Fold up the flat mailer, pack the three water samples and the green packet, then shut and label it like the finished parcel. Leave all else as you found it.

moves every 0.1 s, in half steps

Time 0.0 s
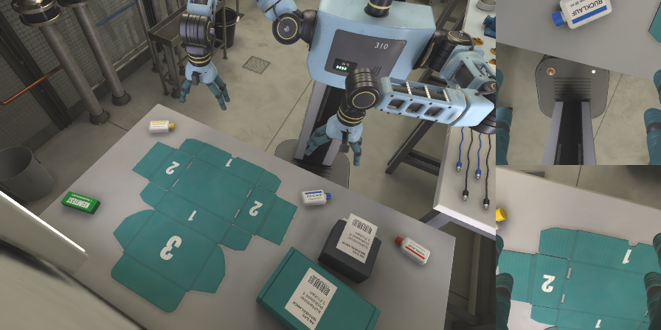C555 R476650419500600500597500475112t519434631i519566631m481566631r481434631e495571489 L568653371500600500403500525112t519566631i519434631m481434631r481566631e644606369

R501498502 L503498500
R501494502 L503496500
R503486500e499488498 L501486502e498488501
R504472502e499474498 L502474503e498474501
R504458502e499458498 L502458503e500460500
R502444503e500450500 L504446502e500450500
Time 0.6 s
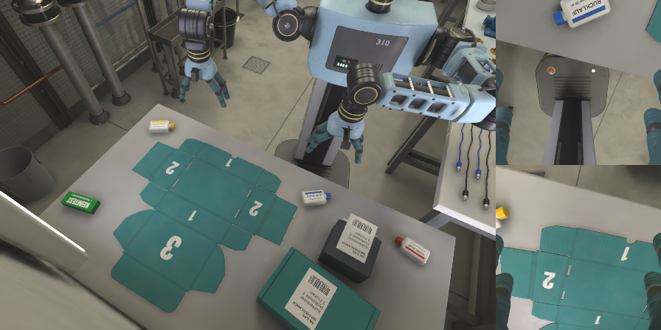C555 R476646419500600500597500475112t519434631i519566631m481566631r481434631e495567489 L568649371500600500403500525112t519566631i519434631m481434631r481566631e644603369

R501436502e500448500 L503436500e498444501
R501440502e500448500 L503440500e498446501
R503446500e499450498 L501446502e498448501
R503448500e499450498 L501450502e498450501
R503448500e499450498 L501448502e498450501
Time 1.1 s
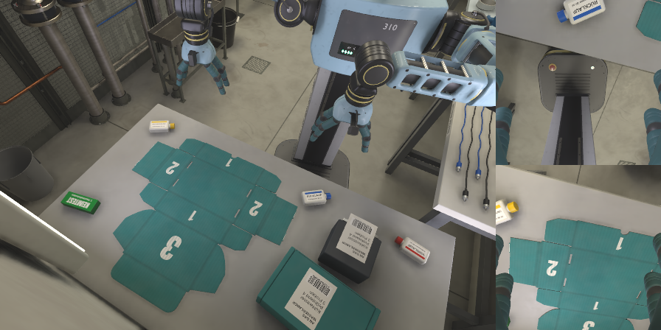C555 R476633419500600500597500475112t519434631i519566631m481566631r481434631e495556489 L568636371500600500403500525112t519566631i519434631m481434631r481566631e644591369

R502450503e499450498 L504450502e500452500
R502450503e499450498 L504450502e500452500
R504450502e499452498 L504450502e500452500
R503450500e499452498 L501450502e498452501
R503450500e498454497 L501452502e498454501
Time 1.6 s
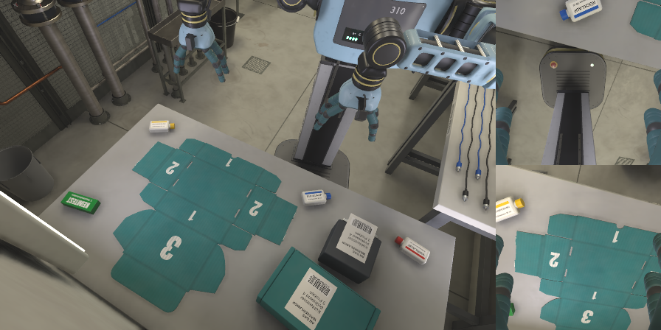C555 R476622419500600500597500475112t519434631i519566631m481566631r481434631e496545489 L568625371500600500403500525112t519566631i519434631m481434631r481566631e644580369

R501452502e496454498 L501454502e500454500
R502452503e496452498 L504452502e500452500
R502450503e499450498 L504450502e500450500
R504452502e498450497 L504452502e500452500
R504460502e496452495 L504462502e499456498
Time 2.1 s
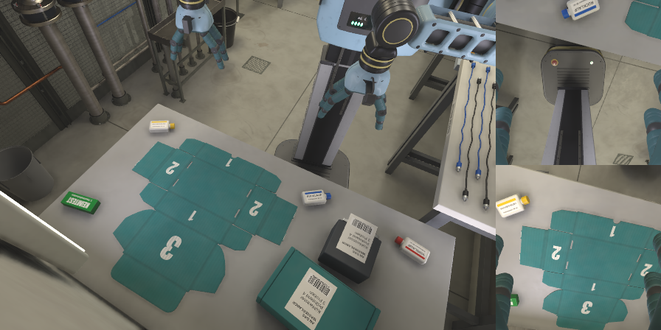C555 R476612419500600500597500475112t519434631i519566631m481566631r481434631e495534489 L568614371500600500403500525112t519566631i519434631m481434631r481566631e644569369

R503474500e494466495 L503476500e499470498
hold
L501496502
hold
hold
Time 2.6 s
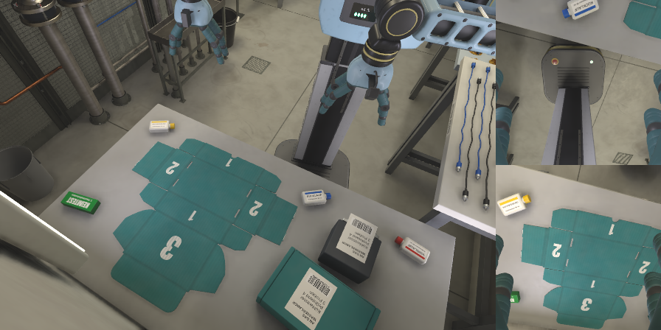C555 R476609418500600500597500475112t519434631i519566631m481566631r481434631e495530489 L568612371500600500403500525112t519566631i519434631m481434631r481566631e644565369

hold
hold
B503495497
B507485492
B513474487
B518465482
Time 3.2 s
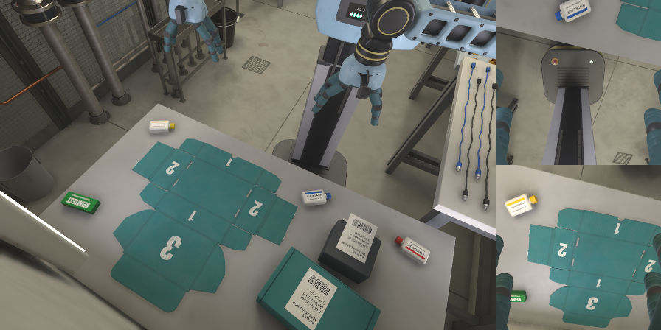C555 R470608420500600500596501473112t519434631i519566631m481566631r481434631e489530490 L561611370500600500404499527112t519566631i519434631m481434631r481566631e635565367

B522457478
B524450475
B526446473
B527444471
B527443471
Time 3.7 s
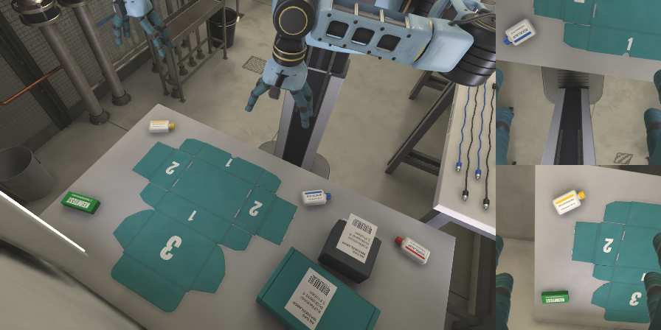C555 R435609427500600500593500464112t519434631i519566631m481566631r481434631e462530495 L521612370500600500407500536112t519566631i519434631m481434631r481566631e596565359

B527445472
B525449474
B522455476
B518462480
B514472485
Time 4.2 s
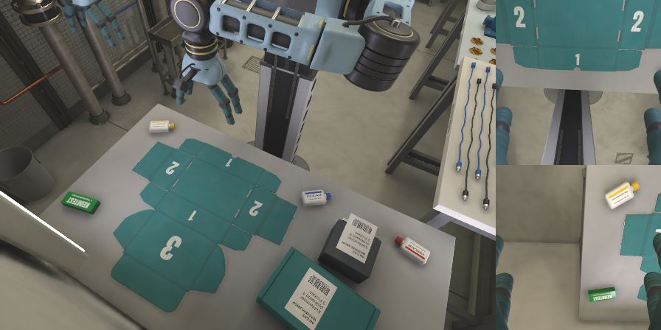C555 R403609438501600500589499455112t519434631i519566631m481566631r481434631e437530504 L483612373501600500411501545112t519566631i519434631m481434631r481566631e558565355

B509482491
B504492496
hold
hold
hold
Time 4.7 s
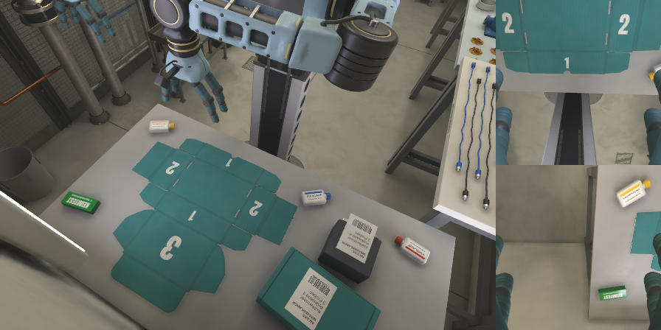C555 R399608441500600500589500454112t519434631i519566631m481566631r481434631e433530505 L478611374500600500411500546112t519566631i519434631m481434631r481566631e551565354

hold
hold
hold
hold
hold
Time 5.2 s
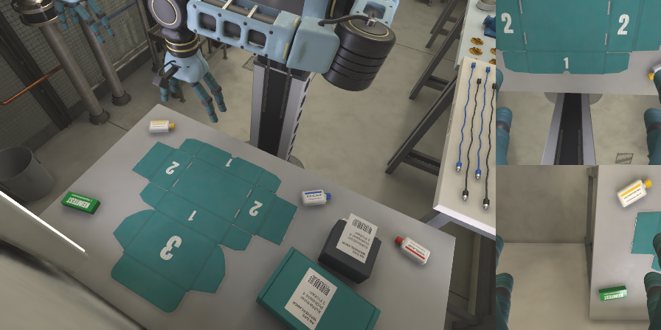C555 R398609441500600500589500453112t519434631i519566631m481566631r481434631e432530505 L477612374500600500411500547112t519566631i519434631m481434631r481566631e551565355

hold
hold
R501500502
hold
hold
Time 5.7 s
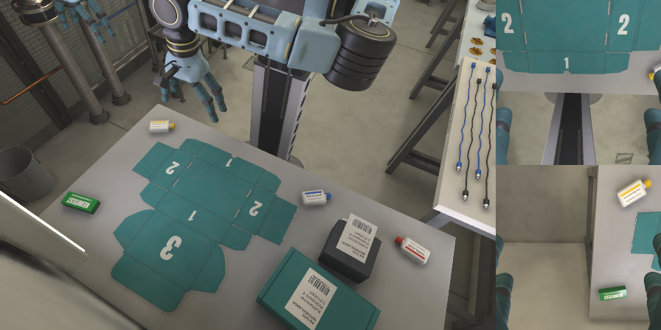C555 R398609441500600500589500454112t519434631i519566631m481566631r481434631e432530505 L477612374500600500411500547112t519566631i519434631m481434631r481566631e551565355

hold
hold
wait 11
L502500503
L499502511507500502500
L490506530519502508500
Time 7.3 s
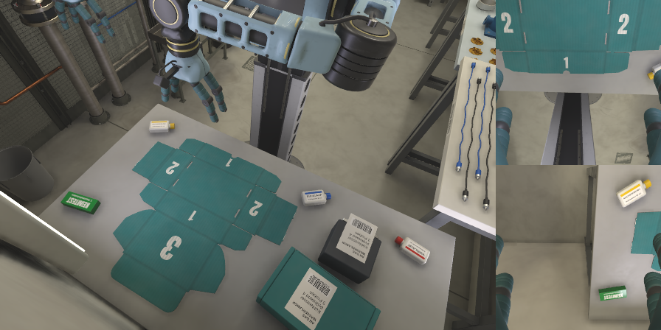C555 R398609441500600500589500454112t519434631i519566631m481566631r481434631e432530505 L477612374500600501411500547112t519566631i519434631m481434631r481566631e550566355

L481510555535504516500e504526495
L473508579554504524500e511538491
L461494600570500532500e515544491
L451474613588494539500e520560490
L443444617601486546500e525572490
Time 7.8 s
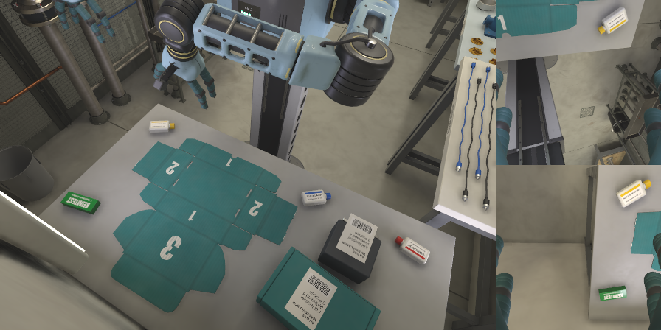C555 R398609441500600500589500454112t519434631i519566631m481566631r481434631e432530505 L469612392482590540415465540112t519566631i519434631m481434631r481566631e552574353

L434410601616474552500e532586493
L429378565627458554500e539598498
L425356507635442550500e544604504
L426356436640424541500e550610512
L432382356642408527500e554612521
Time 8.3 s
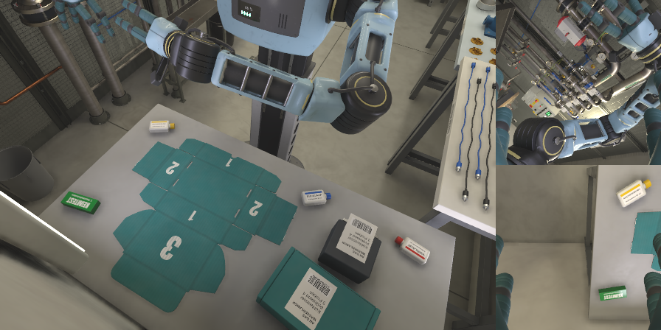C555 R398609441500600500589500454112t519434631i519566631m481566631r481434631e432530505 L451585404438513578437433461112t519566631i519434631m481434631r481566631e560593353

L447438283643394511500e562612531
L471514232639386491500e565606538
L501600206630382468500e566596543
L538676208618384447500e560580542
L576730235605392427500e550562539
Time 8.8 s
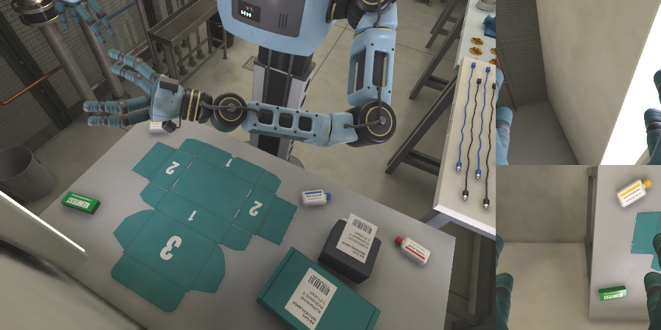C555 R398609441500600500589500454112t519434631i519566631m481566631r481434631e432530505 L445589347402480493505512401112t519566631i519434631m481434631r481566631e574613360

L612750275591404415500e539542531
L640746324581422405500e527524519
L657722376573444401500e516510508
L662686428571466405500e507500500
L656646473571488412500e501492494
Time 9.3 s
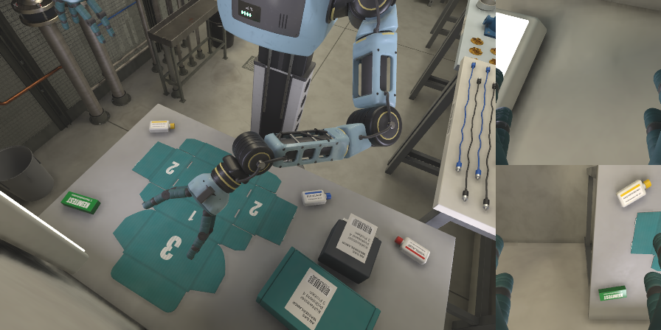C555 R398609441500600500589500454112t519434631i519566631m481566631r481434631e432530505 L474641308433559455572535440112t519566631i519434631m481434631r481566631e581618364

L644604510569504426500e497490492
L626570536568514440500e495488491
L609542550563522454500e495488491
L589520553557524466500e494488489
L571506549549524478500e494490492
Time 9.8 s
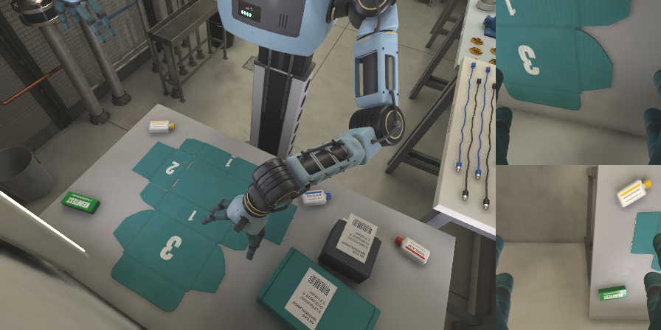C555 R398609441500600500589500454112t519434631i519566631m481566631r481434631e432530505 L501658316465594498580529447112t519566631i519434631m481434631r481566631e581616362

L552498541539520485500e492492493
L536494530528516491500
L521494517516510495500
hold
L505498504
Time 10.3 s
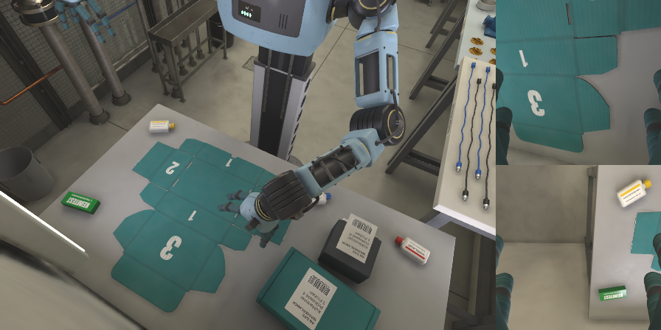C555 R398609441500600500589500454112t519434631i519566631m481566631r481434631e432530505 L508657322472594520576534445112t519566631i519434631m481434631r481566631e581615361

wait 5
L504498502
hold
hold
hold
L501498502
R503502498497500500500
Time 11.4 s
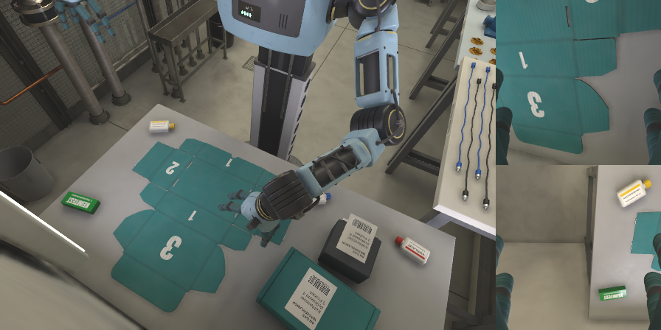C555 R398609441500600500589500454112t519434631i519566631m481566631r481434631e432530505 L509657322472594520576534445112t519566631i519434631m481434631r481566631e581615361

R506508485490496497500
R512520466478494491500e482518503
R520530444467490487500e472528504
R527538421454488483500e465540507
R535540398440486481500e456556509
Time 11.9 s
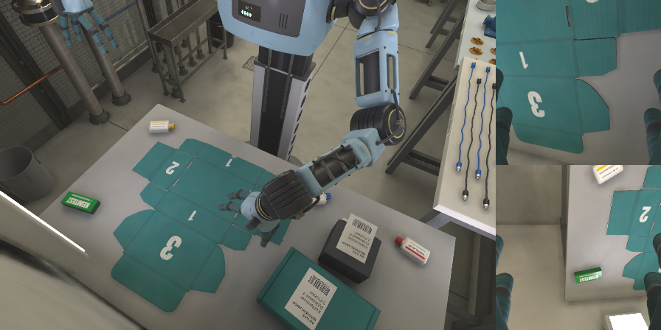C555 R402615429510597479591483461112t519434631i519566631m481566631r481434631e428534506 L509657322472594520576534445112t519566631i519434631m481434631r481566631e581615361

R539538377427488481500e450570508
R542530361417494481500e446584506
R543520353413502481500e444596500
R540510348409512484500e443610491
R532504352411524486500e445622484
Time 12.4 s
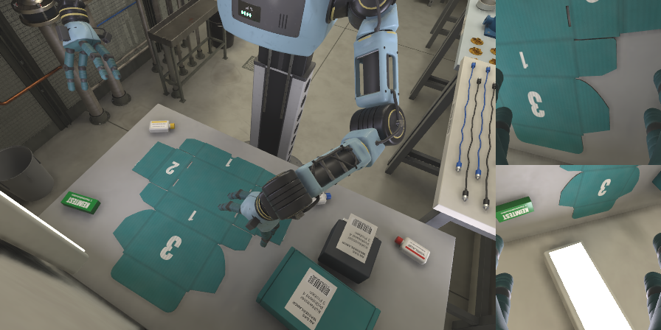C555 R410620397522565427586452483112t519434631i519566631m481566631r481434631e417553506 L509657322472594520576534445112t519566631i519434631m481434631r481566631e581615361

R524506360417538488500e450630471
R517516378431550490500e455634459
R516536397451560492500e464642444
R522558417471564495500e478644431
R531586436495566496500e490646415
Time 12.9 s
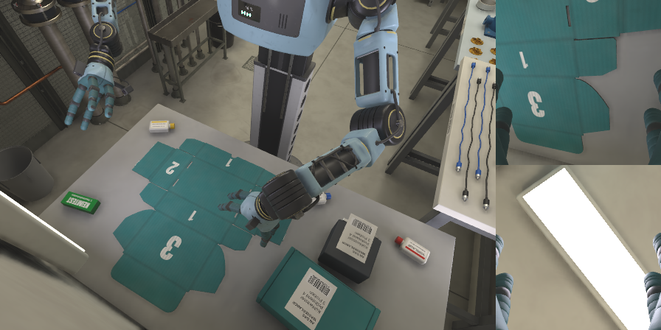C555 R413626371490528405575439474112t519434631i519566631m481566631r481434631e408581497 L509657322473594520576534445112t519566631i519434631m481434631r481566631e581615361

R542608450522564499500
R553620457544556499500
R564622461564542498500e532622367
R577614466576526497500e545606362
R594600471585508493500e557588360
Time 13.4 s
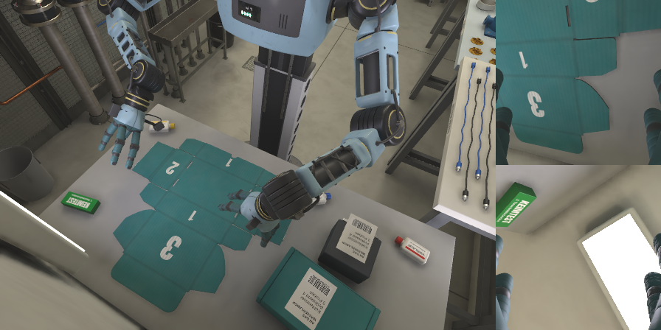C555 R424652362461560430558458431112t519434631i519566631m481566631r481434631e412609473 L509657322473594520576534445112t519566631i519434631m481434631r481566631e581615361

R614580478587492486500e566568363
R634558488587476481500e572550371
R646536499580464476500e574536383
R649516509572456475500e573524395
R640500518564452476500e569514409
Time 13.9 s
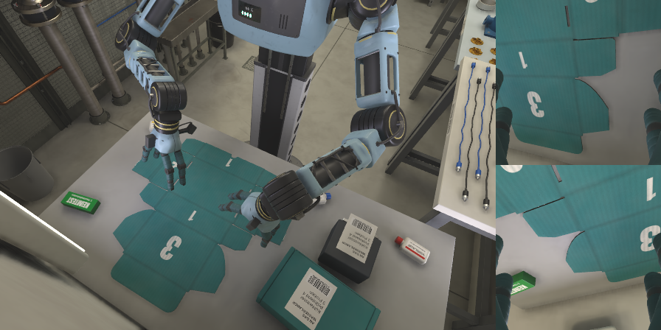C555 R454663362482595473571494430112t519434631i519566631m481566631r481434631e427621446 L509657322472594520576534445112t519566631i519434631m481434631r481566631e582615361

R625488522553452477500e563506424
R604482523543458480500e555500440
R581480521532466483500e543498454
R556482517523474487500e531498468
R531488511514484492500
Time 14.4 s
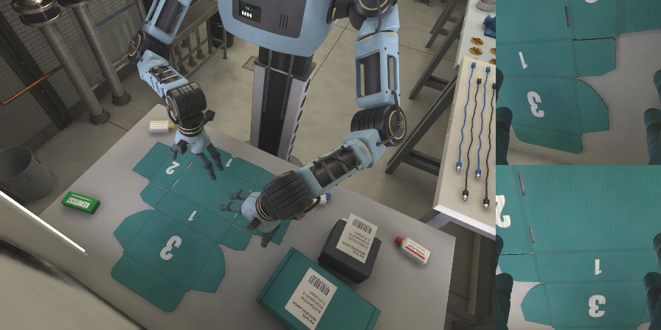C555 R474660367499600499588500452112t519434631i519566631m481566631r481434631e438621433 L509657322472594520576534445112t519566631i519434631m481434631r481566631e582615361

hold
hold
hold
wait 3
R498500504
hold
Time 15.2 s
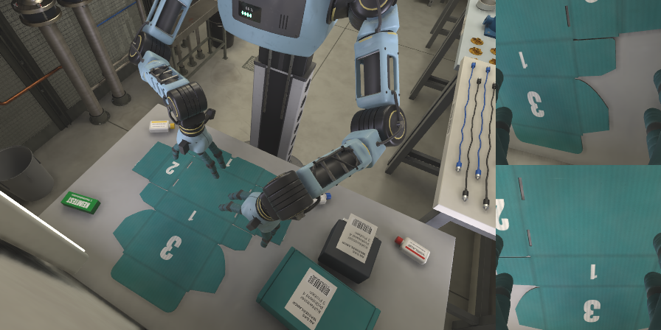C555 R475660367500600500589500454112t519434631i519566631m481566631r481434631e439621432 L509657322472594520576534445112t519566631i519434631m481434631r481566631e582615361

hold
hold
R501522504t500503500i500497500m500497500r500503500 L500514503t500497500i500504500m500504500r500496500
R502544506t500505500i500495500m500495500r500505500 L500528503t500488500i500512500m500512500r500488500
R500562507t500505500 L501538504t500488500i500512500m500512500r500488500
R500566507t500504500i500496500m500496500r500504500 L502540503t500489500i500511500m500511500r500489500
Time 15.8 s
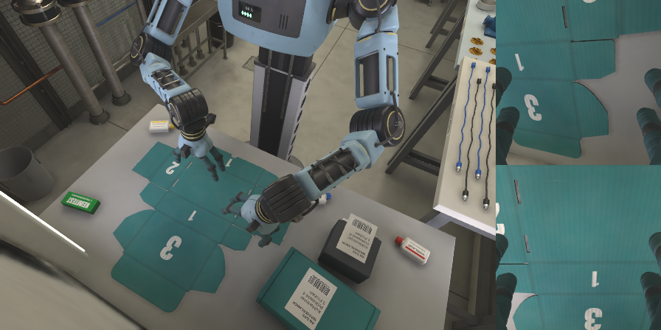C555 R475666368500600500589500454107t519438631i519562631m481562631r481438631e439623434 L509661322472594520576534445098t519557631i519443632m481443632r481557632e581616362

R499568506t500507502i500489503m500489503r500511503 L502540503t500489500i500511500m500511500r500489500
R500566507497502500500t500501500i500499500m500499500r500501500 L501540504t500489497i500511499m500511499r500489499
R500566507t500508501i500488502m500488502r500512502 L500540503t500489493i500511495m500511495r500489495
R499564506t500497499i500504499m500504499r500496499 L500540503t500486485i500511488m500511488r500489488
R501556504500500500500t500505501i500493501m500493501r500507501 L500540503t500485483i500516482m500516482r500483482
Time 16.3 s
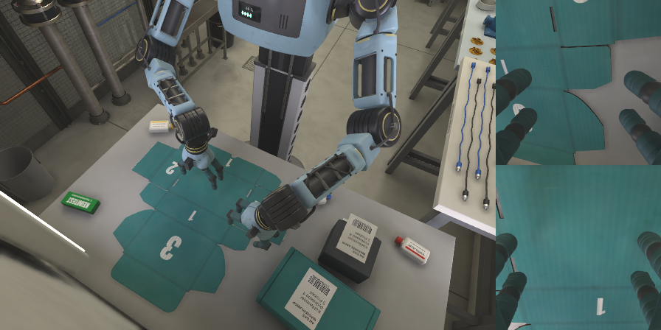C555 R475681368500600500588500453092t519445632i519553633m481553633r481447633e441627437 L509670322472594520576534445065t519540625i519458628m481458628r481542628e580619364

R500546503t500496499i500506498m500506498r500494498 L501542504t500487486i500514484m500514484r500486484
R500534503 L502542503t500491491i500512488m500512488r500489488
R501526504 L502540503t500491495i500509492m500509492r500491492
R501520504 L501540502t500492498i500508496m500508496r500492496
R500518503 L500540503t500497499i500507498m500507498r500493498
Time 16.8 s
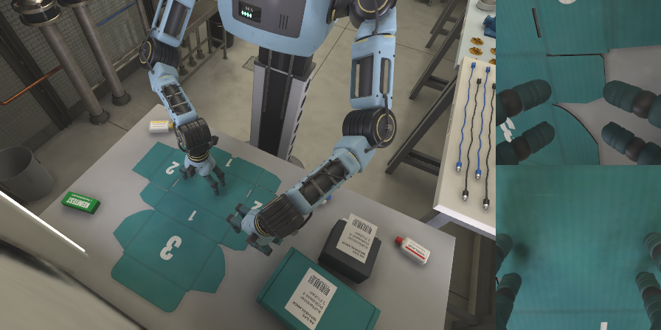C555 R475689369500600500588500453101t519441631i519559631m481559631r481441631e443628438 L509680322472594520576534445030t519522609i519476610m481476610r481524610e579621365

R498518501 L500540503t500497500i500503499m500503499r500498499
R498516501 L502540503t500498499i500502498m500502498r500498498
R501510502 L502540503t500496498i500504497m500504497r500495497
R500510503 L500538503t500499500i500502500m500502500r500498500
L498526501i500501501m500501501
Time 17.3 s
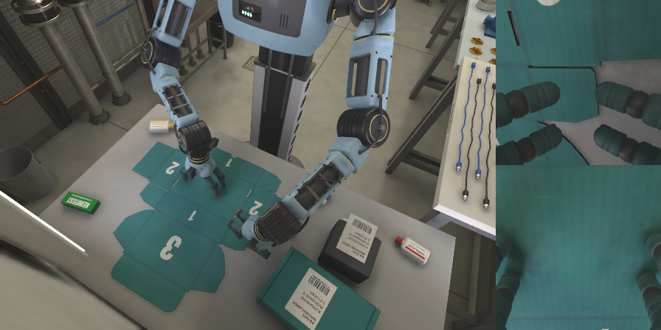C555 R475691369500600500588500453102t519441631i519559631m481559631r481440631e443628438 L510689323472594520576534445021t519518608i519481608m481481608r481519608e576622367

hold
hold
Lt500501500
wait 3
L498500501
Rm500501500r500501500
hold
Ri500501500 L498498501
Rr500501501
hold
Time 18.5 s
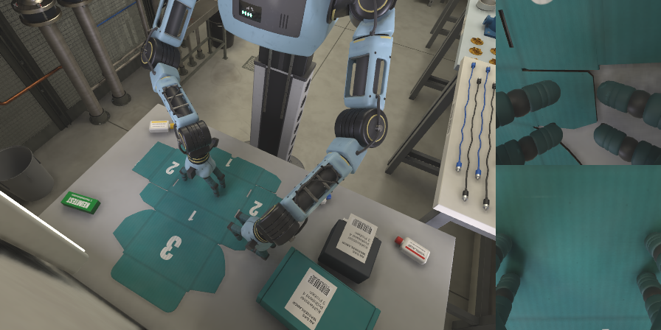C555 R475691369500600500588500453102t519441631i519559631m481559631r481441631e443628438 L509691323472594520576534445023t519520609i519481609m481481609r481519609e575622367

hold
R500514503
R500518503
hold
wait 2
L497514500
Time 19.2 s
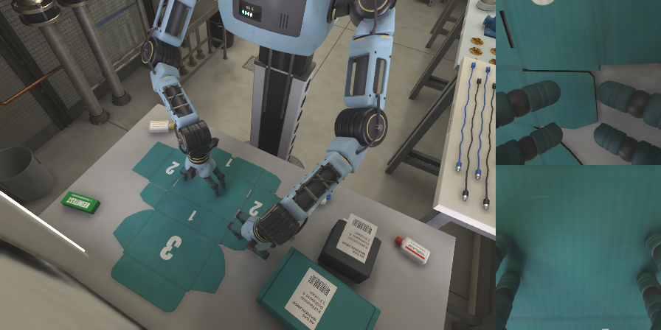C555 R475691369500600500588500453102t519441631i519559631m481559631r481440631e444628438 L509690323472594520576534445023t519520609i519481609m481481609r481519609e575622367

L498526501
Rt500500501 L497530502
Rr500502501 L494522502
L489512506
Rm500502500 L488504507
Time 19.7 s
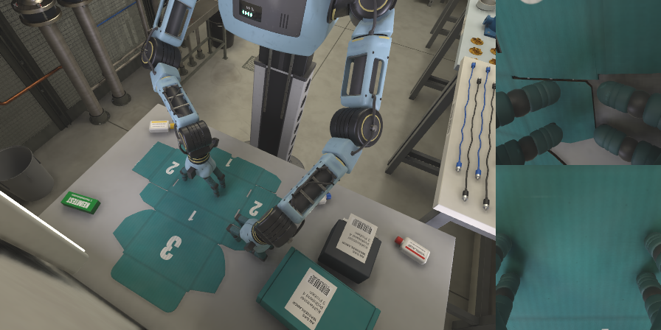C555 R475691369500600500588500453102t519440631i519559631m481559631r481440631e444628438 L508695323472594520576534445023t519519609i519481609m481481609r481519609e572623367

Ri500502500 L488494507
Rt500501500r500502500 L489486506
L489478506
Rt500501500i500500501m500500501 L488470507
Rt500504501i500493502m500493502r500507502 L483464508r500495498
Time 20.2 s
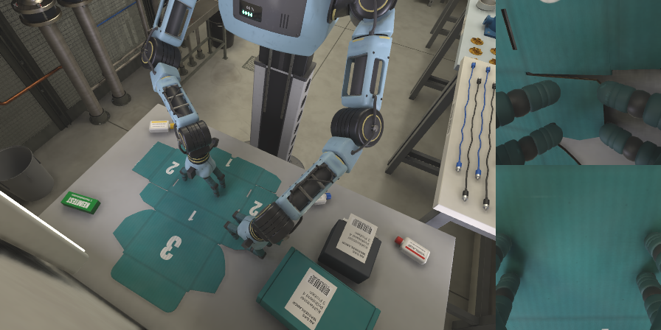C555 R475691369500600500588500453102t519440631i519559631m481559631r481440631e444628438 L507692324473594519577534445023t519520609i519481609m481481609r481524611e573623367

Rt500507502i500489502m500489502r500511503 L477460510r500493498
Rt500506501i500491501m500491501r500510502 L471458515r500492497
Rr500509502 L466462518r500490496
Rt500505501i500494501m500494501r500508502 L472474516r500489496
Rt500504501i500497501m500497501r500506501 Lr500489496
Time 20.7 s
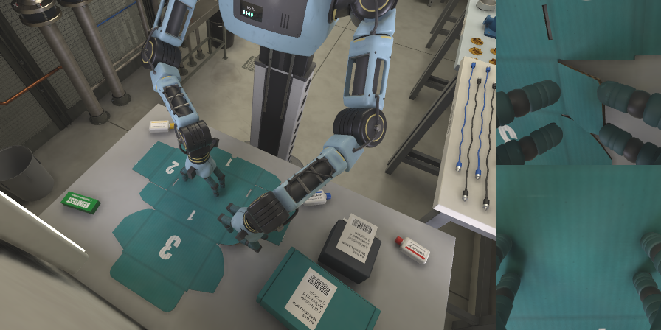C555 R476691368500600499588499453099t519441631i519556631m481556632r481441631e443628438 L503683326472594519577533445023t519520609i519481609m481481609r481522608e574622367

Rt500503501i500498501m500499501r500505501 Lr500491498
Rt500502501i500499501r500504501 Lr500494500
Ri500500501m500500501r500503501 Lr500497503
L495506506r500500505
Rt500501500m500501500r500502500 Lr500502506
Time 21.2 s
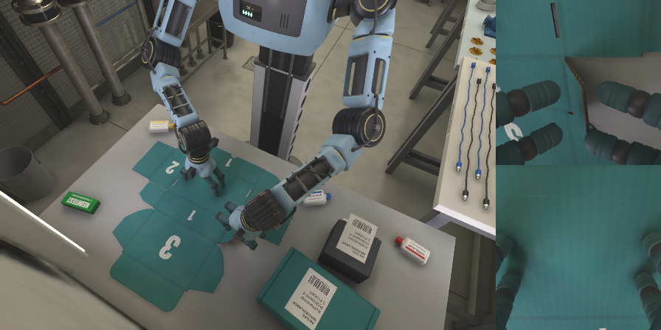C555 R475691369500600499588499453099t519441631i519557632m481556632r481441631e443628438 L502683326472594519576534445023t519520609i519481609m481481609r481511603e573622367

Ri500501499r500501500 Lr500505507
Lr500507509
Ri500501500 Lr500509509
Rt500500501m500501500 L500502500503500500500r500510510
L505498491503496500500r500511510
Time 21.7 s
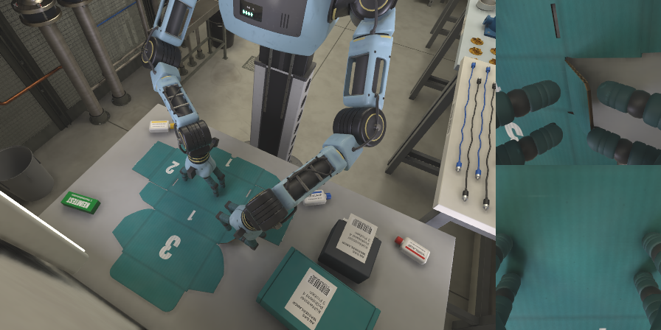C555 R475691369500600499588499453099t519441631i519557631m481556632r481441631e443628438 L502682326472594519577534445023t519520609i519481609m481481609r481516607e574622367

L513510485503494500500r500510508
Ri500501500 L521534481502492499500r500505504
L527554482502492499500r500499497
L528566484500492500500r500496496
Rm500501500 L514558492500490500500r500496496
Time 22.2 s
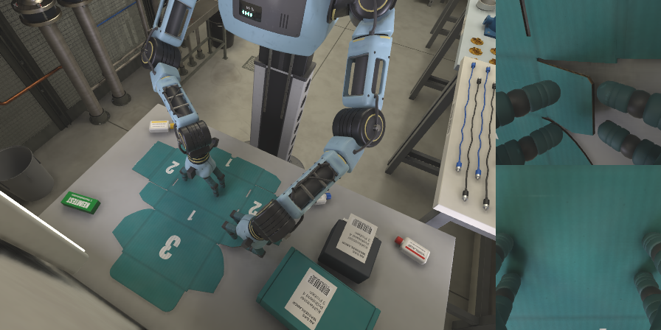C555 R475691369500600500588500453099t519442631i519557632m481557632r481441631e444628438 L507690323471594519579535450023t519520609i519481609m481481609r481522612e573623367

L491538502499488498500r500497497
L474514512499488498500
L465496517r500499499
L465476520
L465458520
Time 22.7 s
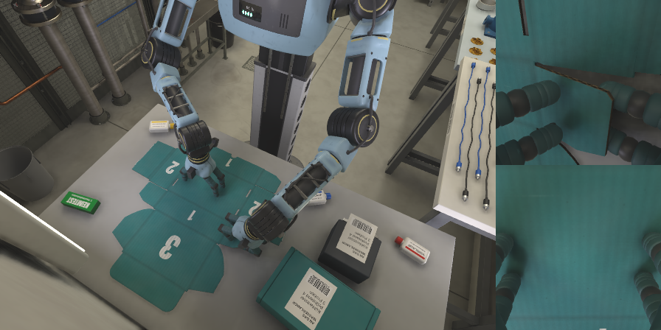C555 R475691369500600500588500453099t519442631i519557632m481557632r481441631e444628438 L502693325470594516583534456023t519520609i519481609m481481609r481519609e571624369

L457448523496500495500
L445450530491500485500
L434464536486500475500
L430486536485500471500
L430508536486500473500
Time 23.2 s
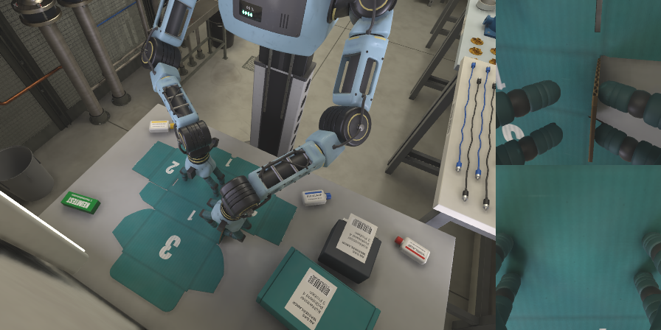C555 R475691369500600500588500453099t519442631i519557632m481557632r481441631e444628438 L491685331481598510586521454023t519520609i519481609m481481609r481520609e564622368

L431530535489500479500t500499500
L442546532492500486500
L454554525
L485524509498500497500
L520474490
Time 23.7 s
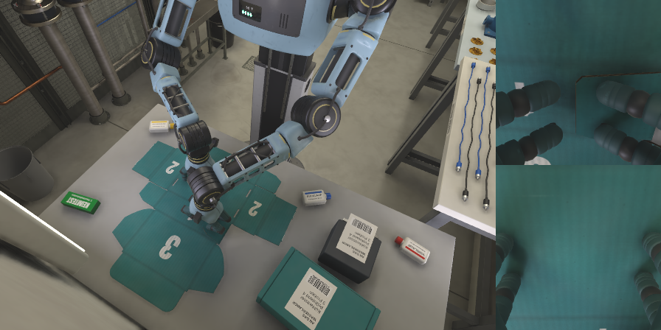C555 R475691369500600500588500453099t519442632i519557632m481557631r481441631e444628438 L480693337492600504588509453022t519519609i519481609m481481609r481520609e548619372

L555444470
L583448457
L596452464502502503500
L599446487506506508500e614506478
L594454524509508511500e624514493
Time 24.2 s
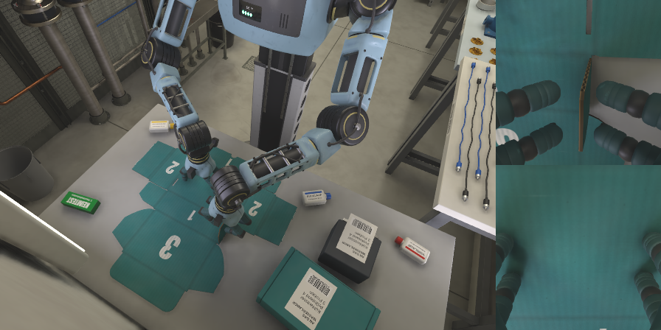C555 R475691369500600500588500453099t519442632i519557632m481557631r481441631e444628438 L496681330490599505587511452022t519519609i519481609m481481609r481519609e566622367

L592480560509508511500
L590506587510508510500
L588518598510508510500
L587522600510508510500
L587524600510508510500
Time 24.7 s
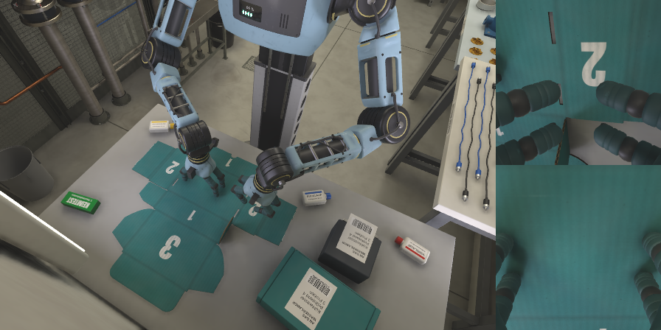C555 R475691369500600500588500453099t519442632i519557632m481557631r481441631e444628438 L515680347482598511583521448022t519519609i519481609m481481609r481519609e594626374

L588524601510508510500
L588524601510508510500
L576540593509508511500
L560568575510508513500
L536572550507506510500
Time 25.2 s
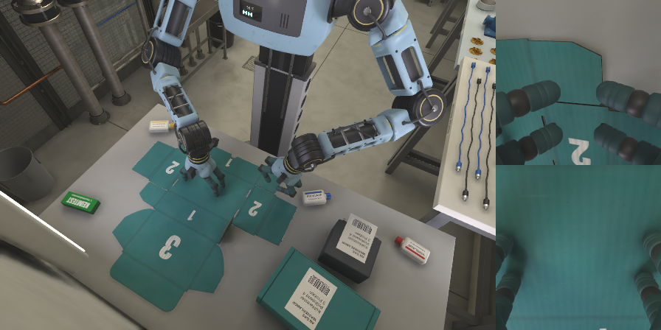C555 R475691369500600500588500453099t519442632i519557632m481557632r481441631e444628438 L532689368474595518577531445022t519519609i519481609m481481609r481519609e616621384

L516552528506504505500
L498524514
L487510510
L483498508
L486490505t500501500
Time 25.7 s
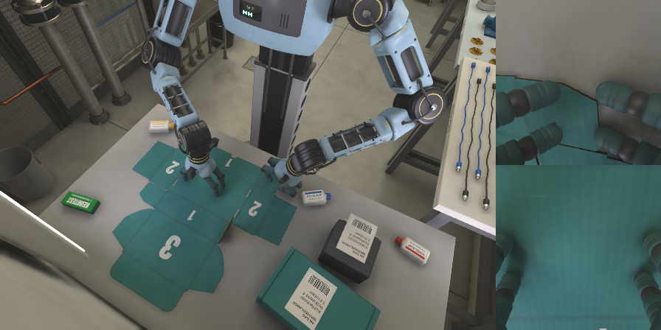C555 R475691369500600500588500453099t519442632i519557632m481557632r481441631e444628438 L533695372472594520576534445022t519519609i519481609m481481609r481520609e617622387

L486482505
L486474505
L483466508r500495499
L480460510r500493498
L473458514r500491497
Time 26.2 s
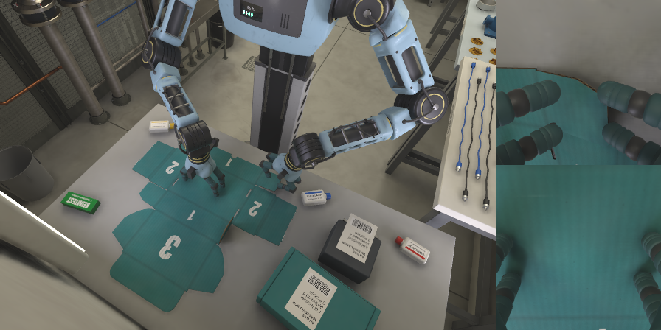C555 R475691368500600500588500453099t519441631i519557632m481556632r481441631e443628438 L531689373472594520576534445023t519520609i519481609m481481609r481527612e617621386

L465458517r500488496
L467468516r500487495
Lr500485494
Lr500487495
L489504506r500490498
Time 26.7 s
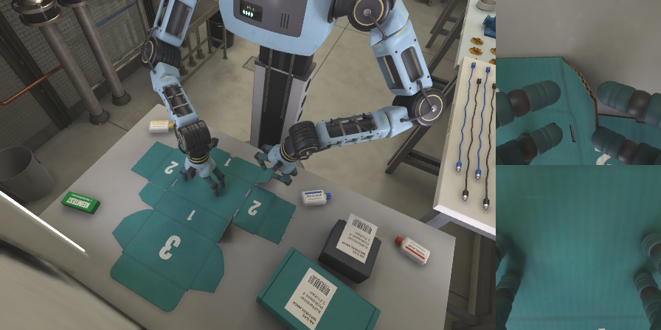C555 R475691369501600499588499453101t518439631i519556632m481556632r481441631e443628438 L527683375472594519576534445023t519520609i519481609m481481609r481516604e615622385

Rt500502500 Lr500495502
Lr500500505
Lr500503507
Lr500507509
Lr500509510
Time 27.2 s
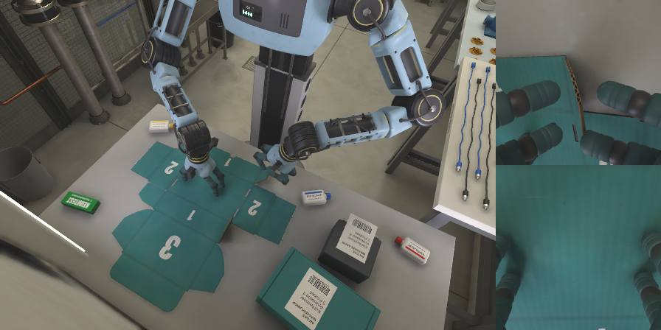C555 R475691369501600499588499453101t518440631i519557632m481557632r481441631e443628438 L527683375472594520576534445023t519520609i519481609m481481609r481509602e615622385

L498504497502500499500r500511511
L498498481502494499500r500513511
L501504469502490499500r500513511
L507526467502490499500r500512509
L518550474502490499500r500506504
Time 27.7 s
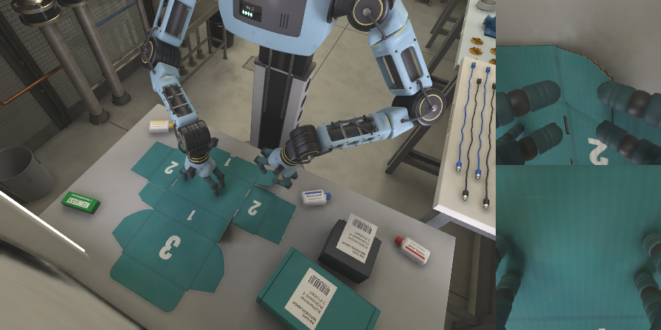C555 R475691369501600499588499453101t518440631i519557631m481557632r481441631e443628438 L528684371471594519578534448023t519520609i519481609m481481609r481523613e615622384

L527564482500492500500r500498497
L520560487500490500500r500495495
L499542498500488500500
L479520509499488498500r500497497
L467502516
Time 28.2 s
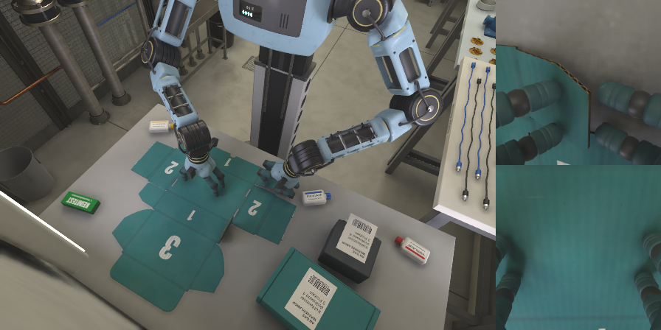C555 R475691369500600499588499453101t518440631i519557631m481557632r481441631e443628438 L529694369470594517582535455023t519520609i519481609m481481609r481520610e615624387

L465484517497496500500
L465464517
L459450522498498497500
L448450527495500486500
L437460533490500477500
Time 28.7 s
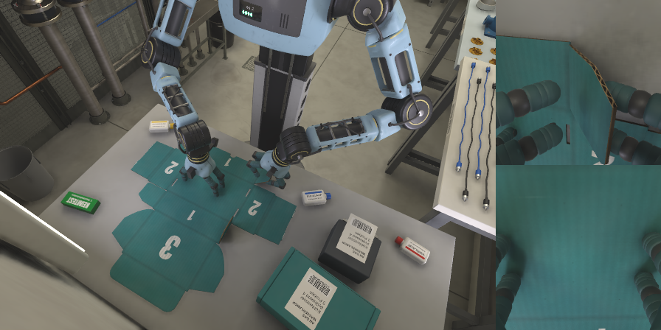C555 R475691369500600499588499453101t518440631i519557631m481557632r481441631e443628438 L521687373472595514584531456023t519520609i519481609m481481609r481520609e609627386

L431480535486500473500
L431500535484500472500
L431522535486500475500t500499500
L436540532489500483500r500499500
L450552526495500491500
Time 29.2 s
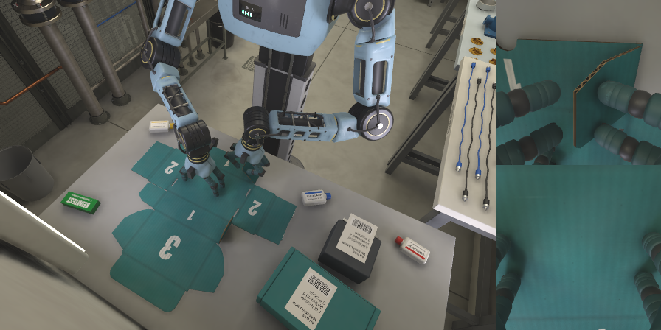C555 R475691369500600499588499453101t518440631i519557631m481557632r481441631e443628438 L507688381491599505588510454023t519520609i519481609m481481609r481520609e588635385

L473538514
L509490495
L543450477
L576444461
L583462457
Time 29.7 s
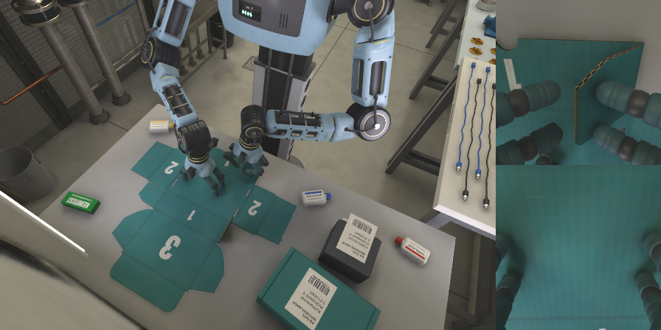C555 R475691369500600499588499453101t518440631i519557631m481557631r481441631e443628438 L509686379492600504588509454022t519519609i519481609m481481609r481519609e590634384

L560482469
L528492484
hold
hold
hold
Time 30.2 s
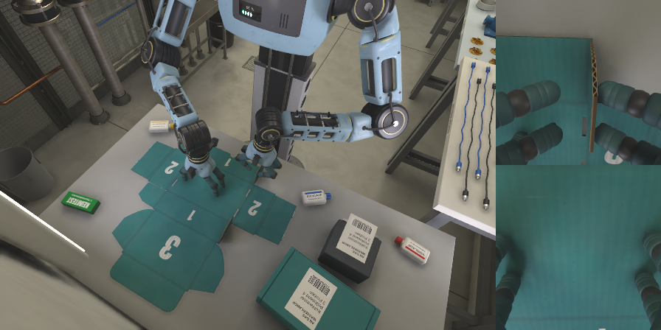C555 R475691369500600499588499453101t518440631i519558631m481557631r481441631e443628438 L517684375492600504588509454022t519519609i519481609m481481609r481519609e597632383

hold
hold
L499502498
hold
hold
L502502499
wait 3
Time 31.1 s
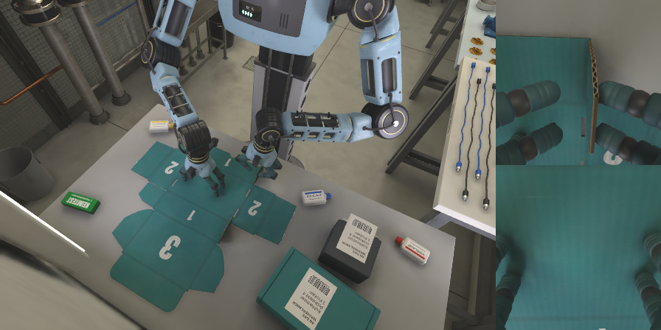C555 R475691369500600499588499453101t518440631i519558631m481557631r481441631e443628438 L517684375492600504588509454022t519519609i519481609m481481609r481519609e597631383

R500502503t500502501i500498500m500498500r500502501 L495472496t500504500i500497500m500497500r500504500
R497488502t500510502i500487501m500487501r500513502 L488448491t500513507i500487507m500487507r500514507
R494472502t500521502i500469501m500470501r500530502 L473436481499500498500t500522517i500475521m500475521r500525521
R490460500t500531501i500453496m500454496r500546497 L459444473498500497500t500529521i500471521m500471521r500529521
R483458501499500498500t500532497i500454490m500454490r500547491 L446462466t500522515
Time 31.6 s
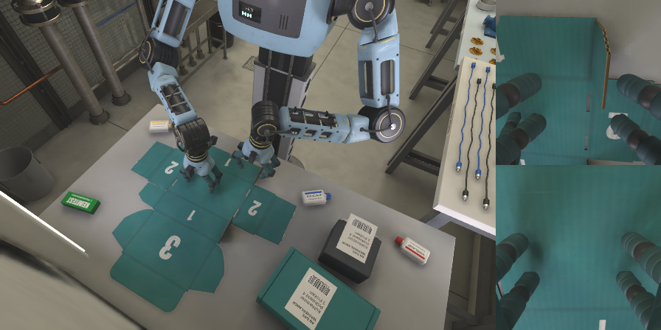C555 R474687368500600500588500453059t518459633i519534633m481534633r481465633e442628438 L513675372493600504588508454063t519540625i519461626m481461626r481539626e592631379

R474464500498498497500t500496498i500508494m500508494r500493496 L438478459498500497500i500487505m500487505r500513505
R473476498498498494500t500492491i500510483m500510483r500491482 L445490461498500497500
R482488499t500498481i500515485m500515485 L465494477
Rt500508482i500502485m500502485r500498484
Rt500510486i500497490m500497490r500503489
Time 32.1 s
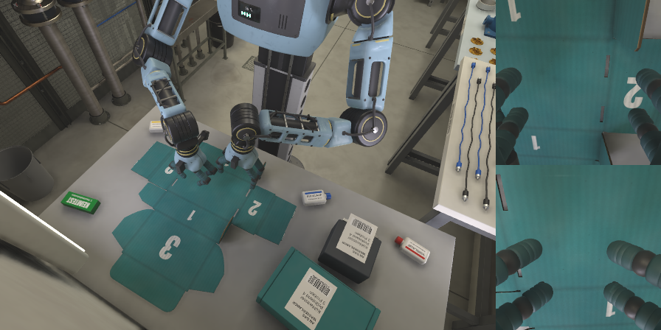C555 R470683368503600499589497454042t519469617i519527615m481528615r481472615e439626439 L503672365495600503589506454088t519552631i519448631m481448631r481552631e581630375

R501498502t500508492i500494494m500494494r500506493
R501498502t500508496i500493497m500492497r500507496 L501500502
Rt500504498i500495497m500495497
Rt500510494i500485491m500485491r500515491
Rt500503500i500498500m500498500r500503500
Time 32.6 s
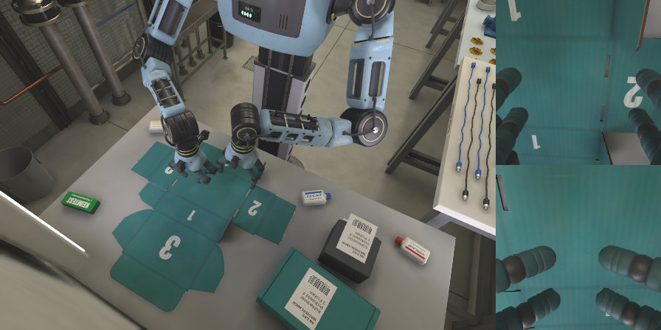C555 R470682368503600499589497454024t519479608i519519608m481519608r481480608e439626439 L503672365495600503589506454088t519552631i519448631m481448631r481552631e581630375

R493496500499498498500t500504499i500495498m500494498r500505498 L490496493499500498500
R483494498498498497500t500498502i500505504m500505504r500495504 L475496484
R469492496498496494500m500504502 L456504476498500497500
R461494495497496492500 L442516474496500495500
R456494496497496492500 L441534482
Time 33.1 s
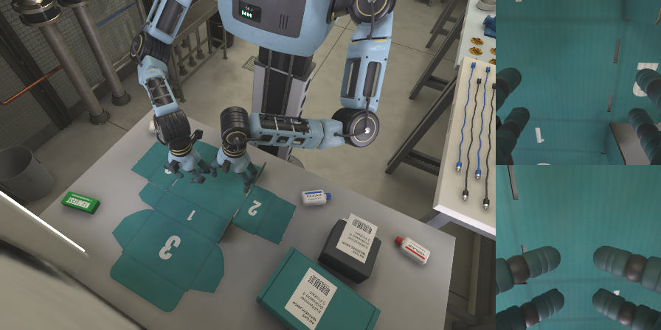C555 R466681367506600498589494456021t519481609i519518609m481518609r481481609e436625440 L497673361497600502589504454088t519552631i519448631m481451631r481552631e573629374

R456494496497496492500 L448552497496502495500m500496500
R458494495497496492500i500503500 L459564509
R458494492495498491500 L468568517498502497500m500495500
R460494491495498491500 L478558517m500495499
R457496493497498492500 L489542509m500498500
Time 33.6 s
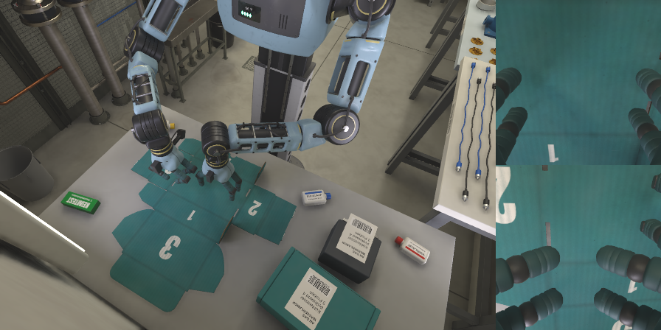C555 R456680365513599495590486458023t519481609i519520609m481519609r481480609e432624443 L488685362500600501588501453088t519552631i519448631m481447631r481552631e563630377

R456498496497496492500i500499500 L495528504m500501500
R458496495495496494500i500499500 L500524503
R455496494495498494500 L500522503
R455496494497498492500 L501522502
R455500494497496492500 L501516502
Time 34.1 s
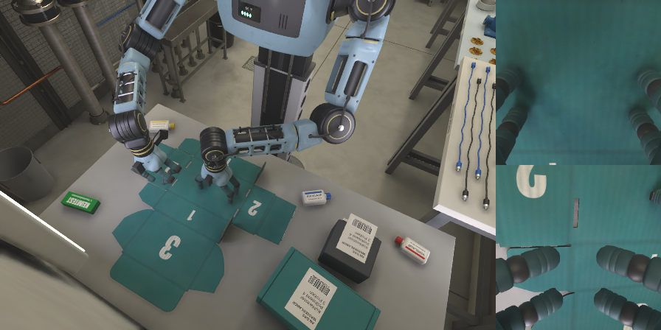C555 R446680364519598493590480461023t519481609i519519609m481519609r481480609e429622444 L487691362500600500588500453088t519553631i519448631m481448631r481552631e562630378

R458504495495496491500 L504512502
R460514493495496491500 L512512496
R462520494495496491500 L524512489500500500500
R471530495495496491500 L535512483
R479536496495496491500 L541512481
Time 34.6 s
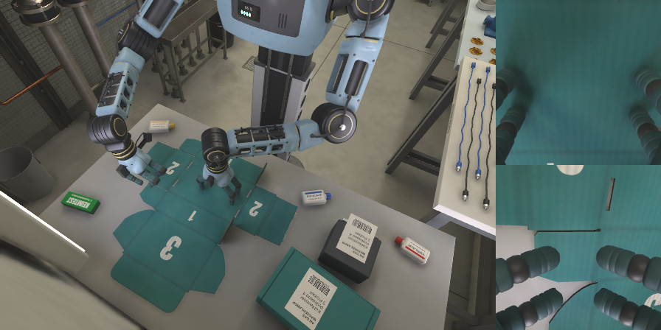C555 R437683362527596490589472465023t519481609i519519609m481519609r481480609e428621443 L489691361500600500588499453087t519550631i519447631m481446631r481552631e564630377

R490540497495496491500 L532514486t500502500i500500501
R496540498495496491500 L518514494
R498532501 Lt500503500i500501501
L506516501t500504500m500504501
Lt500505500
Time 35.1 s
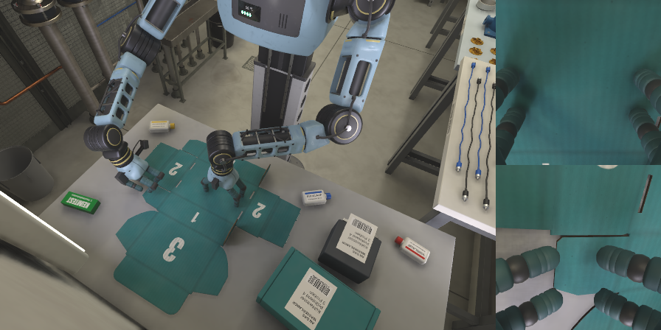C555 R435691362533594489588466468023t519481609i519519609m481519609r481480609e431622442 L492691359500600500588500453087t518550631i519447631m481446631r481552631e566630377

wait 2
Lt500504500
Lm500503501
R503498498 Lm500503500
R504498495
Lm500503500
R505498496 Lt501503499
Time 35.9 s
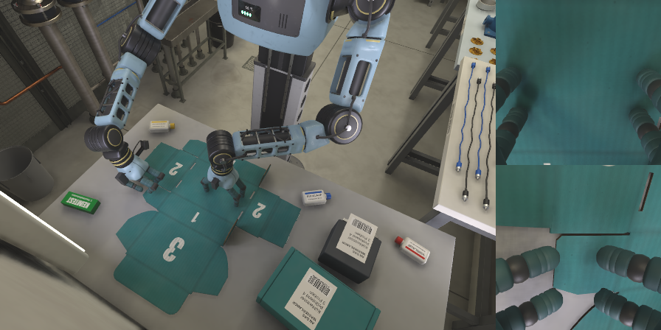C555 R436691362532594488588466468023t519481609i519519609m481519609r481480609e431622441 L492691360500600500588500453088t518553631i519448631m481448631r481552631e566630377

hold
Lt501503500
hold
Lr500500501
L506518498t500500501i500500501m500502501
L506520498t500499500
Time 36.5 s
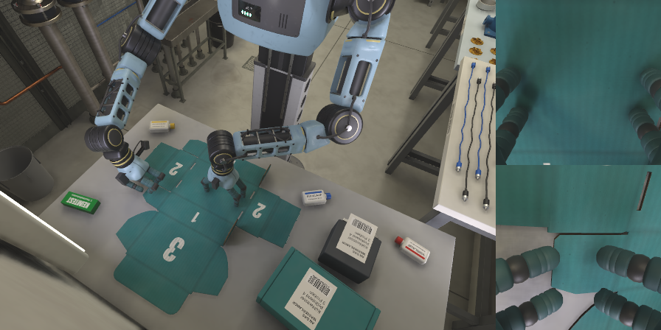C555 R436691362532594488588466468023t519481609i519519609m481519609r481480609e431622441 L492691360500600500588500453091t519555631i519448631m481448631r481552631e566631377

hold
L506522498i500503501m500503501r500497501
Lt500494501i500509501m500509501r500491501
Lt500491501i500515501m500514501r500486501
Li500513501m500513501r500487501
R498504501 Lt500493501i500510501m500509501r500490501
R494518505 Lt500495501i500507501m500506501r500494501
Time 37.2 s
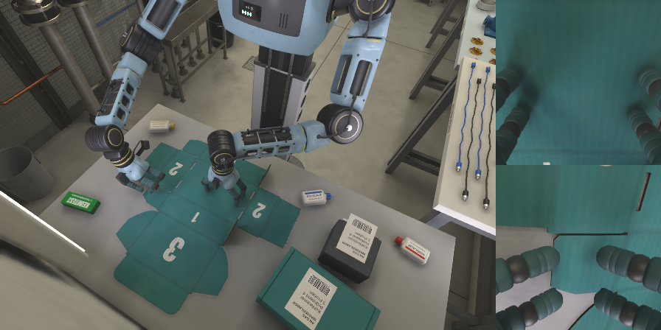C555 R436691362532594488588466468023t519481609i519519609m481519609r481480609e431622441 L492691359499600500588500453088t519553631i519449631m481450631r481551631e566631377

R490528507500502500500 Lt499496501i500505501m500504501r500496501
R495528504 Lt499497501i500503501m500503501r500497501
R503520498 Lm500502501r500498501
R511510494 Lt500498501i500502501m500501501r500499501
R515502491 Li500501500m500501500
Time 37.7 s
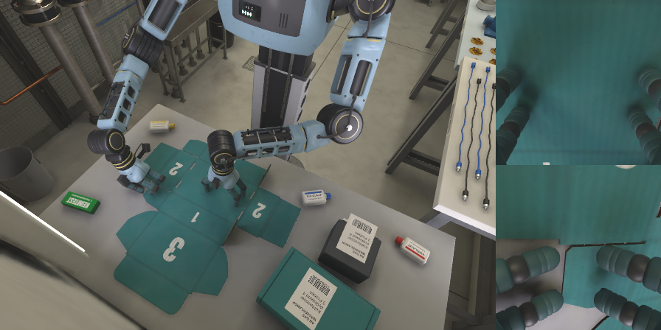C555 R435695362532594488588466467022t519481609i519519609m481519609r481481609e432622441 L492691359499600500588500453088t519553631i519449631m481449631r481551631e566631377

R514494492
R512486493 Lt500499500m500499500
R512476493 Lr500500501
R514468492r500503499 Lm500499500
R519462488r500505498
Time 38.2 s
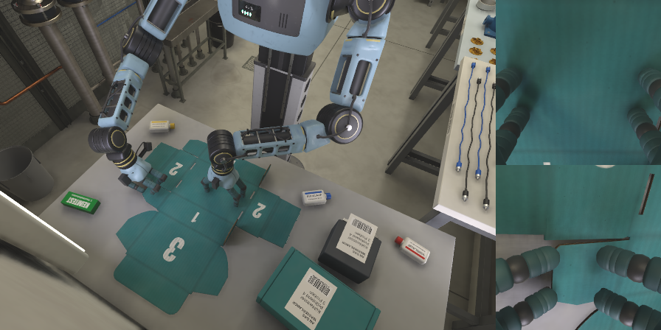C555 R437692362532594488588466467023t519481609i519519609m481519609r481476611e432622441 L492691360500600499588500453088t519554631i519449631m481450631r481551631e566631377

R523460485r500507497
R529460482r500509497
R534464482r500510496 Lr500499500
R527478486r500511496 Li500499500r500499500
Rr500512496
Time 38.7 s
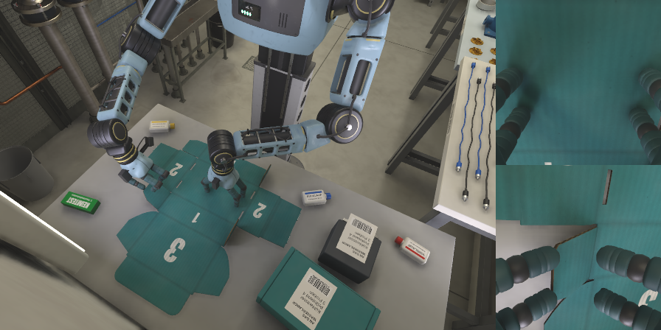C555 R441683359531594487588467466023t519481609i519519609m481519609r481478608e431621441 L492691359499600499588500453088t519554631i519450631m481450631r481552631e567631377

R514502495r500510498 Li500499501
Rr500507500
Rr500503503
Rr500500505
Rr500497507
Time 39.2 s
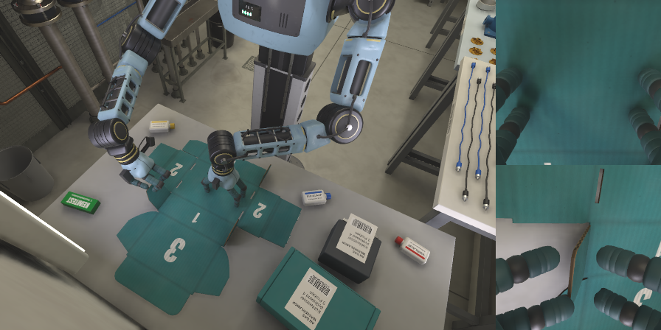C555 R442683358532594487588466467023t519481609i519519609m481519609r481489602e431621440 L492691359500600500588500453088t519553631i519449631m481450631r481552631e566631377

R497502500502502499500r500494508
R487496503502504499500r500491510
R476512505502506499500r500490510
R473536508500508500500r500491507
R471558512500508500500r500497500
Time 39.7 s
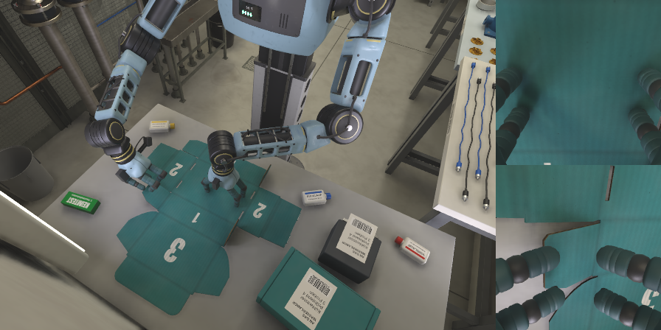C555 R439684359532594486587466464023t519481609i519519609m481519609r481481612e430621441 L492691359500600500588500453088t519553631i519449631m481450631r481552631e566631377

R473566514500508500500r500500497
R486556505500510500500
R507534492501514502500
R525512483501512502500
R533494480
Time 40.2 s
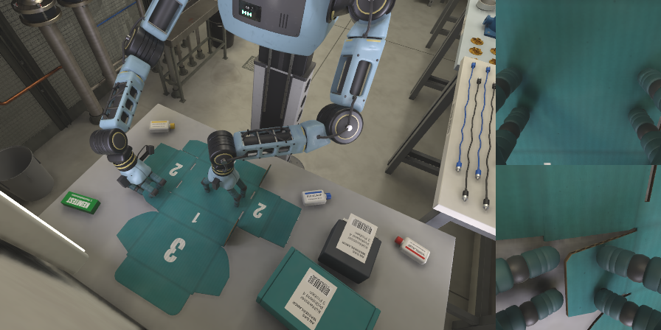C555 R437694360531594484583466457023t519481609i519519609m481519609r481481609e433623441 L492691359500600500588500453088t519553631i519449631m481450631r481552631e566631377

R535476480
R535458480
R544450476503500508500
R557450469508500517500
R566466464514500525500
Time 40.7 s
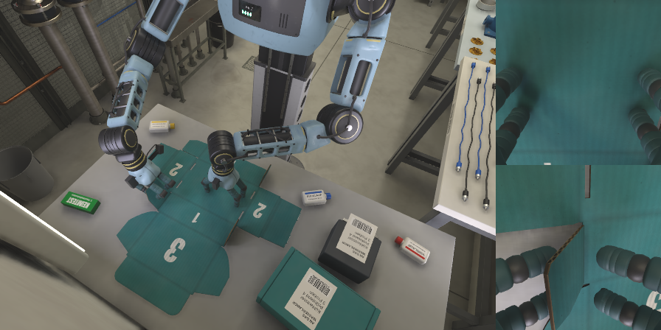C555 R446686355526595486584470455023t519480609i519519609m481519609r481480609e435622438 L492691359500600500588500453088t519553631i519449631m481450631r481552631e566631377

R569488462516500528500
R569512462515500526500
R566530462511500521500
R557546469507500515500t500501500
R544554476r500501499
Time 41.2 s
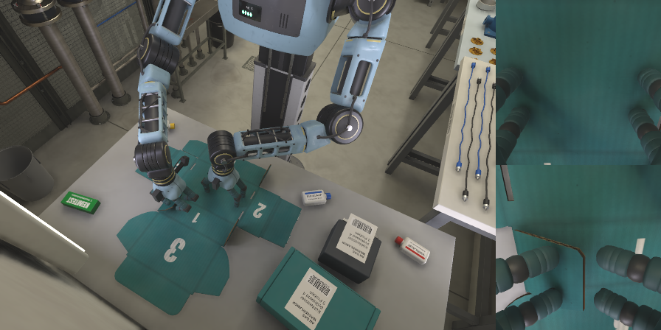C555 R460689347509599495588490453023t519480609i519519609m481519609r481480610e448618424 L492691359500600500588500453088t519553631i519449631m481450631r481552631e566631377

R512522493
R479470511
R440444531t500499500
R415448547e413506557
R418452563499498496500
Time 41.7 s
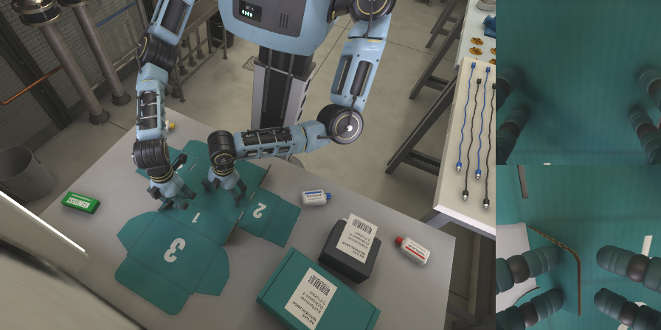C555 R455685350508600495588491453023t519480609i519519609m481519609r481481609e442619428 L492691359500600500588500453088t519553631i519449631m481449631r481552631e566631377

R437444576498494491500
R472456595496492488500
R503482612495492486500
R524508623496492485500
R535520627497492487500
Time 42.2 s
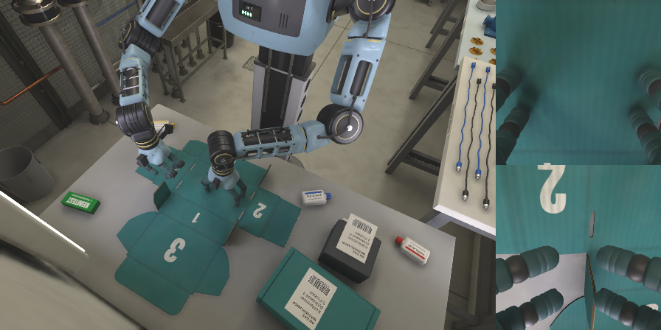C555 R449679371515598491589483458023t519480609i519519609m481519609r481481609e427623450 L492691359500600500588500453088t519553631i519449631m481449631r481552631e566631377

R536524629497492487500
R538524628497492487500
R538524628496492485500
R536526626496492485500
R533544611496492485500
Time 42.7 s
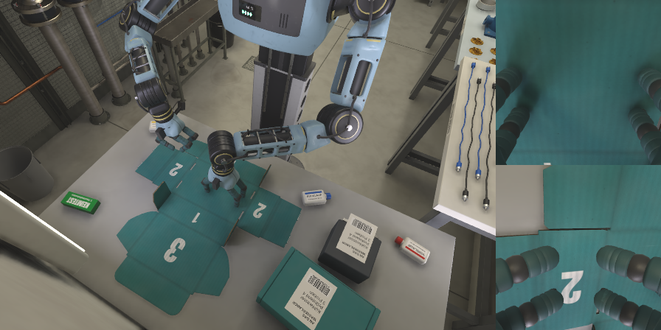C555 R457684398525596489589473463023t519480609i519519609m481519609r481481609e421622476 L492691359500600500588500453088t519553631i519449631m481449631r481552631e566631377

R528570589496492485500
R523570556497494490500
R515550526500496493500
R512524503
R515508493
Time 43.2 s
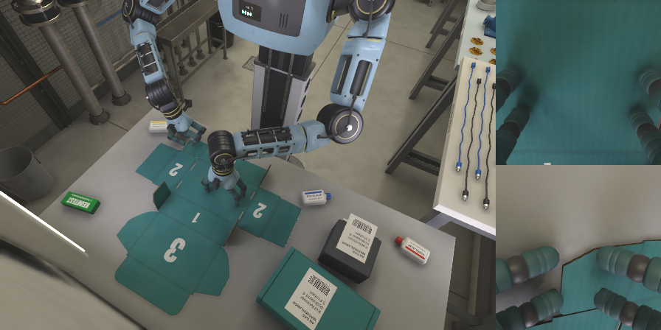C555 R462695410532594488588466468023t519481608i519519609m481519609r481481609e421621486 L492691359500600500588500453088t519553631i519449631m481450631r481552631e566631377

R514498492
R514490492t500500501r500500501
R512482493
R514474492
R515466491r500506498
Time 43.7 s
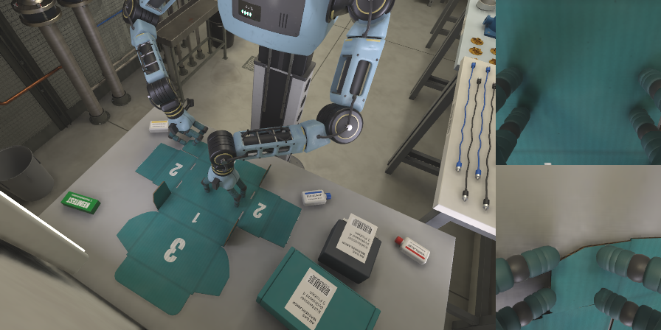C555 R463693410532594488588466467023t519481609i519519609m481519609r481475611e421621485 L492691359499600500588500453088t519554631i519449631m481450631r481552631e567631377

R520460487r500508497
R528458484r500510497
R534458479r500513496
R533470480r500514495
Rr500516494
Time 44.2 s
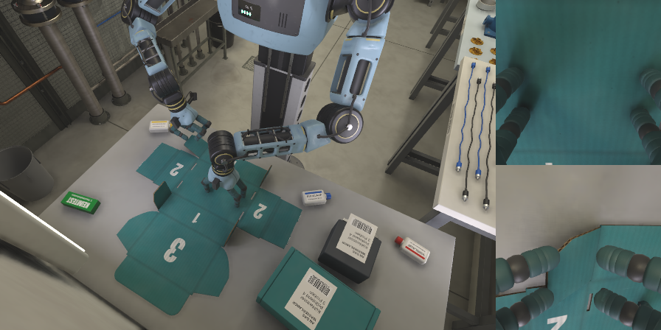C555 R467684408531594488588467466023t519481609i519519609m481519609r481474610e421621483 L492691359499600500588501453088t519555630i519450631m481450631r481554630e567630377

Rr500515495
R512504493r500512498
R509506495r500506502
Rr500501505
R506506498502498499500r500496507
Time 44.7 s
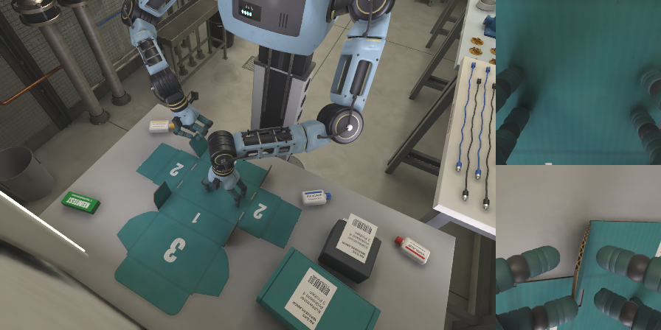C555 R468683406532594487588466467023t519481609i519519609m481519609r481492601e421622482 L492691359499600500588501453088t519554630i519450631m481449631r481553630e567631377

Rr500492509
Rr500489511
R499504496502500499500r500487512
R486500488502506499500r500485512
R472506484502508499500r500485512
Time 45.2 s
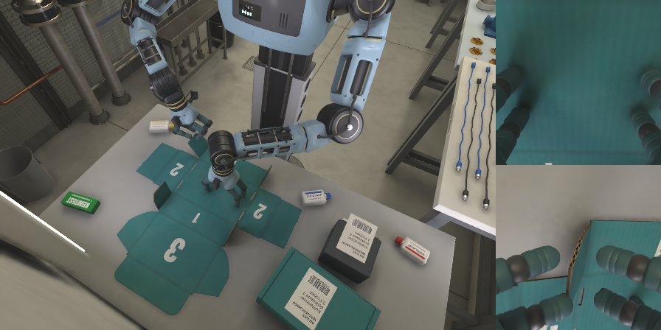C555 R467682406532594487588465466023t519481609i519519609m481519609r481486605e421621483 L492691359499600500588501453088t519554630i519450631m481449631r481553630e567630377

R467528490503510500500r500486510
R467550500503508500500r500491506
R470564510501508502500r500500499
R479562509500510500500r500505496
R499544498500514500500r500507494
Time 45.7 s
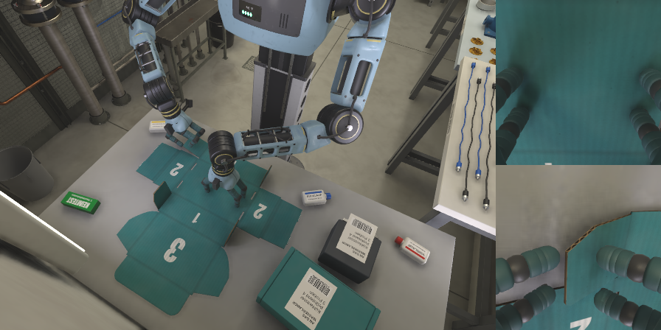C555 R461692406531594485585466460023t519481609i519519609m481519609r481475613e421622484 L492691359499600500588501453088t519554630i519450631m481449631r481553630e567631377

R519520485500514500500r500505496
R530500480
R534484479
R535464480
R539452478502500503500
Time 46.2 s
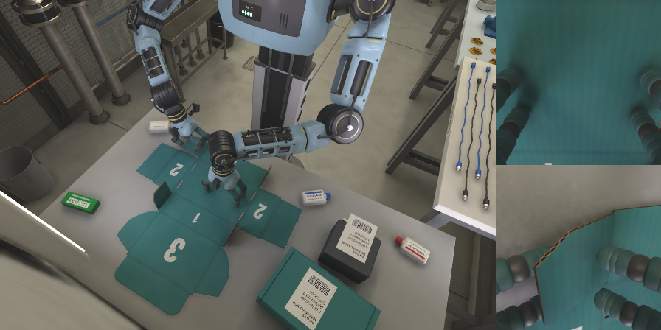C555 R466692403530594484582466455023t519481609i519519609m481519609r481480609e424625482 L492691359499600500588501453088t519554630i519450631m481449631r481553630e567631377

R551450471507500512500
R563460464513500523500
R568480460516500528500
R568500460515500529500
R568524460513500523500
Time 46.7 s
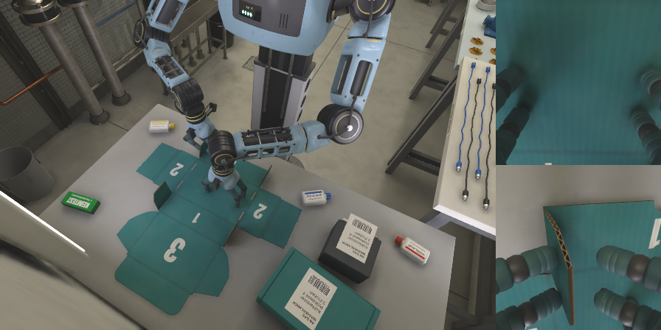C555 R479685396516598492586482453023t519480610i519519609m481519609r481480609e432632467 L492691359499600500588501453088t519554630i519450631m481449631r481553630e566631377

R563540464509500518500t500501499r500501499
R549552472
R526538485
R491490505
R456450524
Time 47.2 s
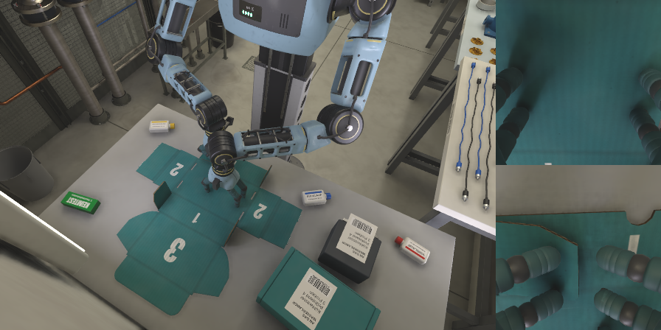C555 R487692391507600496587492452022t519481609i519519609m481519609r481481609e441636457 L492691359499600500588501453088t519554630i519449631m481449631r481553630e566630377

R423444541
R419462545
R443482531t500499500
R474492515
hold
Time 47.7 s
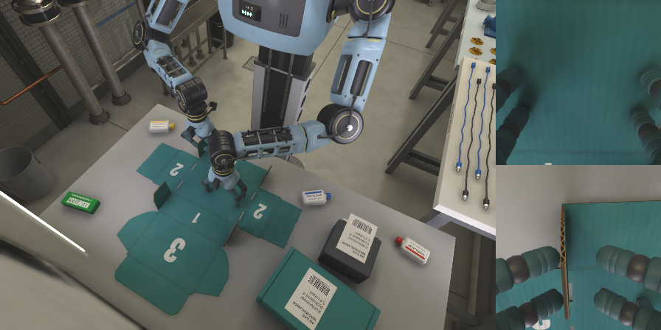C555 R474684398508600495587491452023t519481609i519519609m481519609r481481609e431631466 L492691359499600500588501453088t519554630i519450631m481449631r481553630e567631377

hold
hold
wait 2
R499504498
hold
hold
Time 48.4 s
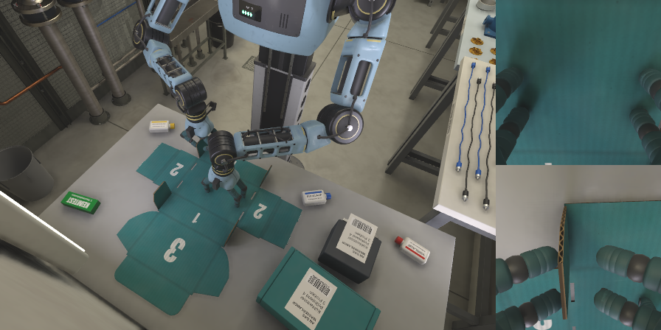C555 R474684398508600495587491452023t519480609i519519609m481519609r481481609e431631466 L492691359499600500588501453088t519554630i519450631m481449631r481553630e566631377

hold
R497502500487500510500t500502500i500498500m500499500r500501500
R496504501473502518500i500497499m500497499r500503499
R497504502464502525500t500500501i500499500m500499500r500500501
R497504502461502525500t500502499i500496498m500496498r500504498
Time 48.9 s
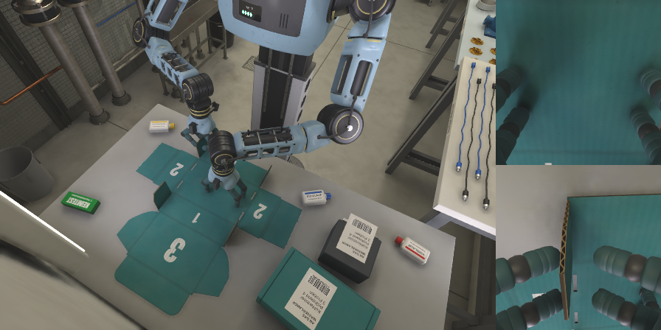C555 R473685398497598480588493452020t519481609i519518609m481518608r481482609e430631470 L492691359499600500588501453088t519554630i519450631m481449631r481553630e566631377

R497504502460502526500t500500501i500500501m500500501r500500501
R496504501460502526500t500501500
R497504502460502526500
R496504501461502525500
R497504500460502526500i500501500
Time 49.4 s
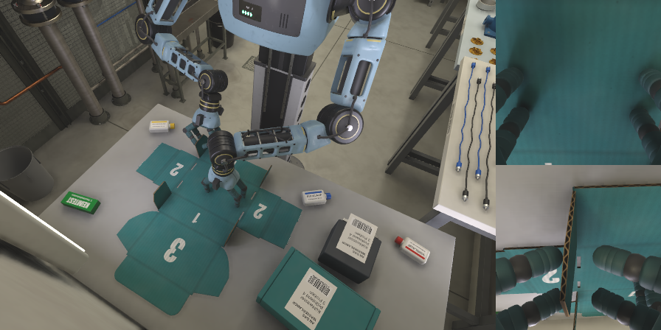C555 R472685398479585452588496453019t519482609i519517609m481517609r481483609e431631478 L492691359499600500588501453088t519554630i519450631m481449631r481553630e566630377

R496506501461502528500
R496506501461502528500
R496506501460502526500
R497506500460502526500
R497506500461502525500
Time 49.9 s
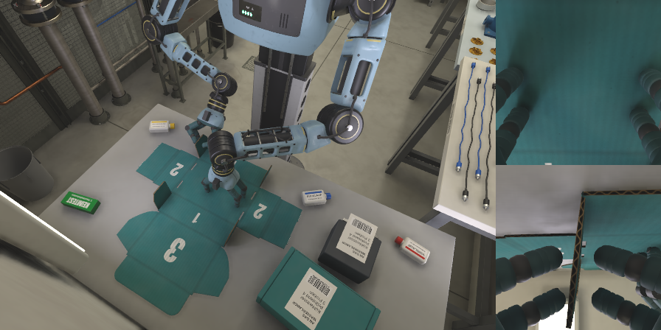C555 R471686398463562431588499452019t519482609i519518609m481518609r481482609e434633483 L492691359499600500588501453088t519554630i519450631m481449631r481553630e566630377

R499504498473500518500
hold
hold
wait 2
R500500497t500505500i500495500m500495500r500505500
R503500498
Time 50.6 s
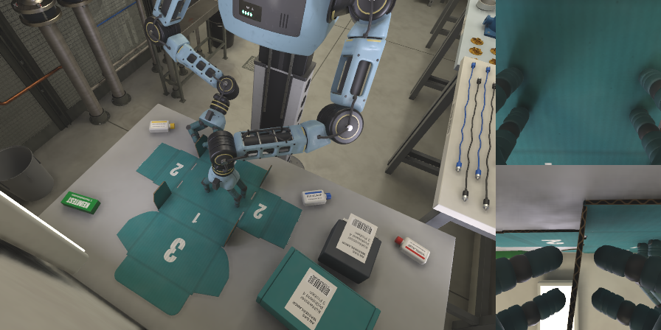C555 R471686398459553425588500452018t519483609i519517609m481517609r481483609e436634484 L492691359499600500588501453088t519554630i519450631m481449631r481553630e566630377

Rt500505500i500495500m500495500r500505500
Rt500505500i500495500m500495500r500505500
Rt500505500i500495500m500495500r500505500
R499500498502500499500t500505500i500495500m500495500r500505500
R495500494514500492500t500505500i500495500m500495500r500505500
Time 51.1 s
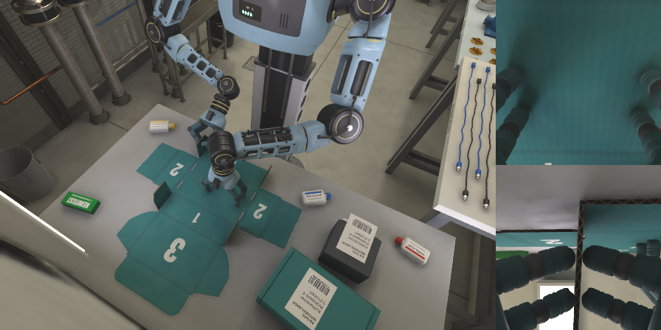C555 R471686398459553426588500452002t519491609i519510609m481509609r481490609e437634484 L492691359499600500588501453088t519554630i519449631m481449631r481553630e566630377

R493500488526500485500t500505500i500497500m500495500r500505500
R492500486535500480500t500501498i500496497m500497497r500503497
R491500485540500479500t500505495i500490492m500491492r500509492
R490500480541500478500t500508491i500485486m500486487r500514487
R490498480543500477500t500509492i500485486r500514487
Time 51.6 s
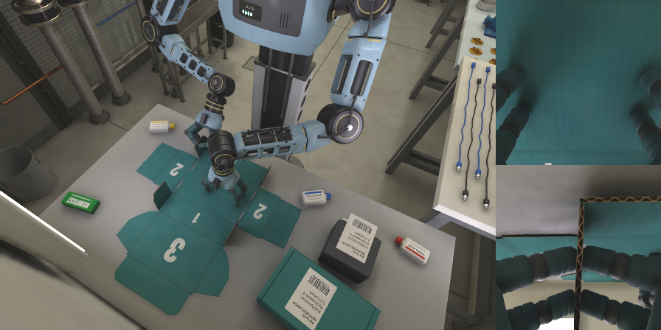C555 R470686396468574441588500452000t519494608i519508608m481506607r481493607e434633481 L492691359499600500588501453088t519554630i519449631m481449631r481553630e566630377

R490498480543500477500t500508493r500514489
R488498481543500477500i500486489m500488491r500513490e486494453
R487500480540500477500
R487502480540500477500
R489504479543500477500
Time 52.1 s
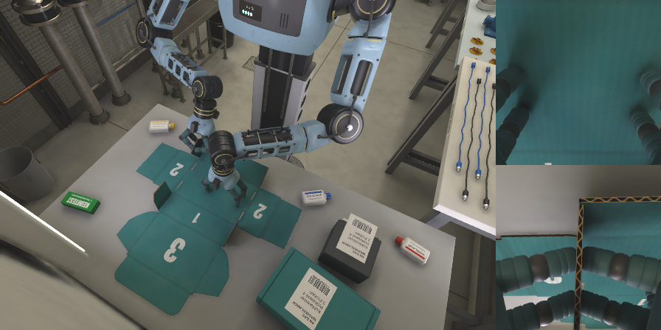C555 R468686393482592466588500452000t519494607i519507608m481506606r481493607e432632472 L492691359499600500588501453088t519554630i519449631m481449631r481553630e566630377

R489504479543500477500
R487506480543500477500
R488508481542500475500
R488510481542500475500
R488512481543500477500
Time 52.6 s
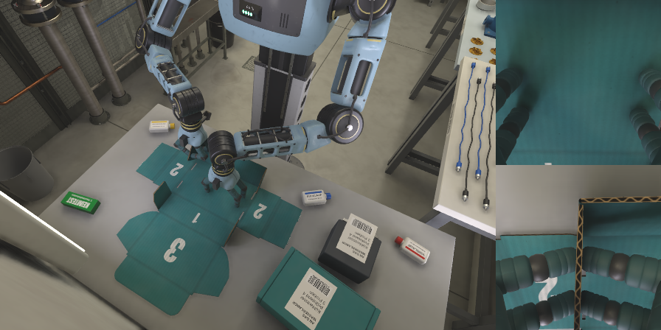C555 R467686390498600497588500452000t519494607i519507608m481506606r481493607e433632460 L492691359499600500588501453088t519554630i519449631m481449631r481553630e566630377

R488512481541500478500
R489514483541500478500
R491516485540500477500
R491516485540500477500
R492516486540500477500
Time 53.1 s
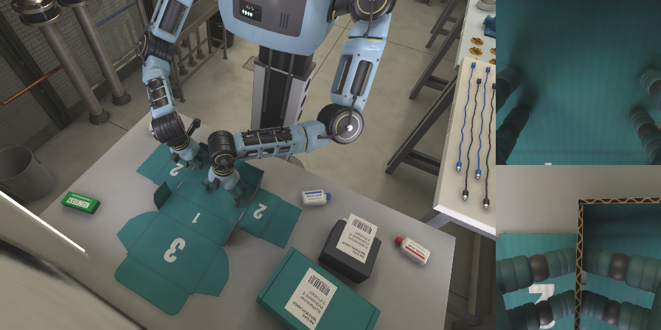C555 R466688388515595527588500452000t519494607i519507607m481506607r481493607e438630446 L492691359499600500588501453088t519554631i519449631m481449631r481553630e566630377

R492518486541500478500
R493518488541498478500
R493518490537498479500
R495514494525500486500
hold
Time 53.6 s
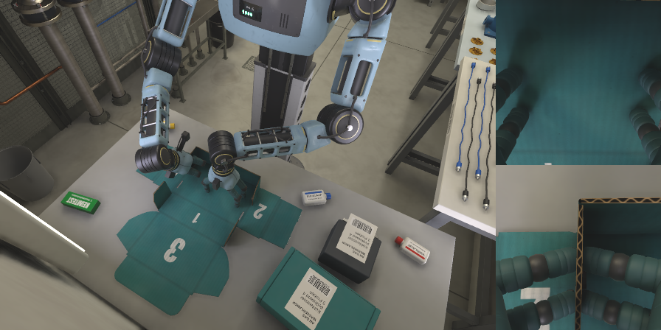C555 R465690386529580553588500452000t519494607i519507607m481506607r481493607e447624430 L492691359499600500588501453088t519554631i519449631m481449631r481553630e566630377

hold
hold
hold
L504482502
L504442502
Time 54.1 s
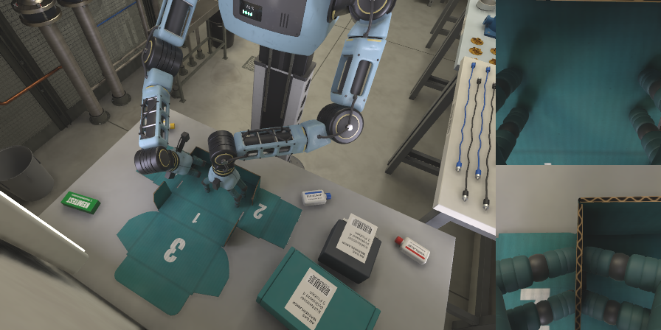C555 R465690386529580553588500452000t519494607i519507607m481506607r481493607e447623429 L493691359500600500588500453088t519553631i519448631m481449631r481552631e567631377

Ri500487488m500487489r500513489 L500404500
L501390504i500499500m500499500r500501500
L506410528500502500500
L508446530
L505480524
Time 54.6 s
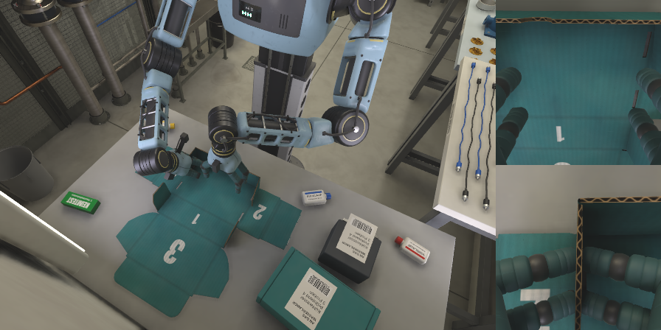C555 R464690385529580553588500452000t519494607i519507607m481506607r481493607e447623429 L493672362499600500588501453088t519552631i519448631m481448631r481552631e568629374

hold
L500500503
hold
R500500500500500500500
hold
hold
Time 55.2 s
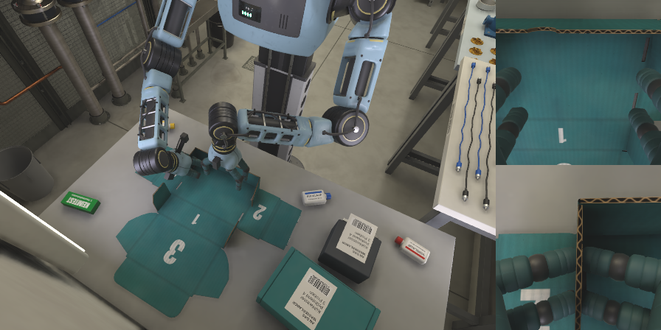C555 R464690385529580553588499452000t519494607i519507607m481506607r481493607e447623429 L493672363500600500588500452088t519552631i519448631m481448631r481552631e568629374

R501500504
hold
R502502506
R503504510503500500500
R504506515504500499500 L502498506
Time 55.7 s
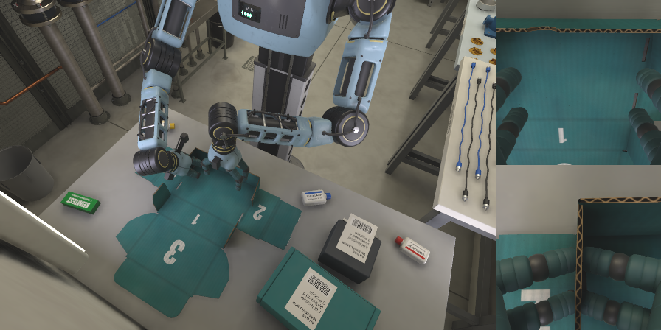C555 R464690385529580553588500452000t519494607i519507607m481506607r481493607e447624429 L493672363500600500588500452088t519552631i519448631m481448631r481552631e569629374

L505494519
L509492538
L514498567
L518504582
L513504563
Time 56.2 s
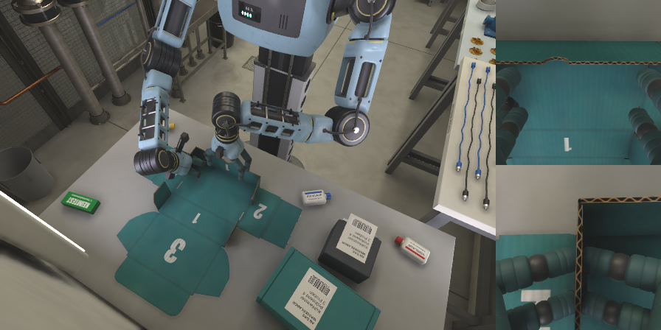C555 R465690386530579554588500452000t519494607i519507607m481506606r481493607e447624430 L495671373499600500588500452088t519552631i519448631m481448631r481552631e571631377

hold
hold
hold
L498536501
L500570503
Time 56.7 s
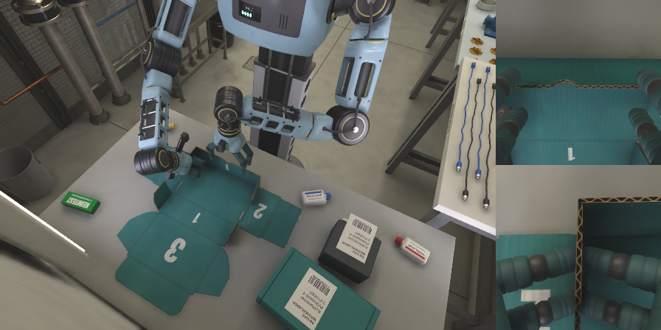C555 R465690386530579554588500452000t519494607i519507607m481506607r481493607e447624430 L496673377499600500588500452088t519552631i519448631m481448631r481552631e571632378

L500588503
L500582500
L500564500
L502548499
L500536500
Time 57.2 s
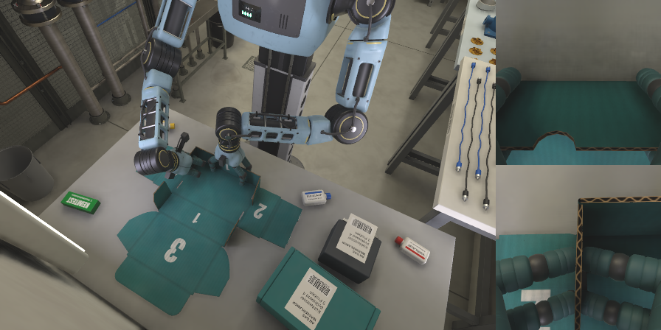C555 R465690386529579554588500452000t519494607i519507607m481506607r481493607e447624430 L496689377500600500588500452088t519552631i519448631m481448631r481552631e572634381

L500532500
L500522500
hold
L502518499m500498501r500498501
hold
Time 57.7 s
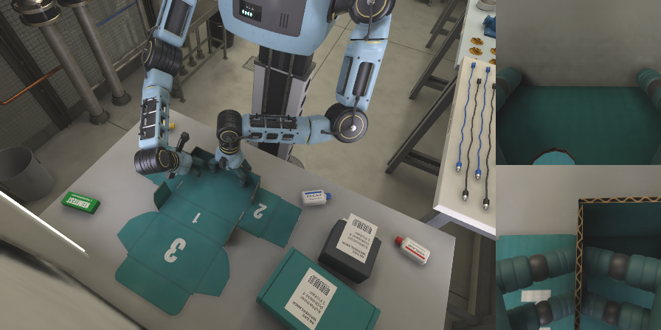C555 R465690386529579554588500452000t519494607i519507607m481506606r481493607e447623429 L496691377499600499588501452088t519552631i519448631m481449631r481554630e572634382

Rt500508493i500487489m500488491 Lr500498502
R500500500500500500500 Lm500497501r500497502
hold
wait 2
R499500498500500500500 Lm500496500r500496502
hold
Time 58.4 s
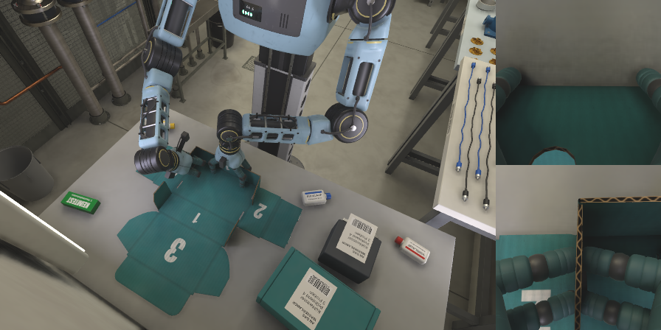C555 R465690386529579553588500452000t519494607i519507607m481506607r481493607e447624429 L496691377499600499588501452088t519552631i519448631m481449631r481554631e573635382

Lm500495500
Lr500496502
Rr500513490
R500502500t500504497i500493495m500494496r500506496 Lm500495500r500495502
R501504504502500499500t500499500i500501500m500501500r500499500 Lr500495501
R501506504t500497500i500503500m500503500r500497500
Rt500496500i500504500m500504500r500496500 Lm500494500
Rt500489501i500511500m500511501r500489501
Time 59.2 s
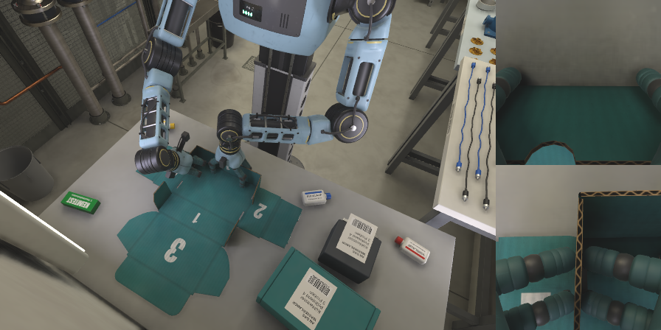C555 R465690387529579553588500452003t519491607i519510608m481509607r481490607e447624430 L496691377499600498588500452088t519552631i519448631m481448631r481553631e572635382

R498502501502500499500t500488501i500512500m500512501r500488501
Rt500491502i500508501m500509502r500492502 L500520500503500498500
Rt500497501 Lt499500500
hold
Lm500494499
Li500500499
Lr500495501
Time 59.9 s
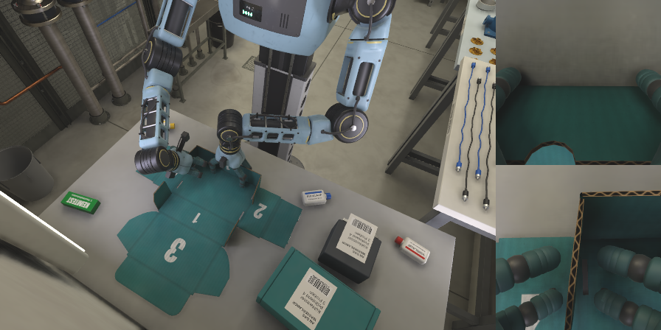C555 R465690387530579554588500452022t519481609i519520609m481519609r481480609e447624430 L496691377499600498588500452088t518552631i519448631m481448631r481553631e573635382

R499500498
Li500499500r500495502
R488496481494500505500 Lm500494500
R471490452481500512500 Lt501501500
R458484426469498516500 Lm500493500
R451484417465498520500
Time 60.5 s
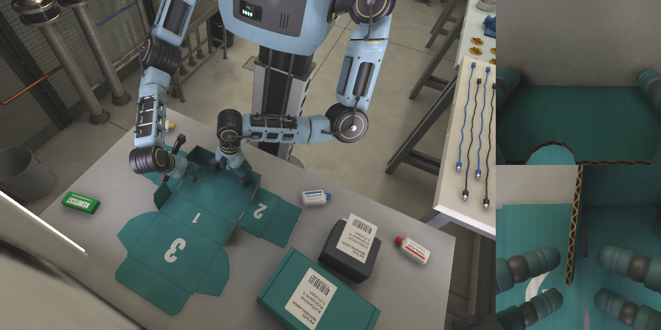C555 R460688378524586544588500452022t519481609i519520609m481519609r481480609e446622428 L496691377499600498588500452090t519553631i519447631m481448631r481553631e573635382

R450484412461500522500 Lm500493499r500494501
R447484412461500522500
R447482412460500521500
R447482412460498521500 Li500501500
R459486431468500517500 Lt500499500
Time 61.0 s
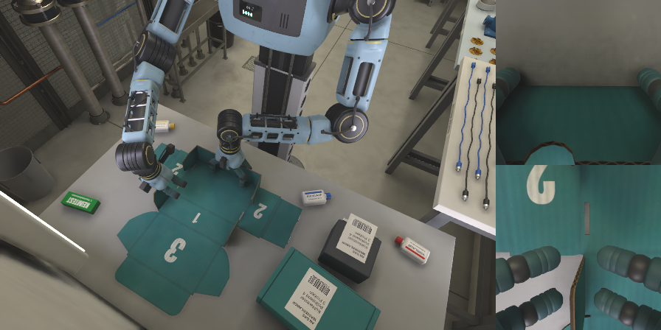C555 R449685359510598518588500453022t519481609i519520609m481519609r481480609e444616424 L496691376499600498588500453090t519553631i519447631m481447631r481553631e573635382

R477494460
Lr500494502
hold
Lt499500500
Rt500501500i500499500m500499500r500501500
R498502497t500505500i500495500m500495500r500505500
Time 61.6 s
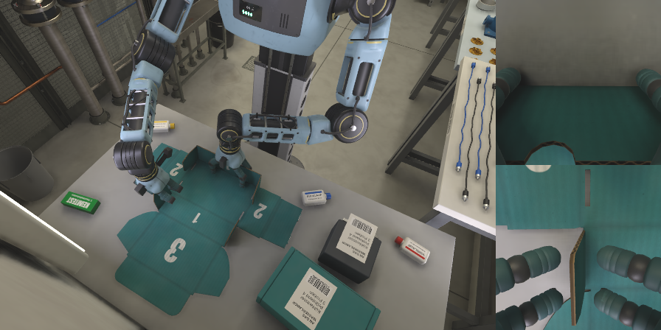C555 R447684355507599512588500452022t519482609i519519609m481519609r481481609e444615423 L496691376499600498588500453088t518552631i519448631m481447631r481553631e572635382

R497502492500498500500 Li500500501
R497502492t500505500i500495500m500495500r500505500
R498502494t500505500i500495500m500495500r500505500
R500502500491500505500t500505500i500495500m500495500r500505500
R502500506479500511500t500505500i500495500m500495500r500505500
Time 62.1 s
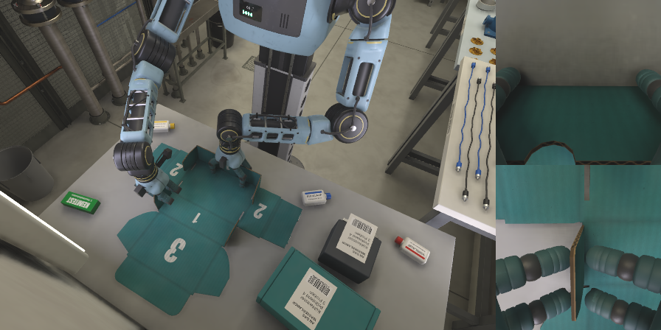C555 R447685354505599510588500453006t519489609i519512609m481512609r481488609e444615423 L496691376499600498588500453089t518552631i519447632m481447631r481553631e572635382

R505500514468500517500t500505500i500495500m500495500r500505500 Lt501500500
R508500517462500519500t500505500i500495500m500495500r500505500 Li500501500m500495500
R509500518462500519500t500504500i500495500m500495500r500505500
R511498517462500519500t500502498i500497498m500496497r500504497
R511500517463500521500t500507493i500490491m500489490r500510490
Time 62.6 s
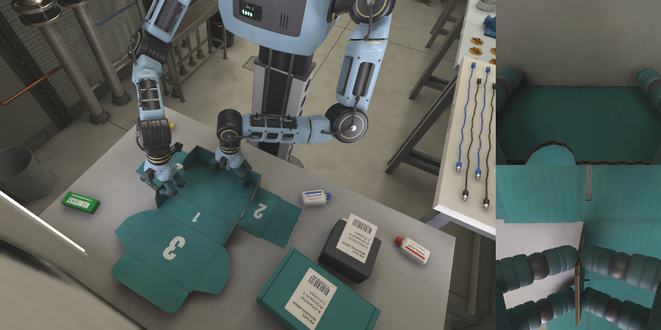C555 R448683357490598481588500453000t519493609i519508609m481508610r481493610e435624439 L496691376499600498588500453088t519552631i519448632m481447631r481553631e572635382

R510502520460500521500t500511489i500484484m500483483r500516483 Li500500499
R508502517469500516500t500511489i500483483m500483482r500517482e479512551 Lt500501500
R506500511482500509500t500511491i500484486m500484484r500516485
Rm500484485
Lr500493502
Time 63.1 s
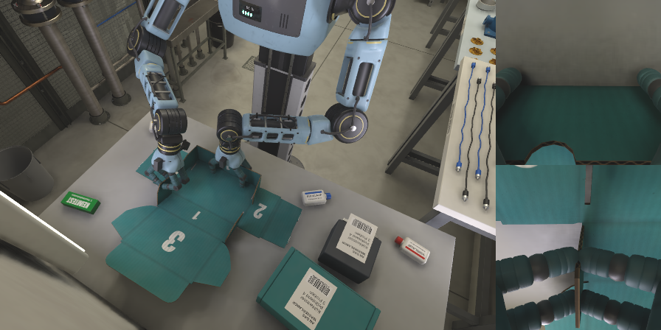C555 R449683359481592465588500453000t519494607i519507607m481506607r481494607e432627449 L496691376499600498588500453088t519553631i519448631m481447631r481553631e573635382

hold
Rt500508493i500487489 Lt499500500i500499500
Rt500493503i500511506
Rt500489505
Rt500481511i500512507 Lt500499500i500499500m500496499
Rt500487509i500512505
Rt500495508i500510505
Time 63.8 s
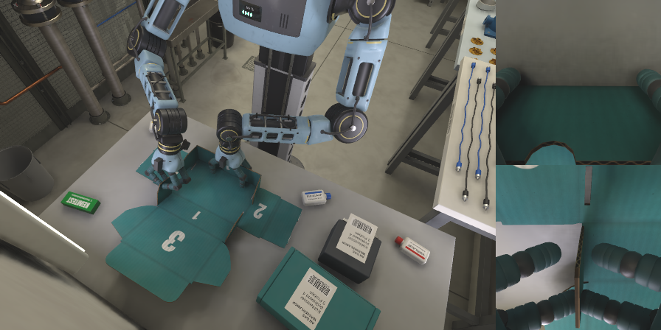C555 R449683359482592465588500453023t519478617i519518614m481506607r481494608e432627449 L496691376499600498588500453089t518552631i519447631m481447631r481553631e572635382

Rt500498507i500507504 Lm500496500
Rt500498507i500504504
Rt500496506i500503504
hold
hold
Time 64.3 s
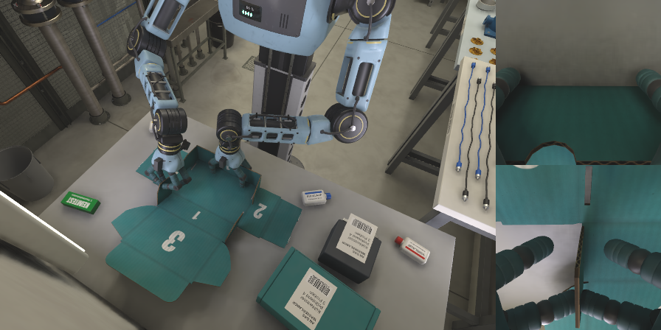C555 R449683359482592465588500453036t519474626i519526620m481506607r481494608e432627449 L496691377499600498588500453089t518552631i519447631m481447631r481553631e572635382

hold
R507502512508500497500 Lm500497500
R514500525515500491500 Lm500497501
R520500535521500489500
R522502539525500486500
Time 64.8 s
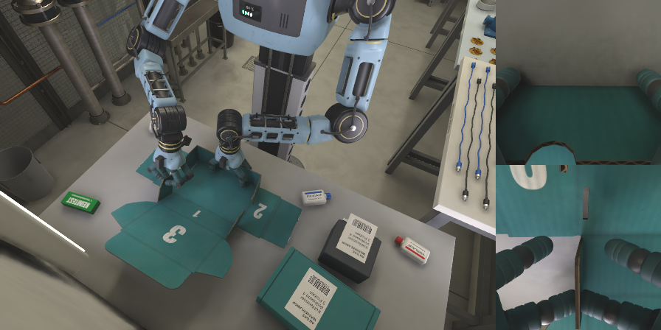C555 R452683363486595473588500453036t519474626i519526620m481506607r481494607e431627449 L496691377499600498588500453089t518552631i519447631m481447631r481553631e572635382

R521506540526500488500 Lt501500500
R519510538526500488500
R518512537526500488500 Li500500501m500497500
R518516537525500486500
R517520535526500485500
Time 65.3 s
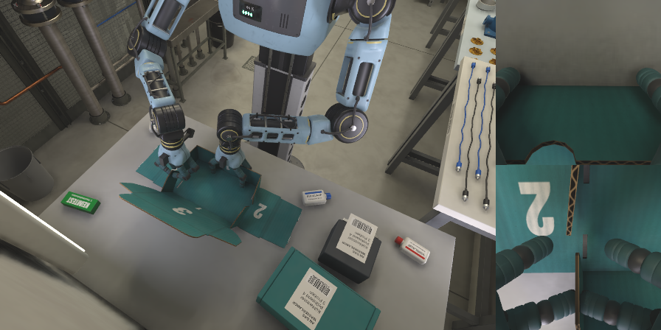C555 R456684371495599490588500453036t519474626i519526620m481506607r481494608e432627448 L496691377499600498588500453089t519552631i519447632m481447631r481553631e573635382

R517522532525500486500 Li500501500r500492501
R515526526518500491500
R511528521 Lt499500501
R507532515506500498500
R502532509
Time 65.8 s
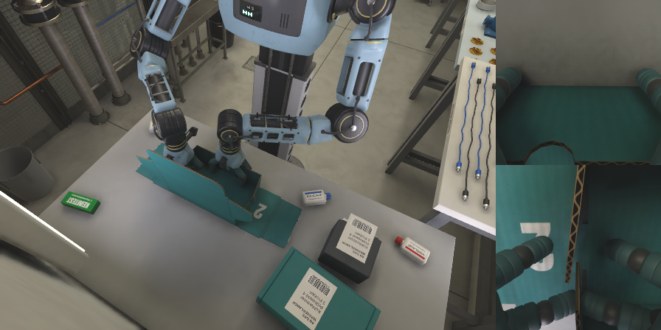C555 R459688376499600499588500453036t519474626i519526620m481506606r481494607e433628448 L496691376499600498588500453088t518553632i519448631m481447631r481552631e573635382

Lm500498500
R496518498
hold
Lt500500499r500492502
Ri500505503
Rt500498504i500494503
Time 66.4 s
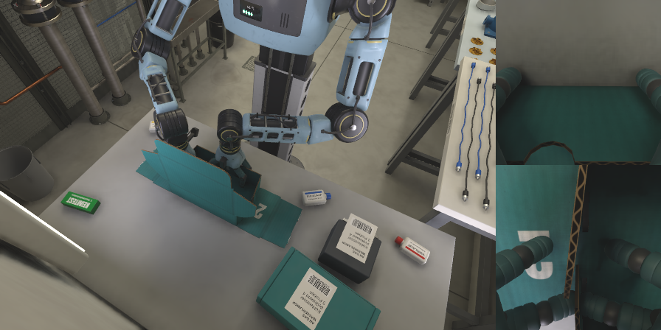C555 R459690377499600498588500453037t519474626i519527620m481506606r481494607e434628449 L496691376499600498588500453088t518552631i519448631m481447631r481553631e572635382

Rt500508505i500494503 Li500500499
Rt500510504i500491500 Lm500499500
Rt500514501i500489498
Rt500517498i500489498
Rt500518496i500490498 Li500499500
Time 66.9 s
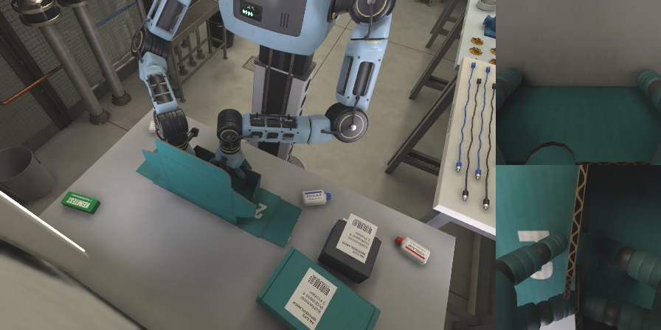C555 R459690377499600498588500453013t519487630i519516622m481506606r481494607e434628449 L496691376499600498588500453088t518552631i519448631m481447631r481553631e572635382

Ri500490498
Ri500490498
hold
Rt500505498
Rt500509496 Lt501501500
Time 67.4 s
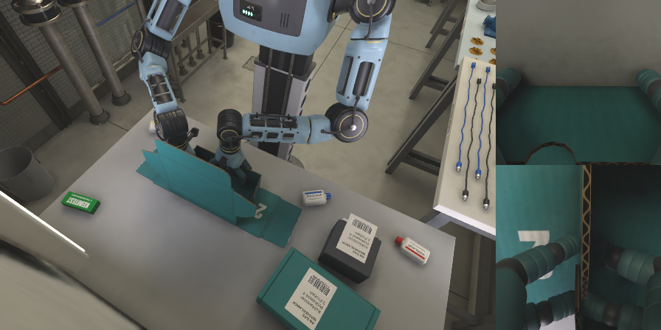C555 R459690377499600498588500453000t519496629i519510622m481506606r481494607e434628449 L496691376499600498588500453089t518552631i519447631m481447631r481553631e572635382

Rt500512494 Li500500501m500500501
Rt500515491
Rt500517490
Rt500519488 Lr500491503
hold
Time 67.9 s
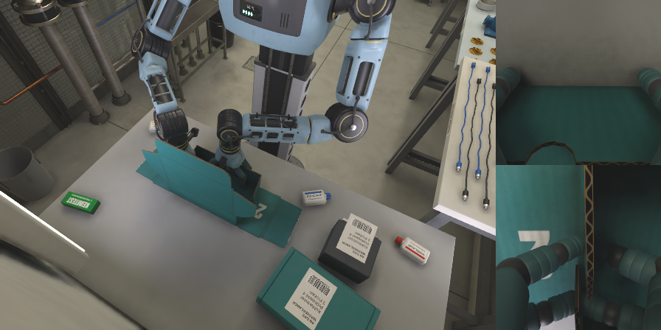C555 R459690377499600498588500453000t519499628i519513623m481506606r481494607e434628449 L496691377499600498588500453090t519553631i519447631m481447631r481553631e572635382

Lt499500500
Lr500491502
Lt499499500
hold
L500498500i500501499
L500466500r500491501
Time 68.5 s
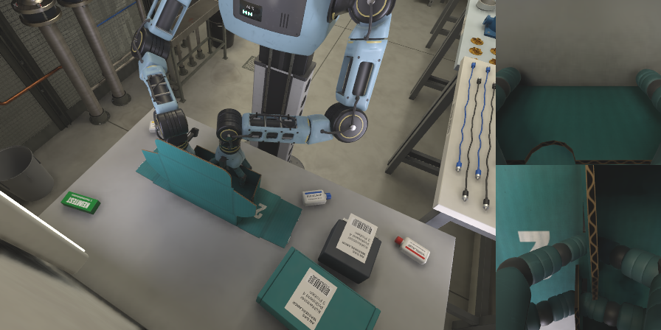C555 R459690377499600498588500453000t518501627i519515623m481506606r481494607e434628449 L496691377500600498588499453088t518552631i519448631m481447631r481550632e572635382

L499434498
L500412500m500501500r500501499
R498508501 L506410495i500499500r500506498
L510414487r500507498
L522436466r500505499
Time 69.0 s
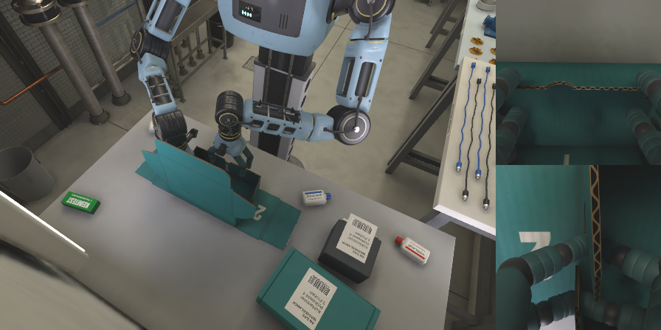C555 R459690376499600499588500453000t518502627i519516624m481506606r481494607e434628449 L497673375499600500588500452088t518552631i519448631m481448632r481550631e572632378

L533464444
L545486430
L549498422r500501500
L550500421
L549502422
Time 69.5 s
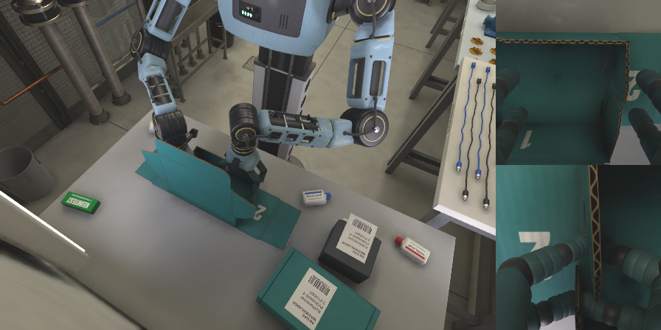C555 R459690376499600499588500453000t518502627i519516624m481506606r481494607e434628449 L507670359500600500588500452089t518552631i519447631m481448632r481552631e580628373

L544514429
L540530437
L527554456
L515572476
L504586492
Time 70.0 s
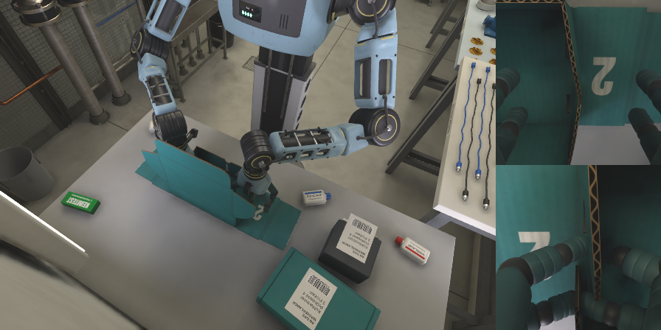C555 R459690376499600499588500453000t518502627i519516624m481506606r481494607e434628449 L513680349500600500588500452089t518552631i519447631m481448632r481552631e586627372

L500590500
L501570502
hold
hold
L500502503
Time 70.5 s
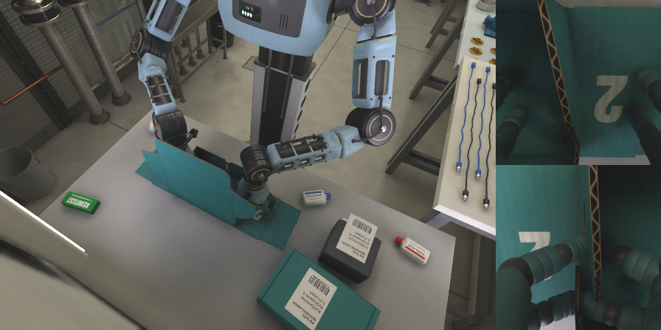C555 R459690376499600499588500453000t518502626i519516624m481506606r481494607e434628449 L513691349500600500588500452089t518552631i519447631m481448632r481552631e585629374

hold
hold
hold
hold
L498498501
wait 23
L493508498t500495500i500506500m500504499r500495500
L491516495
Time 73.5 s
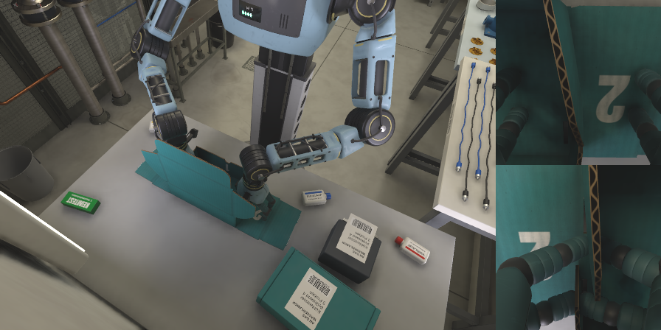C555 R459690376499600499588500453000t518502626i519516624m481506606r481494607e434628449 L513691348500600500588500452086t518551631i519449631m481449631r481551631e585629374

L489518496t500495500i500506500m500504500
L492520499t500494500i500506500m500506500r500494500
L490520500i500507498m500507500
L491520502t500493501i500507496m500507499
L491520502t500492499i500509491m500507495r500493500
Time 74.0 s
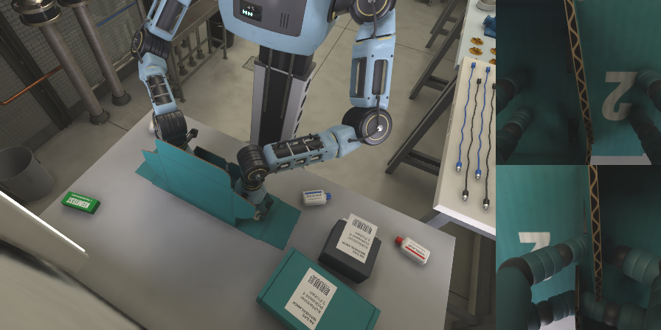C555 R459690376499600499588500453000t518503626i519516624m481506606r481494607e434628448 L511691348500600499588500452079t519552630i519457628m481453629r481551630e582629374

Li500507491m500509491r500492500
L494518502t500491500i500506492m500508491
Lt500488493i500506493m500507492r500496502
Lt500488492i500506494m500507493
Lt500489492i500507494m500507494
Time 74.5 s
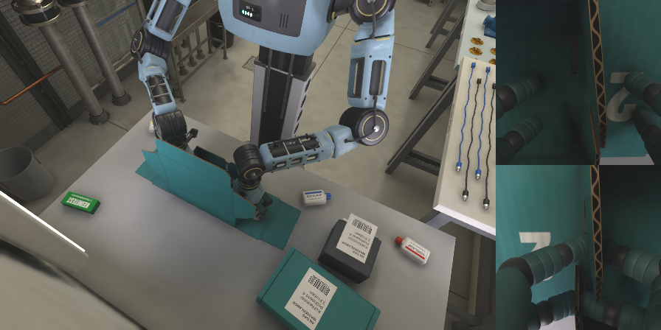C555 R459690376499600499588500453000t518503626i519516624m481506606r481494607e434628448 L510692349502600498588497453056t519540623i519467617m481465618r481555629e581629374

Lt500493493i500506495m500508494
Lt500493494i500505495m500506495r500494502
Lt500493494i500504496m500505495r500494502
Lt500494494
Lt500495495i500503497m500503497
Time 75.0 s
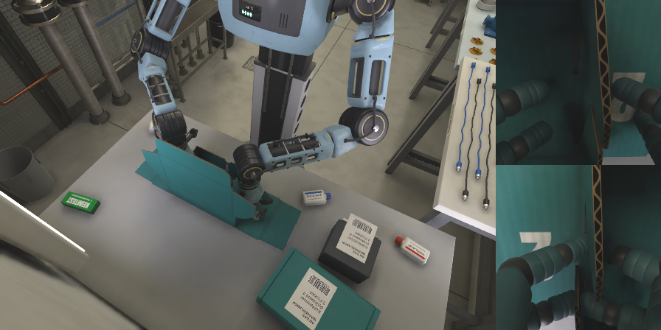C555 R459690376499600499588500453000t518503626i519516624m481506606r481494607e434628448 L510692349502600498588497453040t519529613i519474611m481473611r481556629e581629374

Lt500496496i500503498m500503498
Lt500497497i500503498m500503498
Lt500497498i500504499m500504499
Lt500497498i500505499
Lt500496499i500505500m500504499
Lt500496499i500505500m500505499
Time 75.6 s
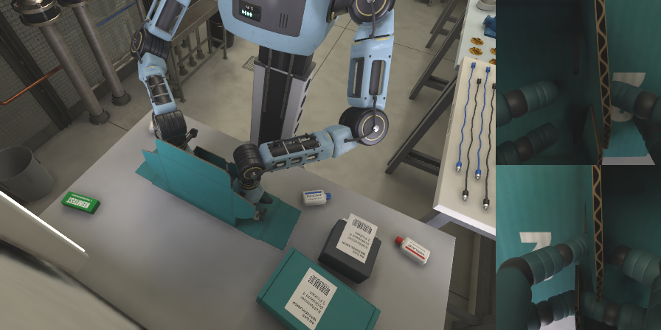C555 R459690376499600499588500453000t518503626i519516624m481506606r481494607e434628448 L510692349502600498588497453027t519523609i519480609m481478609r481556629e581629374

Lt500495500i500505500m500505500
Lt500495500i500505500m500505500
Lt500495500i500505500m500505500
Lt500495500i500505500m500505500
Lt500495500i500505500m500505500
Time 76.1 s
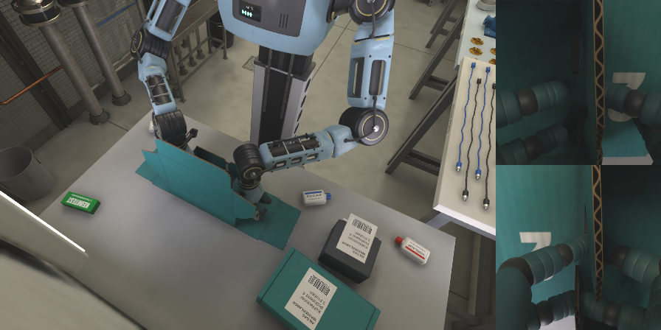C555 R459690376499600499588500453000t518503626i519516624m481506606r481494607e434628448 L510692349502600498588497453013t519516609i519487609m481485609r481556629e581629374

Lt500495500i500505500m500505500
Lt500495500i500505500m500505500
Lt500495500i500505500m500505500
Lt500495500i500505500m500505500
Lt500495500i500504500m500505500
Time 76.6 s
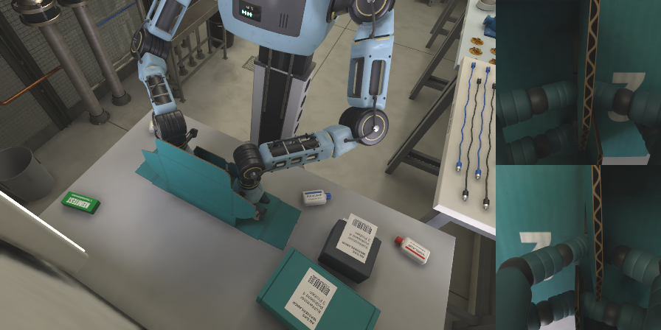C555 R459690376499600499588500453000t518503626i519516624m481506606r481494607e434628448 L510692349502600498588497453000t519509609i519493609m481492609r481556629e581629374

Lt500509500i500491501m500495501r500481498
L503508498t500514499i500484499m500487500r500459470
L503500498t500515498i500482498m500487500r500459468
L502490499t500506499i500491499
L503482500t500500501i500498500r500493492
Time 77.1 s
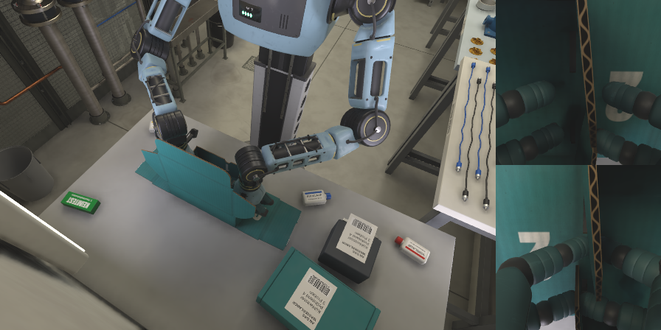C555 R459690376499600499588500453000t518503626i519516624m481506606r481494607e434628449 L510691348500600499588500453029t519522608i519477608m481481609r481517603e582629374

L503486500t500497501i500502501r500502505
Lr500503506
hold
Li500501500
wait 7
L500508500t500495500i500505500m500505500r500495500
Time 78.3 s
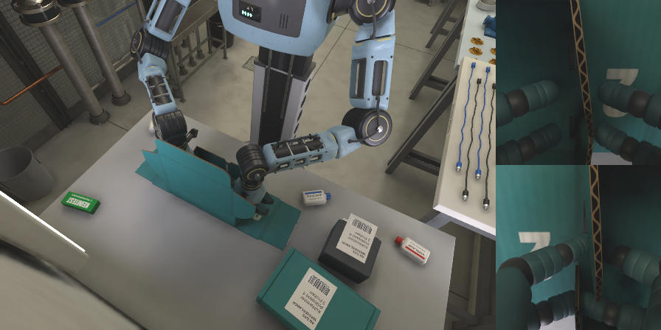C555 R459690376499600499588500453000t518503626i519516624m481506606r481494607e434628449 L511690348500600500588500452024t519520609i519480609m481480609r481520609e583629374

L500518500
L500520500t500495500i500505500m500505500r500495500
L498516501t500495500i500505500m500505500r500495500
Lt500495500i500505500m500505500r500495500
L497504502t500495500i500505500m500505500r500495500
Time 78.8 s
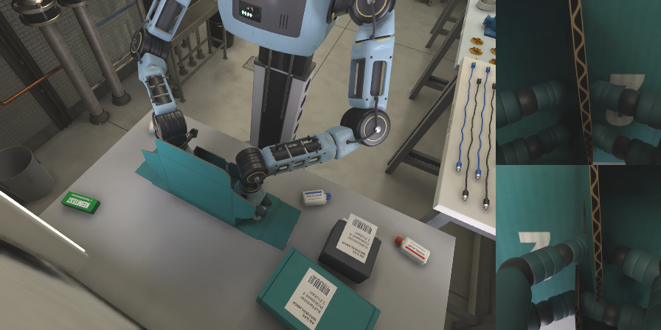C555 R459690376499600499588500453000t518503626i519516624m481506606r481494607e434628449 L511693348500600500588500452009t519512609i519487609m481487609r481514609e582630375

Lt500495500i500505500m500505500r500495500
L497500502t500495500i500505500m500505500r500495500
Lt500495500i500505500m500505500r500495500
Lt500500499i500501500m500505500r500495500
Lt500498498i500504497m500503497r500496497
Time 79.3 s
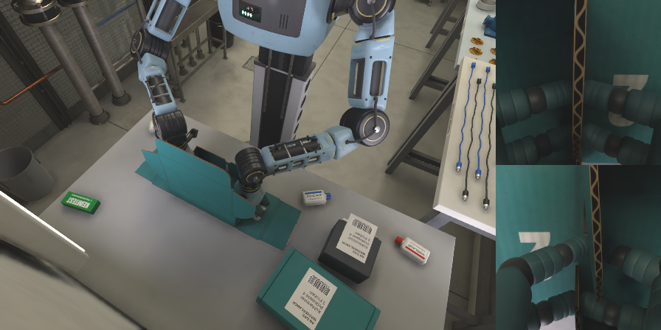C555 R459690376499600499588500453000t518503626i519516624m481506606r481494607e434628449 L510693348500600500588500452000t519507610i519491610m481492610r481508610e581630375

Lt500495495i500508493m500507493r500493493
Lt500492494i500511490m500510490r500490490
Lt500493495i500510492m500509492
Lt500494496r500491493
Rt500498501i500490497m500488491r500513490
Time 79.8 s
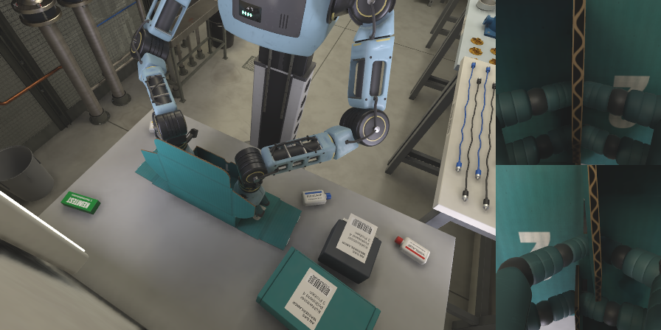C555 R459690376499600499588500453000t518503626i519516624m481506606r481494607e434628449 L510693348500600500588500452000t519506608i519493608m481493608r481507608e581630375

R498506501t500499500i500497499m500496497r500505497
R498502501t500501500i500500501m500501500r500499500
R498500501t500503499i500501501 L501500502
R498498501i500501500m500499500r500501500 L501502502
R498496501 L501504502
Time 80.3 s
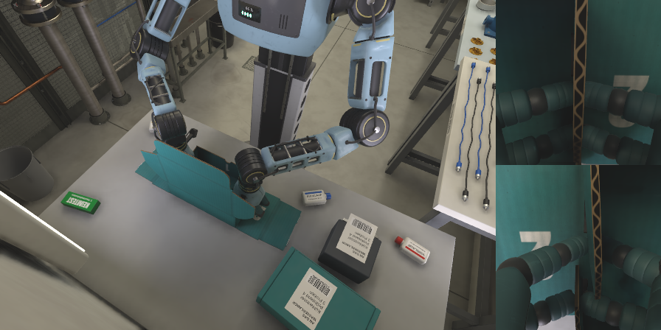C555 R459690376500600500588500453000t518501627i519518625m481508606r481492607e434628449 L510694348500600500588500452000t519506608i519493608m481493608r481507608e582630375

R498486501t500487503i500507501m500506501r500494500 L500506503
R498450501497496492500t500472505i500515502m500518502r500483501 L501512502
R497410502495492486500t500471504i500515501m500520501r500480500 L501516502
R488388507493488480500t500480496i500510495m500517505r500483504 L501518502
R474390515493486478500t500489489i500503490m500509504r500491504 L501520502
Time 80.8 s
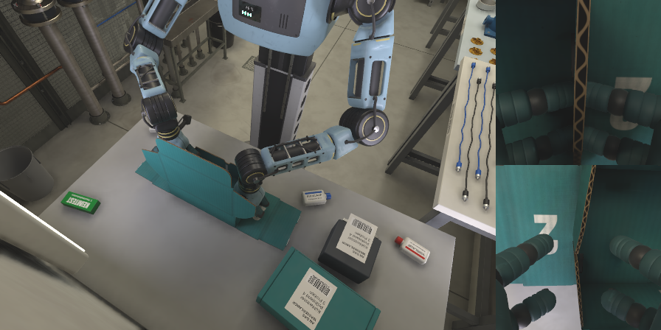C555 R458675377508600496590491457043t518472629i519531624m481526610r481475610e429626451 L510695348500600499588500452000t519506608i519493608m481493606r481506607e581630375

R443426534493486478500t500496486i500496488r500496504 L501524502
R416466552493486478500t500500487i500496490m500502502 L501528502m500507496r500493496
R399508562493486478500t501502491i500498494 L502530503m500508496r500492496
R396534562491486479500 L502530503
R400554560491486479500
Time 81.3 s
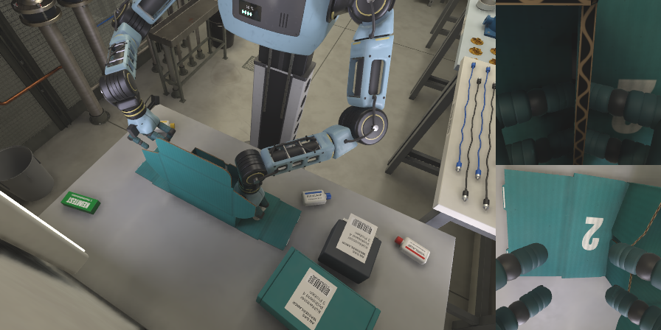C555 R439671389525596492591473468040t519472614i519528613m481528613r481471613e419620467 L510696348499600499588500452000t519506607i519493607m481494604r481507604e581630375

R409560555493488480500
R435546537t500499499
R468524517498498494500
hold
hold
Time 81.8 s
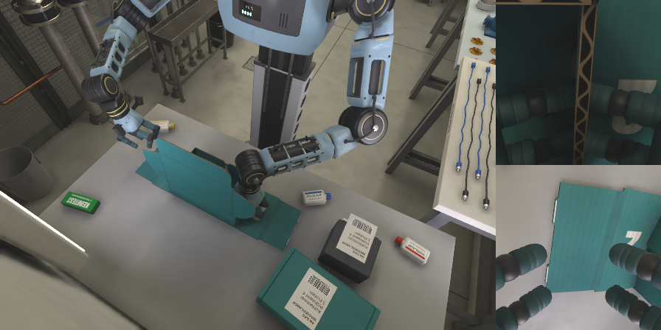C555 R429678395533594490590465473040t519472613i519528613m481528613r481471613e417617476 L510696348499600499588500452000t519506607i519493607m481494604r481507604e581630375

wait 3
R502500496
hold
R502500496
hold
hold
R500512497t500509496i500491496m500491496r500509496
R500526497
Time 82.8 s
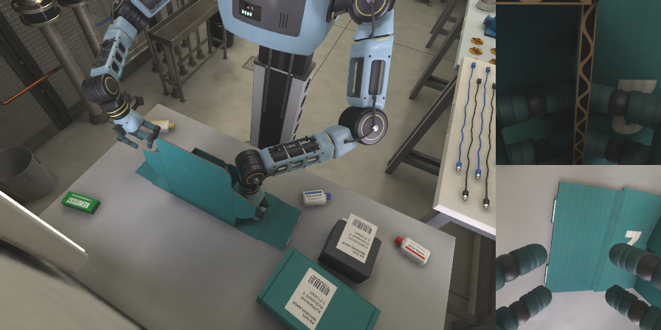C555 R429679395533594490590466473038t519473612i519527612m481527612r481472612e417617475 L510696348499600499588500452000t519506607i519493607m481494604r481507604e581630375

R500536497t500502499i500499499m500499499r500501499
R502538496t500505497i500492495m500492495r500508495
R500538497t500501499i500499499m500499499r500501499
R502538499t500506497i500492496m500492496r500508496
R502538499t500507496i500490494m500490494r500510494
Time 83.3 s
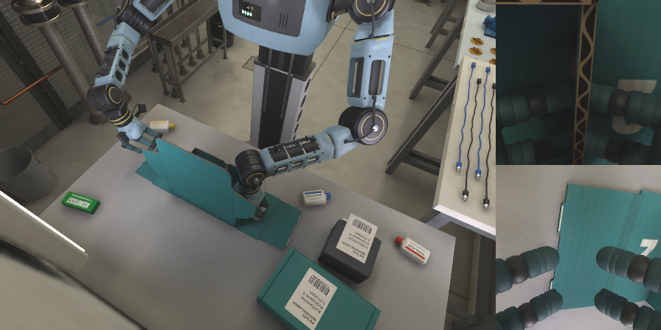C555 R430687395533594490590465473022t519481608i519519608m481519608r481481608e419620474 L510696348499600499588500452000t519506607i519493607m481494604r481507604e581630375

R500536497m500490494r500510494
R500524497t500498502i500503502m500503502r500497502
R500512497i500507505m500507505r500493505
hold
hold
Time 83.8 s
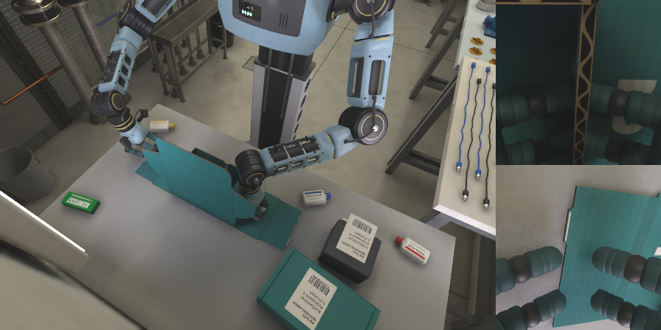C555 R430692395533594490590466473020t519482609i519518608m481518608r481482608e420622473 L510696348499600499588500452000t519506607i519493607m481494604r481507604e581630375

hold
R499514498t500499500
R499526498
R502526496
R508516494
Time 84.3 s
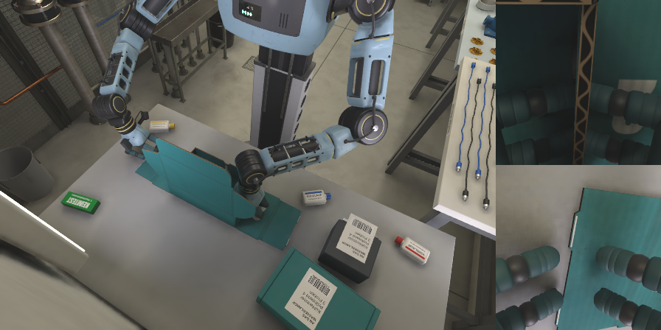C555 R429695395533594490590466473022t519480609i519519609m481519609r481481609e421623473 L510696348499600499588500452000t519506607i519493607m481494604r481507604e581630375

R511506491
R511504491
hold
Rt500500501
R504502495
hold
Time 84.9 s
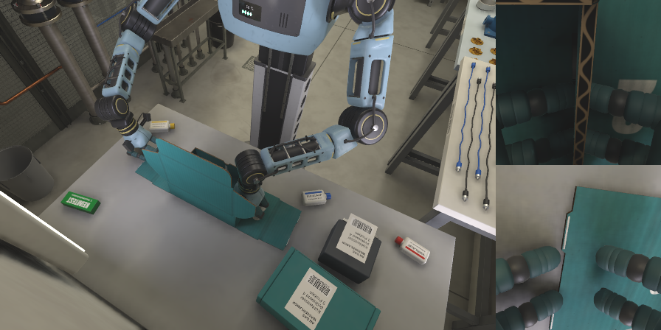C555 R431695394532594490590466473022t519481609i519519609m481519609r481480608e422623472 L510696348499600499588500452000t519506607i519493607m481494604r481507604e581630375

hold
R506490495t500499501r500500501
R508478494
R510468493
R511464491r500503500
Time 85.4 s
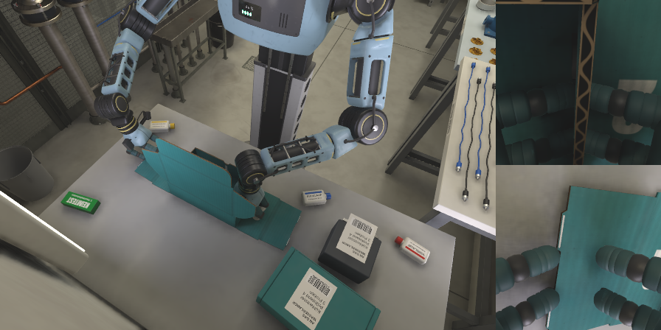C555 R431692394532594490590466472022t519480610i519519609m481519609r481477611e421622473 L510696348499600499588500452000t519506607i519493607m481494604r481507604e581630375

R514466489500498500500r500504499
R517466487r500505498
R522468486t500500499r500506497
R525470483r500508496
R527474482r500509496
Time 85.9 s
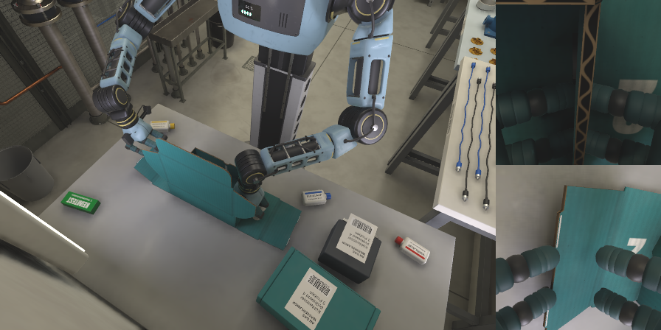C555 R434685392532594490590467472022t519480609i519519609m481519609r481475611e420621473 L510696348499600499588500452000t519506607i519493607m481494604r481507604e581630375

R528478484r500510496
R522486486r500510497
R515496491r500509498
hold
Rr500503501
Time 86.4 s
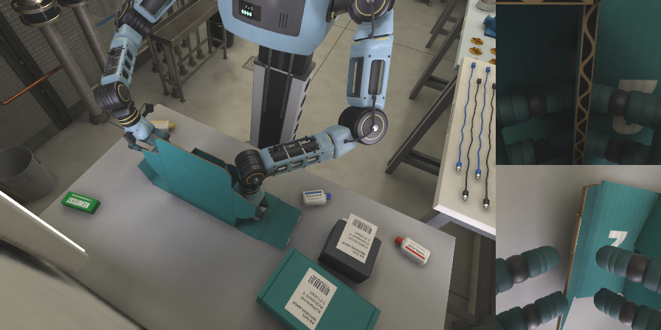C555 R437681390532594489590466473022t519480609i519519609m481519609r481485605e420621471 L510696348499600499588500453000t519506607i519493607m481494604r481507604e581630375

Rr500501503
Rr500499504
R504504499502500499500r500498504
R487506503502510499500r500497505
R466512506502522499500r500496505
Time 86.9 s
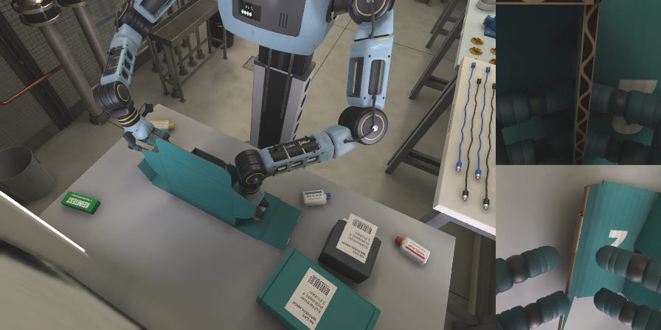C555 R436681390532594489590466471022t519480609i519519609m481519609r481485607e419621472 L510696348499600499588500452000t519506607i519493607m481494604r481507604e581630375

R456538509502530499500r500496505
R457560510500532500500r500497501
R473572508500522500500r500498499
R491562502
R508540494
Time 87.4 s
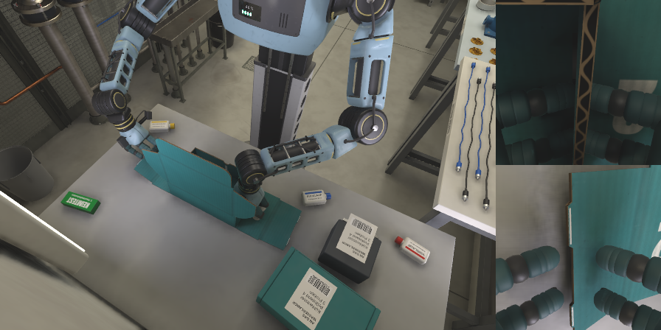C555 R429693392531594484583465456022t519480609i519519609m481519609r481481610e421623474 L510696348499600499588500452000t519506607i519493607m481494604r481507604e581630375

R520518487
R534504479
R546500472
R554496469
R556490467
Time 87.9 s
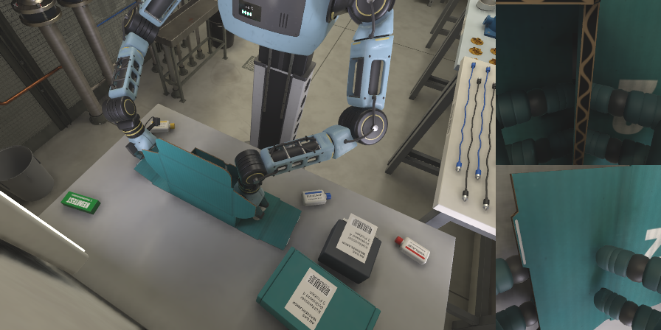C555 R436695388530594483583466455022t519480609i519519609m481519609r481481609e424625471 L510696348499600499588500452000t519506607i519493607m481494604r481507604e581630375

R548466471
R540440477
R545420473502500503500
R557414466505500506500t500501500r500501499
R574424458508500514500
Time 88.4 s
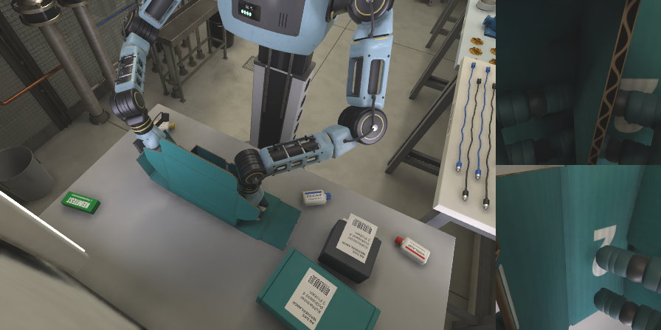C555 R446682383528595484583468455024t519479609i519519609m481519609r481479610e424625467 L509696348499600499588500452000t519506607i519493606m481494603r481507604e581630375

R588438450513500520500t500502500r500502499
R596462444515500526500r500503499
R594480445518500529500 L506526501
R568492460513500523500t499502500
Rr500502499
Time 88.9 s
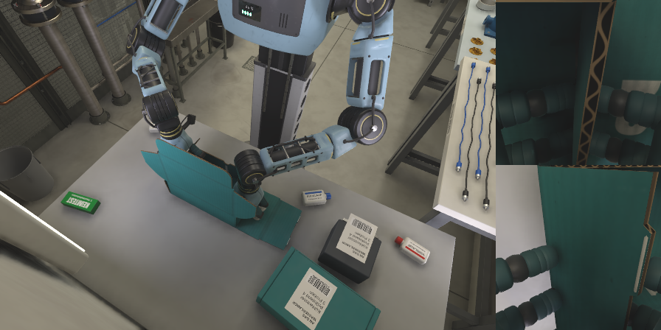C555 R464674373510599494587488452024t519479610i519519609m481519609r481480610e432626447 L509696348499600499588500452000t519506606i519493606m481494603r481507605e581630375

R515500491
hold
Rt500504498
Rr500502499
R502502499t500499499i500506501m500506501r500496500
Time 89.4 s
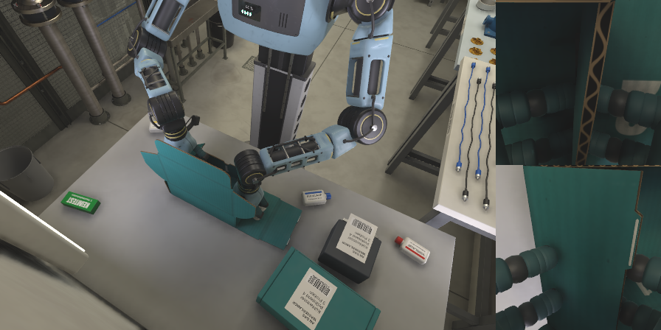C555 R465673372509600495587490452023t518480610i519519609m481519609r481480609e433626445 L509696348499600499588500452000t519506606i519493606m481494603r481507605e581630375

R485492507500500500500t500493503i500510504m500509504r500491504
R463478518502500503500t501491504i500509504r500489505
R448468527t501491504r500492504
R437464533504500505500t500494503m500503501
R423466541t500497501r500499500
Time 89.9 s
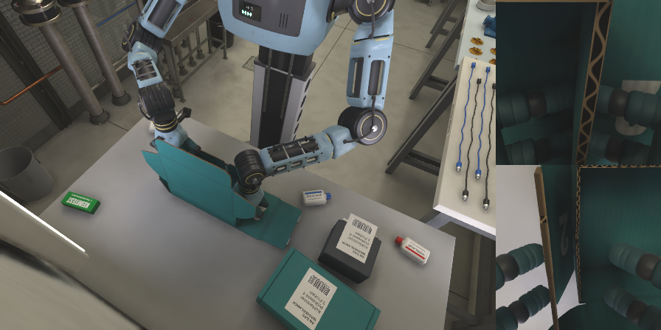C555 R457668377507600496588492452042t519470614i519528613m481528613r481471613e428624450 L509696348499600499588500452000t519506606i519493606m481494603r481507605e581630375

R407472549t500500499r500501500
R396484555502500499500t500501499
R390498557500500497500t500501499
R393516557499500496500
R402530553498500497500
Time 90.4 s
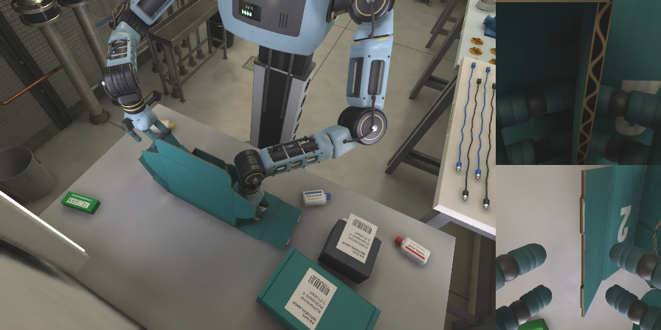C555 R435665389508600496587491452041t519471613i519528613m481529613r481472613e418618466 L509696348499600499588500452000t519506606i519493606m481494603r481507605e581630375

R421548541
R445560527
R480566507
R515560491
R549534472500500500500
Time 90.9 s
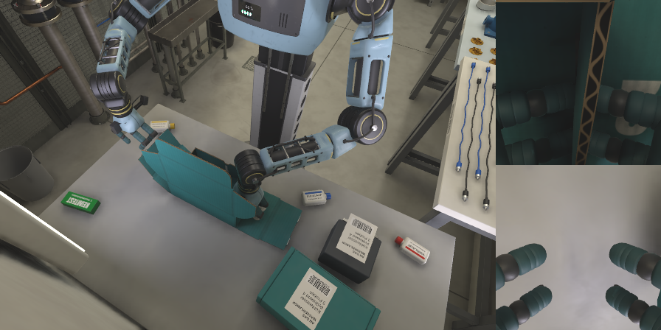C555 R425677394509599495587489453041t519471613i519528613m481529613r481472613e417617473 L509696348499600499588500452000t519506606i519493606m481494603r481507605e581630375

R571508461
R586492451499500498500
R596490444498500494500
R599488442495500491500
R599486444495500491500
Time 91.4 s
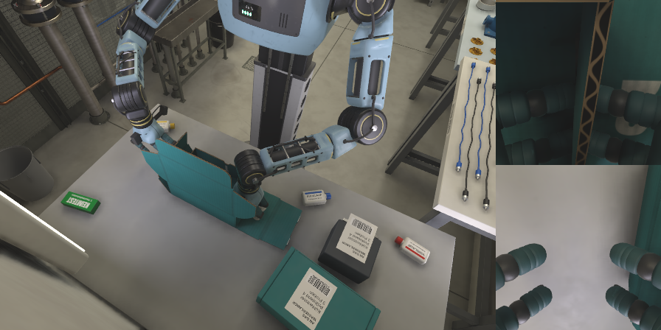C555 R443677385513599493587486453041t519471613i519529613m481529613r481472613e423623463 L509696348499600499588500452000t519506606i519493606m481494603r481507605e581630375

R595484447493500490500
R586484451495500491500
R568492460498500497500
R551502471502500503500i500503501
R531510481i500505502m500504502
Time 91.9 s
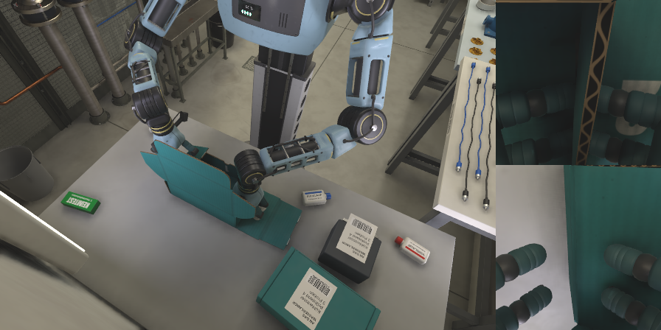C555 R459674376517598491586481453037t519471613i519525611m481525611r481472613e429627453 L509696348499600499588500452000t519506606i519493606m481494603r481507605e581630375

Ri500506502m500505502
Rm500506503
Ri500506503
Ri500506503m500505503
Rm500505502
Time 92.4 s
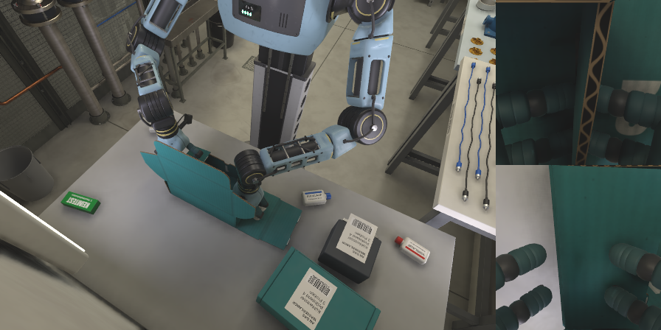C555 R461675375516598491586482453041t519471613i519528613m481528613r481472613e430627452 L509696348499600499588500452000t519506606i519493606m481494603r481507605e581630375

hold
hold
R500506497t500501499i500503500m500502500r500500499
R500518497504500505500t500503497i500498497m500498497r500502497 Lt500492495i500512492m500511495r500488493
R503534498506500508500i500497497m500497497 L506524501i500513490m500512494r500487492
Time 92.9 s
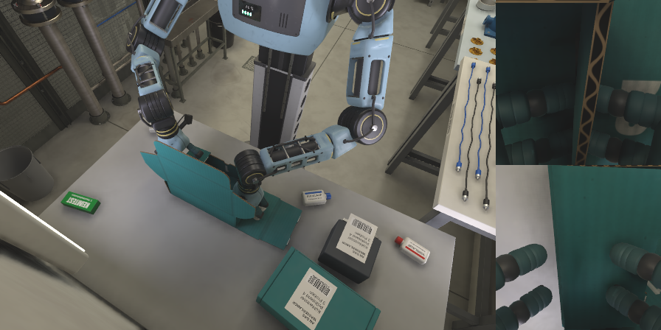C555 R461675374515598491587482453040t519472612i519528613m481529613r481472612e431627451 L509696348499600499588500452000t519506606i519493606m481494603r481507605e581630375

R500546497506500511500t500503497r500502497 L506520501t500492494
R497552500506500511500t500503498i500497498m500497498r500503498 L506512501
R496552501506500511500t500504499i500496499m500496499r500503499 L506506501
R497550502506500511500t500505499i500496499m500496499r500504499 L504500502
R498546501506500511500t500505500i500501500m500501500r500504499 L504496502
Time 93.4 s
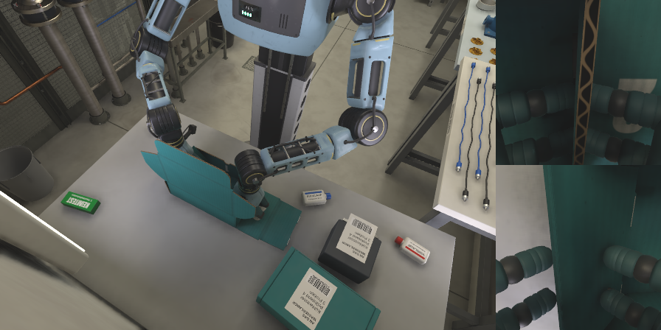C555 R461685374508600496588491453029t519478609i519523609m481523609r481476610e434628449 L510696348500600499588500452000t519506606i519493606m481494605r481507606e581630375

R500542503506500511500t500505500r500506499 L502492503
R500536503506500511500t500505501i500502501r500505500 Lm500512490r500486489
R501530504506500511500t500499500r500505500
R500522503t500499500r500505500
R500516503r500505500 L501498502
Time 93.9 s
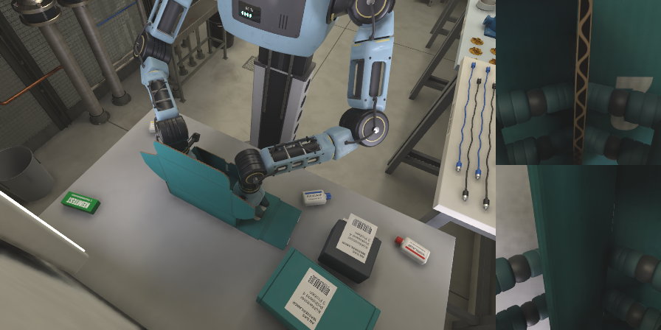C555 R461693374501600500588499452028t519481609i519525609m481525609r481482609e437629447 L510695348500600500588500452000t519506607i519493606m481494606r481507607e581630375

Rt500506497i500493497m500493497r500506496
R498508504t500510494i500486492m500486492r500512491
Rt500513492i500481488m500481488r500516487 Lt500492495i500513491m500513489r500486487
R498502501r500514489
R498498501t500506496i500488492m500487492r500511493
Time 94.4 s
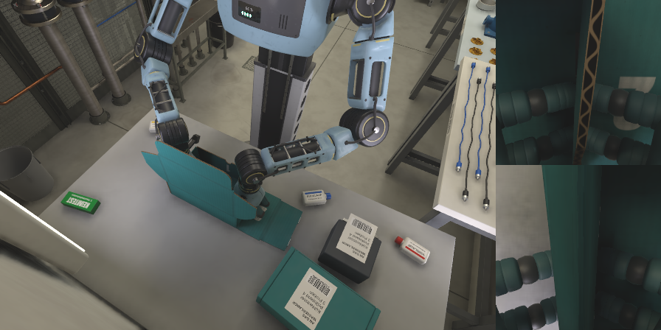C555 R460695375500600500588500452011t519489605i519516606m481516605r481490604e437629447 L510694348500600500588500452000t519506607i519493607m481494606r481507607e582630375

Rt500504497i500491494m500491494r500508496
R500498503i500492495m500492495r500507498
Rr500507497
Rm500491494 Lm500513488r500485486
Ri500491494m500491493
hold
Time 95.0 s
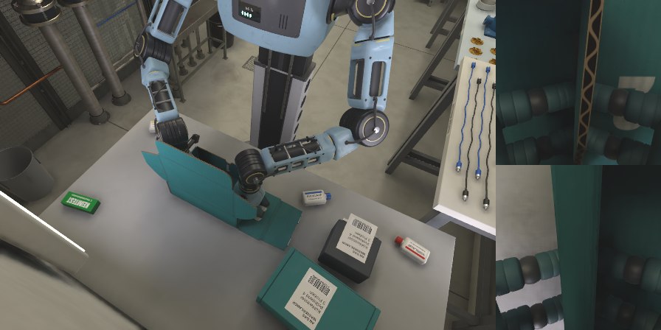C555 R460694375500600500588500452010t519490605i519516606m481516606r481490604e437629447 L510694348500600500588500452000t519506607i519493607m481494606r481507607e582630375

hold
hold
R502498503r500507497 Lm500513487
R502498506
Rr500506497
Ri500492493
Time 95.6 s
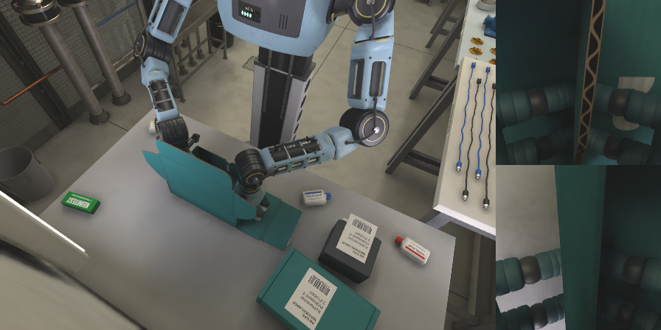C555 R460694375500600500588500452009t519490605i519515606m481515606r481490605e436630447 L510694348500600500588500452000t519506607i519493607m481494606r481507607e582630375

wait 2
R500504503m500491492
R500508503r500506497
R500510503
R501510502r500506498
R501512502m500492493
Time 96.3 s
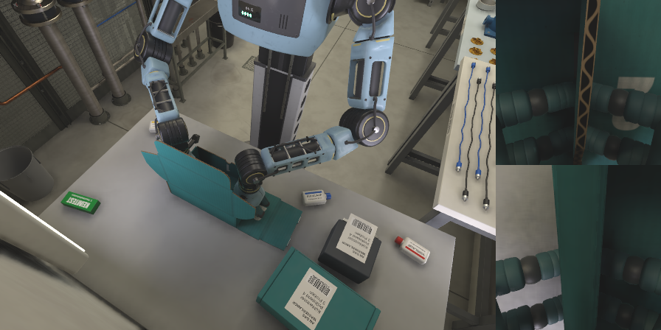C555 R460695375500600500588500452008t519490605i519515605m481515605r481491604e437630448 L510695348500600500588500452000t519506607i519493607m481494606r481507607e581630375

R501514502r500505499
R501514502500500500500i500493495r500505500 Lt500492495i500512491m500514486r500485484
hold
Ri500494496m500493495
hold
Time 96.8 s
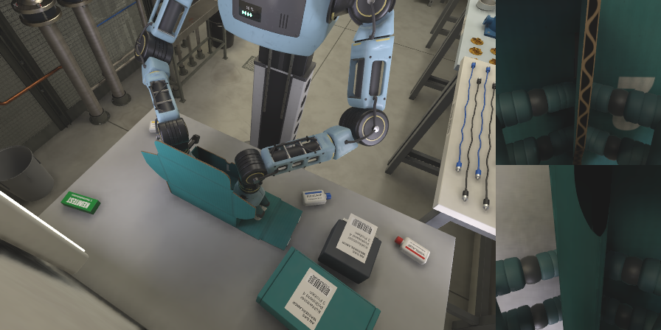C555 R460696375500600500588500452007t519490605i519513604m481513604r481491604e437630447 L510695349500600500588500452000t519506607i519493607m481494606r481507607e581630375

hold
R501516502t500502498i500497498m500496496r500502501
R501518502t500501499i500499499m500498498r500501502
R501522502t500500499m500499499r500503498
R501524502t500499500i500500499m500500499r500502498
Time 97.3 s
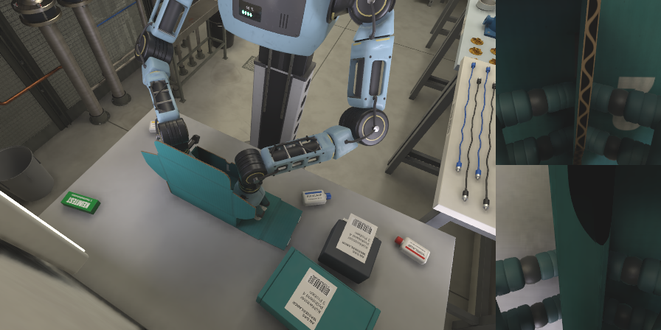C555 R460696375500600499588500452007t519490605i519513604m481513604r481490605e437630447 L510694349500600500588500452000t519506607i519493607m481494606r481507607e581630375

Rt500505499i500496499m500496499r500507497
R500522503t500505499i500497500m500497500r500506498
R501520502r500506499
Rt500503499
Rm500498500
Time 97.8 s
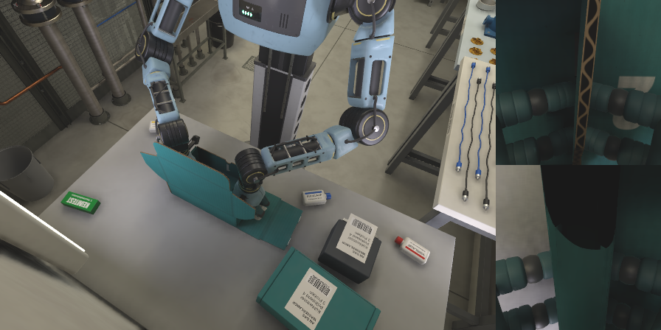C555 R460697375500600500588500452005t519491606i519512605m481512604r481491604e437630447 L510694349500600500588500452000t519506608i519493608m481494606r481507607e581630375

Ri500499500r500504499
hold
Rt500502499m500499500
Rt500502500i500500501m500500501r500503500
Rt500501500i500501501r500502501
Rm500501501
R502522503t500501500i500501501
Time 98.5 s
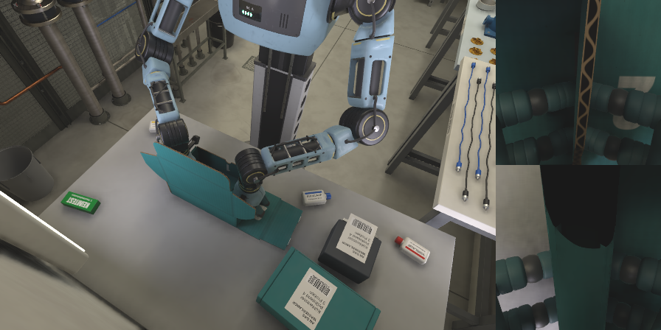C555 R460697375500600499588500452006t519491606i519513605m481513606r481491605e437630447 L510694349500600500588500452000t519506608i519493608m481494606r481507607e581630375

Ri500501501
Rr500502500
hold
Rr500501500
hold
R501520502t500501500 Lt500494496i500510494m500511490r500488489
R501506502t500501500r500501500 L500498500t500498499i500503498m500504497r500496497
R502490503t500499500i500501500m500501500r500499500 L500496500t500501500i500499500m500499500r500501500
R501482502t500497500i500503500m500503500r500497500 L500494500t500503500i500497500m500497500r500503500
R501478502t500495500i500505500m500505500r500495500 Lt500505499i500495499m500495499r500505499
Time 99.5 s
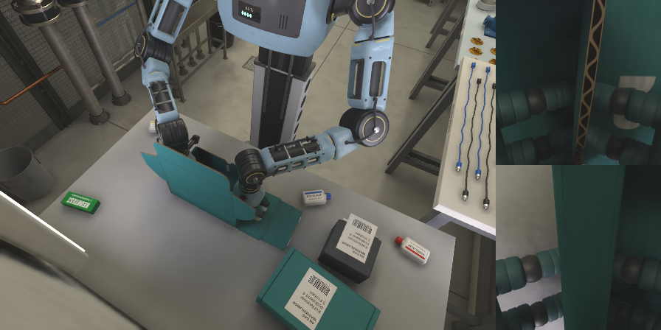C555 R460696375500600500588500452009t519489607i519515607m481514606r481489607e437630448 L510694348500600500588500452001t519508609i519491609m481492607r481509608e582630375

R502474503t500483504i500514507m500516507r500483504 L501492504t500515500i500483500m500482502r500517501
R501474504t500474516i500526523m500526523r500471519 L501484504500502500500t500527508i500472509m500470512r500530511
R500472503t500474523i500525524m500525524r500472524 L501448502505506506500t500530519i500470519m500469521r500525519
R500464500t500483518r500480519 L502408499507510512500i500479517m500478518
R503430500i500509507m500509507r500489510 L504378499511512517500t500510511r500510511
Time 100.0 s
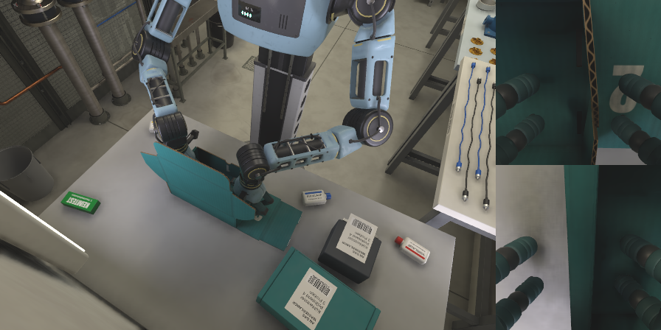C555 R460689375500600500588500452065t519460628i519541629m481541629r481460628e435629448 L510686348497600502587504450062t519540624i519462623m481462623r481536623e584628373

R507398500t500496503r500496503 L513372497513514517500r500506505
R524392489r500498501 L545400480515514519500t500500501i500499502
R547410476 L582440462515514519500
R580446456 L611478447515514519500
R598480447 L624500442515514519500
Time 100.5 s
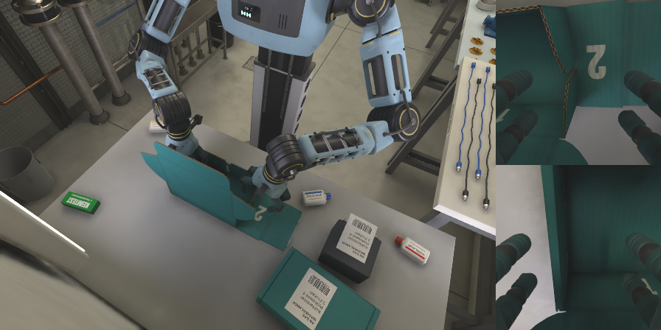C555 R467670371500600500588500452072t519456631i519544631m481545631r481456631e436626441 L521667343483598513579521443068t519542628i519458628m481458627r481542627e599621371

R578498460 L626514441513514517500
R541500481 L619522444512512516500
L580516463507508512500
R498500504
L509502498
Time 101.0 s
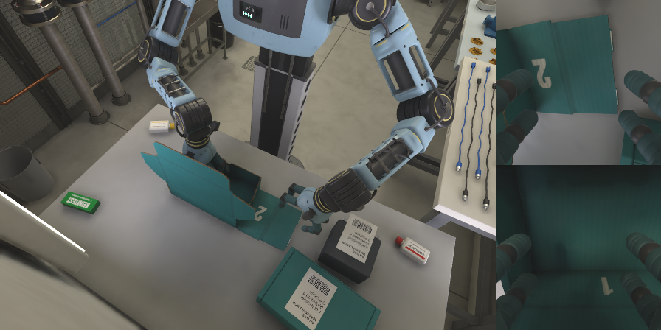C555 R477670366500600500588500452072t519456631i519544631m481545631r481456631e443625434 L542670333473594522571535439068t519542628i519458628m481458627r481542628e613615374

hold
hold
R501540502 L501506502t500497495i500505492m500505492r500495492
R502580503 L504514502t500486484i500515484m500515484r500485484
R501602504 L504522502t500486485
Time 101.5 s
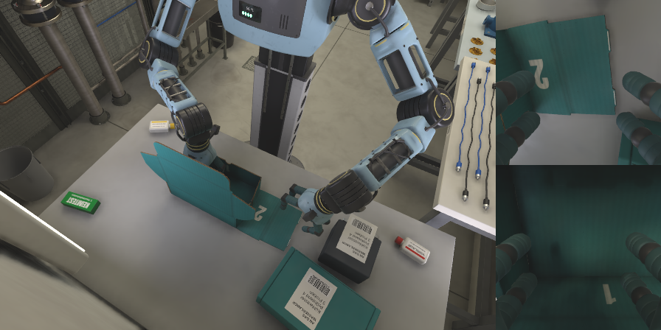C555 R477676366500600500588500452072t519456631i519544631m481545631r481456631e444626435 L543672333473594522571534439058t519537623i519463622m481463622r481537622e613615374

R501594504 L501524502t500489488i500511488m500511488r500489488
R500574503 L500526503t500492494i500508493m500508493r500491493
R500554503 L498526504500502500500t500492496i500508496m500508496r500492496
R500536503 L500526503t500499499i500502499m500502499r500498499
R500524503 L500524503t500494495i500509494m500510494r500491494
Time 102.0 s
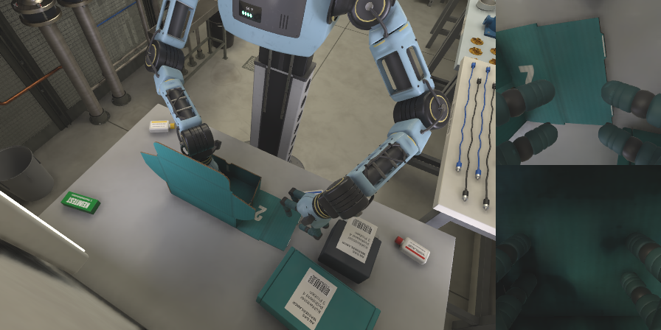C555 R477691366500600500588500452072t519456631i519544631m481544631r481455631e447629436 L543677333473594522571535438028t519522610i519477610m481477610r481523610e611617375

L500526500t500497498i500505497m500504497r500495497
L497526500t500492496i500511494m500511494r500489494
L496526498t500500502i500499502m500499502r500501502
R498522504 L497526500t500498500i500503500m500503500r500497500
Rr500501501 L498526501t500502502i500496503m500496503r500504503
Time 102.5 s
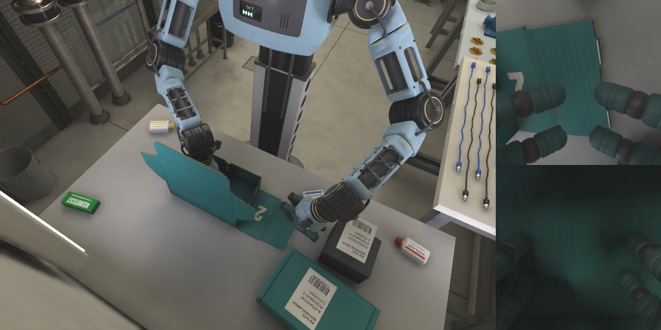C555 R477691366500600500588500452072t519455631i519544631m481544631r481455631e447629436 L543683333473594522571535438018t519518608i519484607m481484607r481516607e609619375

Ri500502501m500501501 L498526501i500497502m500497502r500503502
Rt500501501r500502501 L497524500
L499524498
L499526498
L499524498
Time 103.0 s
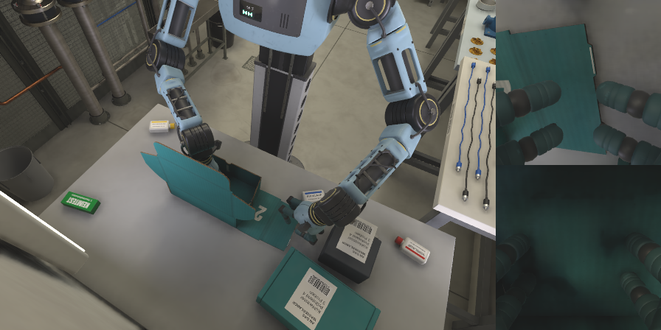C555 R477691366500600500588500452072t519455631i519544631m481544631r481455631e447629436 L543689333474594522571534438022t519519609i519481609m481481609r481519609e608621376

Rt500501501 L497518500
Ri500503500m500502500
hold
Rt500502500r500502500
hold
Rr500502500
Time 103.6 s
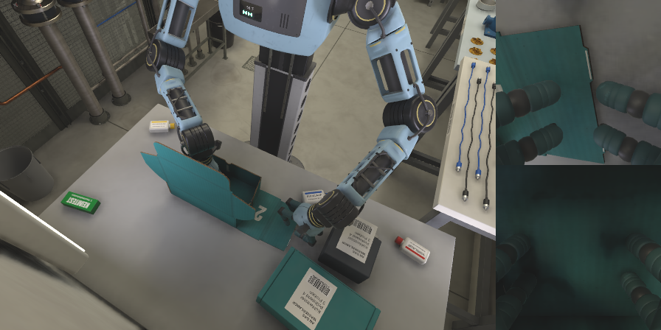C555 R477691366500600500588500452072t519456631i519544631m481544631r481455631e447629436 L543691333474594522571534438022t519519609i519481609m481481609r481519609e607622376

Rr500502501
L499500498
Ri500503501
Rt500501501 L498500497
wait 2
Rm500501501
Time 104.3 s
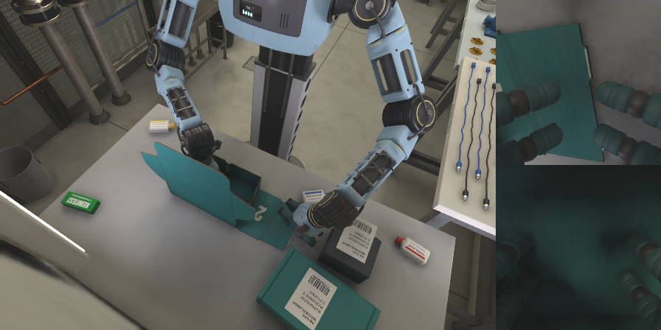C555 R477691366500600500588500452072t519456631i519544631m481544631r481455631e447629436 L543691333474594522571534438022t519519609i519481609m481481609r481519609e607622376

hold
L498506501
Rr500503500 L497520500
L496526501
Ri500504500 L493522500
L490510503
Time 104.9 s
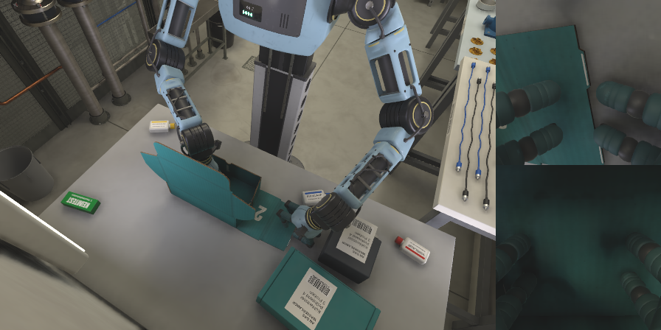C555 R477691366500600500588500452072t519456631i519544631m481544631r481455631e447629436 L542695333474594522571534438022t519519609i519481609m481481609r481519609e605623376

L488504504
Rm500501500 L489500506
L492500503
hold
Lr500498500
hold
Rt500501500 Lr500497500
L496494501
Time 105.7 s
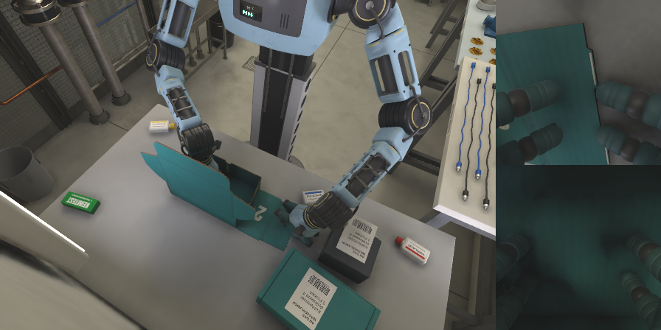C555 R477691366500600500588500452072t519456631i519544631m481544631r481456631e447629436 L541695334474594522571534438022t519519609i519481609m481481609r481521609e605623376

L492482503
L491472505r500496499
Rm500502500 L486466505r500495498
Ri500505500 L485466507
L482466509r500493497
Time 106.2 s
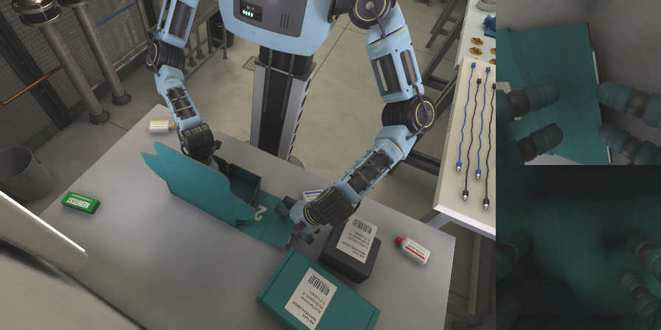C555 R477691366500600500588500452072t519455631i519544631m481544631r481455631e447629436 L541689334474594521571534439022t519519609i519481609m481481609r481523611e607622376

L479468511
L474470512r500491496
L473472514r500490496
L471476515r500490496
Rt500502501 L475484514
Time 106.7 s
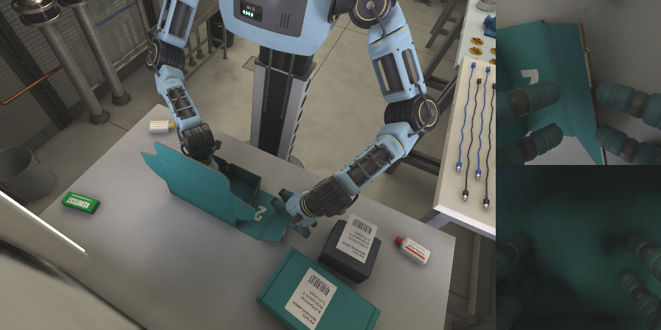C555 R477691366500600500588500452072t519455631i519544631m481544631r481455631e447629436 L537682336474594521571534439022t519519609i519481609m481481609r481519608e607621375

L483492511
hold
L495500504502500499500r500498500
L497502502r500499501
Lr500500501
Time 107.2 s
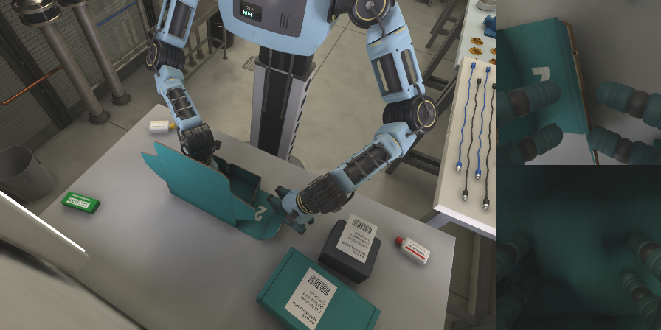C555 R477691366500600500588500452072t519456631i519544631m481545631r481456631e447629436 L535681337474594522571534439022t519519609i519481609m481481609r481515606e606621375

Lr500501502
L505504494500494500500r500502502
L519504478500484500500r500503503
Ri500505501r500502501 L530522467500474500500
Rm500501501 L534548466500468500500r500502502
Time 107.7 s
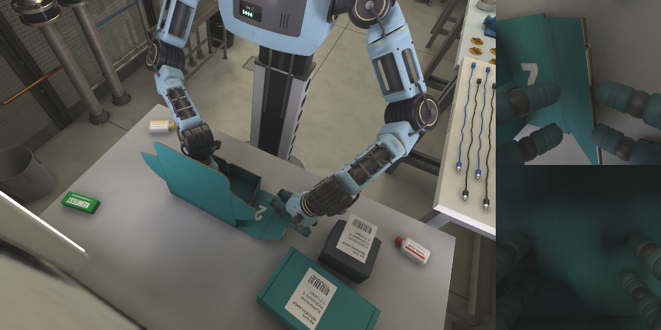C555 R477691366500600500588500452072t519456631i519545631m481545631r481456631e447629436 L538682334472594519576534444022t519519609i519481609m481481609r481518609e608620376

Rt500501501 L526568475500472500500r500502501
L513568487r500501500
L497552500r500501499
Ri500505500 L485528507500498500500
Rm500501500 L473510514
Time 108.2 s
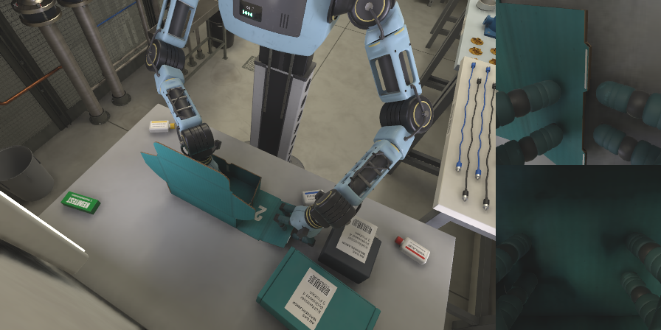C555 R477691366500600500588500452072t519456632i519544632m481545632r481456631e447629436 L540694332470594516582535454022t519519609i519481609m481481609r481519609e606624378

Rt500501500 L459502522
L448498527
Rt500500499 L445496530
Rr500501500 L448480527
L457454523
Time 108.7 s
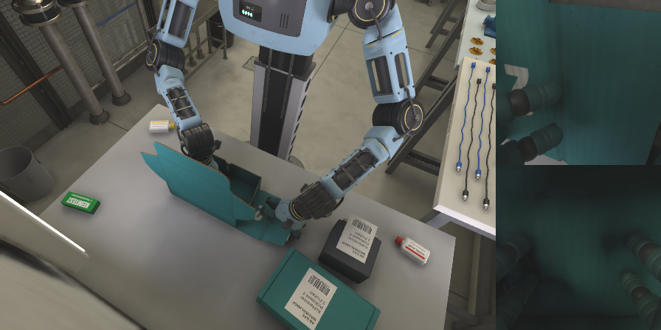C555 R477691366500600500588500452072t519456631i519544631m481545631r481456631e447629436 L530693337470594516582534455022t519519609i519481609m481481609r481520609e602626378

Ri500505500m500500499 L459428522499500498500
Rt500500501 L451414528498500494500
L436416534494500489500
L420428544492500483500r500498500
Rm500500501 L409450550487500477500
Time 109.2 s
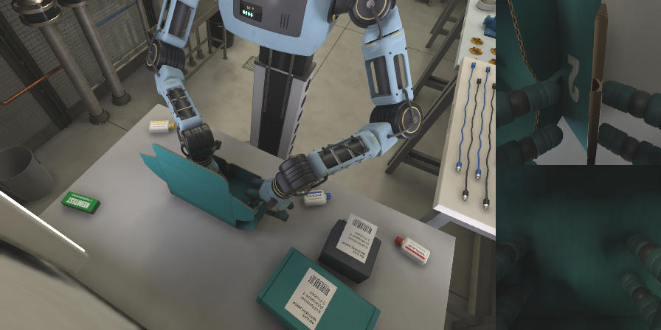C555 R477691366500600500588500452072t519455631i519544631m481545630r481455631e447629436 L519677344475596513584528454023t519520609i519481609m481481609r481520609e598625375

Rr500502501 L402472553485500471500r500498499
L419488545485500474500
Ri500506500 L450496526489500483500t500499500
hold
Rm500499500 L494500502
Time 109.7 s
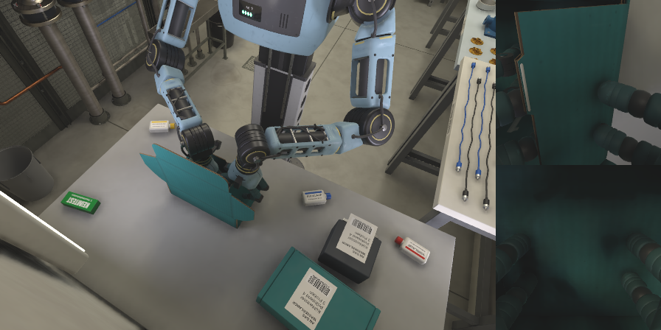C555 R477691366500600500588500452072t519456631i519544631m481545631r481456631e447629436 L505673351491599504587510452023t519520609i519481609m481481609r481519609e582627372

hold
hold
L520490490502500499500t500508503i500491504m500491504r500509504
L541476478500500497500t500510504r500512505
Rm500499500 L560466466499500496500t500511504r500513505
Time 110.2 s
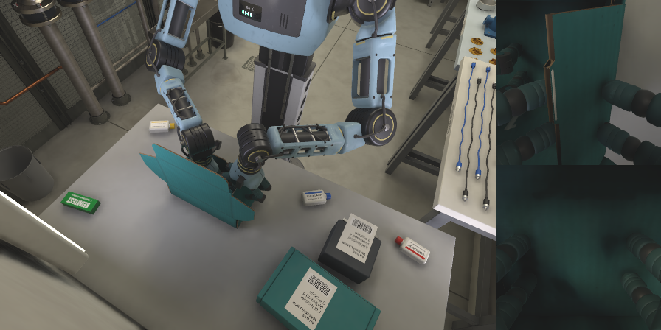C555 R477691366500600500588500452072t519456631i519544631m481545631r481456631e447629436 L508671350491600504587509452033t519525612i519476612m481476611r481525611e584626371

L568462463498500494500t500505501r500510502
L580466456t500500499m500498501r500503501
Rm500498501 L594470448t500499499i500499500r500500499e570474499
L603484441501500502500r500499499
Ri500506501 L609498439502500503500
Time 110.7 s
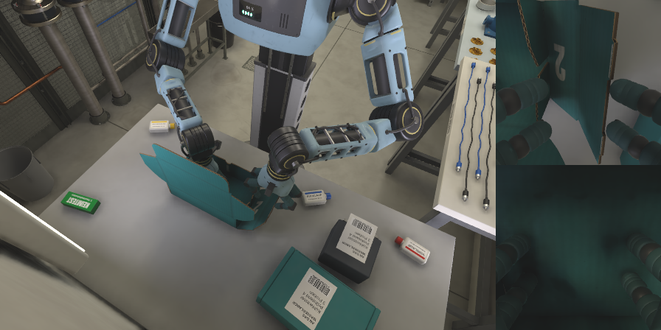C555 R477691366500600500588500452072t519456631i519544631m481545631r481456631e447629436 L526664340493600503587508452040t519528613i519472613m481472613r481529613e598621370

L606516438502500503500
L599530444502500503500
L579548455
Rm500498500 L554560469
Ri500506500r500502500 L519566488
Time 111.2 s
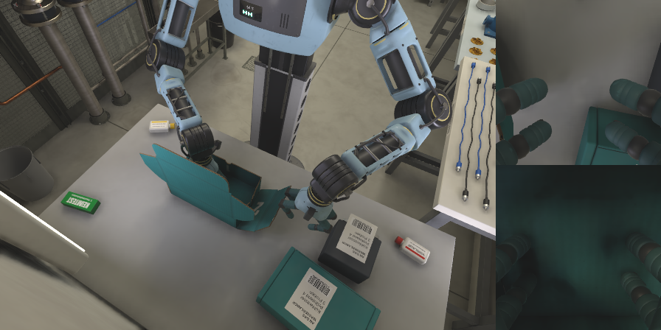C555 R477691366500600500588500452073t519455631i519544631m481545631r481455631e447629436 L546671329490599505587511452040t519528613i519472613m481472613r481529613e611615373

L485560507
L452534527
Rt500501500m500498500 L429508539
L413492547502500503500
L405490553502500506500
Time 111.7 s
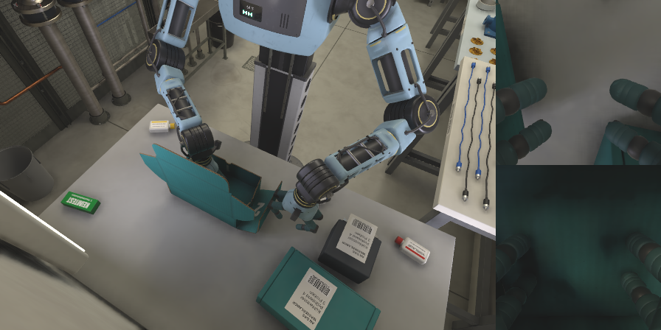C555 R477691366500600500588500452073t519455631i519544631m481545631r481455631e447629436 L537678334490599506587511453041t519528613i519471613m481472613r481529613e605620374

L400488554505500509500
Rm500497500 L400486554505500509500
Ri500506500r500502501 L405482550506500511500
Rt500501501 L413482547505500509500
L432492537501500504500
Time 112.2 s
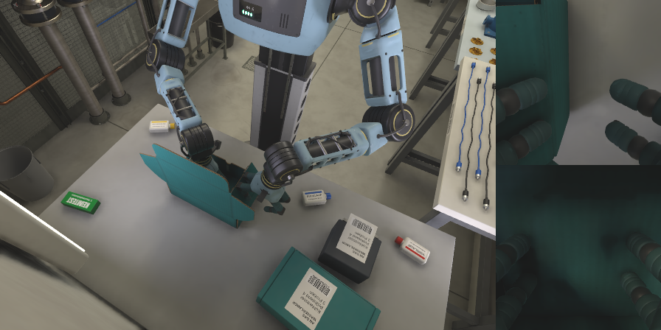C555 R477691366500600500588500452073t519456631i519545631m481544631r481456631e447629436 L516675345483598509586519453040t519528613i519472613m481472613r481529613e594626373

L452502527499500498500
L472508516i500498501
L486506508499500496500i500496501m500497501
Lm500496501
L499504498
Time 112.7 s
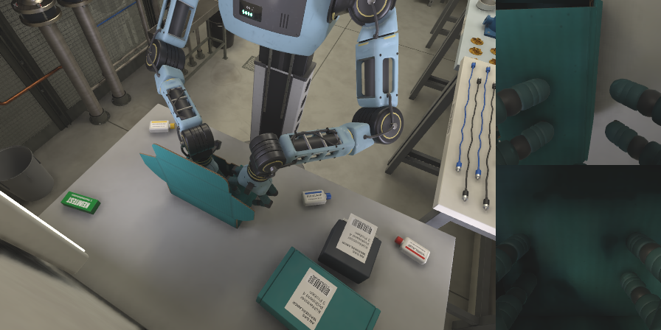C555 R477691366500600500588500452073t519456631i519544631m481544631r481456631e447629436 L510674349484598508587518453039t519528613i519473612m481473612r481529613e588627373

Rm500498501 Li500496502m500496501
hold
Li500496502m500496502
Rm500499501
hold
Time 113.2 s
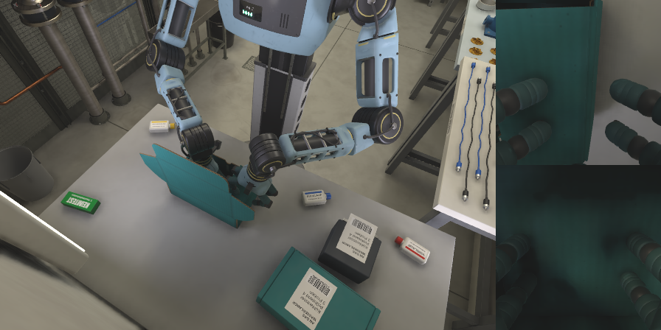C555 R477691366500600500588500452073t519456631i519545631m481544631r481456631e447629436 L510675349485598508587517453041t519528613i519472613m481471613r481529613e588627373

hold
hold
Rm500499500 L499518498498500497500t500497498i500502498m500502498r500497498
L497532500495500494500t500497497i500503497m500503497r500497497
Ri500504499 L499544498494500489500
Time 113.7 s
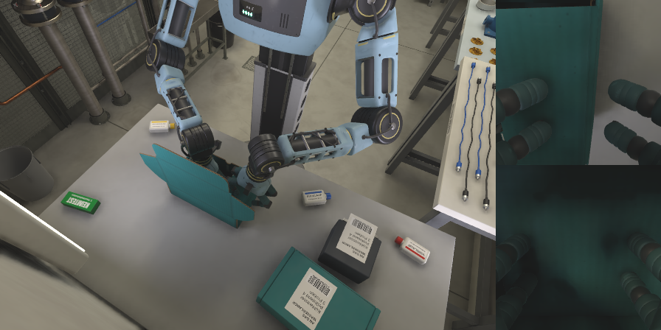C555 R477691366500600500588500452074t519456631i519546631m481544631r481456631e447629436 L509677349486599507587516453037t519526611i519473612m481472612r481527612e588628374

L500550497494500489500t500497498i500503498m500503498r500497498
Ri500503500 L502550496494500489500t500496499i500504499m500503499r500497499
L503550498494500489500t500496499i500504499m500504499r500496499
Rt500501500i500498500r500502500 L502546499494500489500t500495500i500499500m500499500
Ri500497500 L500544500494500489500t500495500r500494499
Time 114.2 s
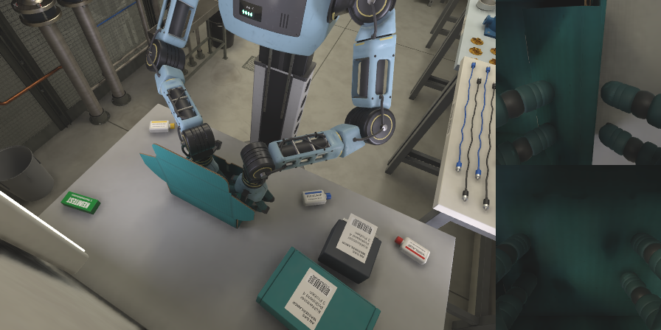C555 R477691366499600500588501452076t519456631i519548631m481544631r481456631e447629436 L510687349493600503588507452028t519521609i519477609m481477609r481523610e584629375

L500538497494500489500t500495500i500498501
Ri500496501 L499532498494500489500t500495500r500495500
Ri500495501m500500501 L500524497t500495500r500495500
L502518499t500499500r500495500
Ri500494501 Lt500501500r500495500
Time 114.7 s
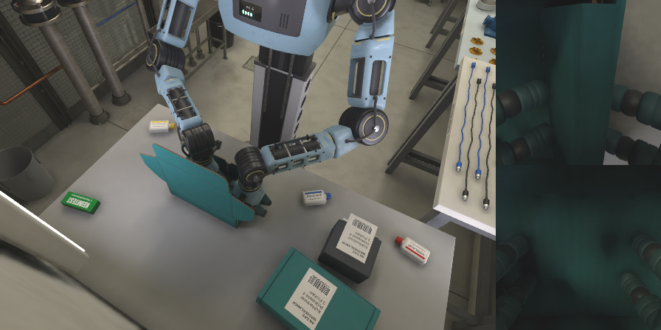C555 R477691366500600500588500452076t519455631i519548631m481544631r481455631e447629436 L510693348500600500588500452024t519515609i519475610m481475609r481516609e581630375

L502506499r500495500
Ri500493501 Lt500497499i500504499m500504499r500497499
Lt500492496i500511495m500511495r500491494
Rt500502501i500492501 L502504499t500489492i500518489m500518489r500486488
Rm500501502r500503501 L503504498t500490492i500519488m500519488r500485487
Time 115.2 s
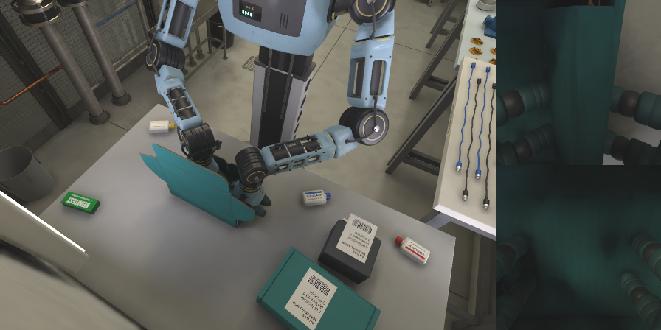C555 R477691366500600500588500452076t519455631i519547631m481543631r481455631e447629436 L511694348500600500588500452017t519512607i519479608m481479608r481512608e581630375

Ri500491501 Li500517489m500517489
Lt500494496i500511494m500511494r500489491
Rt500503501i500492500m500503501 L494494502t500492497i500506498m500507498r500488493
Rt500504500i500495500m500498500r500505500
Rt500507500i500492500m500491499r500510500 Lm500507497
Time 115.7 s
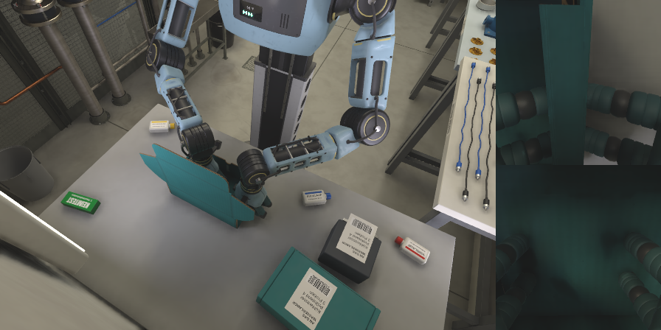C555 R477691366500600499588500452072t519455631i519543631m481543632r481455631e447629436 L512694348500600500588500453004t519507606i519487605m481487605r481506606e582630375

Rt500509500i500489500m500488499r500514500 Lt500494496i500506497m500506496r500490493
Ri500491500m500490500r500512500 L494502502t500496497i500504498m500505497r500492494
Rt500506500i500493500m500494500r500510500 L494508502t500497498i500502499m500503499r500494495
Rt500504500i500495500m500498500r500506500 L494510502i500501500m500502499r500495496
Rt500502500i500497500m500500501r500504500 L494514502t500498499m500501500r500496497
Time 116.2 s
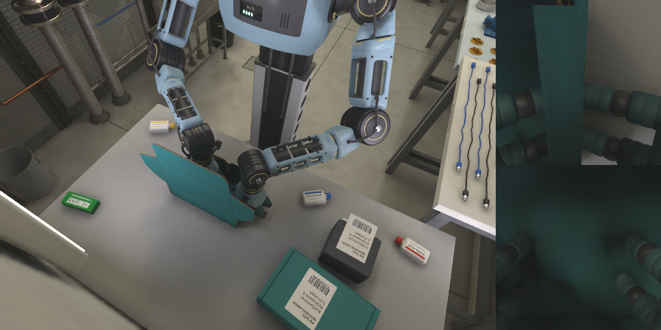C555 R478691366500600499588500452069t519457631i519543631m481540631r481458631e447629436 L512694348500600500588500452004t519507606i519486606m481486606r481506606e582630375

Ri500498500m500501500r500502500 L494518502i500500501
Rt500500501r500501501 L494520502m500501500r500497498
Ri500499501m500502501r500500501 L494520502t500499500r500498500
L494518502
Ri500500501m500503501 Li500501499m500501500
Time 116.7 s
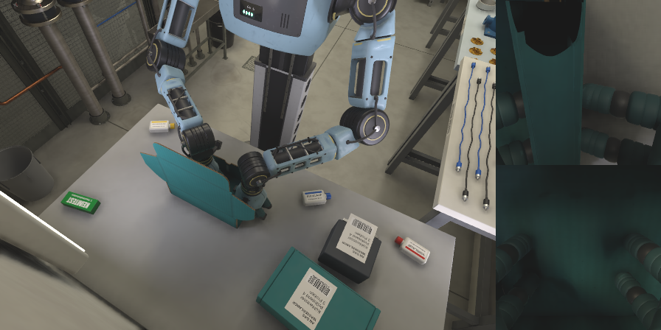C555 R478691366500600499588500452069t519457631i519542631m481539631r481458631e447629436 L512696348499600500588500452005t519507606i519485607m481485606r481506605e582630376

Lr500498501
Rt500499500r500499500
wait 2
Ri500501500m500504500 L495498504t500499500r500499500
L495488504t500499500i500500501m500500499r500500499
L495480504t500502500i500498500m500498500r500502499
R495516504 L494476502t500504499i500496500m500496500r500504499
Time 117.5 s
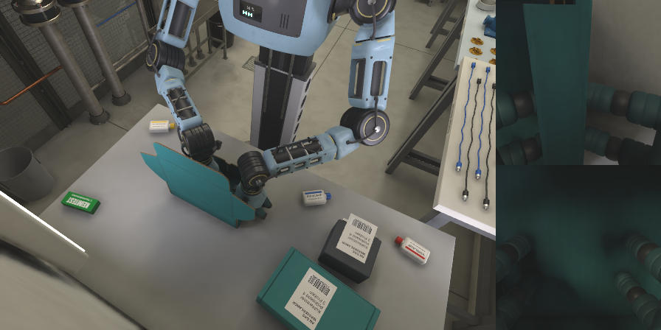C555 R478691366500600500588500452069t519457631i519543631m481540631r481458631e447629436 L512695348500600500588500452007t519508607i519484607m481484606r481508606e582630375

R496478505 L494474502t500514500i500491502m500491503r500514500
R496434505 L496474501t500522505i500482510m500482511r500522505
R497388502t500499500i500501500m500503500r500498500 L498470501t500519506i500489507m500488508r500519506
R493372508t500499500m500502500 L501462504t500510505i500495503m500495503r500511505
R484400515 L502454506t500502502i500500499
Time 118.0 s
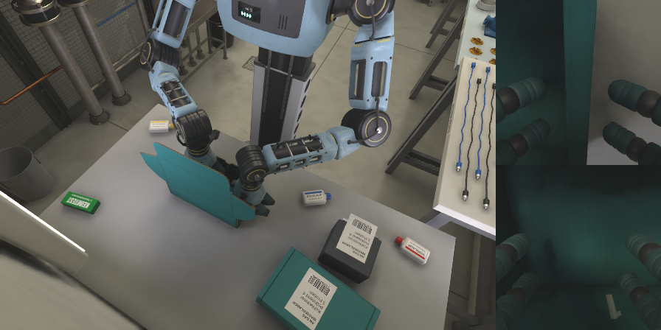C555 R477676366500600500588500452071t519456631i519544631m481544631r481457631e443627436 L511689348500600500588500452041t519528612i519471614m481470614r481527611e583629374

R483444513
L500484500r500501501
hold
Lm500499500
hold
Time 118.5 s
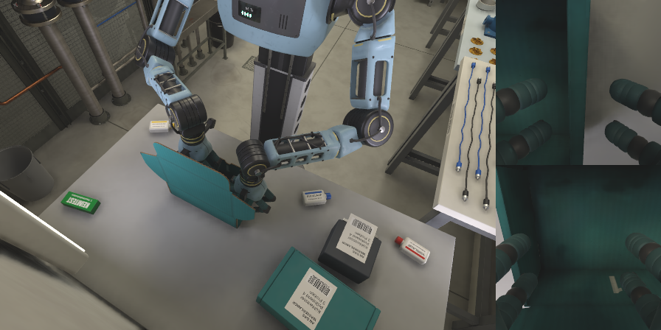C555 R474669368500600500588500452072t519456631i519544631m481544631r481456631e441625436 L511685348500600500588500452040t519528613i519472613m481472613r481528613e583628374

R495494506 L501490502
R473480518 L500468503
R449470532 L500440503
R421470548 L504416502
R401476558 L514406499
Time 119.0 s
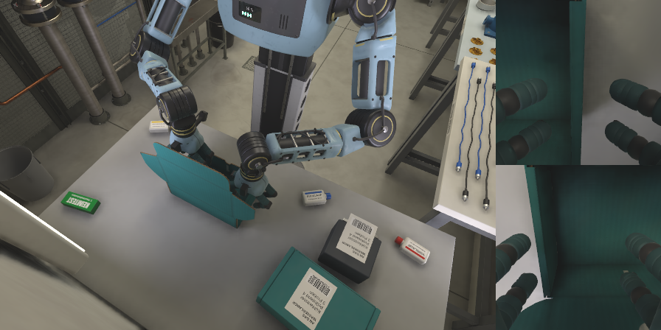C555 R467665372500600500588500452072t519456631i519544631m481544631r481456631e435625441 L511676348500600500588500452040t519528613i519472613m481472613r481529613e584627372

R390482564 L539414488
R386482565 L555434480
R386484565 L546462485
R398484558
R432490540 L507496500
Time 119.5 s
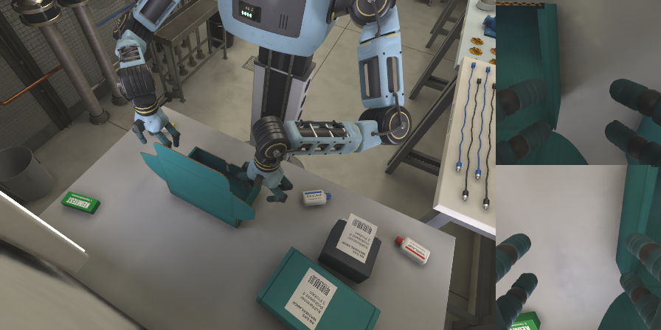C555 R443661385500600499588499452072t519456631i519544631m481544631r481456631e421620458 L519663345499600500588500452040t519528613i519472613m481472613r481529613e590623369

hold
hold
hold
hold
hold
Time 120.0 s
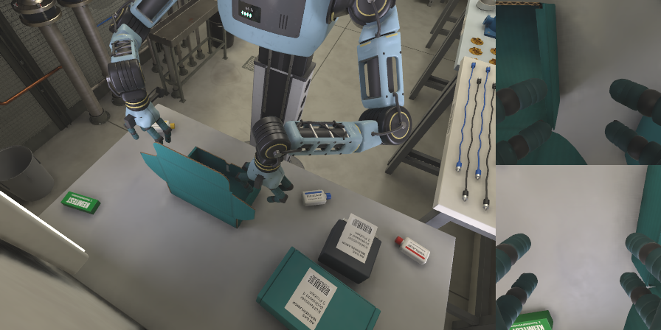C555 R438661387500600500588500452072t519456631i519544631m481544631r481456631e419619461 L519663345500600500588500452040t519528613i519472613m481472613r481529613e590623369

hold
L502500503
L504500505
hold
hold
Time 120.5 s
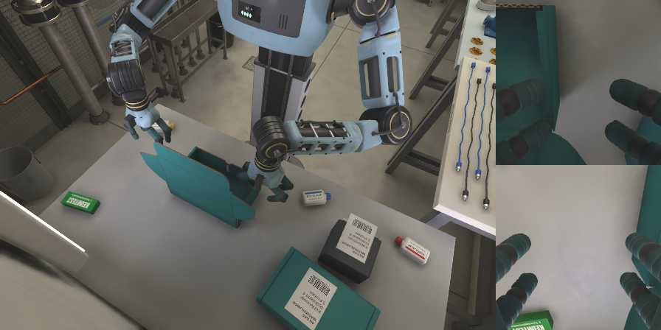C555 R438661388500600500588500452072t519456631i519544631m481544631r481456631e419619461 L519663345500600500588500452040t519528613i519472613m481472613r481529613e591623369

L501498502
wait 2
Lt500503504i500497504m500497504r500503504
Lt500513512i500487512m500487512r500513512
Lt500526518i500474518m500474518r500526518
Lt500529515i500471516m500471516r500529516
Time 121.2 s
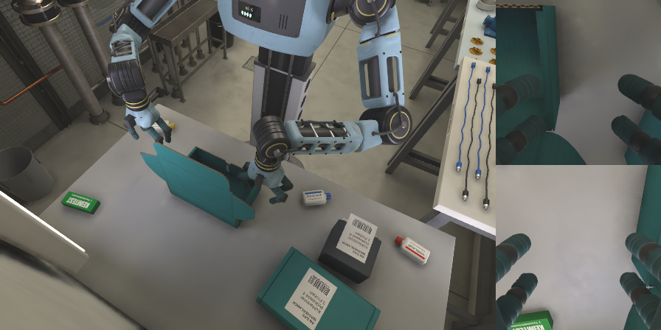C555 R438661388500600500588500452072t519456631i519544631m481544631r481456631e419619461 L519663345500600500588500452063t519541624i519461623m481461623r481539623e591623369

Lt500523508i500474509m500474509r500526509
Li500483502m500483502r500516502
Lt500507500
hold
Lt500502499m500499500
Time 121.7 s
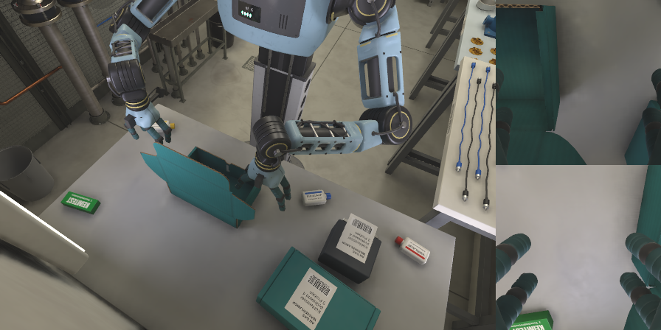C555 R438661388500600500588500452072t519456631i519544631m481544631r481456631e419619461 L519663345500600500588500452112t519566632i519434631m481434631r481565631e591623369

Rt500498501i500502501m500502501r500498501
Rt500492501i500508501m500508501r500492501
Rt500485501i500516501m500516501r500484501
Rt500484500i500519500m500519500r500481500
Rt500485499i500515499m500515499r500484499
Rt500492499i500509499m500509499r500491499
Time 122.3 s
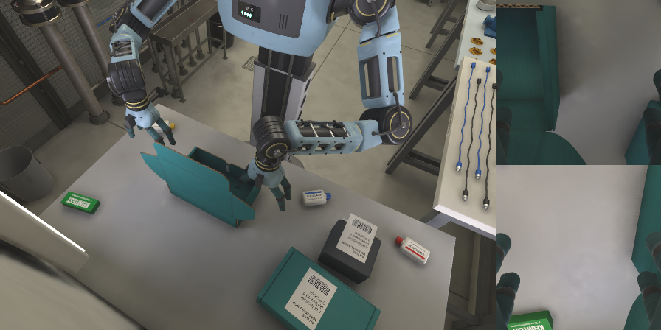C555 R438661388500600500588500452108t519438632i519562632m481562632r481438632e419619461 L519663345500600500588500452112t519566631i519434631m481434631r481565631e591623369

hold
hold
L529500508500516500500t500498500i500503500m500503500r500498500
L555500516500532500500t500488500i500512500m500512500r500489500
L577498521500542500500t500488500i500512500r500489500
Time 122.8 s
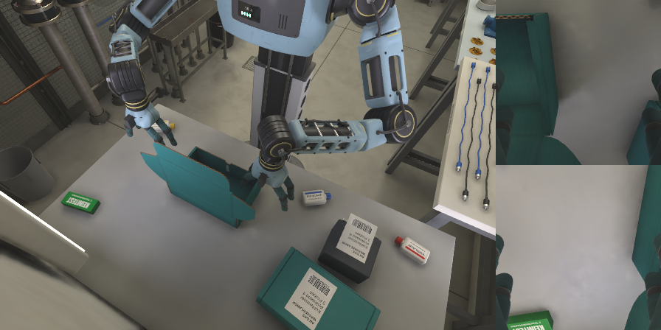C555 R438661387500600500588500452112t519434631i519566631m481566631r481434631e419619461 L523663346500600500584500445110t519563631i519437631m481437632r481563632e595622370

L583498522500544500500t500488500i500512500m500511500r500489500
L583500522500544500500t500489500i500511500m500510500r500490500
L581500521502544499500t500495500i500510500m500511500r500490500
L581500521502546499500t500495500i500504500m500504500
L581498521502546499500t500496500i500504500m500503500r500497500
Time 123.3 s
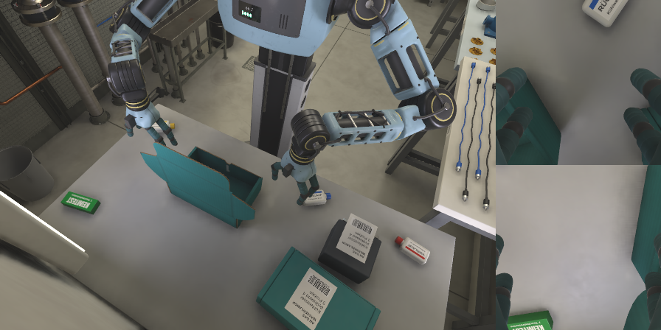C555 R439661387500600500588500452112t519434631i519566631m481566631r481434631e419619461 L541663351499600500561500421079t519548631i519453631m481453632r481547632e614613374

L581498523500544500500t500499500i500500499m500499500r500501500
L581500523500544500500t500493500i500512500m500512500r500490500
L578502523502544499500t500499500i500502500m500503500r500498500
L573510519500542497500t500492500i500512500m500510500r500489500
L561536516500534497500t500502500i500497500m500497499r500502499
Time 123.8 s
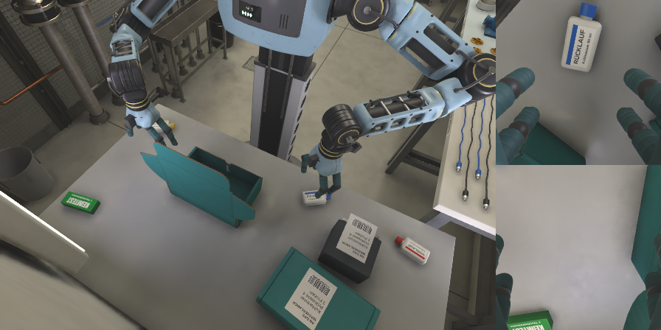C555 R439661388500600500588500452112t519434631i519566631m481566631r481434631e419619460 L558664355500600500531500405067t519542631i519459631m481458632r481542632e630594379

L547558512500524500500r500503499
L529552508
L514528505500506500500m500498500
hold
hold
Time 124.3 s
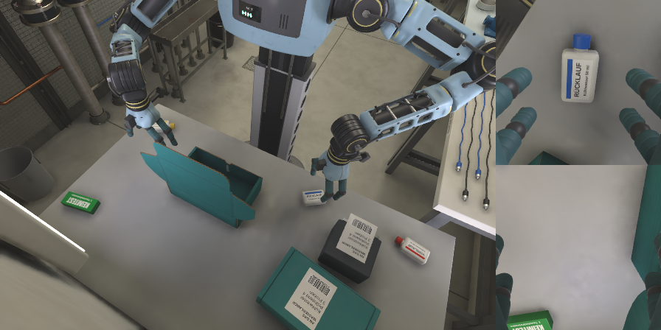C555 R439661387500600500588500452112t519434631i519566631m481566631r481434631e420619460 L565672357500600500520500402072t519544631i519456631m481456631r481544631e632590380

L500498503
hold
hold
hold
L498498501
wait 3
L490526500500504500500t500495500i500505500m500506500r500494500
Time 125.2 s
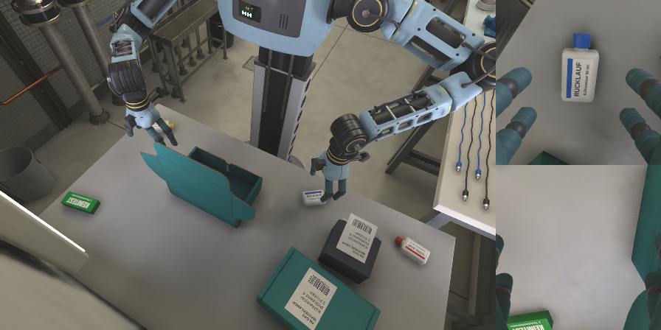C555 R439661387500600500588500452112t519434631i519566631m481566631r481434631e420619460 L565672357500600500520500402072t519544631i519456631m481456631r481544631e632590380

L482554496500510500500t500489500i500512500m500512500r500488500
L481568495500510500500t500489500r500488500
L488566497t500488500i500512500m500512500r500488500
L494562499t500488500i500512500m500512500r500488500
L500556503t500498500i500503500m500503500r500497500
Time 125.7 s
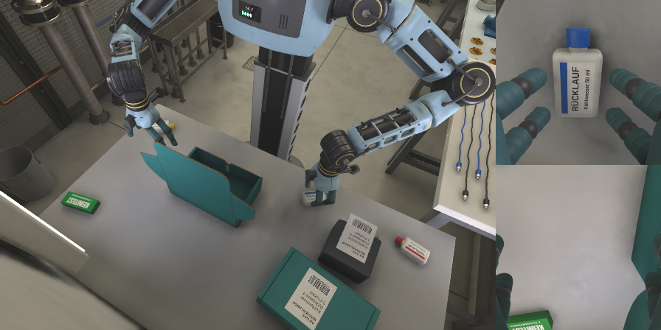C555 R439661387500600500588500452112t519434631i519566631m481566631r481434631e420619460 L561685356500600501515501401044t519530631i519470631m481470631r481530631e628603381

L501538504t500495498i500509498m500509498r500491498
Lt500498499i500503499m500503499r500499499
L501506502t500492499i500508499m500508499r500493499
Lt500490499i500512498m500512498r500488498
Lt500489498i500514497m500514497r500485497
Li500515497m500515497
hold
L500496503
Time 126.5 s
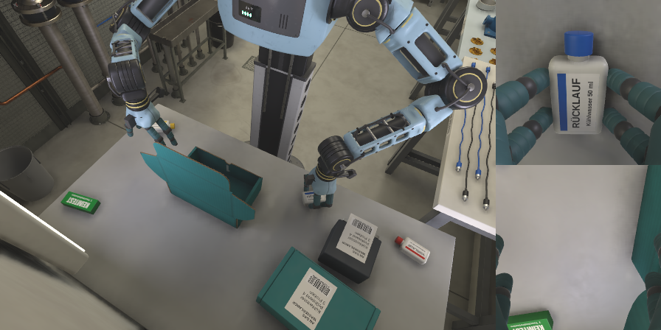C555 R439661388500600500588500452112t519434631i519566631m481566631r481434631e420619460 L562690356500600500515500401039t519527631i519472631m481472631r481527631e627605382

L500468503
L501434502
L501408502
L500400503
L500400503
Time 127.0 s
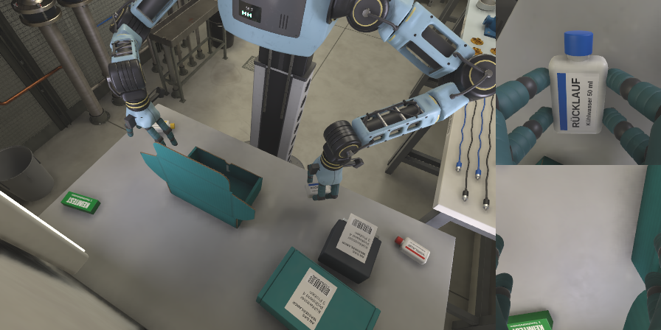C555 R439661387500600500588500452112t519434631i519566631m481566631r481434631e420619460 L562674356500600500515500401039t519527631i519472631m481472631r481527631e630597380

L498404501
L501434502
L501466502
hold
hold
hold
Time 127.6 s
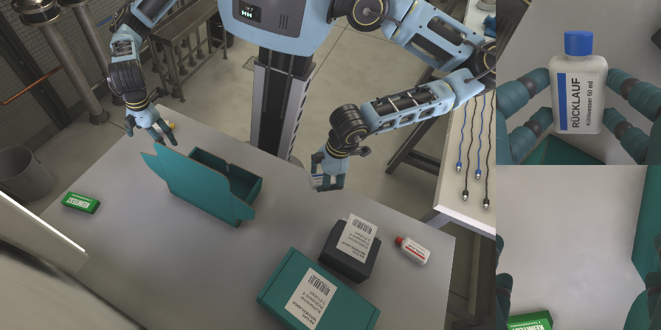C555 R439661387500600500588500452112t519434631i519566631m481566631r481434631e420619460 L562664356500600500515500401039t519527631i519472631m481472631r481527631e632589379

L455498507500486500500
L411498513500472500500
L377498517500462500500
L369498517500460500500
L368498518498460501500
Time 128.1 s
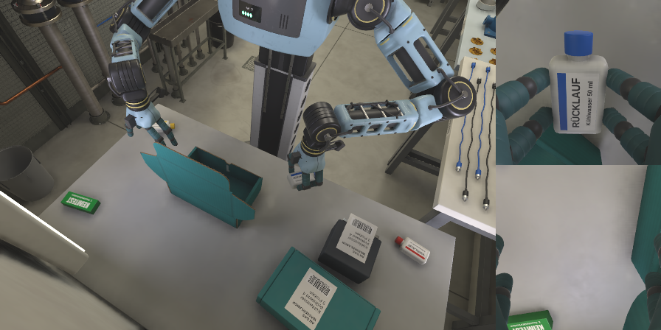C555 R439661387500600500588500452112t519434631i519566631m481566631r481434631e420619460 L544664357500600501534501406039t519527631i519472631m481472631r481527631e618611376

L369498520498460501500
L369498520498460501500e366562477
L369498520498460501500e368536473
L371498519498460501500e373512469
L371498519498460501500e375504478
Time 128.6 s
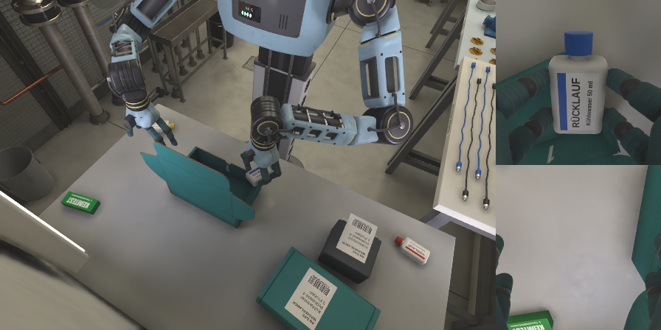C555 R438661388500600500588500452112t519434631i519566631m481566631r481434631e419619460 L515664361501600500561500421039t519527631i519472631m481472631r481527631e589624370

L372498518500460503500
L372498518500458503500
L372500518500458503500
L377506517500460503500
L400536514500468503500
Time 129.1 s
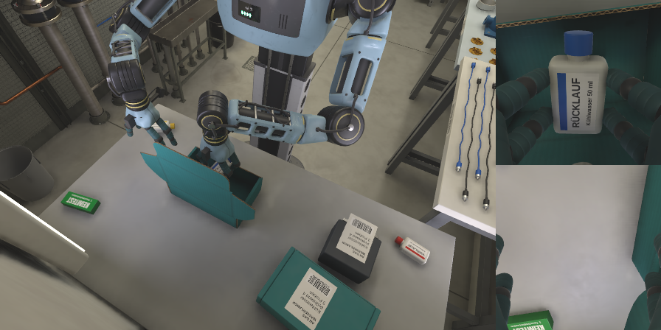C555 R438661388500600500588500452112t519434631i519566631m481566631r481434631e420619461 L486664364501600500582499443039t519527631i519472631m481472631r481527631e561624371

L429570509500478503500
L464602505
L487616503
L501602502
L506576501500500503500
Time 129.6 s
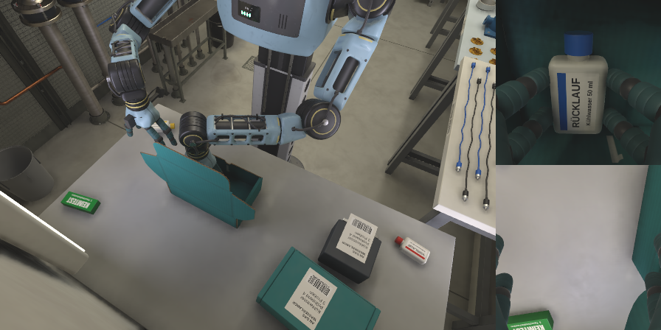C555 R438661388500600500588500452112t519434631i519566631m481566631r481434631e420619461 L476684366501600500588499452039t519527631i519472631m481472631r481527631e552626377

L504542499
hold
hold
hold
R499498521500516500500t500506500i500494500m500494500r500506500 Lt500493499i500512497m500511497r500490498
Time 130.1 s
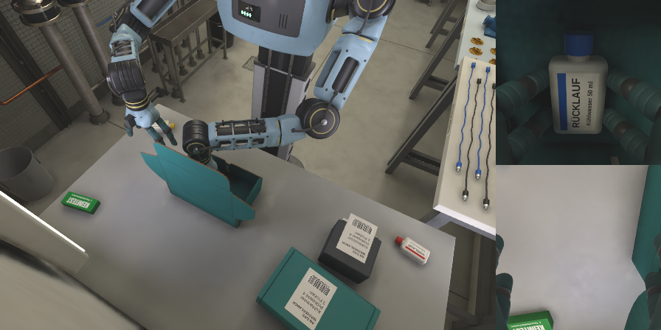C555 R438661388500600500588500452112t519434631i519566631m481566631r481434631e419619461 L476689366500600500588500452039t519527631i519472631m481472631r481527631e552627378

R497498542500532500500t500512500i500488500m500488500r500512500 Lt500498499i500504499m500504499r500497499
R495498559500542500500i500488500 Lt500501500i500499500m500499500r500501500
R496500564500544500500t500511500i500489500m500489500r500511500 L504492502t500503500i500497500m500497500r500503500
R496500564500546500500t500511500i500489500m500490500r500511500 L503452500t500505500i500495500m500495500r500505500
R496500561501546502500t500506500i500494500m500493500r500506500 L504408499t500517500i500482500m500483500r500517500
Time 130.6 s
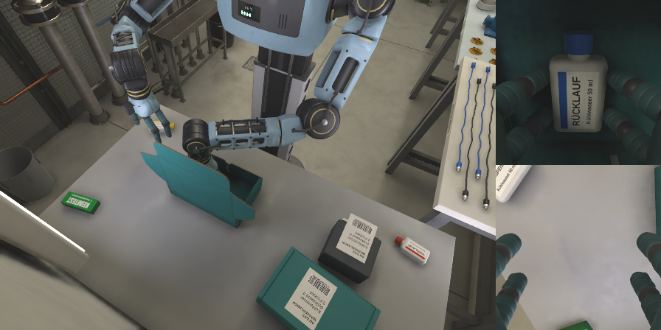C555 R437661399500600499571499429086t519450631i519552631m481552632r481448631e418619472 L477687366500600500588500452045t519530631i519470631m481470631r481530631e552627378

R496498561501546502500t500507500i500488501m500488501r500512501 L512376496t500515500i500485500m500485500r500515500
R498498562500546500500t500503500i500497500m500497500r500503500 L525374490t500511500m500489500r500511500
R498498562502546499500i500497500m500497500r500503500 L556404472t500503500i500496499
R498500562502546499500t500510499i500487499m500487499r500513499 L590440456
R496500561503544500500t500500499i500500499m500499499r500500499 L614470442
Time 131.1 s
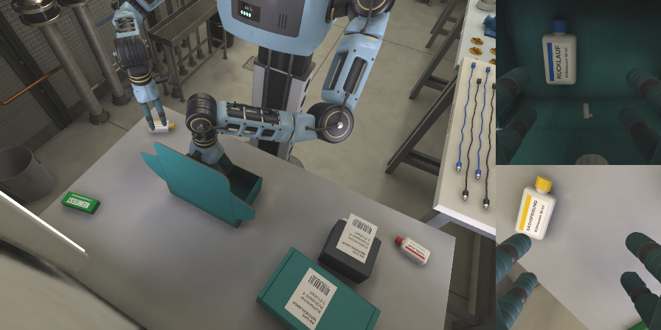C555 R435661412500600499541499409070t519457631i519543632m481543632r481457632e416614486 L484664362499600500588500452073t519545631i519455631m481456631r481544631e560624371

R496500561501544502500t500507499i500488499m500489499r500512499 L625484436e613490466
R497504558500544500500t500495500i500506499m500506499r500494499 L628490437e617476465
R496516551500544500500i500505500m500505500r500495500e502468552 L628492437
R497546542500532500500 L628492437
R499574531500520500500 L627492435
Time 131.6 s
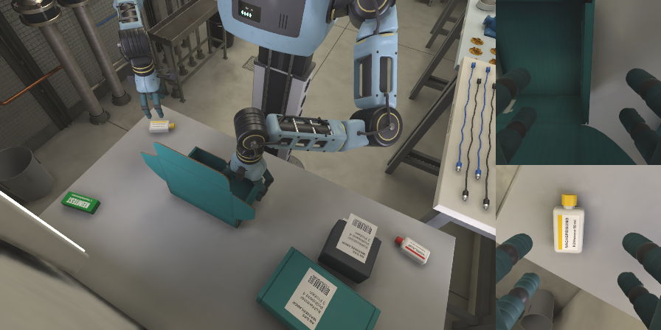C555 R434664424500600499510499401070t519457631i519543631m481543631r481457631e416607499 L511662348499600500588500452073t519544631i519455631m481456631r481544631e585620366

R500564520 L625492436
R500534510 L618494440
L582494459
L543496480
hold
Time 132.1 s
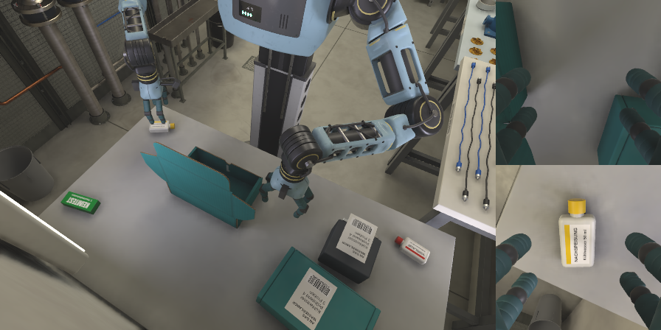C555 R434672426500600499507499400072t519456631i519544631m481544631r481456631e417607501 L533660337499600500588501452073t519544631i519455631m481456631r481544631e603614367

hold
hold
R490526500t500506500i500494500m500495500r500505500
R480552500t500512500i500488500m500489500r500511500
R477568500t500512500m500489500r500511500
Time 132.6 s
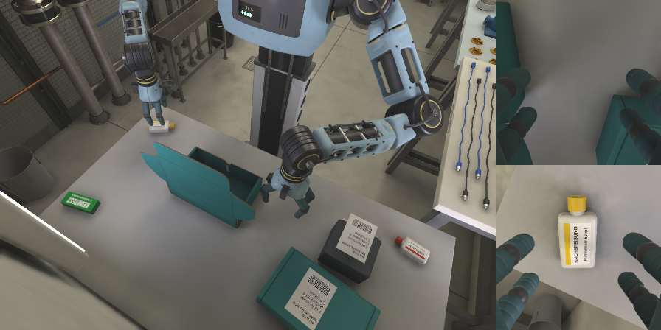C555 R432676426500600499507499400063t519461631i519540631m481541631r481459631e418609501 L533660337500600500588500452073t519544631i519455631m481456631r481544631e603614367

R486566501t500512500i500488500m500489500r500511500
R493562500t500512500i500488500m500488500r500512500
R500556500t500501500i500498500m500498500r500502500
R501540502t500504499i500492498m500492498r500508498
Rt500507499i500490498m500491498r500509498
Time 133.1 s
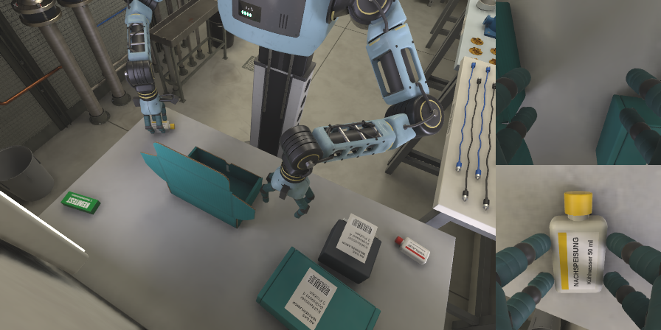C555 R430689426500600500507500400042t519471631i519529631m481529631r481471631e421614500 L533660337500600500588500452073t519544631i519455631m481456631r481544631e603614367

R501506502t500509498m500489497r500511497 L501500502
Rt500509499i500488498m500489498r500511498
Rt500510498i500487497m500487497r500513497
Ri500486497r500513497
hold
R501496502
R501468502
R501434502
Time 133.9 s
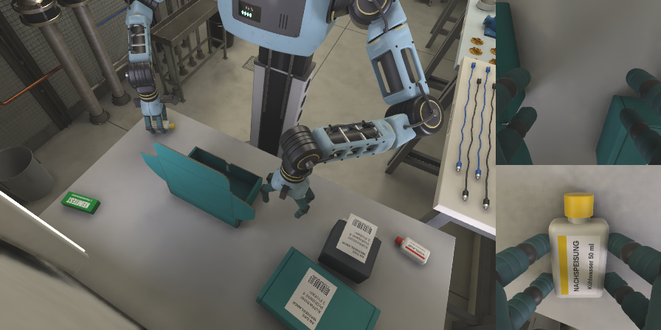C555 R430689426500600499507499400039t519473631i519528631m481528631r481473631e421614500 L533661337500600500588500452073t519544631i519455631m481456631r481544631e603614367

R501408502
R501400502
R501398502
R501404502
R501434502
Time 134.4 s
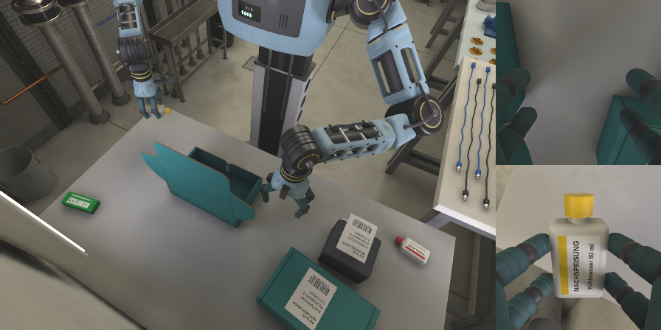C555 R430668426500600499507499400039t519473631i519528631m481528631r481473631e415603501 L533661337500600500588500452073t519544631i519455631m481456631r481544631e603614367

R501466502
hold
hold
hold
R531500471502488499500e516562465
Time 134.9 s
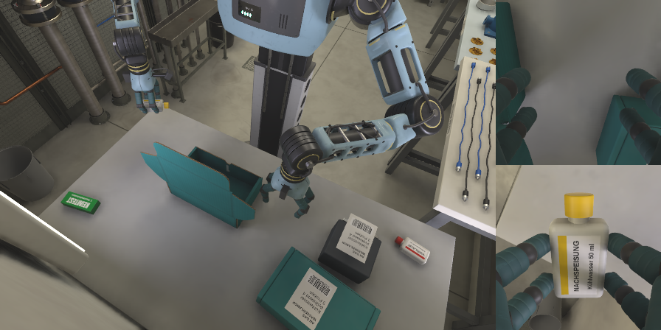C555 R430664426500600499507499400039t519473631i519528631m481528631r481473631e414601501 L533660337500600500588500452073t519544631i519455631m481456631r481544631e603614367

R560500436502474499500
R582498409500464500500
R588496402498460501500
R590496403498460501500
R588496404498460501500e525544372
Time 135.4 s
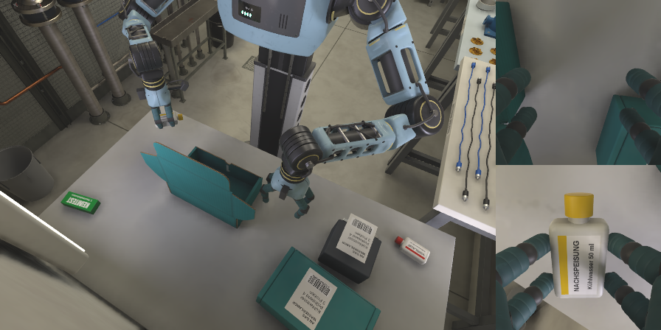C555 R446664409500600500530500405039t519473631i519528631m481528631r481473631e421622480 L533661337500600500588500452073t519544631i519455631m481456631r481544631e603614367

R586498406498460501500e517518371
R585498407498460501500e518504373
R585498407499460498500e531502380
R585498407499460498500
R585498407499460498500
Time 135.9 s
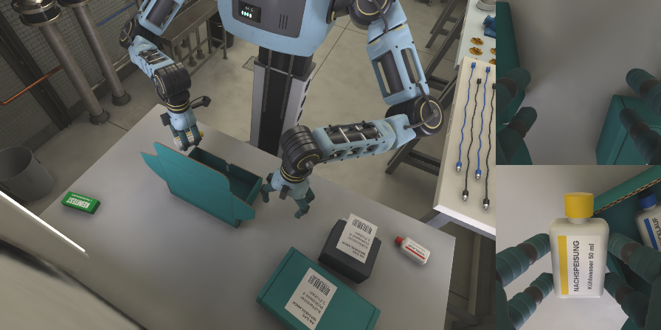C555 R465664388499600501558501418039t519473631i519528631m481528631r481473631e427624452 L533661337500600500588500452073t519544631i519455631m481456631r481544631e603614367

R585498407499460498500
R585498407498462497500
R585498407498462497500
R584502410498460497500
R581510412499462498500
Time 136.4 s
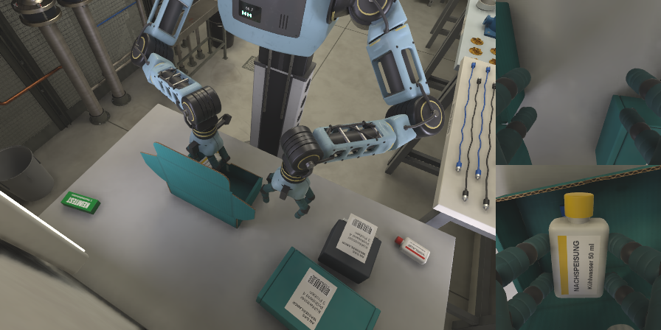C555 R484664367499600501580501440039t519473631i519528631m481528631r481473631e442621430 L533661337500600500588500452073t519544631i519455631m481456631r481544631e603614367

R565540430497470500500
R543574451496480498500
R522604476
R508614494
R500598503
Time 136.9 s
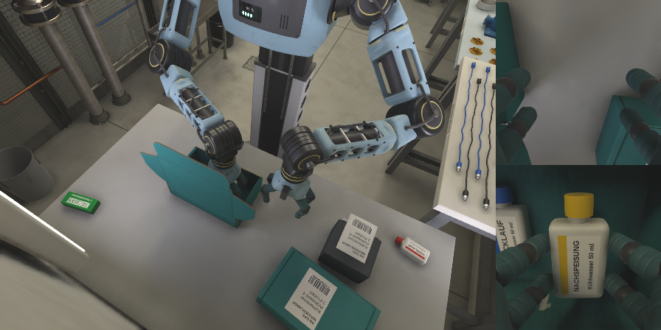C555 R493680356499600500588501453039t519473631i519528631m481528631r481473631e455620422 L533661337500600500588500452073t519544631i519455631m481456631r481544631e603614367

R499572506
R496542505
hold
hold
hold
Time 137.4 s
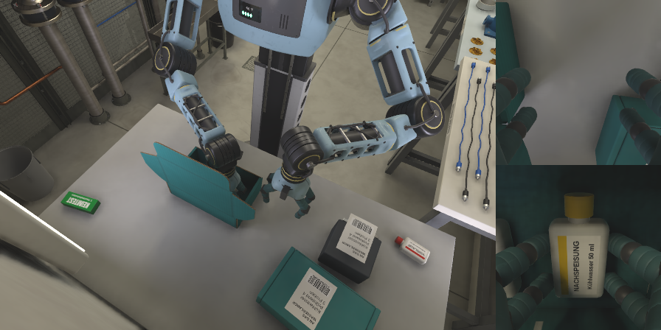C555 R493689356500600500588500452039t519473631i519528631m481528631r481473631e458622423 L533661337500600500588500452073t519544631i519455631m481456631r481544631e603614367

hold
hold
Rt500505499i500492499m500493499r500506499 L526498488
R500500503t500499500i500501500m500499500r500499500 L555498473
Rt500498500i500502500m500502500r500498500 L576498461
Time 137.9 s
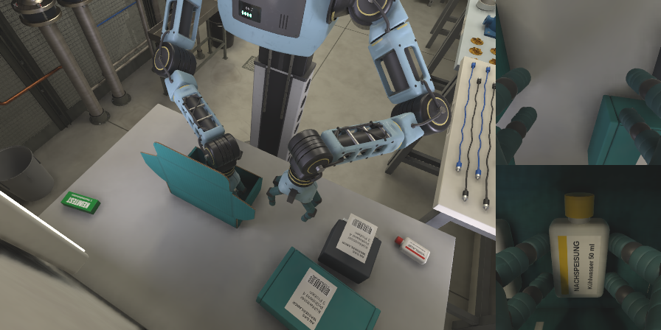C555 R493689356500600500588500452041t519472631i519529631m481529631r481472631e457622423 L539661334500600500588500452073t519544631i519455631m481456631r481544631e606612367

R500492503t500496500i500504500m500504500r500496500 L576498461
R500454503t500489500i500510500m500511500r500490500 L552498473
R500412503t500483500i500516500m500516500r500484500
R499382508t500487500i500512500m500513500r500487500
R499378518m500507500
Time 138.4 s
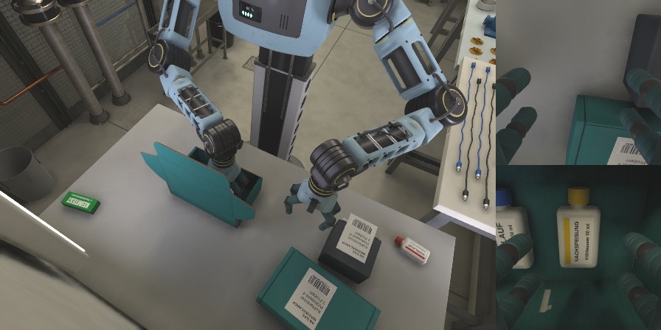C555 R493674357500600499588499452070t519456631i519543631m481543631r481458631e454620423 L547661329500600500588500452073t519544631i519455631m481456631r481544631e613608369

R502402552
R506432586m500501500
R508462615
R509478627e441512548
R507486631e429490539
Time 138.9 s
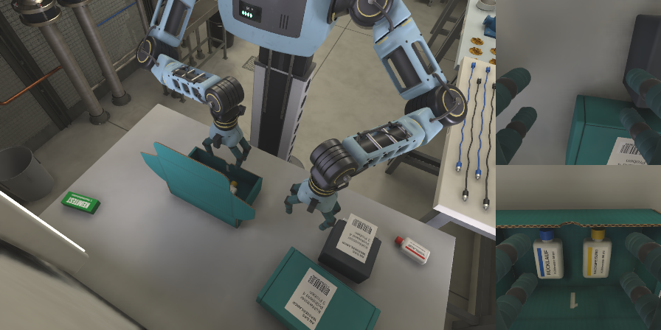C555 R495662377500600498588499452072t519456631i519544631m481544631r481456631e444623431 L547660329500600500588500452073t519544631i519455631m481456631r481544631e613608369

R508490632e422470530
R508492635e432470530
R508492628e441470525
R505494592504500499500e464478515
hold
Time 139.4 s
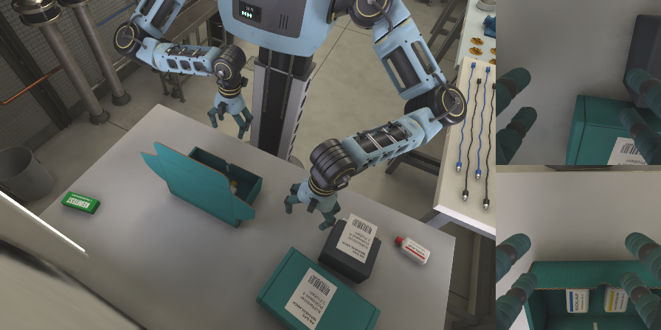C555 R496661401500600498588499452072t519456631i519544631m481544631r481456631e430617437 L547660329500600500588500452073t519544631i519455631m481456631r481544631e612608369

hold
hold
hold
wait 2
R498500504 L501498504
R498500504 L501500504
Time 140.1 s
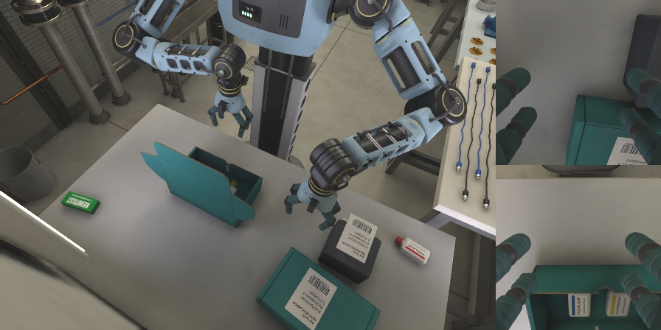C555 R496661402500600500588500452072t519456631i519544631m481544631r481456631e429617437 L547660329500600500588500452073t519544631i519455631m481456631r481544631e613608369

hold
hold
L500498503
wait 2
B503499500
B513497499
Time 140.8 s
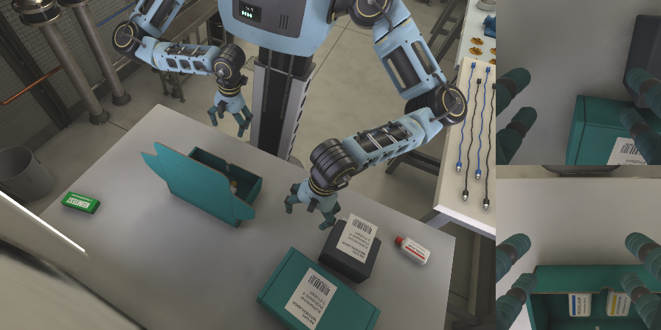C555 R496661402500600500588500452072t519456631i519544631m481544631r481456631e429617437 L547660329500600500588500452073t519544631i519455631m481456631r481544631e612608369

B526494498
B538491496
B545489496
B546489496
B541491497
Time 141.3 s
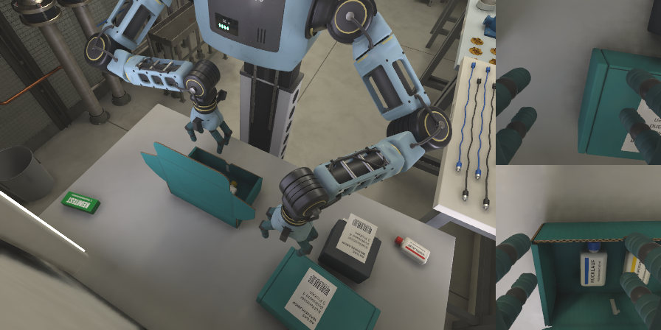C555 R479661385500600500587500451072t519456631i519544631m481544631r481456631e415617423 L530661311500600500587500451073t519544631i519455631m481456631r481544631e598609353

B532493497
B519496498
hold
hold
hold
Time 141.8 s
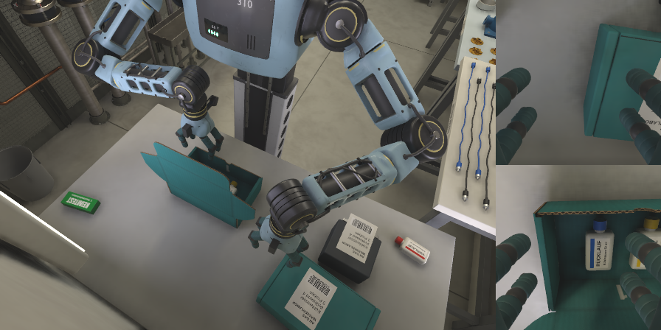C555 R476661381500600500587500451072t519456631i519544631m481544631r481456631e409617417 L526660307500600500587500450073t519544631i519455631m481456631r481544631e592608345

hold
hold
hold
hold
hold
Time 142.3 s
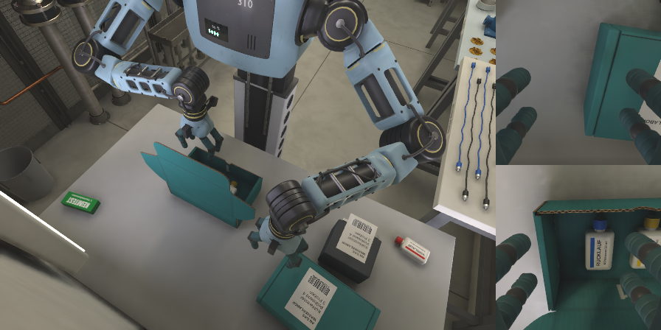C555 R475661380500600500587500451072t519456631i519544631m481544631r481456631e409617417 L525661306500600500587500450073t519544631i519455631m481456631r481544631e591608345

R466498511 L539498508500484500500
R428500518 L574498511500468500500
R401500523500498500500 L601498513500458500500
R397498526 L608498515500454500500
R397498526 L609498514500454500500
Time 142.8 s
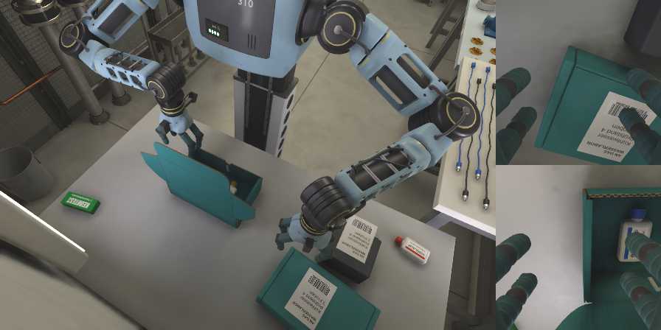C555 R459661384500600500587500451072t519456631i519544631m481544631r481456631e399612428 L543661308499600500597501474073t519544631i519455631m481456631r481544631e604599351

R396498525 L609498514500454500500
R396500525 L608496513502454499500
R400500521498498501500 L609496514502454499500
R429500516 L609496514502454499500
L609496514499454498500
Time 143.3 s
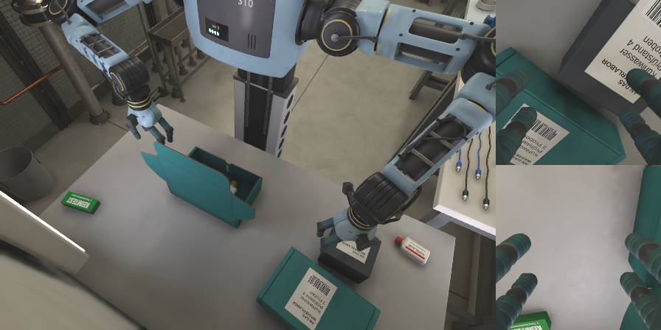C555 R439661388500600499588499452072t519456631i519544631m481544631r481456631e389603446 L567661311500600500600500509073t519544631i519455631m481456631r481544631e613568357

R491498505501500502500 L611498513499454498500
L613498512500454500500
L613498512500454500500
R501500502 L611498513500454500500
L609498514500454497500
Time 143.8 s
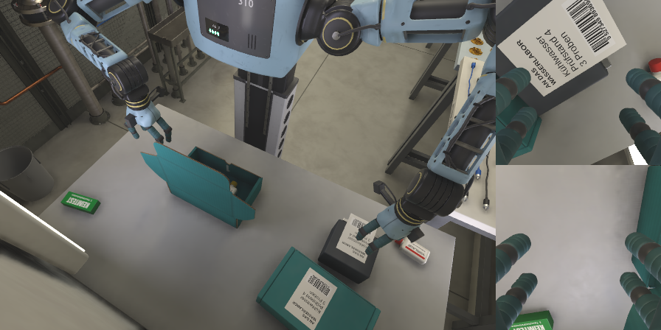C555 R439660388500600500588500452072t519456631i519544631m481544631r481456631e389602446 L591661314499600500590501543073t519544631i519455631m481456631r481544631e612552363

L609498514500454497500
L609498514502454499500
L608500515500454500500
L604504513500454500500
L595514512499456498500
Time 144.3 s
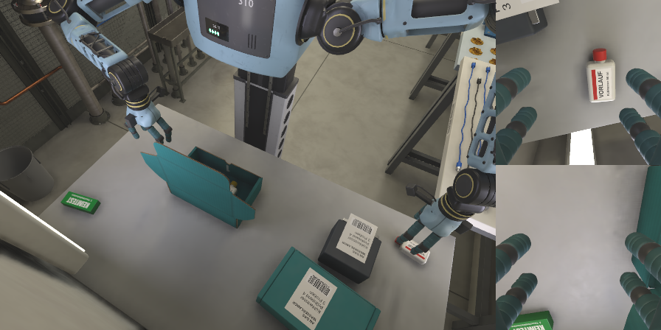C555 R439661388500600500588500452072t519456631i519544631m481544631r481456631e389603446 L615661317499600500570501572073t519544631i519455631m481456631r481544631e613549368

L574546511500468497500
L550574509500482497500
L525566506
L510536503499498498500
hold
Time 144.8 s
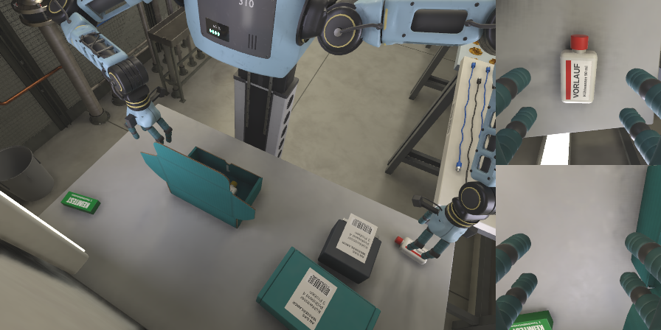C555 R439661388500600500588500452072t519456631i519544631m481544631r481456631e389603446 L624672317500600500561500579073t519544631i519455631m481456631r481544631e616558366

L498498504
L498498504500500500500
hold
hold
hold
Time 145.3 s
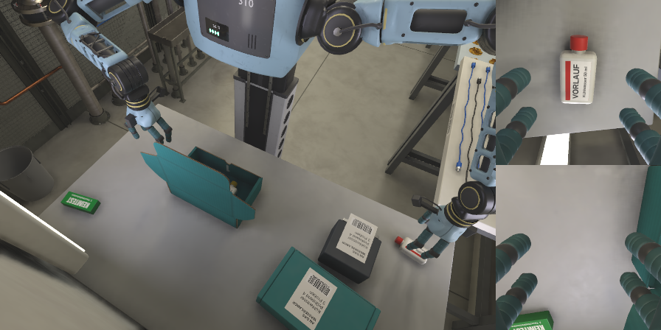C555 R439661388500600500588500452072t519456631i519544631m481544631r481456631e389603446 L624672318500600500561500579073t519544631i519455631m481456631r481544631e616558365

hold
L498496501
hold
hold
hold
L509526495500502500500t500494500i500506500m500505500r500494500
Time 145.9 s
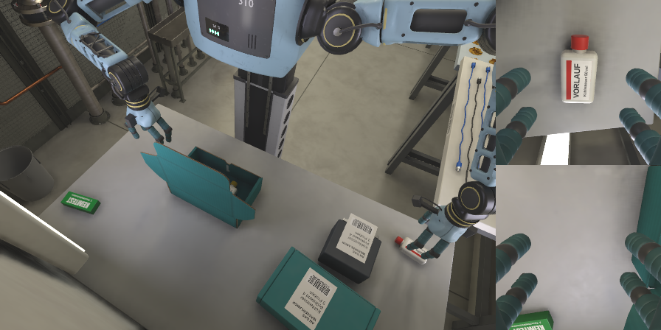C555 R439661388500600500588500452072t519456631i519544631m481544631r481456631e389603446 L624672317500600500561500579073t519544631i519455631m481456631r481544631e616558365

L519552488t500488500i500513500m500511500r500488500
L519568488500504500500t500488500r500488500
L514566492t500488500i500512500m500511500r500488500
L507562500t500488500i500512500m500512500r500488500
L501556502t500499500i500504500m500505500r500496500
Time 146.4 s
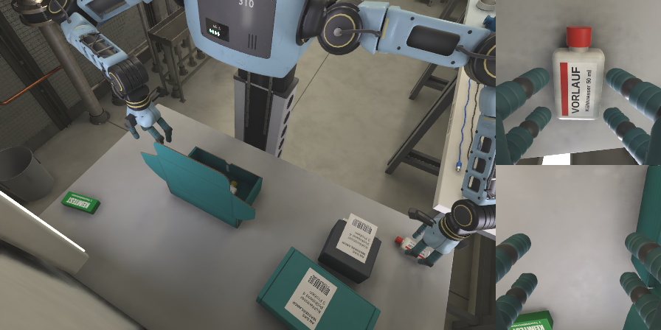C555 R439661388500600500588500452072t519456631i519544631m481544631r481456631e389603446 L627686315499600501562500578039t519527631i519472631m481470632r481528631e616570362

L500538503t500496499i500507499m500507499r500493499
Lt500493498i500510498m500509498r500491498
Lt500490498i500512498m500510498r500489498
L500502503i500513497m500511497r500488497
Lt500491498i500514497m500513497r500487497
Lt500490498i500515497m500514497r500487497
hold
L500496503
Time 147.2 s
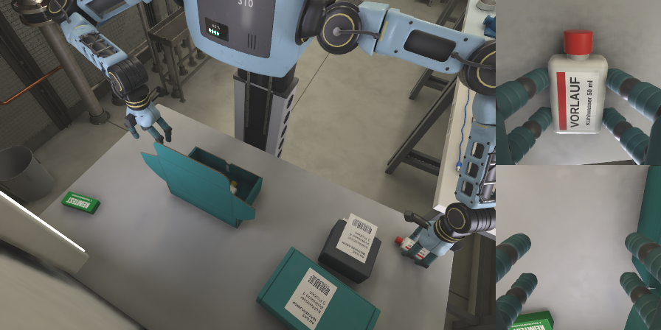C555 R439661388500600500588500452072t519456631i519544631m481544631r481456631e389603446 L627690315500600500563500578039t519527631i519472631m481472631r481527631e616574360

L500468503
L500434503
L500408500
L500398503
L498396504
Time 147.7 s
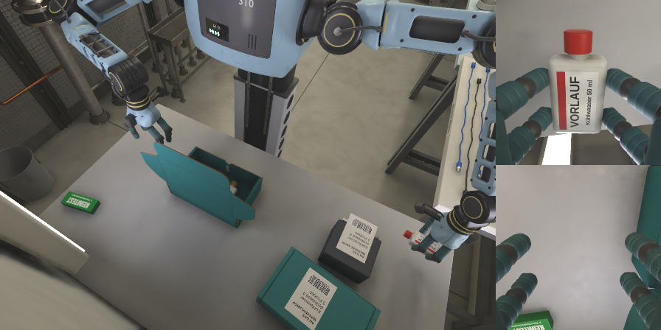C555 R439661388500600500588500452072t519456631i519544631m481544631r481456631e389603446 L627674315500600500562500578039t519527631i519472631m481472631r481527631e616563364

L500402503
L500432503
hold
hold
hold
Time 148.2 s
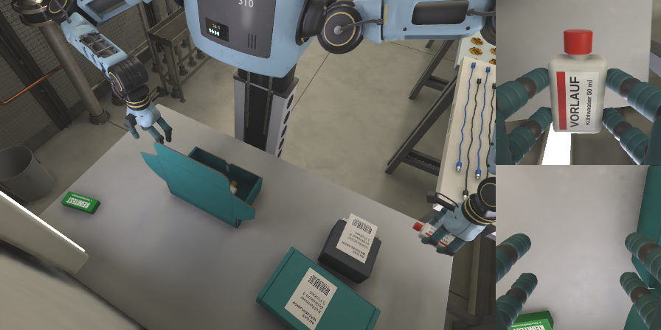C555 R439661388500600500588500452072t519456631i519544631m481544631r481456631e389603446 L627664315500600500562500578039t519527631i519472631m481472631r481527631e615554368

hold
L455496517500512500500
L410496531500524500500
L377496544500532500500e479456496
L367498547500534500500
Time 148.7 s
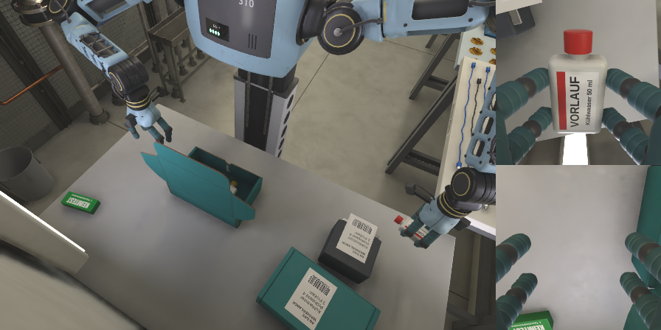C555 R439661388500600500588500452072t519456631i519544631m481544631r481456631e389602446 L612664320500600500572500569039t519527631i519472631m481472631r481527631e614550368

L365498548500536500500
L367500547500536503500
L368500548500536503500
L368498548500534503500
L368498548501536502500
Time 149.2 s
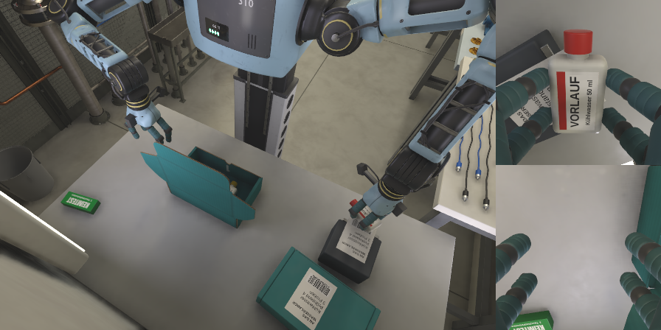C555 R439661388500600500588500452072t519456631i519544631m481544631r481456631e389603446 L583664330500600500588500547039t519527631i519472631m481472631r481527631e609545364

L368498548501536502500
L368500548501536502500
L367500547501534502500
L369500546501534502500
L369500546503536500500
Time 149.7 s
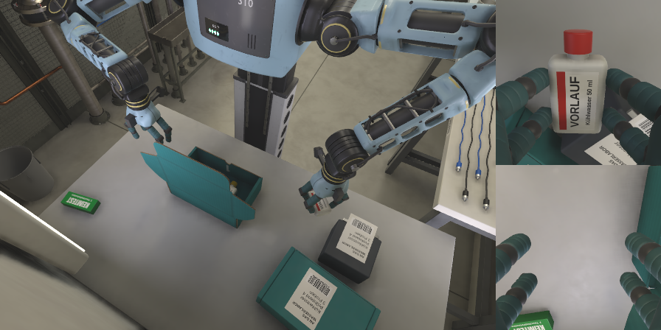C555 R439661388500600500588500452072t519456631i519544631m481544631r481456631e389603446 L554664340501600501598499521039t519527631i519472631m481472631r481527631e611559357

L371498546501534502500
L373498545500534500500
L373498545498532501500
L367498547497534502500
L365498548497536502500
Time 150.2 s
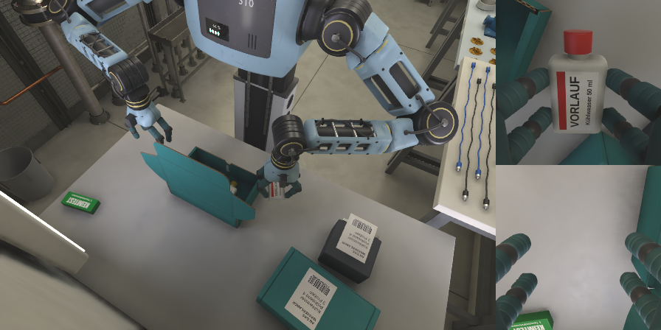C555 R439660388500600500588500452072t519456631i519544631m481544631r481456631e389603446 L526664349500600501600500496039t519527631i519472631m481472631r481527631e604610359

L364496549497536502500
L367496550498536501500e360570459
L367496550498536501500e359532445
L370498547501536502500e360502436
L371500546501536502500e362486442
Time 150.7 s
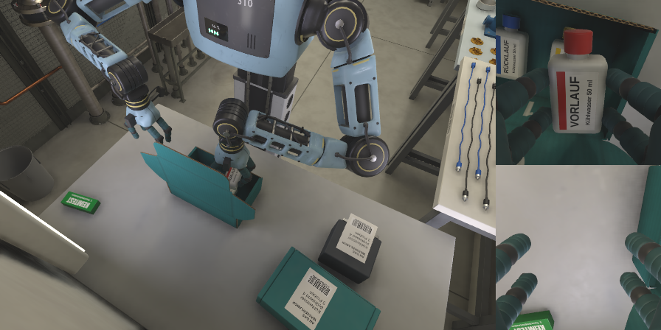C555 R438661388500600500588500452072t519456631i519544631m481544631r481456631e389602446 L496664359501600500595499469039t519527631i519472631m481472631r481527631e573625350

L376512545501536502500e366488464
L386528542501534502500
L420564531501522502500
L456596519
L486600508
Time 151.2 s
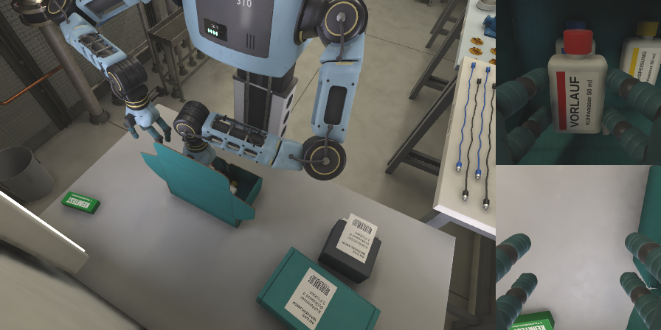C555 R438661388500600500588500452072t519456631i519544631m481544631r481456631e389603446 L476676365502600499588498452039t519527631i519472631m481472631r481527631e550626347

L500580503
L506546501
Lt500491498i500516496
hold
hold
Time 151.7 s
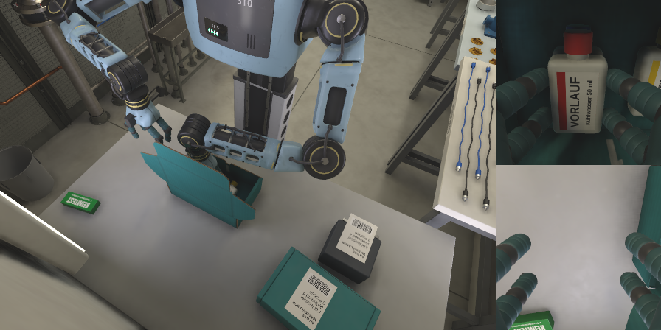C555 R438661388500600500588500452072t519456631i519544631m481544631r481456631e389603446 L477683365500600500588500452039t519527631i519472631m481472631r481527631e551628349

R469506519500504500500 Lt500495499i500508498m500507499r500493499
R438510530500510500500 Lt500499500i500499500m500499500r500499500
R425510517500524500500 Lt500502500i500498500m500498500r500502500
R434504490500536500500 L501494502t500504500i500496500m500496500r500504500
R446500463500544500500 L501456502t500511500i500490500m500490500r500511500
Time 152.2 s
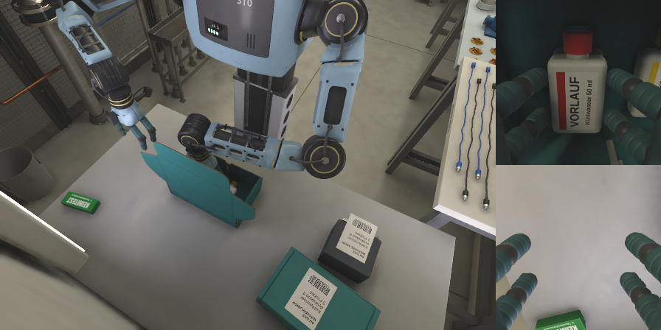C555 R426662390501600500579500439072t519456631i519544631m481544631r481456631e387598455 L477683366500600500588500452045t519530631i519469631m481469631r481529631e551628349

R451496449500546500500 L505414496t500517500i500484500m500484500r500517500
R453496445498546501500 L523392490t500514500i500488500m500488500r500514500
R451496447498548501500 L545398480t500508500e529462460
R453496448500548503500 L576430464t500502500e566452454
R453494445500548503500 L599462452r500501500e599450462
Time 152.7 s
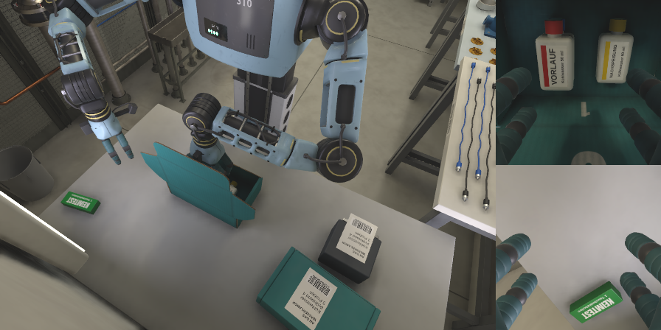C555 R415662378500600500553500415072t519456631i519544631m481544631r481456631e388599450 L485664361500600499588500452072t519545631i519456631m481456631r481544631e556622343

R453496445498548501500 L613484443
R453496445498548501500 L619490441
R453496448498548501500e505502461 L619492441
R453496448498546501500 L619492441
R451496447498546501500 L619494441
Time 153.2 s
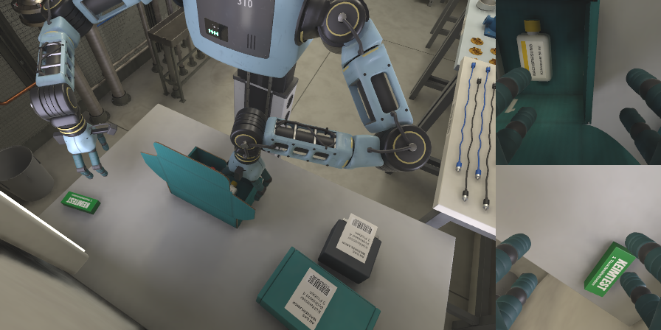C555 R404661366500600500519500402072t519456631i519544631m481544631r481456631e389601442 L510662348499600500588500452073t519545631i519456631m481456631r481544631e584610341

R451496447498546501500 L619492441
R451496447498548501500 L617492443
R453498448498548501500 L610492446
R455502451498548501500 L578494463
R459512456498544501500
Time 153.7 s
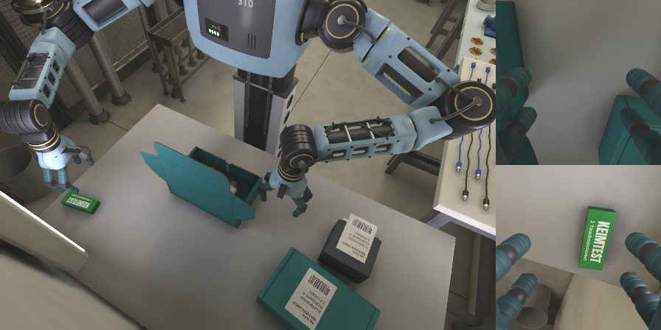C555 R394661354501600500482500402072t519456631i519544631m481544631r481456631e392602431 L532660337500600500588500452073t519545631i519456631m481456631r481544631e606591350

R466546466498534501500
R473574475498520501500
R485566487
L501500502
hold
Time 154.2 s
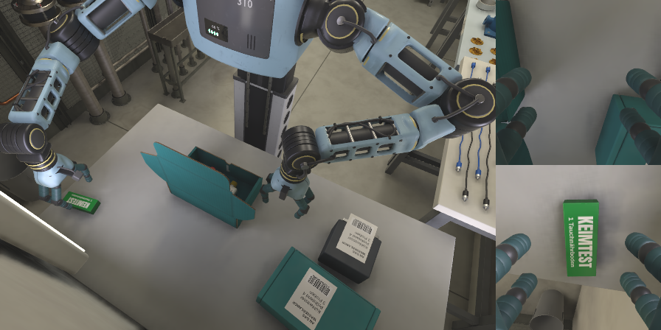C555 R389672349500600500470500405072t519456631i519544631m481544631r481456631e396605425 L533660336500600500588500452073t519545631i519456631m481456631r481544631e607590350

R502500503498500501500
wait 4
R501500502
L501500502
hold
R501498502
hold
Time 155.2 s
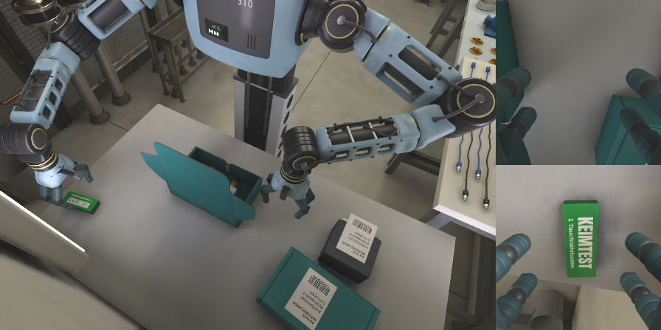C555 R389672349500600499470499405072t519456631i519544631m481544631r481456631e396606425 L533661336500600500588500452073t519545631i519456631m481456631r481544631e607590350

hold
R490526503t500512500i500489500m500488500r500512500
R481554505500498500500
R481568505t500512500i500489500m500488500r500512500
R485566504t500512500i500488500m500488500r500512500
R494560502t500510500i500488500m500489500r500511500
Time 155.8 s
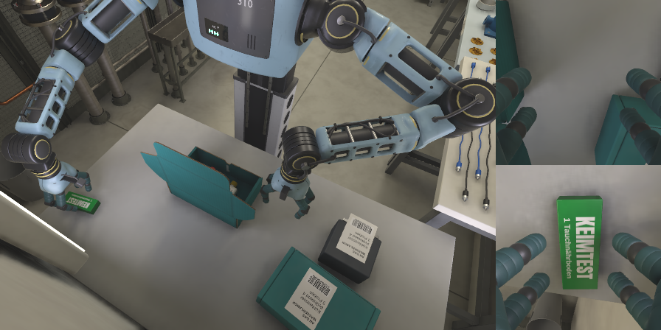C555 R386682349501600500471500404047t519469631i519533631m481532631r481468631e399609423 L533661336500600500588500452073t519545631i519456631m481456631r481544631e607590350

R500556503t500503499i500495499m500495499r500505499
R502538503t500504500i500496500m500496500r500504500
R501520502t500503499i500496499m500496499r500503499
Rt500508499i500490498m500490498r500508499
R500502503t500509498i500486497m500487497r500511498
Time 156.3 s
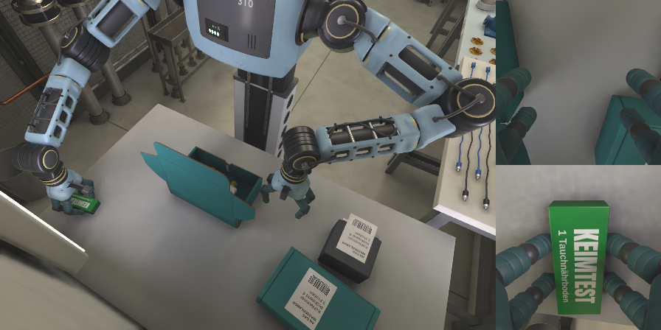C555 R386690349500600500471500404035t519475631i519527631m481526631r481474631e402611421 L533661336500600500588500452073t519545631i519456631m481456631r481544631e607590350

Rt500509498i500486496m500486496r500513497
Rt500509498i500485496m500486496
hold
R500496503
R500466503e485482507
R500434503
R500408503
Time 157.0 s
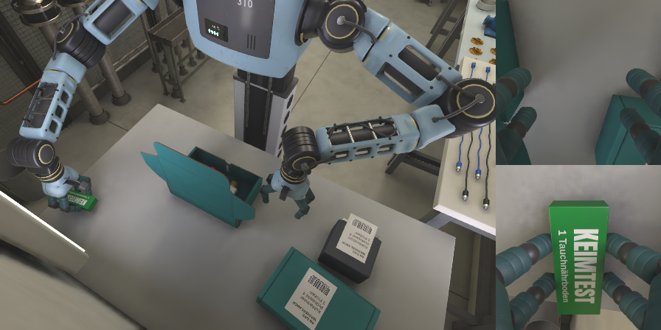C555 R386683349500600499471499404034t519475631i519526631m481526631r481475631e399609422 L533661336500600500588500452073t519545631i519456631m481456631r481544631e607590350

R501400504
R501398502
R501404502
R500432500
R500466503
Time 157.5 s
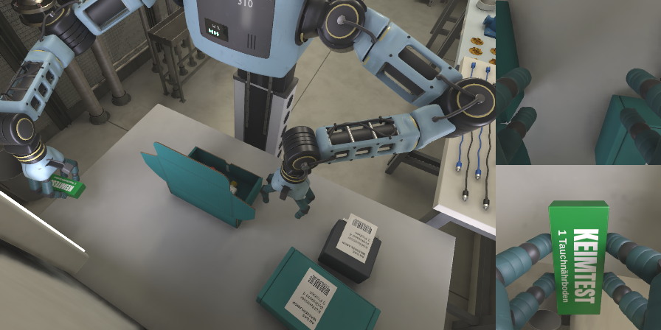C555 R386664349500600499471499404034t519475631i519526631m481526631r481475631e394603426 L533661336500600500588500452073t519545631i519456631m481456631r481544631e607590350

hold
hold
R501498502
B499500500
B491504500
B478510500
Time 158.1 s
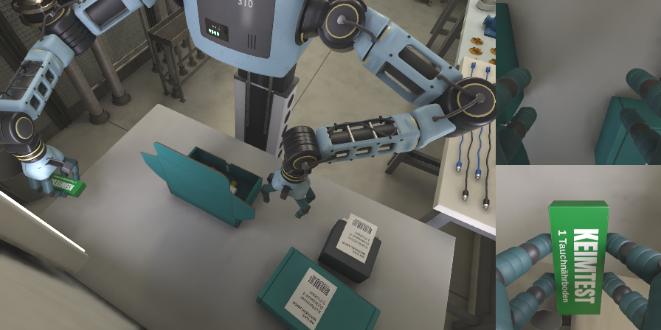C555 R387665350501600500471500404034t519475631i519526631m481526631r481475631e395602427 L534661337501600500588500452073t519545631i519456631m481456631r481544631e608590351

B464516500
B455520500
L510498507 B452521500
B457519500
B468514501
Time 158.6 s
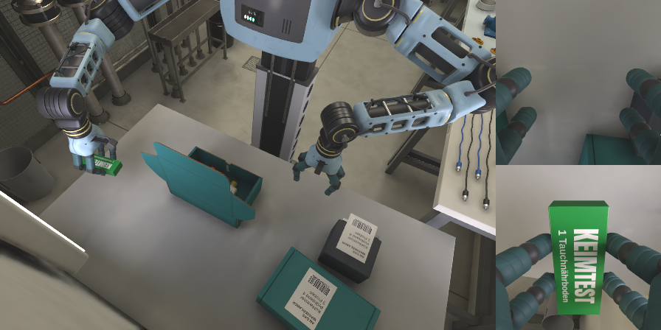C555 R409663367500600499471499404034t519475631i519526631m481526631r481475631e414602442 L556660354500600500588500452073t519545631i519456631m481456631r481544631e627590366

B483508501
hold
hold
hold
hold
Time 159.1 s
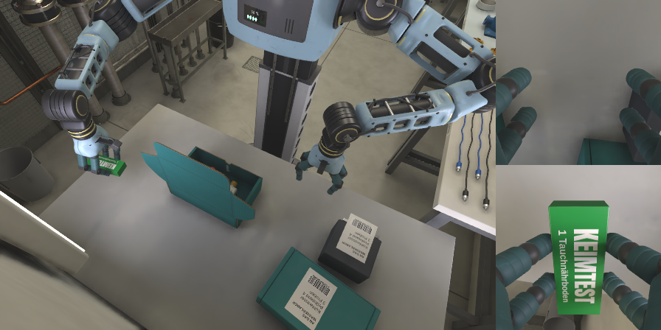C555 R410664367500600500471500404034t519475631i519526631m481526631r481475631e418602444 L557661354500600500588500453073t519545631i519456631m481456631r481544631e631590368

hold
hold
hold
hold
R507500512500484500500
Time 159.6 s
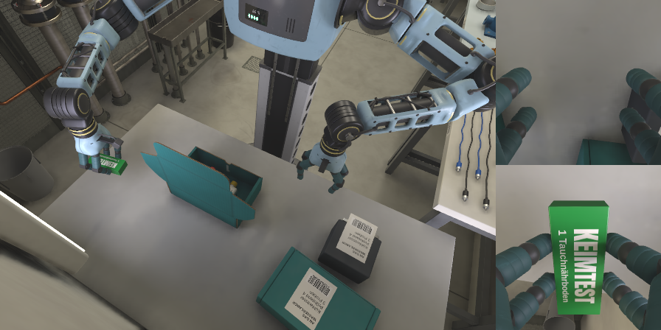C555 R410664367500600500472500404034t519475631i519526631m481526631r481475631e418602444 L557661355500600500588500453073t519545631i519456631m481456631r481544631e631590369

R518498524500470500500
R524496535500458500500
R524496535500456500500
R523498533500454500500
R524500532500454500500
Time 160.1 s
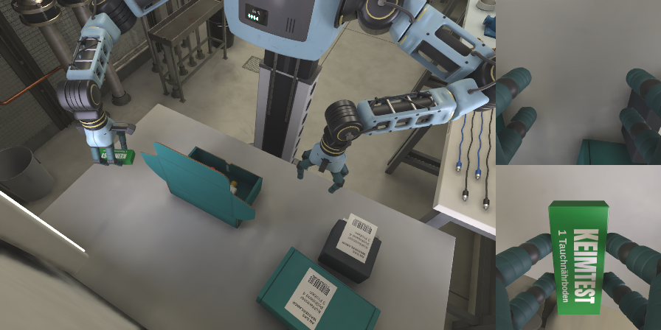C555 R415664374500600499503499400034t519475631i519526631m481526631r481475631e416602450 L557661355500600500588500453073t519545631i519456631m481456631r481544631e631590369

R524498532500454500500
R523496533502454499500
R524496535502456499500
R526498533502456499500
R524498532500456500500
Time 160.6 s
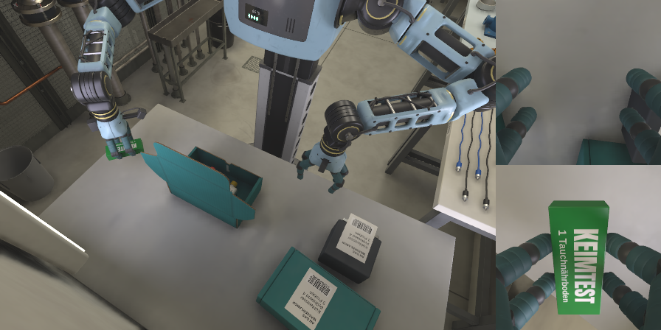C555 R420663381500600500536500407034t519475631i519526631m481526631r481475631e414601457 L557661355500600500588500453073t519545631i519456631m481456631r481544631e631590369

R523498530500454500500
R525498529500454500500
R525498529502456499500
R527498525502456499500
R525498523500456500500
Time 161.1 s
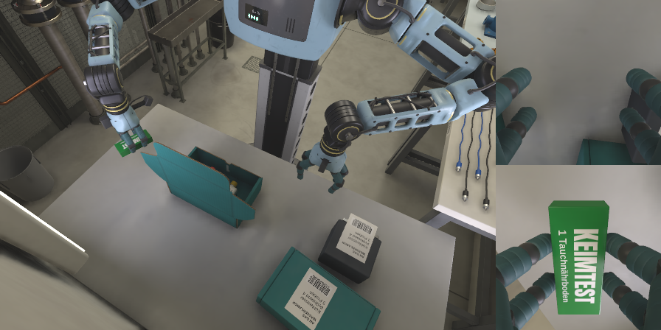C555 R426663387500600500566500425034t519475631i519526631m481526631r481475631e413600462 L557661355500600500588500453073t519545631i519456631m481456631r481544631e631590369

R526498518500454500500
R528498516500454500500
R535498513500458500500
R546500507500464500500e500498490
R572500492502476499500
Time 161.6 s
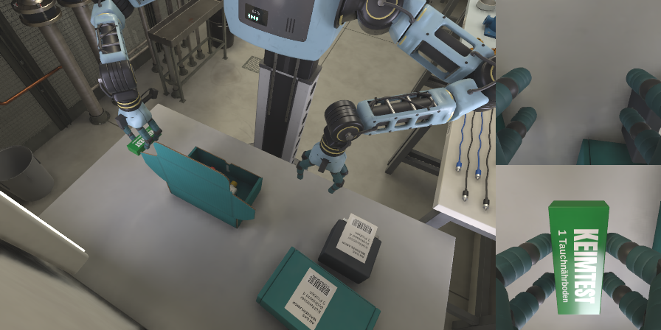C555 R433663389500600499586500449034t519475631i519526631m481526631r481475631e412600463 L557661355500600500588500453073t519545631i519456631m481456631r481544631e631590369

R598500473
R613500453
R615500439
R613502433
R612502432
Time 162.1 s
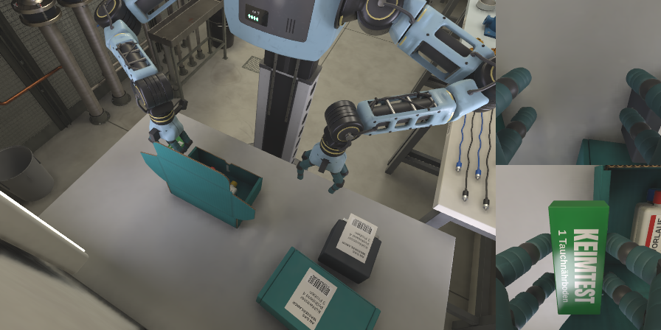C555 R457663378500600501588500452034t519475631i519526631m481526631r481475631e419606446 L557661355500600500588500453073t519545631i519456631m481456631r481544631e631590369

R613500433
R613500433
R613500433
R611504435
R605518437
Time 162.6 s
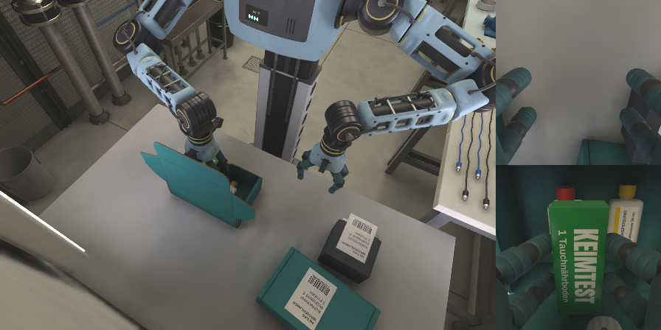C555 R482664363500600501588500452034t519475631i519526631m481526631r481475631e435610426 L557661355500600500588500453073t519545631i519456631m481456631r481544631e631590369

R594536442
R564570461e570514464
R532596483497500500500e550522487
R508594497
R500574503
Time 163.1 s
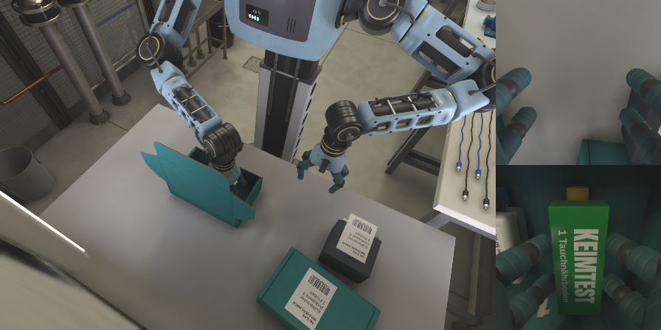C555 R493680356500600501588500452034t519475631i519526631m481526631r481475631e450613418 L557661355500600500588500453073t519545631i519456631m481456631r481544631e631590369

R497542502
hold
hold
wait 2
R498500501
hold
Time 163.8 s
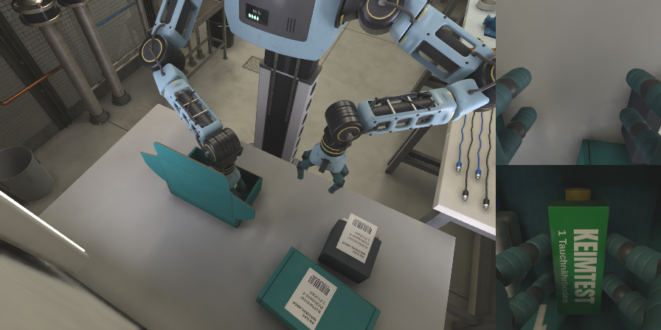C555 R493684356500600500588500452034t519475631i519526631m481526631r481475631e451615418 L557661355500600500588500453073t519545631i519456631m481456631r481544631e631590369

hold
hold
R500498503
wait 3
R497502502t500507498i500491498m500491498r500509498 L474486500t500493500i500507500m500506500r500493500
Rt500502500i500497500m500497500r500503500 L449472496t500488500i500512500m500511500r500488500
R495504504t500499500i500501500m500501500r500499500 L428464492t500488500r500488500
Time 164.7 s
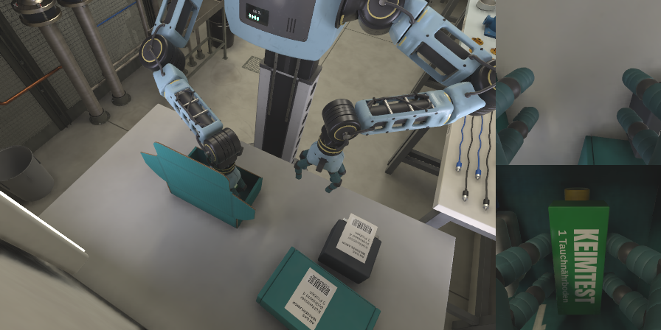C555 R493684356500600500588500452035t519475631i519526631m481526631r481475631e451615419 L554659354500600500588500452063t519539631i519460631m481459632r481540631e628592367

R497494502t500496500i500503500m500503500r500496500 L424462490t500488500i500512500m500511500r500488500
R498456504t500494500i500505500m500505500r500494500 L423462489t500495500i500511500m500512500r500490500
R496412505498500501500t500483500i500515500m500516500r500483500 L424462490t500495500i500505500m500505500r500495500
R487392513494500505500t500486500i500513500m500513500r500487500 L425462492t500496500i500505500m500506500r500495500
R474400522486500508500t500491500i500509500 L427462493t500496499i500504499m500504499r500496499
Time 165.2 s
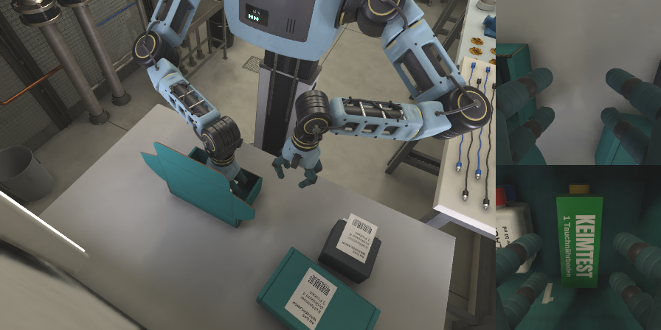C555 R492672356499600499588500452060t519461631i519538632m481538631r481462631e447612419 L538651351500600500588500453039t519528631i519473631m481472632r481528631e613602358

R459430532475500514500m500503500 L425460492t500493499i500510498m500510498r500490498
R448456540469500519500m500501500r500499500 L424462493t500498499i500504499m500504499r500497499
R440476546463500521500 L423462491t500500501i500499500m500499500r500501500e422490467
R438484550460500523500 L428464492t500502501i500496501m500497501e427480471
R438488550460500523500 L451474495r500503501e451480479
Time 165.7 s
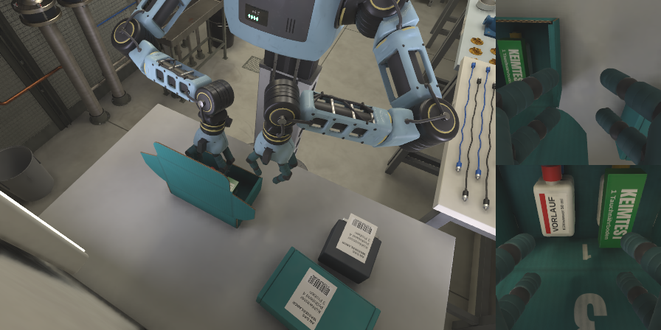C555 R481662364486596475588500452065t519459631i519540631m481541631r481459631e432610429 L521642349500600500588500453032t519525631i519477631m481476631r481524630e596602351

R438488550460500523500 L477486500
R438488550460500523500
R438488550460500523500
R438488548460500523500
R441490545461500522500
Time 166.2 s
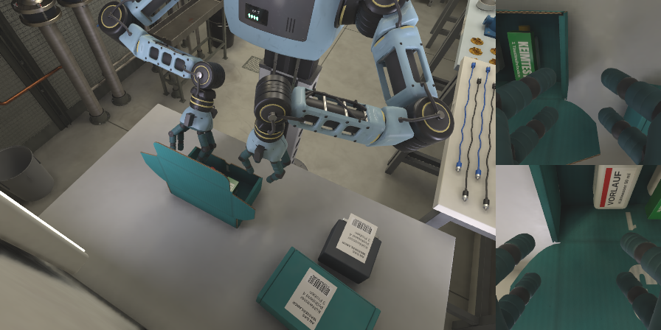C555 R466659373471580447588500452065t519459631i519540631m481541631r481459631e420608446 L518641348500600500588500453034t519525631i519475631m481475631r481525631e593601350

R459492532474500515500e476488551
hold
hold
hold
R501500502
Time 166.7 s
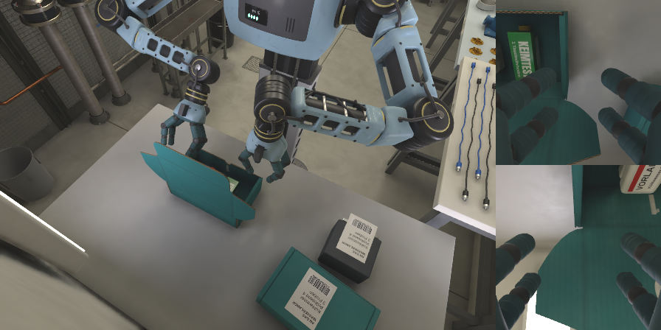C555 R461658377467571438588500452065t519459631i519540631m481541631r481459631e417606453 L518641348500600500588500453034t519525631i519475631m481475631r481525631e593601350

R500506503t500505500i500496500m500495500r500505500 L500496503500502500500t500499500i500501500m500502500r500499500
R500534503 L490484507497516500500t500495499i500506499m500507499r500494499e490480490
R501562502t500505500i500496500 L480470513494532499500t500499500i500501500m500501500r500499500e478468484
R501556502t500505500i500495500m500495500r500505500 L474462515493542498500t500496499i500506499m500506499r500494499e471454479
Rt500505500i500495500m500495500r500505500 L472458516493546498500t500501500i500499500m500499500r500501500e464458482
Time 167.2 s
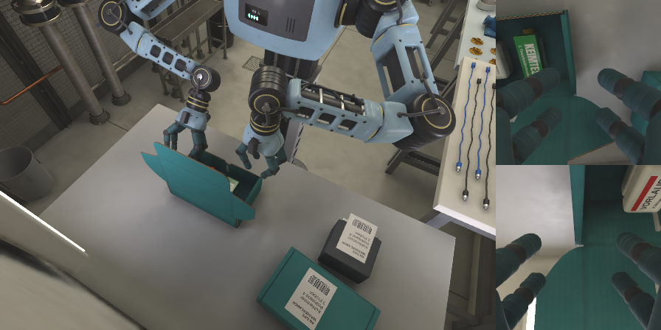C555 R461666377466571438588500452056t519464631i519537631m481536631r481464631e418609453 L515637350501600497580498440028t519522631i519478631m481478631r481522631e590597348

Rt500505500i500495500m500495500r500505500 L472456516493546498500m500499500e465456484
R502500503t500505500i500495500m500495500r500505500 L471456518494546499500e466450486
Rt500505500i500495500m500495500r500505500 L471456518494546499500
Rt500505500i500494500m500495500r500505500 L472458516496546498500e465454491
Rt500505500i500494500m500495500r500505500 L472458516493546498500e471452492
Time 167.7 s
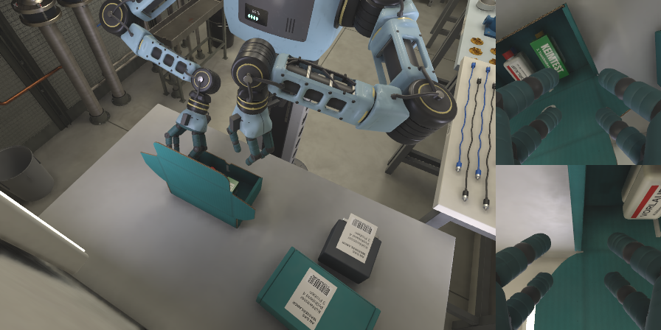C555 R461667377466571438588500452041t519472631i519530632m481530631r481471631e419610453 L509628353500600492554493416029t519523631i519477631m481478631r481523631e583587345

Rt500505500i500494500m500494500r500505500 L472458516493546498500
Rt500505500i500494500m500494500r500505500 L471460515493546498500
Rt500505500i500494500m500494500r500505500 L471462512494548499500e472466499
Rt500505500i500494500m500494500r500505500 L469468506494548499500e476458498
R501500502t500505500i500494500m500494500r500505500 L470474500494546499500
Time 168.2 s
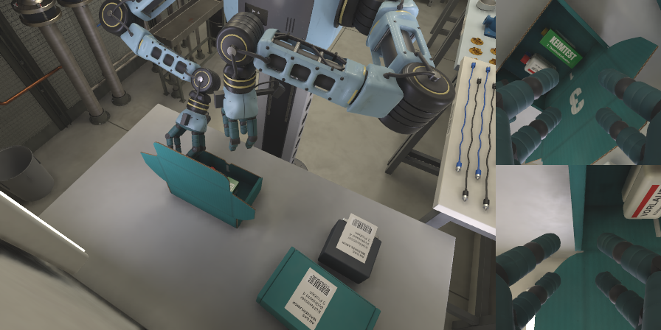C555 R461667377466571438588500452026t519479631i519521632m481522631r481477631e419609453 L502619355498599488521488403029t519523631i519477631m481478631r481523631e576578344

Rt500505500i500494500m500494500r500505500 L468480494493546498500
Rt500505500i500494500m500494500r500505500 L467484490493546498500
Rt500505500i500494500m500494500r500505500 L465490484493546498500
Rt500505500i500494500m500494500r500505500 L463496478493546500500
Rt500505500i500494500m500494500r500505500 L460502475493546500500
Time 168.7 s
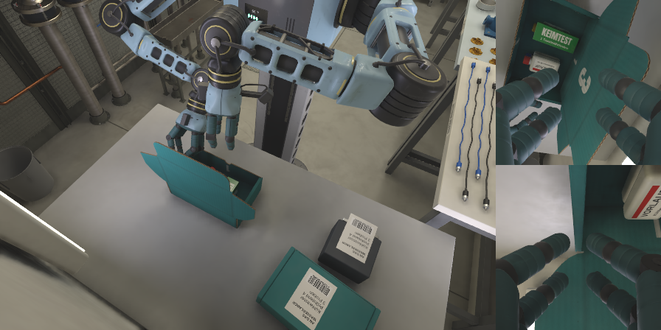C555 R461667377466571438588500452010t519487631i519513632m481514631r481484631e419609453 L494616352495599484485484402030t519523631i519477631m481478631r481523631e570574345

Rt500504500r500505500 L461504472493546500500
Rt500501500i500498500m500499500 L462506471492546499500
Rt500504499i500494498m500494498r500506498 L465506471493544498500
Rt500501500i500500499m500499500r500503500 L475504481494530499500
hold
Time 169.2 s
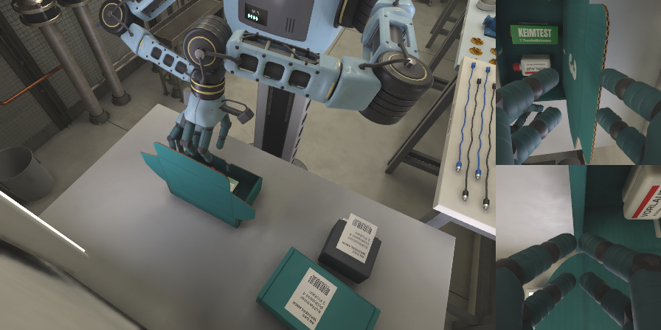C555 R461667377466571438588500452000t519492631i519507631m481508631r481491630e419609453 L485618346491598482455480413030t519523631i519477631m481478631r481523631e565575346

hold
R501498502498500501500
hold
hold
R500510500t500505500i500496501m500496500r500505500 L492524483t500496500i500504500m500505500r500496500
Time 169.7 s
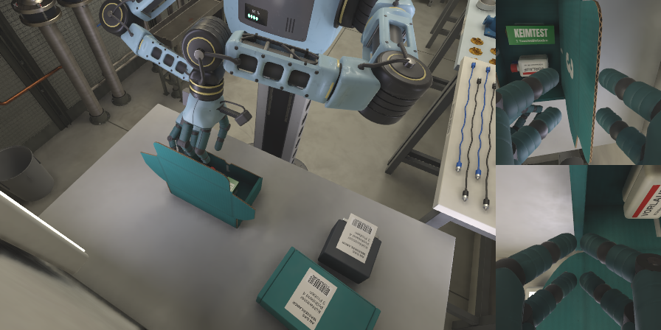C555 R461667377466571438588500452002t519491631i519509631m481509631r481491631e419610453 L485618345490598481453479414030t519523631i519477631m481478631r481523631e565575346

R499518498 L483546468
R499522498m500496500 L484550469500502500500t500496500
R502520499t500503499i500495498m500495498r500505498 L491536482t500496500i500504500m500505500r500496500
R501518502t500504498i500494497m500493497r500506497 L499518496498500501500t500496500i500504500m500505500r500496500
R502514503t500505498i500493497m500492497r500507497 L504506505495500504500t500496500m500505500
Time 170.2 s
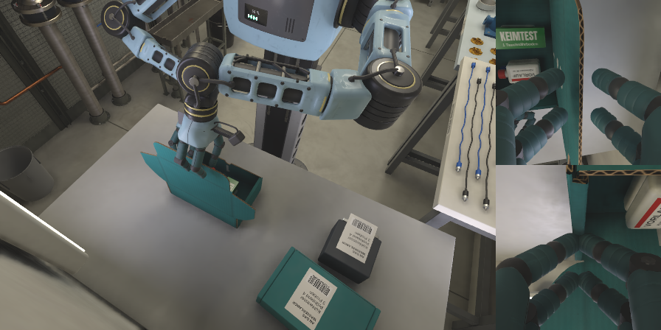C555 R461671376466570438588500452000t518495631i519507631m481506632r481494632e420611453 L482626341490598482453479414019t519517631i519482631m481484631r481518631e564578346

Rt500507497i500491496m500489495r500510495 L503500508494500505500t500496500i500504500m500505500r500496500
L505500509492500506500t500496500i500504500m500505500r500496500
R500510503 L506500511486500508500t500496500i500504500m500505500
Ri500489495m500489495r500511495 L509502515479500511500t500496500i500504500m500505500r500496500e519490495
L511504517471500515500t500496500i500504500m500505500r500496500e525492496
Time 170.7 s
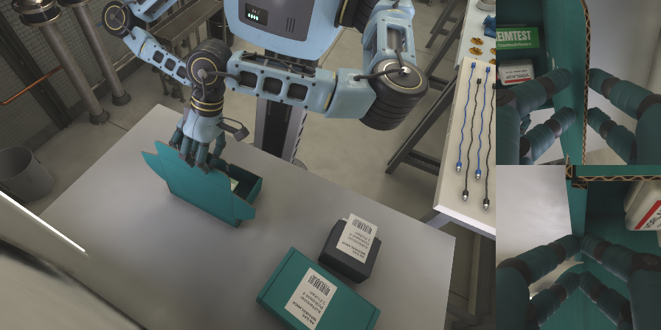C555 R461671377466570437588500452000t518495631i519507631m481506631r481494631e420611453 L483626342485595473454469417008t519512631i519488631m481491631r481513631e567578345

Rt501508496i500488494m500488494r500512494 L511506517465500520500t500495500i500504500m500505500
Rt501509496i500486494m500486493r500514493 L511508517463500521500t500501500i500504500m500501500r500496500
L511512521461500522500t500501500i500504501r500501501
Rt501510495i500484492m500484492r500516492 L513516523461500522500i500504500r500501500
Rt501511495i500482491m500483491r500517491 L514518525461500522500t500498499i500502500m500501499r500499499
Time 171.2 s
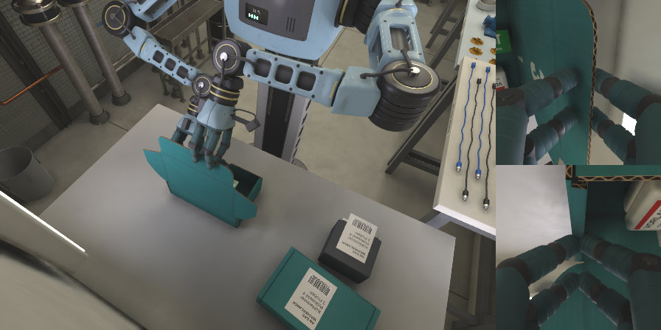C555 R461671377466570437588500452000t518495631i519507631m481505631r481494631e420611453 L485628346471581448461441430003t519512632i519493631m481493631r481513632e571579345

Rt501512494i500482491m500482490r500518490 L514520525460500521500t500490496i500510495m500512495r500485494
Ri499481490m500480489r500520489 L514522525460500521500t500482491i500519488m500523487r500474486
Rt501514493i499480490r500521489 L511528521459500522500t500477488i500526482m500529481r500467480
Ri499479489m500478488r500522488 L510532520460500523500m500527482
Rt501515492i499477488m500477487r500523487 L508538517461498522500i500523485m500526483
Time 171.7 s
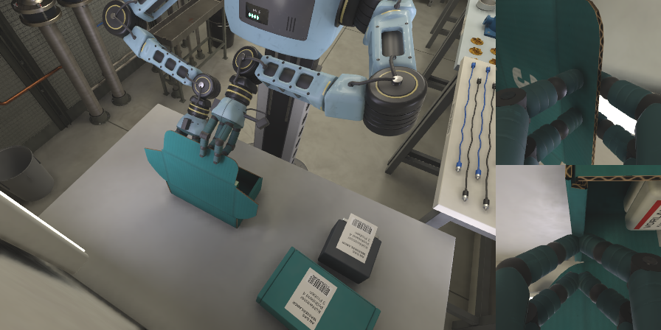C555 R461671377466570437588500452000t518495631i519507631m481505631r481495631e420611453 L488631351460555427473417452000t519510631i519497628m481497629r481511631e569583345

Rt501516492i499476487m500476486r500524486 L507544512465498520500i500522487m500524485
R500510503502500499500t501517491i499475486m500475485r500525485 L503548508468498517500t500479489i500521487
Rt501518490i499474485m500474484r500526484 L501548502469500516500
Ri499473484m500473483r500527483 L500544500474500515500i500523485m500526483r500471482
Rt501519489i499472483m500472482r500528482 L499542498477500513500
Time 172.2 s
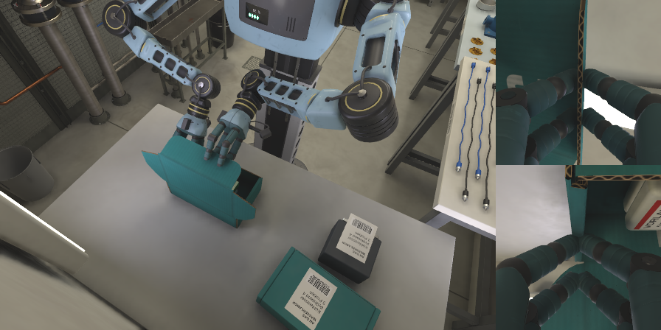C555 R461671377466570438588500452000t518495631i519506631m481505631r481495631e420611453 L489639352454529416486404474000t519509630i519496630m481496630r481508630e562591348

Ri499471482m500471481r500529481 L496540495480500510500
Rt501520488i500470481m500470480r500530480 L494536492485500507500t500482491i500525483m500528481r500472483
Rt501521487i500470480m500469479r500530479 L495526494491498505500
L498512497497498500500
L502494506510500493500i500527481m500530479r500473484
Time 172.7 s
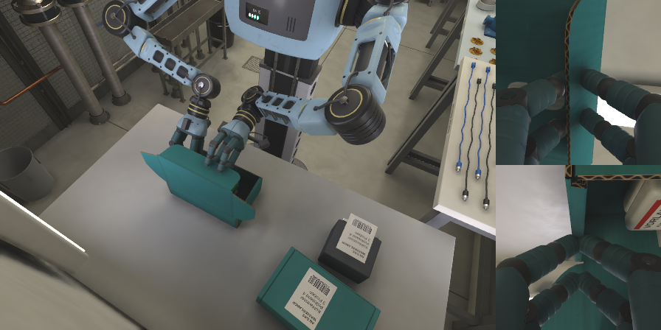C555 R461671377466570438588500452000t518495631i519506631m481505631r481495631e420611453 L488644351453517414493401485000t519508629i519495630m481495631r481508629e559596351

L506476511522500486500
L503462508531500481500
L499454498533500480500
L495458491531500481500
L493464488526500485500
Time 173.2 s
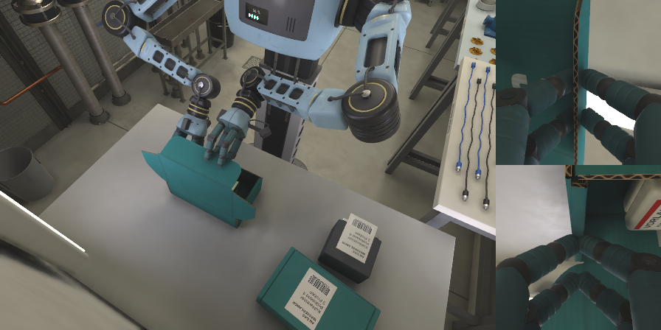C555 R461671377466571438588500452000t518495631i519506631m481505631r481495631e420611453 L489637352456539419481408466000t519508629i519495630m481495631r481508630e565589347

L493476490518500491500
hold
L499494498
hold
hold
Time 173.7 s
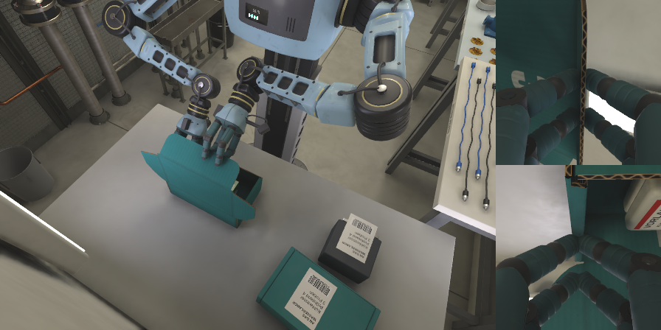C555 R461671377466571438588500452000t518495631i519506631m481505631r481495631e420611453 L488634351457547423477412459000t519508630i519496630m481496630r481508630e567587346

hold
R497474502500498500500t501516491i500476486m500476485r500524485 Lt500487494i500520488m500523486r500479489
R494440505500492500500t500506497i500492496m500491496r500509496 Lt500495498i500507497m500508496r500492497
R488432504500478500500t500494500i500505500m500506500r500495500 L501498502t500501500i500499500m500499500r500501500
R485446507498466501500t500482500i500517500m500517500r500483500 L506494508t500503500i500497500m500497500r500503500
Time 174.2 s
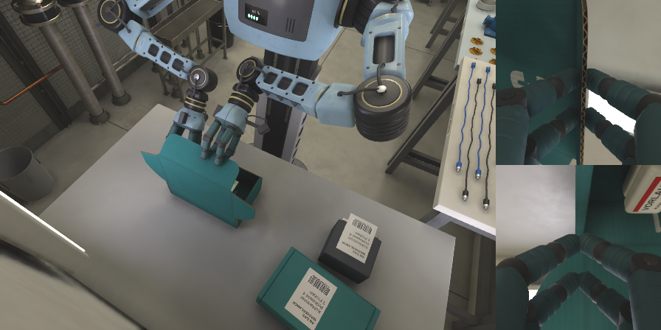C555 R460664377469571437590500456000t518495631i519507631m481506632r481494631e417607456 L488634351457547423477412459000t519510630i519495630m481494631r481510631e567587346

R480468507498458501500 L522478536t500505500i500495500m500495500r500505500
R478476507500454500500m500513500r500486500 L539464561504500499500t500514500i500483500m500482500r500514500
R476478508500454500500i500506500 L543466555518502494500
R478478507500454500500 L537478532531502488500t500508501i500488501m500487500r500508500
R478478507500454500500 L529488508540504487500m500495500
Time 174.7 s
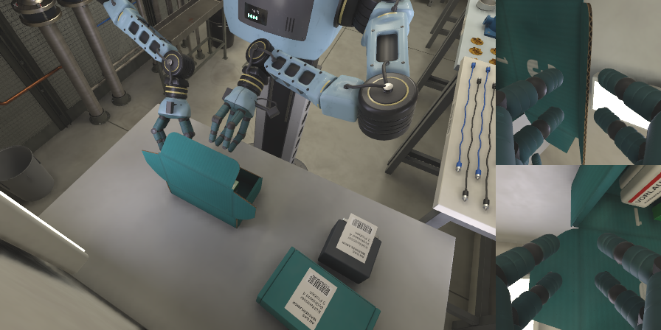C555 R455658378492571430599500488028t518478631i519523631m481522631r481478631e410595470 L494629360458555428474416451028t519523630i519479631m481478631r481522631e570585345

R476480505500454500500 L527494499543504484500
R476480505500454500500 L526496498545506486500
R476478505500454500500 L526496498545506486500
R478478507500454500500 L525496496545506486500
R476478505499454498500 L525498493543504484500
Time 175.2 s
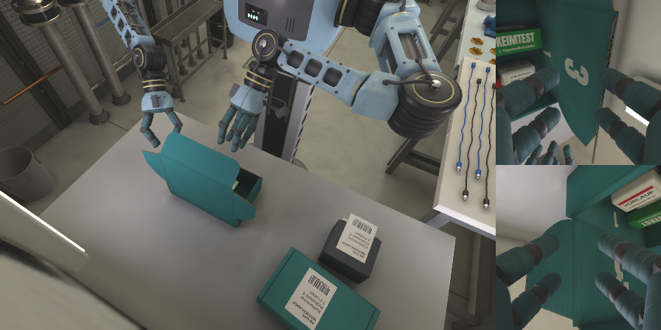C555 R450654380516571432597500524029t518478631i519523631m481523631r481477631e409585480 L499629360463580452464441428029t519523631i519478631m481477631r481523631e584583344

R476478505499454498500 L524498492545504486500
R477476503497454500500 L527502489544506489500
R477476503498454501500 L549512475544508499500
R480476503500452500500 L574526458541508511500
R482478503500452500500e495490481 L593538444540508519500
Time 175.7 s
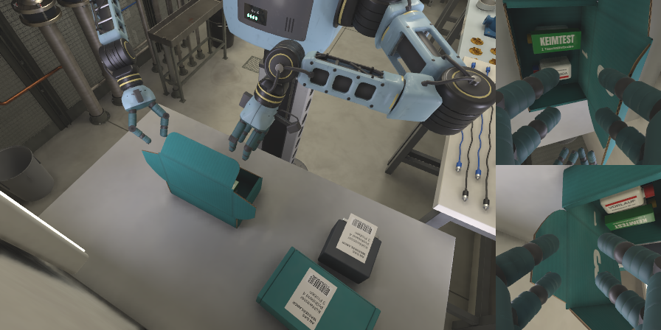C555 R444649380538571441584500555029t518478631i519523631m481523631r481477631e409580482 L508631356466593483457469415029t519523631i519478631m481477631r481523631e602583348

R487478503499452498500e496496475 L600544436538508524500
R484478499499452498500e494496466 L589544429540510525500
R482480496499452498500e495502461 L570542421538508526500
R478482491500454500500 L536534412537508525500
R477484480500458500500 L501526403537508525500
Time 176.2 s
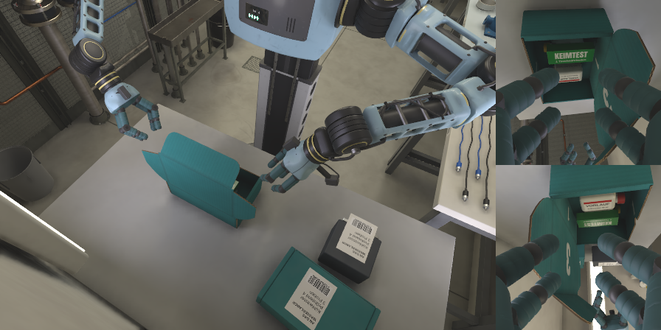C555 R441645380557571458559500581029t518478631i519523631m481523631r481477631e408580475 L525640340449585513456487411029t519523631i519478631m481477631r481523631e624584360

R471486449500472500500 L469518398537510525500
R469490420e504522411 L452512401535508526500
R476492430e506524430 L460506432525506519500
Re505516464 L478502469
hold
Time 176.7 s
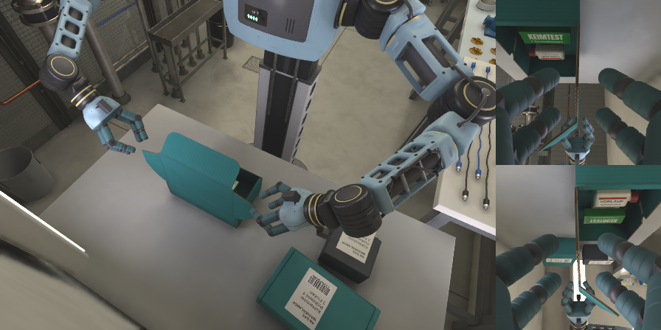C555 R435643368562571467548499588029t518478631i519523631m481523631r481477631e409583461 L517643322438571535452501412029t519523631i519478631m481477631r481523631e610591353

hold
R501498504498500501500
hold
hold
hold
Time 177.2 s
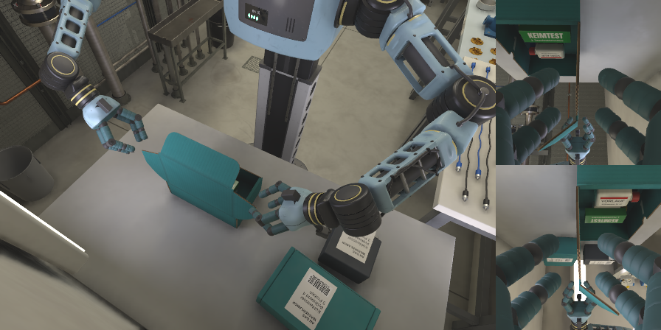C555 R435642368562571466548500588029t518478631i519523631m481523631r481477631e409583461 L517643323438571534452500412029t519523631i519478631m481477631r481523631e610591353

R502500503
hold
L502496503
R502500503
L501498502
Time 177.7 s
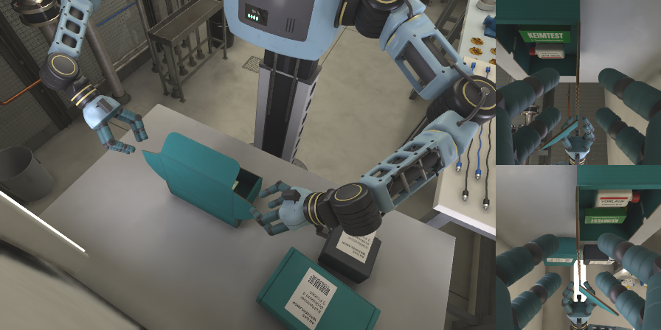C555 R435643368562571466548500588029t518478631i519523631m481523631r481477631e409583461 L518642323438571534452500412029t519523631i519478631m481477631r481523631e610591353

hold
hold
R521522491t500504501i500496501m500494500r500505500 L481522515t500495500i500505500m500505500r500496500
R541546481i500496501e508528474 L460544526
R553560474t500504500i500495500m500494500r500506500e512540466 L447560533t500495500i500505500m500505500r500496500
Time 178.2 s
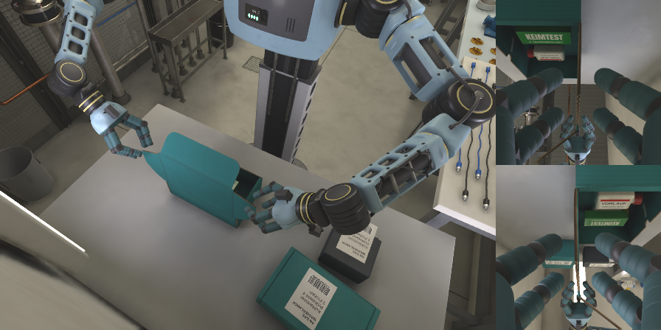C555 R440648366562571466548500588023t518481631i519520632m481518631r481481631e409585459 L513647325438571534452500413022t519519631i519481631m481481631r481520631e608592352

R549556475t500506500i500494500m500494500r500506500e512534466 L449556529t500495500i500505500m500505500r500496500
R533536484500502500500t500506500i500494500m500494500r500505500 L467536520t500495500i500505500m500505500r500496500
R518516494i500494500m500494500r500505500 L487516513t500495500i500505500m500505500r500496500
Rt500506500i500494500m500494500r500506500 Lt500495500i500505500m500505500r500496500
Rt500506500i500494500m500494500r500505500 Lt500495500i500505500m500505500r500496500
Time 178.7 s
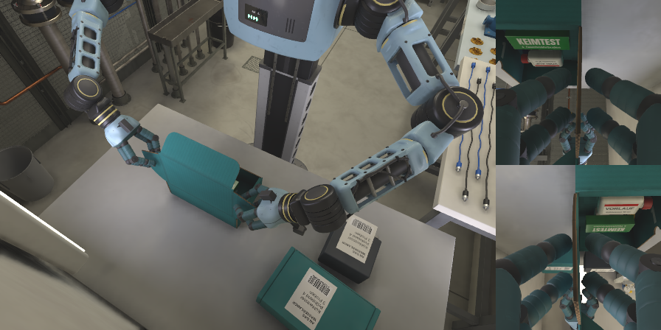C555 R445654363562571466549500587007t518489631i519512631m481511631r481488631e411589455 L508653329438571534452500412008t519512631i519488631m481487631r481515631e604596351

Rt501506500i500494500m500494500r500506500 Lt500495500i500505500m500505500r500496500
R501500502500502500500t501506500i500494500m500494500r500506500 L501500502500498500500t500494500i500505500m500505500r500496500
R505500506498516501500t500501500i500494500m500499500r500506500 L503500508500484500500t500494500i500505500m500505500r500496501
R508500514498532501500t500506497i500492496m500491496r500507497 L507500512498468501500t500500499i500505500m500505500r500496501
R512500519498544501500t500513493i500481489m500479488r500518490 L510500520498456501500t500501499i500500499m500500499r500496500e552480518
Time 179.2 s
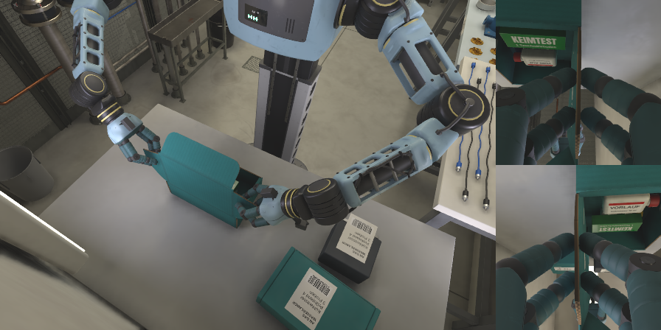C555 R445654364557571458558501581000t518492632i519507632m481508632r481493632e410588458 L508654329435571526462500407000t519509632i519492632m481492632r481509632e607595353

R515500519498548501500t500521488i500473482m500470480r500527482 L509500521498452501500i500500499m500500499r500494500
R515500519497548500500t500521487i500472480m500468478r500528480 L507500522498452501500t500488496i500511495m500512495r500489495
R515500516497548500500i500473482m500469479r500527482 L504500522498452501500t500480491i500523487m500524487r500480488
R515500516497548500500t500520488 L503500523498452504500t500475487i500530480m500533479r500473481
R517500515497548500500 L503500523498452504500t500477487
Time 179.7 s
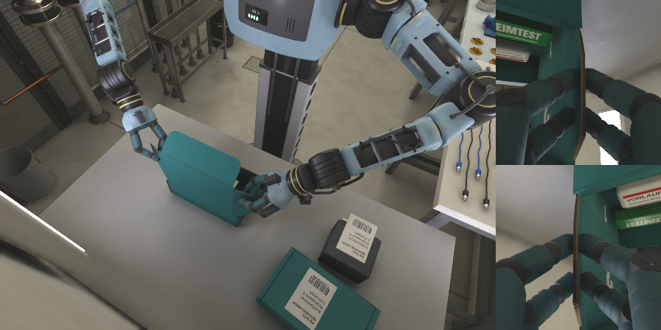C555 R448654367537570440583503555000t518493631i519506630m481507631r481494631e408584467 L509654333429570499498497400000t518507631i519495630m481492631r481505630e617591356

R521500514497548500500 L501500524500452503500i500529481r500475483
R521500511496548498500 L498500524500452503500
R520500510496548498500 L497500522501452504500
R519500505496550498500 L496500521499452506500
R520500503496550498500 L493498520499452506500
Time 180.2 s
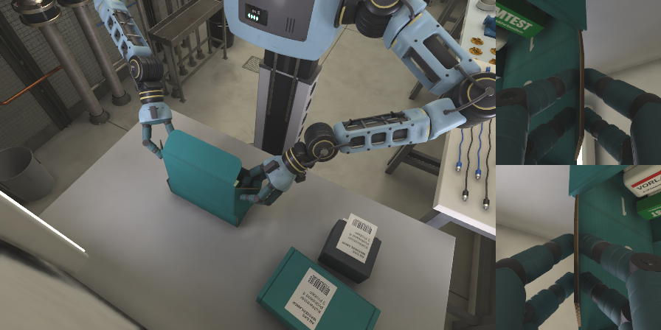C555 R452654369514569429597503522000t518493631i519506630m481506631r481494631e409588471 L509654337432569474533497406000t518507631i519495630m481493631r481506630e620593359

R520500503494550499500 L492500519498450504500
R518500501494550499500 L491500517498450504500
R520498500494550499500e512542460 L489500516499450506500m500529481
R520498500496550498500 L488498517498450507500
R522500499496550498500 L488498517498450507500
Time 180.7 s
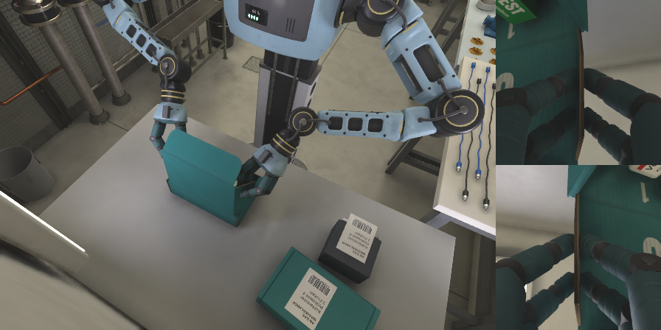C555 R455654369488566426599502485000t518493631i519506630m481506631r481493631e411598465 L508654340444567450565498424000t519507631i519495630m481493631r481506630e614604360

R520500497496548498500 L488500517499450506500
R520500497496548498500 L487500515499452506500
R519500495497548500500 L485500514498452504500
R519502498496548501500 L487502515496454505500e428550505
R519508505485540504500 L495508519489460511500
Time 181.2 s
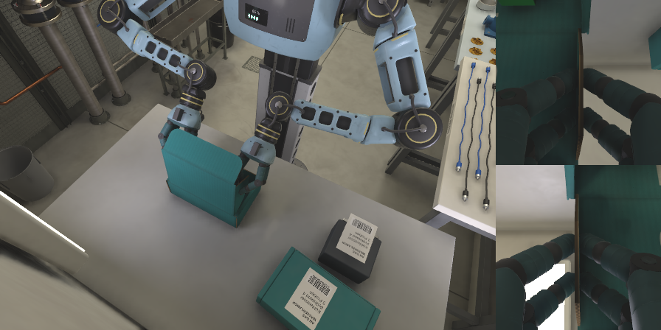C555 R458655369463564433587500452000t518493631i519506631m481506631r481493631e418608453 L505654343463564433587500452000t519507631i519495630m481494631r481506631e601616361

R521514514473530511500 L502514526478470517500
R522522526465518517500 L509520531467482520500
R520524530461508522500e528538501 L514524532461492522500
R519528531461502522500e524532505 L516528531459500522500
R515532529461498525500 L516530528459504522500
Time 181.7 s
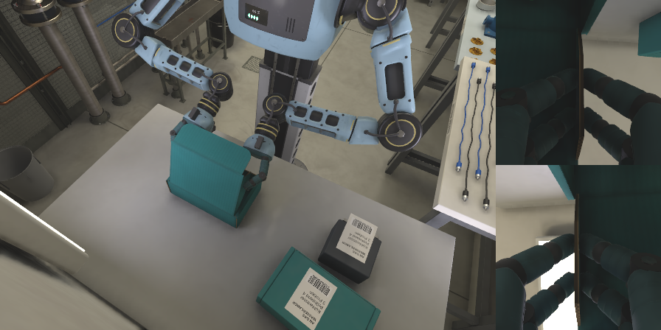C555 R462659373449539423582496444000t518493631i519506631m481506631r481493631e425617451 L507659348462539416592503460000t519507631i519495630m481493631r481506630e598623366

R514534527461494525500 L517534525457506520500
R511534527462492526500 L517534522457508520500
R510536525462492526500t500520489r500528481 L516534521456508519500
R509534521464494525500 L513534520461506518500i500530480
R508524514476496518500 L508524514471504512500
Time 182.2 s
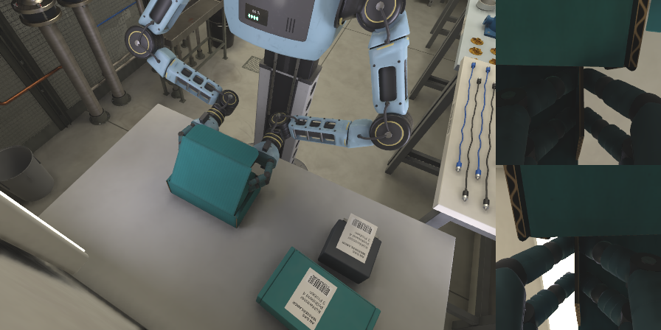C555 R464666378449505414586497449000t518493631i519506631m481506631r481493631e431625452 L510666352454506411589503454000t519507631i519495630m481493631r481506630e598628372

hold
R502502503497500502500
R501500502
hold
Rt500515493i500479488m500476486r500522487
Rt500505497i500493496m500491496r500508496
Rt500499500i500501500m500501500r500499500
Rt500497500i500503500m500503500r500497500
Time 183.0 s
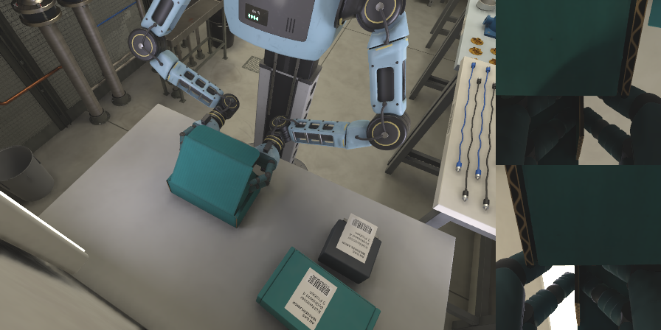C555 R464667379449502414586498449000t518492631i519507631m481507631r481492631e433626452 L511666353454503411589502454000t519507631i519495630m481494631r481506631e597630373

Rt500496500i500505500m500505500r500495500
Rt500490500i500511500m500512500r500490500
Rt500490499m500510499r500490499
Rt500491500m500507500r500494500
Rt500498500i500503500r500498500
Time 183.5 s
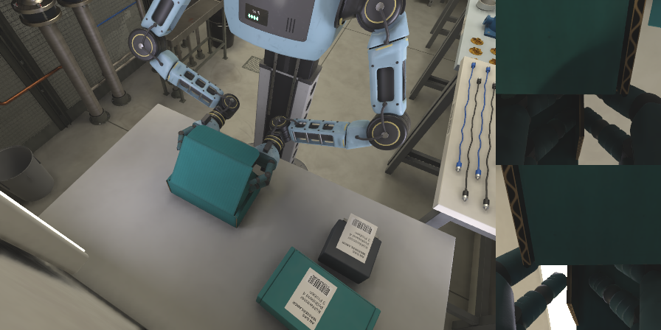C555 R464667378449502414586498449021t518480631i519517631m481518631r481482631e433626452 L510666353454503411589502454000t519507631i519495630m481493631r481506630e597630373

Rt500502500
Rt500503500
hold
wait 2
R502498506
R513498523
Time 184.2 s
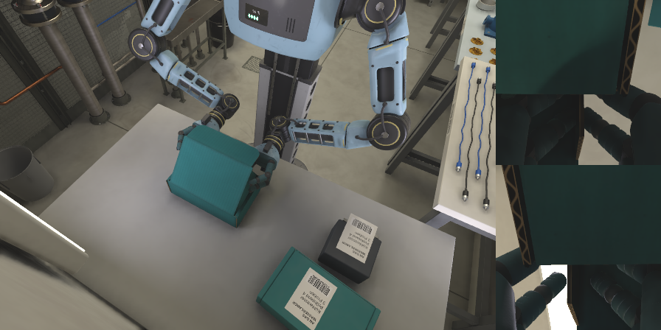C555 R464667379449502414586498449020t518482631i519518631m481518631r481482631e433626452 L510666353454503411589502454000t519507631i519495630m481493631r481506630e597630373

R526498543e509516528
R534500557e514522545 Lt500478488i500530479
R534498560e515522549
R515498552e505512542
R489498541502500499500
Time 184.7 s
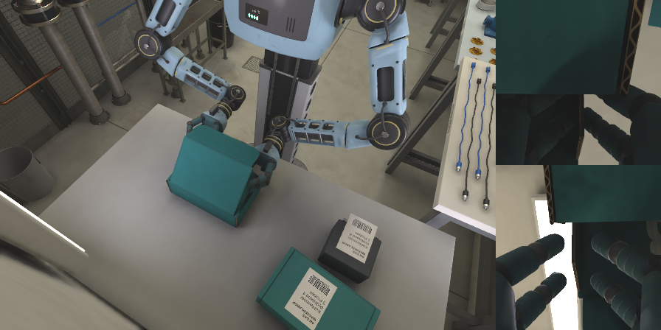C555 R470666389449502414586498449020t518482631i519518631m481518631r481482631e435630460 L511666353454503411589502454000t519507631i519495630m481493631r481506630e597629373

R447498533514496495500
R418496528527494489500
R415492515536496485500
R433486498538498481500
R454482483537500479500
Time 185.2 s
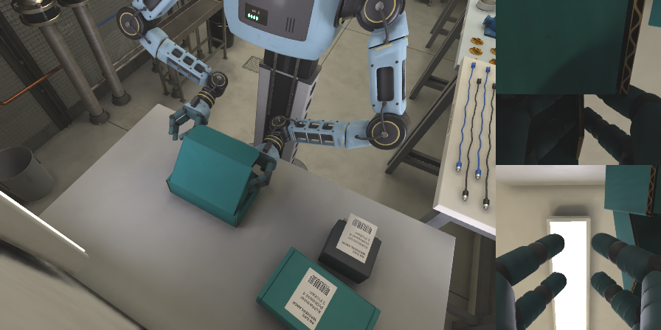C555 R456666394453523415587500451020t518482631i519518631m481518631r481482631e422618470 L510666353454503411589502454000t519507631i519495630m481494631r481506630e597630373

R465480474537500479500e462442506
R468480469539500478500
R470480468539500478500
R472480466539500478500
R475480464539500478500
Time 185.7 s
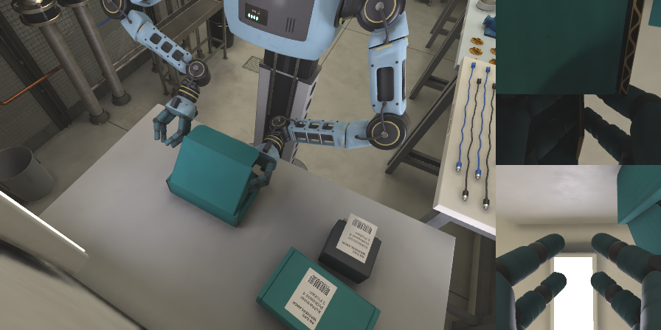C555 R448663387459554426587500451020t518482631i519518631m481518631r481482631e414606471 L510666353454503411589502454000t519507631i519495630m481493631r481506630e597630373

R479482463540500477500
R482484463540500477500
R486486463540500477500
R488488461540500477500
R493488458540500477500
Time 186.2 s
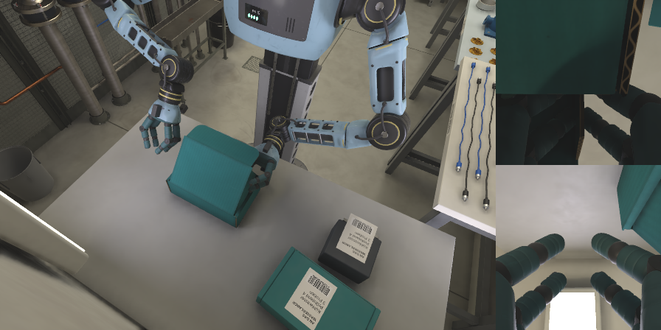C555 R444660379470579447587500451020t518482631i519518631m481518631r481482631e412599464 L510666353454503411589502454000t519507631i519495630m481493631r481506630e597630373

R495490458540500477500e501478436 Li500531478r500474483
R499492460539500478500
R507492460539500478500
R521494451537500479500
R539496442533498480500
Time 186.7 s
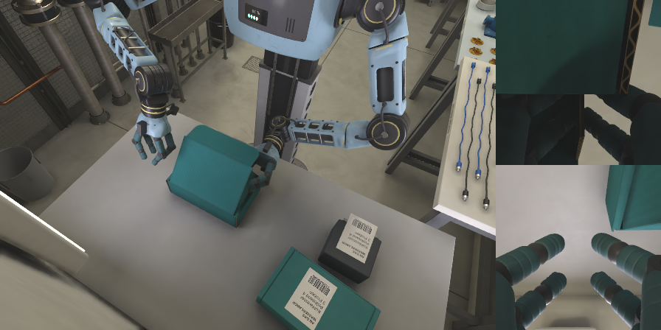C555 R444659369485595473587500451020t518482631i519518631m481518631r481482631e414596449 L510666353454503411589502454000t519507631i519495630m481493631r481506630e597630373

R566502434526498485500
R590504430521500489500
R605508429518500491500
R608510434515500491500
R596518451513500490500
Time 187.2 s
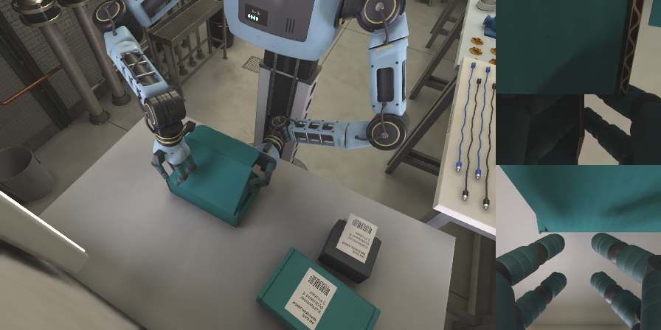C555 R463660354494599491588501452020t518482631i519518631m481518631r481482631e428599426 L510666353454503411589502454000t519507631i519495630m481493631r481506630e597630373

R580524473510500493500
R550520489
Re516500488
hold
Ri500502501
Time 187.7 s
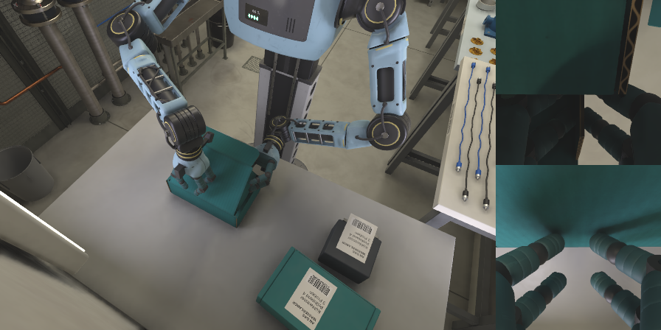C555 R474664351497600495588500452018t518482631i519516630m481518631r481482631e437600419 L511666353454503411589502454000t519507631i519495630m481493631r481506630e597629373

R501500504500500500500
Lt500484492i500525484m500523487r500480489
Ri500503501 Lt500494498i500509496m500508497r500493497
Lt500501500i500499500m500499500r500501500
Lt500503500i500497500m500497500r500503500
Lt500505500i500495500m500495500r500505500
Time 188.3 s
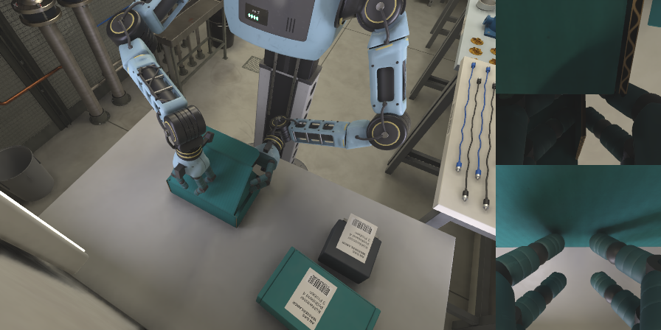C555 R474664351498600495587500452018t518482631i519516630m481518631r481482631e436600419 L511666353454502411589502454001t519510632i519493631m481491631r481509631e597629373

Ri500504502 Lt500510499i500488500m500490499r500511499
Lr500509500
Lt500505499i500493500r500506500
Ri500505502 Lt500501500m500498500
hold
Ri500505501
L501498502
Ri500505501 L504498505
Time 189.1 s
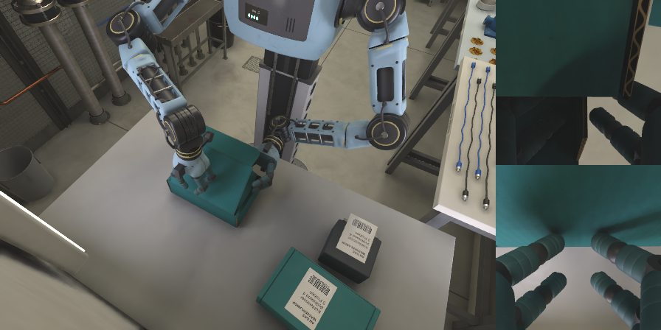C555 R474664351498600495587500452019t518482631i519518631m481518631r481482631e436600419 L510666353454502411589502454019t519518631i519483631m481482631r481518631e597629373

L514498525
L524498547e506506508
L531498560
L532498558
L534498537
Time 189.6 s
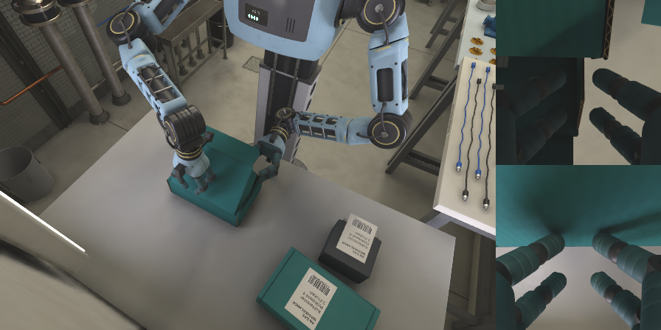C555 R474664351498600495588500452020t518482631i519519631m481518631r481482631e436600419 L516666362454503411589502454019t519518631i519483631m481482631r481517631e599631375

L540500512500500500500
L554498476511502491500
L565496447522504483500
L557490436531504478500
Ri500502501 L535486440536502478500e558424463
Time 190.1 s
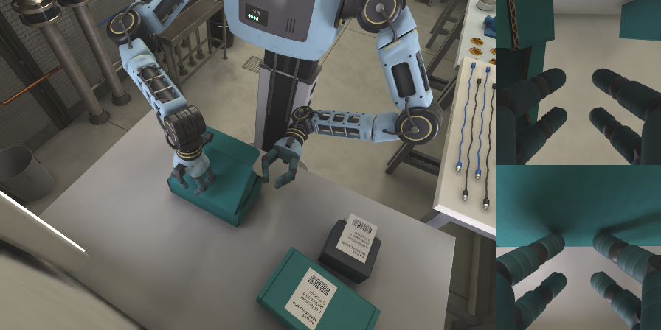C555 R474664351498600495587500452021t518482631i519519631m481518631r481482631e436600419 L527666355453519414588500452019t519518631i519483631m481482631r481518631e612621372

L511484451539500478500e536436468
L497482457539500478500e522444470
Ri500502500 L489480460539500478500
L488478461537500479500
Ri500501500 L490476467539500478500
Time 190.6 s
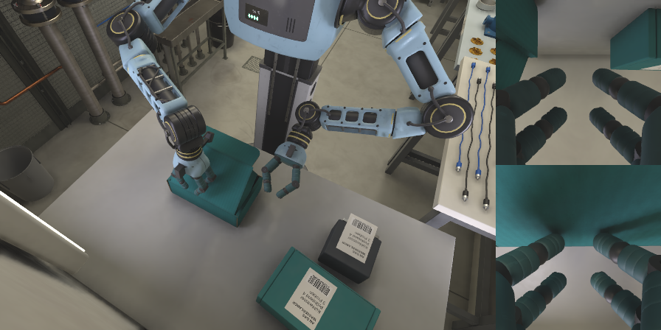C555 R474664351498600495587500452021t518482631i519519631m481518631r481482631e436600419 L527663345459551424588499452019t519518631i519483631m481482631r481518631e618609366

L490476475540500479500
R500500503 L492472483540500479500
Ri500500501 L491470492540500479500
L495466504539500478500
Ri500499500 L498462517539500478500
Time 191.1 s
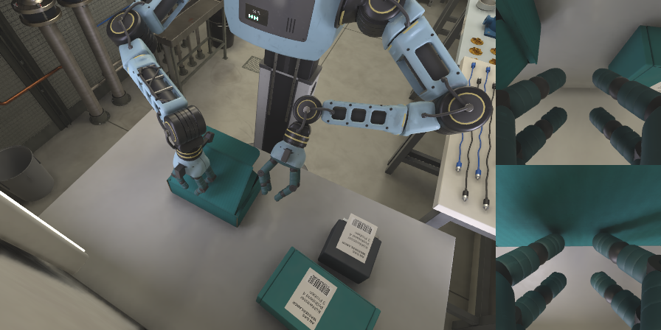C555 R474664351498600495587500452021t518482631i519519632m481518631r481482631e436600419 L526657342469576443588500452019t519518631i519483631m481483631r481518631e617601360

L500458530539500478500
L501456540540500477500
L499460544540500477500e465480471
L492462549539500478500
L478466557532500483500
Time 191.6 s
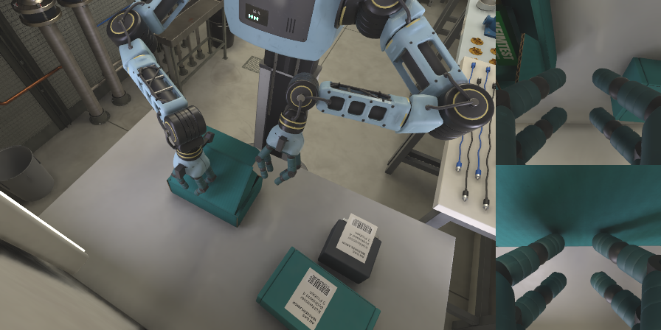C555 R474664351498600495587500452020t518482631i519519631m481518631r481482631e436600419 L525648351482593468588500452019t519518631i519483631m481483631r481518631e611597355

L462470572525500486500
L441478584515500491500
L424488591508500494500
Ri500499500 L414494594505500496500
L410496597e362526498
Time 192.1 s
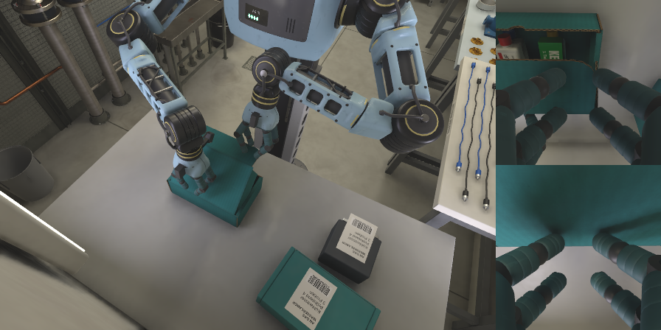C555 R474664351498600495587500452020t518482631i519519631m481518631r481482631e436600419 L511645369488597477588499452019t519518631i519483631m481483631r481518631e588602350

L410496597504500499500e362498501
L416496590e370470502
Ri500498499 L443496564e410466501
hold
L495498509
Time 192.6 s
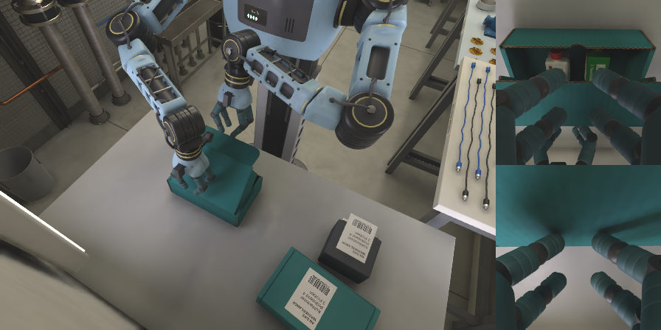C555 R473664351498600495587500452020t518482631i519518631m481518631r481482631e436600419 L497644384489597479588500452019t519518631i519483631m481483631r481518631e564599350

hold
hold
hold
hold
Ri500500501
L500502500
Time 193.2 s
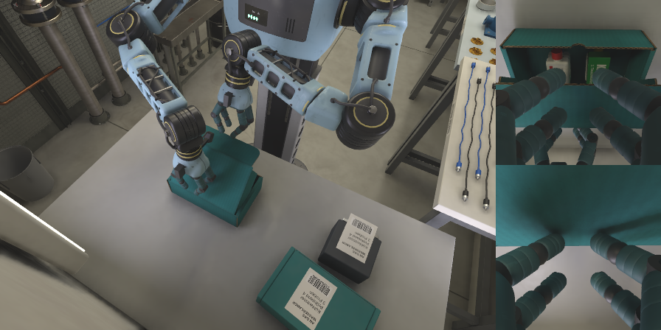C555 R473664351498600495587500452019t518482631i519517631m481518631r481482631e436600419 L497644383488597479587500452019t519518631i519483631m481483631r481518631e564599350

hold
Ri500501501
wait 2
L501502504
R501500504i500502500 L501508504
R502500506 L501512504500498500500
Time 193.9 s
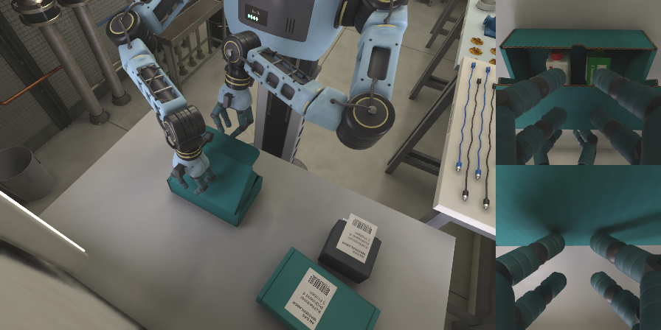C555 R473664351498600495587500452019t518482631i519517631m481518631r481482631e436600419 L497645383488597479587500452019t519518631i519483631m481483631r481518631e564599350

R503500508500498500500 L502514506
R503500508 L503524510496498501500
R503502508 L505534514492500503500
R503504508 L507540512488500507500
L505540506483500511500m500499500
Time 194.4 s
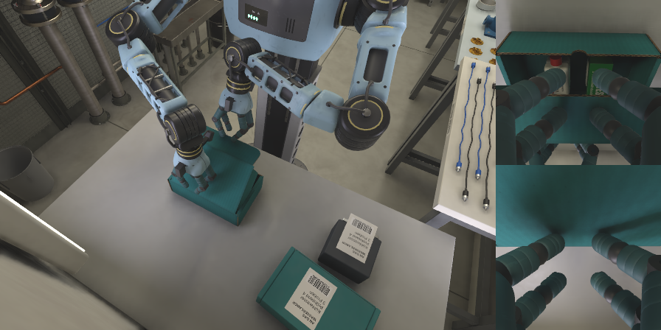C555 R474664352498600495588500452020t518482631i519518631m481518631r481482631e436600420 L498651385487596475588500452019t519518631i519483631m481483631r481518631e564602351

L501538502479500511500
L499536498479500511500
R502502503 L496534495479500511500
L497534492479500511500m500499501
L494532489479500511500
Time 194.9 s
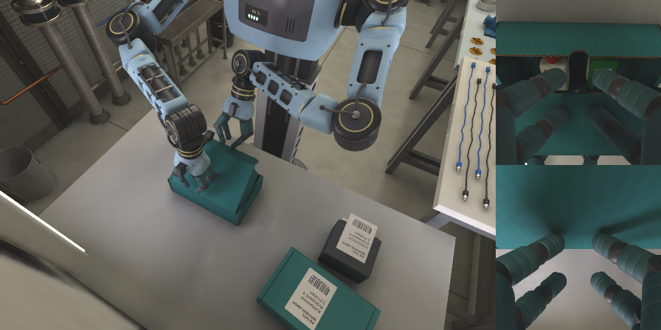C555 R474664352498600495588500452020t518482631i519518631m481518631r481482631e436601420 L497659384479589460588500452019t519518631i519483631m481483630r481518631e563605353

L493530488479500511500
R502500503i500500501 L493528485479500511500
L492526483479500511500
L491524482479500511500m500498501
R502502503 L492522483480500510500
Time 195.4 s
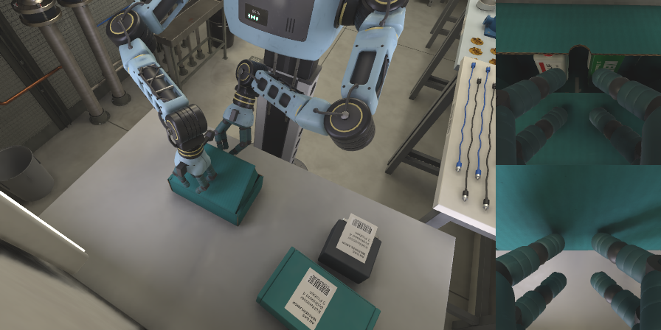C555 R474665353498600495588500452020t518482631i519518631m481518631r481482631e436601420 L495664380471579446588500452019t519518631i519483631m481483631r481518631e561607354

R502506506 L497526492485500509500
R503510508 L501532502489500506500
R505514509i500501500 L505536509494500505500
R505514509 L506538511495500504500m500497501
R505516509 L507540512497500502500
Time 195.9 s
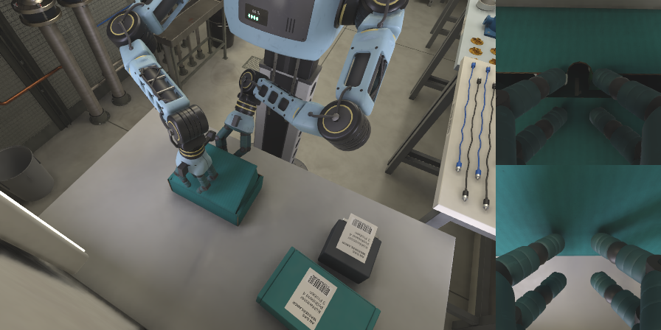C555 R475666353498600495588499452019t518482631i519517631m481518631r481482631e436602420 L495671380467572439588500452019t519518631i519483631m481483631r481518631e560611357

R505516509 L506538511496500501500
L505526509
L502512503
hold
Lm500497501
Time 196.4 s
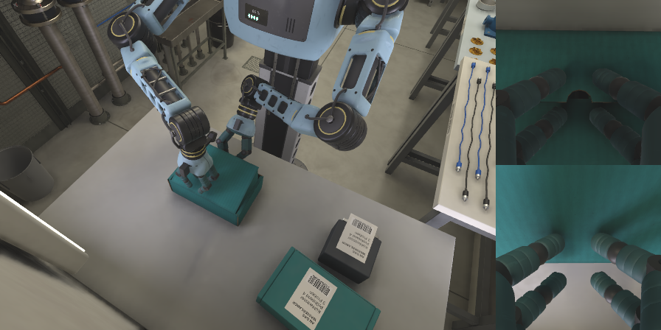C555 R475668354498600495588500452019t518482631i519517631m481518631r481482631e436602421 L496676382466571438588500452019t519518631i519483631m481483631r481518631e559614359

Ri500502501
R501504504 Lt500501500i500498500m500495501r500502500
R503506508t501500501
R504510512 L501498502m500494501
R505514514 L504494512e494496499
R506516511 L516484521499500498500m500495501
R505518509 L539468515491508492500m500497501
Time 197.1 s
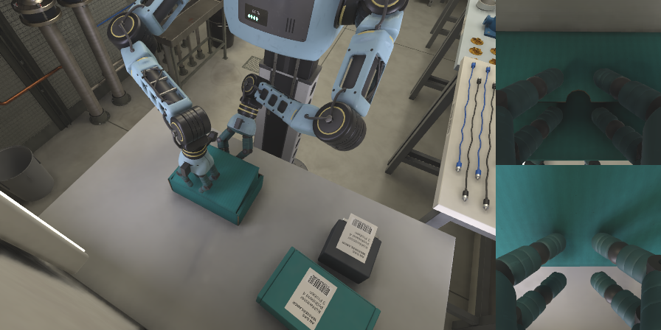C555 R476669355498600495588500452019t518483631i519518631m481518631r481482631e435603421 L497676383467571438588499452022t519519631i519481631m481478632r481520631e558613359

R503518508 L566456500482516483500
R503518508 L584452481476522475500m500500501
R502516503 L590458469474524472500m500503499e529450462
R502514503t501498500 L589466454472524471500m500504499e532442460
R502514503 L587476446472524471500e536438462
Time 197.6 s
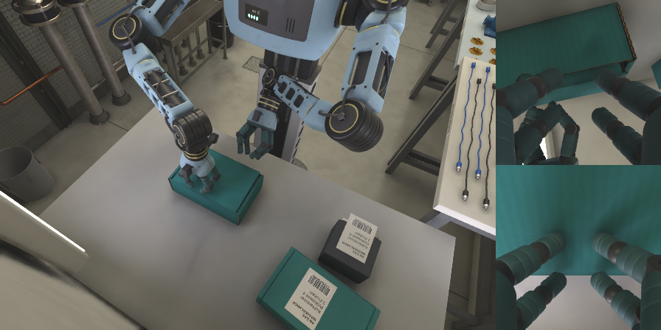C555 R476671356498600496588500452019t519483631i519518631m481518631r481482631e436604422 L513667379467566432577477441022t519519631i519481631m481478632r481520631e564605353

R501514502t500498500 L586482439472524471500e548438463
R500514503 L582486437474524472500e568450470
R500514503 L571488445476520475500e574468481
L558492458479514479500e570486489
R500512503 L548494468479510483500e560496496
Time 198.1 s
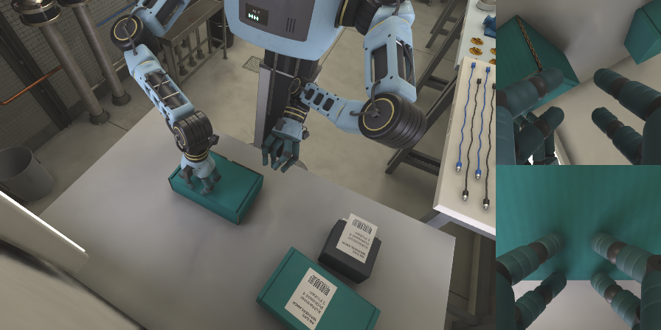C555 R476673356498600496588500452019t519482631i519517631m481518631r481482631e436605422 L530664367467559426560453435022t519519631i519481631m481480631r481520631e577596347

R500514503 L545496470481510485500e560498499
L544496471480510487500e572504505
Rm500499500 L546498475480510487500e590510512
L547500476481510489500e604514523
L550500477480512487500e614508531
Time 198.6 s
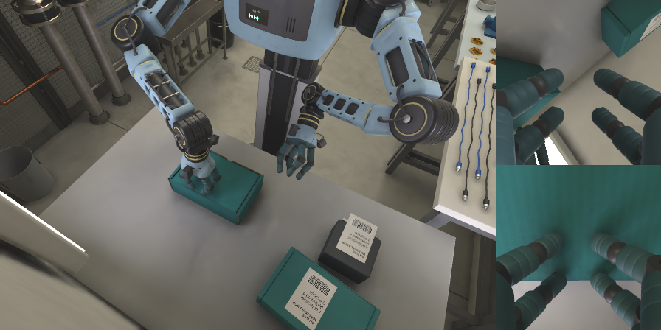C555 R476673356498600496588500452019t519482631i519517631m481518631r481482631e436605422 L540663360467551421549438439022t519519631i519481631m481480631r481520631e594597349

Rt499500501i500503501r500501500 L566500474479518483500e649492552
L585502470479524476500e673472581
L600502466482526471500e680446606
R498514501 L603502466486526468500e665430626
L603502466483526468500e633428630
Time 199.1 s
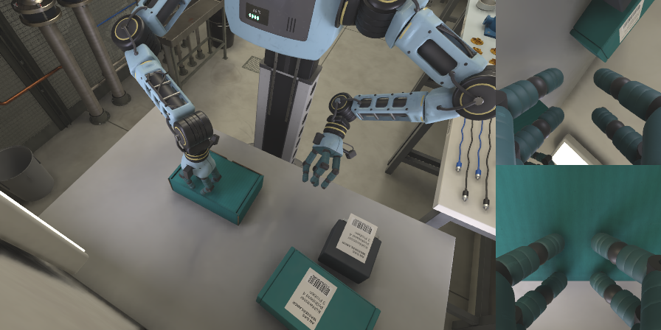C555 R476673356498600496588500452019t518482631i519518631m481518631r481483631e436605421 L558664353462547420527423442022t519519631i519481631m481480631r481520631e629590367

L603502466477526470500e598434621
Rt500500501e501504502 L604504465475526471500e563436595
L604504465474526472500e540440565
Rm500500499e500502500 L604504465472526471500e519446538
L599506464474524472500
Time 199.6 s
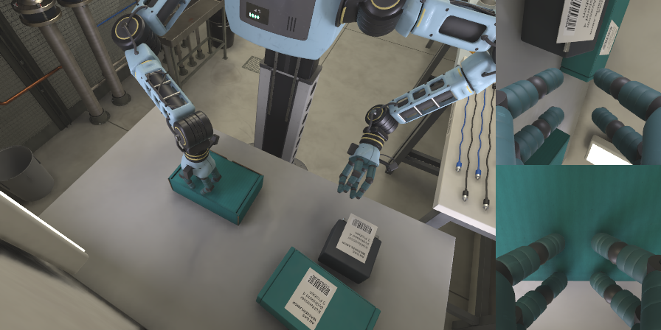C555 R476673356498600496588500452019t518482631i519518631m481518631r481483631e437604421 L581664346456541420497411455022t519519631i519481631m481480631r481520631e643576386

L587524469476522475500
Ri500503502 L569540475483518481500
Rm500500501 L541536484489510489500
L518520494
hold
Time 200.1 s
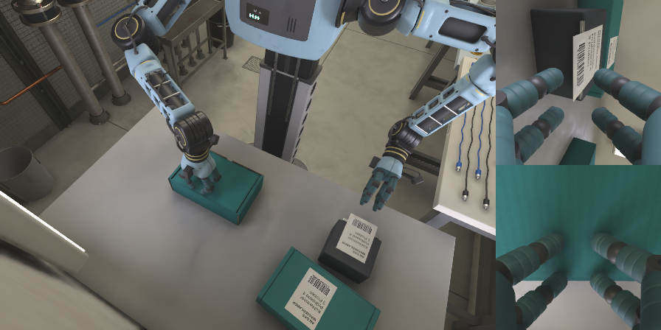C555 R476673356498600496588500452019t518482631i519517631m481518631r481483631e436604421 L595670341451537421481407468022t519519631i519481631m481480631r481520631e643576385

hold
hold
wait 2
L499500498
L498500497
hold
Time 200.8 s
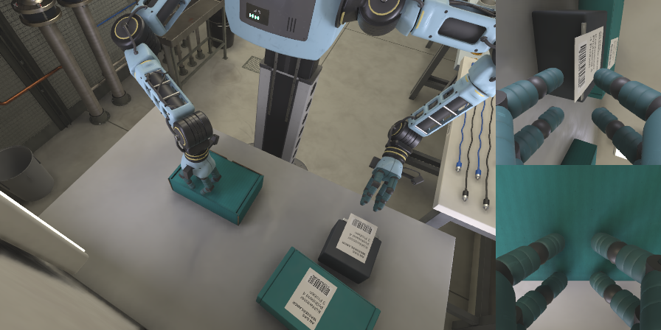C555 R476673356498600496588500452019t518482631i519518631m481518631r481483631e436604421 L595670341452538421481407468022t519519631i519481631m481480631r481520631e643576385

Ri500504501
hold
Rt501500501
hold
R491498505t501493501i500509501m500506500r500495500 L489506486t500498500i500503500m500504499r500497500
R476468508t500492501i500510501m500507500 L473518458t500491497i500513496m500514495r500487496
R452450517t500491501i500510501m500505500r500495500 L462526441t500497499i500504499m500506498r500496499
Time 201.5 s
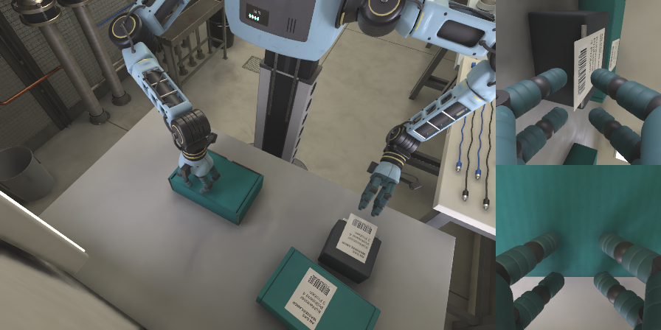C555 R474670357498600496588500452032t519477632i519525632m481522631r481479631e435604422 L592672336452538421481407468012t519515630i519486630m481486629r481514630e642578383

R426452525t500497499i500502499 L464524444t500490496i500515494m500516494r500485494
R406468535t500501499i500497499 L476516463t500499500i500502500m500502500r500498500
R395478538 L487508483t500493498i500511496m500510496r500489496
R413484531 Lt500505503i500492504m500491504r500508504
R446492519 Lm500490504r500509504
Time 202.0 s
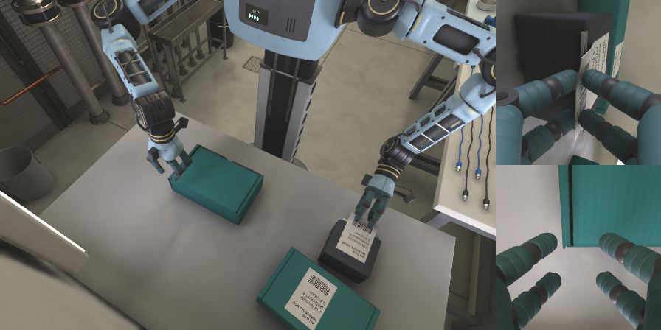C555 R455664363498600495588499452031t519476631i519524631m481523631r481477631e423599433 L588675330452537421481407468004t519511629i519492628m481491628r481509629e640583379

Lt500507503i500489504m500488505r500512505
Lt500503501i500495502m500494502r500505502
Lt500501500m500499500r500501500
hold
hold
Lm500501500r500499500
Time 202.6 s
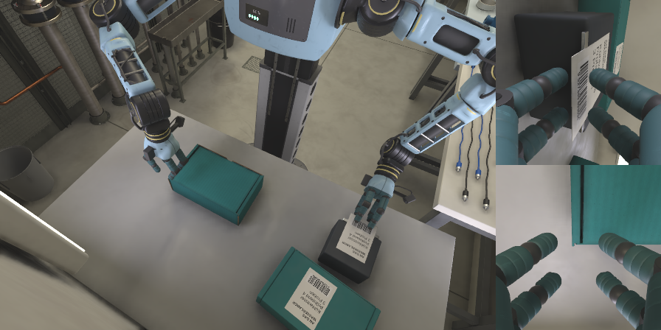C555 R454664363498600495588500452031t519476631i519523631m481523631r481477631e422599434 L588675329452538421481407468015t519516631i519484631m481484631r481516631e639583379

R497500502 L501498504
hold
hold
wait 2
Lt500495500i500506500m500505500r500494500
hold
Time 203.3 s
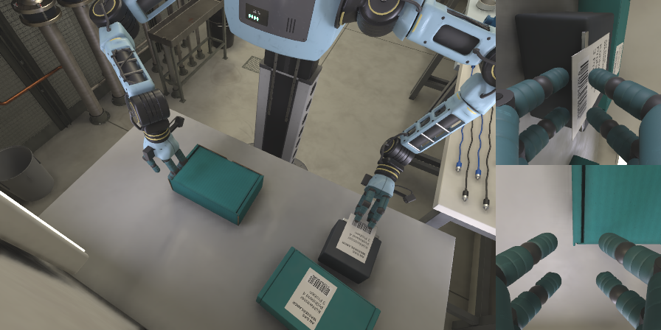C555 R453664363498600495588500452031t519476631i519523631m481523631r481477631e422599434 L588675330452538421481407468011t519514631i519486632m481486631r481514632e640583379

Lt500495500i500506500m500505500r500494500
Lt500495500i500506500m500505500r500494500
Lt500495500i500506500m500505500r500494500
Lt500495500i500506500m500505500r500495500
Lt500497500i500502499m500503500r500498499
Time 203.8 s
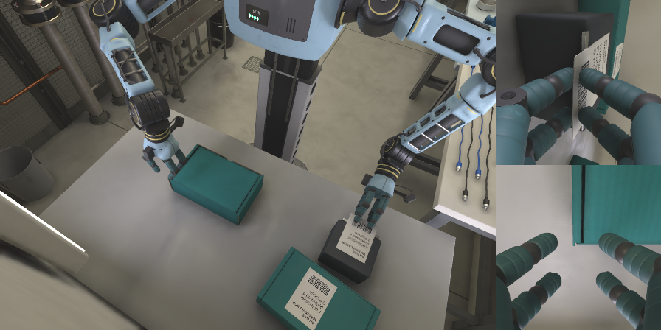C555 R453664363498600495588500452031t519476631i519523631m481523631r481477631e422599434 L588675330452538421481407468000t519508632i519493632m481492632r481508632e640583379

Lt500497499i500506497m500505498r500493497
L499488506t500498498
L503468510t500498498
L505446514r500494497
L508424517
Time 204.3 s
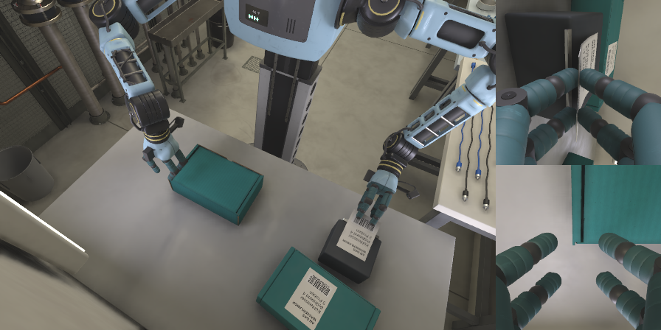C555 R453664363498600496588500452031t519476631i519523631m481523631r481477631e422599434 L589670331452538421481408467000t519507631i519494631m481493631r481506631e641579382

L508406517
L507396515
L504410512
L500444507
L500476503
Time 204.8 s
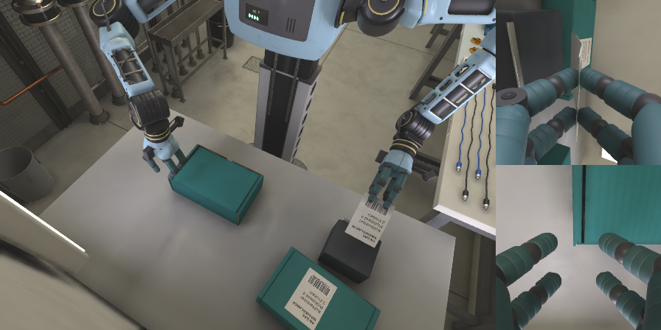C555 R453664363498600495588500452031t519476631i519523631m481523631r481477631e422599434 L590652333452538421480408467000t519507631i519494631m481493631r481506631e646564396

hold
hold
hold
hold
L456498521
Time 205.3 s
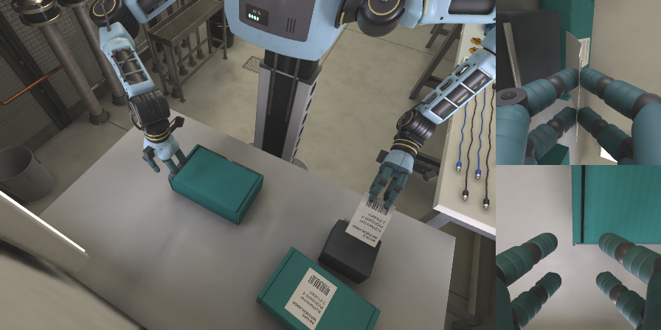C555 R453664363498600495588500452031t519476631i519523631m481523631r481477631e422599434 L590652333452538421481407468000t519507631i519494631m481493631r481506631e646563396

R501498504500502500500 L412498537
L379500550498500501500
L373502552497502502500
L375502554492502506500
R500500503 L375502554487502510500
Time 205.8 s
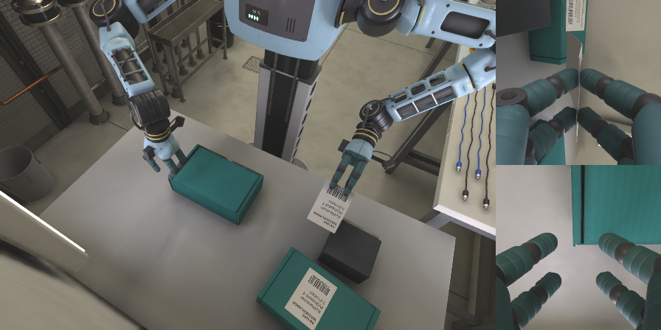C555 R454664363498600496587500452031t519476631i519523631m481523631r481477631e422599434 L564652343451534420483406471000t519507631i519494631m481493631r481506631e643574385

L374502556486500508500
L373502555491496505500
L373500555499494498500
L372498553508494494500e386612434
L373498555513498490500
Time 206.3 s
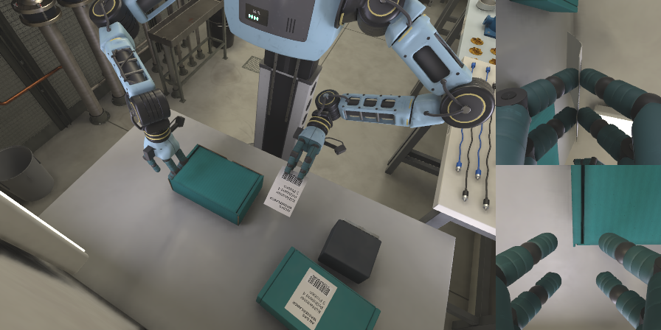C555 R453664363498600496587500452031t519476631i519523631m481523631r481477631e422599435 L537653354454532417484405473000t519507631i519494631m481493631r481506631e625601367

L373498555514500492500i500503498r500496498
L373500555
L373500555
L373500555503500500500e359572507
L373498555
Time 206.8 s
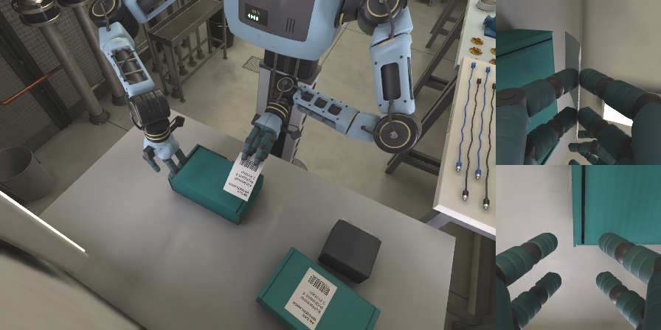C555 R453664364498600496587500452031t519476631i519523631m481523631r481477631e422599435 L509653365455537419482407468000t519507630i519494630m481493631r481506631e596621363

L373498555
L379500553
L405502543
L435506530
L467514516503502500500
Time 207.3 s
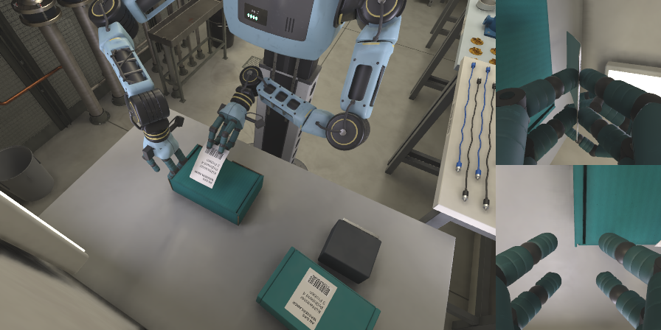C555 R453664364498600496587500452031t519476631i519523631m481523631r481477631e422599435 L487654374456537419482407467000t519507630i519494630m481493631r481506631e571629370

L488526504504500499500
L500534500506500498500
L501540502
L504540505505502496500
L506538508505502496500
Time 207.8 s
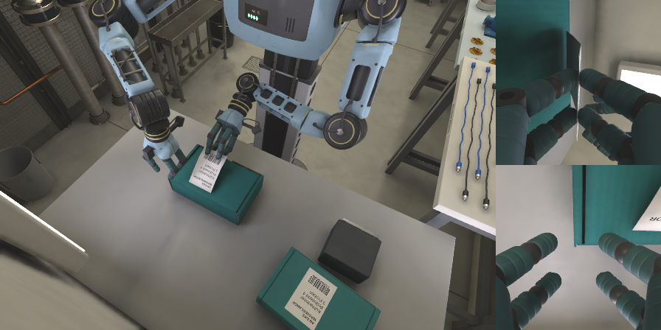C555 R453664364498600496587500452031t519476631i519523631m481523631r481477631e422599435 L486662374456541420480409464000t519507630i519494630m481493631r481506631e570631373

L509534511509500495500
L510532513512500493500
L508530514515500493500i500503499m500505497
L507530512514500492500
L505520506511500494500
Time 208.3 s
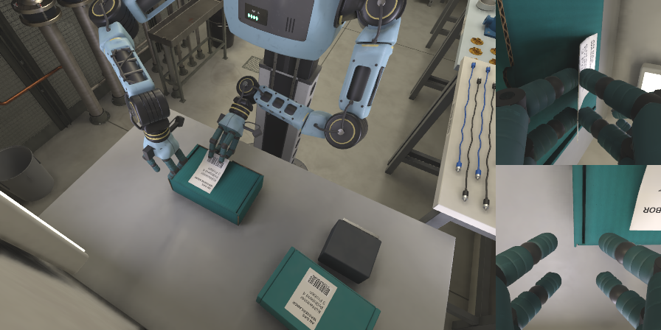C555 R453664364498600496587500452031t519476631i519523631m481523631r481477631e422599435 L487669377458550424476414456000t519507630i519494631m481493630r481506631e572632374

hold
hold
hold
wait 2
R503498500 L503500500
L504500499
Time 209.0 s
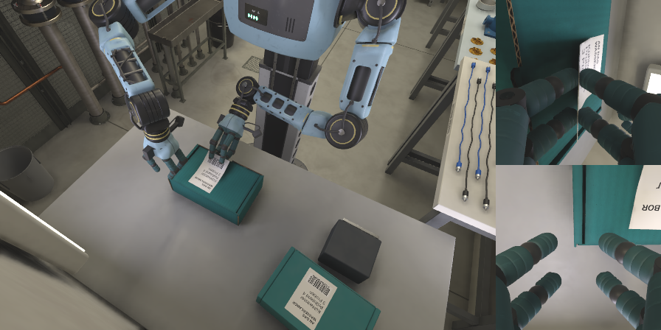C555 R453664364498600496587500452031t519476631i519523631m481523631r481477631e422599435 L487670377459552425475415455000t519507630i519494631m481493630r481506631e572632375

R504498499
hold
hold
hold
R538500481
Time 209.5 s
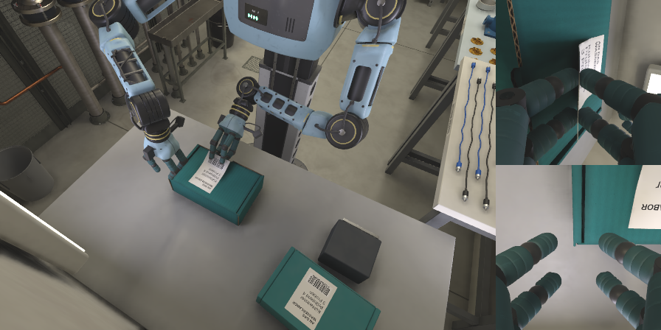C555 R454664363498600496587500452031t519476631i519523631m481523631r481477631e422599434 L487670377459552425475415455000t519507630i519494631m481493630r481506631e572632374

R575504460
R604506445 Lm500504499r500495498
R606510444e572508427
R578528460e560510446
R544546479
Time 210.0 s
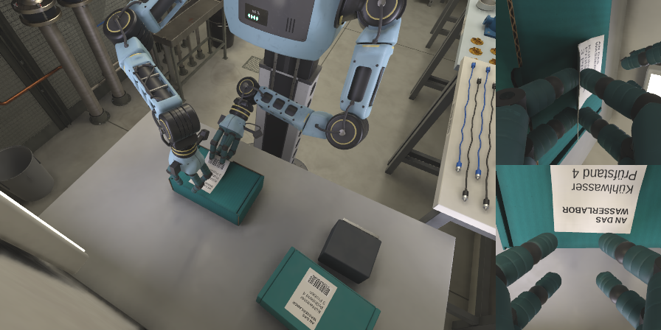C555 R472666353497600496587500451031t519476631i519523631m481523631r481477631e435601421 L488670377459552425475415455000t519507630i519493631m481493630r481506631e572632374

R518550494
R506542501
R501526502
hold
Rt499501500
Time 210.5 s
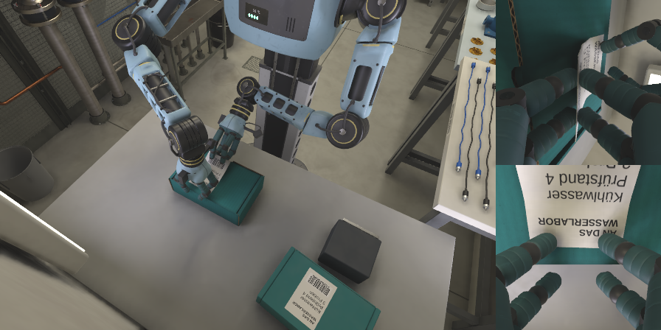C555 R474673352498600496588500452031t519476631i519523631m481523631r481477631e438604420 L488670377459552425475414455000t519507630i519493631m481493631r481506631e572632374

hold
Rt500502500i500497500m500495499r500504499
Rt500506499i500492498m500490497r500509497 Li500503499m500503498r500496498
Rt500509498i500487497m500486496r500514496 Lt500499500i500501500m500501500r500499500
Rm500489496 Lt500501500i500499500m500499500r500501500
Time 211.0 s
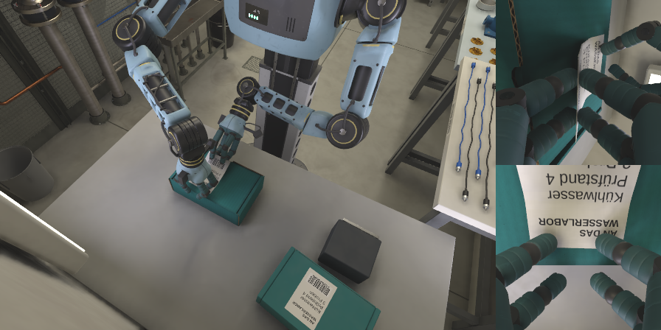C555 R474673352498600497587500452025t519477630i519518629m481516629r481484629e438604420 L488670377459552425475415455000t519507630i519493631m481493631r481506631e572632374

Ri500493498m500495498r500505498 Lt500504500i500497500m500497500r500504500
Rt500504500i500500501m500502501r500498501 Lt500506500i500495500m500495500r500506500
Rt500497502i500511503m500512503r500487503 Lt500507500i500492500m500492500r500508500
Rt500496503r500488504 Lm500491500
Ri500512503 Lm500492500
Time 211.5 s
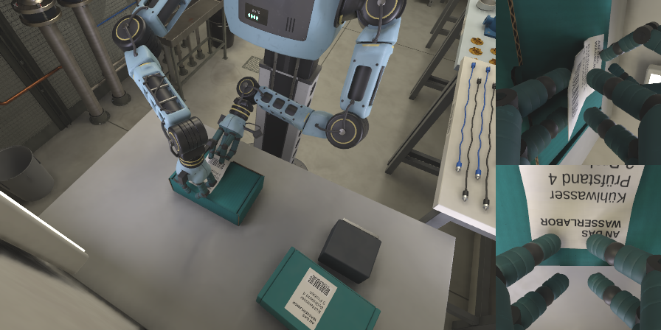C555 R474673352497600497588501452020t519479630i519515629m481518630r481482630e438604419 L488670377459552425475415455012t519514631i519486631m481486631r481513631e572632374

Rt499496502i500511502m500505501 Li500498500
Rt499497502i500510502
R500500500500500500500t499497502i500509502r500499500 L500500500
Ri500508502 Lm500499500
Rt500497502
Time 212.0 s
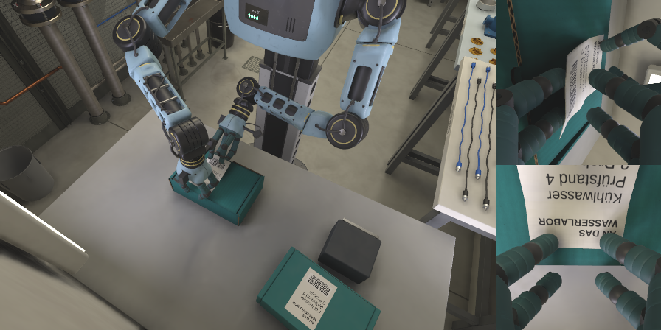C555 R474673352497600498588501452032t518477632i519525631m481523631r481477631e439603419 L488670377459552425475415454015t519515631i519484631m481483631r481515631e572632374

Ri500503501 Lm500499501
Lm500500501
R500504503t500498500i500500501
R499508506496500501500i500499501 Lm500501501
R498512507494500499500t500499499i500498500
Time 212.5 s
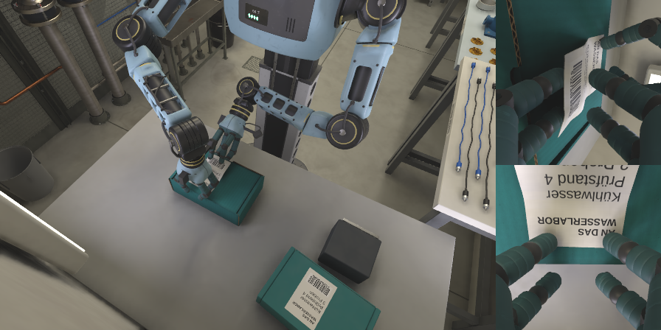C555 R474672352497600497588501452034t518476632i519527632m481523631r481477631e438603419 L488670377459552425475415454015t519515631i519484631m481483631r481515631e572632374

Ri500498500 L500498503m500501500
R498512507i500497500 L500496503498500501500m500501500
R499512506498500501500i500496500
Ri500495500 Lm500501500
hold
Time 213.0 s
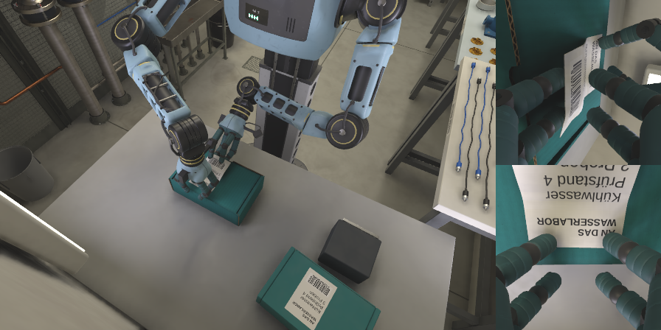C555 R474672352498600495588499452034t518476631i519527632m481523631r481477631e437604420 L488670377458551425475414455015t519515631i519484631m481484632r481515631e572632374

Rt500501500i500494499 Lm500501499
Ri500493499 Lm500501499
Lm500501499
Rt501501501i500493499
Rt501501501i500493499
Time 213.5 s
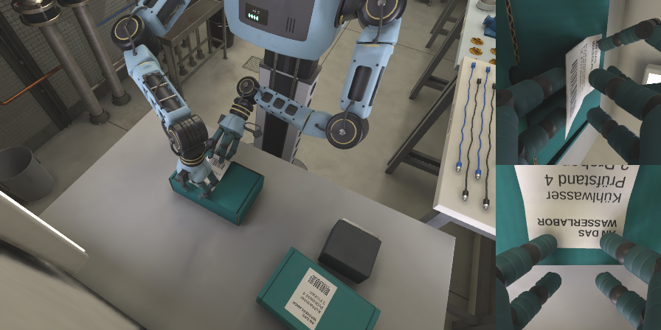C555 R474673352498600495588499452031t518476631i519524631m481523631r481477631e437604420 L488670377458551425475414455015t519515631i519484631m481485631r481515631e572632374

hold
Rt501501501
hold
Rt501500501i500500501
Ri500501501 L500496500
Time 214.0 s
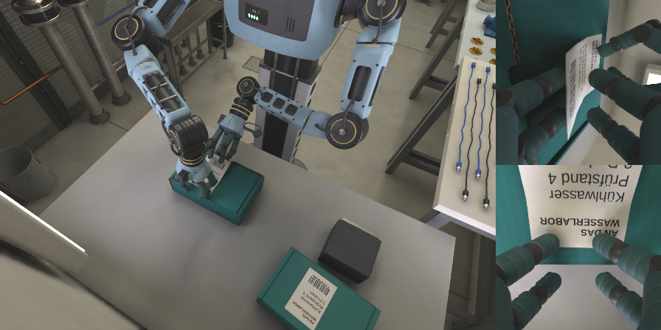C555 R474673352497600495588500452024t519478631i519518630m481523631r481477631e437604420 L487670377458551425475414455015t519515631i519484631m481485631r481515631e572632374

Rt501499501i500502501 L501494502m500499501
Ri500503501 L501492502
Ri500504501 L501494504
Ri500505501 L502494506
Ri500506501 L503496508
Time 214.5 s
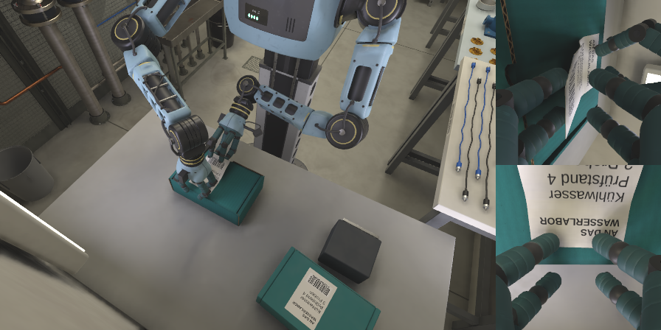C555 R474673352497600495588500452024t519478631i519518631m481523631r481477631e437604420 L488668377459551425475414455015t519515631i519484631m481484632r481515631e572632374

Rt500498501i500507501 L505498509m500501499
R501500502500500500500i500507501 L500500500
Ri500507501
hold
Lm500501499
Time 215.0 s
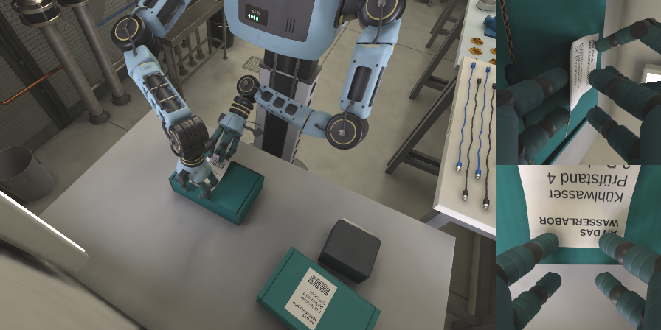C555 R474672352497600496588501452030t519477631i519524631m481523631r481477631e438604420 L488668377458551425475414455015t519515631i519484631m481485631r481515631e572632374

hold
hold
Ri500501500
hold
R500506503
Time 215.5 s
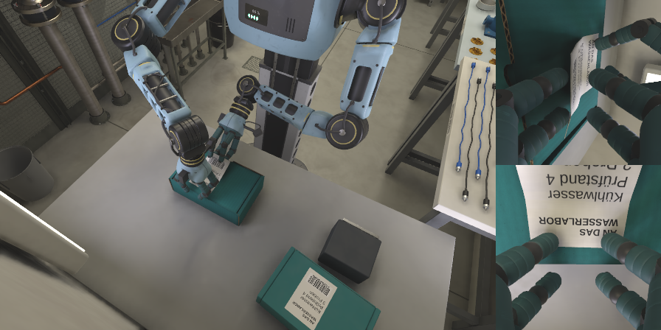C555 R474672352497600496588500452032t519477632i519525631m481523631r481477631e438604420 L487668377458551425475414455015t519515631i519484631m481485630r481515631e572632374

R500510503i500499500 Lm500499501
Rt499498500
hold
R498510501i500498500
R498510501
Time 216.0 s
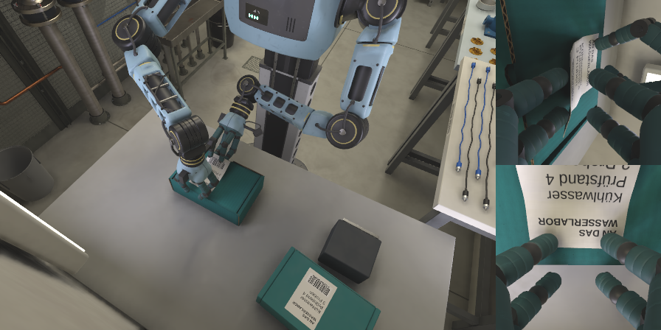C555 R474673352497600496588500452032t519477631i519525631m481523631r481477631e438604420 L488668377458551425475414455015t519515631i519484631m481484631r481515631e572632374

Ri500498501
hold
Ri500497501
L501500502
Rt500500501 L502502503
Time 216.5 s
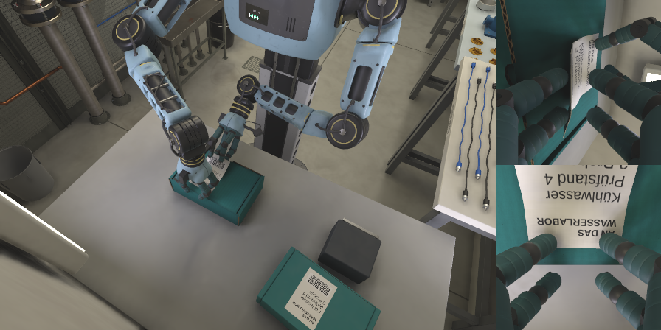C555 R474672352498600496588500452032t518476631i519524631m481523631r481477631e438604420 L488668377458551425475414455015t519515631i519484631m481484631r481515631e572632374

L503502508
Rt500501500i500497500 L505502509m500501499
L503500510
L504498512
R500500503500500500500 L498500501
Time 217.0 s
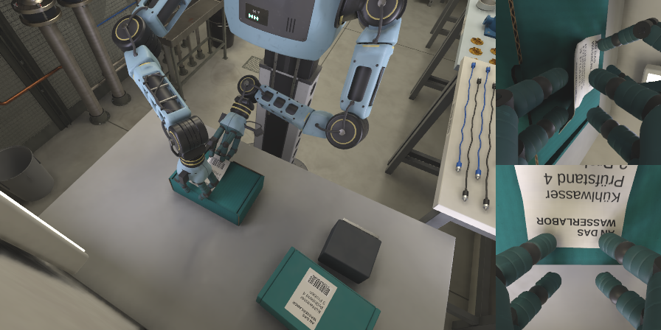C555 R474672352498600496588500452032t519476631i519523631m481523631r481477631e438604420 L488669378459551425475414455015t519515631i519484631m481484632r481515631e572633375

Rt500502500i500497500
hold
hold
hold
hold
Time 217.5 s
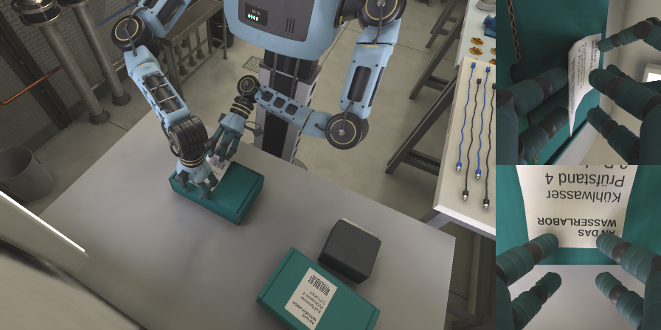C555 R474672352498600496588500452028t519477631i519521631m481523631r481477631e438604420 L488669377458551425475414455015t519515631i519484631m481485631r481515631e572633375

R501506502 L500494500t500507501i500494500m500493501r500507500
R501512502 L498488497t500512501i500488500m500488501r500512500
R501514502i500500499 L498488497
L499490496t500507500m500492500
Ri500501500 L499494496
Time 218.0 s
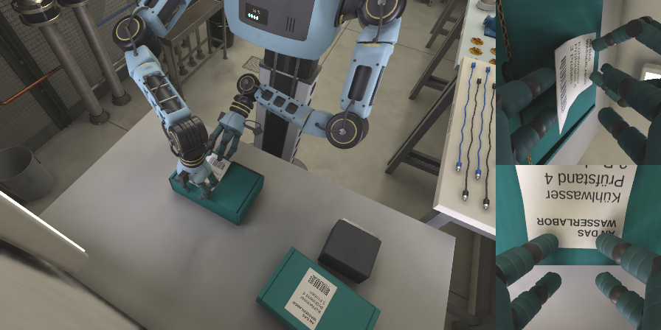C555 R474673352498600496588500452028t519477631i519521630m481523631r481477631e438604420 L488667377458551425475414455037t519527631i519474631m481474631r481526631e572632374

L499494496
Ri500501501
L500496500
Ri500502501 L501498502
L502498503
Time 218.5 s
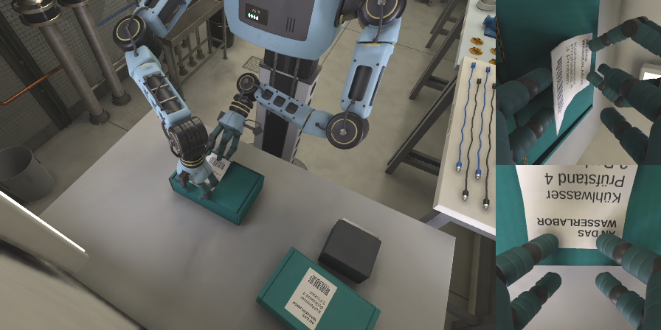C555 R474673352498600497588500452028t519477631i519521630m481523631r481477631e438604419 L487666377458551425475414455039t519528631i519472631m481473631r481527631e572632374

L504500505
Rt499500501i500503501
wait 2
Ri500503502
Ri500503502
Rt500500502
Ri500504502
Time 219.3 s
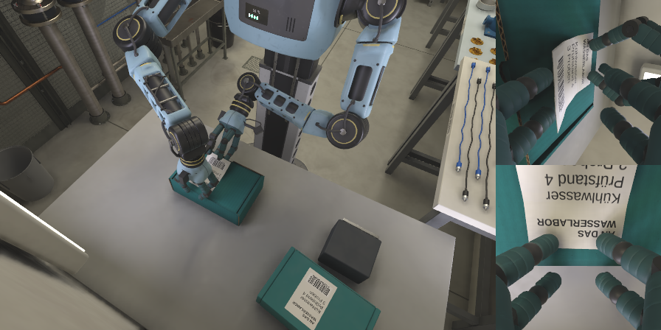C555 R474672352498600497588500452028t518478632i519522631m481523631r481477631e438604419 L488666377458551425475414455039t519528631i519472631m481473631r481527631e572632374

hold
R500514500i500504501
hold
Rt501499500i500504501
hold
Rt501498500i500505501
hold
Ri500505501 L500500500
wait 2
L501500502
L504500505
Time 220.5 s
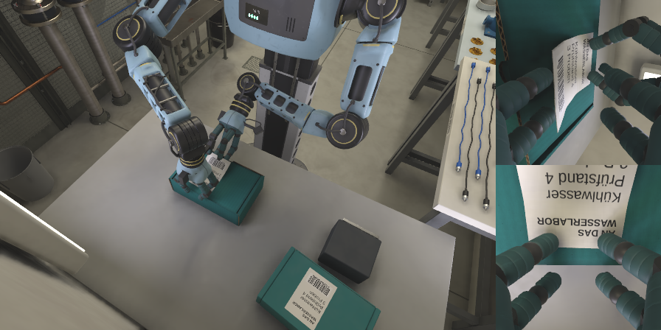C555 R474673352498600497588500452029t519477631i519523631m481523631r481477631e438604419 L488666377458551425475414455039t519528631i519472631m481473631r481527631e572632374

L506500508
Rt500499501 L506500511
L506500511
L506500511
Rt500498501 L507498512
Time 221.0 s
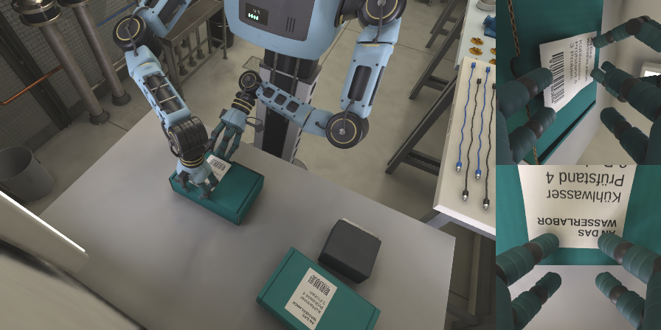C555 R474673352498600497588500452029t519478631i519523631m481523631r481477631e438604419 L489666380458551425475414455039t519528631i519472631m481473631r481527631e572633375

L509498511
hold
Ri500505501
L500500500
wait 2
L514504525505500496500t500488500i500512500m500512500r500488500
L527510548510500493500t500496499i500505499m500505499r500495499
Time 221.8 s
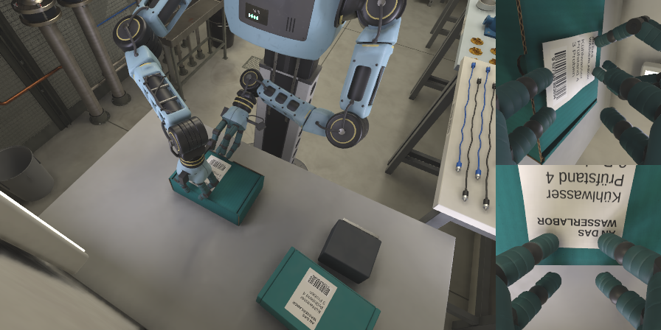C555 R474673352498600497588500452029t519478631i519523631m481523631r481477631e439604419 L490666382459552425475415455036t519526631i519474631m481474631r481526631e573633375

L531520554515500491500t500496500i500504500m500504500r500496500
L526530543520500490500t500495500i500506500m500506500r500494500
L515538526523500487500t500495500i500505500m500504500r500495500
Ri500505502 L507542512525500486500t500495500i500505500m500505500
Rt499497501 L502542503525500486500t500497499i500505499m500505499r500496499
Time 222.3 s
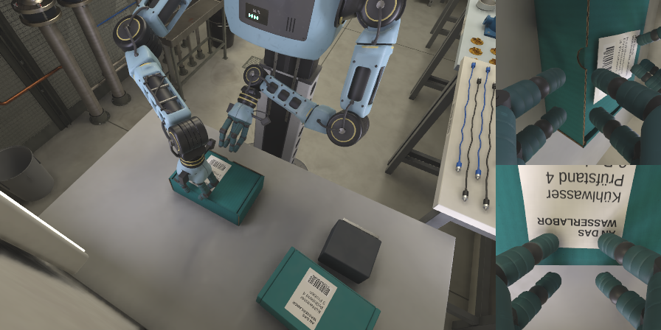C555 R474673352498600497588500452029t519478631i519523631m481523631r481477631e439604419 L495673390463565434468424443018t519517631i519483631m481482631r481517631e575636379

L499542496523500487500t500496499i500505498m500506498r500495498
L495538491515500491500t500498499i500503499m500503499r500497499
L493532485t500500501i500499501m500499501r500500501
L493520488t500501501i500498501m500498501r500502501
hold
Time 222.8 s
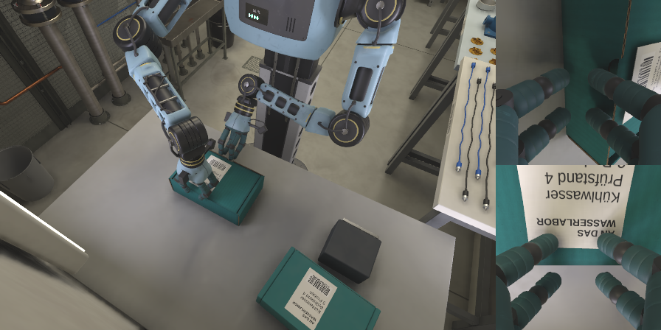C555 R474673352498600497588500452029t518477631i519522631m481523631r481477631e438604419 L494681389468574441464433435014t519515631i519485631m481485631r481515631e575636379

hold
hold
R500508503497500502500t500498501
R502506509i500506502 L502500499
R510506525
R521508544
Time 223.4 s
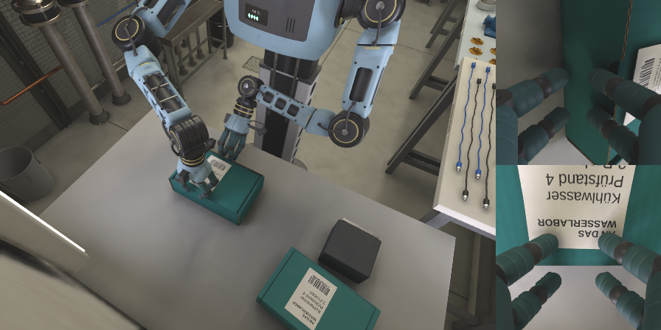C555 R475672353498600496588500452031t518477632i519524632m481523631r481477631e437604420 L494681388468574441464433435014t519515631i519485631m481485631r481515631e575636379

R530510558498500501500i500505501
R533510563
R533512563t500499500i500503500
R535514562i500501501
R534514560i500500501
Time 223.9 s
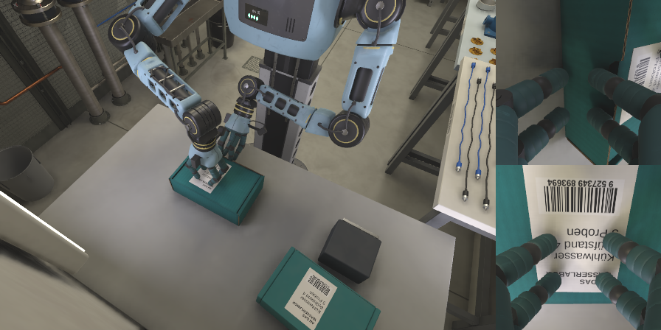C555 R481673365497600495587500452034t518476631i519527632m481523631r481477631e433606425 L494681388468574441464433435014t519515631i519484631m481485631r481515631e576636379

R532514558t501500500i500499500
R521512544i500499500
R512512526i500499500
Ri500499500
hold
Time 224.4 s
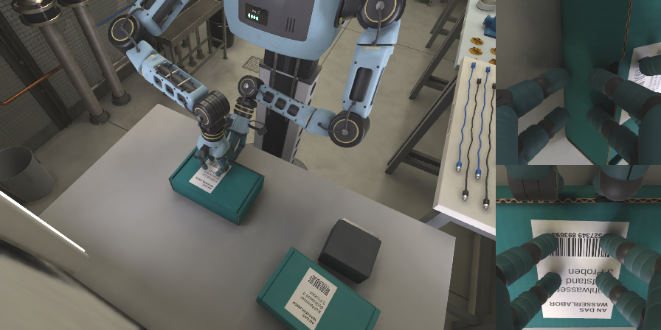C555 R485673372498600495588500452031t519477631i519524631m481523631r481477631e432608428 L494681388468574441464433435014t519515631i519484631m481485631r481515631e576636379

Ri500499500
R499504506t500493500i500506500m500507500r500493500 L504494505t500506500i500494500m500494500r500506500
R489468511t500478500i500520500m500519500r500481500e482480506 L524472515504500499500t500518500i500482500m500482500r500518500
R473430521t500470499i500528499m500522500r500478500 L547450519508500497500t500523500i500477500m500477500r500523500
R444412536t500480499i500521499 L571440501514500492500
R421424551t500494500i500509500m500510500 L586446471519500488500i500489500r500511500
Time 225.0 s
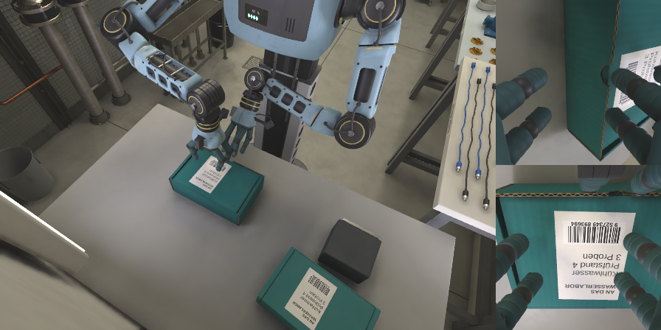C555 R481664375497600495587500452078t519451631i519546631m481541631r481459632e427603430 L501675390469577445462437432054t519536631i519466631m481466631r481534631e580635377

R400442560t500503500i500500501 L593454446525500486500
R392454566i500498500 L593458434526500485500
R389458565t500502500i500498500 L589460426525498480500
R395462563 L586462421526496478500
R427472546 L581466415527498479500
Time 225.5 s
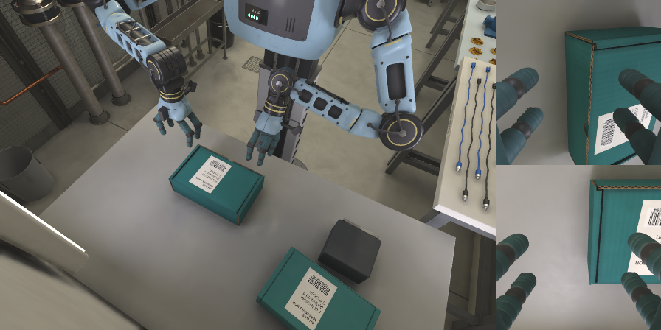C555 R458654388498600494588499452075t519454631i519546631m481545631r481455631e413595452 L520666376479590461456456422061t519539631i519461631m481462631r481538631e601623367

R461486525 L577468410528498481500
L576470406526500488500
L571472412522500493500
L551480438
L525488470506500498500
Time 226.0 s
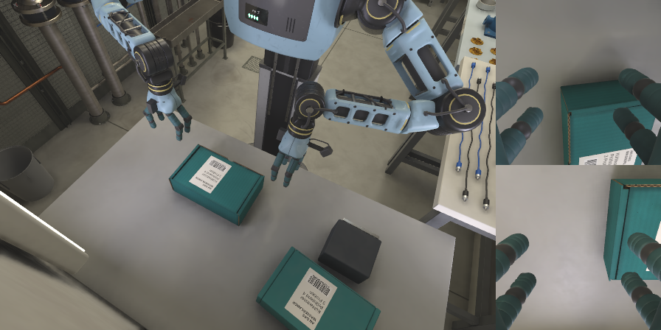C555 R453652391497600495588500452075t519454631i519546631m481545631r481455631e411593457 L536660358488597478453475415061t519539631i519461631m481461631r481539631e619604364

hold
hold
hold
hold
hold
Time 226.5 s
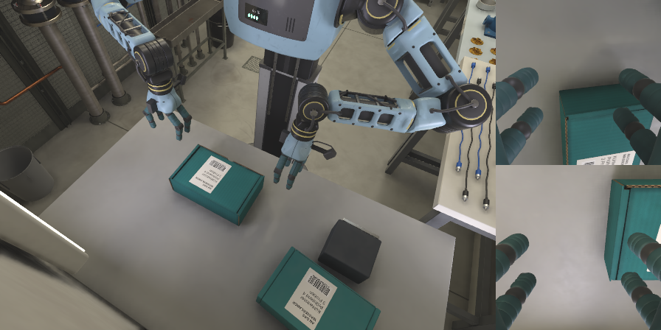C555 R453652391497600495588500452075t519454631i519546631m481545631r481455631e411593457 L537659357488597479453476415061t519539631i519461631m481461631r481539631e620603364

L502500503
L502500506
hold
hold
hold
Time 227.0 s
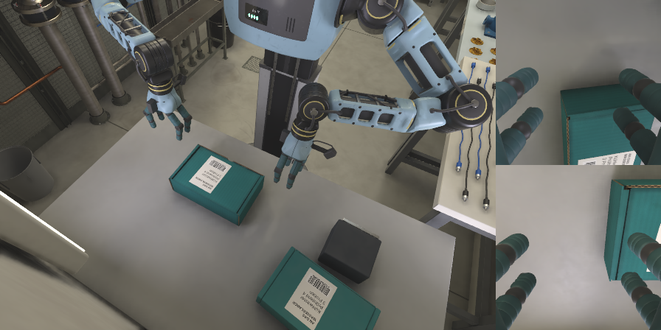C555 R453652391497600495588500452075t519454631i519546631m481545631r481455631e411593457 L537659358488597479453476415061t519539631i519461631m481461631r481539631e620603364

hold
hold
hold
hold
hold
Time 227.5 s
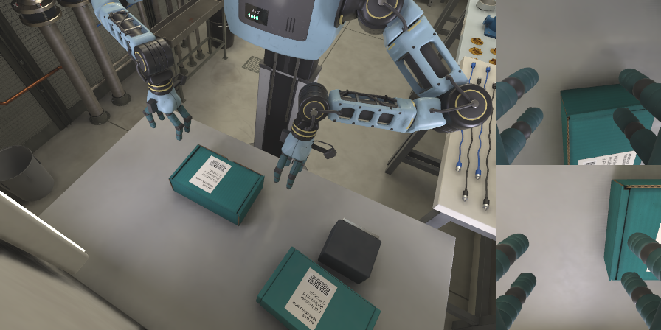C555 R453652391497600495588500452075t519454631i519546631m481545631r481455631e411593457 L537659358488597479453476415061t519539631i519461631m481461631r481539631e620603364

hold
hold
hold
hold
hold
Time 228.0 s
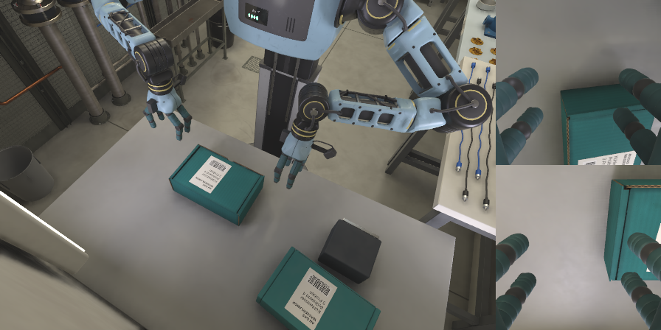C555 R453652391497600495588500452075t519454631i519546631m481545631r481455631e411593457 L537659358488597479453476415061t519539631i519461631m481461631r481539631e620603364

done
